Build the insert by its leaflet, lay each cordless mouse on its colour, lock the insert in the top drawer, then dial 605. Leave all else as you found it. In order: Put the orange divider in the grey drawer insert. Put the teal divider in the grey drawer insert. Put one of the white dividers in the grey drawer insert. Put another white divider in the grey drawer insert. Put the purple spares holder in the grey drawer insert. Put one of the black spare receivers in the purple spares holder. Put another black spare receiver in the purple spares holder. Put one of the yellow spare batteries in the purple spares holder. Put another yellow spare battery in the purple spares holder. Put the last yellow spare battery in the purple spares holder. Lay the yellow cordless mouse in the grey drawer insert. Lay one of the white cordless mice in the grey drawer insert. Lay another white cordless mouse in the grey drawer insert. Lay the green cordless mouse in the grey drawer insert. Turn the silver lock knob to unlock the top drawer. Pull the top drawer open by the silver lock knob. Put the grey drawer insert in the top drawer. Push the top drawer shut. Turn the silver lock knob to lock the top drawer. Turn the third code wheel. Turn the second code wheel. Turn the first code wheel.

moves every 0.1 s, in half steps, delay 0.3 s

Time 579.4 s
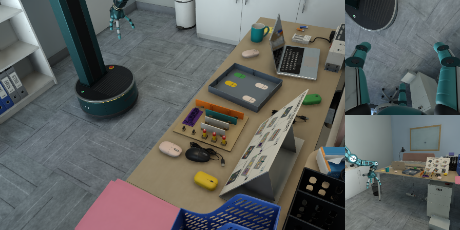C543 R397719691500600500586500448148t500416653i573542653m427542653e368636724

hold
B502500499
B507500497
B513500493
B520500489
B528500485
B535499481
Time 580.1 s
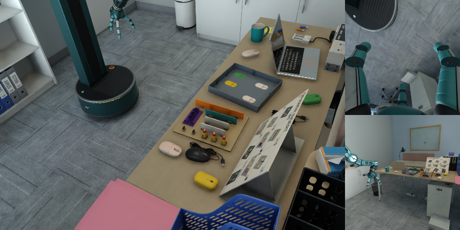C543 R398719690500600500585500448148t500416653i573542653m427542653e369636724

B541499478
B546499476
B552499475
B557498470
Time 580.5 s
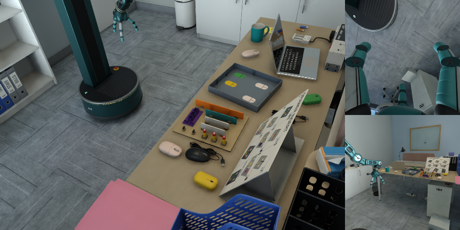C543 R405719680500600500583500444148t500416653i573542653m427542653e376637716

B562498468
R501502497 B566498467
B569498466
B571497463
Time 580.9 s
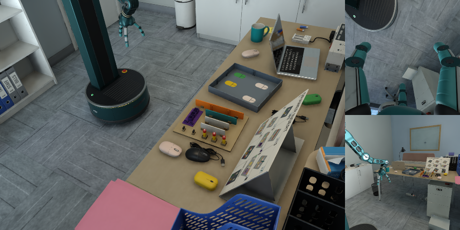C543 R416719662500600500578500437148t500416653i573542653m427542653e389637700

B574497461
B576497462
B577497462
B577497461
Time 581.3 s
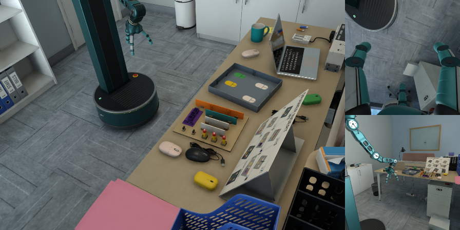C543 R429719636500600500571500430148t500416653i573542653m427542653e406637678

B576497461
B575497462
B573497463
B571497464
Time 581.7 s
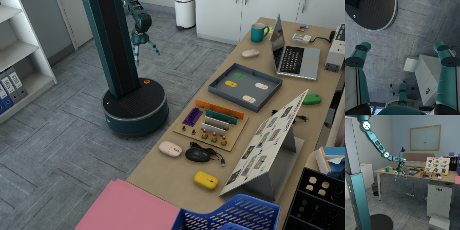C543 R440719606500600500563500422148t500416653i573542653m427542653e421637650

B567498466
B564498468
B560498470
B555498471
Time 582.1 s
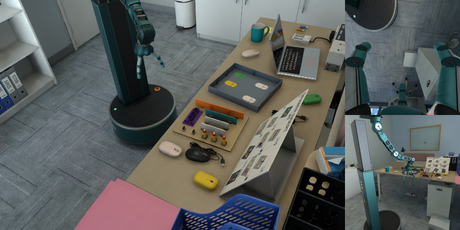C543 R446719577500600500554500416148t500416653i573542653m427542653e433636623

B549498475
B544499478
B538499482
R501498503 B532499485
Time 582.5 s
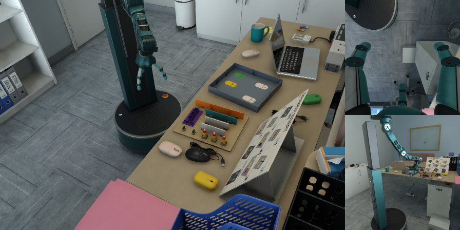C543 R450719553500600500546500411148t500416653i573542653m427542653e441636599

B525499487
B518499492
B511499495
B506499498
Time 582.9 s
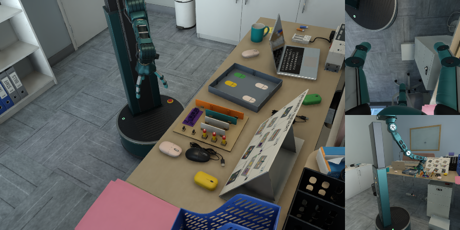C543 R451719538500600500541500409148t500416653i573542653m427542653e445636583

B508499503
B517500511
B531500521
B543501532
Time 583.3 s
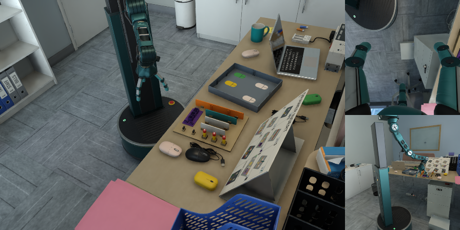C543 R452719534500600500540500409148t500416653i573542653m427542653e446637578

B553502540
R507504492 B561503547
B566503549
B568503549
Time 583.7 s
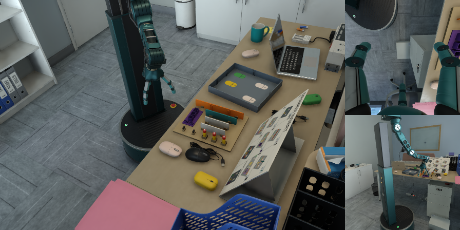C543 R463718523500600500546500411148t500416653i573542653m427542653e454637568

B567503549
B564504547
B558503543
B551503535
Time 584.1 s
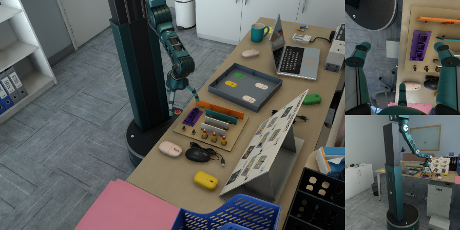C543 R491719504500600500557500418148t500416653i573542653m427542653e475636549

B541502527
B529502519
B516501509
R493496504
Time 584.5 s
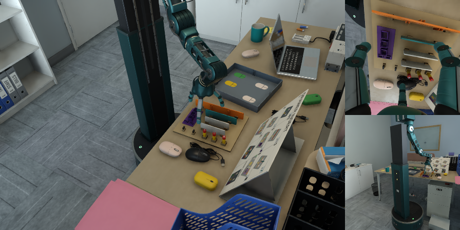C543 R517719491500600500566501425148t500416653i573542653m427542653e496636533

hold
hold
R500500500
hold
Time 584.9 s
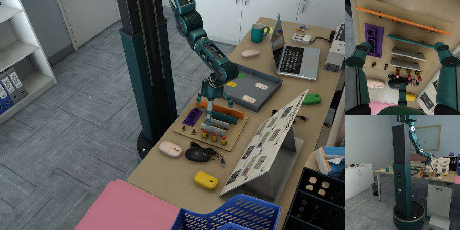C543 R523719488500600500568500427148t500416653i573542653m427542653e504636528

hold
hold
hold
hold
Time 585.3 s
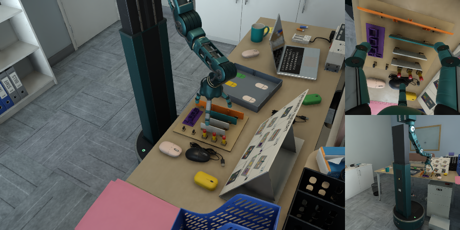C543 R522719488500600500568500427148t500416653i573542653m427542653e503637528

B500500500 E502508
E506530
E510555
E513570
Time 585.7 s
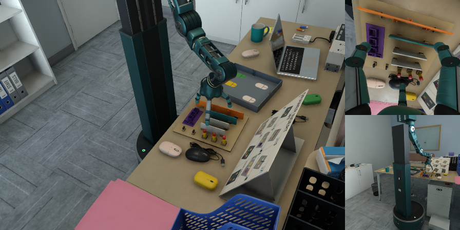C543 R522719489500600500568500427148t500416653i573542653m427542653e503636528

E512562
hold
hold
hold
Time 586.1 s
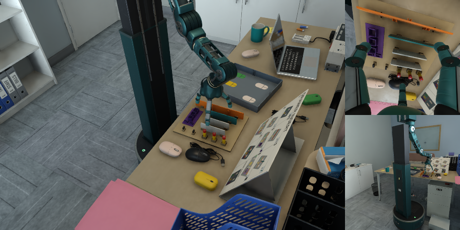C543 R522719488500600500568500427148t500416653i573542653m427542653e503636528

hold
hold
hold
hold
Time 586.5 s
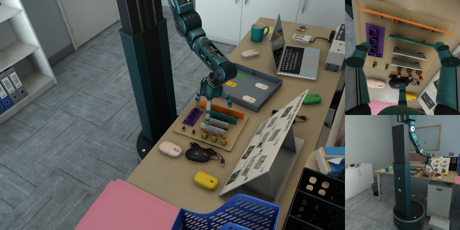C543 R522719488500600500568500427148t500416653i573542653m427542653e503636528

R503504503499492498500t500505500i496498500m504498500
R505508506500482497500t500510500i491495500m509495500
R509512511500466494500t500511500i490494500m510494500
R513514515501454492500t500509500i491495500m509495500
R517516523501440492500t500506500i491495500m509495500
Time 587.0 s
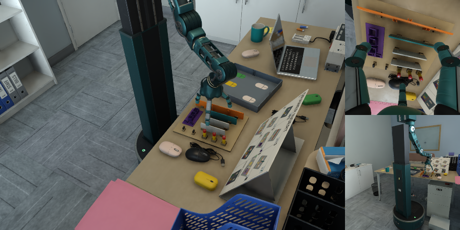C543 R523719489500600500569500428148t500417653i572541653m428541653e503637529

R519514526499432490500t500505500i491495500m509495500
R519510531499428490500t500505500i491495500m509495500
R517504535499426493500t500507500i491495500m509495500
R516498537498426494500t500508500i490495500m510495500
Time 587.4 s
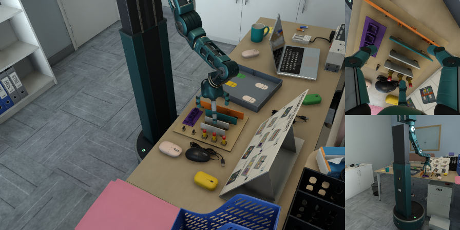C543 R525722492505600501588496453121t500430653i559534653m441534653e503639533

R514494538498426494500t500508500i490494500m510494500
R510494536499426493500t500508500i490494500m510494500
R509496532500426494500t500508500i490494500m510494500
R507504523500426494500t500508500i489494500m511494500
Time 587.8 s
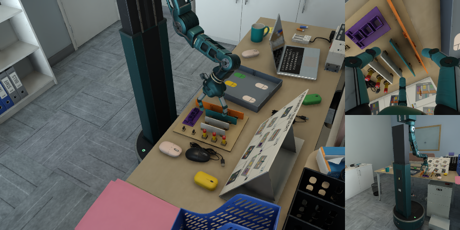C543 R529723498509599505599490504098t500438653i548528653m452528653e500644544

R504510517499428493500t500509500i489494500m511494500
R501516510499434493500t500512500i489494500m511494500
R501516504500446494500t500512500i489493500m511493500
R501514502502460496500t500513500i489494500m511494500
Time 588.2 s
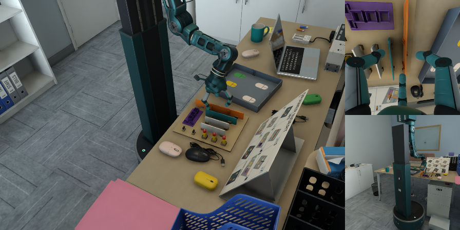C543 R531722505510599510583486554073t500449653i536521653m464521653e495647553

R500510500500474497500t500513499i494497499m506497499
R500506500500488497500t500513499i496498499m504498499
Rt500503499i495497498m505497498
Rt500507497i486492494m514492494
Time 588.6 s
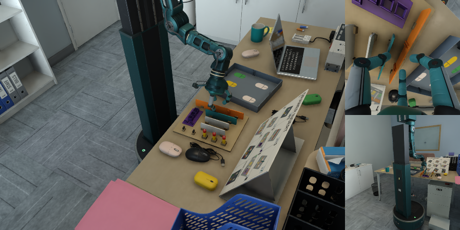C543 R532725506509599514555483582042t500464653i522513653m478513653e491648557

R500500500500500500500t500503500i500500501m500500501
Rt500502501i504502502m496502502
Rt500501502
Rt500502499i497498498m503498498
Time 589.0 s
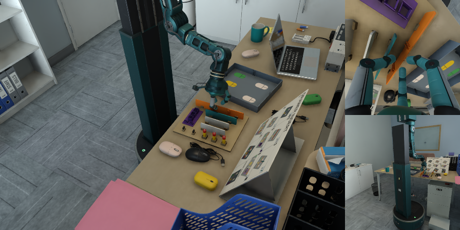C543 R532726507509598515550482585023t500474651i514508651m486508651e490648557

Rt500502500i501501500m499501500
hold
hold
hold
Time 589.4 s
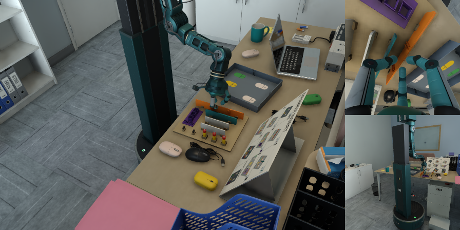C543 R532726507509598515550482585022t500478652i515509651m485509651e490648557

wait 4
R501506504
R505514509
R506520510
R508520509
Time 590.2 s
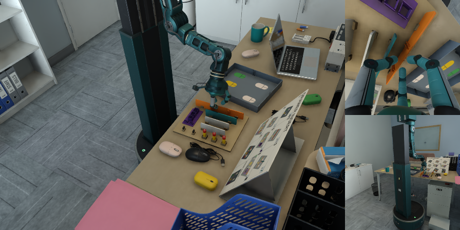C543 R532726507509598515550482585025t500479652i518510652m482510652e490648557

R504520505
R501520502
R497516497
R496510493
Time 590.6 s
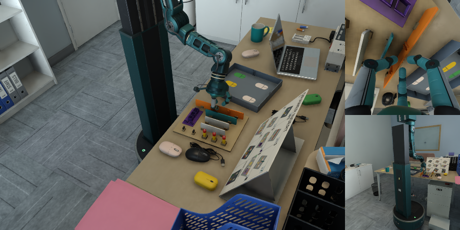C543 R533730508509598515550483585025t500479652i518510652m482510652e491648557

hold
hold
R500500500
hold
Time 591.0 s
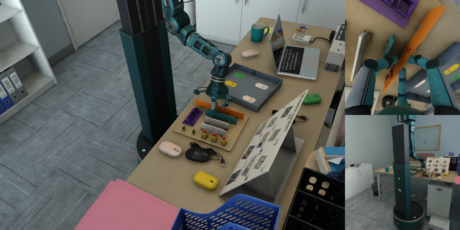C543 R532733508509598515550482585025t500479652i518510652m482510652e492648556

Rt500509500
Rt500514497
Rt500515496
Rt500516494
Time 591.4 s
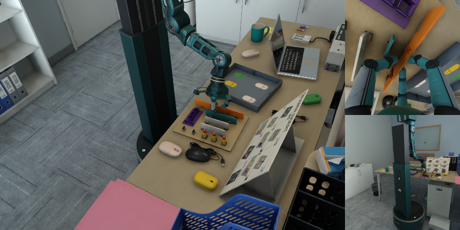C543 R532733508509598515550482585025t500479652i518510652m482510652e492648556

Rt500514494
Rt500515494
Rt500515493i499500500m501500500
Rt500516492i498499500m502499500
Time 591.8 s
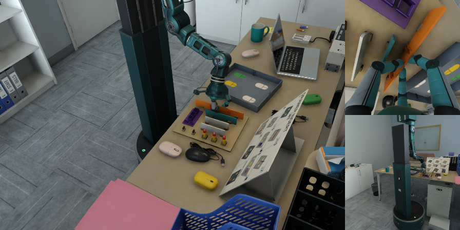C543 R532733508509598515550482585016t500495650i519511652m481511652e492648556

Rt500519489i497499499m503499499
Rt500521486i497499499m503499499
Rt500521484i496499498m504499498
hold
hold
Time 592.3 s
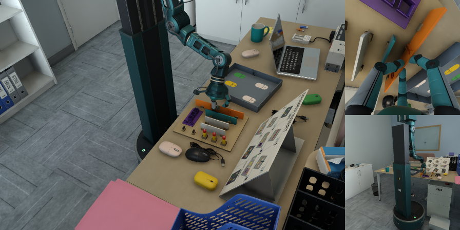C543 R532733508509598515550482585016t500497651i520511653m480511653e492648556

R500486500
R500470497
R499452498
R500440503500502500500
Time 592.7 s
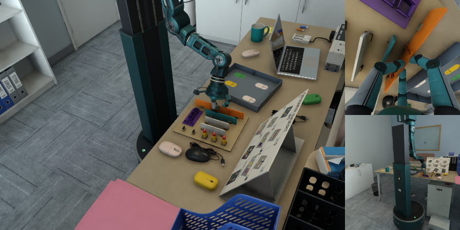C543 R532733508509598515550482585016t500497650i520511653m480511653e492648556

R504446507500520500500
R512462514502542499500
R523478530502560496500
R537488547503570495500
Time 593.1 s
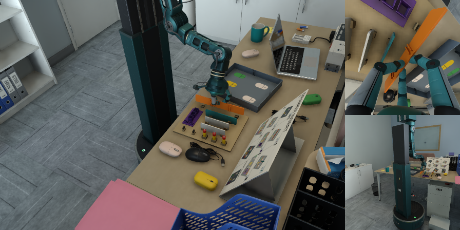C543 R532724508509598515551483585016t500497650i520511653m480511653e490648558

R549494561505574493500
R560498567506574492500
R565500573504574489500
R569502578502574487500
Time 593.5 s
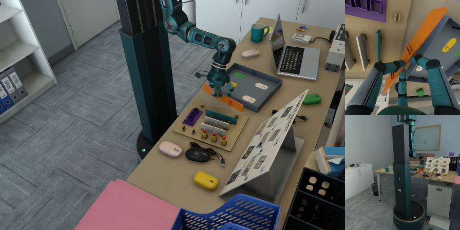C543 R537718513517598510578480559016t500497650i520511653m480511653e491648559

R569504581504574486500
R568504579504574486500
R562506581505574493500
R555508582507570502500
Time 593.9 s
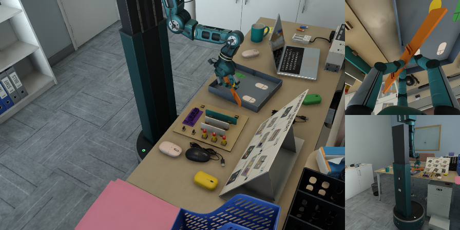C543 R550718528527596500596473511016t500497650i520511653m480511653e494648560

R547514576510562512500
R536520564513552515500
R526520546512538514500
R515516530509524508500
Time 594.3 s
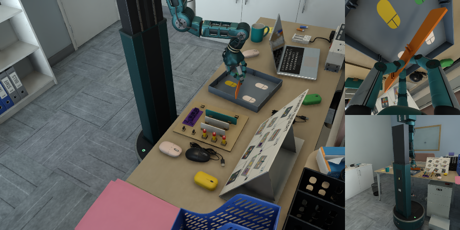C543 R563719544527595486587470462016t500497650i520511653m480511653e500647561

R506508513505512503500
R501502504
hold
hold
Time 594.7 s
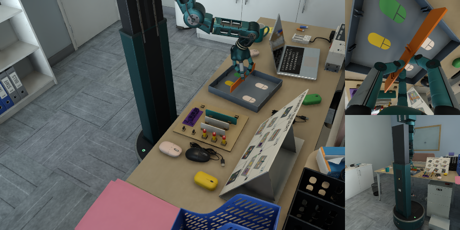C543 R568723554514598487575481437016t500497650i520511653m480511653e512643561

hold
hold
hold
hold
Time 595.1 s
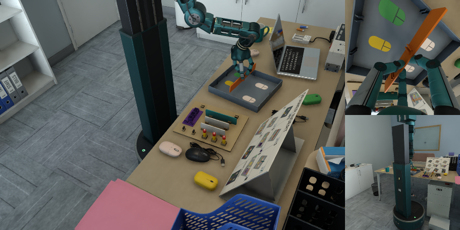C543 R568724554513598487574482435016t500497650i520511653m480511653e512643561

hold
R494504502497500497500
R491508505493500495500
R493512504492500497500
R500512503493500501500
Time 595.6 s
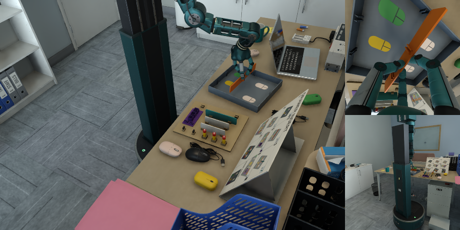C543 R568724554513598487574482435016t500497650i520511653m480511653e512643561

R503510503
R504506505
R503508503502500499500
R500512500505500496500
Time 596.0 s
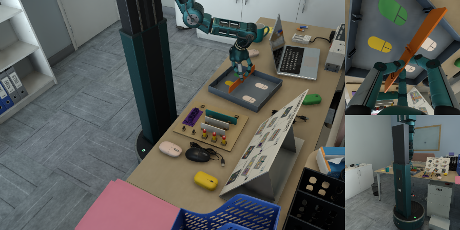C543 R567726555514597482574478436016t500497650i520511653m480511653e510644562

R499516498
R499520498505500496500
R499524498
R499526498
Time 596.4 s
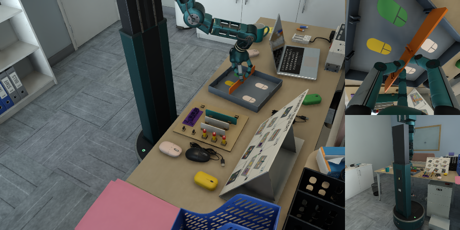C543 R568728555516597484573478436016t500497650i520511653m480511653e511643562

R500522500
R499516498
R499508498
R500504500502500499500
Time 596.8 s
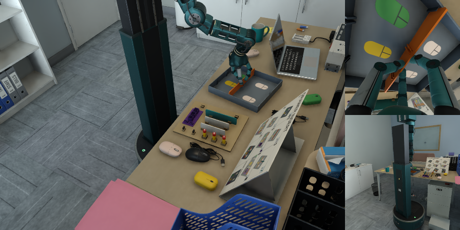C543 R567733555517597485573478435016t500497650i520511653m480511653e512643562

hold
hold
R502502499t500516489i497498499m503498499
Rt500505497i499499500m501499500
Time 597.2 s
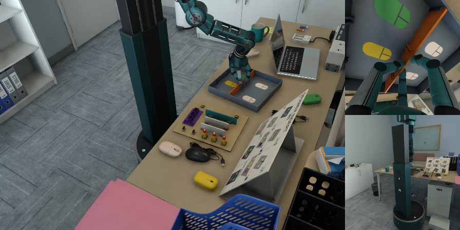C543 R567735555517597486573477435016t500497649i520511653m480511653e514642561

R503500497t500499500i501500500m499500500
R503500497t500499500i501501500m499501500
R505500496t500499499i502501500m498501500
R505494496t500499499i503502500m497502500
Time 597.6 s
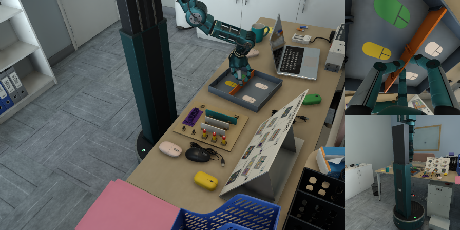C543 R568735555517597486573478435017t500496650i520511653m480511653e514642561

R503478497t500497500i505503500m495503500
R499464496500504500500i503502500m497502500
R493458485503520500500t500500499i500500499m499500500
R484462469504538499500t500497500i497498500m503498500
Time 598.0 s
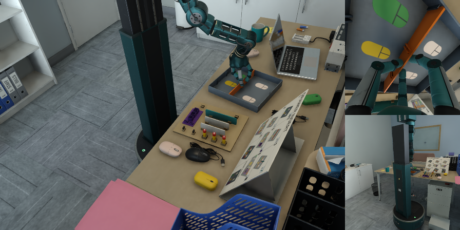C543 R568734554517597486573478435023t500492650i522513653m478513653e514642561

R467466434505554496500t500490502i496498500m504498500
R450472401505564496500t500489502i496498500m504497500
R438482385505566496500i496498500m504498500
R434492380503564495500
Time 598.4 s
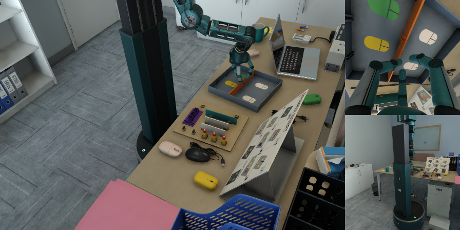C543 R566725550515598485560479423026t500489650i523513653m477513653e508644560

R430500378502564493500t500498501
R428500380499564493500
R427504384499566493500
R431506388499566493500
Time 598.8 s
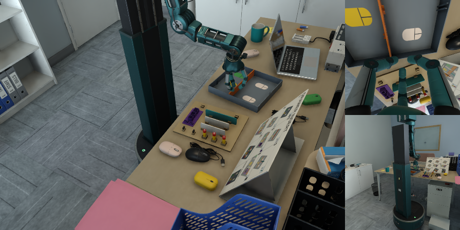C543 R553722526511598482518481404026t500480652i519511653m481511653e498647556

R442512408499560493500
R458516433499552493500
R477518464498538494500
R491514484499526496500
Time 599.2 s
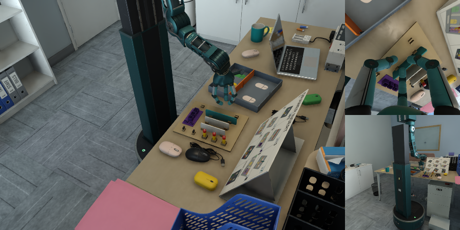C543 R538723503508597479471482406026t500478653i518511653m482511653e493647551

R497508497499514498500
R500502500499504498500
hold
hold
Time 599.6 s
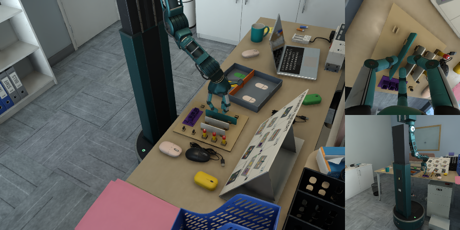C543 R534726496506597477448484416026t500478653i518511653m482511653e491647549

hold
hold
hold
hold
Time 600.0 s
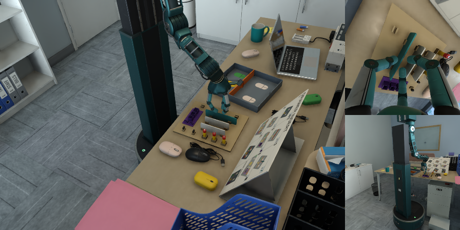C543 R534726496506597477447483417026t500478653i518511653m482511653e490647549

hold
R499510496
R498520491
R498526494
R500526497498500501500
R503524503
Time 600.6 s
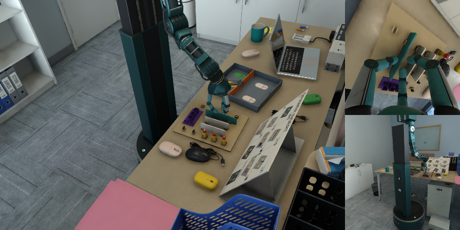C543 R534727495506597477447483417026t500478653i518511653m482511653e491647549

R504516505
R502508506
hold
hold
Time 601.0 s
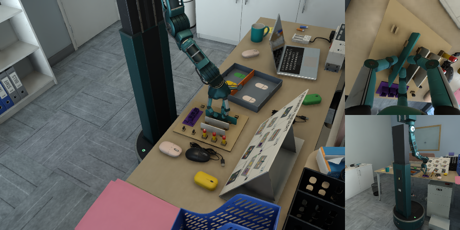C543 R534733495506597476448483417026t500478653i518511653m482511653e492646546

hold
Rt500514497
Rt500515497
Rt500515496
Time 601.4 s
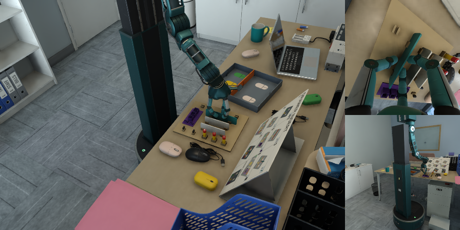C543 R534733495506597476448483417026t500478653i518511653m482511653e492646546

Rt500513495
Rt500516493
Rt500516493
Rt500516492
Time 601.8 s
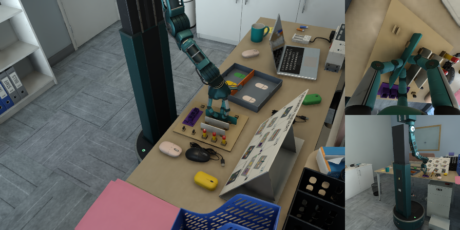C543 R534733496506597476448483417017t500493650i518511653m481511653e492646546

Rt500518489i498499499m502499499
Rt500520486i497499499m503499499
Rt500522484i496499499m503499499
hold
hold
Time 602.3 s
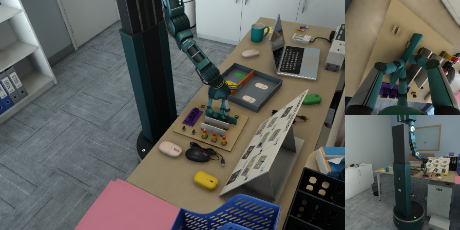C543 R534733496506597476448483417016t500497650i520511653m480511653e492646546

R500486500
R500470500
R501450502
R505440506500502500500
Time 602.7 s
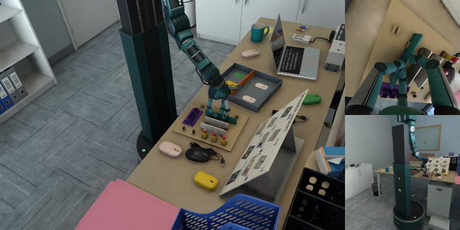C543 R534733496506597476447483417016t500497650i520512653m480511653e492646546

R529444525500506500500
R559460550500510500500
R587476573500512500500
R601488587500512500500
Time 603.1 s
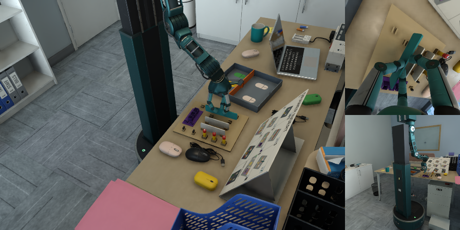C543 R534724496506597476447483417016t500497650i520511653m480511653e490647550

R606494593502510499500
R606496593502510499500
R603504596502510499500
R599512597500508497500
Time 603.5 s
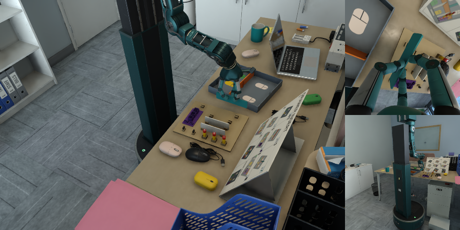C543 R550718509503597475441482421016t500497650i520511653m480511653e492648555

R585520587500508497500
R572524572502506499500
R553520552502504499500
R534512534500502497500
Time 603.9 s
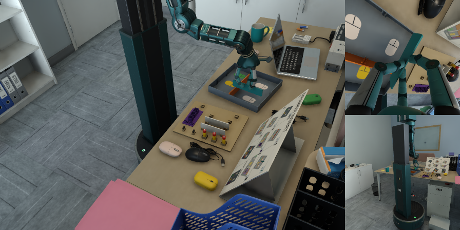C543 R571719529501597475436482426016t500497650i520511653m480511653e501646557

R516506515
hold
R500500500502500499500
hold
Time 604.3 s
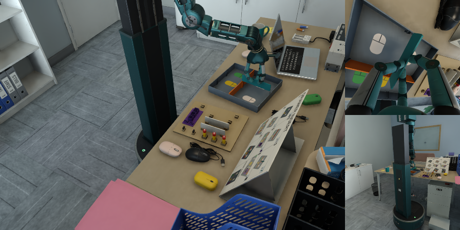C543 R583723541501597475433482428016t500497650i520511653m480511653e510643559

hold
hold
hold
hold
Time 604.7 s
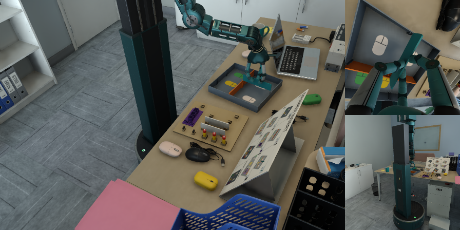C543 R584723541501597476433483428016t500497650i520511653m480511653e511643559

hold
R501502502493502504500
R504508505485502507500
R504512505486502502500
R500514506490500495500
R494512505493500492500
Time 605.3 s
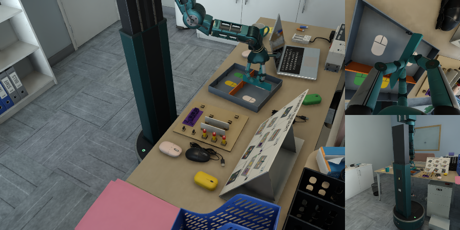C543 R584723541500596473432480429016t500497650i520511654m480511653e511643559

R494510505495500494500
R496508501499500498500
R499512498503500503500
R503516497505500506500
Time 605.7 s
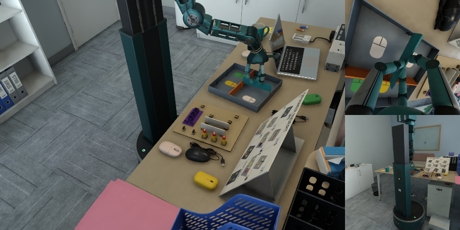C543 R584726542502594466431476431016t500497650i520511654m480512653e511643561

R503520497507500508500
R503524497505500506500
R502528499504500505500
R500526500
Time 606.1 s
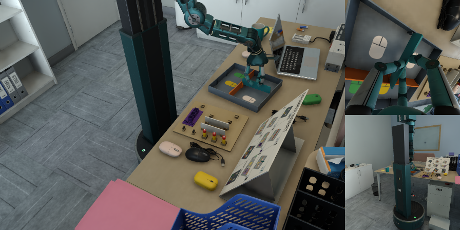C543 R584729542499595468432476431016t500497650i520512654m480512653e512643560

R500518500
hold
R500502500
hold
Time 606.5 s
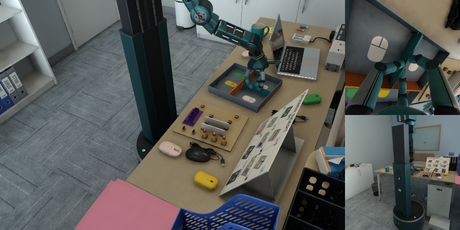C543 R584734542497595470433476430016t500497650i520512654m480512653e519639559

hold
R499502498t500511493i498499499m501499499
R497500497t500501500i499500500m501500500
R496500495t500499500i501501500m499501500
Rt500499499i502501500m498501500
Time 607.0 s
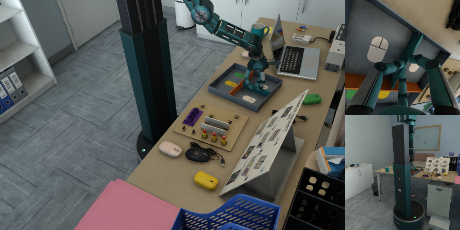C543 R584735542497595470433476430016t500497650i520512654m480512653e520639558

R496498495t500499499i503502500m497502500
R496494495t500499499i503502500m497502500
R499478496t500489501i503502500m497502500
R496462493500498500500t500485501i500500499m499500499
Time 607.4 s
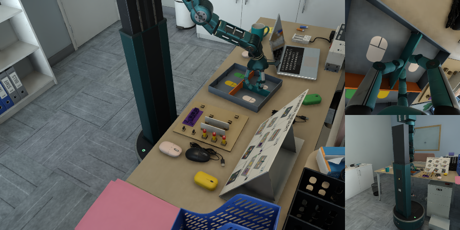C543 R583735542497595470433476430020t500494650i521512654m479512653e519639558

R479456476503494500500t500487501i498499499m502499499
R456460451506492500500t500495501i496498499m504498499
R433468425506490500500i496498500m504498500
R418476407506490500500i497498500m504498500
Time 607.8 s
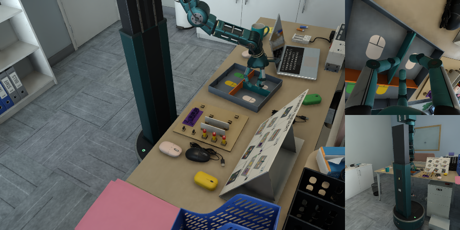C543 R583729540497595470433476429032t500481652i523513653m476514653e516641559

R407486398504492502500
R403492396501494502500
R400496399501494502500
R400498401501492502500
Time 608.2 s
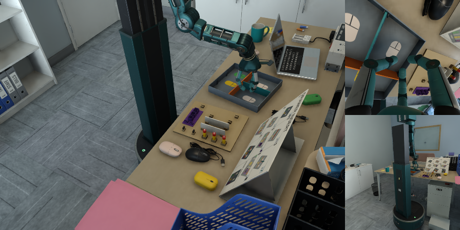C543 R568723524500597475438480424028t500478652i519511653m481511652e503645556

R400498401500492500500
R401502403499492498500
R412506415499494498500
R426510432500494500500
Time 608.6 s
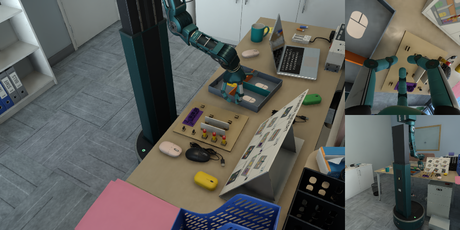C543 R548722504501597476442481421026t500479652i519511653m482511652e495647552

R450516454500494500500
R471518472500494497500
R488514489
hold
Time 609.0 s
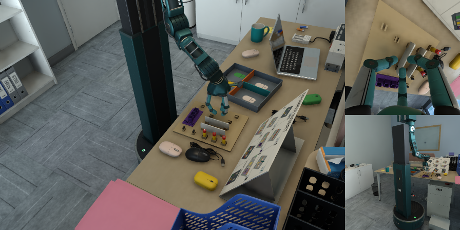C543 R530723488504597476446482418026t500479652i519511653m482511652e491646545

hold
hold
hold
hold
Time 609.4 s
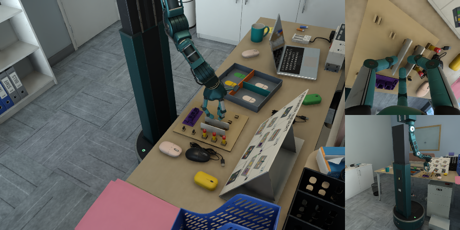C543 R528726486506597477447483417026t500479652i519511653m482511652e491645542

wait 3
R497512497
R496524493
R496530493
R499528496
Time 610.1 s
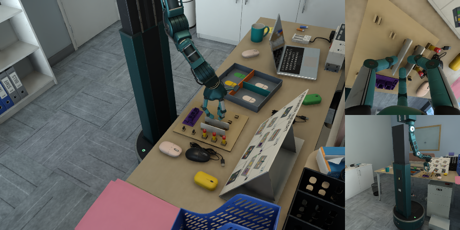C543 R528726486506597477447483417026t500479652i519511653m482511652e491645542

R501522502
R505514506
R504508505
hold
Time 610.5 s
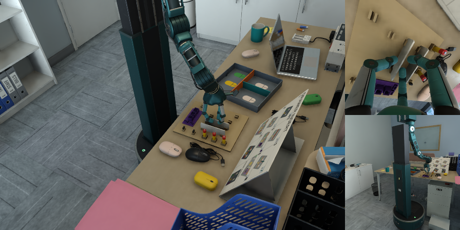C543 R528732485506597477447483417026t500479652i519511653m482511652e492643539

R500500500
hold
hold
Rt500509501
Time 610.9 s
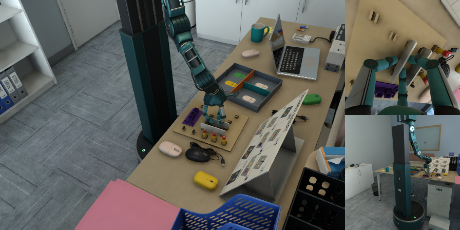C543 R528733486506597477447483417026t500479652i519511653m482511652e493643538

Rt500514497
Rt500516496
Rt500516493
Rt500513495
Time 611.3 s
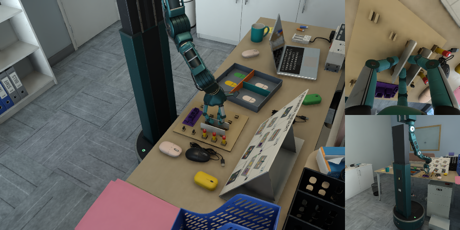C543 R528733486506597477447483417023t500483653i519511653m482511652e493643538

Rt500516492
Rt500516492
Rt500517490i498499499m502499499
Ri497499499
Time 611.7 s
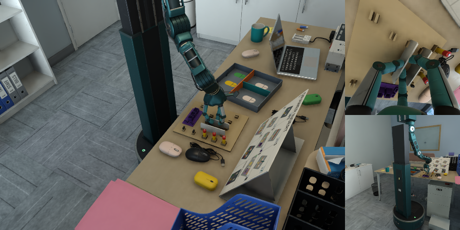C543 R528733486506597477447483417016t500495650i520511653m481511653e493643538

Ri496499499m503499499
Rt500516491m504499499
hold
R500498500
R500486500
R501472502
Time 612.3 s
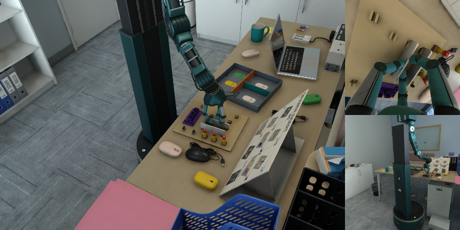C543 R528733486506597477447483417016t500497650i520512653m480511653e493643538

R501454502
R502444509
R513444531498504501500
R528454560498510501500
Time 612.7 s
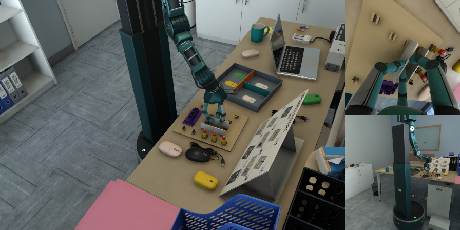C543 R528729486506597477447483417016t500497651i520512654m480511653e492644540

R542472593500512500500
R554486615500510500500
R557496628500510500500
R555496629500508500500
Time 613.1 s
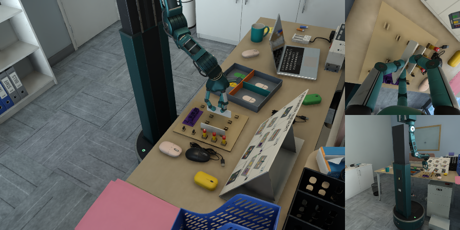C543 R532719494504597475444482419016t500497651i520512654m480511653e490647549

R552498629502506499500
R551498627502506499500
R550502629500506497500
R548506630502506496500
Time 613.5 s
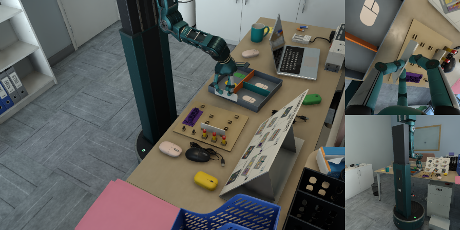C543 R544717520502597475439481423016t500497651i520512654m480511653e484649563

R547514628503506497500
R544520625
R539524614502504499500
R531524595503504497500
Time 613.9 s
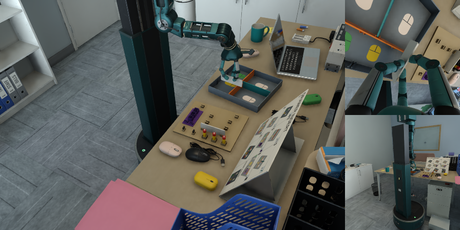C543 R554718546501597475435482426016t500497651i520512654m480511653e479649567

R523520567
R515514545502502499500
R508508522
R504502507
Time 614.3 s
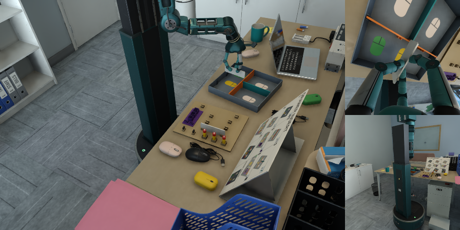C543 R561722568501597475433482428016t500497651i520512654m480511653e484649567

R500500500
hold
hold
hold
hold
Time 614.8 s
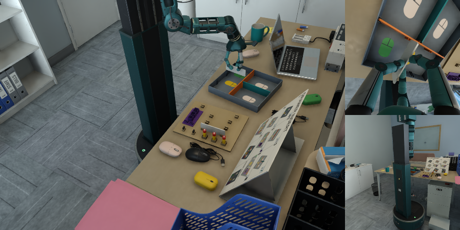C543 R563724572501597475432483428016t500497651i520512654m480511653e487649567

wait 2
R503504500501500504500
R504508499503500510500
R506512498506500513500
R506512498508498512500
R505510496507500508500
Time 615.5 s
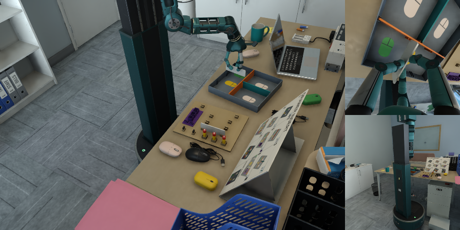C543 R563724572499597476433482428016t500497651i520512654m480511653e487649567

R505506496504500505500
R502506499499500498500
R498510501493500492500
R495516504491500489500
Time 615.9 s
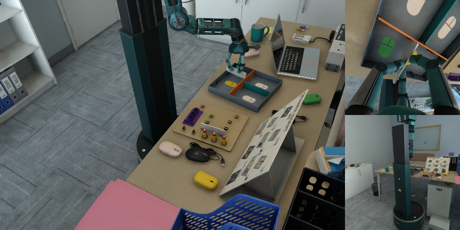C543 R564727571492598481434480427016t500497651i520512654m480511653e493648567

R495520504494500490500
R497524503496500493500
R498528501496500495500
R498524501
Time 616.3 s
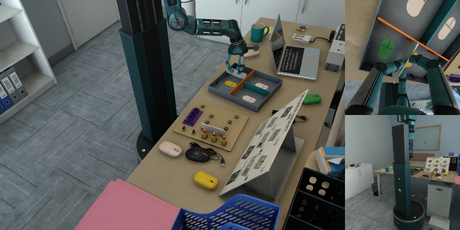C543 R564729572497597476433480428016t500497651i520512654m480511653e492648567

R498518501
R500510500
hold
hold
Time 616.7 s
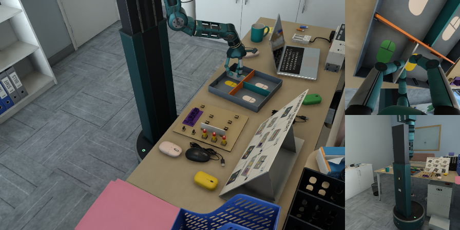C543 R563734572499597474433481428016t500497651i520512654m480511653e492648568

R499502498t500512493i497499499m503498499
R497502497t500504498i499499500m501499500
R496502495t500499500i501500500m499500500
R496502495t500499500i501501500m499501500
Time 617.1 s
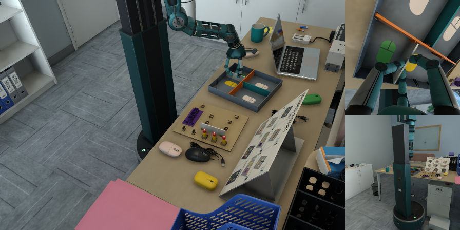C543 R563735572500597474433481428016t500497651i520512654m480511653e492648568

R496500495t500499500i502501500m498501500
R496496495t500499500i503502500m497502500
R496482495t500493500i505503500m495503500
R496466493t500485499i503502499m497502499
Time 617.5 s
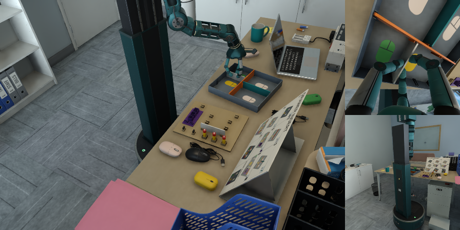C543 R563734572500597474433481428019t500494651i521512654m480512653e491648568

R492454475501496502500t500484499i500500499m500500499
R483456449504492502500t500492500i497498499m503498499
R471464414503492503500t500499501i496498500m504498500
R460474389501494504500i495497500m504497500
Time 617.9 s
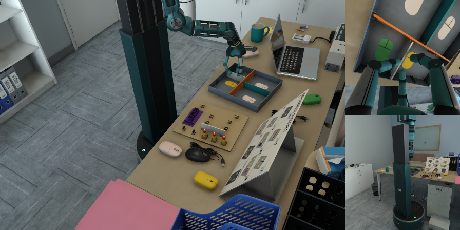C543 R562730570500597475433481428033t500483651i525514653m476514653e489649567

R457484376501494504500t500501501
R455490373m502499500
R452496370497496503500
R449500370497496503500
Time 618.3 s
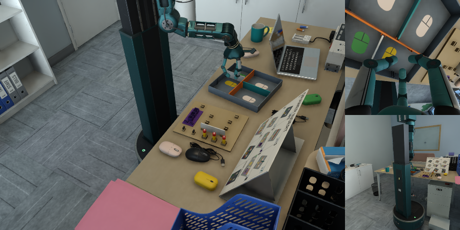C543 R555723552499597477437482424029t500478652i520512653m480512653e483649566

R449502370497496503500
R448502371497496503500
R448502371498494501500
R445502371497494500500
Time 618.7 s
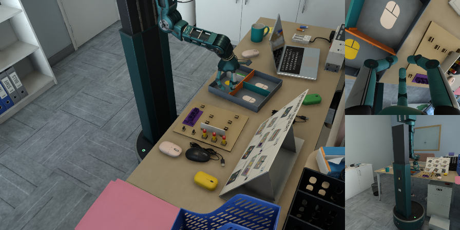C543 R545722526500597477440482422027t500479653i519511653m481511653e483649565

R443502372497494500500
R443504378497494500500
R450506393499494498500
R458510414500494497500
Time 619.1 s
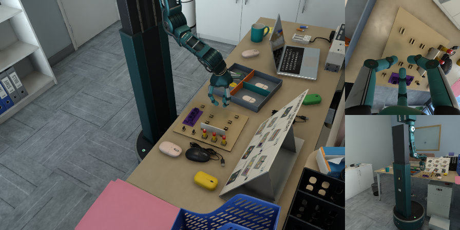C543 R534722499501597476443481420027t500479653i519511653m481511653e489648555

R471514441500494497500
R484516466500494497500
R494510487
hold
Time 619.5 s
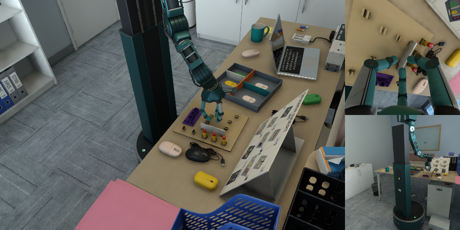C543 R524724479505597477446483417027t500479653i519511653m481511653e491644538

R500500500
hold
hold
hold
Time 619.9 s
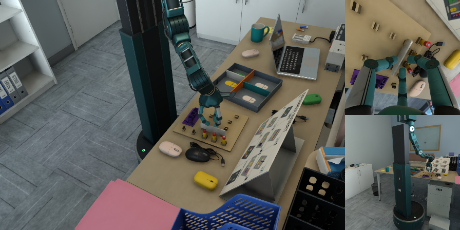C543 R523726476506597477448483416027t500479653i519511653m481511653e492641533

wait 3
R497510497
R495522494499502498500
R496528493
R497528497
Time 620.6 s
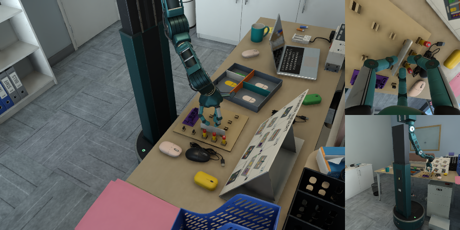C543 R523726476506597477448483416027t500479653i519511653m481511653e492641533

R501522502
R502516506
R502508506
hold
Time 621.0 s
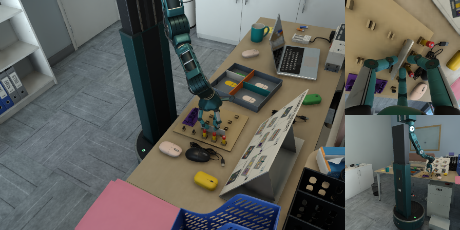C543 R522731475506597476447483417027t500479653i519511653m481511653e492639529

R501500502
hold
hold
Rt500509500
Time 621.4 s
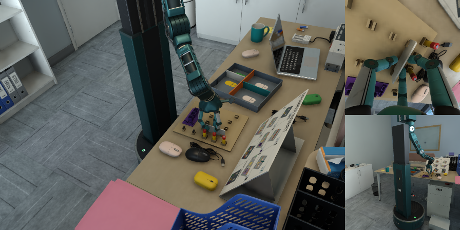C543 R522733476506597476447483417027t500479653i519511653m481511653e493639528

Rt500515497
Rt500516496
Rt500516494
Rt500513494
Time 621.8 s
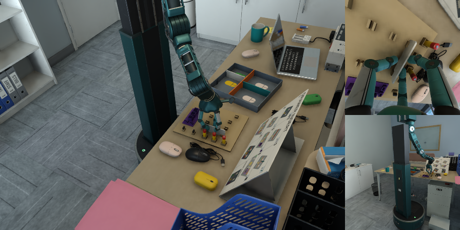C543 R523733476506597476447483417025t500481653i519511653m481511653e493639528

Rt500517491
Rt500518490i499499499m502499499
Rt500516491i498499499
Ri497498499m503498499
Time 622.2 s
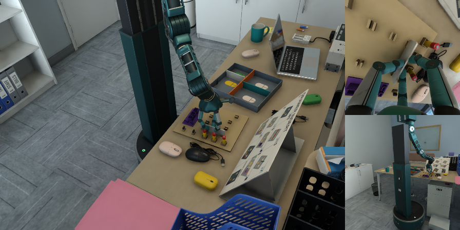C543 R523733476506597476447483417017t500495650i519511653m480511653e493639528

hold
Ri496498499m504498499
hold
R500498500
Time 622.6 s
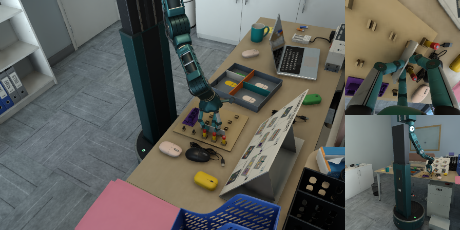C543 R523733476506597476447483417016t500497650i520512653m480512653e493639528

R501486502
R501470502
R500452503
R504440507
R514444538498506501500
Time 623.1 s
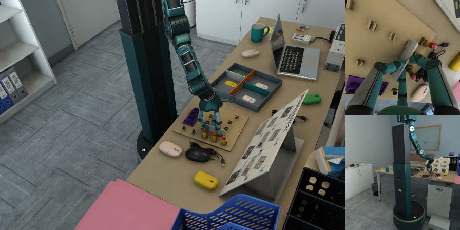C543 R523731476507597476447483417016t500497650i520511653m480512653e493640529

R528458573498512501500
R540478608501514502500
R548490627500512500500
R548496636500510500500
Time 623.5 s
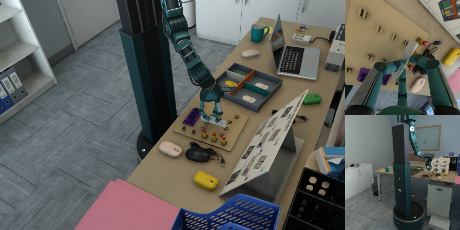C543 R525720481505597475445482418016t500497650i520511653m480512653e490644538

R546496637500508500500
R543498637502508499500
R540502636500506497500
R539510635500506497500
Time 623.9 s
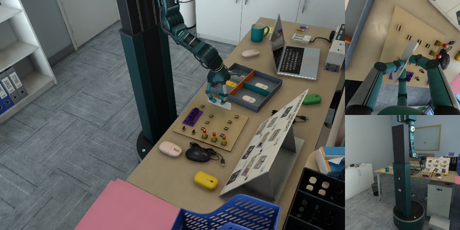C543 R534718506502597475439481423016t500497650i520511653m480512653e486649559

R537516632502506499500
R532522620503504497500
R525526600503504497500
R517524572
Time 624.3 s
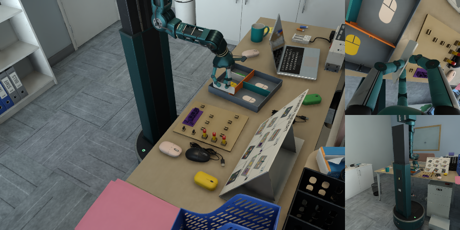C543 R543718534501597474435481427016t500497650i520511653m480512653e476649570

R512516548
R507508523
hold
hold
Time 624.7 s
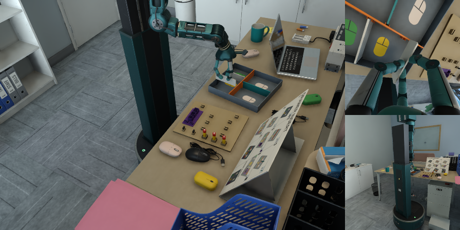C543 R547723553501597475433482428016t500497650i520511653m480512653e472649569

R500500500502500499500
hold
hold
hold
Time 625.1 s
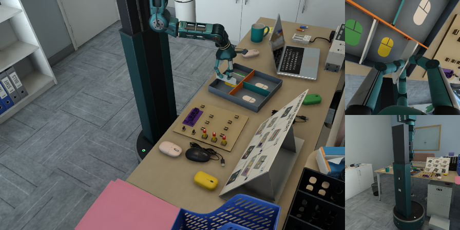C543 R548724555501597475433483428016t500497650i520511653m480512653e472649568

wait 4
R504504502494502505500
R505506503492504509500
R507510502498502513500
R505512496506500513500
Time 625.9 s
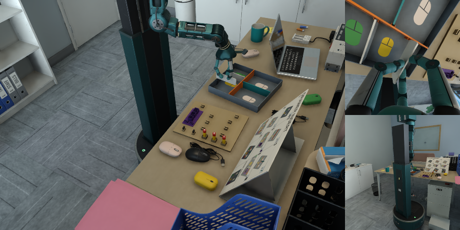C543 R548724555501597476433483428016t500497650i520511653m480512653e472649568

R506510495509500511500
R505508496507500508500
R502508499500500500500
R500510500495500494500
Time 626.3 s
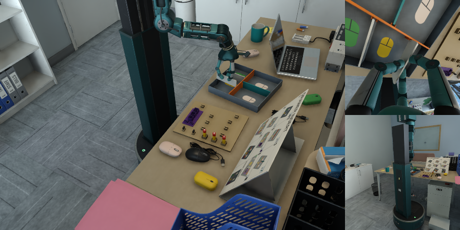C543 R549726555493597475434477429016t500497650i520511653m480512653e478649567

R497514503492500491500
R497518503492500491500
R496526501493500492500
R496532501495500494500
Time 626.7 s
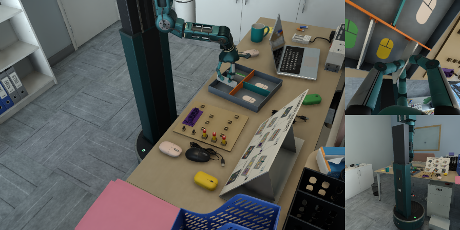C543 R549728555493597475433477429016t500497650i520511653m480512653e479649567

R498528501
R498520501
hold
hold
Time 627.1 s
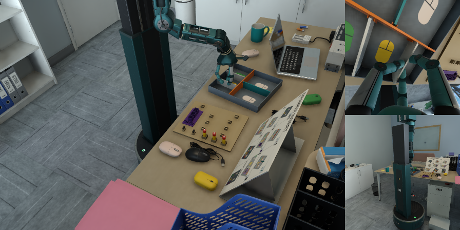C543 R549733555498595470432477430016t500497650i520511654m480511653e477649567

hold
Rt500512493i497498499m503498499
R497502497t500504498i499499500m501499500
Rt500499500i501500500m499500500
R495502497t500499500i501501500m499501500
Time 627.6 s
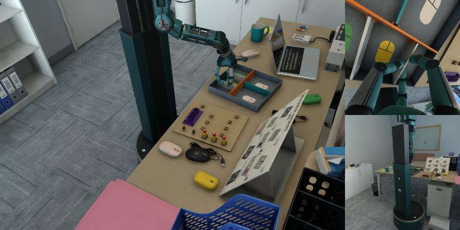C543 R549735555498595470432477430016t500497650i520511654m480511653e478649567

R495500497t500499500i502501500m498501500
R496500495t500499500i503502500m497502500
R496492495t500493500i505503500m495503500
R495484497t500485500i502501499m498501499
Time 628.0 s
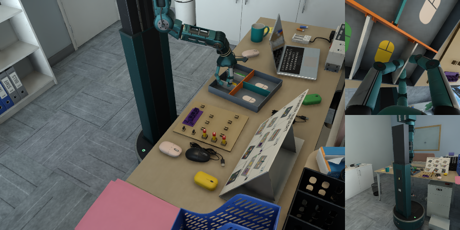C543 R548735555499596470432477430019t500494651i521512654m479512653e477649567

R496476498t500484500i499499499m501500499
R497476500t500492501i497498499m503498499
R500484500i496498500m504498500
Ri496498500m504498500
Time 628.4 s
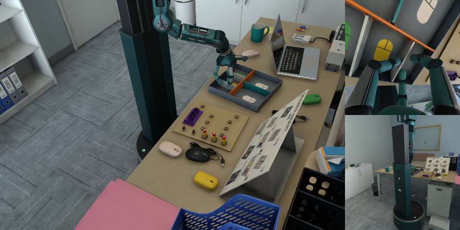C543 R548732554498596470432477430032t500483651i524514653m476514653e476649567

Rm503498500
hold
Rt500496501i503501500m497501500
R500494497503506500500t500491500i508504499m492505500
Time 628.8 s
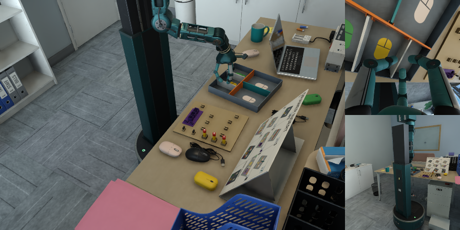C543 R547730554498596470432477430029t500478652i520511653m480512653e475649567

R496486493507516499500i508504500
R486476478511528498500t500495500
R471474457513540497500
R450476427513552497500
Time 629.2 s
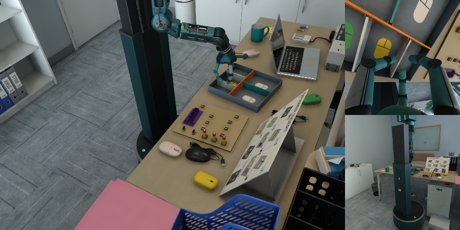C543 R548729554497596472430478432038t500472652i523513652m476514652e475649568

R432480405513560497500
R420490395511562498500
R415500394509562498500
R409506399506560498500
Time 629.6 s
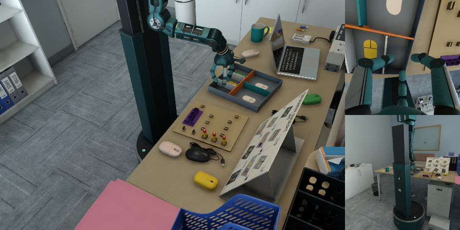C543 R540724543493598483412486455046t500469653i527516653m473516652e471648570

R404506403503562495500
R401508409502562493500
R403510414502562493500
R420512431502558493500
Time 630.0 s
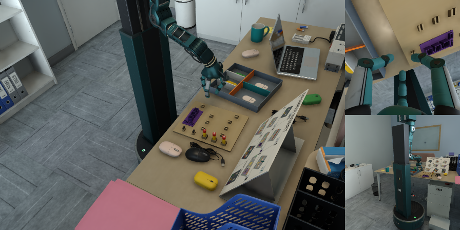C543 R522723523491599494400491496046t500469653i527516653m473516652e472648577

R443512452501550492500
R467512473500536494500
R487510488500522497500
R496506495500512500500
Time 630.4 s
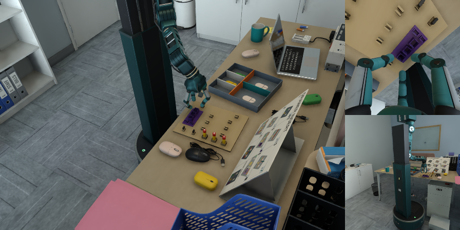C543 R504725507497600500407498538046t500469653i527516653m473516652e479648576

hold
hold
hold
hold
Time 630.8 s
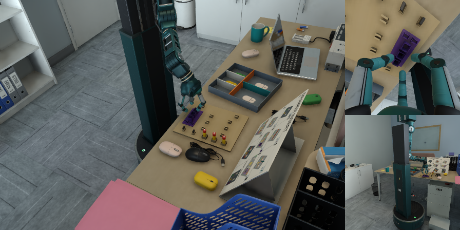C543 R502727505500600501414500551046t500469653i527516653m473516652e480649575

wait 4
R500512500
R500524500499498498500
R502530499
R502532499
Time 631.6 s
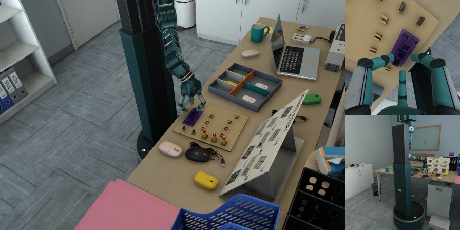C543 R502727505500600500414499551046t500469653i527516653m473516652e480649576

R500528500
R500522500
R500512500
hold
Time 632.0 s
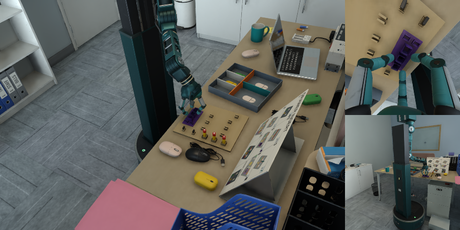C543 R502733504500600500414500550046t500469653i527516653m473516652e480649573

hold
hold
Rt500503500i497498500m502499500
Rt500509500i492496500m507496500
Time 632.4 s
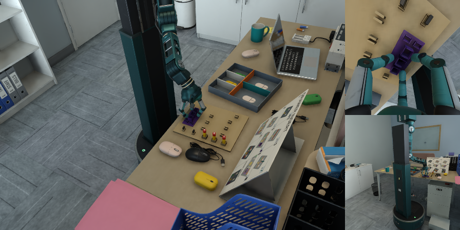C543 R502736505500600500414500550046t500469653i527516653m473516652e480649572

Rt500512500i489494500m510494500
Rt500508500i493496500m508496500
Rt500503498i495497497m504497498
Rt500508495i489494493m510494494
Rt500513493i484491491m514492491
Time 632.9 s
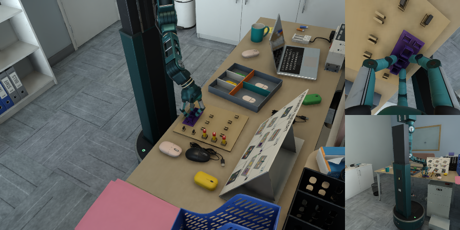C543 R502736505500600500414500550031t500477653i521512654m479512653e480649572

Ri488493494m512493494
R500498500t500514494i489494494m512493494
R500486500i490494495
R500472500m510494495
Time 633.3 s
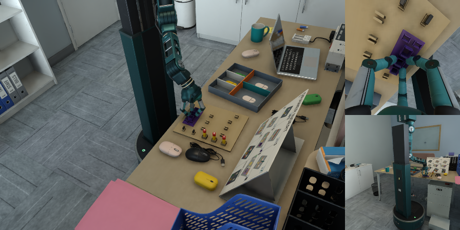C543 R502736505500600500414500550023t500476652i515508650m483510650e480649572

R500458500500492500500m506496497
R500454500500480500500
R501464504500458503500
R502478509498438504500
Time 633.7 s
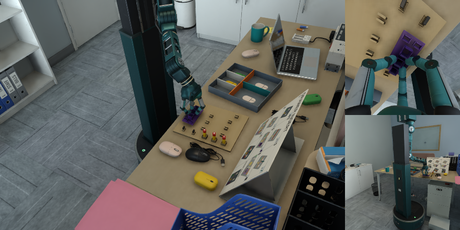C543 R502732504500600500413500550021t500476652i514508649m486508649e480649574

R503488513498426504500i491493495m506495497
R503492519500424503500t500515494i492493495m506495497
R502494524500424503500i492493495m506495497
R503494529500422503500i492493496m505495497
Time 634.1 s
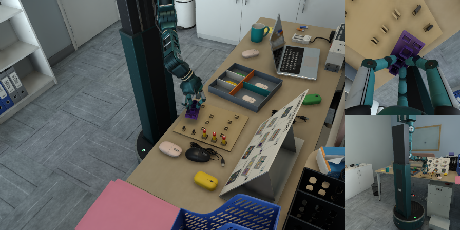C543 R502725506499600498402499518021t500476652i514508649m486508649e480649574

R503496531497422503500i492492496m505495497
R503498534497424503500i492492495m505495497
R501502536495424504500i492492495m505495497
R503504534495424504500i493492495m505494497
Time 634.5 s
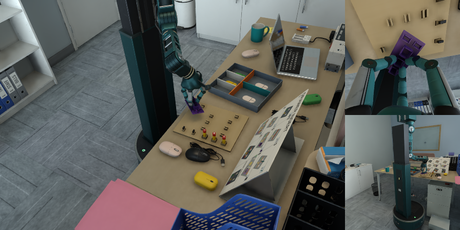C543 R503724511498600496407497463021t500476653i514508650m486508649e480649570

R506506534493422504500i493492495m505494497
R506508534491422502500i493491495m504494497
R505508530490424503500i493491495m504494497
R505506527490424503500i493491495m504494497
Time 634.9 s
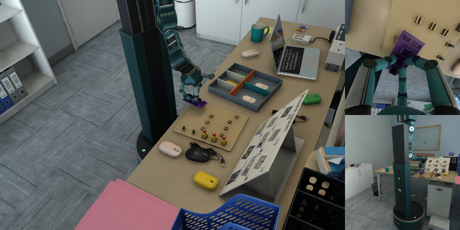C543 R503724518499600491440492420021t500476653i514508650m486508649e480649571

R508504525491424502500t500516493i493491495m504494497
R510504523491424502500i493490495m504494497
R511502519490424501500i494490495m504494498
R511500516491424502500i494490495m503494498
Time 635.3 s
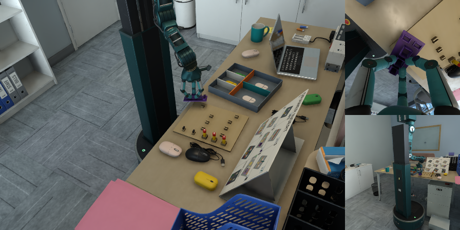C543 R504726524504599484491485402021t500476653i514508650m486508649e478649575

R516496513493424501500i494490495m503494498
R519492510494422502500i494490495m503494497
R521492509494422502500i494490495m503494497
R523492509495424504500i494490495m503494498
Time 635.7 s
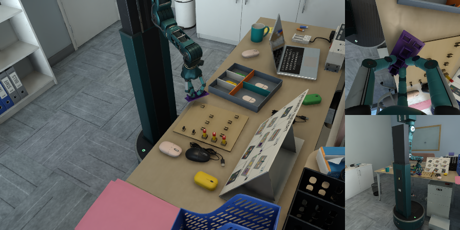C543 R507726528512598482544479413021t500476653i514508650m486508650e475648577

R528490511497424505500i494490495m502494498
R534486513498424507500i494490495m502494498
R540486516498424507500i494490495m502494498
R545488519499424508500i495490495m502494498
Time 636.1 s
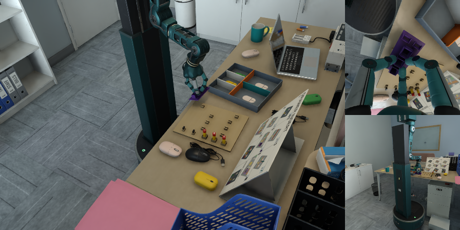C543 R512725530519597488584477450021t500476653i514508650m486508650e473648576

R552490524499424511500i495489495m502494498
R559492529499424511500i495489495m502494498
R570498535498424513500i495489496m501494499
R576504540496426514500i495489496m501494499
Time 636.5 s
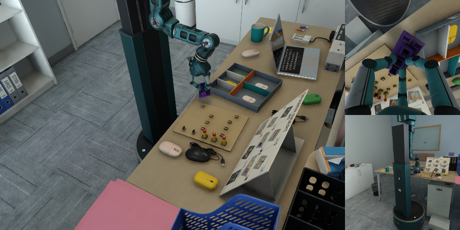C543 R520722534517598497598483502021t500476652i514508650m486508650e473649572

R578510541495432512500i495489496m501494499
R572514541495442512500i495489495m501493498
R559516531495458510500i495489495m501493498
R541512520497472508500i495489496m501493499
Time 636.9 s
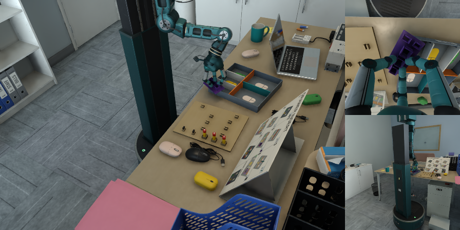C543 R534722541507600502585493553021t500476652i514508650m486508650e481649566

R519506510498484504500i495489496m500493499
R505502503i495489496m500493499
R500500500502500499500i495489495m500493498
Ri495489495m500493498
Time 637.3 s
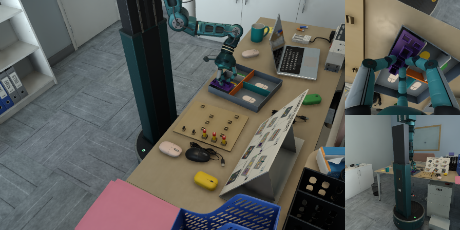C543 R545725547500600499567501575021t500476652i514508650m486508650e493648565

R500500500i495489496m500493499
Rt500517493i496489496m500493499
Ri496489496m500493499
Ri495489496m500493499
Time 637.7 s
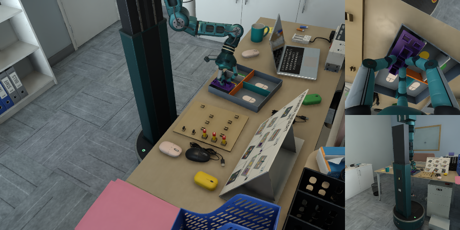C543 R545725547500600500566500575021t500476652i514508650m486508650e494648566

Ri495489495m500493498
Ri495489495m500493498
R496504501498500501500i495489495m500493498
R494508502494498502500i495489496m500493499
R494516502i495489496m500493499
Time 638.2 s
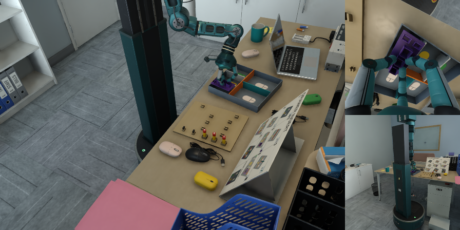C543 R545725547500600500566500575021t500476653i514508650m486508650e494648566

R498520501i495489496m500493499
R500522500i495489496m500493499
R500520500i495489496m500493499
R500514500i495489496m500493499
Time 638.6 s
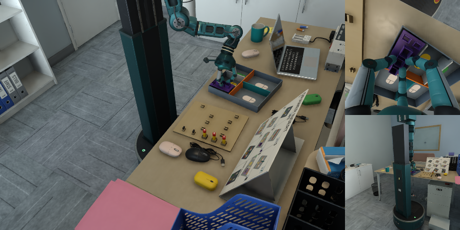C543 R544727547499600497565503576021t500476653i514508650m486508650e494648566

R503506497i495489495m500493498
R504502499i495489495m500493498
Ri495489495m500493498
R503500503t500517492i495489496m499493499
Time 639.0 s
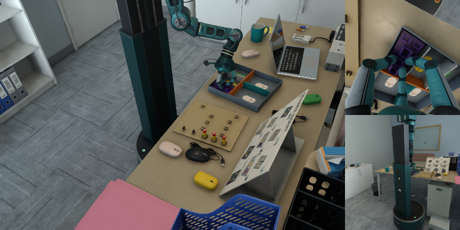C543 R544731547499600497565503576021t500476653i514508650m486508650e496648566

R504500502i495489496m499493499
R503502500i495489496m499493499
R503502497i495489495m499493499
R500504497i495489495m499493499
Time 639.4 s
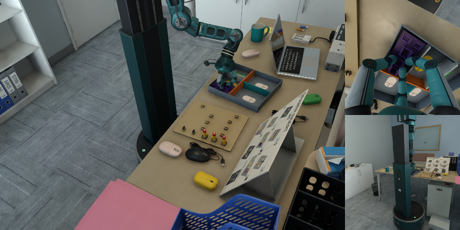C543 R545731547499600497565503576021t500476652i514508650m486508650e497648566

R500506497i495489495m499493499
R499512498i495489496m499493499
R500514500i495489496m499493499
R500514500i495489496m499493499
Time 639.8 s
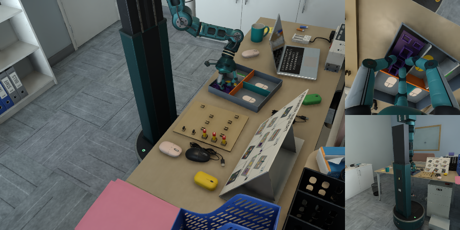C543 R545732547499600497565503576021t500476652i514508650m486508650e498647566

R501512502i495489495m499493499
R500508500i495489495m499493499
R500506500i495489495m499493499
Ri495489496m499493499
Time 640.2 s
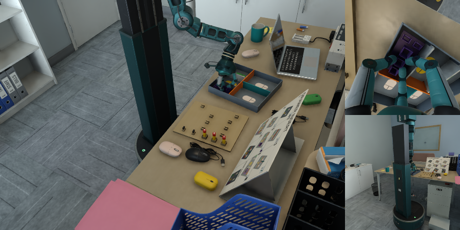C543 R545735547499600497565503576021t500476652i514508650m486508650e499647565

Ri495489496m499493499
Ri495489496m499493499
Ri495489495m499493499
Rt500514494i495493496m501496499
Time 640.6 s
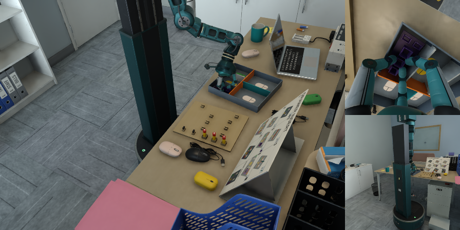C543 R545736547499600497565503576021t500476652i514508650m486508650e500647565

Rt500505498i498497499m500498500
Rt500499500i501500500m499500500
Rt500499500i501501500m499501500
Rt500499500i502501500m498501500
Rt500499499i503501500m497502500
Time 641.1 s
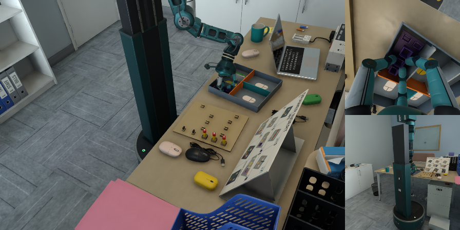C543 R545736547499600497565503576022t500475653i514508650m486508650e500647565

hold
Ri502501501m496502501
Rt500499500i502501501
R500498500
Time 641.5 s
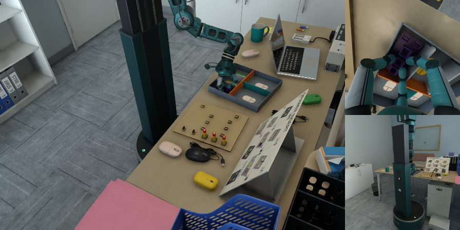C543 R545736547499600497565503576026t500473652i516509650m484509649e500647565

R500496500i502501500m497502501
R500492500t500498501m497502501
R500488500
R500482500t500501500i499500500
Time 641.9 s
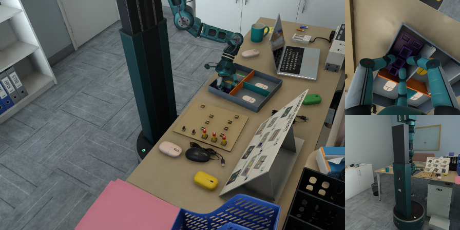C543 R545736547499600497565503576028t500473652i517510650m483510650e500647565

R500474500i503502501m498501501
R500472500i504502502m497502502
R500476500i504502502
R500486500i503502501m498501501
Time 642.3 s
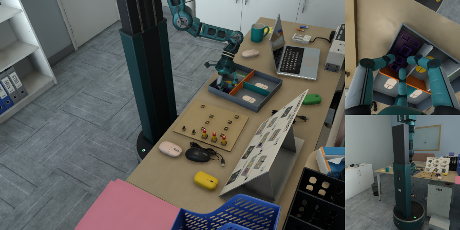C543 R545733547499600497565503576031t500472653i518511650m480511650e498647566

hold
Rm499501500
hold
hold
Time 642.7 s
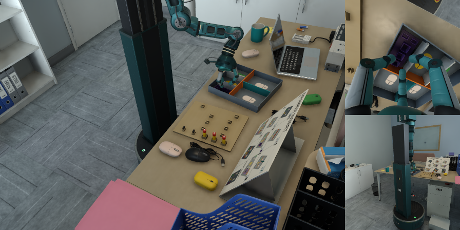C543 R545729547499600497565503576037t500473652i523513652m478513652e496648566

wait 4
Rt500506500i496498500
Ri496498501
Rt500506500
Ri496498500
hold
hold
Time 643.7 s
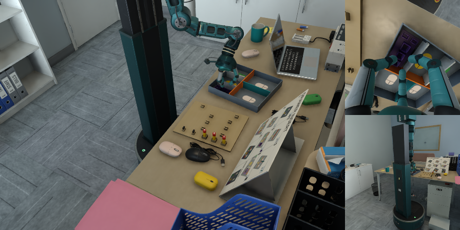C543 R545729547499600497565503576032t500478652i521512653m477513652e496648566

hold
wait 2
R498496494499510498500
R494492487498522494500
R486486478497538487500
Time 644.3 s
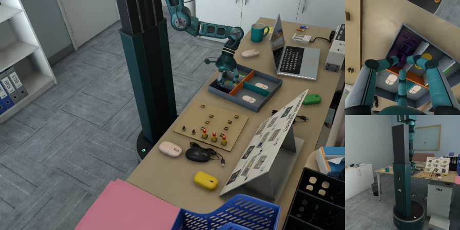C543 R545729547499600497565503576028t500480652i517510653m477513652e496648566

R482484470497550484500
R479484463494562481500
R476486460493570480500
R475488458492574478500
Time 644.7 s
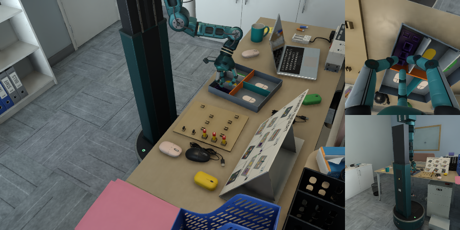C543 R544727544504600495579499561028t500480652i517510653m477513652e494648565

R478490459492574478500
R478494459493572480500
R475496458493572480500
R475498458492574478500
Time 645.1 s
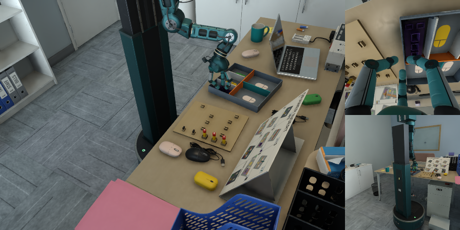C543 R539724535515598485598488516028t500480652i517510653m477513652e488649565

R476500460493574480500
R476500460495574478500
R476498460495574478500
R476500460493576480500
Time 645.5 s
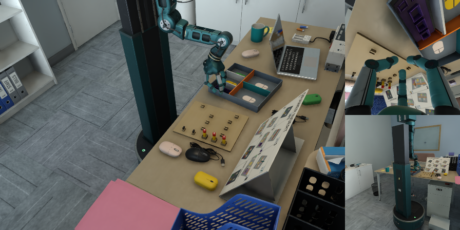C543 R534723526518594471590473466028t500480652i517510653m477513652e483649566

R477500461493574480500
R476500463496574480500
R476498463496574480500
R477498461496574480500
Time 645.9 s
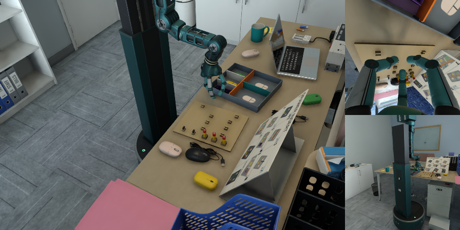C543 R529723517513590459555459427028t500480652i517510653m477513652e480649567

R477500461496574480500
R476500463496574480500
R476500463496574480500
R476498463495574478500
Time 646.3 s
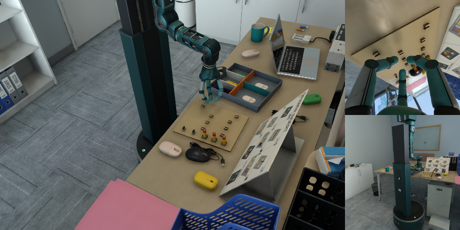C543 R524722509502588452505452412028t500480652i517510653m477513652e480649568

R475498461495574478500
R475498461497574479500
R476498463497574479500
R476498463497574479500
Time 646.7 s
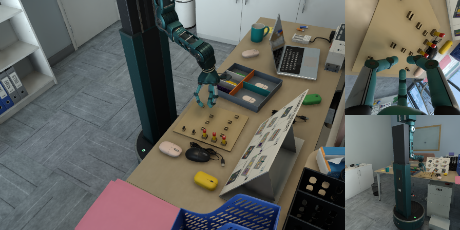C543 R519722502489587452453453425028t500480652i517510653m477513652e480649568

R476500463499574477500
R475498461499574477500
R475498461498574476500
R474500464498572476500
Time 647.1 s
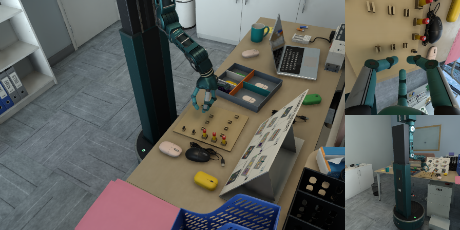C543 R513722494478589460415463462028t500480652i517510653m477513652e480649567

R476502465499572474500
R476502465500572476500
R477506467502572475500
R481512472501572473500
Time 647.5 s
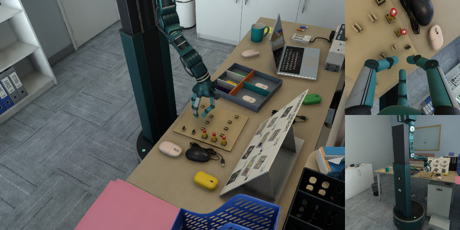C543 R508722487476593472403479512028t500480652i517510653m477513652e481649565

R482516476501570473500
R487520482500564476500
R492522488503556479500
R498520494501542483500
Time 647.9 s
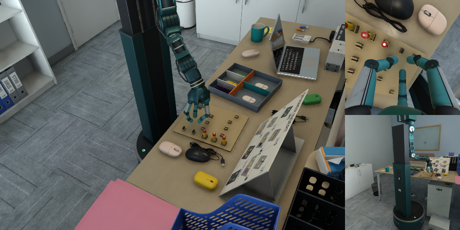C543 R504724480483597484420496560028t500480652i517510653m477513652e482649561

R500514497501530489500
R500508500500516494500
hold
hold
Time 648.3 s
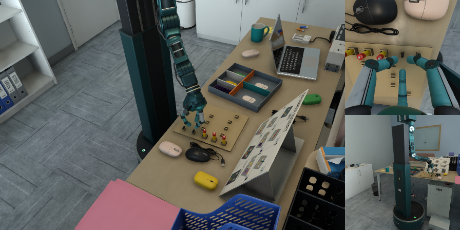C543 R502728478493599490446504584028t500480652i517510653m477513652e483649559

hold
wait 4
R500512500
R500524500
R500530500
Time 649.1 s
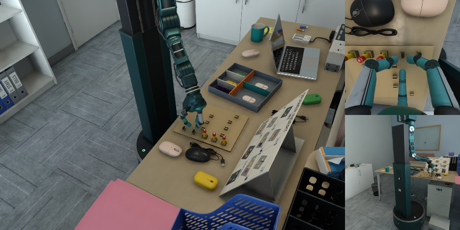C543 R502729478494599491450505587028t500480652i517510653m477513652e483649559

R500528500
R499524498
R500518500
R500510500
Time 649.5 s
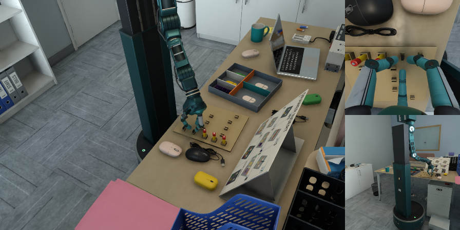C543 R502734478494599491450505587028t500480652i517510653m477513652e483648557

hold
hold
hold
Rt500510500i493496500
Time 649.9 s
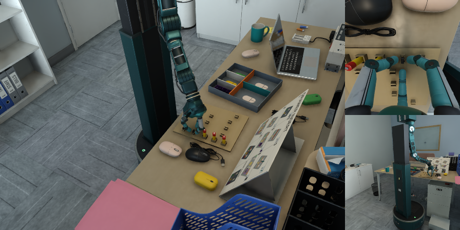C543 R502737478494599491450505587028t500480652i517510653m477513652e484648555

hold
Ri493496500
hold
Ri495497499
Rt500502499i493496498
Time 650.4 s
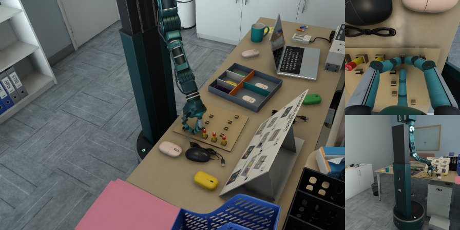C543 R502737478494599491450505587018t500489653i512507653m477513652e484648555

Rt500503499i492495497
Rt500504499i491495496
Rt500505498i491495495
Rt500507497i492496494
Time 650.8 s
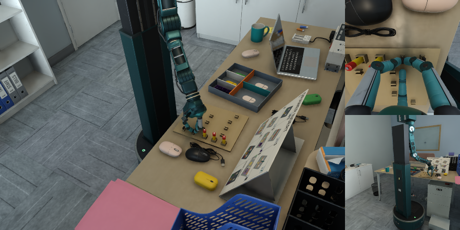C543 R502737478494599491450505587017t500489653i510506654m477513652e484648555

hold
hold
R500492500
R500484500
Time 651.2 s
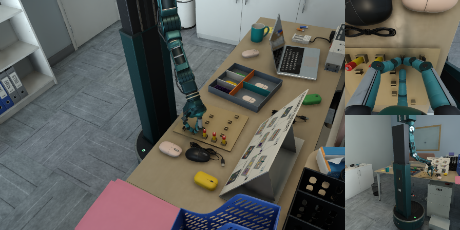C543 R502737478494599491450505587016t500489653i509505653m477513652e484648555

R500480500
R498478501
R500468500500496500500
R500460500500488500500
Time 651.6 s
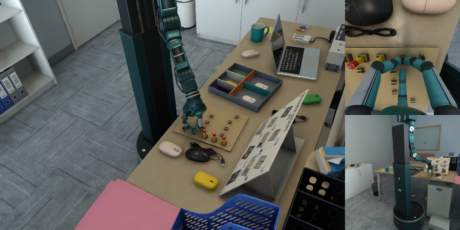C543 R502735478494599491450505587016t500489653i509505652m477513652e483648556

R504466505501470504500
R506480510502452506500
R510486518501436507500
R515488527501428507500
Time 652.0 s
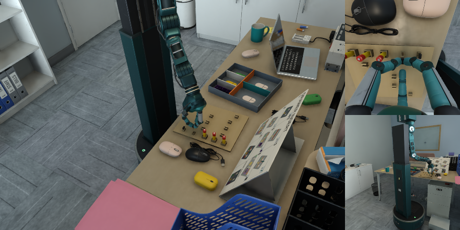C543 R502728478494599490445505583016t500489653i509505652m477513652e483649559

R520488536501426504500
R522490541501426502500
R520492548501424502500
R521494553501424502500
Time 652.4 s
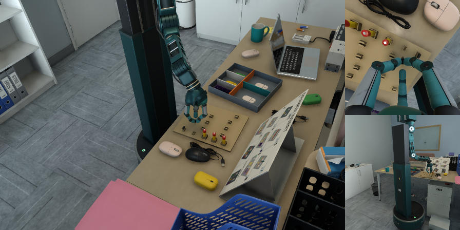C543 R505725483494599488414501550016t500489653i509505652m477513652e482649560

R524496556500424503500
R524498559500426503500
R522502560500426503500
R523504557500426503500
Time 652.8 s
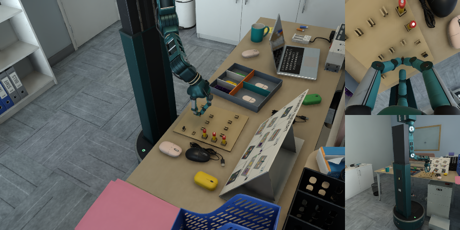C543 R510723493500599486400499499016t500489653i509505652m477513652e481649563

R523506554498424501500
R523506551498424501500
R522508550496426501500
R520510548496426501500
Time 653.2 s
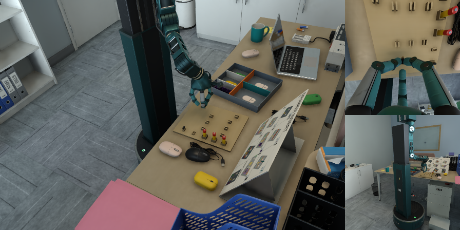C543 R515724505505599486415497448016t500489653i509505652m477513652e481649565

R518512545496426501500
R518512543494426502500
R515512539494426502500
R514510538493426501500
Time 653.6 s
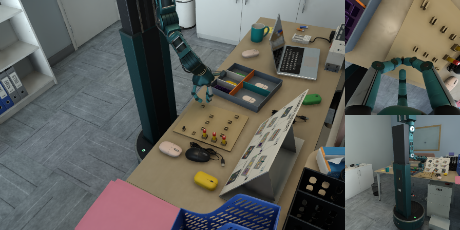C543 R519725516511599487454494411016t500489653i509505652m477513652e481649566

R511508535493426501500
R509508532491426502500
R506506526491426502500
R505504525491426502500
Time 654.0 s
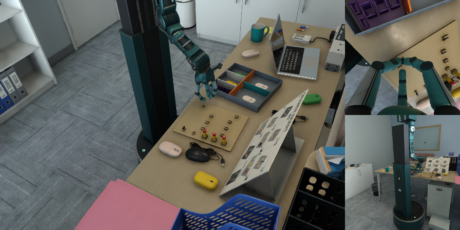C543 R523728524517598489506488401016t500489653i509505652m477513652e481649566

R505502522491426502500
R504502520493426504500
R503498516494426505500
R503496516494426505500
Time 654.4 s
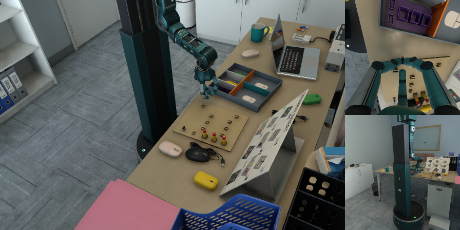C543 R524729529520598493555483419016t500489653i509505652m477513652e481649566

R503494516495426504500
R503494516497424505500
R505492515498424507500
R506490516498426510500
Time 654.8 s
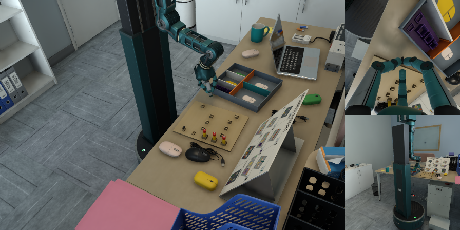C543 R525728533519598499589482459016t500489653i509505652m477513652e481649566

R507488518499426511500
R510486518501426510500
R511486519502428511500
R512486524503428513500
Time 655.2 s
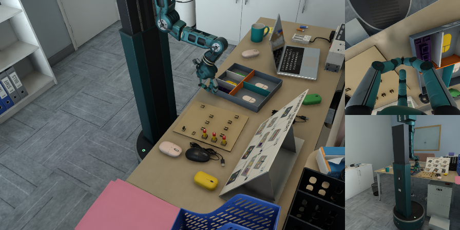C543 R525727536512599506598487512016t500489653i509505652m477513652e481649567

R515488527505426515500
R519488528507426515500
R522490531509428516500
R523494533507428518500
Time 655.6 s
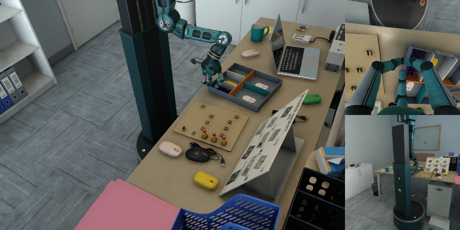C543 R527724541499599511580494560016t500489653i509505652m477513652e482649566

R524500535508428519500
R527504535510430521500
R528510536511430522500
R528516536513432521500
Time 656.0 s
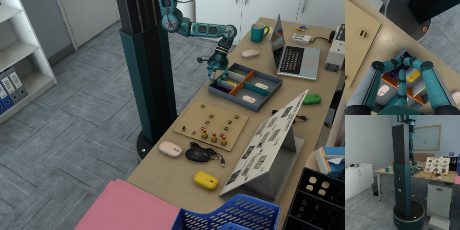C543 R531722547480597511539498592016t500489653i509505652m477513652e486649566

R526518530511438519500
R522518526510446518500
R517516523509458513500
R511514516506470510500
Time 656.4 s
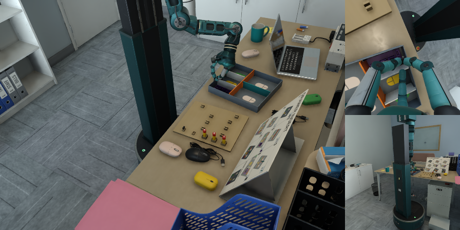C543 R537724554461592504491492599016t500489653i509505652m477513652e495648567

R505508509504486505500
hold
R499500498
hold
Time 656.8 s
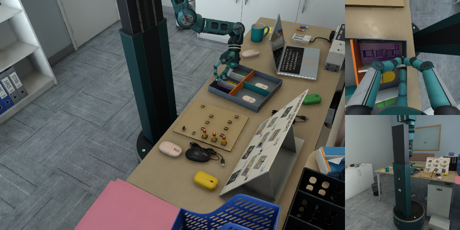C543 R540728558452588496465485593016t500489653i509505652m477513652e502646569

hold
hold
hold
hold
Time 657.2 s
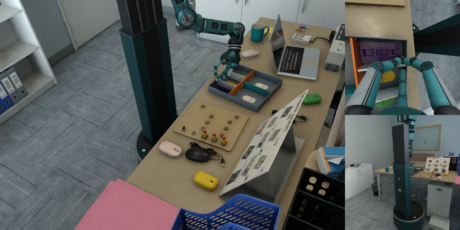C543 R540728558452588496465485593016t500489653i509505652m477513652e502646569

R500500500500498500500
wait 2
R502508499496498501500
R502516499494496502500
R503520500491494502500
R503522500491494502500
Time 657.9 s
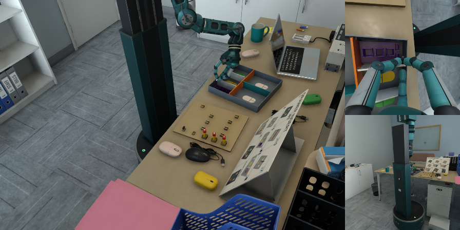C543 R540728558452588496464485592016t500489653i509505652m477513652e502646569

R503520500
R499516498
R499514498
R499514498
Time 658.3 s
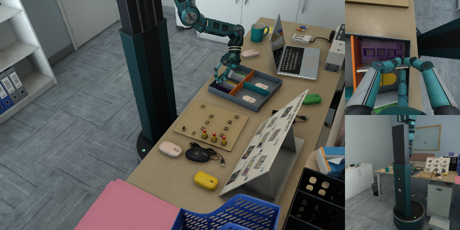C543 R540731558451587489461489592016t500489653i509505652m477513652e506645571

R502512499
R503508500
R501508502
R498506501
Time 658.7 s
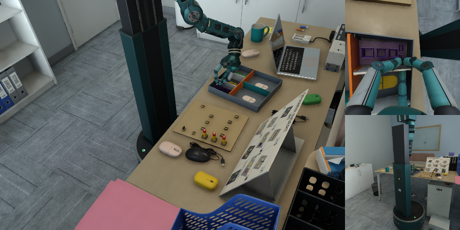C543 R540735558451586489461490591016t500489653i509505652m477513652e509644571

R500504500
hold
R501502502
R501502502
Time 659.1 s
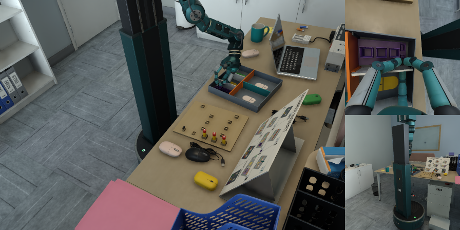C543 R540736558451586489461490592016t500489653i509505652m477513652e511643572

R501502502
hold
hold
hold
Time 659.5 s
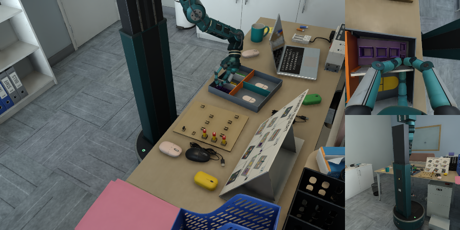C543 R540737558451586489461490592016t500489653i509505652m477513652e512643572

Rt500497500i504502500
Rt500496500i507504500
Rt500495499
Rt500498500
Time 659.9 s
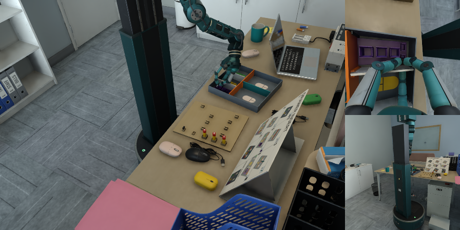C543 R540737558451586489461490592016t500489653i509505652m477513652e512643572

Rt500501500i500500501
Rt500503500i498499500
hold
hold
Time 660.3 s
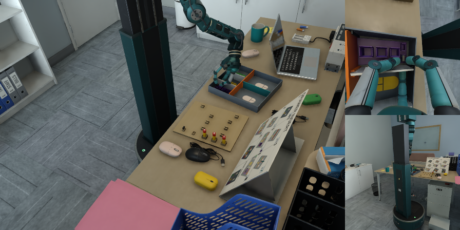C543 R540737558451586489461490592024t500485652i516509652m477513652e512643572

hold
R500498500501498502500
R500496500504498505500
R500496500504500505500
R502496499504502505500
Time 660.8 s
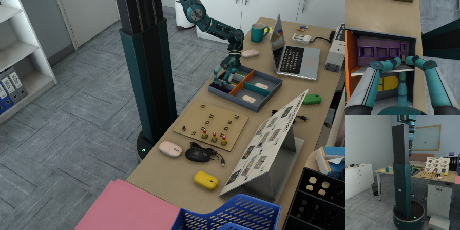C543 R540737558451586489461490591021t500488652i514508652m477513652e512643572

R499496498505500506500
R500496500505500506500
R500496500505500506500
R500496500505500506500
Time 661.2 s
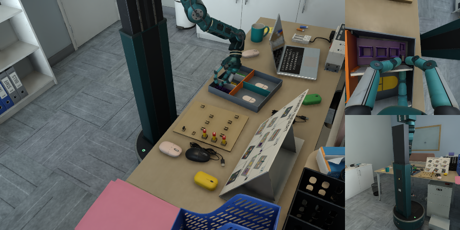C543 R540736558448585491461486591020t500488652i514508652m477513652e513643572

R497498500505500506500
R497498500505500506500
R498498501504500505500
R498498501504500505500
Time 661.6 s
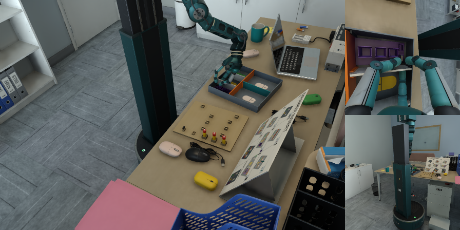C543 R540735558444583495462480590020t500488652i514508652m477513652e515642571

R498500501504500505500
R500500500504500505500
R499498498
R502494499
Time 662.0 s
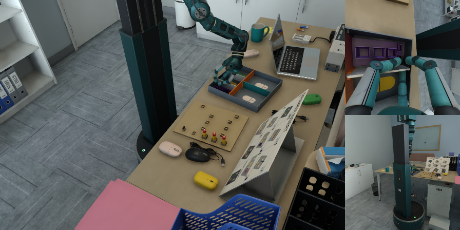C543 R539735558441581497463476590020t500488652i514508652m477513652e517641571

R502494499
R502492499
R500484497495500494500
R503474497491500489500
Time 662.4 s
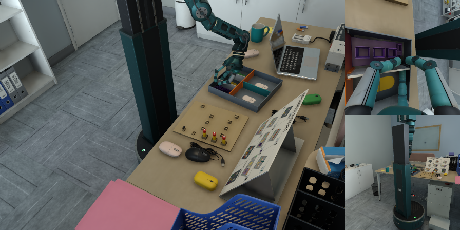C543 R540734558440580498463474589020t500488652i514508652m477513652e518640570

R506476498492500491500
R509484498496500495500
R511490498
R511492498499500498500
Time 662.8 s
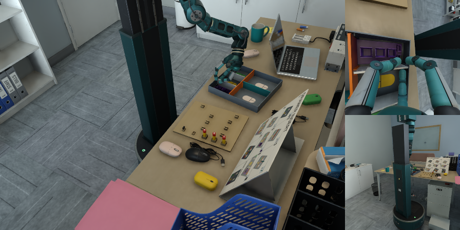C543 R540731558444583495462480590020t500488652i514508652m477513652e512643570

R510494499
hold
hold
hold
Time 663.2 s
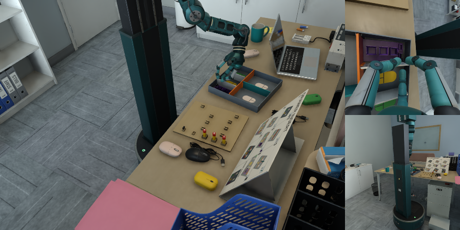C543 R543729557446584494462482590020t500488652i514508652m477513652e511644570

hold
hold
hold
hold
hold
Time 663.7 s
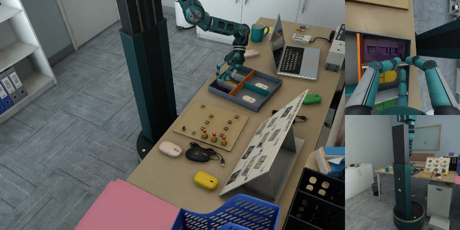C543 R543728557446584494462482590020t500488652i514508652m477513652e511644570

Rt500491500i503502500m506496500
Rt500490499
Rt500489500
Rt500492500
hold
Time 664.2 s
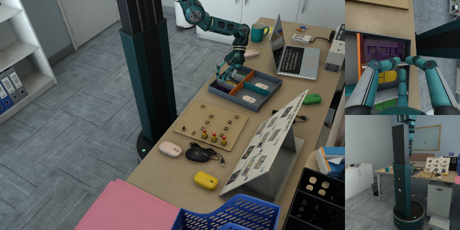C543 R543728557446584494462482590023t500483652i515509652m479512652e511644570

hold
hold
hold
hold
R495494485498504501500
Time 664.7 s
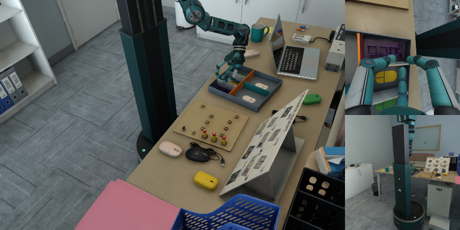C543 R543728557446584494462482590028t500473652i517510652m483510652e511644570

R488488468500510503500
R477480443500520503500
R466474421498526501500
R454474397497534500500
R443482381496538498500
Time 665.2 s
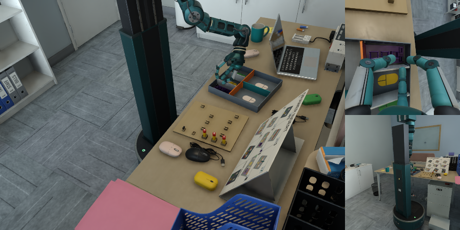C543 R541727553444583496466481592028t500473652i517510652m483510652e510644569

R435492374495540494500
R429500377494540490500
R421508383493538485500
R417512384492536481500
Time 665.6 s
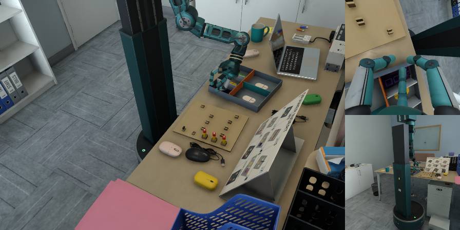C543 R531722532446584509490483598028t500473652i517510652m483510652e503646562

R411512390488534476500
R408510392488534474500
R403510396487536469500
R404510400485536468500
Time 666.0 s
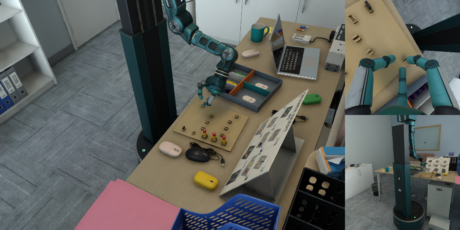C543 R515724508461590519516486598028t500473652i517510652m483510652e495647556

R416512417484534466500
R434514435485530468500
R459514461488524474500
R482510482492516481500
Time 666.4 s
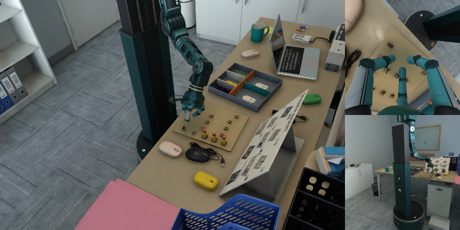C543 R496726487487597519538488592028t500473652i517510652m483510652e488647552

R496506495495508491500
hold
hold
hold
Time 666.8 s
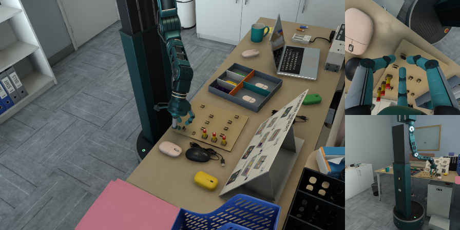C543 R489729480507599513550486586028t500473652i517510652m483510652e484647549

hold
hold
hold
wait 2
R500512500
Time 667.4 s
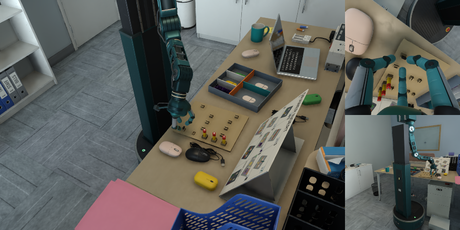C543 R489729480506599512550487585028t500473652i517510652m483510652e484647550

R498524501500502497500
R498530501
R500530500
R500524500
R500518500
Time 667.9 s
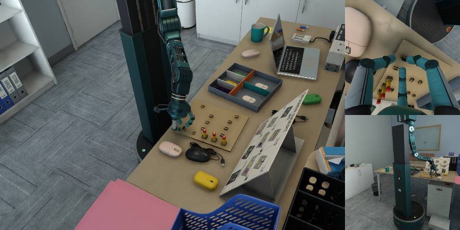C543 R489732481508599512551486585028t500473652i517510652m483510652e484647549

hold
R500502500
hold
hold
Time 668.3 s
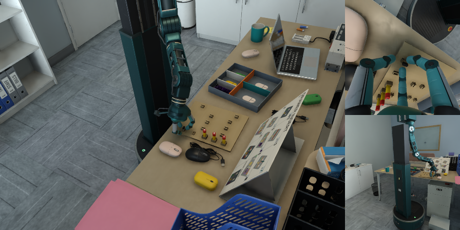C543 R489737481508599512551486585028t500473652i517510652m483510652e484647546

Ri493496501m507496501
hold
Ri493496500m507496500
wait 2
Ri496498498m504498498
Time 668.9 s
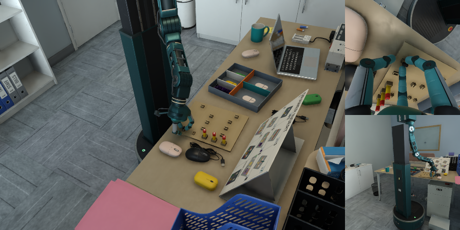C543 R489737481508599512551486585022t500473652i513507654m487508653e484647546

Ri495497497m505497497
Ri494496496m507496497
Ri493496496m507496497
Ri493496496m508495497
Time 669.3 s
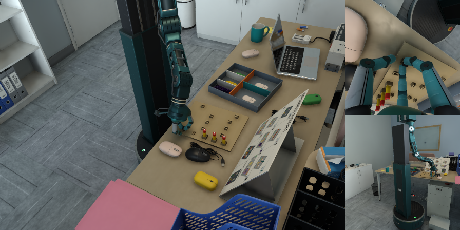C543 R489737481508599512551486585017t500473652i510506653m490506653e484647546

Ri492496496m508495496
hold
hold
R500494500
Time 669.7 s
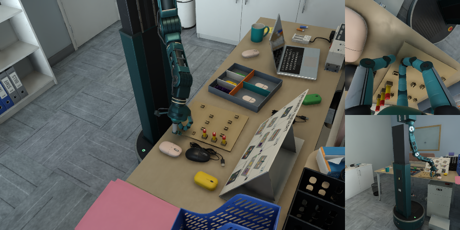C543 R489737481508599512551486585016t500473652i509505653m491505653e484647546

R500486500
R500482500
R500478500
R501466504500502500500
R506456510500504500500
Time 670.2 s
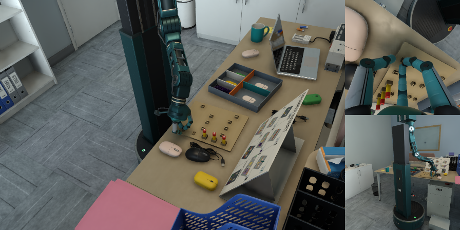C543 R489735481508599512551486585016t500473652i510506653m491505653e484647547

R527462535500508500500
R549478566500510500500
R567490593501512502500
R573494606503510500500
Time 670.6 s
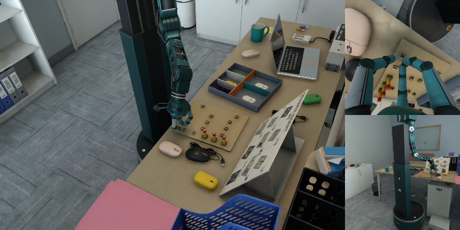C543 R490729481508599511552486584016t500473652i510506653m491505653e484648551

R574498611503510500500
R574500611506508500500
R572500612511508501500
R569502612517508501500
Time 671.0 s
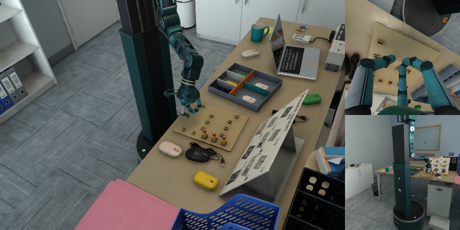C543 R502725498508599511558487580016t500473652i510506653m491505653e482649564

R568504610526510506500
R565508610536508508500
R558512595540508510500
R548516580542506512500
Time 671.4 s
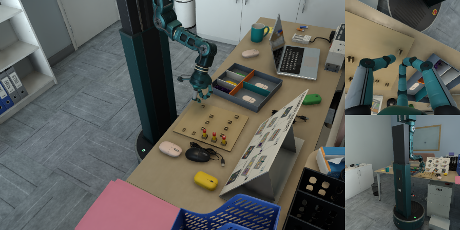C543 R517725521507599516563483576016t500473652i510506653m491505653e478649570

R535512557535504510500
R523510539525502505500
R511506519514502501500
hold
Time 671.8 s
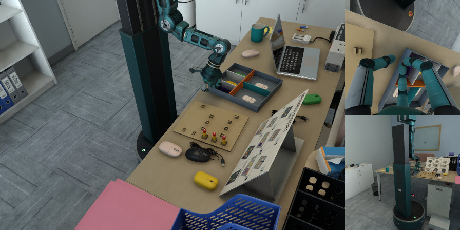C543 R528727542501592539569471566016t500473652i510506653m491505653e486649564

hold
hold
R500500500
hold
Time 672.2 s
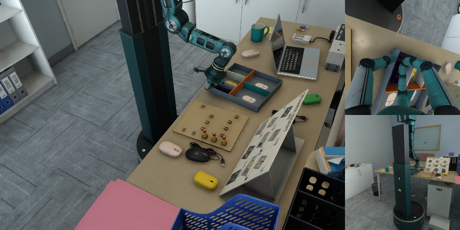C543 R531728547500587549571465562016t500473652i510506653m491505653e491648561

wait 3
R500510500502502496500
R498520501502502493500
R498524501502502493500
R498522501500502494500
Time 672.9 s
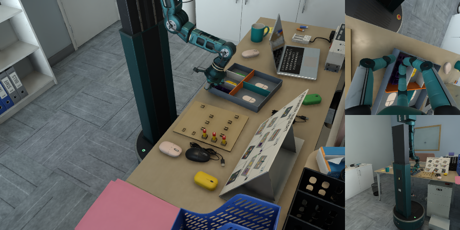C543 R531728547500587550571465561016t500473652i510506653m491505653e491648561

R500520500
R500518500
R502512499
R500510500
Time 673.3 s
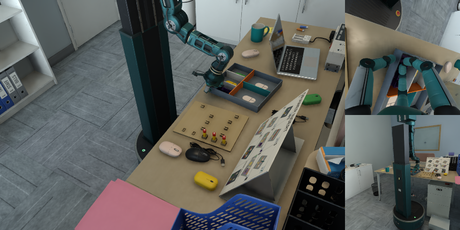C543 R531733547505586551570461560016t500473652i510506653m491505653e490648561

R500508500
R500506500
R500504497
hold
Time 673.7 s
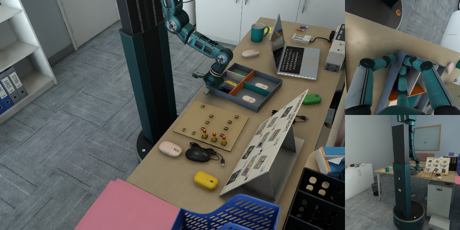C543 R531736548505586551570461560016t500473652i510506653m491505653e491648560

R499502498
hold
hold
R500502500
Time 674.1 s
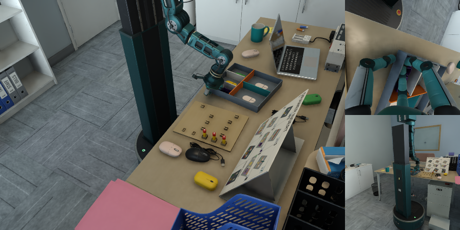C543 R531737547505586551570461560016t500473652i510506653m491505653e492648560

hold
hold
hold
Ri506503500m497502499
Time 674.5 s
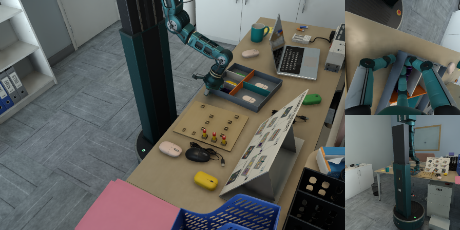C543 R531737547505586551570461560016t500473652i510506653m491505653e492648560

Rm495503499
Ri507504499m493504499
Ri504502500m497502500
Ri500500501m502499500
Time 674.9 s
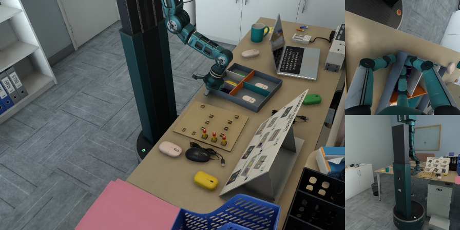C543 R531737547505586551570461560018t500473652i512507652m490506652e492648559

Ri498499502m504498501
Ri495497501
Ri494497500
Ri498499500
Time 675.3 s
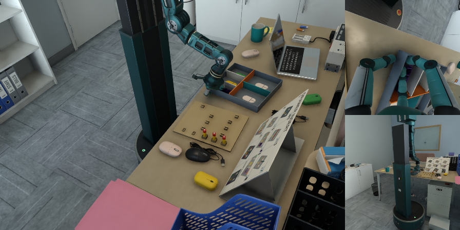C543 R531737547505586551570461560023t500473652i515509653m487508652e492648559

Ri501501499
Ri505503499
Ri507504499
Ri502501500
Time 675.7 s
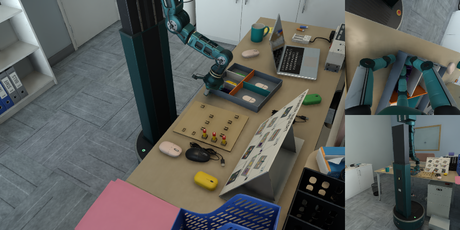C543 R531737547505586551570461560019t500473652i512507654m489506653e492648559

Ri499500500
Ri497498501
R500498500503500503500i497498501
R500496500505500506500i499499500
R502494499507500508500
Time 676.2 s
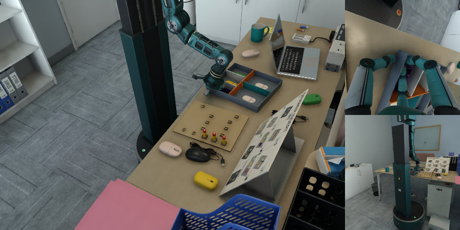C543 R531737547505586551570461560021t500473652i515509652m489506653e492648559

R502496499507500508500
R502496499507500508500
R500496500507500508500
R501496502507500508500i501500500
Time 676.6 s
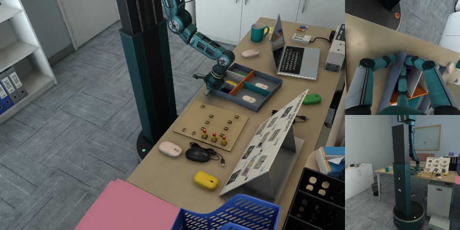C543 R531736547502584554571462558020t500473652i513507653m489506653e494647558

R500498503508500509500
R501498502508498509500
R500498500507498508500
R500498500504500507500
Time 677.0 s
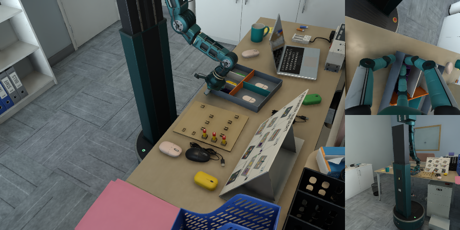C543 R531736547497582558574463557020t500473652i513508653m489506653e499646555

R498498501504500507500
R498500501507500508500
R500500500505500506500
R502496499
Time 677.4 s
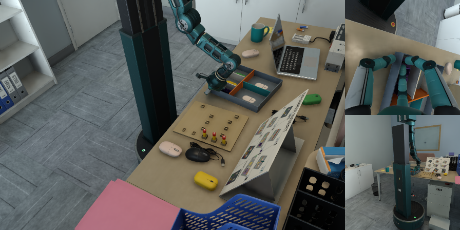C543 R531735548492579561575465555020t500473652i514508653m489506653e503645552

R502494499501500502500
R500494500
R502492499497500497500
R502482499491500489500
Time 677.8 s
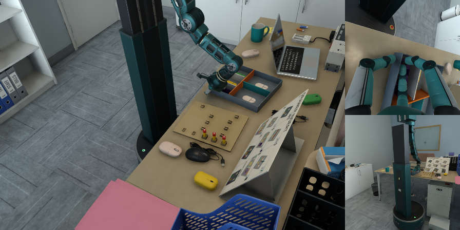C543 R531735548490577563577466554020t500473652i514508653m489506653e507643549

R502474499487500485500
R500478500491500489500
R500486500495500494500
R504490499
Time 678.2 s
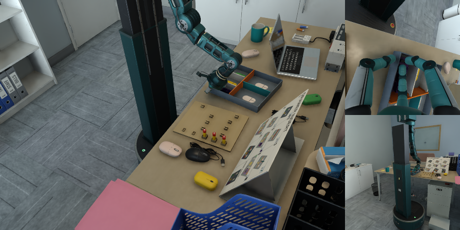C543 R531732547493579560575464556020t500473652i514508653m489506653e503645552

R504492499500500497500
hold
hold
hold
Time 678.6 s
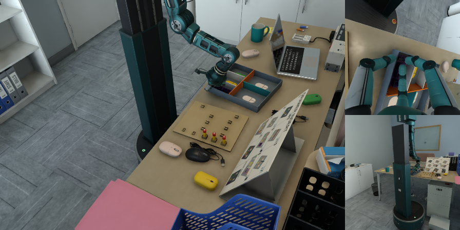C543 R532729547496582557574463557020t500473652i514508653m489506653e497647556

hold
hold
hold
hold
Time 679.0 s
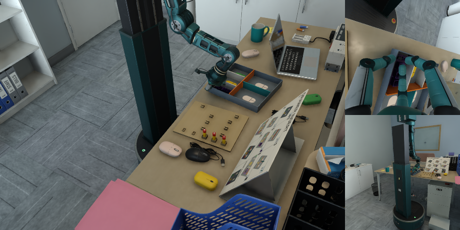C543 R532729547497582558573463557020t500473652i514508653m489506653e496647557

hold
R495494485497496500500t500505501i506503500m491505500
R493490467495492497500
R487486442490486495500t500504500
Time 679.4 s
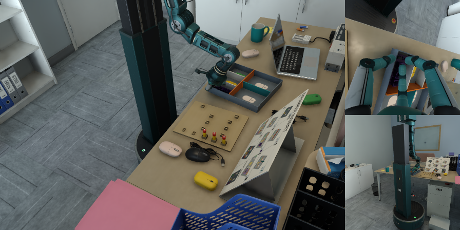C543 R532729547497582558573463557020t500473652i514508653m489506653e496647557

R482482421486482493500
R478478395482476492500
R475478379478470490500
R472482369477468488500
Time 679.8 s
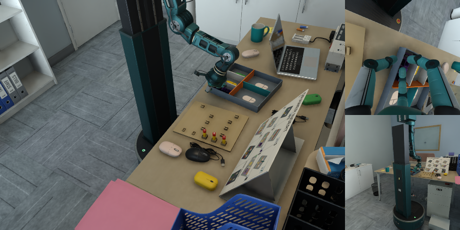C543 R530726539495584553568464564027t500478653i519511653m481511653e496647556

R469484369474466488500
R468486367474466488500
R466486368473464487500
R466490368471464488500
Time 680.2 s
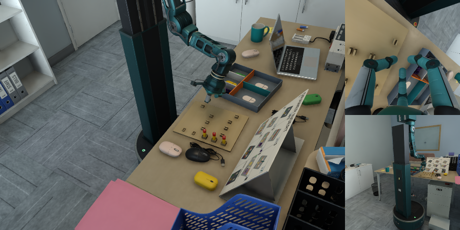C543 R524723513493592539551469581028t500478652i519511653m481511653e495647552

R469494374470462486500
R472500390470464486500
R476506413471466488500
R484512448478474490500
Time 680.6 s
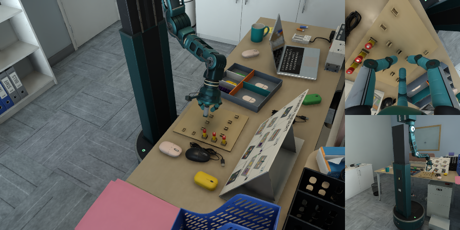C543 R517720486493598520526483595028t500478652i519511653m481511653e493646547

R495512475484480493500
hold
hold
R500500500499500498500
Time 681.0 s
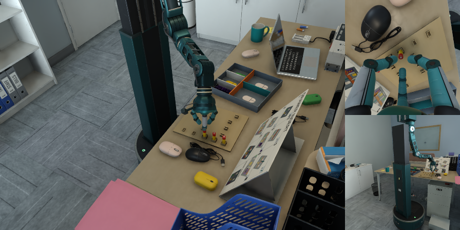C543 R513722469499600503504498600028t500478652i519511653m481511653e490645544

hold
hold
hold
hold
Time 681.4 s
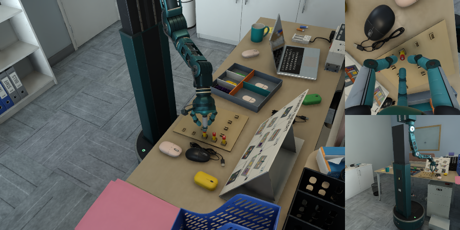C543 R513722469500600500501500600028t500478652i519511653m481511653e489646545

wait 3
R502512499
R503524500
R501530502
R500530500
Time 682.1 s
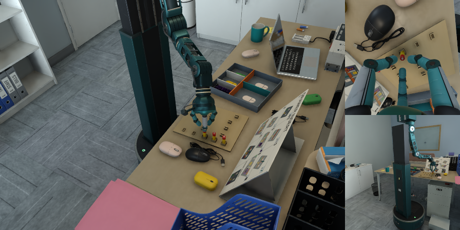C543 R513722469500600500501500600028t500478652i519511653m481511653e489646546

R500526500
R500518500
R500508500
hold
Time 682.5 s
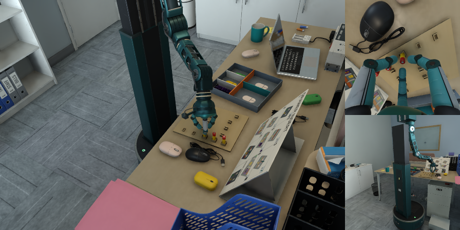C543 R513728469500600500501500600028t500478652i519511653m481511653e490645544

R500500500
hold
Rt500503500i497498500m503498500
Rt500505500i495497500m505497500
Rt500505500
Rt500505500i495497500m505497500
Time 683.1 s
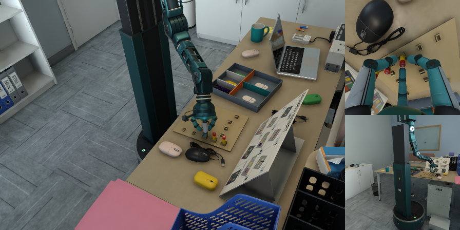C543 R513730469500600500501500600028t500478652i519511653m481511653e491645542

Rt500503499i496498498m504498498
Rt500508496i489494494m511493494
R500498500t500502500i497498499m503498499
R500490500t500505498i494496497m506496497
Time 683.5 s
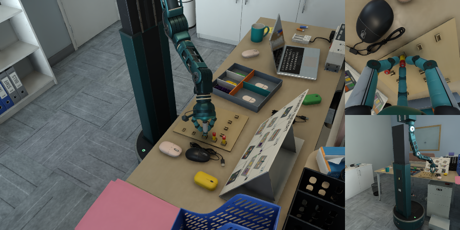C543 R513730469500600500501500600017t500484652i514508653m486508653e491645542

R500482500t500509496i488493494m512493494
R500474500t500510495i487492492m513492492
R501470502t500508496i489494494m511493494
R501454502i490494494m510494494
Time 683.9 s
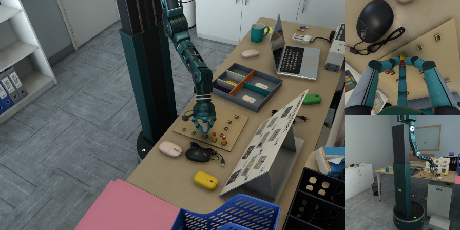C543 R513730469500600500501500600011t500486652i512507652m488507652e490645543

R504444507t500507497i491495495m509495495
R523452539501506502500t500506497
R544472579501512502500i492495495
R558486605500512500500i492495496m508495496
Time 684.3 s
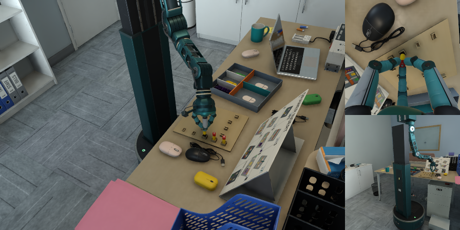C543 R513723469500600499501501600009t500487652i511506651m489506651e489646546

R563494617500510500500i493496496
R563500620501508502500
R563500620503508500500t500505498
R562502618502508499500
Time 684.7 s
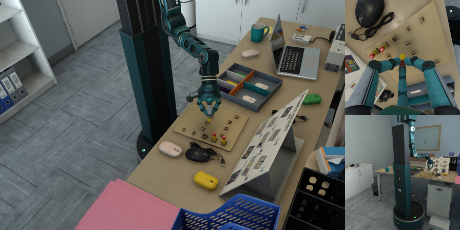C543 R521716483500600499507501600009t500487652i511506651m489506652e488648556

R560504620502506499500m508495496
R559508621502506499500m507496496
R556510621503506500500
R550514607503506500500
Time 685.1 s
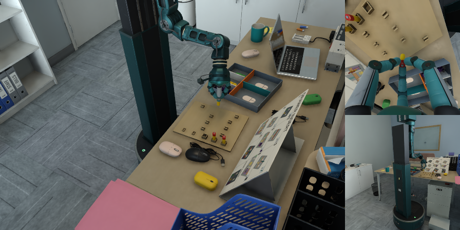C543 R534715507499600499513501599009t500487652i511506651m489506652e484649564

R541516588i494496497
R529516565504502499500
R518512543504502499500
R510506521
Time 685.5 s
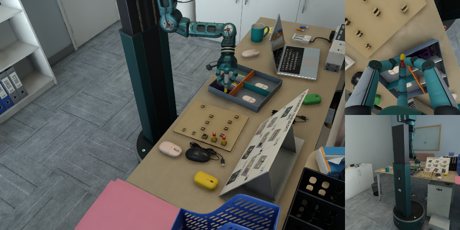C543 R545717531499600498517502599010t500487652i511506651m489506652e485649565

hold
hold
hold
hold
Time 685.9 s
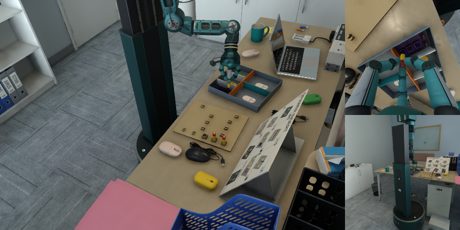C543 R549719541500600500519500598010t500487652i511506652m489506652e489649566

Rt500504498i494496497m506496497
hold
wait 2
R501512502497500500500
R501524502496500501500
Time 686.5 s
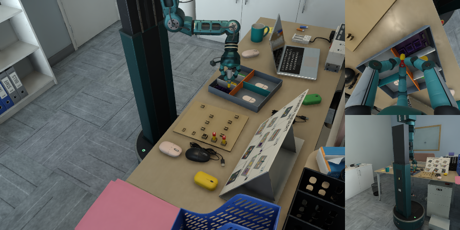C543 R549719541500600500519500598010t500486652i511506652m489506652e489649566

R501528502494500502500
R501526502
R501522502
R500516500498500501500
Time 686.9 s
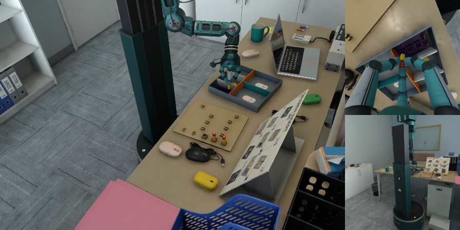C543 R550722541499600498519502598010t500486652i511506652m489506652e490649566

R500514500
R500516500
R499518498
R500516500
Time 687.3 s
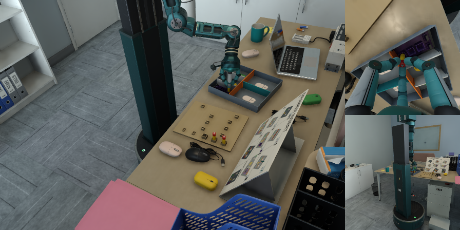C543 R550727541498600496519504598010t500486652i511506652m489506652e492648566

R500510500
R500504500
hold
hold
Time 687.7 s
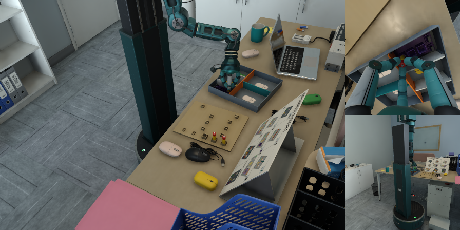C543 R550730541498600496519504598010t500486652i511506652m489506652e493648566

Rt500502499i497498499m503498499
Rt500500501i499500500m501500500
Rt500499500i501500500m499500500
Rt500498500i501501500m499501500
Rt500498499i502501499m498501499
Rt500497499i502501499m498501499
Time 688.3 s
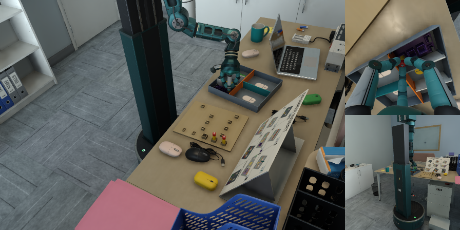C543 R550730541498600496519504598011t500486652i512507652m488507652e493648566

Rt500495500i505503500m494503500
Rt500495501i505503501
hold
hold
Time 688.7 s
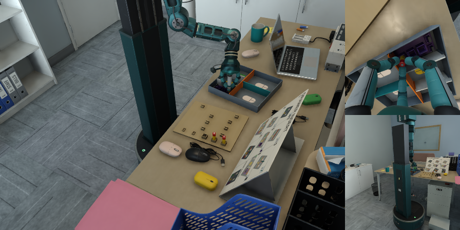C543 R550730541498600496519504598015t500483652i513508651m487508652e493648566

R500492500t500499500i502501500m499501500
R500478500
R498464494502498499500
R494454481503496500500
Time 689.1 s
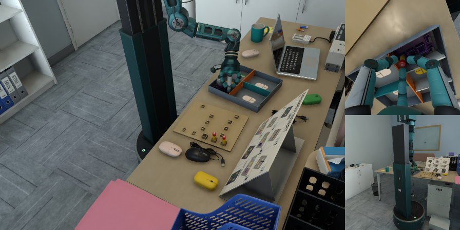C543 R550730541498600496519504598026t500479653i518510652m482511652e493648566

R487460454504496502500
R478474419503494503500
R467490391501494502500
R461496378501494502500
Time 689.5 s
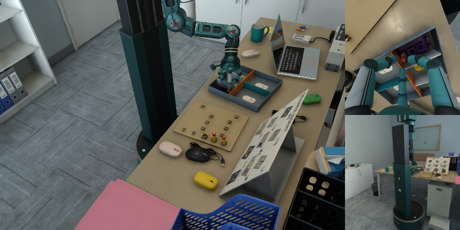C543 R549724539499600497517503598028t500478652i519511652m481511652e490649566

R460498374498494501500
R459498372498494501500
R456500372
R456500372497496500500
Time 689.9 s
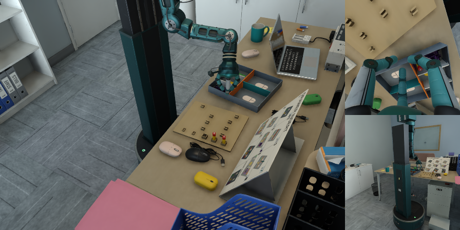C543 R543720519497600500513500599028t500478652i520511652m481511652e488649563

R456500372497494500500
R456500375497492500500
R458502386497492497500
R464504402497492497500
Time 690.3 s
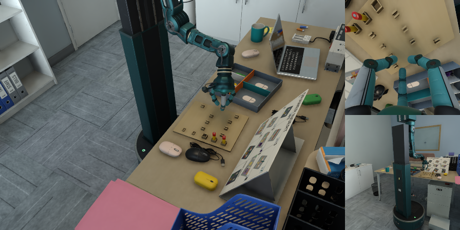C543 R534720493497600500510500599028t500478652i520511652m481511652e492648556

R473508428499492498500
R482512455500494497500
R490512477500496497500
hold
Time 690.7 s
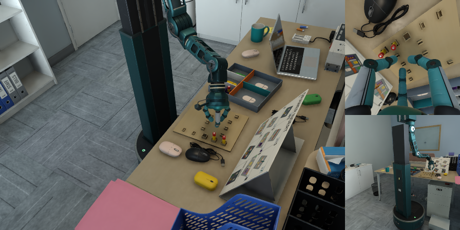C543 R525721470499600499505501600028t500478652i520511652m481511652e495644542

hold
hold
hold
hold
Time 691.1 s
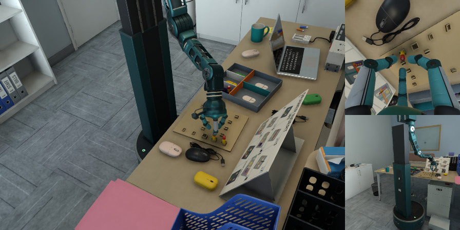C543 R523723463500600500501500600028t500478652i520511652m481511652e496642537

R500500500
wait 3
R500512500
R500524500500498500500
R499528498
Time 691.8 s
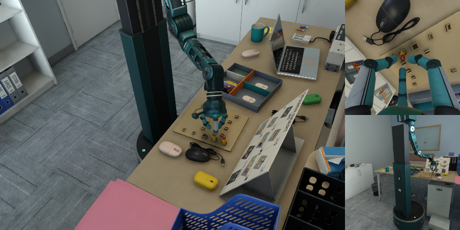C543 R523723464500600500501500600028t500478652i520511652m481511652e496642537

R499528498
R498524501
R500518500500500500500
hold
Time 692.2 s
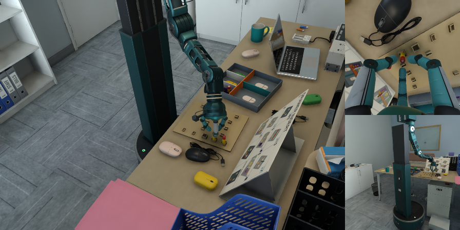C543 R523726463500600500500500600028t500478652i520511652m481511652e496641535

hold
hold
Rt500505500i496498500m504498500
hold
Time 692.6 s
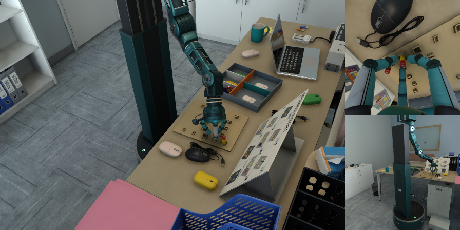C543 R523730463500600500500500600028t500478652i520511652m481511652e497640533

Rt500505500i496498500m504498500
Rt500505500i496498500m504498500
Ri496498500m504498500
Rt500502499i498499499m502499499
Rt500506497i492495496m508495496
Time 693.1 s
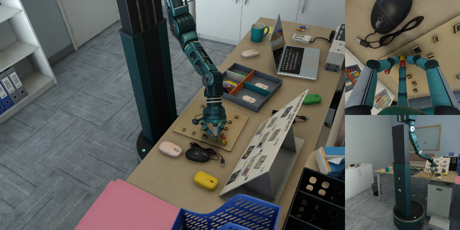C543 R523730463500600500500500600020t500483652i516509652m484509652e497640533

Rt500501500i499500500m501500500
Rt500503499i496498499m504498499
Rt500507497i491495496m509495496
R500496500t500509496i489494494m511494494
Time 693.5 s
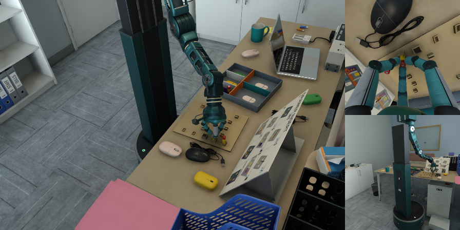C543 R523730463500600500500500600011t500487652i512507651m488507651e497640533

R500486500t500507497i492495495m509495495
R498476501t500505497i493496496m507496496
R498470501t500504498i494497497m506497497
R498460501i495497497m505497497
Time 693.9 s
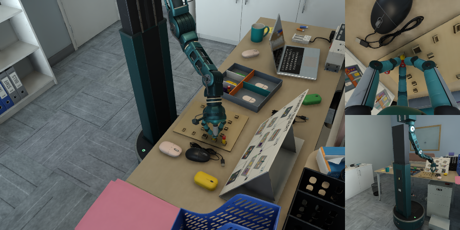C543 R523730463500600500500500600009t500488652i512507652m489507652e497640533

R501444504500502500500
R510444531501506502500
R524464574501510502500
R532484612501512502500t500505498i494496497m507496497
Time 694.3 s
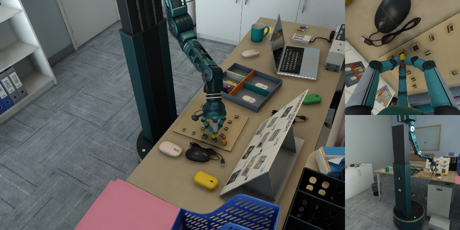C543 R522724464500600500501500600010t500487652i512507652m488507652e496642537

R538492631500512500500
R539496635500510500500
R538500636502508499500
R535502636503508500500
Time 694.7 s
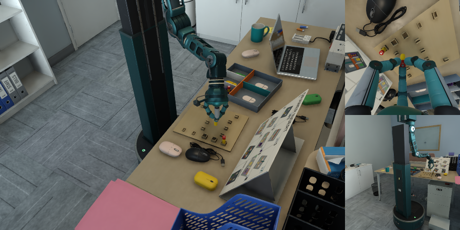C543 R527716476499600500506500600010t500488652i512507651m488507652e493646549

R534502635503508500500t500504498i495497498m505497497
R534504635
R532508636502506499500
R530514627i496497498m504497498
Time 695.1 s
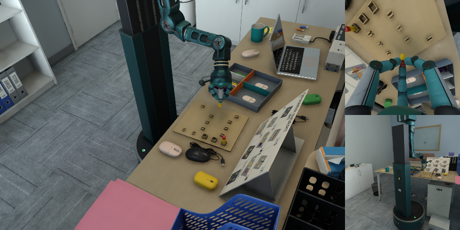C543 R534715504499600499513501599010t500488652i512507651m489507652e486649563

R526518610503504500500
R519518587t500503499
R514516559503502500500
R509510535
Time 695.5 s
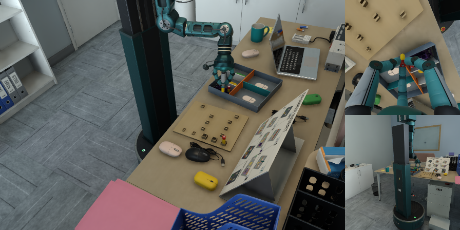C543 R541716531500600499517501599010t500488652i512507652m488507652e481649567

R505506515i496498498
Ri497498498m504498498
R500500500502500499500m503498498
hold
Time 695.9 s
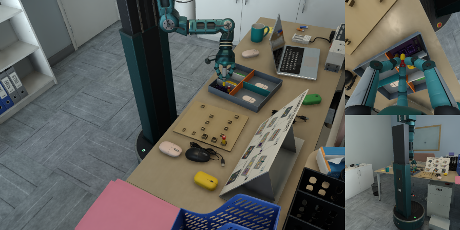C543 R544719545499600499518501598010t500487652i512507652m488507652e483649567

hold
Rm504497498
Ri496497498
Rt500504498
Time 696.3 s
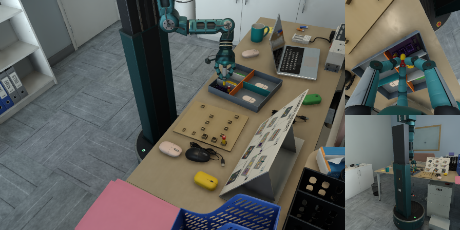C543 R544719545500600500518500598011t500487652i512507652m488507652e483649567

hold
hold
R500512500498500501500m505497497
R503524500497500503500
R503528500495500504500
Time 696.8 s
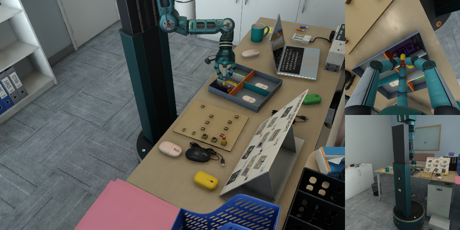C543 R544719545500600500518500598010t500488652i512507652m488507652e483649567

R502526499i495497498
R500522500t500504498
R500518500i494497497m506497497
R500516500
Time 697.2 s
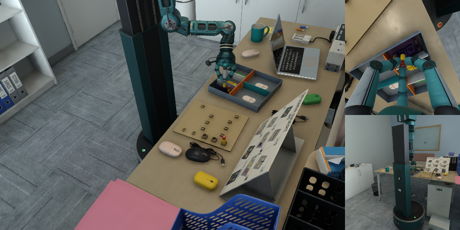C543 R544723545498600498518502598010t500488652i512507652m488507651e485649566

R500516500
R500518500
R500518500
R500510500
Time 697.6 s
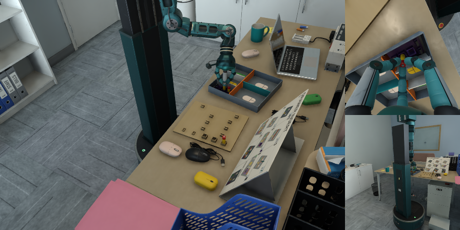C543 R544727545498600498518502598010t500488652i512507652m488507651e486649566

hold
R500500500
hold
R500500500t500503498i496498498m504498498
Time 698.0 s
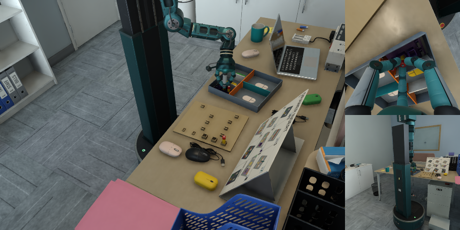C543 R544730545498600498518502598010t500488652i512507652m488507651e488649566

Rt500501499i499499499m501499499
Rt500499500i501500500m499500500
Rt500499500i501501500m499501500
Rt500498500i502501500m498501500
Rt500498500i502501500m498501500
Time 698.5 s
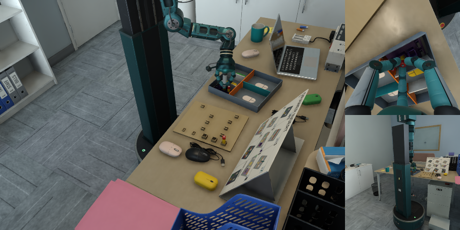C543 R544730545498600498518502598011t500487652i512507652m488507651e488649566

Rt500493500i505503500m495503500
hold
Rm496502501
Rt500498501i502501501
R500498500
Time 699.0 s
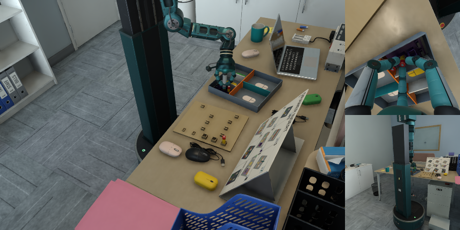C543 R544730545498600498518502598018t500483652i515509652m485509652e488649566

R500484500t500499500
R500468497
R500456484500498500500
R496452464501496502500
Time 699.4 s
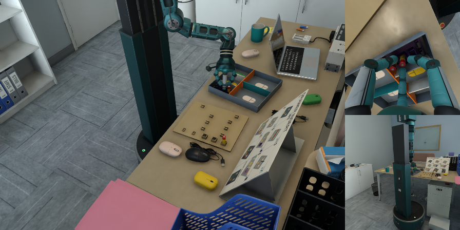C543 R544730545498600498518502598027t500478653i519511653m481511652e488649566

R493460427504494502500
R490472393504494502500
R489482370501492502500
R488484363500492500500
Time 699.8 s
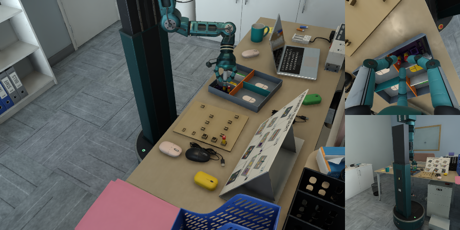C543 R544721540498600499516502599027t500478652i519511653m481511652e485649566

R485484360500494500500
R483484360497494500500
R481482361497494500500
R480482362497492500500
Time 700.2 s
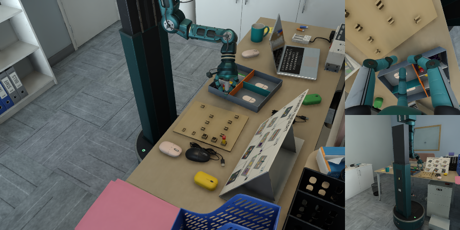C543 R541717514497600502511499599028t500478652i519511653m481511652e487649563

R480482362499492498500
R479482365497492497500
R481482379497494497500
R482484399497494497500
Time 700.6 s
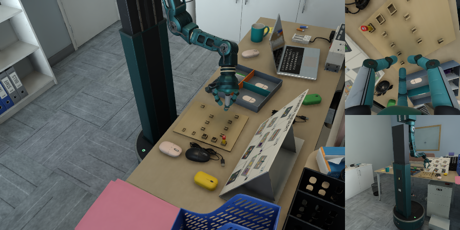C543 R537713486497600501506499600028t500478652i519511653m481511652e495647553

R487486427
R491490452
R496494477497498500500
R499498493
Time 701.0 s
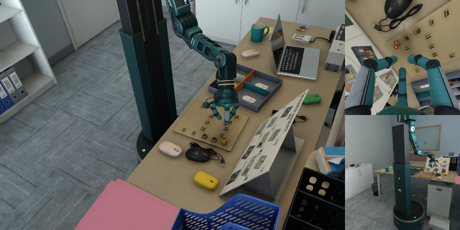C543 R533710462499600501502499600028t500478652i519511653m481511652e500641537

R500500500500500500500
hold
hold
R500502500
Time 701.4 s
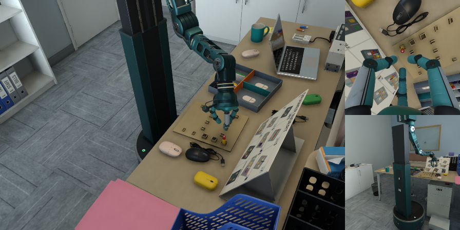C543 R532709458500600500501500600028t500478652i519511653m481511652e501639532

R500510500e498512501
R500526500e498528501
R500542500e498542501
R500550500e500546500
R500550500e500546500
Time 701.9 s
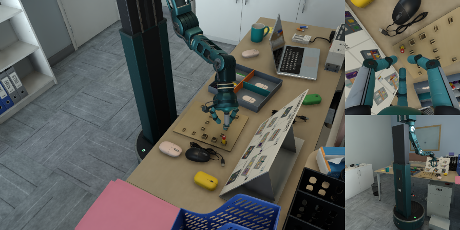C543 R532710458500600500501500600028t500478652i519511653m481511652e501640532

R500540500e498546501
R500526500e500534503
hold
hold
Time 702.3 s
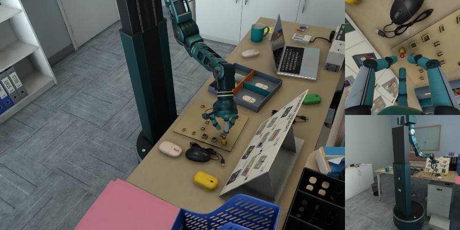C543 R532720458500600500501500600028t500478652i519511653m481511652e501649532

hold
hold
hold
hold
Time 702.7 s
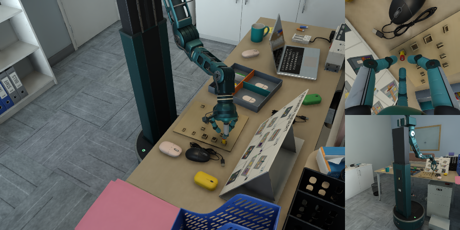C543 R532723458500600500501500600028t500478652i519511653m481511652e501653532

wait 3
R500510500
R503522500
R502528499
R502528499499498498500
R500524500
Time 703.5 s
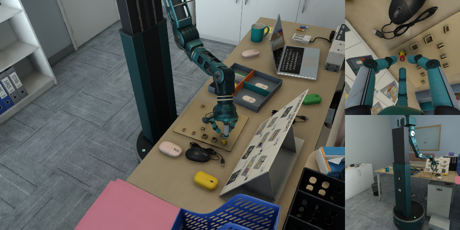C543 R532724458500600500501500600028t500478652i519511653m481511652e501653532

R500518503
R500508500
hold
hold
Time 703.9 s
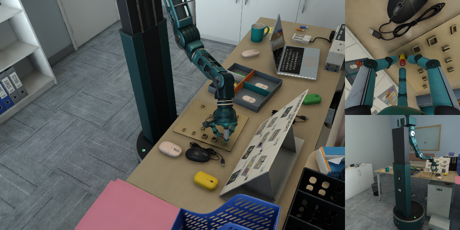C543 R533730458500600500500500600028t500478652i519511653m481511652e501652530

hold
Rt500504500i495497500m504498500
hold
Rt500504500i495497500m505497500
Rt500504500i496498500m505497500
Rt500504500
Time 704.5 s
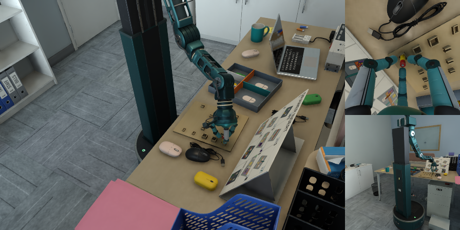C543 R533730458500600500500500600026t500479652i518511653m482510653e502652530

Rt500501500i497498499m503498499
Rt500505498i491495496m508495496
hold
R500496500t500505498i492495496m507496496
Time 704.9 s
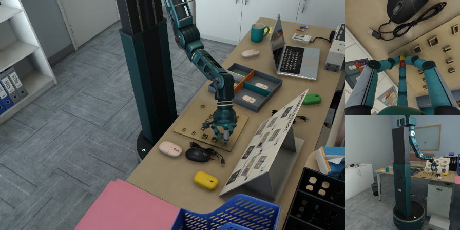C543 R533730458500600500500500600014t500484652i513507653m487507653e502652530

R500486500i493496496
R500478500t500504498
R500472500t500503498m506497497
R498462501
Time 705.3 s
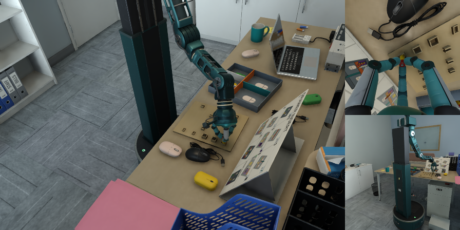C543 R533730458500600500500500600010t500486652i511506652m489506652e502652530

R500446500
R501446523500504500500t500505498i492495496m507496496
R508460564500510500500t500506498i491495495m508495495
R510478604501514502500m509495495
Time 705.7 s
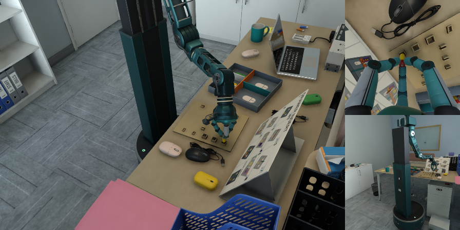C543 R532724458500600500500500600010t500486651i511506652m489506652e501653532

R513488626501512502500
R511496633501510502500m508495496
R511500636501508502500t500504498i492495495m507496496
R509500634503508500500i492496496
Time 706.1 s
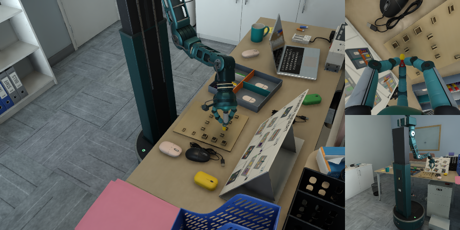C543 R534715469500600499506501600009t500486652i511506652m489506652e498657542

R509500634503506500500i493496496m506496496
R508502633503506500500
R508504635500506500500
R507508634i492496496
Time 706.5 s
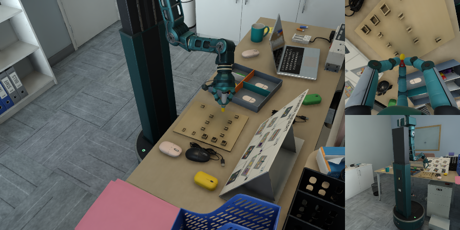C543 R536714496500600499512501599010t500486652i511506652m489506652e490662559

R505512632503504500500i491495495m508495496
R506516621504504499500t500505497
R508518604503504500500
R506518581
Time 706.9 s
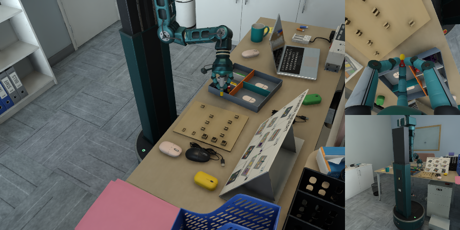C543 R538715524500600498516502599010t500486652i511506652m489506651e480663567

R507516557503502500500t500506497i490494494m509495495
R503510534t500507497i489494493m510494494
R502504514
R500502503i489494494m511494494
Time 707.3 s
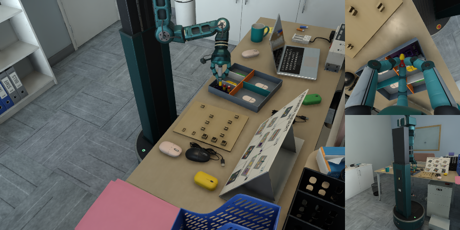C543 R539718545500600499518501598009t500486651i511506652m489506652e477663567

Ri488494494
hold
hold
hold
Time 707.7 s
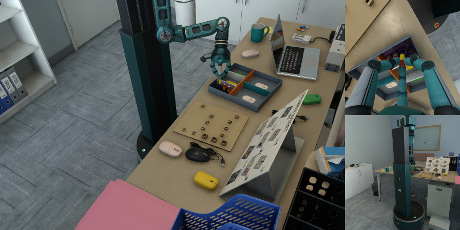C543 R539719550500600500519500598009t500486651i511506652m489506651e477663567

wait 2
Ri489494494m509494495
R500504500
R498516501500500503500
R498524501498500504500t500506497
R500526503498500504500i490494494
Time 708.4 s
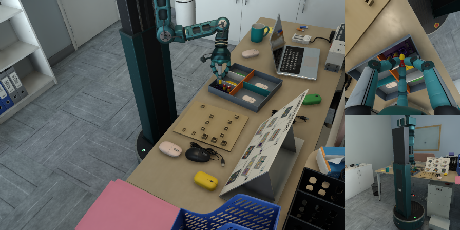C543 R539719550500600500519500598009t500486651i511506652m489506651e477663567

R500524503
R498520501
R499516498
R500516500
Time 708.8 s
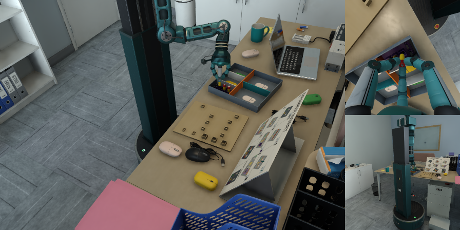C543 R539723550498600499519501598009t500486651i511506652m489506651e478663567

R500518500
R500518500
R500514500
hold
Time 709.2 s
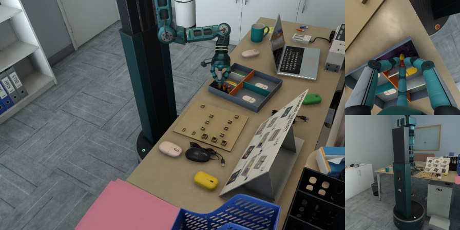C543 R539727550497600499519501598009t500486651i511506652m489506651e479663567

hold
R500500500
hold
Rt500503499i494497497m505497498
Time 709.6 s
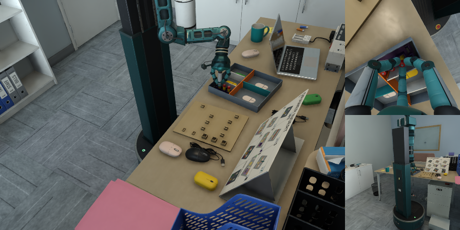C543 R539730550497600499519501598009t500486651i511506652m489506651e479663567

Rt500501500i499500500m501500500
Rt500499500i501500500m499500500
Rt500498500i501501500m499501500
Rt500498499i501501499m498501499
Rt500497499i502501499m498501499
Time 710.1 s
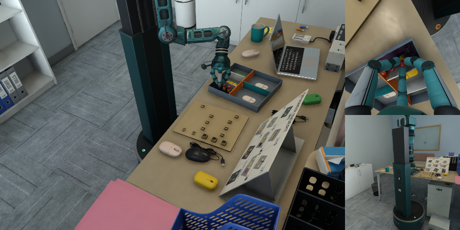C543 R539730550497600499519501598011t500485652i512507652m489507652e479663567

Rt500497500i503502500m497502500
Ri505503501m496503501
Rt500498501m496502501
Rt500498501
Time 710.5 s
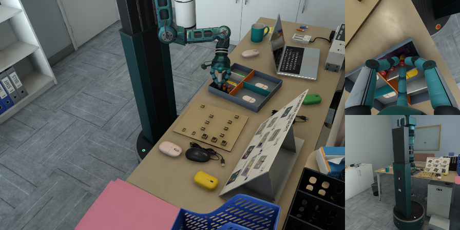C543 R539730550497600499519501598016t500482651i513508652m487508651e479663567

R500494500m498501500
R500480500
R500468500
R500464500
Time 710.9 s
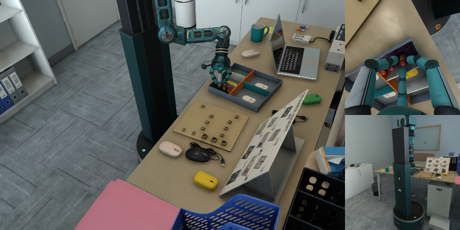C543 R539730550497600499519501598024t500480652i517510653m483510652e479663567

R498470501
hold
R500496500
hold
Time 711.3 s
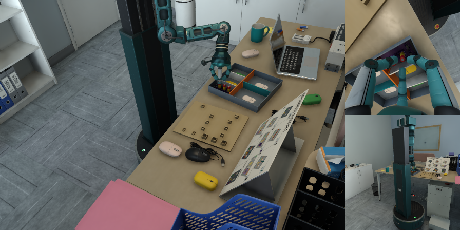C543 R539724550498600499519501598025t500479652i518510653m482511652e478663567

hold
Rt500511499i507504499m492505500
Rt500520491i513508503m486508504
Rt500524486i515509504m485509504
Rt500522484i515509503m485509503
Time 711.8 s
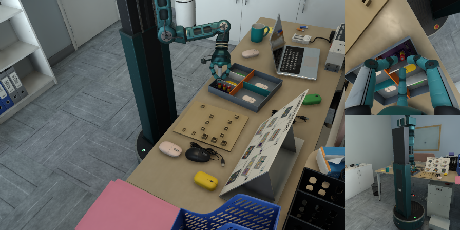C543 R539723550497600499519501598025t500480652i518510653m481511652e478663567

Rt500517487i513507501m487507501
Rt500515488i512507499m488507499
Rt500512486i511506499m489506499
Rt500507491i511506498m490506498
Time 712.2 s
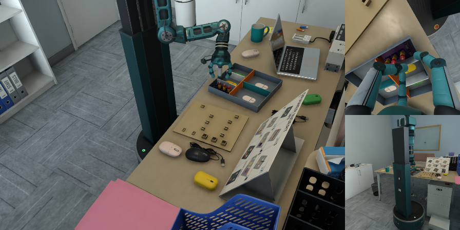C543 R539723550497600499519501598044t500509636i535520656m464521656e478663567

Rt500503495i511507498m489506498
Rt500501496i511506497m490506497
Rt500501496m493504498
Rt500501496
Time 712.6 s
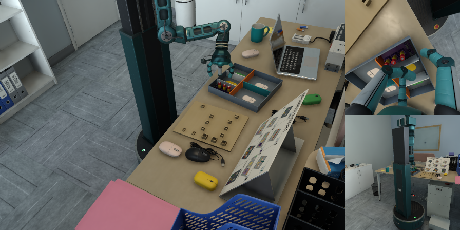C543 R539723550497600499519501598074t500523622i549528655m450529655e478663567

R500500497t500500498i502501500
R498494483t500500498
R496488464498502501500t500500498
R492480438497504503500t500499499
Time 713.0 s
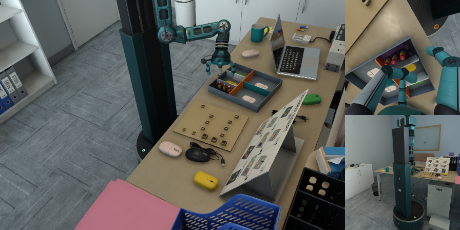C543 R539723550497600499519501598088t500524617i557533652m442533653e478663567

R489474417495504504500
R486466394495504504500t500499499
R481462377495506504500
R480458369494506502500t500500498
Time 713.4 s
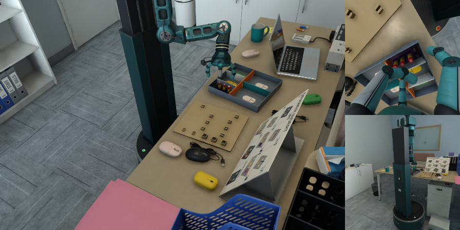C543 R538720541496600498521503598088t500523616i558534653m442533653e478663567

R481456367493506504500t500500498
R479456368493506504500t500500498
R476454368493504504500
R475454369493504504500
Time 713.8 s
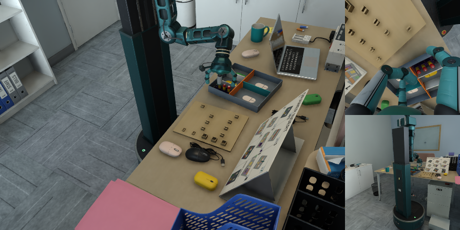C543 R534712516494600496524505597088t500523614i558534653m442533653e483663566

R476454368491504502500t500501501
R475452369493504501500
R475452372493502501500t500501501
R473450373493502501500t500500502
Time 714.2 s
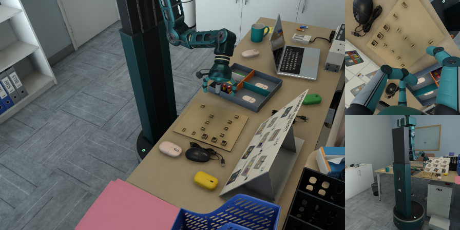C543 R529703489492599493527509596088t500523612i558534653m442533653e492662557

R472450372493502501500t500500501
R470448370t500499499
R469448374494502500500t500499499
R467446375494502500500t500499499
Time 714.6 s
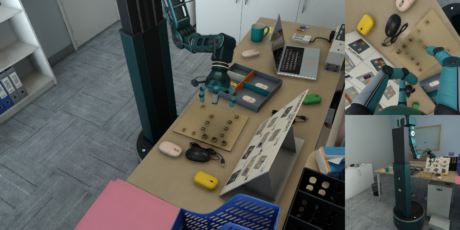C543 R523693462491599489529513595089t500524615i558534653m442533653e498657541

R467446375493500498500t500500498
R466444377493500498500
R467446381493500498500
R470450394493500498500
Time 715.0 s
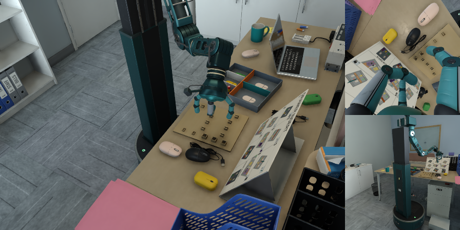C543 R516682436491599487530516594088t500523613i558534653m442533653e501647521

R473456410493500498500
R481466435t500500501
R488476455496498498500
R496488480t500500502
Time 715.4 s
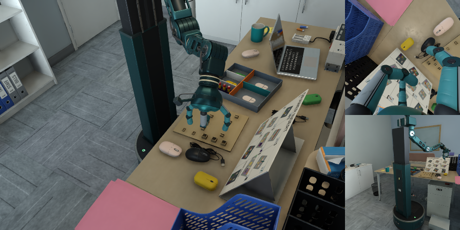C543 R509672412492598483531519593088t500523611i558534653m442533653e501631503

R499496493497500500500
Rt500501502
Rt500501500
R501502502t500500498
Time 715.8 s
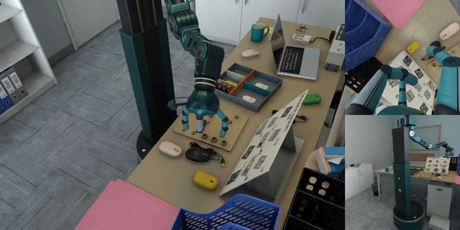C543 R507667404493598481530520593088t500523613i558534653m442533653e499621495

R501506502t500499499
R500514500t500499499e500514500
R500524500t500499499e500526500
R500534500t500500498e500538500
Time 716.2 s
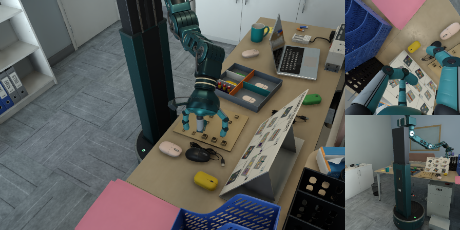C543 R507668404493598480530521593089t500524613i558534653m442533653e500621496

R500540500t500500499e500542500
R500550500e500544500
R500554500t500500501e498544501
R500550500e500544500
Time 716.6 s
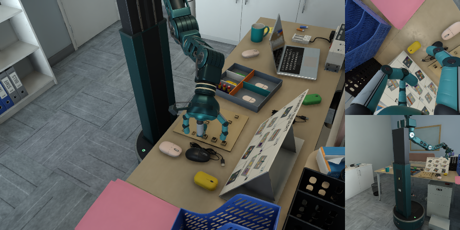C543 R507673404493598480530521593088t500523611i558534653m442533653e500626496

R500544500t500500501e500544500
R500542500t500500501e500544500
R500542500t500501502e500544500
R500544500e500544500
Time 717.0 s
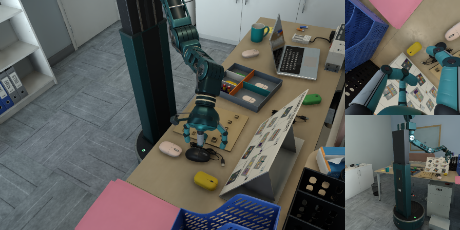C543 R507684404493598480530521593088t500523612i558534653m442533653e499635496

R500542500e500544500
R500544500t500499499e500544500
R500544500e500544500
R501544502e500544500
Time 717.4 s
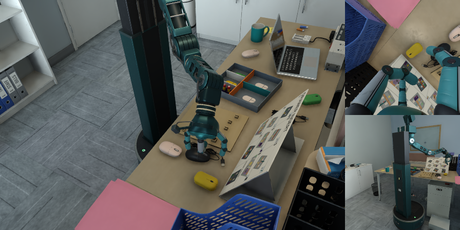C543 R507693404493598480530521593089t500524614i558534653m442533653e499644496

R500542500t500500498e500544500
R500544500e500546500
R500544500e500546500
R500546500e500546500
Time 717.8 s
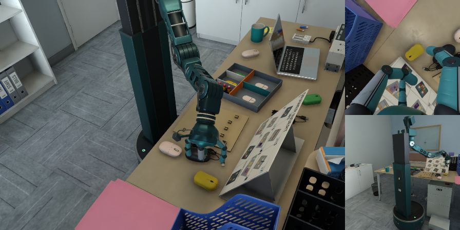C543 R507702404493598480530521593088t500523613i558534653m442533653e500653496

R500544500t500500501e500546500
R500548500e500546500
R500544500t500500501e500546500
R500546500t500500501e500546500
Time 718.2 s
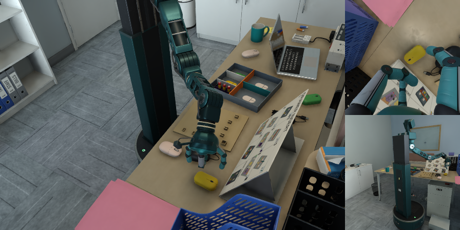C543 R507712404493598480530521593088t500523611i558534653m442533653e500663496

R500544500t500500502e500546500
R500540500e500546500
R500530500e500542500
R500522500t500500498e500530500
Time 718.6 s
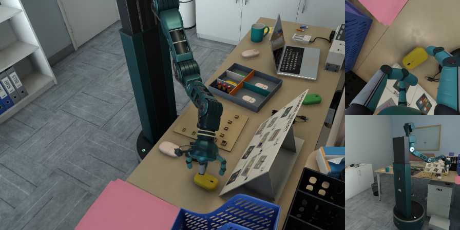C543 R507721404493598480530521593088t500523613i558534653m442533653e500672496

R500512500t500499499
Rt500499499
Rt500500498
hold
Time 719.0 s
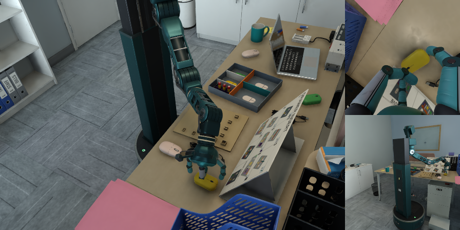C543 R507727404493598480530521593088t500523613i558534653m442533653e500681496

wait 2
Rt500500501
hold
Rt500500502
hold
Rt500501502
R501502502500498500500
R503506503500494500500
R504512505500490500500t500499499
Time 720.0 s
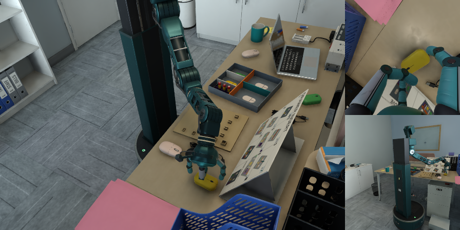C543 R507727404493598480530521593088t500523613i558534653m442533653e500681496

R504516505499488498500
R505520506500488497500
R504522505502488499500t500500498
R503526503500492500500
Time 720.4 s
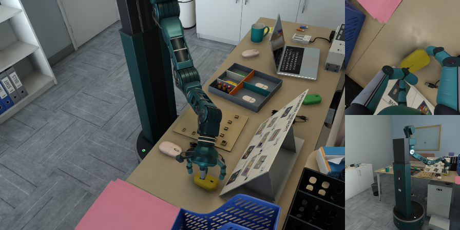C543 R507728405494598480527521594089t500524614i558534653m442533653e499682496

R500528503
R501524502
R500518500t500500501
R500514500
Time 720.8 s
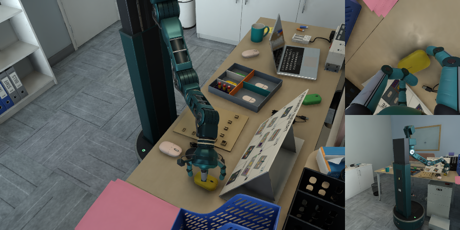C543 R508733406496598480520521596088t500523612i558534653m442533653e498685498

R500506500t500500501
Rt500500501
Rt500500502
hold
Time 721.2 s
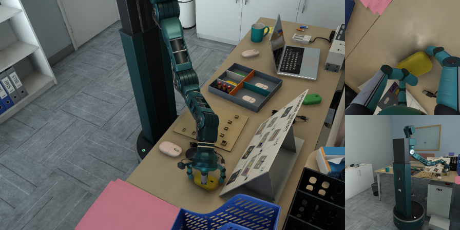C543 R508737406496598480520521596088t500523612i558534653m442533653e498686499

Ri490494501m510494501
Rt500500498
Rt500499499i490494501m510494501
Rt500499499i491495500m510494500
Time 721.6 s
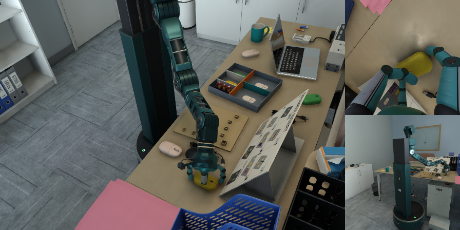C543 R508737406496598479520521596088t500523614i558534653m442533653e498686499

Rt500500498i490494500
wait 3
Rt500500501
hold
hold
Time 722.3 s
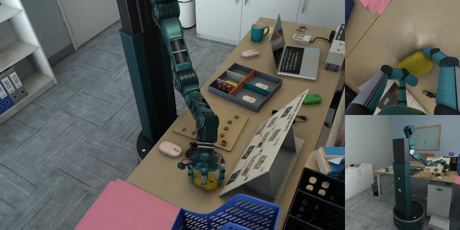C543 R508737406496598479520521596078t500523612i551530653m449529653e498686499

R500496500
R500488500
R500480500
R500472500
R500468500
R500470500
R500482500
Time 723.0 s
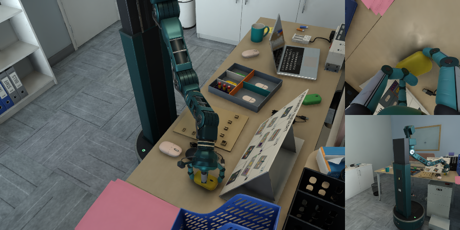C543 R508735406496598479520521596078t500523612i551530653m449529653e498686499

hold
hold
hold
R500496500
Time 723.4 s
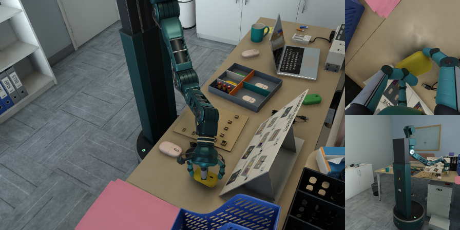C543 R508730406496598479520521596078t500523612i551530653m449529653e498685498

R501490502e500492500
R501480502e500480500
R500470500e500470500
R500462500e499462498
R498452501e499456498
R500444500e499452498
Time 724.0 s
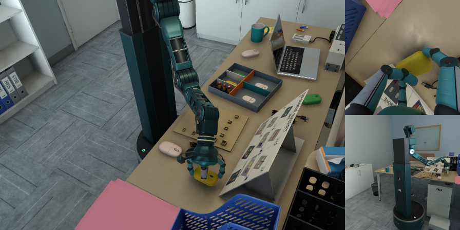C543 R508728406496598479520521596078t500523612i551530653m449529653e498683498

R500448500e499454498
R500452500e500456500
R501456502e500456500
R500456500e500456500
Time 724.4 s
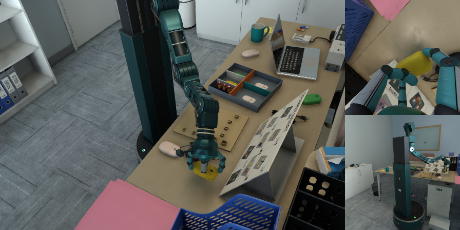C543 R508718406496598479520521596078t500523612i551530653m449529653e498675498

R500456500e500456500
R498458501e500456500
R500456500e500454500
R500454500e500456500
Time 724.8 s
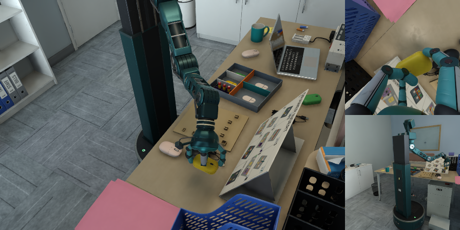C543 R508709406496598479520521596078t500523612i551530653m449529653e498666498

R500454500e500458500
R501460502e500458500
R501460502e500456500
R500456500e500454500
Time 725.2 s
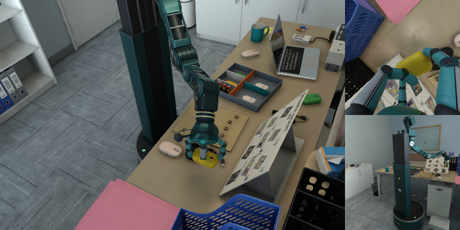C543 R508700406496598479520521596078t500523612i551530653m449529653e498656498

R500454500e500454500
R498452501e499454498
R500452500e500454500
R500454500e500456500
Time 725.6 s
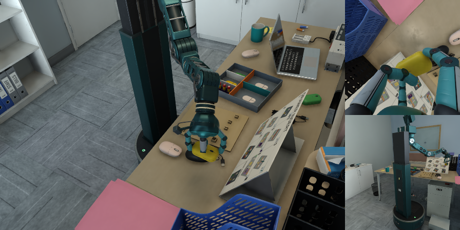C543 R508691406496598479520521596078t500523612i551530653m449529653e498647498

R500458500e500456500
R501456502e500456500
R500456500e500456500
R500460500e500458500
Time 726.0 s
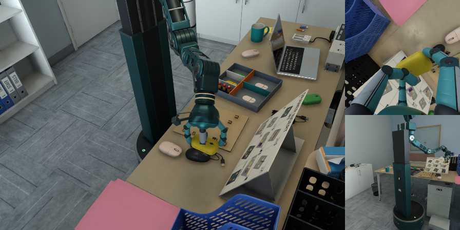C543 R508681406496598479520521596078t500523612i551530653m449529653e498638498

R500470500e498460501
R498482501e498472501
R500492500
R500498500
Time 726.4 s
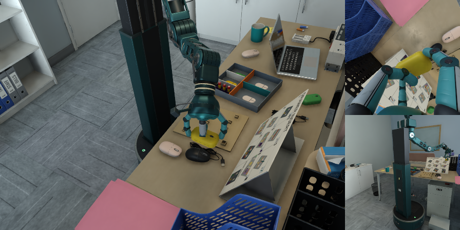C543 R508673406496598479520521596078t500523612i551530653m449529653e498629498

hold
hold
hold
R510504515
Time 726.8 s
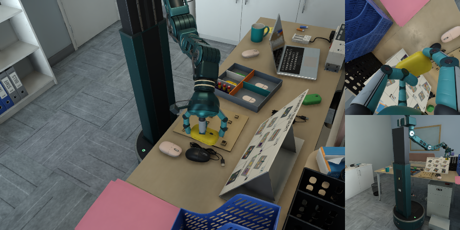C543 R508671406496598480520521596078t500523612i551530653m449529653e498626498

R519510531
R536522554501502502500
R546530572501506502500
R558538592503506500500
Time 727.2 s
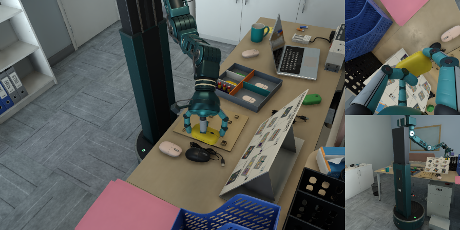C543 R509671407496598479519521596078t500523612i551530653m449529653e498626499

R564542606501506502500
R567544612501506502500
R568546613500508500500
R568544613
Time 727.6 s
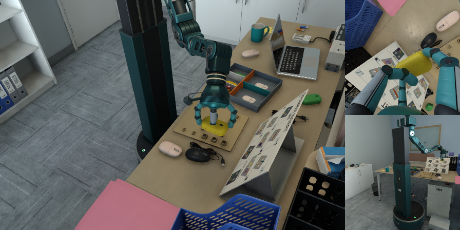C543 R519678423495598480523520595078t500523612i551530653m449529653e502637509

R566544614501504502500
R563544617501504502500
R563544617501506502500
R560544617
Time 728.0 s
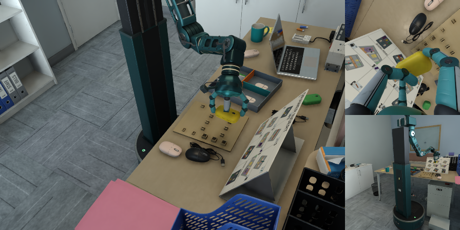C543 R533687447494598480526521594078t500523612i551530653m449529653e506649526

R559544618
R558544617501502502500
R558544617501504502500
R556546618
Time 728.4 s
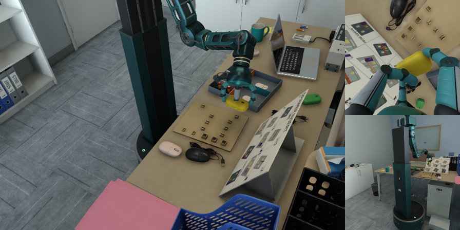C543 R546696471492598480529522593078t500523612i551530653m449529653e508654541

R553546620501502502500
R546544624501500502500
R537542626501498502500
R521538629501494502500
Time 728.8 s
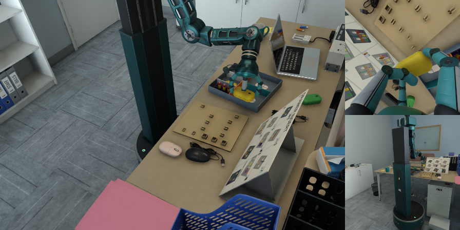C543 R558706495491597480531522593078t500523612i551530653m449529653e509656551

R505534632503492500500
R483530633503488497500
R466528626505486496500
R456528609505484496500
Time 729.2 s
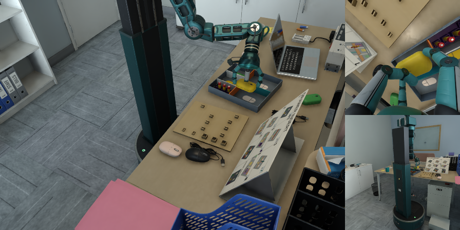C543 R565714522490597478528524593078t500523612i551530653m449529653e511657560

R455528589505484496500
R464524562503488497500
R474518541504492499500
R487510519503496500500
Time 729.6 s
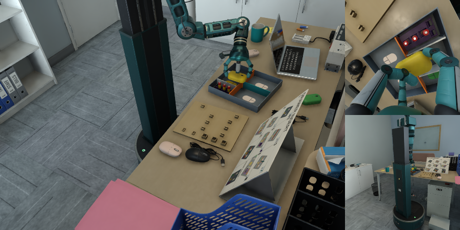C543 R558720546495598479519522596078t500523612i551530653m449529653e501660568

hold
hold
hold
hold
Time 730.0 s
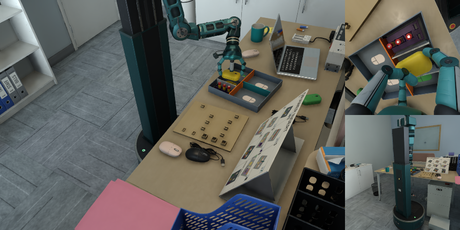C543 R554723554497598479515521597078t500523612i551530653m449529653e494662569

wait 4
R503508500500500497500
R503518500500500494500
R502526499
R502530499500498497500
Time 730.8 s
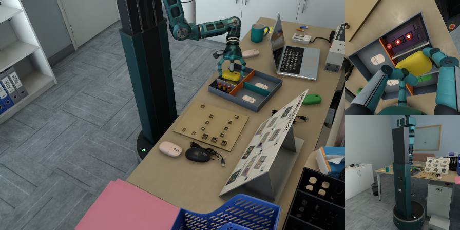C543 R554723553497598480515521597078t500523612i551530653m449529653e494662569

R503534500
R500534500
R500530500
R500524500
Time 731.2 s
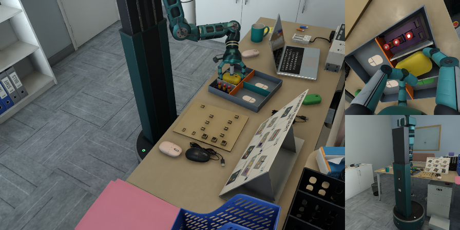C543 R554729553500598480515520597078t500523612i551530653m449529653e494662569

R500518500
R500514500
R500508500
hold
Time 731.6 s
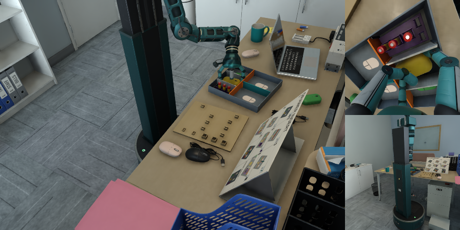C543 R554735553500598480515520597078t500523612i551530653m449529653e496662570

Rt500500499m507496500
hold
Rt500500501i504503500m496503500
Ri507504500m493504500
Ri508504499m492505499
Rt500500501i508505498m491505498
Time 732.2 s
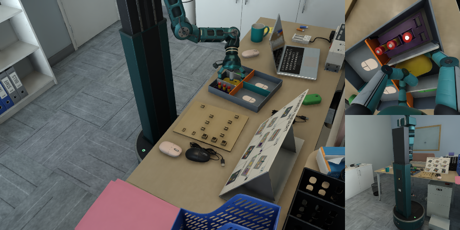C543 R554736553500598480515520597078t500523611i551530653m449530653e496661570

Rt500500501i509505498m491505498
Rt500500502
Rt500500501i509505498
Rt500500498
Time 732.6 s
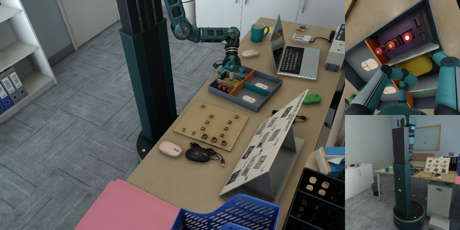C543 R554736553500598480515520597081t500523613i554531654m447530654e496661570

Rt500499498
hold
Rt500500498
hold
Rt500500499
hold
R500494500t500500501
R500486500
R501480502t500501501m491505498
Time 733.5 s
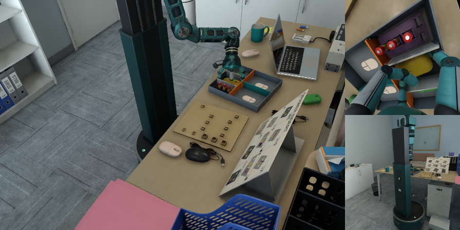C543 R554736553500598480515520597081t500523611i554531654m447530654e496661570

R501476502t500501502i506503499
R500468500i501500500m497502499
R499462498t500500502i495497501m501500500
R500466497i493496501m505497501
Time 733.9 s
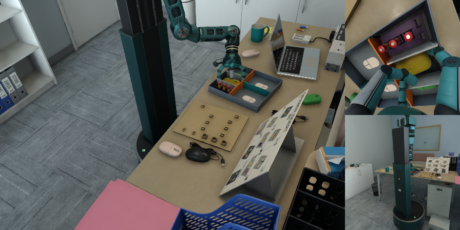C543 R555733554500598480514520597089t500523612i559534652m443533653e495662570

R499474498500502500500t500499499i495497501m506496501
R500486500t500499499i498499500m503498500
R500494500t500499499
Rt500500498i501500499
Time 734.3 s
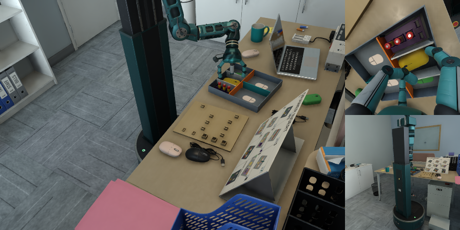C543 R555727553500598480514520597085t500524614i555532653m444533653e493662569

R500500500
R500500500t500489515i479488499m521488499
R500496497502508493500t500453538i483490500m517490500
R500490494504516486500t500438537i493496500m507496500
R500484487506528476500t500448521i505503500m495503500
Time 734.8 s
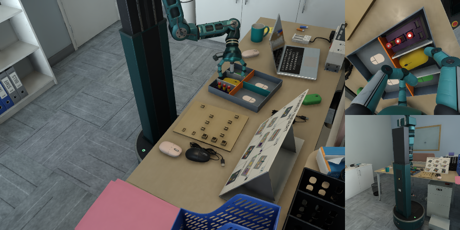C543 R554725553500598480515520597082t500523611i554531653m446531653e493662569

R502482480510538468500t500471506
R504484468509550461500t500483501
R508488454508556457500
R510494441505560454500
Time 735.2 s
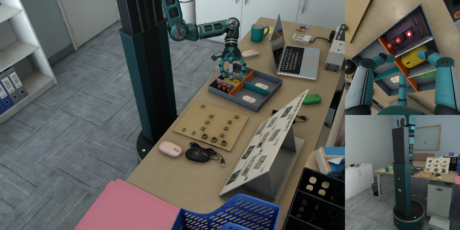C543 R555723552507598482527516595072t500464652i542524653m458524653e491662568

R508500433502560453500
R506502427501560455500
R500504423499562456500
R495504420499562456500
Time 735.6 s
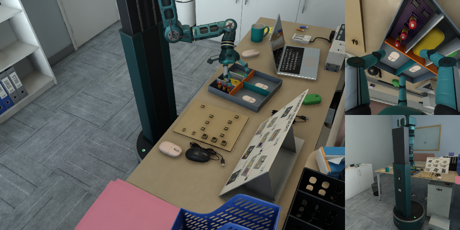C543 R557721543530593480563497578088t500448653i545526653m455526653e485663567

R491506418499562456500
R485504418499562456500
R479502420499562456500
R473500423499562456500
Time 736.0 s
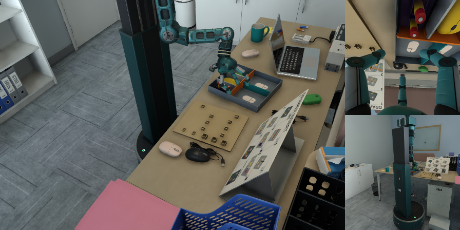C543 R558721527546581463585472544088t500448653i545526653m455526653e482663567

R469498424502562456500
R463498426502562456500
R460496429502560456500
R457496431504560455500
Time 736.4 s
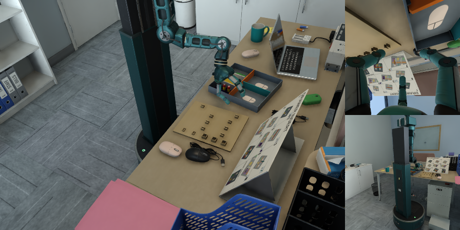C543 R554721510548566442583445506088t500448653i545526653m455526653e480663567

R454496434504562455500
R450496438504562455500
R448496442504560455500
R445496445505560456500
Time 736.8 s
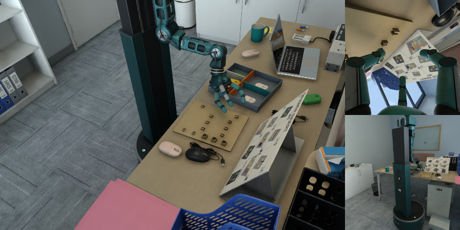C543 R545720494537553424556422473088t500448653i545526653m455526653e479663568

R443496449505560456500
R441496450505562456500
R440498454505562456500
R440498457505562456500
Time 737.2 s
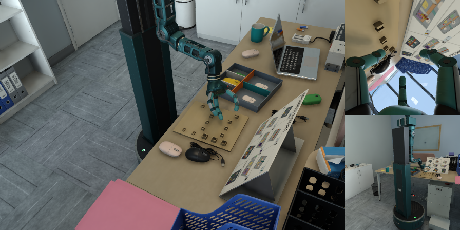C543 R534720481516547413512412455088t500448653i545526653m455526653e479663568

R438500458505560456500
R436500460505562456500
R435502461503562458500
R436502465505562459500
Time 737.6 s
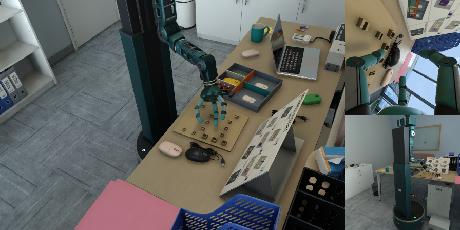C543 R520719472492548413464417457088t500448653i545526653m455526653e481663567

R436500465505562459500
R435500467505564459500
R435502467505564459500
R434504469506564461500
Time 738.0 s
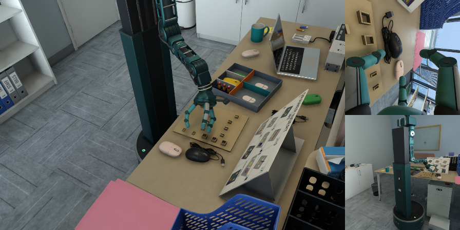C543 R506720464471557423426435480088t500448653i545526653m455526653e482663563

R437502470506564461500
R440506473507562459500
R441508474509562458500
R445514476512562458500
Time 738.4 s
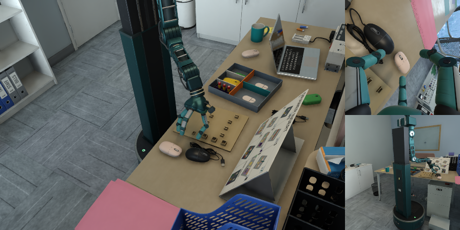C543 R492721458458570442410461517088t500448653i545526653m455526653e483662557

R451518479516560457500
R457522484519556455500
R464524489519554455500
R475524492519548457500
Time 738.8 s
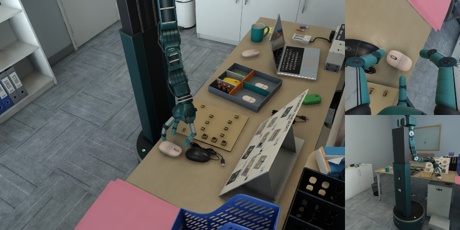C543 R480723453461586466418484555088t500448653i545526653m455526653e482661547

R483522496519540460500
R492516499514530467500
R496510501509520477500
R498504501505510488500
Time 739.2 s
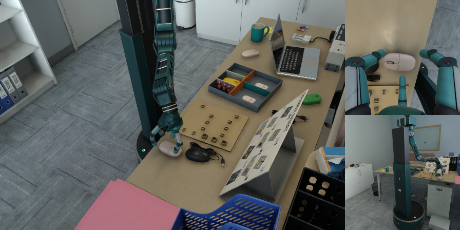C543 R473728451483598490442498582088t500448653i545526653m455526653e478657536

hold
R501500502
hold
hold
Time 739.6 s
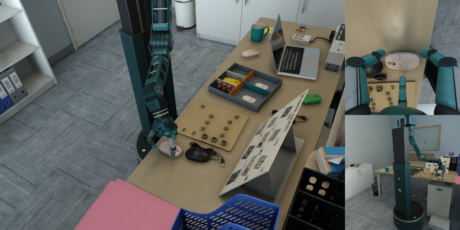C543 R473731451500600500456500590088t500448653i545526653m455526653e475654530

hold
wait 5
R503510503
R505518509
R506528510501500502500
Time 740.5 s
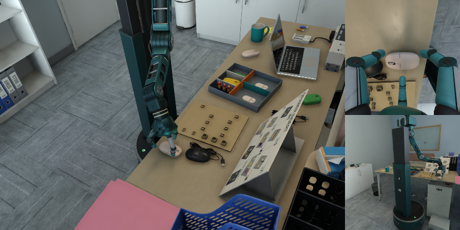C543 R473731452500600500456500590088t500448653i545526653m455526653e475654530

R505532509
R505532503
R501528502
R500520500
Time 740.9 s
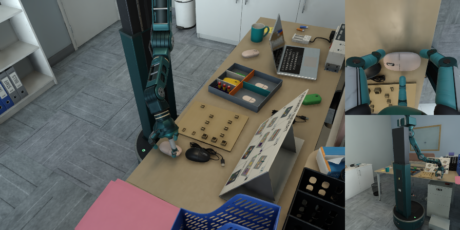C543 R474735453500600500456500590088t500448653i545526653m455526653e475655530

R499514498
R500512500
R500510500
hold
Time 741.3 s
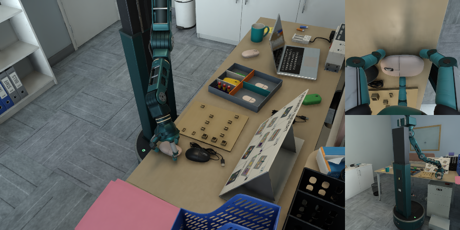C543 R474740454500600500456499590088t500448653i545526653m455526653e475653528

hold
R501504502
R500498503
hold
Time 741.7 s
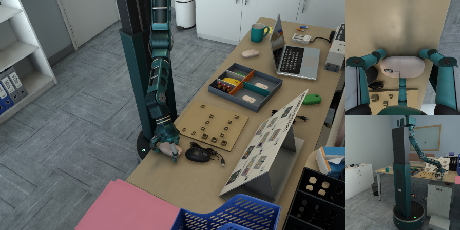C543 R474741453500600500456500590089t500448653i545526653m454526652e475652526

hold
hold
Rt500505500i495497500m505497500
Rt500511500i490494500m510494500
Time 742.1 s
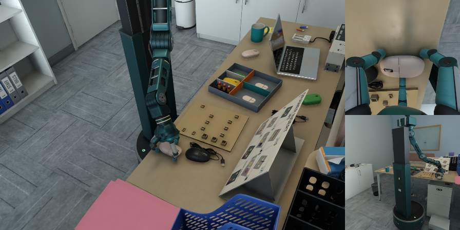C543 R474741453500600501456499590089t500448653i546526653m454526653e475653527

Rt500503499i496498499m504498499
Rt500507499i491495499m509495499
Rt500508498i490494498m510494498
Rt500508499
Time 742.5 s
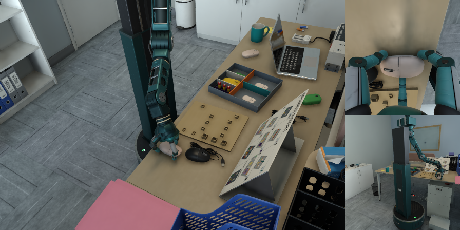C543 R474741454500600500456500590074t500455653i539523653m461523653e475653528

Rt500506499
Rm510495498
R500494500
R500486500m509495498
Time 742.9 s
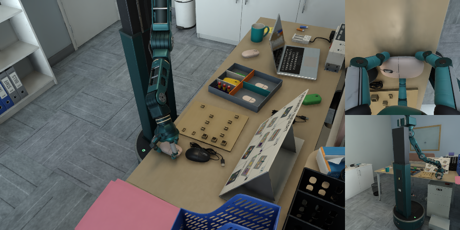C543 R474741454500600500456500590068t500458652i536521652m463522652e475653528

R500478500
R502472499
R502470499
R501474502
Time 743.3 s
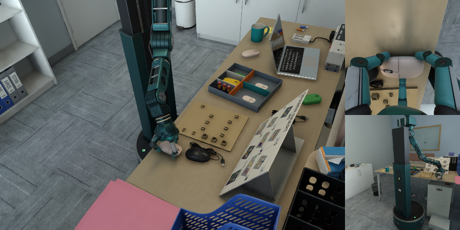C543 R474739454500600500456500590067t500459652i536521652m463522652e475654528

R498484501
R500492500i492497498
Ri492497498
Ri492498499
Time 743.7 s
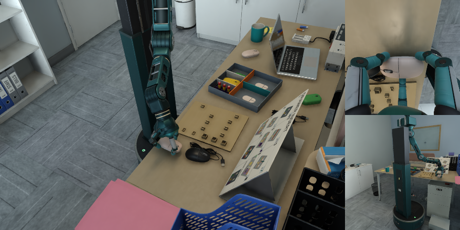C543 R474734454500600500456500590067t500459652i536521652m463522652e476655531

Ri493498499
R496496495500494500500i493498499
R491490492497486503500i492498499
R484484487493472504500i492498499
R478478487491456505500i492499499
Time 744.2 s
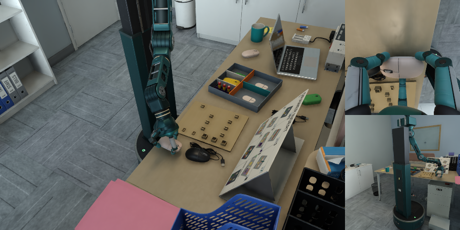C543 R474733454500600500456500590067t500459652i535520652m462522652e476655532

R483472486492442507500i492499498
R491472489494432505500i492499498
R500472494494426505500i492499498
R507474499495424504500i492499499
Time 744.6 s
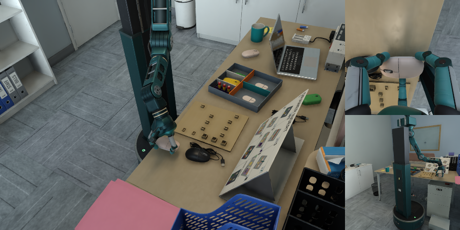C543 R471730451497600496440502580067t500459652i535520652m462522652e474654530

R517478504497422503500t500504500i492499499
R523482509498422501500i492499499
R530484511500424503500i492499499
R536486514500424503500i492500499
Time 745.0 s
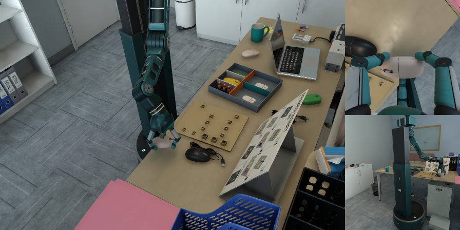C543 R471725450497599489408501540067t500459652i535520652m462522652e471652525

R540490516501424504500i492500499
R543494516501424504500i492500499
R547498518502422506500i492500499m509496499
R550502518501422507500t500503499i492500499
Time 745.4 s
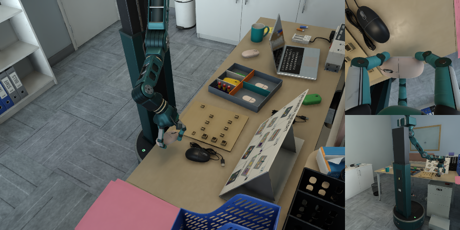C543 R476721452501599488401500485067t500459652i535520652m462522652e471648519

R553504515501424507500i492500499m509495498
R557508517499424508500i493500499m510495498
R560508517498424507500i493500499m511495498
R559510520498424507500i492500499m510495498
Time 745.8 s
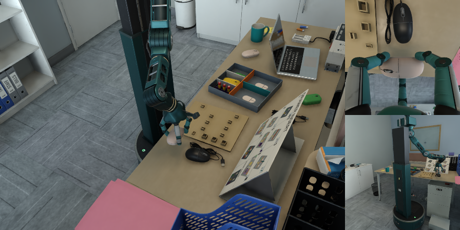C543 R486721455504599489424496435067t500459652i535520652m462522652e476644513

R559508520498424507500i492500499m510495498
R559510523499424508500i492500499m510495498
R561510525498424507500i492500499m510495498
R561510525498424507500i492500499m510495498
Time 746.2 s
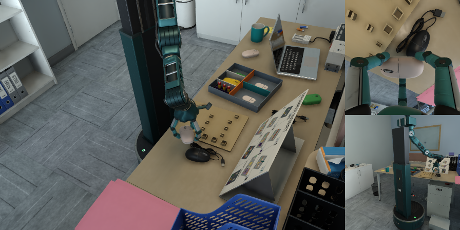C543 R498723459504599490469492405067t500458652i535520652m462522652e485641510

R560510527498424507500i493500499m510495498
R560506527498424504500i493500499m510495498
R560506533500424503500i493500499m510495498
R557506536500424503500i492500499m510495498
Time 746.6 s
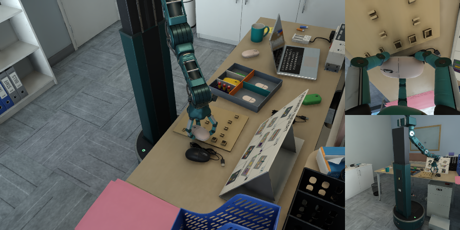C543 R510725464504600491524491403067t500458652i535520652m462522652e496640510

R558506540500424503500i492500499m510495498
R556502541500424503500i493500499m510495498
R556502544500424503500i493500499m510495498
R554500548501424502500i492500499m510495498
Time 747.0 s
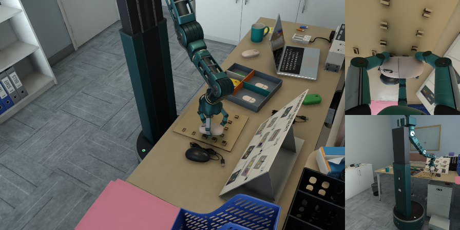C543 R523727470506600493571491430067t500458652i535520652m462522652e505642517

R554498551501424502500i492500499m510495498
R551496554501424502500i492500499m510495498
R551496556500422503500i492500499m510495498
R549494558498422501500i492500499m510495498
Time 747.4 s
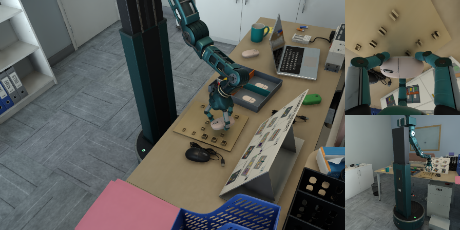C543 R534727479507600497597493478067t500458652i535520652m462522652e510647527

R549492561498424501500i492500499m510495498
R549490561498424501500i492500499m510495498
R548490562498424501500i492500499m510495498
R545490562498424501500i492500499m510495498
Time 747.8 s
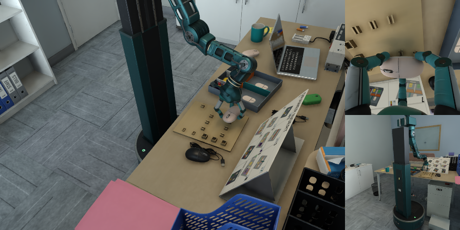C543 R545726491505600501594495533067t500458652i535520652m462522652e511653539

R545492562498424501500i492500499m510495498
R545496562497424500500i492500499m510495498
R545500562497424500500i492500499m510495498
R543504563496424501500i492500499m510495498
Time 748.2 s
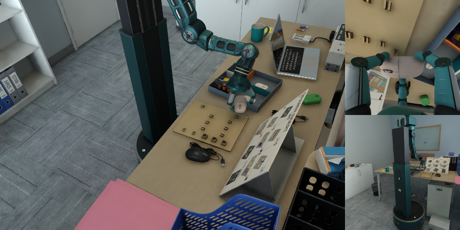C543 R555724503503600502563497578067t500458652i535520652m462522652e509656550

R541508560497428500500i492500499m510495498
R537512555498434501500i492500499m510495498
R531514545500446500500i492500499m510495498
R521514534500460500500i492500499m510495498
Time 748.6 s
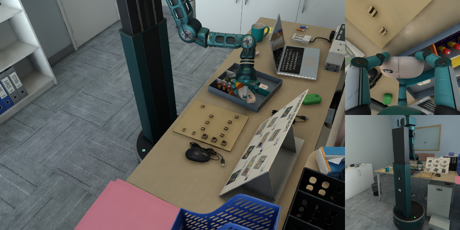C543 R564724516501600500513499599067t500458652i535520652m462522652e505659557

R513510521502476499500i492500499m510495498
Ri492500499m510495498
Ri492500499m510495498
Ri492500499m510495498
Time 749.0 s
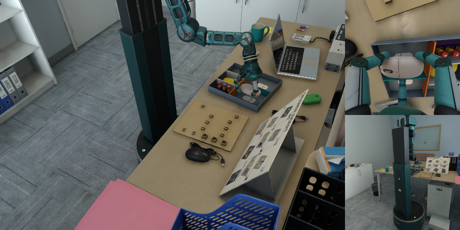C543 R571727526499600499473500596067t500458652i535520652m462522652e503660560

R500498500i492500499m510495498
Ri492500499m510495498
Ri492500499m510495498
Ri492500499m510495498
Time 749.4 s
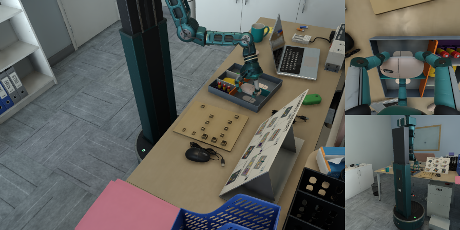C543 R572727527500600500469500595067t500458652i535520652m462522652e503660561

Ri492500499m510495498
Ri492500499m510495498
R500504500i492500499m510495498
R497510500502498499500i492500499m510495498
R496518501503498497500i492500499m510495498
R496528501503500497500i492500499m510495498
R498532501i492500499m510495498
R500534500i492500499m510495498
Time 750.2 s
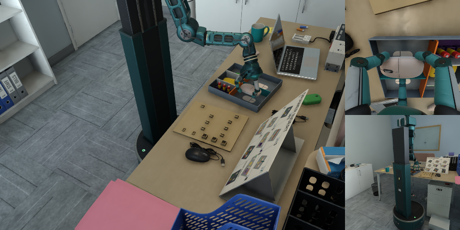C543 R572728527501600501469500595067t500458652i535520652m462522652e503660561

R500532500i492500499m510495498
R500526500i492500499m510495498
R500520500i492500499m510495498
R500516500i492500499m510495498
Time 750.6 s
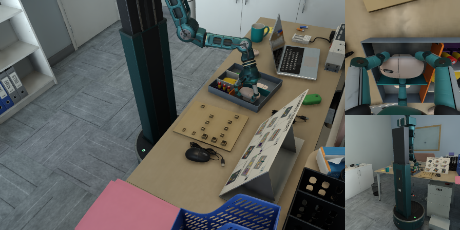C543 R571734527502600502469499595067t500458652i535520652m462522652e503660560

R500510500i492500499m510495498
Ri492500499m510495498
Ri492500499m511495498
Ri492500499m511495498
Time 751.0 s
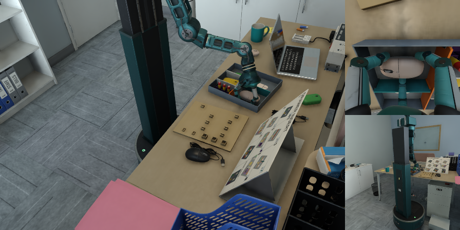C543 R571739527502600502469499595067t500458652i535520652m462522652e505659560

Ri492500499m510496498
R500502500t500502500i496500499m506498499
Rt500501500i499500500m501500500
Rt500499500i501500500m499500500
Rt500498500i502501500m499501500
Rt500497500i502501500m499501500
Rt500497500i503502500m498501500
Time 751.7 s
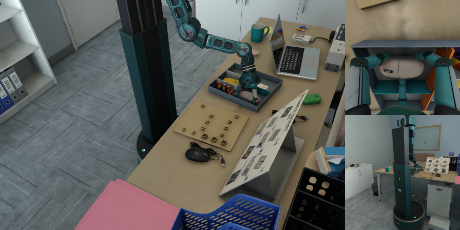C543 R571740527502600502469499595068t500458652i536521652m462522652e505659560

Rt500497500i504503501m498501500
Ri505503501
Ri505503501
Ri505503501m501500500
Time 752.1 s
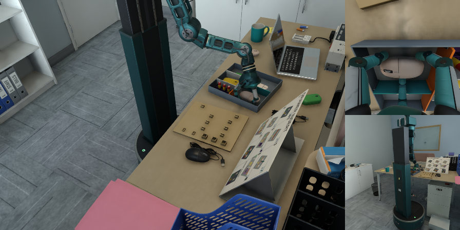C543 R571740527502600502469499595073t500455652i537521652m459523652e505659560

R497496500i505503501
R497484500
R500470500i502501500
R500458500i499499500
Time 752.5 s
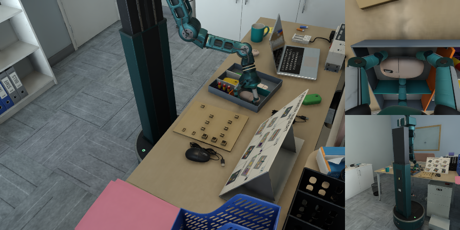C543 R571740527502600502469499595076t500453652i538522652m459524652e505659560

R500456500i499499499
R500462500
R500474500
hold
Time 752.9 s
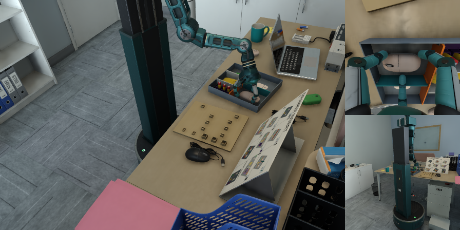C543 R571733527502600502469499595078t500453652i542524653m459524653e503660560

hold
Rt500499500
hold
R501494502500498500500t500495500i504502500m496502500
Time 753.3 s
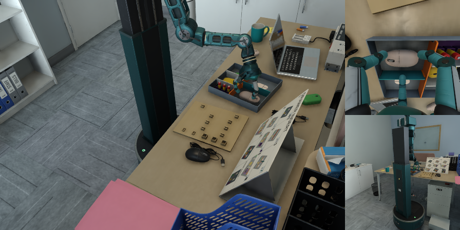C543 R571729527502600502469499595077t500453652i541524652m459524653e502660561

R502484506500490503500t500495500m495503500
R504472523501482507500i504502500m496502500
R508462549501476510500
R513456576501470510500
R513452602499468508500
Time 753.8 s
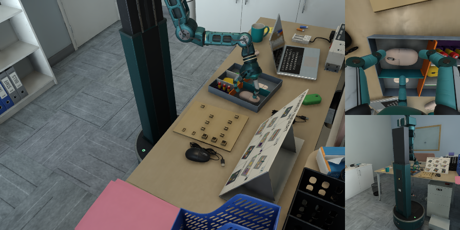C543 R571727528500600502464498593085t500449652i544525652m456526653e502660561

R514452617501466507500
R513454626502466506500
R514456627503466503500
R513460629503468500500
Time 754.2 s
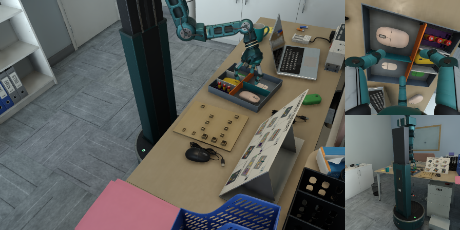C543 R573717545494600501446496584087t500448652i545526652m455526653e502660564

R514462630503468500500
R517464630502468499500
R524468630503468497500
R531476629503468495500
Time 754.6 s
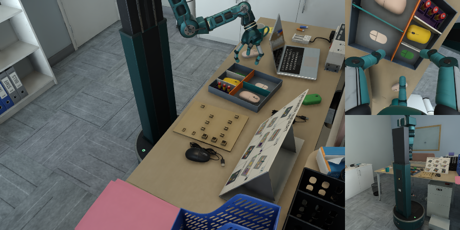C543 R576709571492600500427495569087t500448652i545526652m455526653e503660570

R540482626503468495500
R549486624503468495500
R554490615503472495500
R552494598503476495500
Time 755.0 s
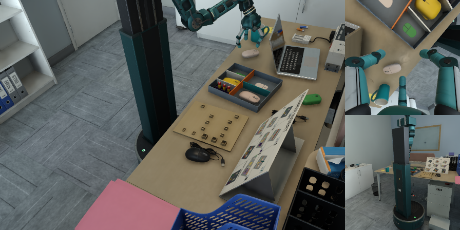C543 R582703598495600498413496550087t500448652i545526652m455526653e509657579

R544498576503480495500
R531500552503486495500
R519500531503492497500
R509498511
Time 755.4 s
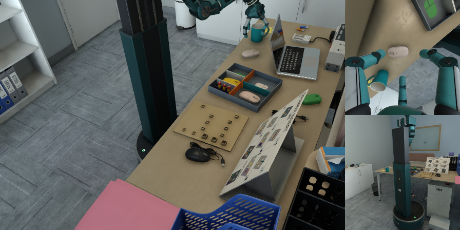C543 R592701620498600499405499532087t500448652i545526652m455526653e520650591

hold
hold
R500500500
R500504500
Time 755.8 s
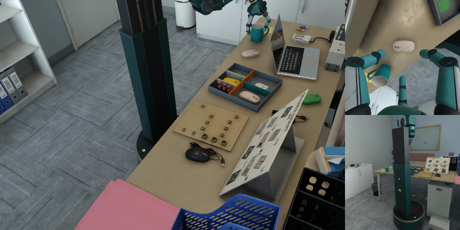C543 R596701626500600500404500527087t500448652i545526652m455526653e524645595

R500512500e500514500
R499526498e500530500
R499540498e500542500
R500552500e500544500
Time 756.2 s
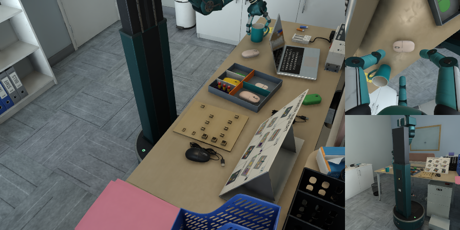C543 R596701626500600500404500527087t500448652i545526652m455526653e524646595

R500556500e500544500
R500548500e500544500
R500542500e500544500
R500542500e500544500
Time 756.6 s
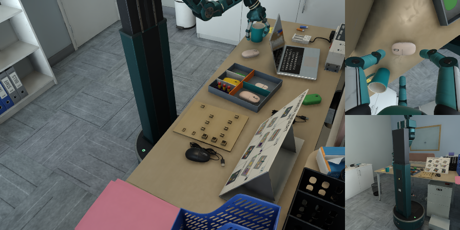C543 R596711626500600500404500527087t500448652i545526652m455526653e524653595

R500544500e500544500
R500544500e500544500
R500542500e500544500
R500540500e500544500
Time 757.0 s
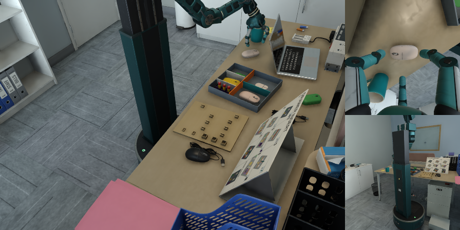C543 R596720626500600500404500527087t500448652i545526652m455526653e524662595

R500536500e500544500
R500524500e500536500
R500508500
hold
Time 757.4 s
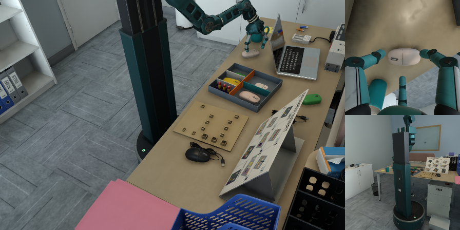C543 R596729626500600500404500527087t500448652i545526652m455526653e524671595

hold
hold
hold
hold
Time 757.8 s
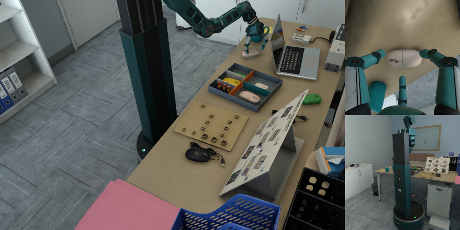C543 R596731626500600500404500527087t500448652i545526652m455526653e524676595

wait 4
R494512500500498500500
R492526499499496498500
R492538499500496500500
R496540501500496500500
R497534500
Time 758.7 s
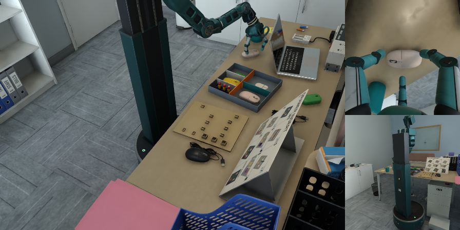C543 R595732626500600500403500526087t500448652i545526652m455526653e524676595

R498524501
R500516500
R500512500
R500508500
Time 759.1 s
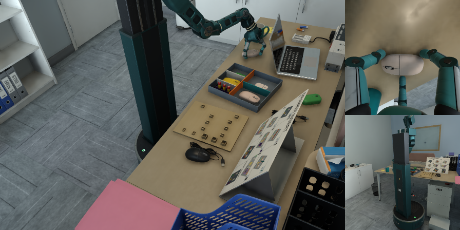C543 R594740626500600500403500524087t500448652i545526652m455526653e523677594

R499508498
hold
hold
R499502498i500500501
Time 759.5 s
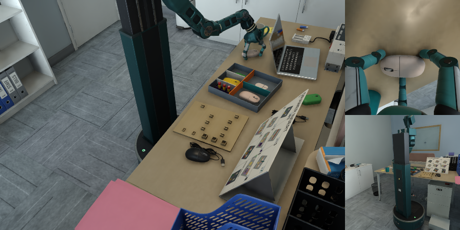C543 R595741626500600500403500524087t500448652i545526652m455526652e523676594

R499498498m499501501
hold
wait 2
Rt500506501i495497500m504497500
Rt500511500i491495499m510494499
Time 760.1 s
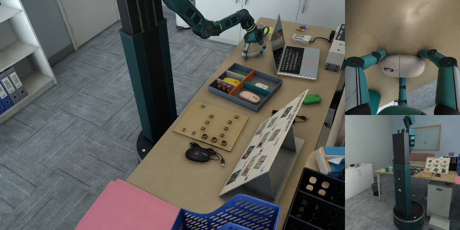C543 R595741626500600500403500524088t500448652i545526653m454526653e523677594

Rt500506500i495497500m506496500
Rt500504499i494497499m505497499
Rt500507498i490494498m509495498
hold
R500490500t500506499m509495498
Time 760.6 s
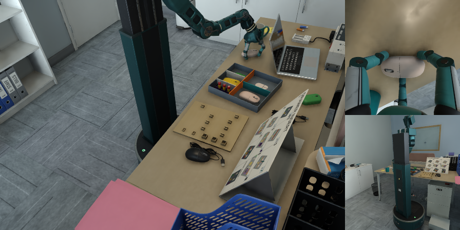C543 R594741626500600500403500524073t500456653i539523652m461522652e523677594

R500476500
R500466500500502500500t500504500m510494499
R500460500500504500500i492496499
R498460489500516500500i492496499
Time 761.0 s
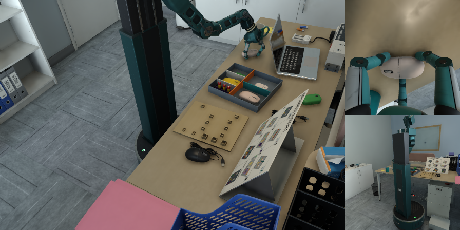C543 R594740626500600500403500524067t500460651i536521652m462522652e522677594

R494466466500532500500i492497498m509495498
R486472431500546500500t500503500i493497499m508496498
R475470397500554500500t500502500i494498499m507496499
R466470374500554500500t500501500i495499499m507497499
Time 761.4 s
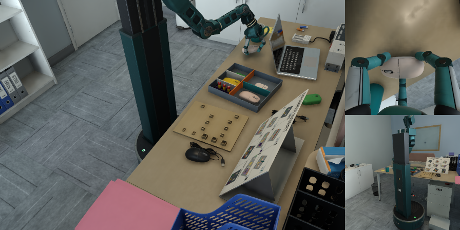C543 R594733625500600500404500529066t500461652i536521652m462522653e522677594

R462470364500550500500i495499499m506497499
R467476363499548498500t500501500i495500500m506497499
R478482361499546498500i495500500m506497499
R495494359498544501500i495500500m506497499
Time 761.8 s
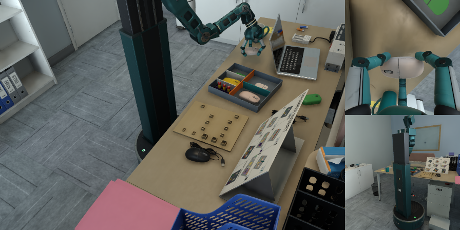C543 R590727607501600500420501560067t500461652i536521652m462522653e518682587

R515504361500542503500t500501500i495500499m506497499
R530512372498538504500i495500499m506498499
R534518389498530501500t500500499i496500499m505498499
R531518416498522501500i496500499m505498499
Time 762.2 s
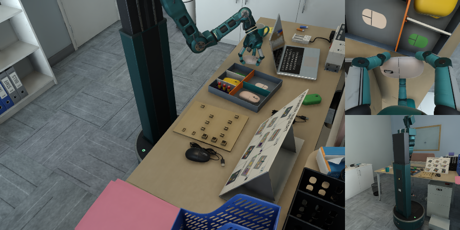C543 R585723578502600500444501583067t500460652i536521653m461522653e514686576

R520516441498516501500i496500499m506497499
R513508466t500503500i493499499m510495498
R505504485499502498500t500504500i492499499m511495498
Ri492499499m511495498
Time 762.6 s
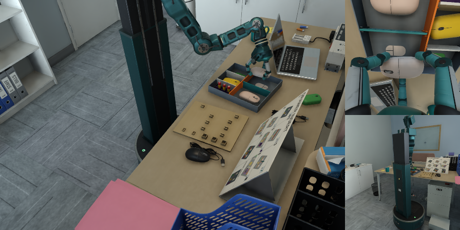C543 R591726555500600500464500593068t500460652i536521652m461522653e520683569

Ri492499498m509496498
Rt500502500i493500499m508497499
Rt500501500i495500499m507497499
Ri496501500m506498499
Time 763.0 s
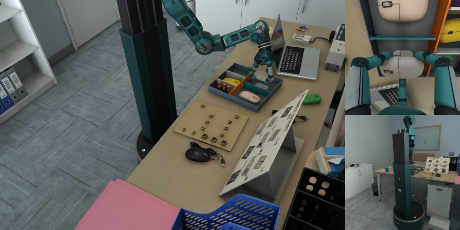C543 R592727551500600500468500595066t500460652i535520652m462522652e522682567

Rt500501500i496501500m506498499
Ri496500500m506498499
Ri495500499m506498499
R498504501500502500500i496500499m506498499
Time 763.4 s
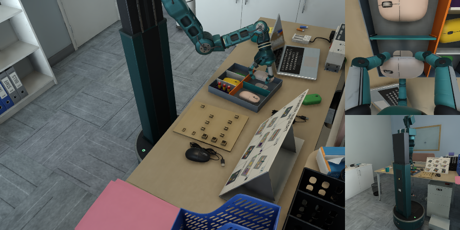C543 R592727551500600500468500595067t500460652i535520652m462522652e522682567

R494514500500504500500i496500499m506498499
R493526498501506502500i496500500m506498499
R496536498i496500500m507497499
R500538500i495500500m507497499
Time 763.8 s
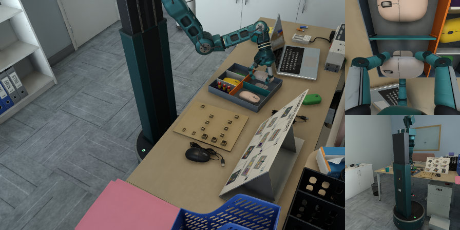C543 R592728551500600500469500595067t500460652i536521652m462522652e522682567

R500536500i495500499m506498499
R500530500i496500499m506498499
R500524500t500501500i496500499m506498499
R500516500i496501499m506498499
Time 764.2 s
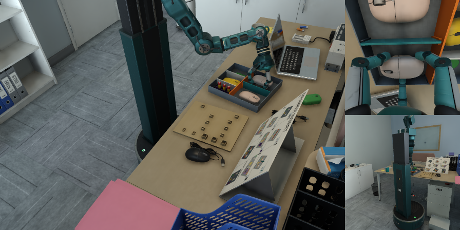C543 R592735551500600500471500596067t500460652i536521653m462522652e521683567

Ri496500499m506498499
Ri496500499m506498499
Ri496500500m507498499
Ri495500500m507497499
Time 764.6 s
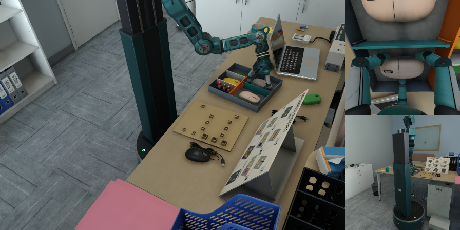C543 R592740551500600500471500596067t500460653i536521652m462522652e521683567

R498500501i497500500m504498500
Rt500501500i500500499m501500500
Rt500499500i501500500m499500500
Rt500498500i501501500m499501500
Rt500497500i502501500m498501500
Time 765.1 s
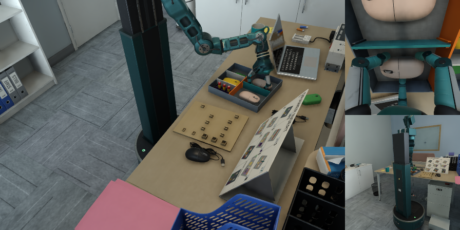C543 R592740551500600500471500596068t500460653i536521652m462522652e521683567

Rt500497500i503502500m497501500
Rt500496500i503502500m496502500
hold
Rm497502500
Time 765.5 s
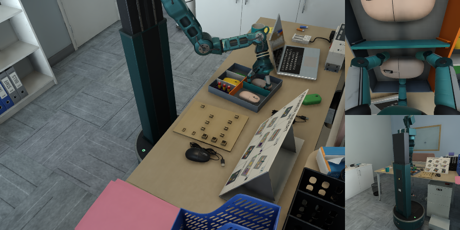C543 R591740551500600500471500596071t500458653i537522652m460523653e520683567

hold
R500496500m497502500
R500484500
R500470500m497502500
R502458499
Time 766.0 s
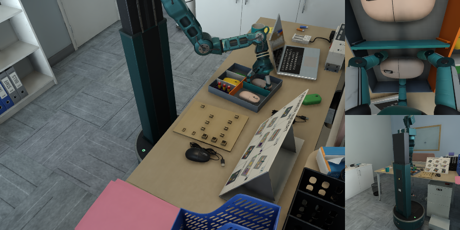C543 R591740551500600500471500596077t500454653i540523652m458524653e520683567

R500456500t500499500m499500500
R500462500500500500500m503499500
R500474500m504498500
hold
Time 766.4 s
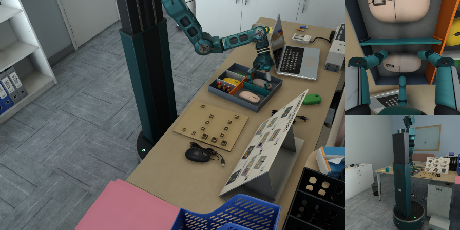C543 R591733551500600500471500596079t500454653i540523652m455526653e521683567

R500496500
hold
hold
R495494488500502500500
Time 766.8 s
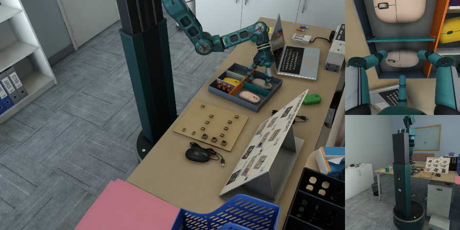C543 R591729551500600500471500596077t500453653i540523652m459524653e521683567

R489490475500506500500
R479484454500512500500
R471478435500516500500
R458476414500522500500
R450476398500526500500
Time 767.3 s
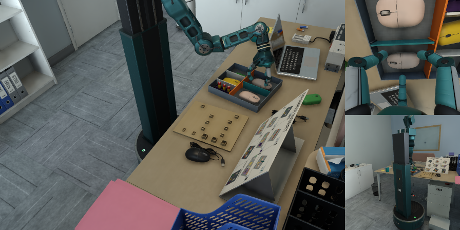C543 R590727548500600500473500596077t500453653i540523652m459524653e521683566

R445480389501528502500
R443484388500528503500
R441486388498528501500
R441486388498528501500
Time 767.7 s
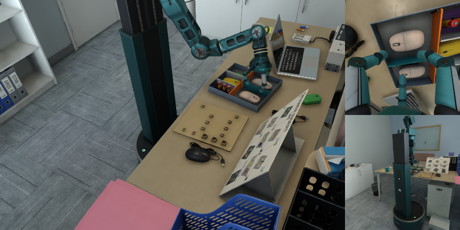C543 R581722529501600501489499599077t500453653i540523652m459524653e518684560

R440486390500528500500
R442486395498526501500
R448488408498522501500
R458490423498518501500
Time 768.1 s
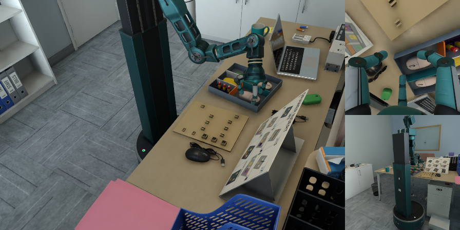C543 R569719506500600501510499600077t500453653i540523652m459524653e515684551

R470494447499514498500
R480496464499510498500
R489498484
hold
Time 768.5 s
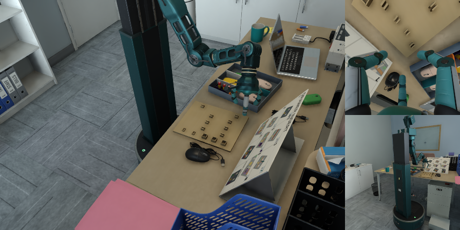C543 R558717488500600501525499597077t500453653i540523652m459524653e514683542

hold
hold
B500500503
B499500514
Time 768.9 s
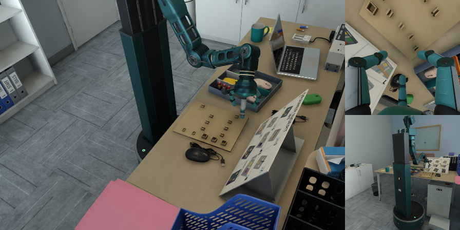C543 R556717485501600501528499596077t500453653i540523652m459524653e513682540

B497500529
R503500503 B495500545
B494500557
B493500567
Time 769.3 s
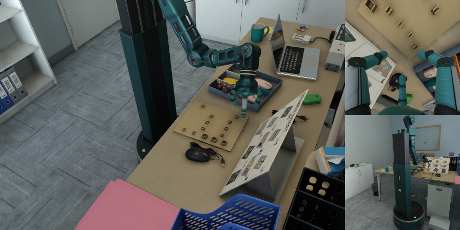C543 R559717487501600501525499597077t500453653i540523652m459524653e514682541

B492499573
B492499576
B492499575
R501500502 B492500570
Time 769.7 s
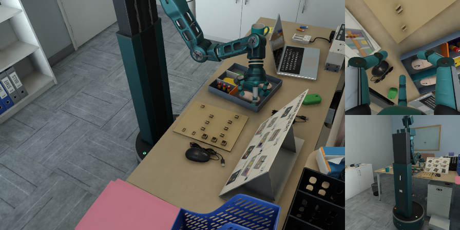C543 R571717506501600501509499600077t500453653i540523652m459524653e518682550

B493500561
B495500551
R499500496 B496500538
B498500523
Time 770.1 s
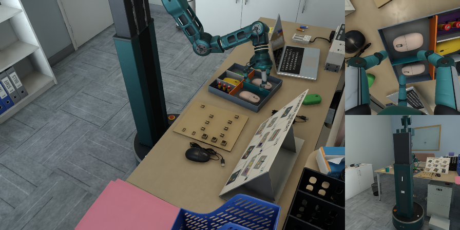C543 R582717532500600501488499599077t500453653i540523652m459524653e521682564

B501500508
R500500498 B511500502
B525500504
B539500508
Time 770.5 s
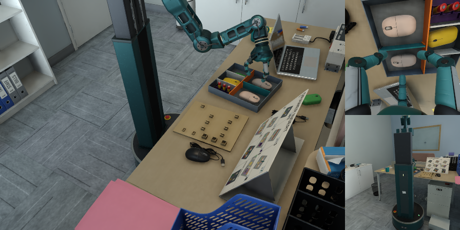C543 R586717544500600501478499598077t500453653i540523652m459524653e521682571

B551500511
B559501513
B563501515
B563501514
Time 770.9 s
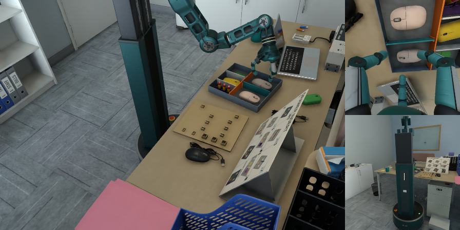C543 R596716542501600501477499597077t500453653i540523652m459524653e529682569

R498498500 B559501512
B550501511
B538500508
B525500505
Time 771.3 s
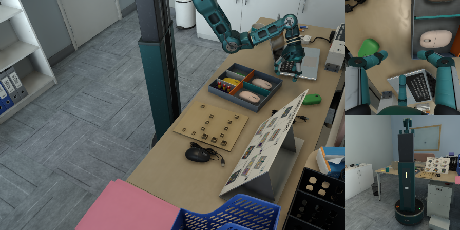C543 R623717540500600501473499596077t500453653i540523652m459524653e554682564

hold
hold
R494496501
hold
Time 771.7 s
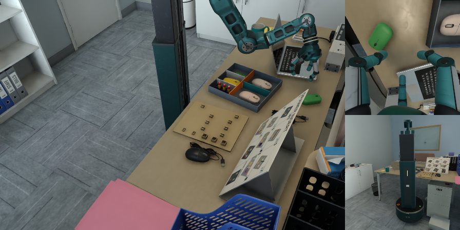C543 R639717539500600501471499596077t500453653i540523652m459524653e571682562

hold
hold
E490501
E465501
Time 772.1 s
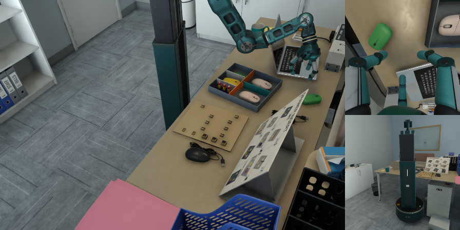C543 R637717539500600501471499596077t500453653i540523652m459524653e571682562

E431500
E399500
E380500
E378500
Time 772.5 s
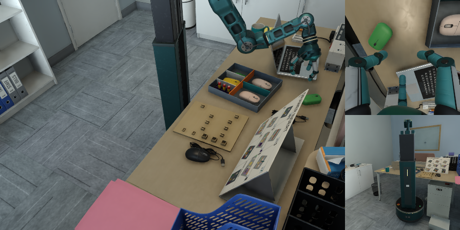C543 R637717539500600501471499596077t500453653i540523652m459524653e571682562

E395500
E427500
hold
hold
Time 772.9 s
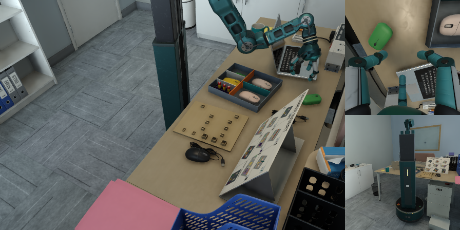C543 R638717539500600501471499596077t500453653i540523652m459524653e571682562

hold
hold
hold
hold
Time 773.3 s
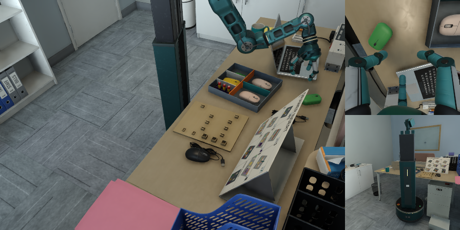C543 R638717539500600501471499596077t500453653i540523652m459524653e571682562

Rt500504500i505503500m495503500
Rt500502501
Rt500503501i505503500m495503500
Rt500508499i505503500m495503500
Rt500509498i505503500m495503500
Rt500509498i505503500m495503500
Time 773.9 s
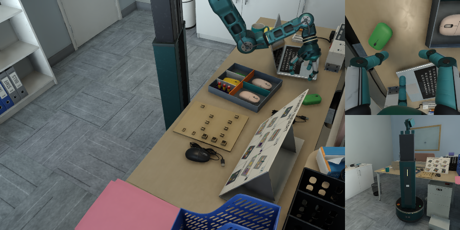C543 R638717539500600501471499596082t500455653i544525652m455526653e571682562

Rt500509498i505503500m495503500
Rt500508498i505503500m495503500
Rt500507498i505503500m495503500
Rt500506499i504502500m496502500
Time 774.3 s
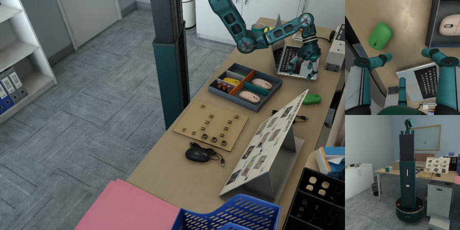C543 R638717539500600501471499596084t500466651i550529652m449529653e571682562

Rt500506499i503502500m496502500
Rt500506499i503502500
R501500498t500512496
R503504490498498499500t500511496i502501500
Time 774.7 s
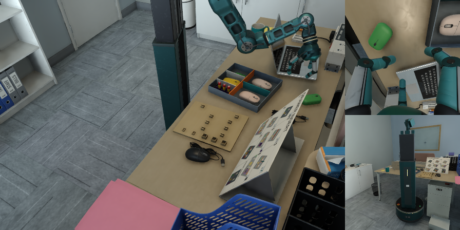C543 R638717539500600501471499596086t500475649i555532653m444532653e571682562

R508508478496496499500t500511496
R515514460491492498500t500510497
R522518443488490495500t500510497
R528524427485486493500t500510496
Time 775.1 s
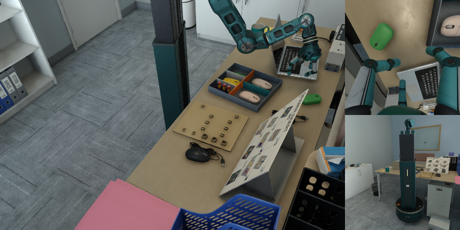C543 R638717537501600501470500595081t500488645i558533653m442533653e571682561

R531528416484482491500t500510495
R529528420484482491500t500510495
R524526434485484493500t500509495
R516520456487488494500t500509494
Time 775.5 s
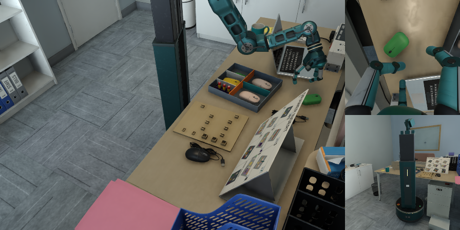C543 R643722525504600492462509592073t500500641i558533653m442534653e571682558

R509516477488490495500t500509494
Rt500508494
Rt500508494
Rt500507490
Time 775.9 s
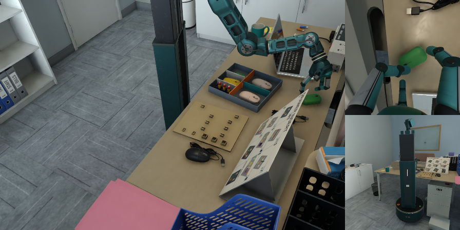C543 R647727512509598483453519586081t500512634i558533653m442534653e571681555

Rt500502497
Rt500499500
Rt500498500
R500500500
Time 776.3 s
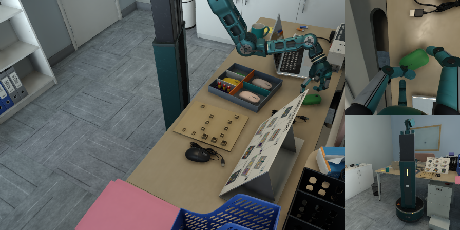C543 R648727512510598482452521585088t500523624i558533653m442534653e570682555

hold
Rt500501498
Rt500501498
R500508500t500501498
R499518502t500501498
R499528502t500501498
R499534502501500498500t500501497
R499532502
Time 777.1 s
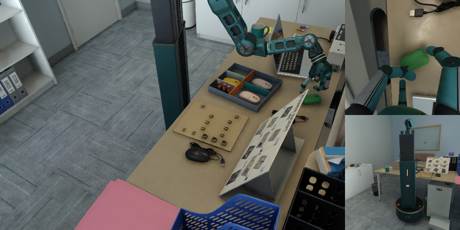C543 R648728512510598482452521585088t500522622i558533653m442534653e570682555

R497526500t500501497
R500520500t500500498
R500516500t500499499
hold
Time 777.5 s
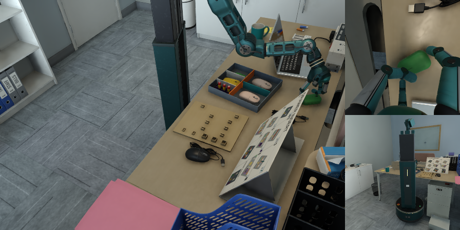C543 R647734512510598482452521585088t500523619i558533653m442534653e569682555

R500502500t500499499
Rt500500498
Rt500500498
Rt500501497i494497500m505497500
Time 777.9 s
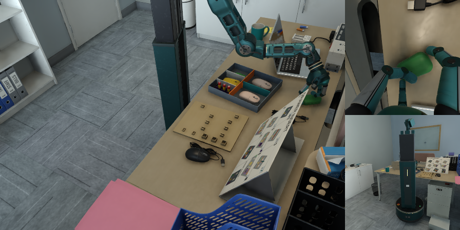C543 R647737512511598482452521585088t500523617i558533653m442534653e569682555

Ri490494501m510494501
Ri490494501m510494501
Ri491495500m508495500
Ri490494500m510494500
Rt500500501
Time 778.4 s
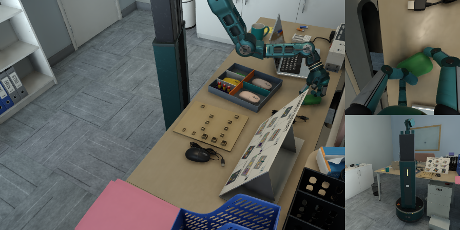C543 R647737512511598482452521585079t500523613i552530653m448530653e569682555

hold
Rt500500501
hold
Rt500499498
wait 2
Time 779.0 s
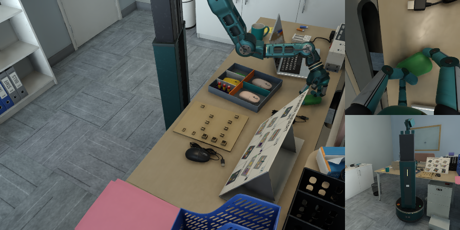C543 R647737512511598482452521585078t500523612i551529653m449530653e569682555

hold
R500496500
R500490500
R500480500
R499474502
R500468500
R500470500
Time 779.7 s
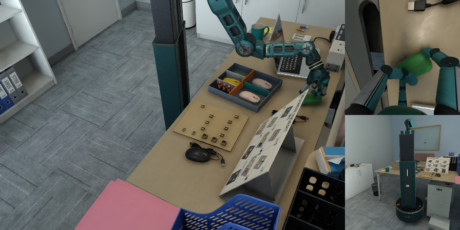C543 R647736512511598482452521585077t500523612i551529653m449530653e569682555

R500480500
hold
R500500500
hold
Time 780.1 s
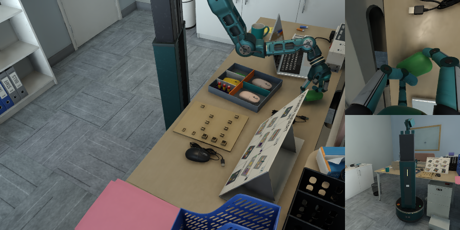C543 R647730512511598482452521585077t500523612i551529653m449530653e569682555

R500496500
R500484500
R500466500
R500444500
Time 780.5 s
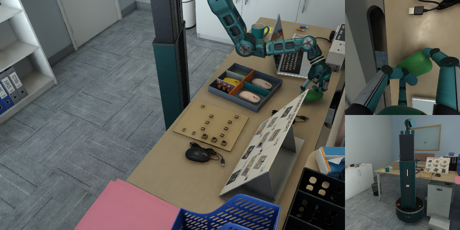C543 R647730512511598482452521585077t500522612i551529653m449530653e569682555

R500428500
R500420500
R500422500
R500436500
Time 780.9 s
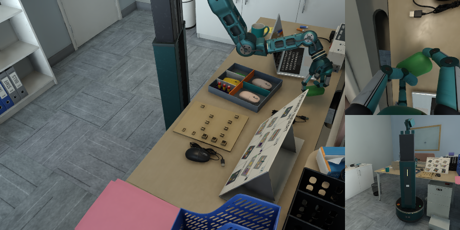C543 R647722512511598482452521585077t500523612i551529653m449530653e570682555

R500452500
R500474500
hold
R500500500
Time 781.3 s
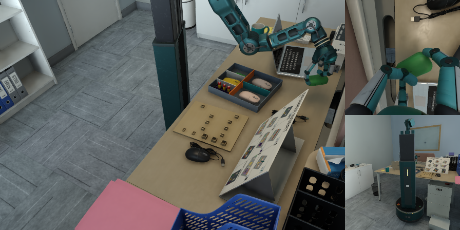C543 R647707512511598482452521585077t500523612i551529653m449530653e573680554

hold
hold
B495500494
B486500484
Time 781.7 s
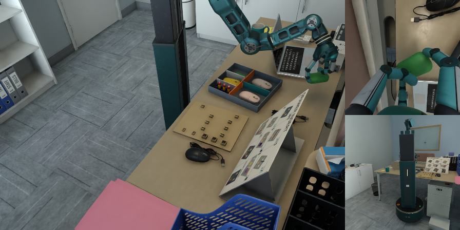C543 R647705512511598482452521585077t500522612i551529653m449530653e575679554

B476501471
R493494499 B467501458
B458502447
R496496499500502500500 B450503439
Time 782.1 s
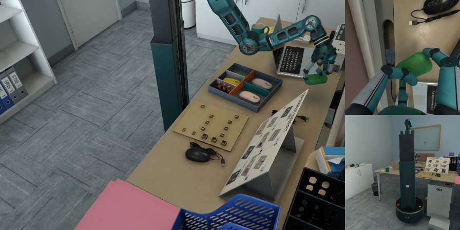C543 R643706510510598482454521587077t500523612i551529653m449530653e572679553

R497498498 B443504431
B438504426
B434505422
B432505419
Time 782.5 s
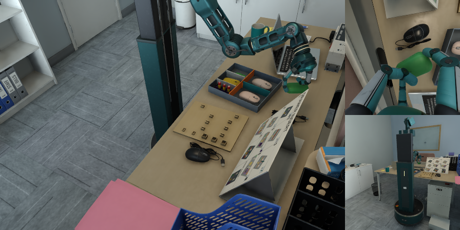C543 R614705495507598481469520593077t500523612i551529653m449530653e554679549

B431505418
B432505419
B435505422
B439505428
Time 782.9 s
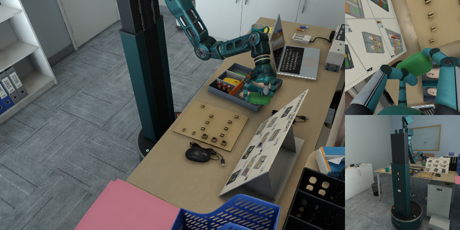C543 R568705483502598480491520597077t500523612i551529653m449530653e523679549

B444504435
B451503443
R504500500 B460503453
B469502463
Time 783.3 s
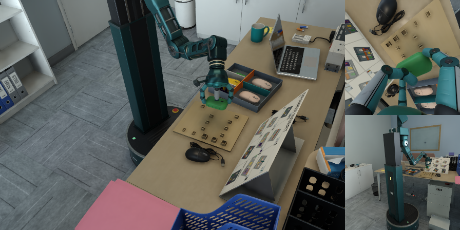C543 R522705481498598480513521597077t500522612i551529653m449530653e492679556

R506502498 B478501476
B487501488
R506502500
hold
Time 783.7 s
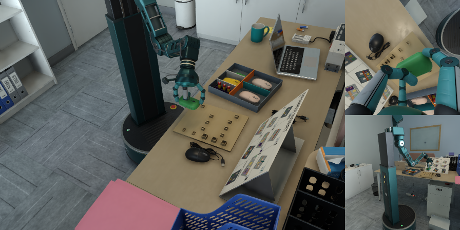C543 R495705486495598480526521594077t500523612i551529653m449530653e473679565

hold
hold
hold
hold
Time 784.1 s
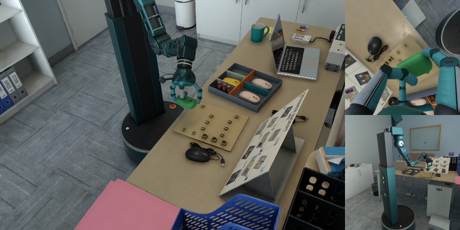C543 R494705487495598480526521594077t500523612i551529653m449530653e471679567

R500498500500498500500
hold
hold
hold
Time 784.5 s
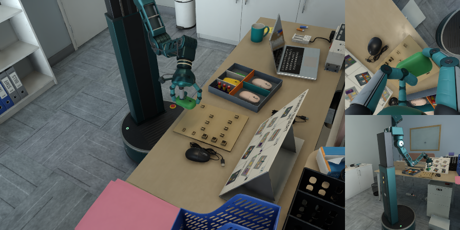C543 R493705487495598480527521594077t500522612i551529653m449530653e471679567

R511502511 B500500500
R524504524
R543508543
R561512560
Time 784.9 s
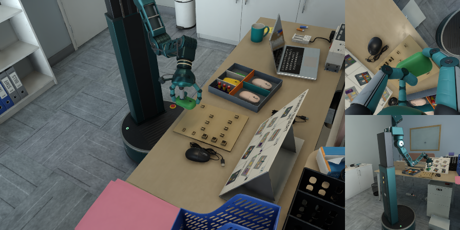C543 R493705486495598480526521594077t500523612i551529653m449530653e471679567

R578518576500498500500
R589518587
R594520595502498500500
R596520597502498500500
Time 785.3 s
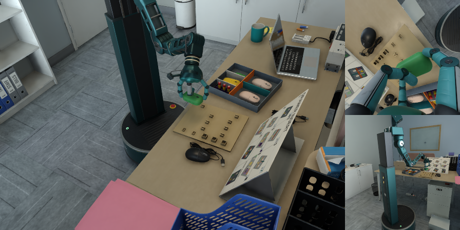C543 R503707496495598480526521594077t500523612i551529653m449530653e473680571

R594520599
R592518599502496500500
R592518599
R590518601500496500500
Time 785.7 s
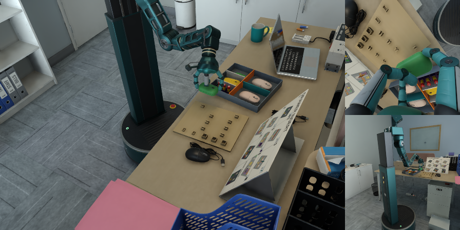C543 R523711516495598480524521595077t500523612i551529653m449530653e480681580

R588520604
R586520604502496500500
R584522604502496500500
R580524600502496498500
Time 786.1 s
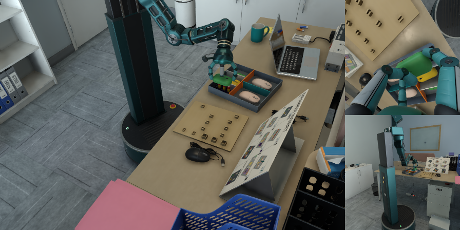C543 R542715536495598479522521595077t500522612i551529653m449530653e489680589

R569524591502496498500
R558522578502496500500
R540518555500496500500
R527512536
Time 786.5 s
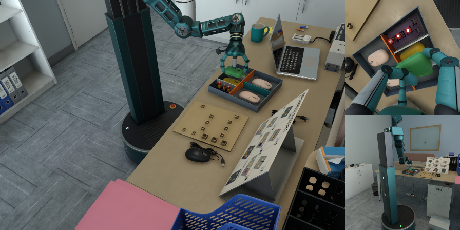C543 R559720557496598479520521596077t500523612i551529653m449530653e499674597

R513506517
R504502506
hold
hold
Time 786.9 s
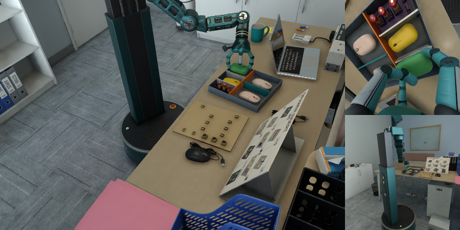C543 R567724568496598479518522596077t500523612i551529653m449530653e506669602

hold
hold
hold
hold
hold
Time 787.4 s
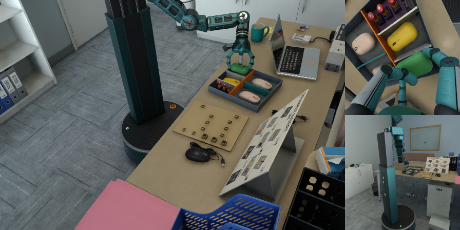C543 R567724568496598479518521596077t500522612i551529653m449530653e507668603

R504506506500496500500
R509512511500494502500
R509520511500494504500
R507526510500496502500
R502534506
R502534502
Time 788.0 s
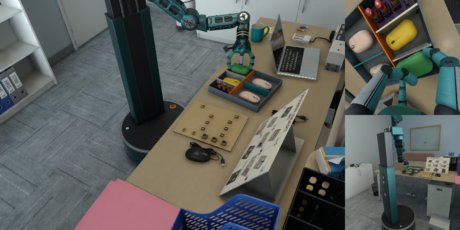C543 R568726569496598479515521597077t500523612i551529653m449530653e507668603

R500530500500500500500
R500526500
R500520500
R500514500
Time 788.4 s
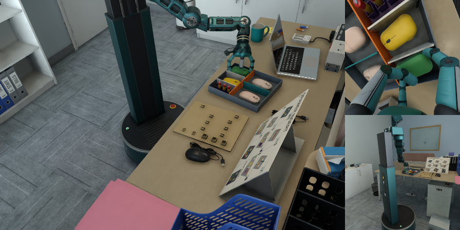C543 R569732570495598479514521597077t500523612i551529653m449530653e509666604

R500508500
hold
R500502500t500500498m507496500
Ri492495500
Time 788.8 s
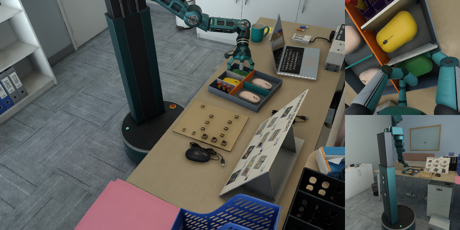C543 R569736570495598479514522597077t500522612i551529653m449530653e511664604

Ri504503500m496503500
Ri507504500m493504500
Ri508505499m492505499
Rt500500501i509505498m490506498
hold
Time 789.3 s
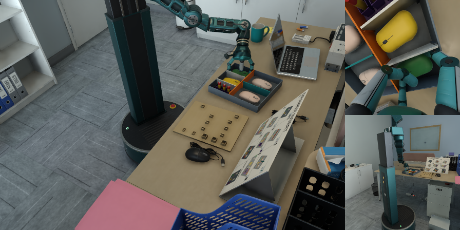C543 R569736570496598479514521597078t500523610i552530653m448530654e511664604

Rt500501501
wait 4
R500494500
R500486500
R500478502
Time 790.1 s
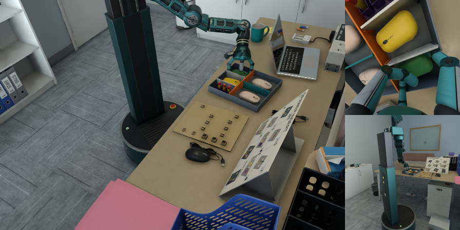C543 R569736570496598479513521597080t500523611i553531654m448530654e511664604

R498472502t500499499i499499500m501500500
R498462500i495497501m504498500
R498454498i493496501m505497501
R500448498i498499500m502499500
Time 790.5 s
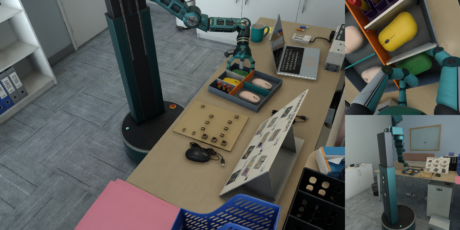C543 R569733570495598479514521597088t500524611i558534652m442533653e510665604

R500446500t500500501
R500456500i502501499m499501499
R500468500t500501501
R498482500t500501502
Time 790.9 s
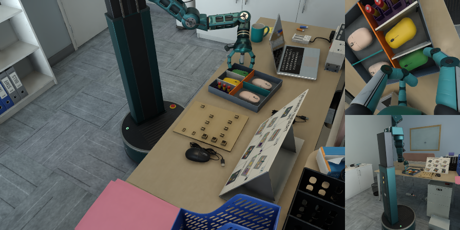C543 R569724570496598479513521597081t500523610i553531653m446531653e508667604

hold
R500500500t500500502
Rt500500502
Rt500500501 B500500499
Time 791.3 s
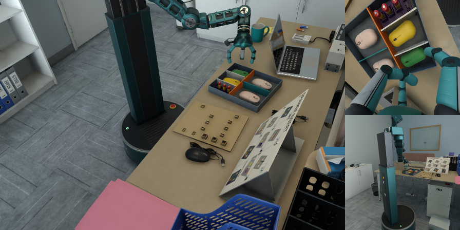C543 R569718570495598479513521597083t500523612i554531652m445532652e508667604

Rt500500498 B498500490
Rt500499499 B494500473
R498500498t500499499 B490500455
Rt500500498 B487501441
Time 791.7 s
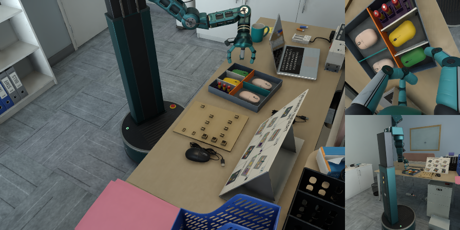C543 R569718570495598479514521597083t500523614i554531652m445532652e508667604

R496498499 B486501435
B486501436
R500500498 B488501445
Rt500500501 B491500457
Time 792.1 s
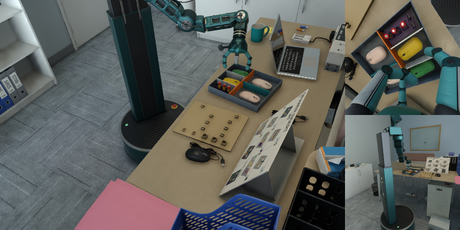C543 R558718556492598480527521594083t500523612i554531652m445532652e504667599

R502502499 B495500475
R503502501t500500501
R503500503t500500501
Rt500500502
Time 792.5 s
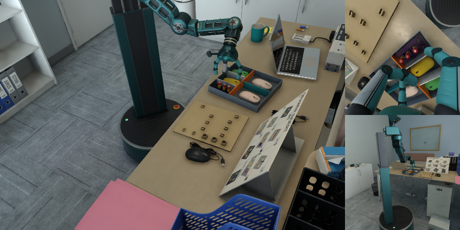C543 R544718543490598481540521589083t500523612i554531652m445532652e496667593

hold
hold
Rt500500498
Rt500499498
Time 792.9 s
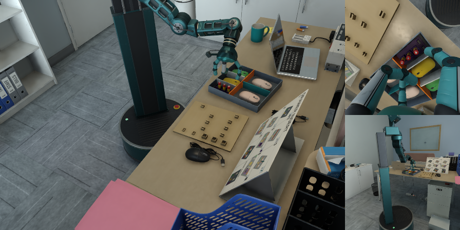C543 R544718543489598481541521589083t500523614i554531652m445532652e495667592

hold
Rt500500498
hold
R497500499t500491515i497498500m503499500
R489496489504506494500t500457540i492496500m507496500
R475492475508512486500t500452538i489494500m511494500
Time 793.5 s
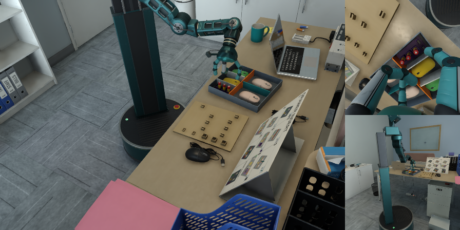C543 R544718543489598481541521589083t500523612i554531652m445532652e495667592

R453488456514522475500t500463521i489494500m511494500
R436484439519530465500t500468507i489494500m511494500
R415478424524538456500t500456501i490494500m510494500
R402474413526542449500t500467499i490494500m510494500
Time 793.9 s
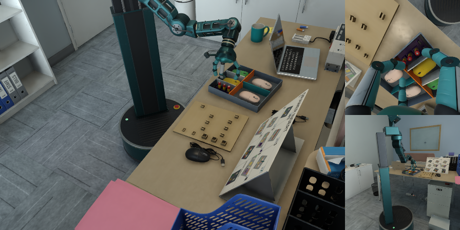C543 R542717541493598484545517587066t500488647i548528652m451528652e493669591

R395470412526544445500t500488497i490494500m510494500
R394470414526544445500t500507499i490494500m510494500
R391470418526544445500t500514500i491495500m509495500
R390468420524546446500t500513500i496498500m504497500
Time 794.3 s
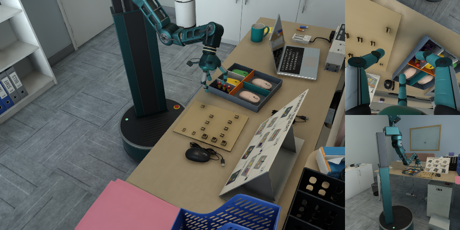C543 R526713526521598498567488573078t500440654i535520652m464521652e478675581

R387466424523546444500t500512500i497498500m503498500
R386466426523544444500t500512500m502499500
R385464431523544442500t500512500
R386464432521546443500t500512500
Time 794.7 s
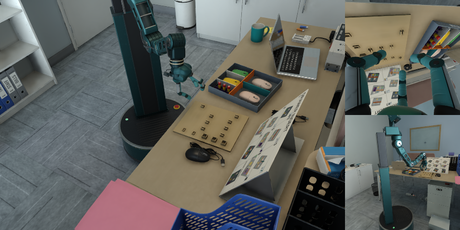C543 R505706510558582501573448544054t500452653i525514652m474515652e459678570

R386464437521546443500t500503499i496498499m504497499
R386462439521546443500t500508497i488493495m513493495
R387460441521546443500t500504500i501501500m499500500
R390462442520546445500t500505499i497498499m503498499
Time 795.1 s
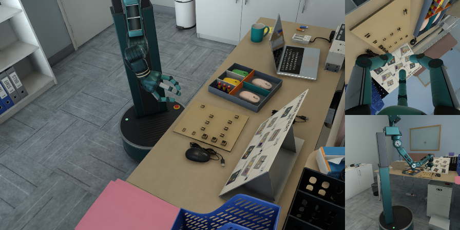C543 R482698495584552488554416512042t500467653i524514652m476514652e440677565

R401466448517542450500t500500501i507504502m493504502
R417470457514534458500
R438478468511526468500t500499501
R460484479507518478500i502501501m498501501
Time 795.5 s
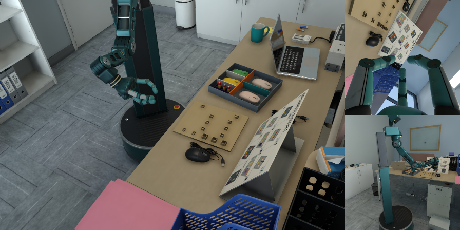C543 R459689481591519464515402487031t500473651i519511651m481511651e425675562

R481494490
R494498496501502497500
hold
hold
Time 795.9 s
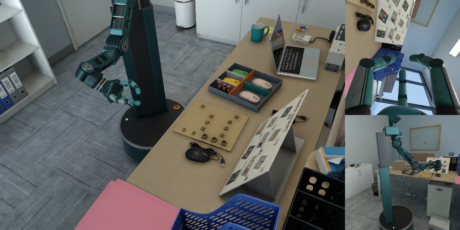C543 R445683474585501447488403478038t500473652i523514652m477513652e418672562

hold
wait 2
R500506500
R500512500e501514502
R500520500e501526502
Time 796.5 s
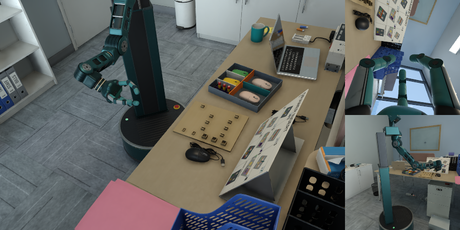C543 R444683473584500446486403478038t500473652i524514652m476514653e417672561

R500526500e501532502
R500532500e501534502
R500538500e501540502
R500546500e501546502
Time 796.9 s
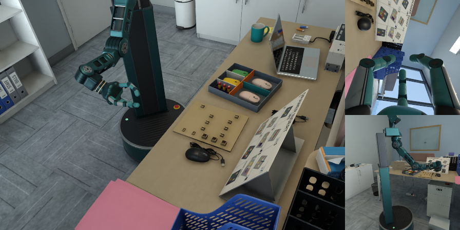C543 R444686473584500446486403478038t500473652i524514652m476514653e417674561

R500550500e501548502
R500556500e501548502
R500556500e501548502
R500552500e501548502
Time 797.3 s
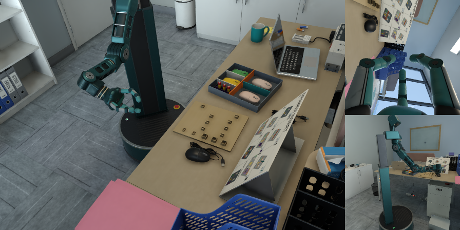C543 R444695474584500446486403478038t500473652i524514652m476514653e417682561

R500548500e501548502
R500544500e501548502
R500546500e501548502
R500548500e501548502
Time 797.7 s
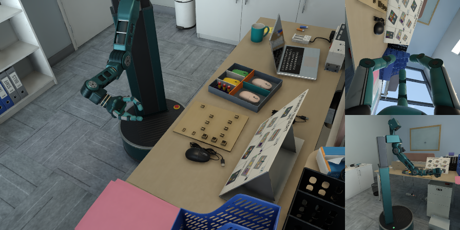C543 R444706473584500446486403478038t500473652i524514652m476514653e417692562

R500548500e501548502
R500546500e501548502
R500546500e501548502
R500548500e501548502
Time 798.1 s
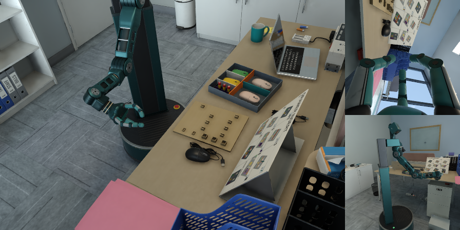C543 R444716473584500446486403478038t500473652i524514652m476514653e417702562

R500550500e501548502
R500546500e501546502
R500546500e501546502
R500544500e501546502
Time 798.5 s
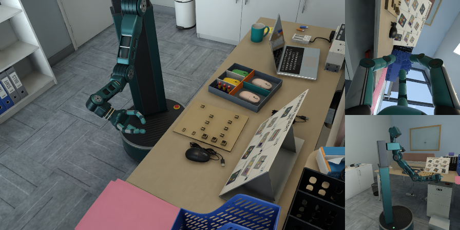C543 R444726474584500446486403478038t500473652i524514652m476514653e417712562

R500546500e501546502
R502544499e501546502
R502546499e501546502
R500548500e501546502
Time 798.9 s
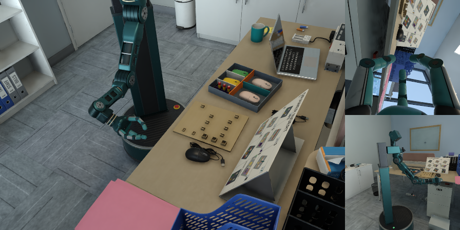C543 R444736474584500446486403478038t500473652i524514652m476514653e417722562

R500544500e501546502
R500544500e501546502
R500544500e501546502
R500546500e501546502
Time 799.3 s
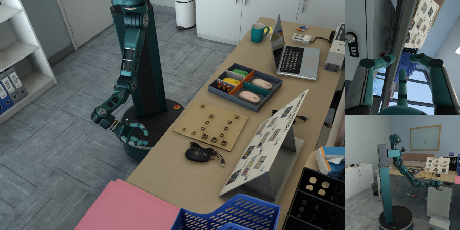C543 R444745473584500446486403478038t500473652i524514652m476514653e417731562

R500546500e501546502
R500544500e501546502
R500546500e501546502
R500546500e501546502
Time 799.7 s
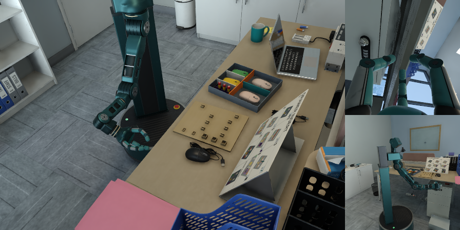C543 R444755473584500446486403478038t500473652i524514652m476514653e417741562

R500546500e501546502
R500546500e501546502
R500546500e501546502
R500546500e501546502
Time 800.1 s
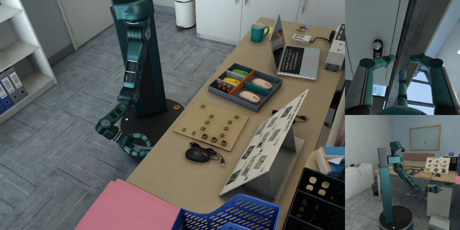C543 R444764473584500446486403478038t500473652i524514652m476514653e417750562

R500544500e501546502
R500542500e500546500
R500538500e500546500
R500530500e500542500
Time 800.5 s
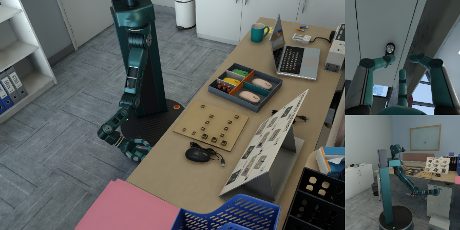C543 R444774474584500446486403478038t500473652i524514652m476514653e417760562

R500522500e500530500
R500516500e500518500
R500510500e501510502
hold
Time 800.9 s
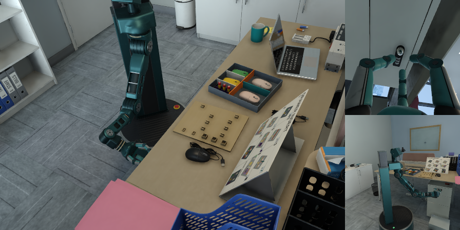C543 R444781474584500446486403478038t500473652i524514652m476514653e417769561

hold
R500502500
hold
hold
hold
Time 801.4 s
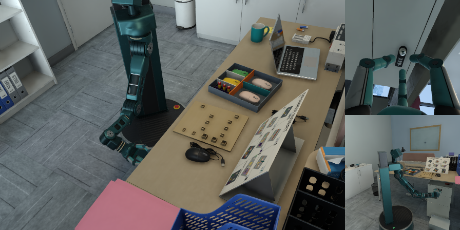C543 R444783474584500446486403478038t500473652i524514652m476514653e417772561

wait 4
R513500495
R526500490
R535500486
R537500484
R534500483
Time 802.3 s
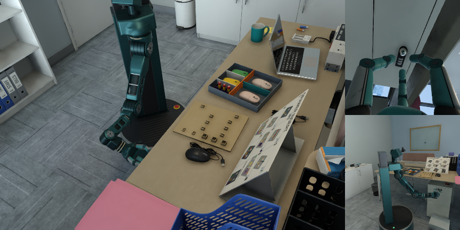C543 R444783473584500446486403478038t500473652i524514652m476514653e417772561

R528502485
R521502488
R515500490
hold
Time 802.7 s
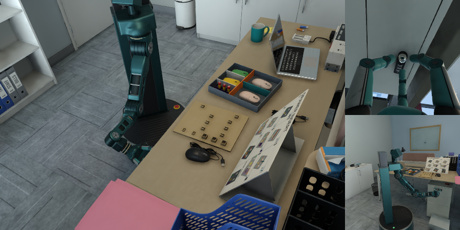C543 R452783470585500447486403478038t500473652i524514652m476514653e421771559

hold
hold
R504502500t500502500i498499500m501499501
Rt500508500i493496500m506496500
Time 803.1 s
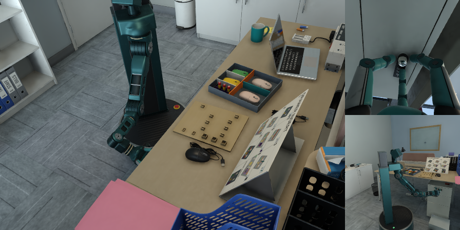C543 R454783468584500446486403478038t500473652i524514652m477513652e422770558

Rt500511500i490494500m510494500
R506502500t500506500i495497500m506497500
Rt500506498i491495496m510494496
Rt500513493i483490490m517490490
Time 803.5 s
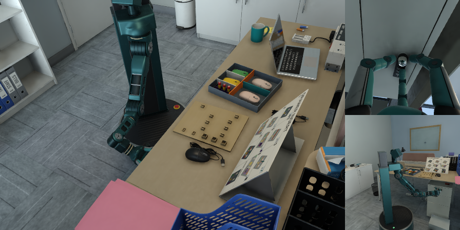C543 R454783468584500446486403478034t500476652i522512653m478513652e422771558

Rt500520488i475485482m524486483
Rt500517491i478487486m518489488
Rt500513493i482489489m514492491
hold
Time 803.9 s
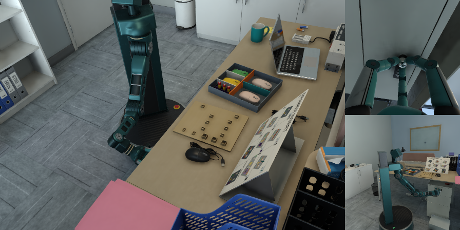C543 R455783468584500447486403478015t500483651i515508651m488507650e422771558

R500500500494500502500
R500500500473500515500
R500500500451500529500
R500500500442500537500
R500502500438500539500
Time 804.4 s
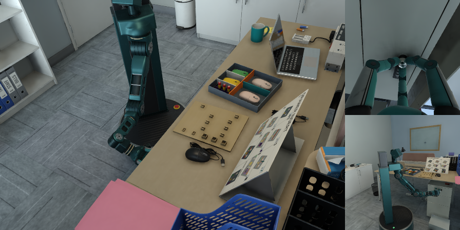C543 R455783468585500447488403481014t500484651i514508651m489507650e422771558

R500502500437500537500t500514493i481488488m515491490
R500502500437500537500i481488488
R499502498438502539500t500516491i478486485m518489487
R499502498438502539500t500519490i475485483m521488485
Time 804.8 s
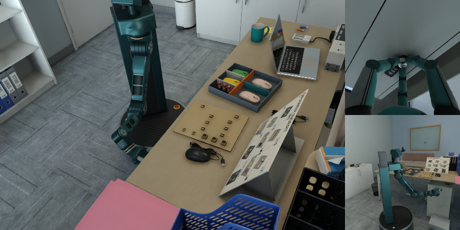C543 R455783468585500447514404523014t500484651i514508651m489507650e425776564

R497504499437502537500t500519489i474484482m522487484
R497504499437502537500i474484482
R499504498435502538500i474484482
R499504498441500536500
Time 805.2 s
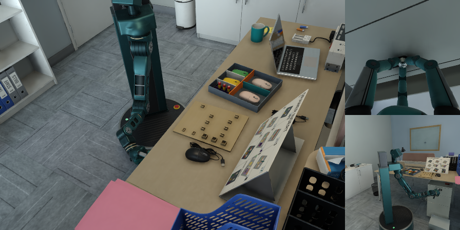C543 R456782468585500447538430561014t500484651i514508651m489507649e428781571

R497504497462502523500
hold
hold
hold
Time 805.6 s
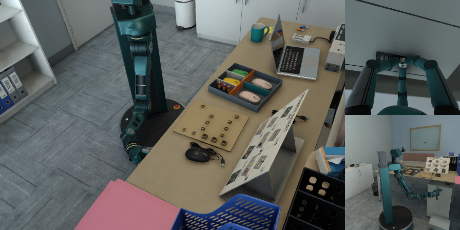C543 R456782468585500448550473582013t500485650i514508651m489507649e430784577

R490504502i475484482
R481504507i475484482
R474504510i475484482
R469504514i475484482
R467504515i475484481m523487483
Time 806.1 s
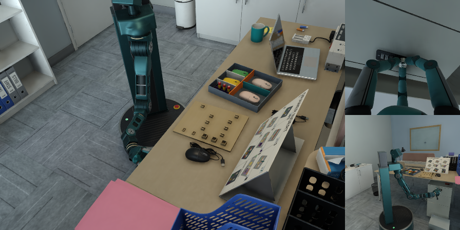C543 R455782468585500447551476582013t500485650i514508651m489507649e430784577

R471504513i475484482
R474504510i475484482
R476504509i475484482
R481504505i475484482
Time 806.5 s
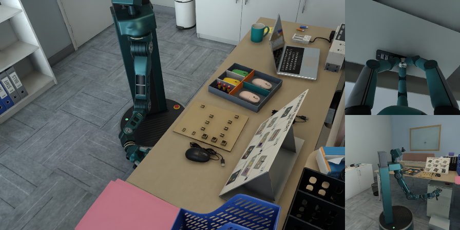C543 R451782471585500447551476582013t500485650i514508651m489507650e429785579

Ri475484482
R493504498i475484482
Ri475484482
R489504500i475484482
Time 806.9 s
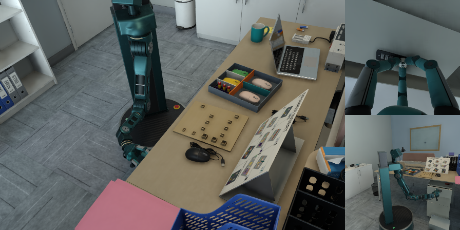C543 R448782473585500447551476582013t500485650i514508651m489507649e428786581

R472504511i475484482
R451504523i475484482
R436504533i475484482m523487483
R427504539i475484482m523487483
R422504543i475484482m523487483
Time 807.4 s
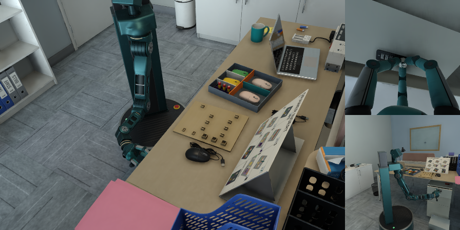C543 R446782474585500447551476583013t500485650i514508651m489507650e427786581

R417504545i475484482m523487483
R415506546i475483482m523487483
R415506546i475483482m523487483
R417506545i475483482
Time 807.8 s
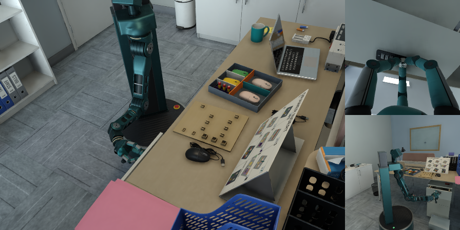C543 R433782482585500447551476582013t500485650i514508651m489507650e423787585

R417506545i475483482
R417506545i475483482
R415506546i475483482
R417506545i475483482
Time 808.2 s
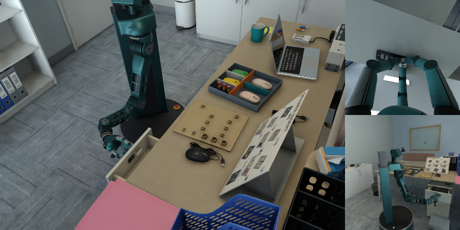C543 R418782492585499447551476582013t500485650i514508651m488507650e418787589

R418506544i475483482m524487482
R423506540i475483482m524487482
R432506535i475483482m524487482
R446506527t501518490i475483482m524487482
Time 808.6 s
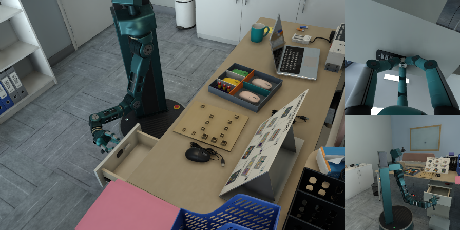C543 R402782502585499447551476582013t500485650i514508651m488507650e411785590

R458506518i475483482m524487482
R468506512i475483482m524487482
R474506510t501518490i475483482m524487482
R481506505t501518490i475483482m524487482
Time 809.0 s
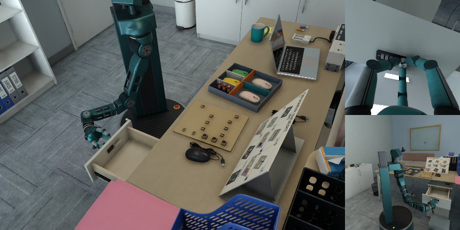C543 R390782510585499447551476582013t500485650i514508651m488507650e404783591

Rt501518490i475483482m524487482
Rt501518490i475483482m524487482
Rt501518490i475483482m524487482
Rt500514493i481487488m519490488
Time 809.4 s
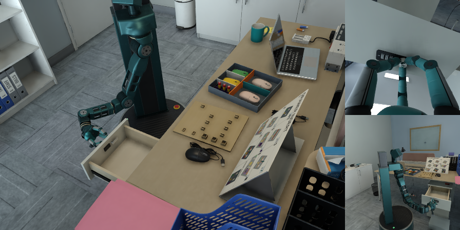C543 R386782512585499447551476583013t500485650i514508651m488507650e402782591

Rt500505498i493495497m507496497
Rt500499500i501500500m499500500
Rt500499500
Rt500497500i502501500m501500499
Rt500497500i502501500m501499498
Rt500493501i505503500m497502499
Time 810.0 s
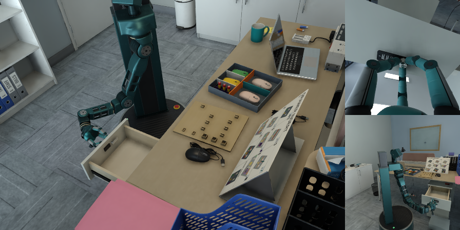C543 R385783512585500447552476582017t500485650i515509652m485509652e402782591

Rt500492501i507504500m493504500
Rt500493501i506504501m491505501
Rt500495501m494503501
Ri502501501m498501501
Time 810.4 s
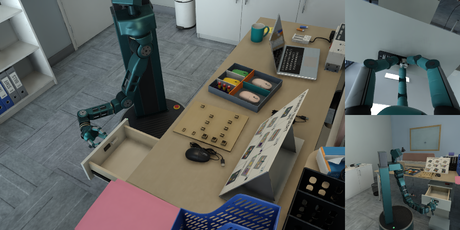C543 R385783512585500447552476582026t500479651i519511651m482510651e401781591

R493500505
R487500509i501501500
R479500512
R476500516
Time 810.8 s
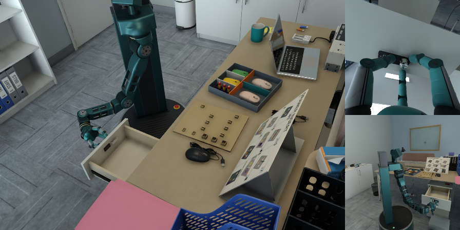C543 R385783512585500447552476582039t500473652i523514652m476514652e401781591

R478500515
R481500512
hold
R497500503
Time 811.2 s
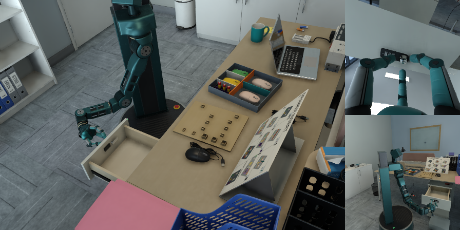C543 R380783515585499447552476582039t500472652i524514652m476514652e399780592

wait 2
R500500500
R500496500
R500490500e499488498
R500484500e499480498
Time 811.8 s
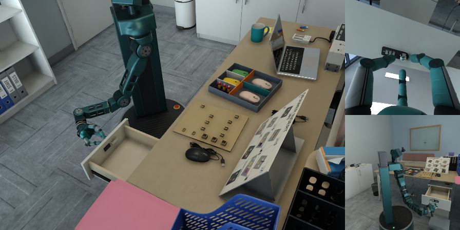C543 R378783516585500447552476582039t500472652i524514652m476514652e397779592

R500478500e499472498
R500472500e500470500
R500464500e500464500
R500458500e500460500
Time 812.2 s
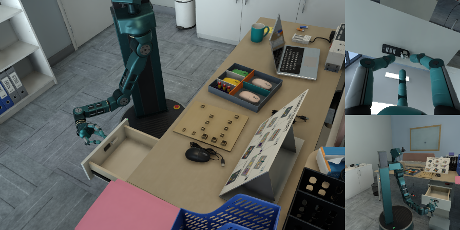C543 R378781516585500447552476582039t500472652i524514652m476514652e397777592

R500452500e500456500
R502446499e500454500
R502446499e500454500
R500450500e500454500
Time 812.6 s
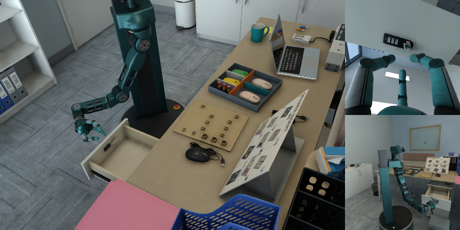C543 R378773516585500447552476582039t500472652i524514652m476514652e397770592

R500456500e500456500
R500458500e500456500
R500454500e500456500
R500456500e500456500
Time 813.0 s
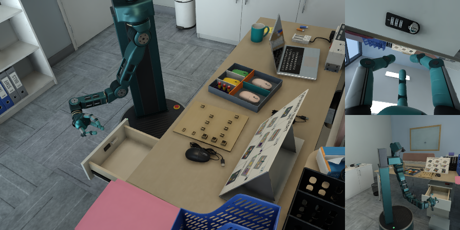C543 R378762516585500447552476582039t500472652i524514652m476514652e397761592

R500456500e500456500
R500456500e500456500
R500456500e500456500
R500458500e500456500
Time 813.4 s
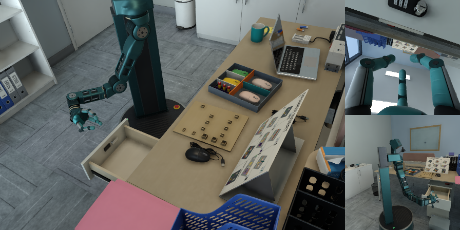C543 R378753516585500447552476582039t500472652i524514652m476514652e397751592

R500456500e500456500
R500456500e500456500
R500458500e500456500
R500456500e500456500
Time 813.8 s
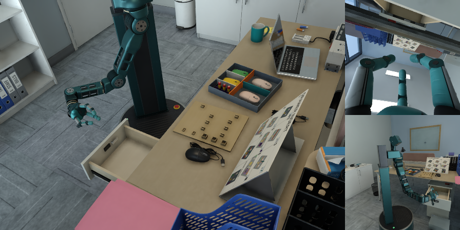C543 R378744516585500447552476582039t500472652i524514652m476514652e397742592

R500454500e500456500
R501456502e500456500
R501456502e500456500
R500456500e500456500
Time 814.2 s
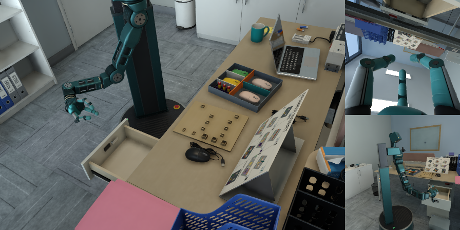C543 R378735516585500447552476582039t500472652i524514652m476514652e397733592

R500456500e499456498
R500456500e500456500
R500456500e500456500
R500456500e500456500
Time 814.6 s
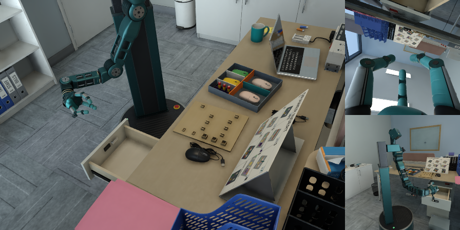C543 R378725516585500447552476582039t500472652i524514652m476514652e397724592

R500458500e500456500
R502456499e500456500
R502456499e500456500
R500456500e500456500
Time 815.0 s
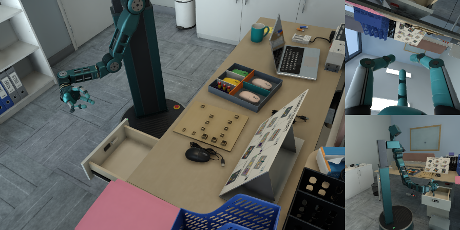C543 R378716516585500447552476582039t500472652i524514652m476514652e397715592

R500456500e500456500
R500454500e500456500
R500454500e500456500
R500456500e500456500
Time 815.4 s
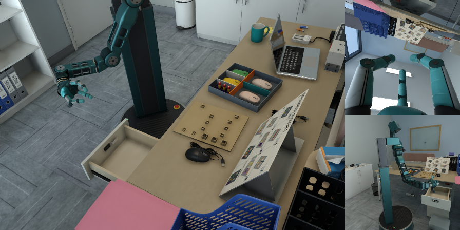C543 R378707516585500447552476582039t500472652i524514652m476514652e397706592

R500458500e500456500
R500458500e500456500
R500456500e500456500
R500456500e500456500
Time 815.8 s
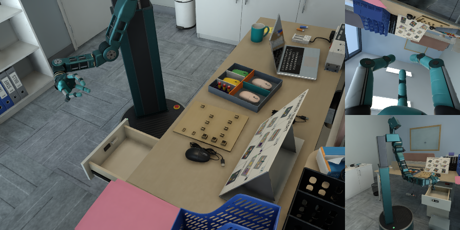C543 R378698516585500447552476582039t500472652i524514652m476514652e397697592

R500460500e500456500
R500466500e500456500
R500472500e500462500
R500478500e500472500
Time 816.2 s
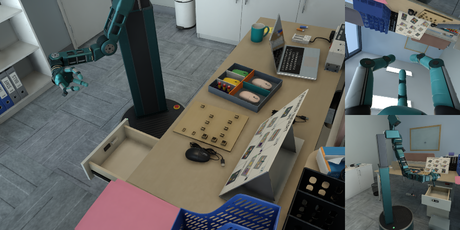C543 R378689516585500447552476582039t500472652i524514652m476514652e397688592

R500484500e500484500
hold
hold
hold
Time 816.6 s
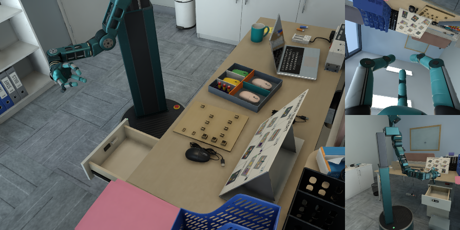C543 R378684516585500447552476582039t500472652i524514652m476514652e397680592

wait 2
R501490502e500490500
R501478502e500478500
R500466500e500464500
R502456499e500458500
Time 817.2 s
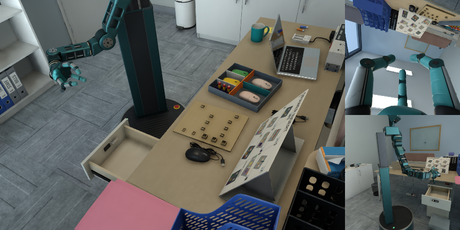C543 R378683516585500447552476582039t500472652i524514652m476514652e397679592

R502444499e500454500
R500444500e500454500
R500450500e500454500
R500452500e500454500
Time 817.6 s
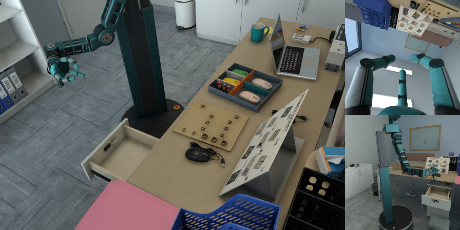C543 R378675516585500447552476582039t500472652i524514652m476514652e397673592

R500452500e500454500
R500454500e500456500
R500456500e500456500
R500458500e500456500
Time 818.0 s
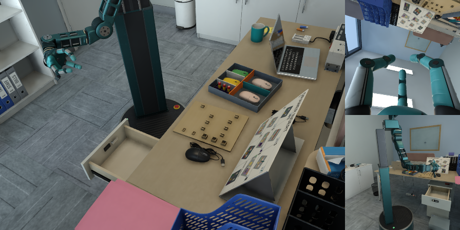C543 R378664516585500447552476582039t500472652i524514652m476514652e397663592

R500456500e500456500
R500456500e500456500
R500456500e500456500
R500458500e500456500
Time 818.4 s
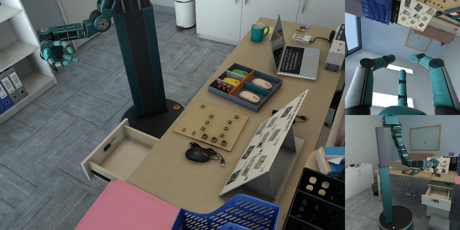C543 R378655516585500447552476582039t500472652i524514652m476514652e397654592

R500460500e500456500
R500468500e500456500
R500482500e500470500
hold
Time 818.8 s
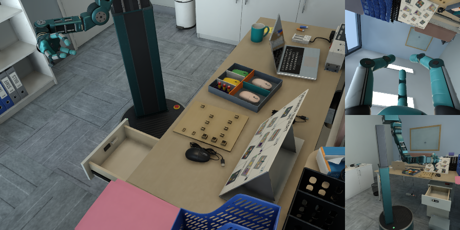C543 R378646516585500447552476582039t500472652i524514652m476514652e397645592

hold
hold
hold
B500500501
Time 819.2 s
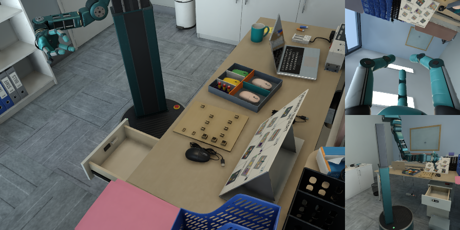C543 R378643516585500447552476582039t500472652i524514652m476514652e397639592

B500500509
B501500526
R504498499 B501500545
B501500558
R506500498 B501500561
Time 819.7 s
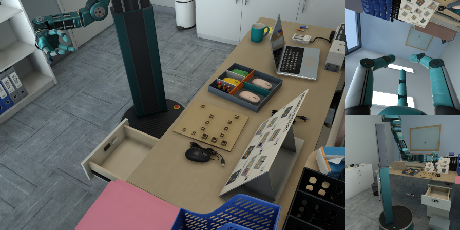C543 R379643516585500447551476583039t500472652i524514652m476514652e397639592

B501500556
B501500543
B501500524
R496500501 B504500508
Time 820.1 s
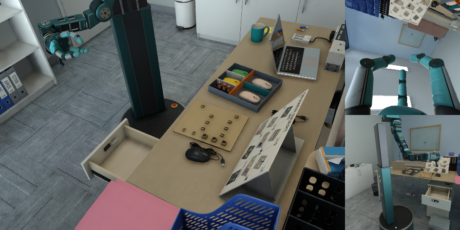C543 R397643508592500460538476589039t500472652i524514652m476514652e404639587

R494500501 B513500502
B527500504
B540500508
B551501512
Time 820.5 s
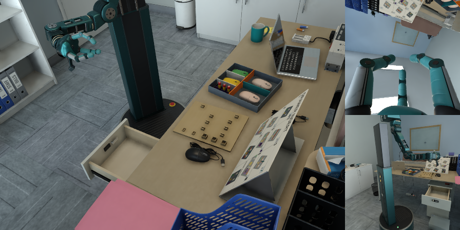C543 R408643506595500468531476592039t500472652i524514652m476514652e408639584

B559501515
B565501515
R502500500 B566501513
B565501514
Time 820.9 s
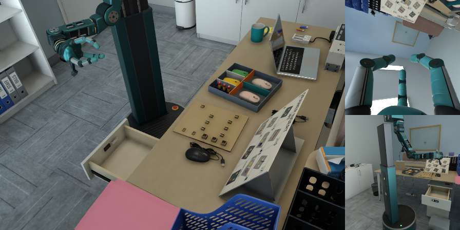C543 R416643493595499470529476593039t500472652i524514652m476514652e416639570

B561501513
B555501511
B545501508
B533500506
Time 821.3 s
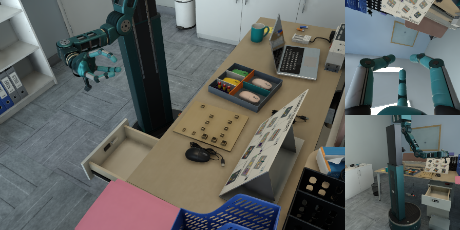C543 R436643468597500474525476594039t500472652i524514652m476514652e432639546

B519500503
hold
hold
hold
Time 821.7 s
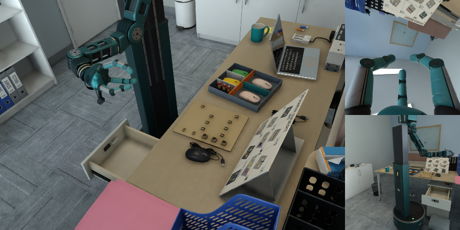C543 R451644450597500477523476594039t500472652i524514652m476514652e443639529

hold
hold
hold
hold
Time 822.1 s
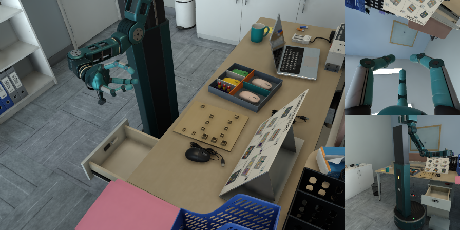C543 R451643450597499477522476595039t500472652i524514652m476514652e444639528

hold
hold
hold
E501500
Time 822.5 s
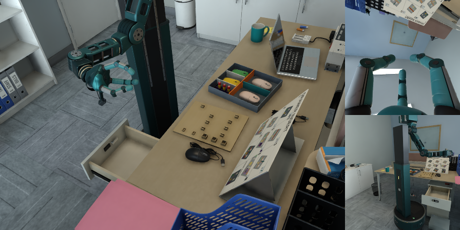C543 R451643450597500477523476594039t500472652i524514652m476514652e444639528

E514500
E541500
E575500
E606500
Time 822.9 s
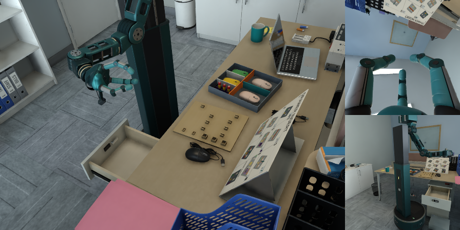C543 R451643450597500477523476594039t500472652i524514652m476514652e444639528

E624500
E625500
E608500
E575500
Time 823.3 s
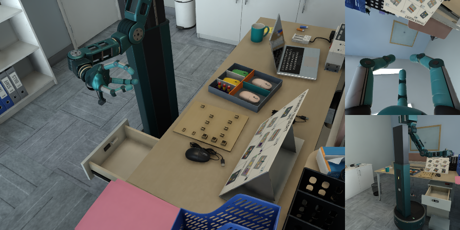C543 R451643450597500477522476594039t500472652i524514652m476514652e444639528

hold
hold
hold
hold
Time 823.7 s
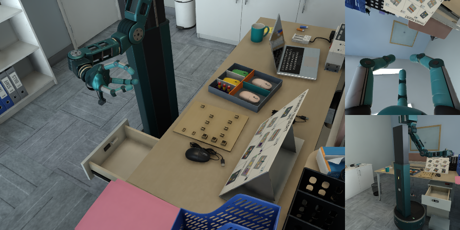C543 R451643450597500477522476594039t500472652i524514652m476514652e444639528

hold
hold
R501502501
R515508508506502503500
R529518516513504504500
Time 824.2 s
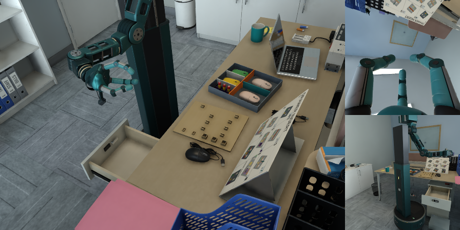C543 R451643450597500477522476594039t500472652i524514652m476514652e444639528

R550530529524506506500
R570540539533508508500
R590550549540510512500
R601558556546512515500
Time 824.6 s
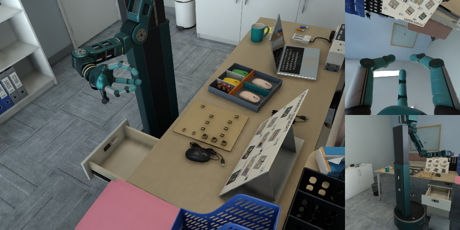C543 R455646452597503475525470592039t500472652i524514652m476514652e447641530

R606562561549512515500
R605560563549514515500
R605560565549514515500
R604560567549514515500
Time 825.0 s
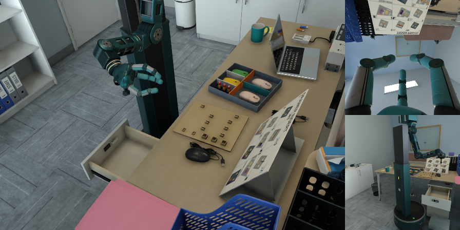C543 R474657462594520471535447577039t500472652i524514652m476514652e462649543

R601560570550514513500
R597560572547514513500
R597560574546514515500
R595560577543516515500
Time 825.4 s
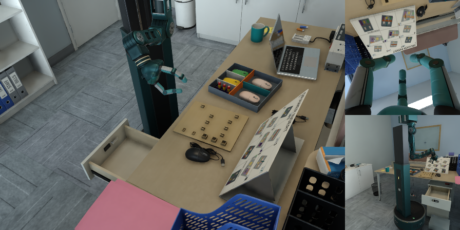C543 R496670476588539472548428550039t500472652i524514652m476514652e475653559

R592558580540518515500
R592558583538518515500
R592556586533518514500
R588556590532518513500
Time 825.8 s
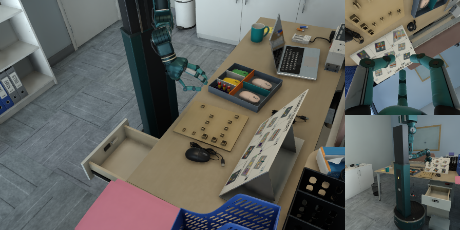C543 R515684491580556477560423520039t500472652i524514652m476514652e476652571

R584556595530520514500
R580558596528522517500
R576558601526524518500
R571556607527526521500
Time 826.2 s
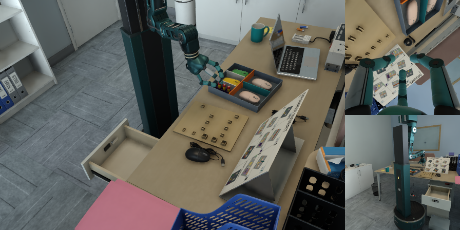C543 R533696510570569482569428493039t500472652i524514652m476514652e469651574

R569554611525528526500
R568552613526528528500
R567552611527530535500
R562548607528532544500
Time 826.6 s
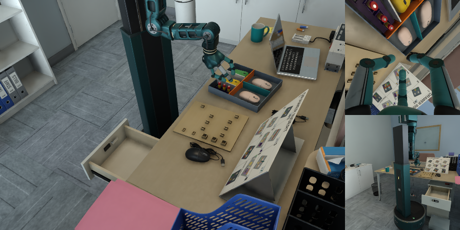C543 R548708531556581483575442468039t500472652i524514652m476514652e469652566

R550540582525528547500
R535530553522522544500
R517518526519516536500m499500500
R508508510513510525500
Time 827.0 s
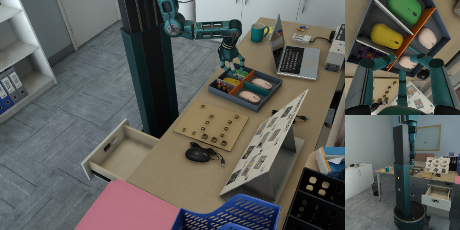C543 R560719553528595487577470444039t500472652i524514652m476514652e489652559

R500504500508506512500
hold
hold
hold
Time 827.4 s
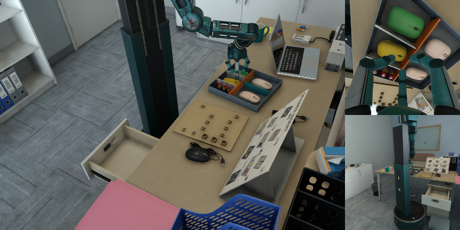C543 R562723558504600496575494434040t500472652i524514652m476514652e509646557

hold
Rt500499500i501500500
Rt500487503i511506503m489506503
Rt500462503i534520502m466520502
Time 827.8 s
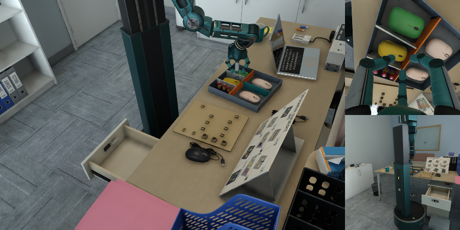C543 R562723558504600497574495433040t500472652i524514652m475514652e510645557

Rt500439494i554531494m446531494
Rt500438482i556532483m446531484
Rt500460482i539522482m461522482
Rt500481487i519511487
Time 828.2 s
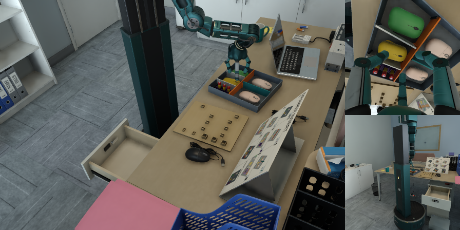C543 R562723558504600497574495433091t500445656i546527656m454527656e510645557

Rt500493495
hold
hold
Rt500500498
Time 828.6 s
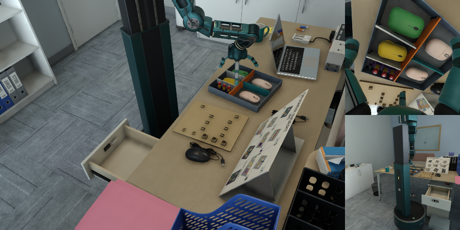C543 R562723558504600497574495433148t500399641i593554639m407554639e510645557

hold
R500506500
R499516499500498500500
R497528497
R497536497
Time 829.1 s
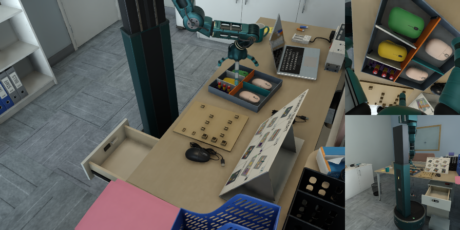C543 R562723558504600497574495433148t500392636i594554638m406555638e510645557

R497538497
R499536499
R500530500
R500524500
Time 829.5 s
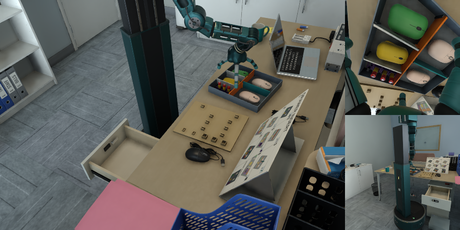C543 R562728558504600497575495434148t500392635i594554638m405555638e512645556

R500518500
R499514501
R500508500
hold
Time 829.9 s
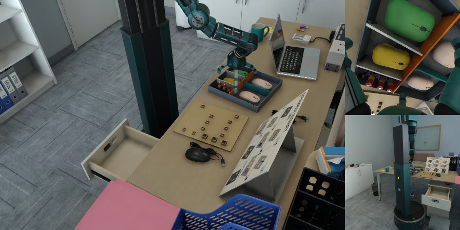C543 R562735557504600497575495434148t500392635i594554638m405555638e516643556

R500502500
hold
R500500500
Rt500501501i499499501m501499500
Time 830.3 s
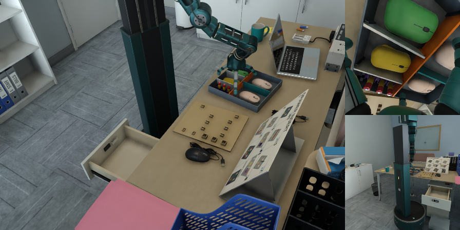C543 R561737558504600497575495434148t500392635i594554638m405555638e518642556

Rt500506506i493496504m507496504
Rt500511510i489494508m511494507
Rt500511509i489494508m511494508
Rt500508506i491495507m509495507
Rt500498498i489494508m510494508
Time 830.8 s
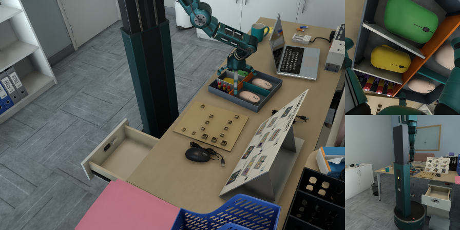C543 R561737558504600497575495434148t500394637i592553639m408553639e518642556

Ri489494506m511494506
Rt500504502i498499501m502499501
Rt500512506i492496502m508496502
Rt500522510i479488506m521488506
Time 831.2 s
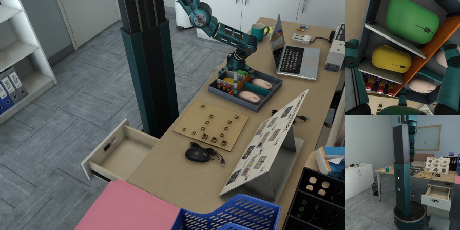C543 R561737558504600497575495434148t500400643i579546648m420546648e518642556

Rt500531511i465480506m535480506
Rt500531511
Rt500530510i472484504m526484504
Ri474484504m524485504
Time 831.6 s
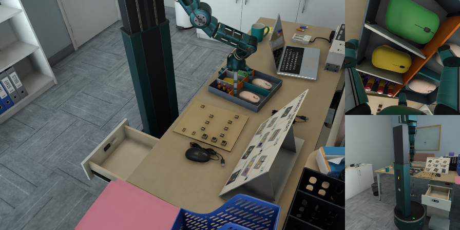C543 R561737558504600497575495434148t500402644i570541652m430540652e518642556

Ri475484504m523485504
Ri478485504m520486504
Rt500529510i482486503m517487503
Rt500521510i505503498m495503498
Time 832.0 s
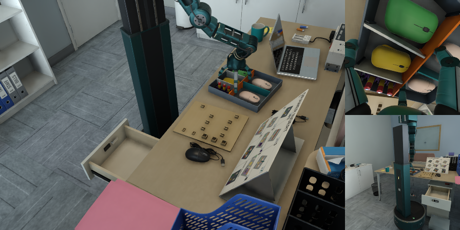C543 R561736558504600497575495434148t500401643i566538654m435538654e518642556

Rt500525511m494503498
Rt500529513i505503498m494503498
Rt500533513i504502498m495503498
Rt500536513i504502499
Rt500540513i503502499
Rt500543512
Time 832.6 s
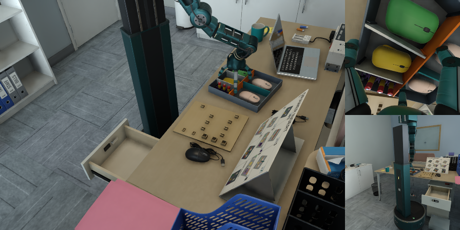C543 R561736558503600497575496434148t500401644i569540653m430540653e518641556

Rt500546511
Rt500549511
Rt500550511
Ri501500499m499500500
R506500497
R506494497i500500499
R506490497496500496500i499500500
R506484497m501500500
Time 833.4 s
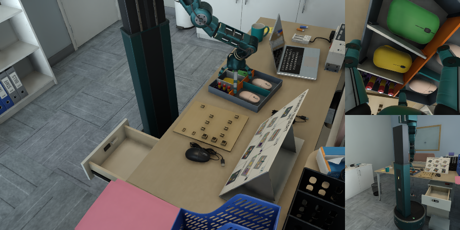C543 R561736558502600498575497434148t500403646i572541652m429541652e519641555

R503482500
R500480500i499499501
R501480501m501499500
R501478501i498499501
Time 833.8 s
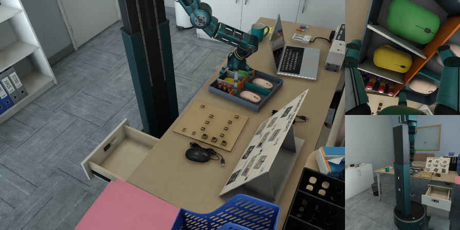C543 R561735557502600497575496434148t500404646i571541652m428541652e517642556

R501476501m502499501
R500470500
R501466499i497498501m503499501
R500464500
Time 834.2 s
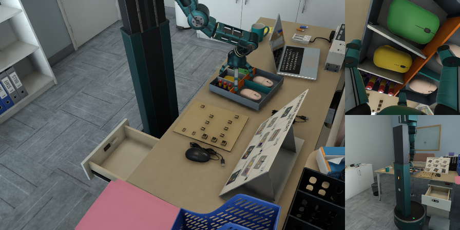C543 R562732558503600497575496434148t500404646i572541652m429541652e515643556

R500466500
R500466500i496498501m503498501
R500476500t500550511
Rm504498501
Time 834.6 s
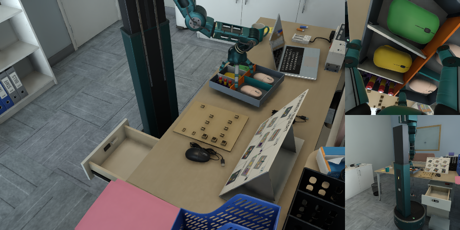C543 R562726558503600497575496434148t500404646i571541652m429541652e512645556

Ri496497501
Rt500551510i495497501m504497500
Rm505497501
Rm505497501
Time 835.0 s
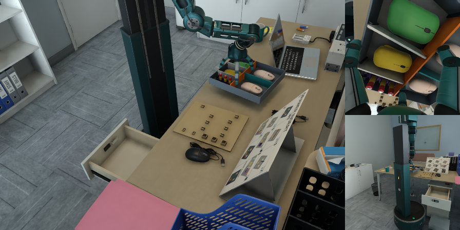C543 R562722558503600497575496434148t500403646i571541652m429541652e510645557

hold
Ri494497502
hold
Rm506497502
R501494499499498499500i494496502
R505494494499496499500t500552510
R511494491499494499500i493496502m506496502
R515494489499492499500m507496502
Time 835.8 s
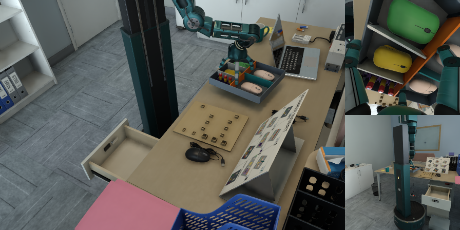C543 R562723558503600497575496434148t500404646i571541652m429541652e510645557

R518494486497490497500
R518496484497490497500
R519494482499488499500i492496503m507496503
R520492481499484499500m508496503
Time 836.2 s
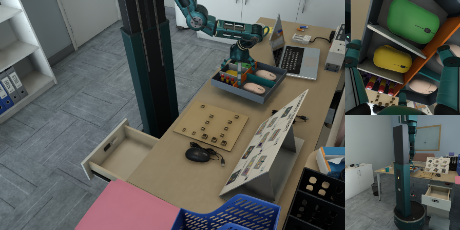C543 R564722556502600498578497438148t500404646i571541652m429541652e514644556

R521492476500482497500t500553509
R521492473500480497500i492495502
R520490472499478499500
R518488471499476499500i491495502m509495502
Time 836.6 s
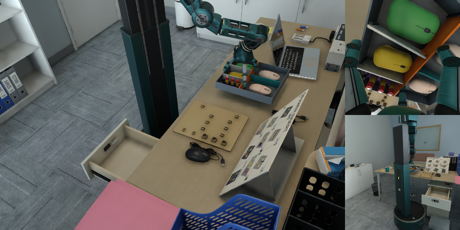C543 R568722552503600498584497446148t500404646i571541652m429541652e520640554

R514490470499476499500i491495503m509495503
R513490468499476499500
R510492468499476499500
R507492468499476499500t500554509i490494503
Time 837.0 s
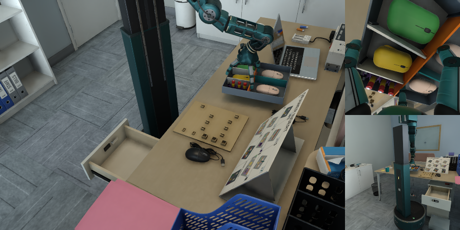C543 R572722546503600499592497461148t500404646i571541652m429541652e527635552

R503492467499476499500m510494503
R501492466499476499500
R498492466499476499500
R494494468499476499500
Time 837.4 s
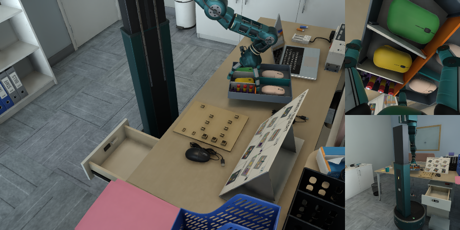C543 R573721539502600500598498478148t500404646i571541652m429541652e533630549

R491496465499476499500i489494503
R485496463499476499500
R480496460500476500500m511494503
R474496460500476500500
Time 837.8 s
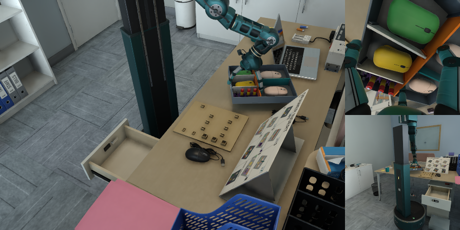C543 R572720532501600500600499496148t500404646i571541652m429541652e534628547

R465496458499476499500i489493503
R452496454499476499500
R439494451499478499500i488493503m511493502
R429492450499478499500
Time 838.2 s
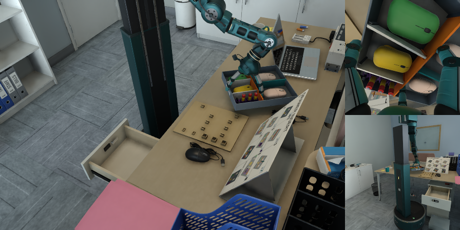C543 R567720524500600501599500514148t500404646i571541652m429541652e530632545

R421490453500482500500m512493503
R418486456499488499500
R417484460499492499500
R415482463i487493504
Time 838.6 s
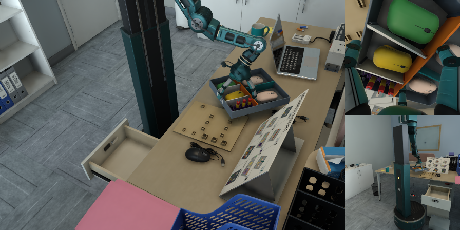C543 R554720514499600500595501531148t500404646i571541652m429541652e516641545

R415480466
R414480470499502499500
R412480472500504500500m513493504
R412478472499506501500
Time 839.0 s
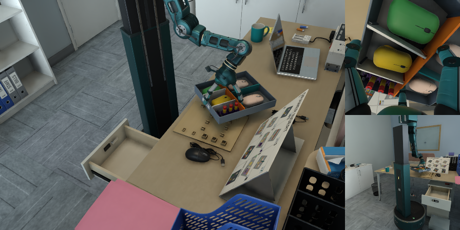C543 R537718506498600500593502536148t500404646i571541652m429541652e501648547

R412478475499510501500i487492504
R412478478500512500500
R411478479499512499500m513492504
R411478479499514499500i486492503
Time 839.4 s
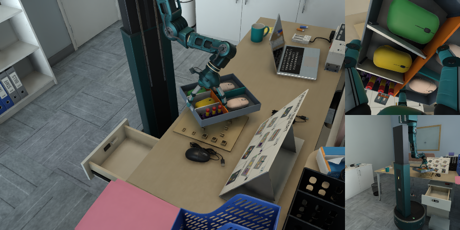C543 R518715500497600500594503533148t500404646i571541652m429541652e489651550

R410480481500516500500
R410480481499518501500m514492504
R409480485499520501500i486492504
R409478485499520501500
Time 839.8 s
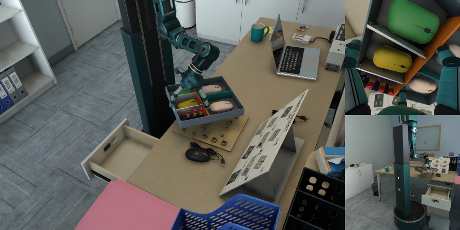C543 R500711496497600500597503524148t500404646i571541652m429541652e482652554

R409478488500522500500
R410476489500522500500i485492504
R410474489500524500500
R410474489499524501500m515492504
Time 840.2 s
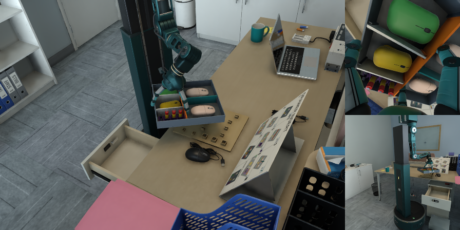C543 R481708493495600500599505510148t500404646i571541652m429541652e478652557

R410472489499524501500i485491504
R409470490499524501500
R410468489500524500500
R412468490500524500500m515491504
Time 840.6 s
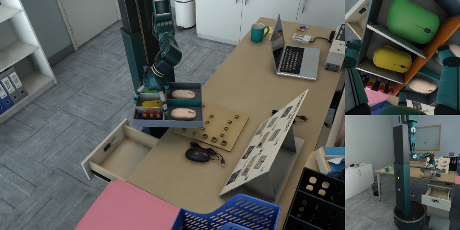C543 R462704491494600501600506493148t500404646i571541652m429541652e477652555

R412468493499524501500i484491504
R412466493499524501500
R415466493499524501500
R419470494500522500500m516491504
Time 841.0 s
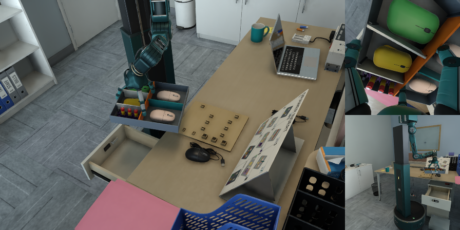C543 R443699490494600503597507476148t500404646i571541652m429541652e475652550

R428472497500518500500
R435474498500516500500
R443476497500516500500
R452478500500514500500i483490504
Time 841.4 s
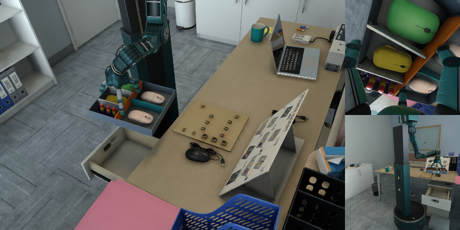C543 R426694489493600504592508461148t500404646i571541652m429541652e469650542

R460480499497512500500
R466482499497510500500
R473486500499506499500m517490504
R479486500499504499500
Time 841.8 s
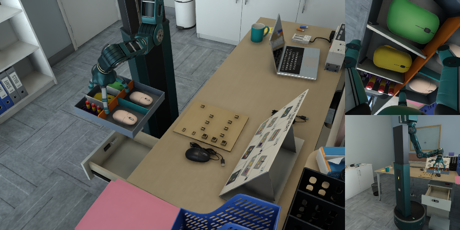C543 R414690488493600505587509452148t500404646i571541652m429541652e464647535

R489490501i483490505
R494490500499502499500
hold
hold
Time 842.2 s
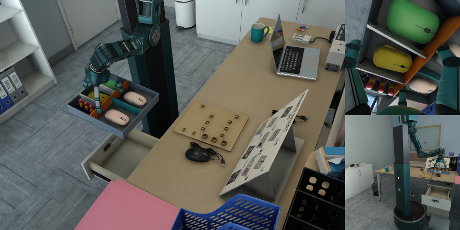C543 R409689488493600505585509448148t500404646i571541652m429541652e460646533

hold
R501498501i482490504
R501504501e499510499
R501514501m517490505e499520499
R503522500t500554509e499532499
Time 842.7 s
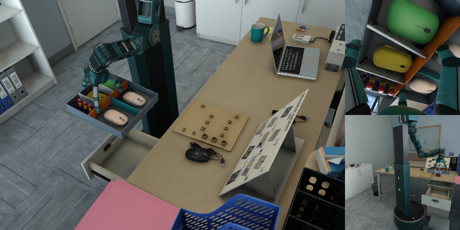C543 R408688488493600505584509447148t500404646i571541652m429541652e460646532

R501532499m518490505e499538499
R500542500e499542499
R499550501m518490504e499544501
R501544501e499544501
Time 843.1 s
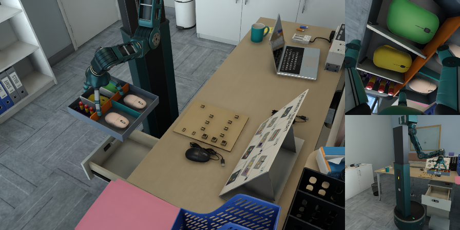C543 R409693488493600505584509447148t500404646i570541652m429541653e460649532

R501540501i482489504e500544500
R501536501e499542499
R501536501e499542499
R501536501e499542499
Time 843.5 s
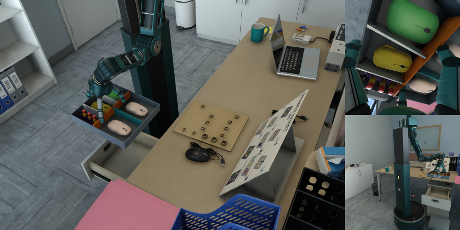C543 R408704488493600505584509447148t500404646i570541652m430541653e460659532

R500534500e499542499
R500536500m518489504e499542499
R501534501i481489504e499542499
R501536501e499542499
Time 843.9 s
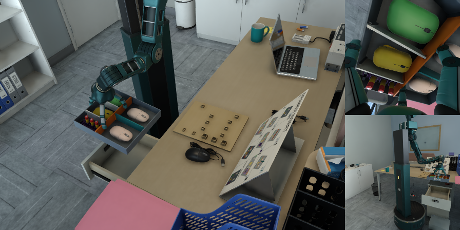C543 R408713488493600505584509447148t500403646i570541652m430541652e460667532

R501536501e499542499
R500534500e499542499
R500534500e499542499
R500536500e499542499
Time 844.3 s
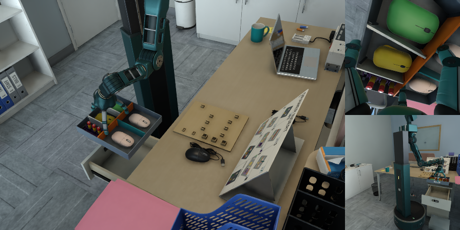C543 R408722488493600505584509447148t500403646i570541652m430541652e460676532

R501538501e499542499
R501536501e499542499
R501536501m519489503e499542499
R501536501e499542499
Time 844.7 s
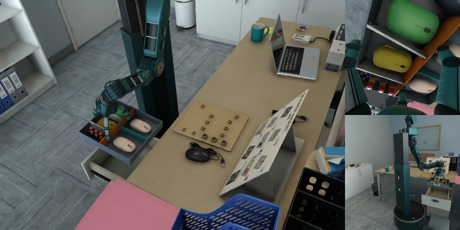C543 R408731488493600505584509447148t500403646i570541652m430541652e460685532

R500536500e499542499
R500534500m519489504e499542499
R500534500e499542499
R501528501e499542499
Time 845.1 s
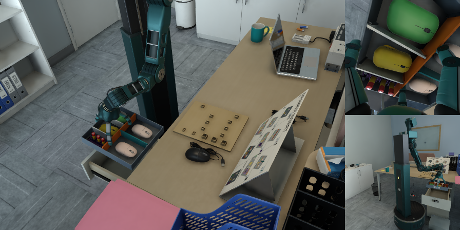C543 R409740488493600505584509447148t500403646i570541652m430541652e460694532

R501518501e497536497
R500508500e497522497
Ri480489504m519489505
hold
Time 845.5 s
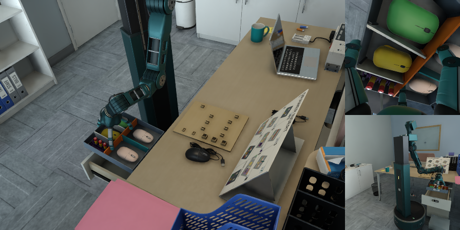C543 R409748488493600505584509447148t500403646i570541652m430541652e460703532

hold
hold
hold
R501494501
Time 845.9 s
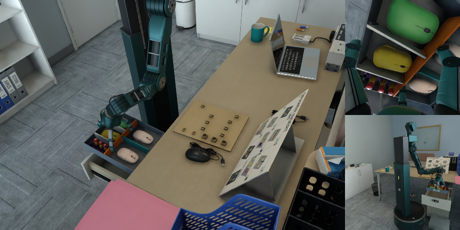C543 R408749488493600505584509447148t500403646i570541652m430541652e460706532

Rm520489505
hold
hold
hold
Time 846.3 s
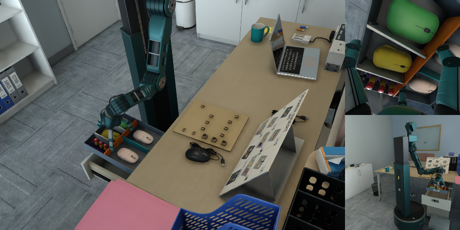C543 R408749488493600505584509447148t500403646i570541652m430541652e460706532

hold
hold
hold
hold
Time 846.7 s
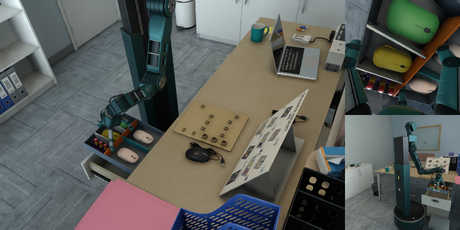C543 R408749488493600505584509447148t500403646i570541652m430541652e460706532

Ri480488504
hold
hold
hold
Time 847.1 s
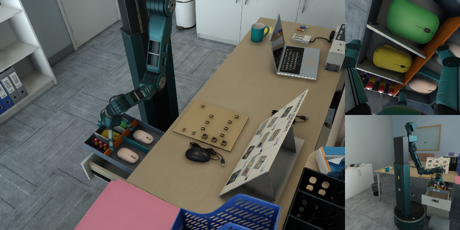C543 R408749488493600505584509447148t500403646i570541652m430541652e460706532

Rm520488505 E499500
E486500
E461500
E428500
E395500
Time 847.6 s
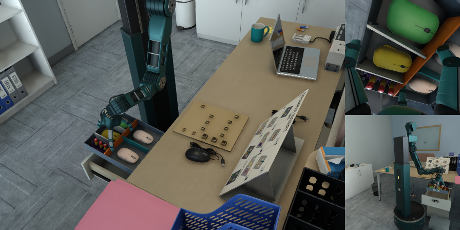C543 R408749488493600505584509447148t500403646i570541652m430541652e460706532

Rm521488504 E368500
Ri479488504 E349500
E341500
E344500
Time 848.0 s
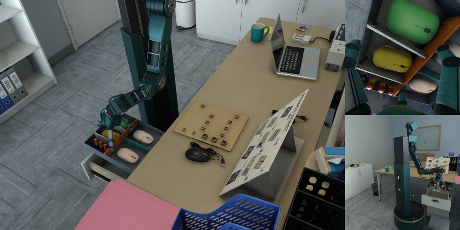C543 R408749488493600505584509447148t500403646i570541652m430541653e460706532

E357500
E380500
E410500
E446500
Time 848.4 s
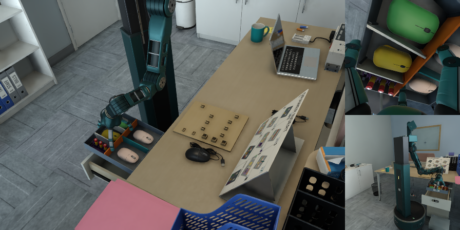C543 R408749488493600505584509447148t500403645i570541652m430540652e460706532

hold
hold
hold
hold
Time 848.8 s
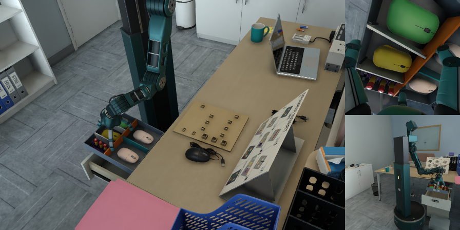C543 R408749488493600505584509447148t500403645i570541652m430540652e460706532

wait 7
R504498499
R506502498
R510504498
R511506495498500497500
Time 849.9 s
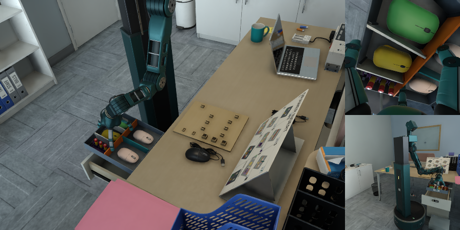C543 R408749488493600505584509447148t500403645i570541652m430540652e460706532

R511508495
R511508495498500497500
R508510497498500497500
R506514498
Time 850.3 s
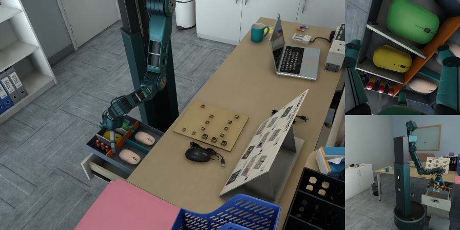C543 R410751487493600505584508447148t500403645i570541652m430540652e460706532

R503518500
R503520500
R501522502
R503522500
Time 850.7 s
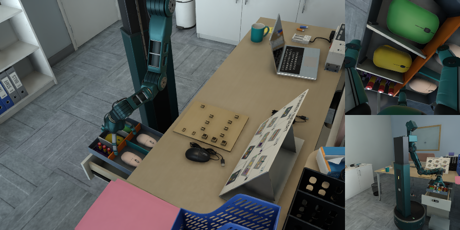C543 R412755487494600505584508447148t500403645i570541652m430540652e461706532

R503522500i478488505m521488504
R502522499
R500520500
R502516499
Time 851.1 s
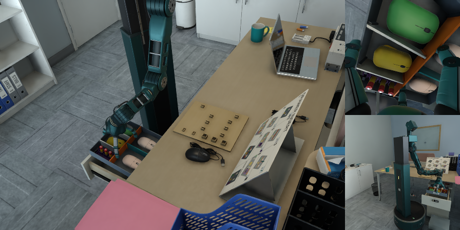C543 R412761487494600505584508447148t500403645i570541652m430540652e461706533

R503512500
R503512498
R504512499
R505512497
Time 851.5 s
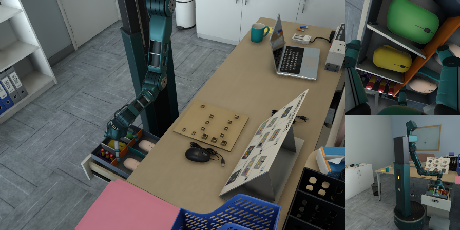C543 R412766486494600505584508447148t500403645i570541652m430540652e461706533

R507510495
R508508494
R511506495
R511506495
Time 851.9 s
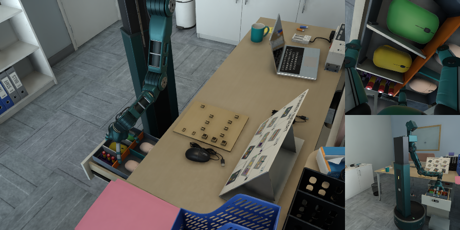C543 R413770486494600505584508447148t500403645i570541652m430540652e461706532

R513506494
R511506492
R508510494498500497500
R503514498497500495500
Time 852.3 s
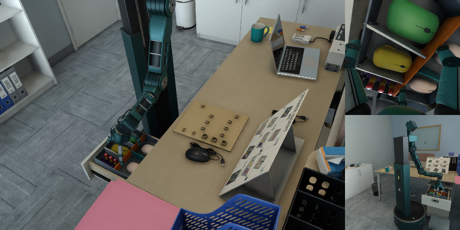C543 R415773485494600505584508447148t500403645i570541652m430540652e462706532

R502520499495500493500
R500524500494500492500
R501528502494500492500
R500528503495500493500
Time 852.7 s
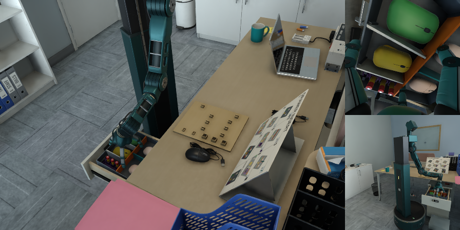C543 R417776484495600504585506447148t500403645i570541652m430540652e462706531

R500526500495500493500
R499524498494500492500
R500524500
R500522503495500493500
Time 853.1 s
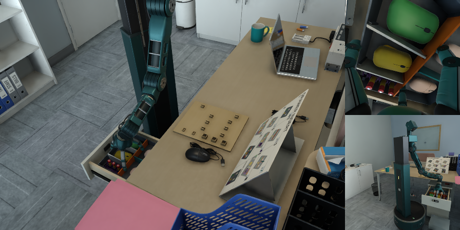C543 R417784484499600501585501447148t500403645i570541652m430540652e461705530

R501518502
R500512500m522488504
R499508498
R499504498
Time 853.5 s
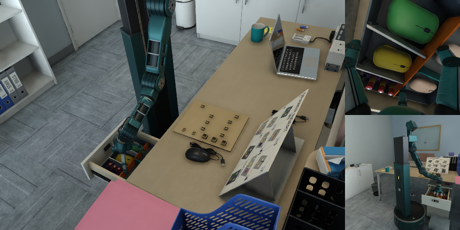C543 R417790484503600499585497447148t500403645i570541652m430540652e459704528

R500500500
hold
Ri478487504
hold
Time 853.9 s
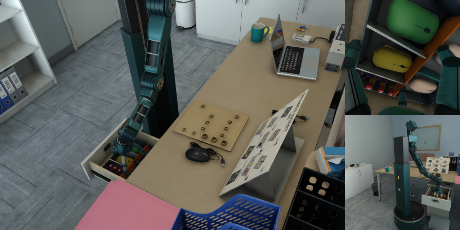C543 R417792483503600498585496447148t500403645i570541652m430540652e458703527

Rt500551511i480488506m519489506
Rt500544511i486492504m513493504
Rt500536510i493496502m506497502
Rt500529508i502501497m498501497
Rt500522507i507504494m493504494
Rt500520507i510506493m490506492
Rt500517506i512507492m487507491
Rt500513505i511506492m489507492
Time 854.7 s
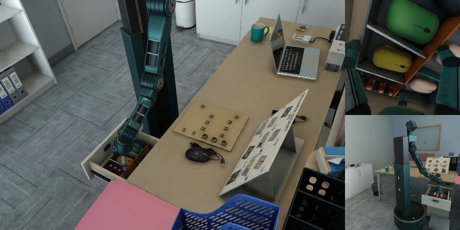C543 R417792484504600498585496447148t500403645i571541652m429541652e458703527

Rt500507503i509505493m491505493
Rt500503501i507504495m493504495
R502498499t500500499i507504495m492504495
Rt500499498m492505495
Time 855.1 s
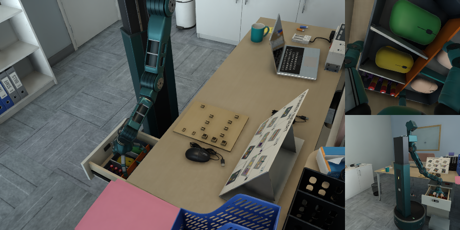C543 R417792484504600498585496447148t500409647i583548643m417548643e457703527

Rt500498498i505503497
Rt500497499i503502499m497502499
R501498502t500497499m499500500
R500490500t500494497
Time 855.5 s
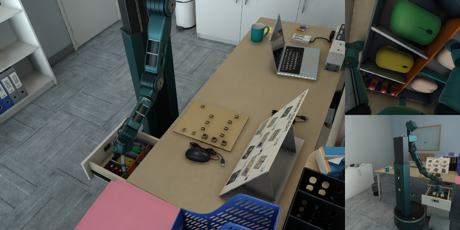C543 R417792484504600498585495447148t500408646i586550642m413550641e457703527

R500480500t500493496i499500500
R500472500
R501470502
R501468502
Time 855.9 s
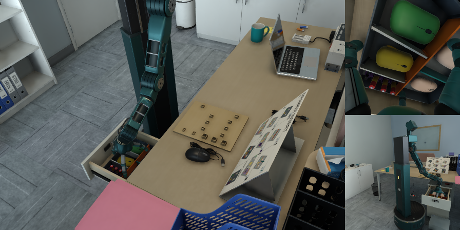C543 R417791484504600498585496447148t500404644i589551640m411552640e458703527

R500468500
R500466500
R500464500
R501452502
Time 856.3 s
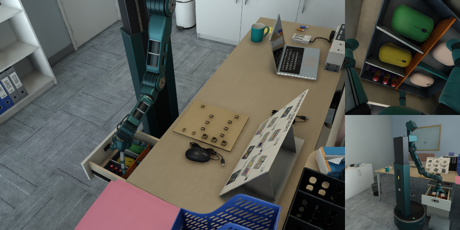C543 R417785484504600498585496447148t500399641i588551641m411551641e459705530

R500440500
R498432501
R498432501
R500444500
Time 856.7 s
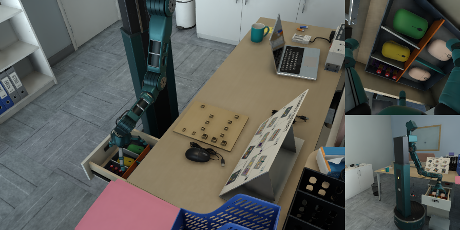C543 R417777484504600498585496447148t500398641i588551641m411551641e461706532

R500460500
R500478500
hold
hold
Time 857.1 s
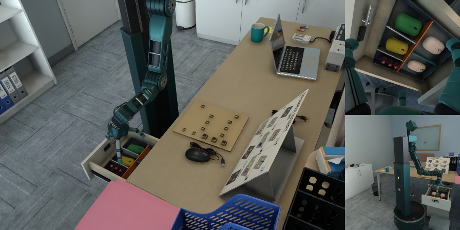C543 R417763484504600498585496447148t500398641i588551641m411551641e461707533

hold
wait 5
B497500498
B489500493
B475500484
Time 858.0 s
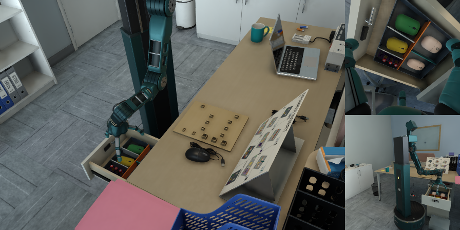C543 R417761484504600498585496447148t500398641i588551641m411551641e461706533

B461501474
B450502465
R494496505 B442502460
R497498503 B436503458
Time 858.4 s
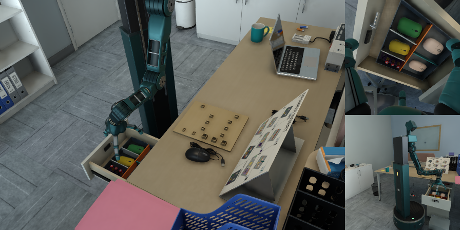C543 R413761488503600499584496446148t500398641i588551641m411551641e458706537

B434503457
B437503459
B442502464
B451502469
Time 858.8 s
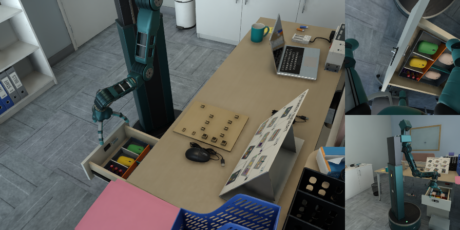C543 R391760515504600498577496437148t500398641i588551641m411551641e441706558

B462501475
B475501484
R504502495 B489500493
B500500492
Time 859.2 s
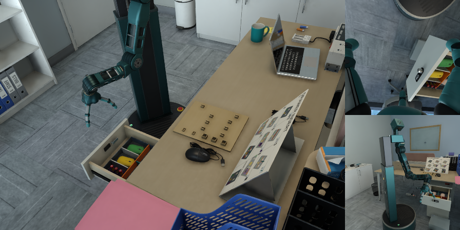C543 R372760545504600497570495429148t500398641i588551641m411551641e427706582

R502500494 B506500481
R500500497 B510500465
B513500451
B516499440
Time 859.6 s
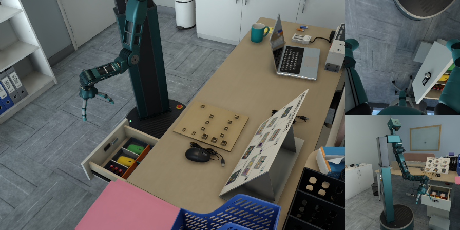C543 R368760553503600497567495426148t500398641i588551641m411551641e424706588

B518499431
R500500500 B520499425
B521499422
R499500502500502500500 B521499420
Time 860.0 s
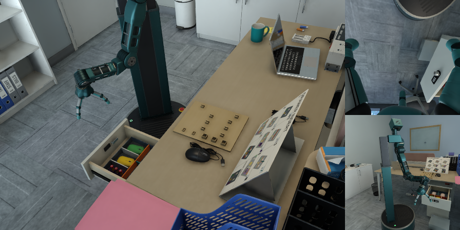C543 R360760558503600497558496418148t500398641i588551641m411551641e420706586

B521499422
B519499428
B517499436
B514499447
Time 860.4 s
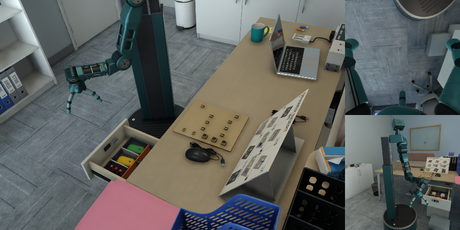C543 R348760568502600496538496408148t500398641i588551641m411551641e412706583

R500500500 B511500460
R500500498 B507500475
hold
R502498498500498500500
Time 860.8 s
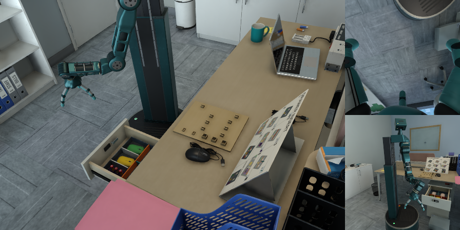C543 R339760580501600496520496402148t500398641i588551641m411551641e406706582

hold
R500500500
hold
hold
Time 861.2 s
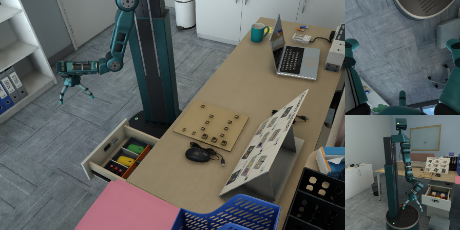C543 R338760582501600496516496401148t500398641i588551641m411551641e404706582

hold
hold
E505500
E522499
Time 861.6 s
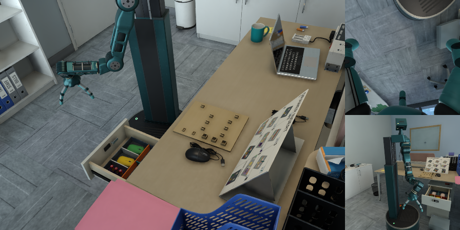C543 R338761582501600496516496401148t500398641i588551641m411551641e404706582

E548498
E579496
E608495
E633494
E653493
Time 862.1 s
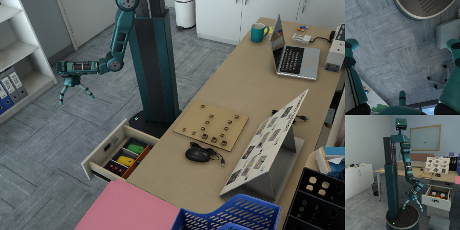C543 R338761582501600496516496401148t500398641i588551641m411551641e404706582

E667492
E673492
E672492
E663493
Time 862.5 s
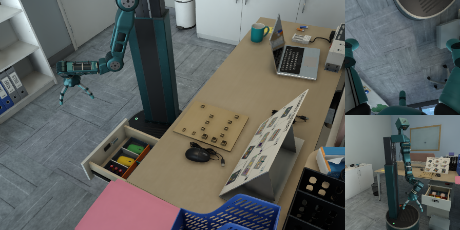C543 R338760582501600496516496401148t500398641i588551641m411551641e404706582

E647493
E625494
E598495
E567497
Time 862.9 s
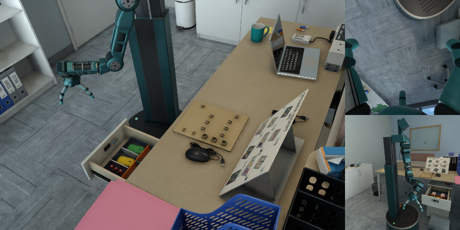C543 R338760582501600496516496401148t500398641i588551641m411551641e404706582

hold
hold
hold
hold
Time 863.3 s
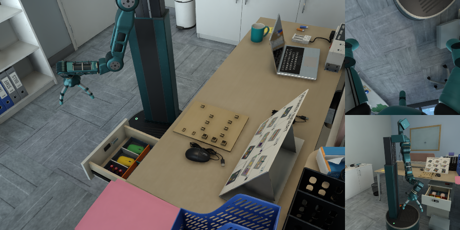C543 R338760582501600496516496401148t500398641i588551641m411551641e404706582

hold
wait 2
R503494493494494500500t500505504i496498503m504498503
R509488482485488499500t500511508i492495507m509495507
R516480470475478499500t500512508i491495508m510494508
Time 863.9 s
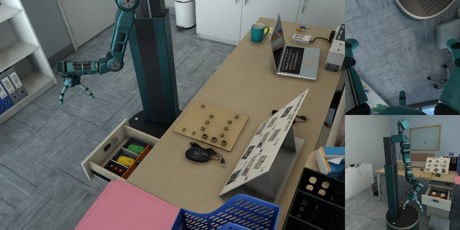C543 R338760582501600496516496401148t500398641i588551641m411551641e404706582

R522474459464468499500t500511507i491495507m511494508
R527466446453460500500t500508504i490494506m511494506
R532460437447456499500t500507503i489494504m511494504
R535456434444452500500t500506501i490494502m509495502
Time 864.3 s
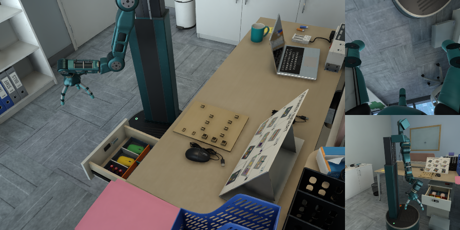C543 R339758578502599486525486404148t500408648i582547646m418547646e406707583

R535454434442450502500t500505500i491495501m509495501
R535454434442450502500t500505500i490494500m511494500
R538454433442452502500t500506500i490494500m510494500
R540454434442452502500t500510500i490494500m510494500
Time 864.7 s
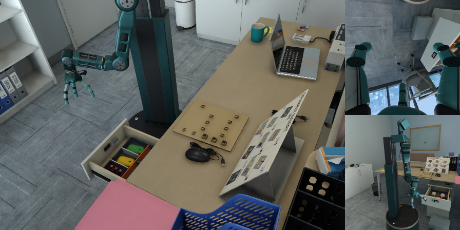C543 R346750565511588455552456427144t500418653i569540652m431540652e411709586

R540454434441452504500t500509500i489494500m510494500
R540452432439452503500t500508500i489494500m510494500
R542450433439452503500t500508500i490494500m510494500
R544450433441454504500t500508500i490494500m510494500
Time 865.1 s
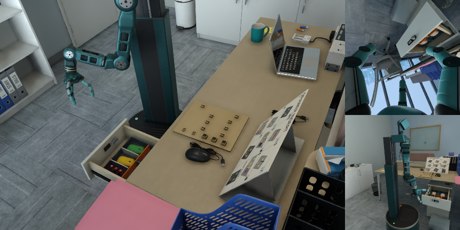C543 R354740551531565430571436471119t500427653i557533652m443533653e412710588

R544450433440454505500t500509500i490494500m510494500
R547450432440454505500t500510500i490494500m510494500
R545448431441456504500t500510500i490494500m510494500
R542454439447460504500t500509500i490494500m511494500
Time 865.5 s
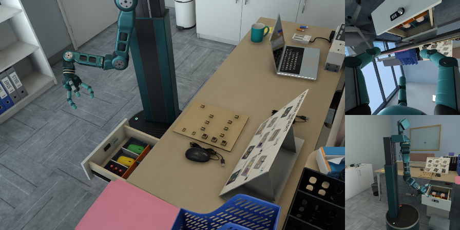C543 R363729537554535424574438524093t500438653i544525652m456526653e410709588

R535460447456466505500t500511500i489494500m511494500
R527470461467476503500t500512500i496497500m505497500
R518480475478484500500t500512500i495497500m505497500
R509490488487492500500t500513500
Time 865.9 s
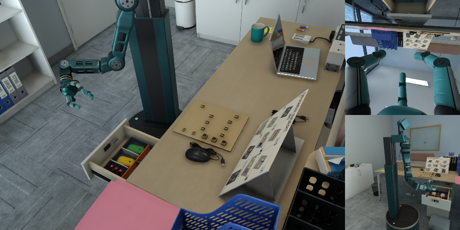C543 R373718523576509436562460568066t500451653i532518653m468519653e405707584

Rt500503499i496498499m504498499
Rt500510497i486492495m514492495
Rt500505500i499500500m501500500
Rt500507499i495497498m505497498
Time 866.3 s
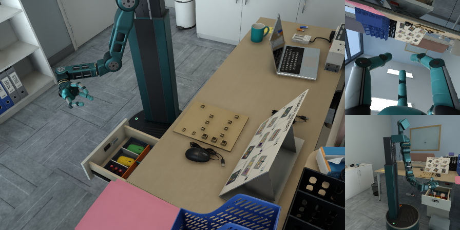C543 R377713518584500446552474581044t500466653i525514653m475514653e402705580

R501506498t500500501i506504502m494504502
R501512498e500512500
R500522500e500524500
R500530500e500534500
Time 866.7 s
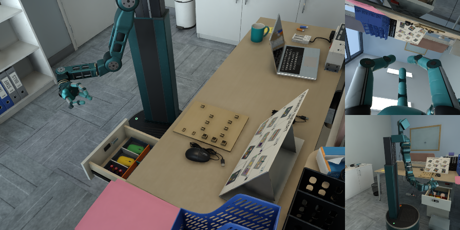C543 R377713518584500446552474581030t500474652i519511651m481511651e402705580

R500538500e500538500
R500546500e500542500
R500554500e500544500
R500552500e500544500
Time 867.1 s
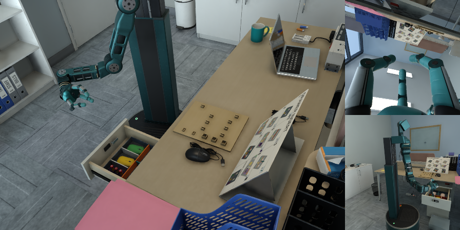C543 R378717518584500446552474581037t500473652i523513652m477513652e402709580

R500544500e500544500
R500544500e500544500
R500544500e500544500
R500542500e500544500
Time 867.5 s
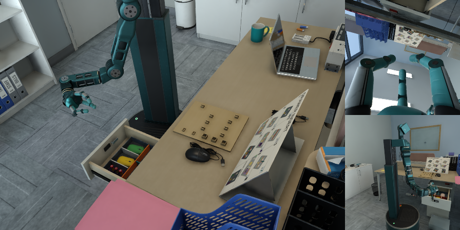C543 R378728518584499446552474581037t500473652i523513652m477513652e402718580

R500542500e500544500
R500544500e500544500
R500544500e500544500
R500544500e500544500
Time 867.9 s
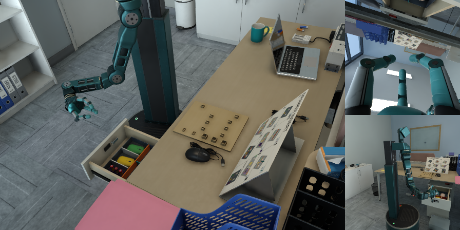C543 R378737518584500446552474581037t500473652i523513652m477513652e402727580

R500542500e500544500
R500544500e500544500
R500542500e500544500
R500544500e500544500
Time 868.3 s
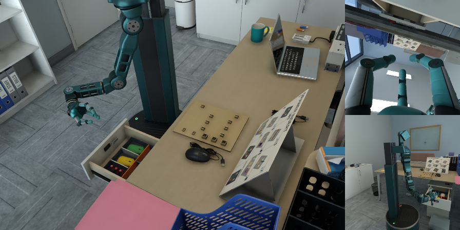C543 R378746518584500446552474581037t500473652i523513652m477513652e402737580

R500542500e500544500
R500544500e500544500
R502544501e500544500
R502544501e500544500
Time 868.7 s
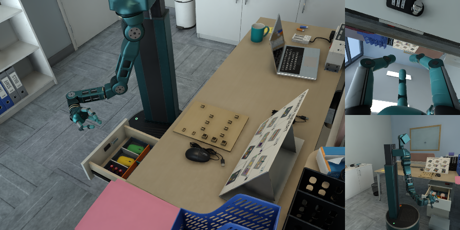C543 R377755518584500446552474581037t500473652i523513652m477513652e402746580

R500542500e500544500
R500542500e498544499
R500542500e500544500
R500544500e500544500
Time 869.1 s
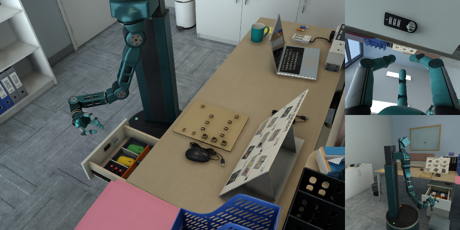C543 R378764518584500446552474581037t500473652i523513652m477513652e402755580

R500546500e500544500
R500544500e500544500
R500538500e500544500
R500532500e500544500
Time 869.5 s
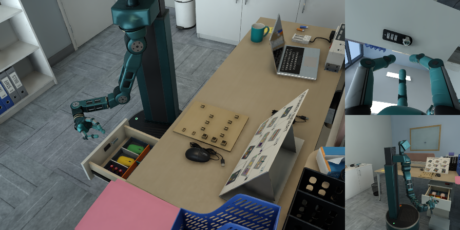C543 R378773518584500446552474581037t500473652i523513652m477513652e402764580

R500524500e500534500
R500514500e500518500
hold
hold
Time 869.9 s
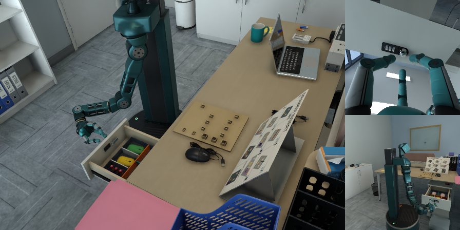C543 R378781518584500446552474581037t500473652i523513652m477513652e402773580

hold
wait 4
R509500493
R518498487
R526498482502498501500
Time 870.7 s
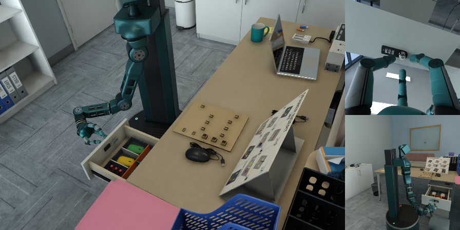C543 R378783518584500446552474581037t500473652i523513652m477513652e402775580

R526500482
R525500484
R522500487
R517500489
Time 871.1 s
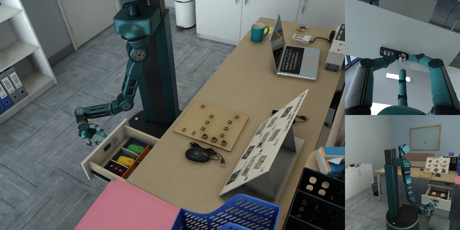C543 R381782515584500446552474582037t500473652i523513652m477513652e404776580

R514502492
hold
R505500498
hold
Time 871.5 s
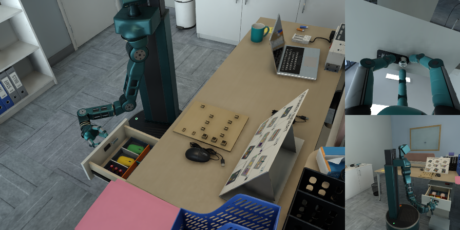C543 R385783512584500446552474581037t500473652i523513652m477513652e408777579

hold
Rt500499501
Rt500501500i498499500m502499500
Rt500507500i494496500m507496500
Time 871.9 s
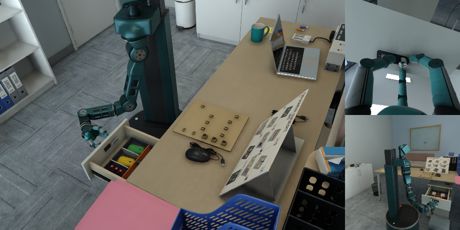C543 R386783512584500446552474581037t500473652i523513652m477513652e409778579

Rt500511500i490494500m510494500
R503500499t500511500i491495500
Rt500505498i492495497m508495497
Rt500512494i484491491m516491491
Rt500515492i480488487m520489487
R503500497
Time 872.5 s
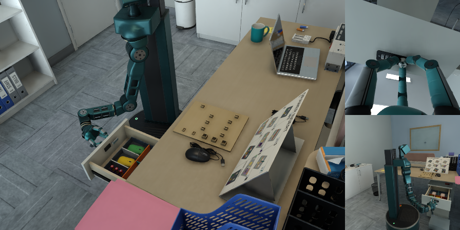C543 R386783512584500446552474581018t500483652i515509652m485509652e409778579

R508500495
R518500487t500514493i480488487m519489488
R529500481t500515492i479488486m520488487
R540500474
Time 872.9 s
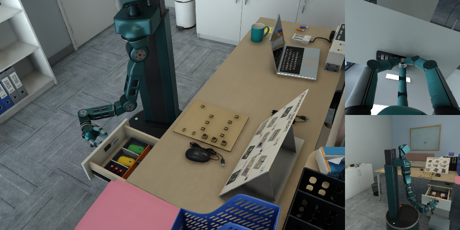C543 R386783512585500447552474582014t500485651i514508651m487507651e409778579

R545500472
R548500469
R554500465
R559500462i479487486
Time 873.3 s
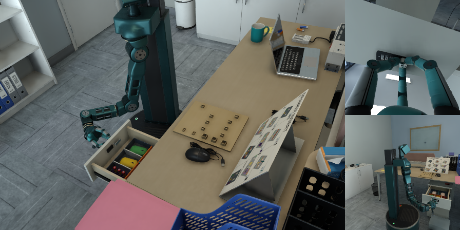C543 R391783509584500446552474581014t500485651i514508651m487507651e412779579

R562500461
R562500461
R562500459
R562500459
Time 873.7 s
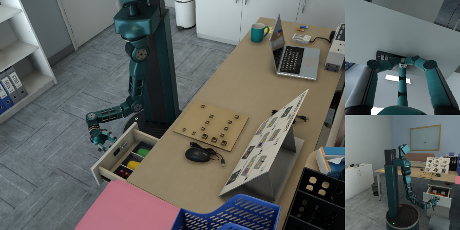C543 R401783502585500447552474582014t500485651i514508651m487507651e419781580

R560498459
R560498460
R560498460
R560498460
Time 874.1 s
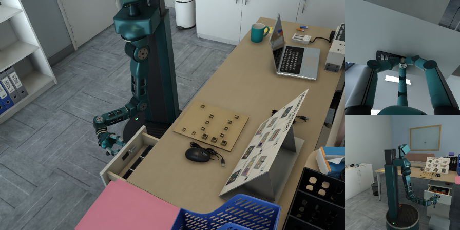C543 R413783495585500447551474582014t500485651i514508651m487507651e425782581

R560498459
R560498459
R560498459
R558498460
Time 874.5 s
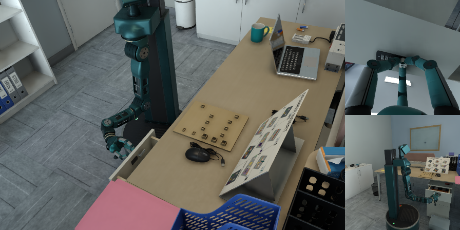C543 R425783487585500447551474582014t500485651i514508651m487507651e429782582

R558498460
R549498465
R542498469
R536498473
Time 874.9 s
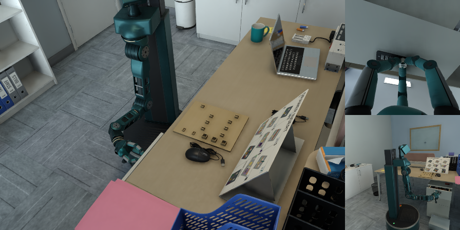C543 R438783480585501447551474582014t500485651i514508651m487507651e431782581

R536498473
R528498476
R522498482
R516498487
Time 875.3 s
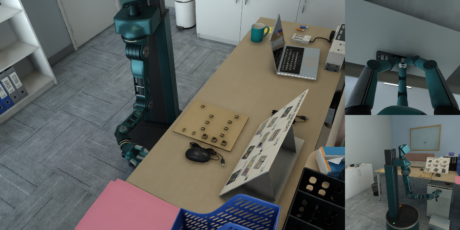C543 R447783474585500447551473582014t500485651i514508651m487507651e432782580

R514498486
R515498484
R516498485
R514498486
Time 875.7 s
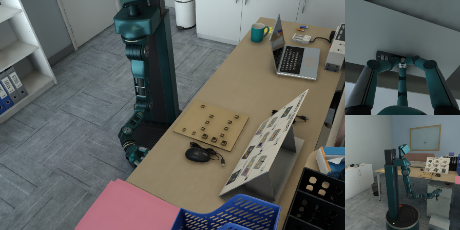C543 R452783471585501447551474582014t500485651i514508651m487507651e432782578

R511498487
hold
hold
R500498496521502484500
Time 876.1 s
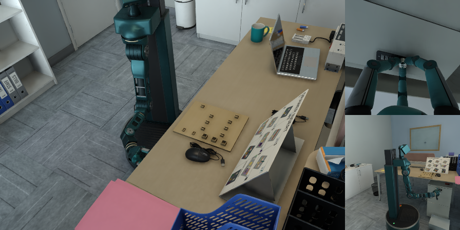C543 R455783469585501447551474582014t500485651i514508651m487507651e432782577

R497498497543502471500
R497498497556502463500
R497498497558500464500i478486485m521489486
R497498497558500464500
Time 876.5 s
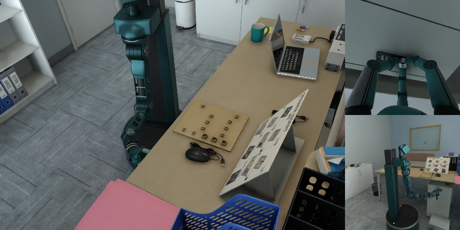C543 R456783468585500447550468580014t500485651i514508651m487507651e432782577

R497498497559500462500
R497496497559500462500
R497496497558500464500
R497496497558500464500
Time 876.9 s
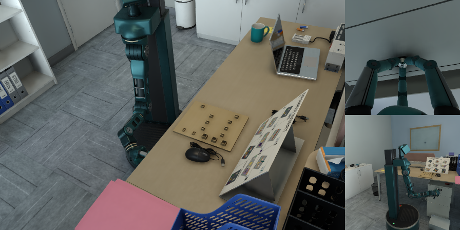C543 R455783468585500447537428559014t500485651i514508651m487507651e431781572

R497496497559500462500
R497496497559500462500
R497496497558500464500
R497496497558500464500
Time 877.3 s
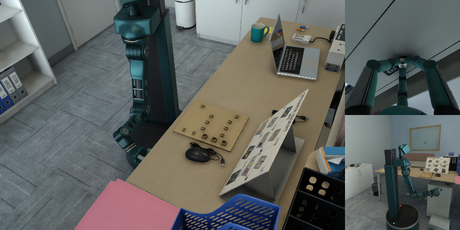C543 R455783468584500446515404523014t500485651i514508651m488507651e428779565

R497496497554500465500
R494496498531500480500
R491496501508500495500
R490496503
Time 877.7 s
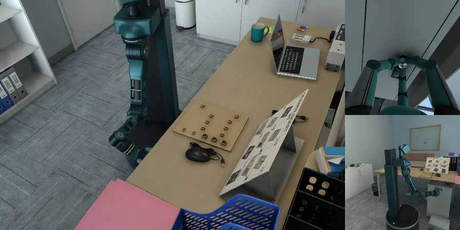C543 R455783468584500446489402482014t500485651i514508651m488507651e425776558

R490496505t500517491i478486485m520490487
Ri478486485m520490487
R490496503i479486485m519490488
Ri479486485m519490488
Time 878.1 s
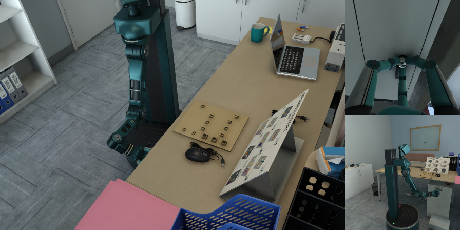C543 R455783468584500446481407470014t500484651i514508651m488507651e424775556

Ri479486485m519490488
Rt500513494i484489490m514493492
Rt500504498i494496497m505497497
Rt500499500i501500500m499500500
Ri501501500m499501500
Rt500499499i502501500m498501500
Rt500499499i502501500m497502500
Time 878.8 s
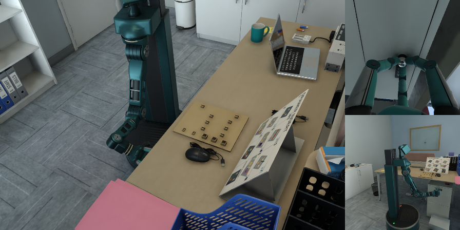C543 R454783468584500446481407470015t500482652i514508652m488507651e424775556

Rt500496499i505503500m493504500
Rt500492500i507504500m491505501
Rm492504501
Rt500497501i504502501m495503501
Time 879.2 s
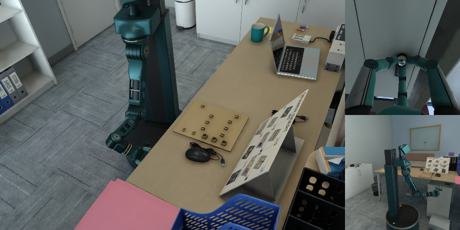C543 R454782469584500446481407470020t500479652i516509652m486508651e424775556

Ri502501501
R494500504
R486500510
R478500513
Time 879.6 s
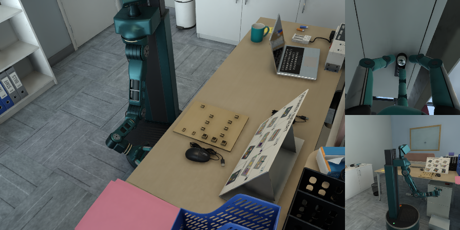C543 R454782469584500446481407470036t500472652i522513652m477513652e424775556

R475500516i501500500
R477502515
R482500513
hold
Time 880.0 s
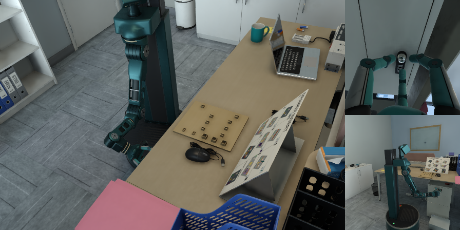C543 R450782471584500446481407470037t500473653i523513653m477513652e423775557

hold
R500500500
hold
Rt500510500i509505500m507496501
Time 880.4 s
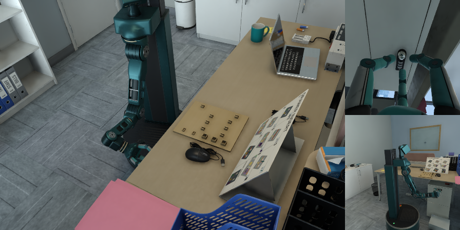C543 R448782473584500446481407470037t500473653i524514653m477513652e422776558

Rt500515498i513508502m512493496
Rt500523490i515509503m514492494
Rt500524485i515509502m514492493
Rt500522484i513508500m513493492
Rt500518486i511507499m513493491
Rt500517487i511506498
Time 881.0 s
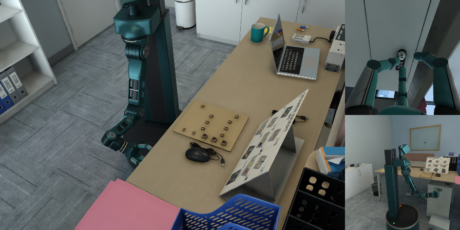C543 R447782473584500446481407470028t500489649i535520655m487507649e422776558

Rt500516487i509505498
Rt500516486
Rt500516481m513493491
Ri502501499m512493490
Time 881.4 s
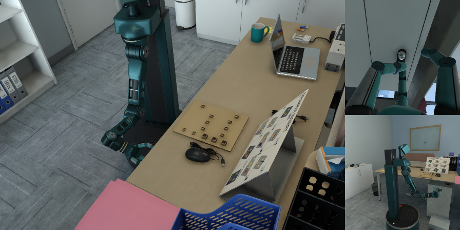C543 R447782473584500446481407470031t500503641i550529654m490506647e422776558

Rt500506492m511494490
Rt500502494m511494489
R499500497t500501495m511494489
R496500494495498502500t500501496m510494489
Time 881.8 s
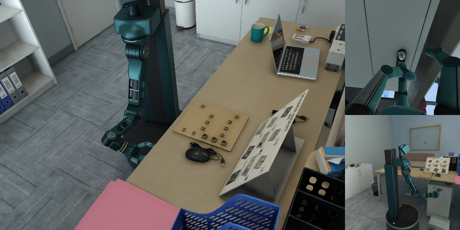C543 R447782473584500446481407470043t500523620i556532653m501499640e422776558

R492500486487496506500m510494488
R486500475474494512500m510494488
R479500464464492516500t500500501
R471500453454490521500t500500503m508495489
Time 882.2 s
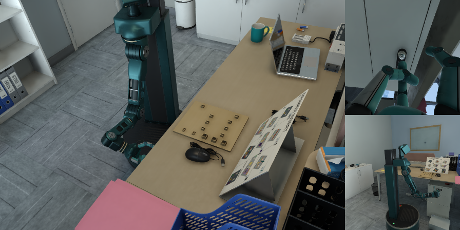C543 R447782472585500447481406471050t500526613i557533652m508496634e422775558

R468500443448488525500
R467500439445486528500t500500504m507496490
R472498438444486530500m507496490
R478498445450490526500m507496490
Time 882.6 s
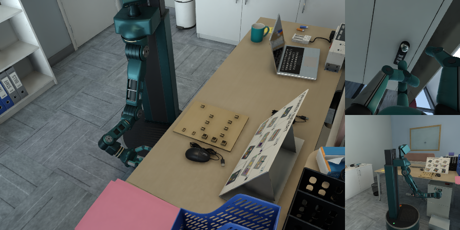C543 R443782466588496452493400494053t500527612i557533652m510494631e418772552

R488496453457494522500t500499502m507496490
R496498464470496517500m507496490
R499498474481498512500
R501500485
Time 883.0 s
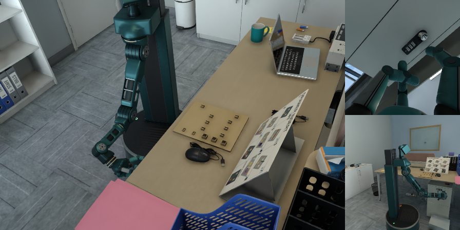C543 R437782454593498463510406532054t500528614i557533652m511494629e413764541

hold
R500500500
Rm507496489
hold
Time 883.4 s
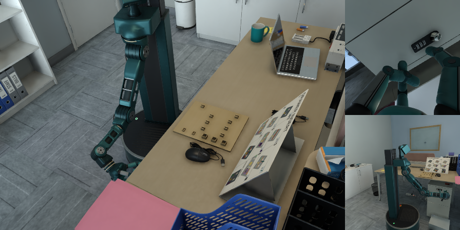C543 R437782448594500465518414547054t500528613i557533652m511494629e412761536

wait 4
R510504491500498500500
R520506482m507496489
R524508475
R524508477
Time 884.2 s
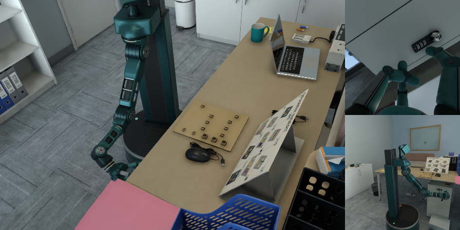C543 R437782448594500465518413547054t500528612i557533652m511494627e412761537

R522504481
R518500487
R511496493
R503492497
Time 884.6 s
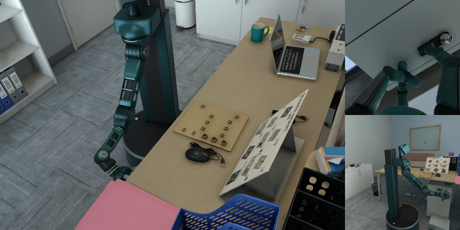C543 R442784443594500466517413547055t500529611i557533652m511494627e414757532

R503490499i499499501
R500492500m507496489
R494496504i497498502
R489500507m507496489
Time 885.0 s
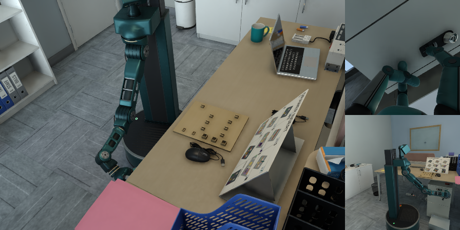C543 R443783442594500466517413547055t500528612i557533652m511493627e414757531

R492506505
R497512501i501500499
R506510496
R512504492i502501499
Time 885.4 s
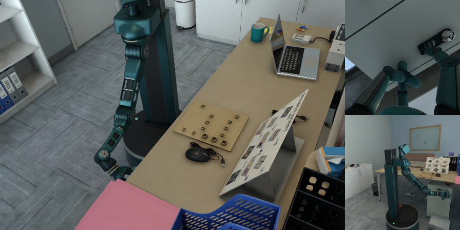C543 R442782443594500466517413547053t500529611i555532654m511494627e414757532

R510496495m507496489
R505492498
R503490499m507496489
R503492499
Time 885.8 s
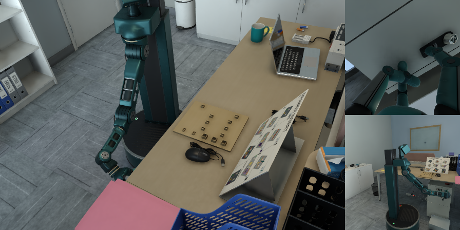C543 R443784442594500466517413547055t500529611i557533652m511494626e414757531

R495494502
R491500507
R497506514
R506512517
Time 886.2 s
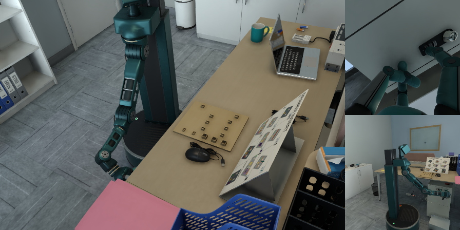C543 R443782442594500466517413547055t500529611i557533652m511494627e414757531

R514508509m507496489
R516504497m507496489
R511496493
R503492497
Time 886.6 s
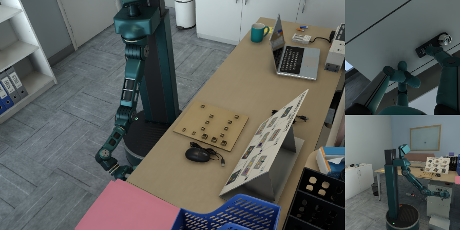C543 R443783445594500465517413547055t500529610i557533653m511494627e415759534

R501490498i498499500
R500492500
R495496502i497498501
R491498507i496498501
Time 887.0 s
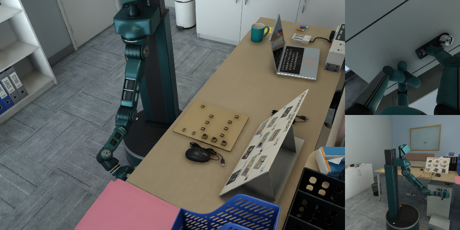C543 R444783444594500466517413547056t500529611i558533652m511493626e416759534

R495500513
R506500517i501500500
R514502509
R516502497i502501500
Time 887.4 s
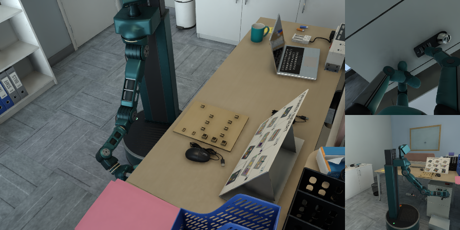C543 R443782445594500466517413547053t500529610i554531653m511494626e415760534

R509504493
R503506497i502501499
R503508499
R502508501
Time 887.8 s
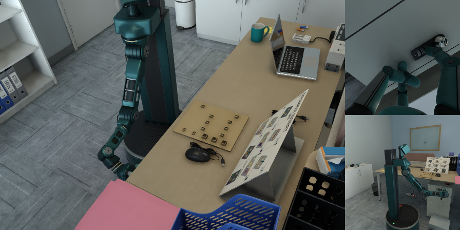C543 R446782446594500466517413547055t500529612i556532653m512493626e417762537

R497506503
R489502507i500500501
R490492505
R497488503
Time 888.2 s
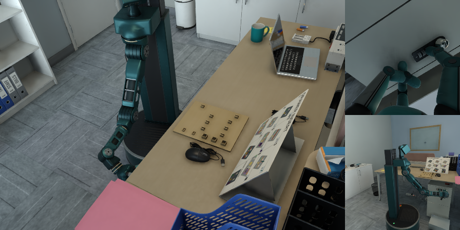C543 R446783446594500466517413547055t500529610i557533652m511493626e417762536

R508490496m506496489
R514498492
R509502493m507496489
R503506499
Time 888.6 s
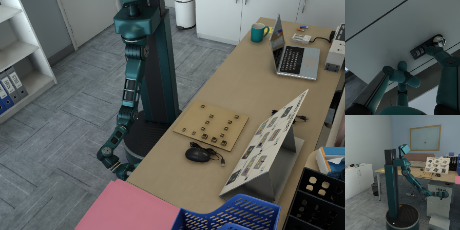C543 R445782447594500465517413547056t500529610i557533653m511493626e416762537

R503510499i498499500
R503510499i497498500
R495506502i496498500
R490500505i496498500
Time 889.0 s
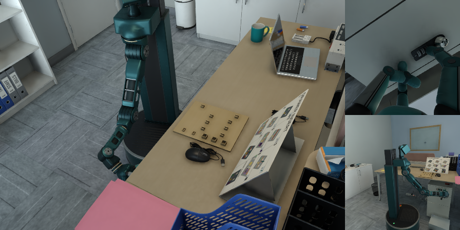C543 R446783446594500466517413547056t500529611i558533652m511493626e417762536

R490492505
R497488503i501500500
R505490498i502501500
R514498492i503501500
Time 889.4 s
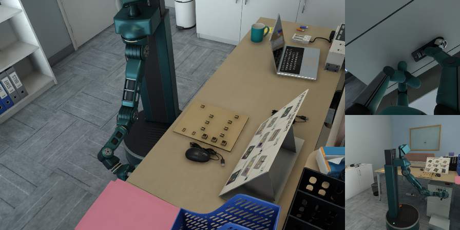C543 R445784447594500466517413547053t500529610i554531652m511493626e416762537

R511502493
R503506497
R503508499i501501501
R502510501
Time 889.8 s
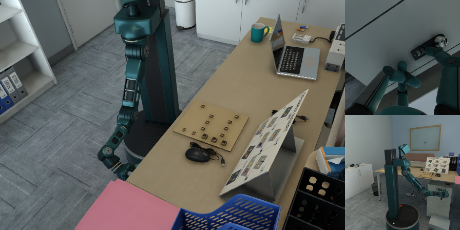C543 R446782446594500466517413547055t500529611i556532652m512493625e417762537

R497506503i501500502
R489502507
R479494505i500500501
R473488503i499499499
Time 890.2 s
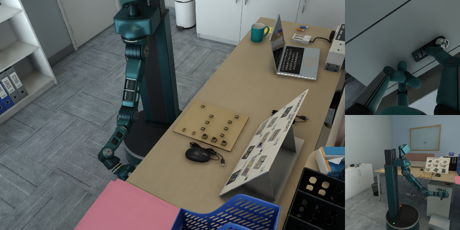C543 R446784446594500466517413547056t500529610i557533653m511493626e417762536

R475490499
R480496501
R489498502
hold
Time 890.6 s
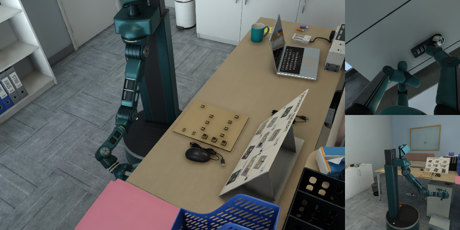C543 R442782447594500465517413547055t500529611i557533653m512493625e415762537

R500500500
hold
hold
hold
hold
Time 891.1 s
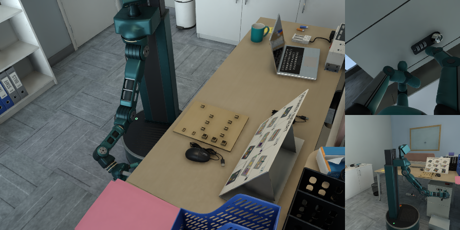C543 R439782447594500465517413547055t500529611i556533653m512493626e414761536

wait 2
R489500507t500487519i483490501m494503507
R475500514t500451540i472484500m464521526
R464500523t500438539i480489499m456525525
R459500525t500445526i495497499
R458500527t500468508m479512503
R459500525t500486502
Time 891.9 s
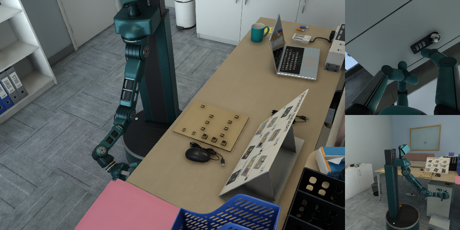C543 R437782449594500465517413547029t500518626i542524654m501499639e413761537

R464500523t500492501
R470500519
R483500511
R494500504
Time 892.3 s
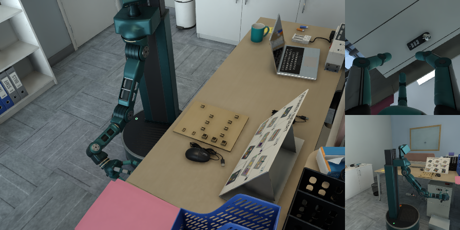C543 R429782454594500465518413547065t500461652i537521653m465520652e409762540

hold
hold
hold
hold
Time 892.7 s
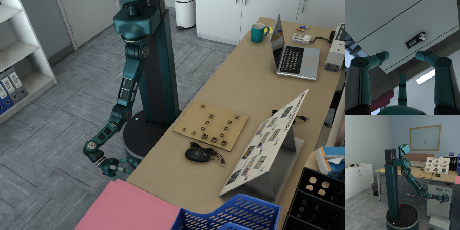C543 R425782457594500465517413547069t500457653i537521653m463522652e407763541

hold
hold
hold
hold
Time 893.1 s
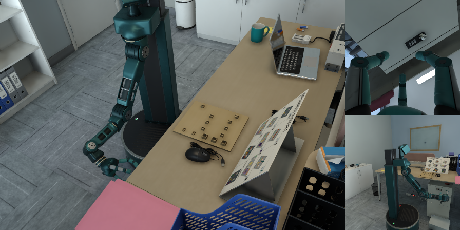C543 R425782457594500465517413547069t500457653i537521653m463522652e407762541

hold
hold
hold
hold
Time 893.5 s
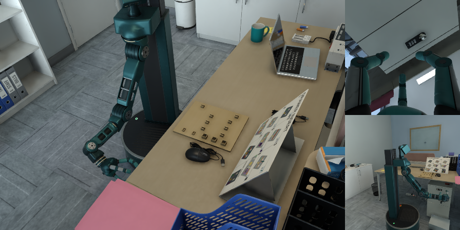C543 R425782457594500465517413547069t500457653i537521653m463522652e407762541

done
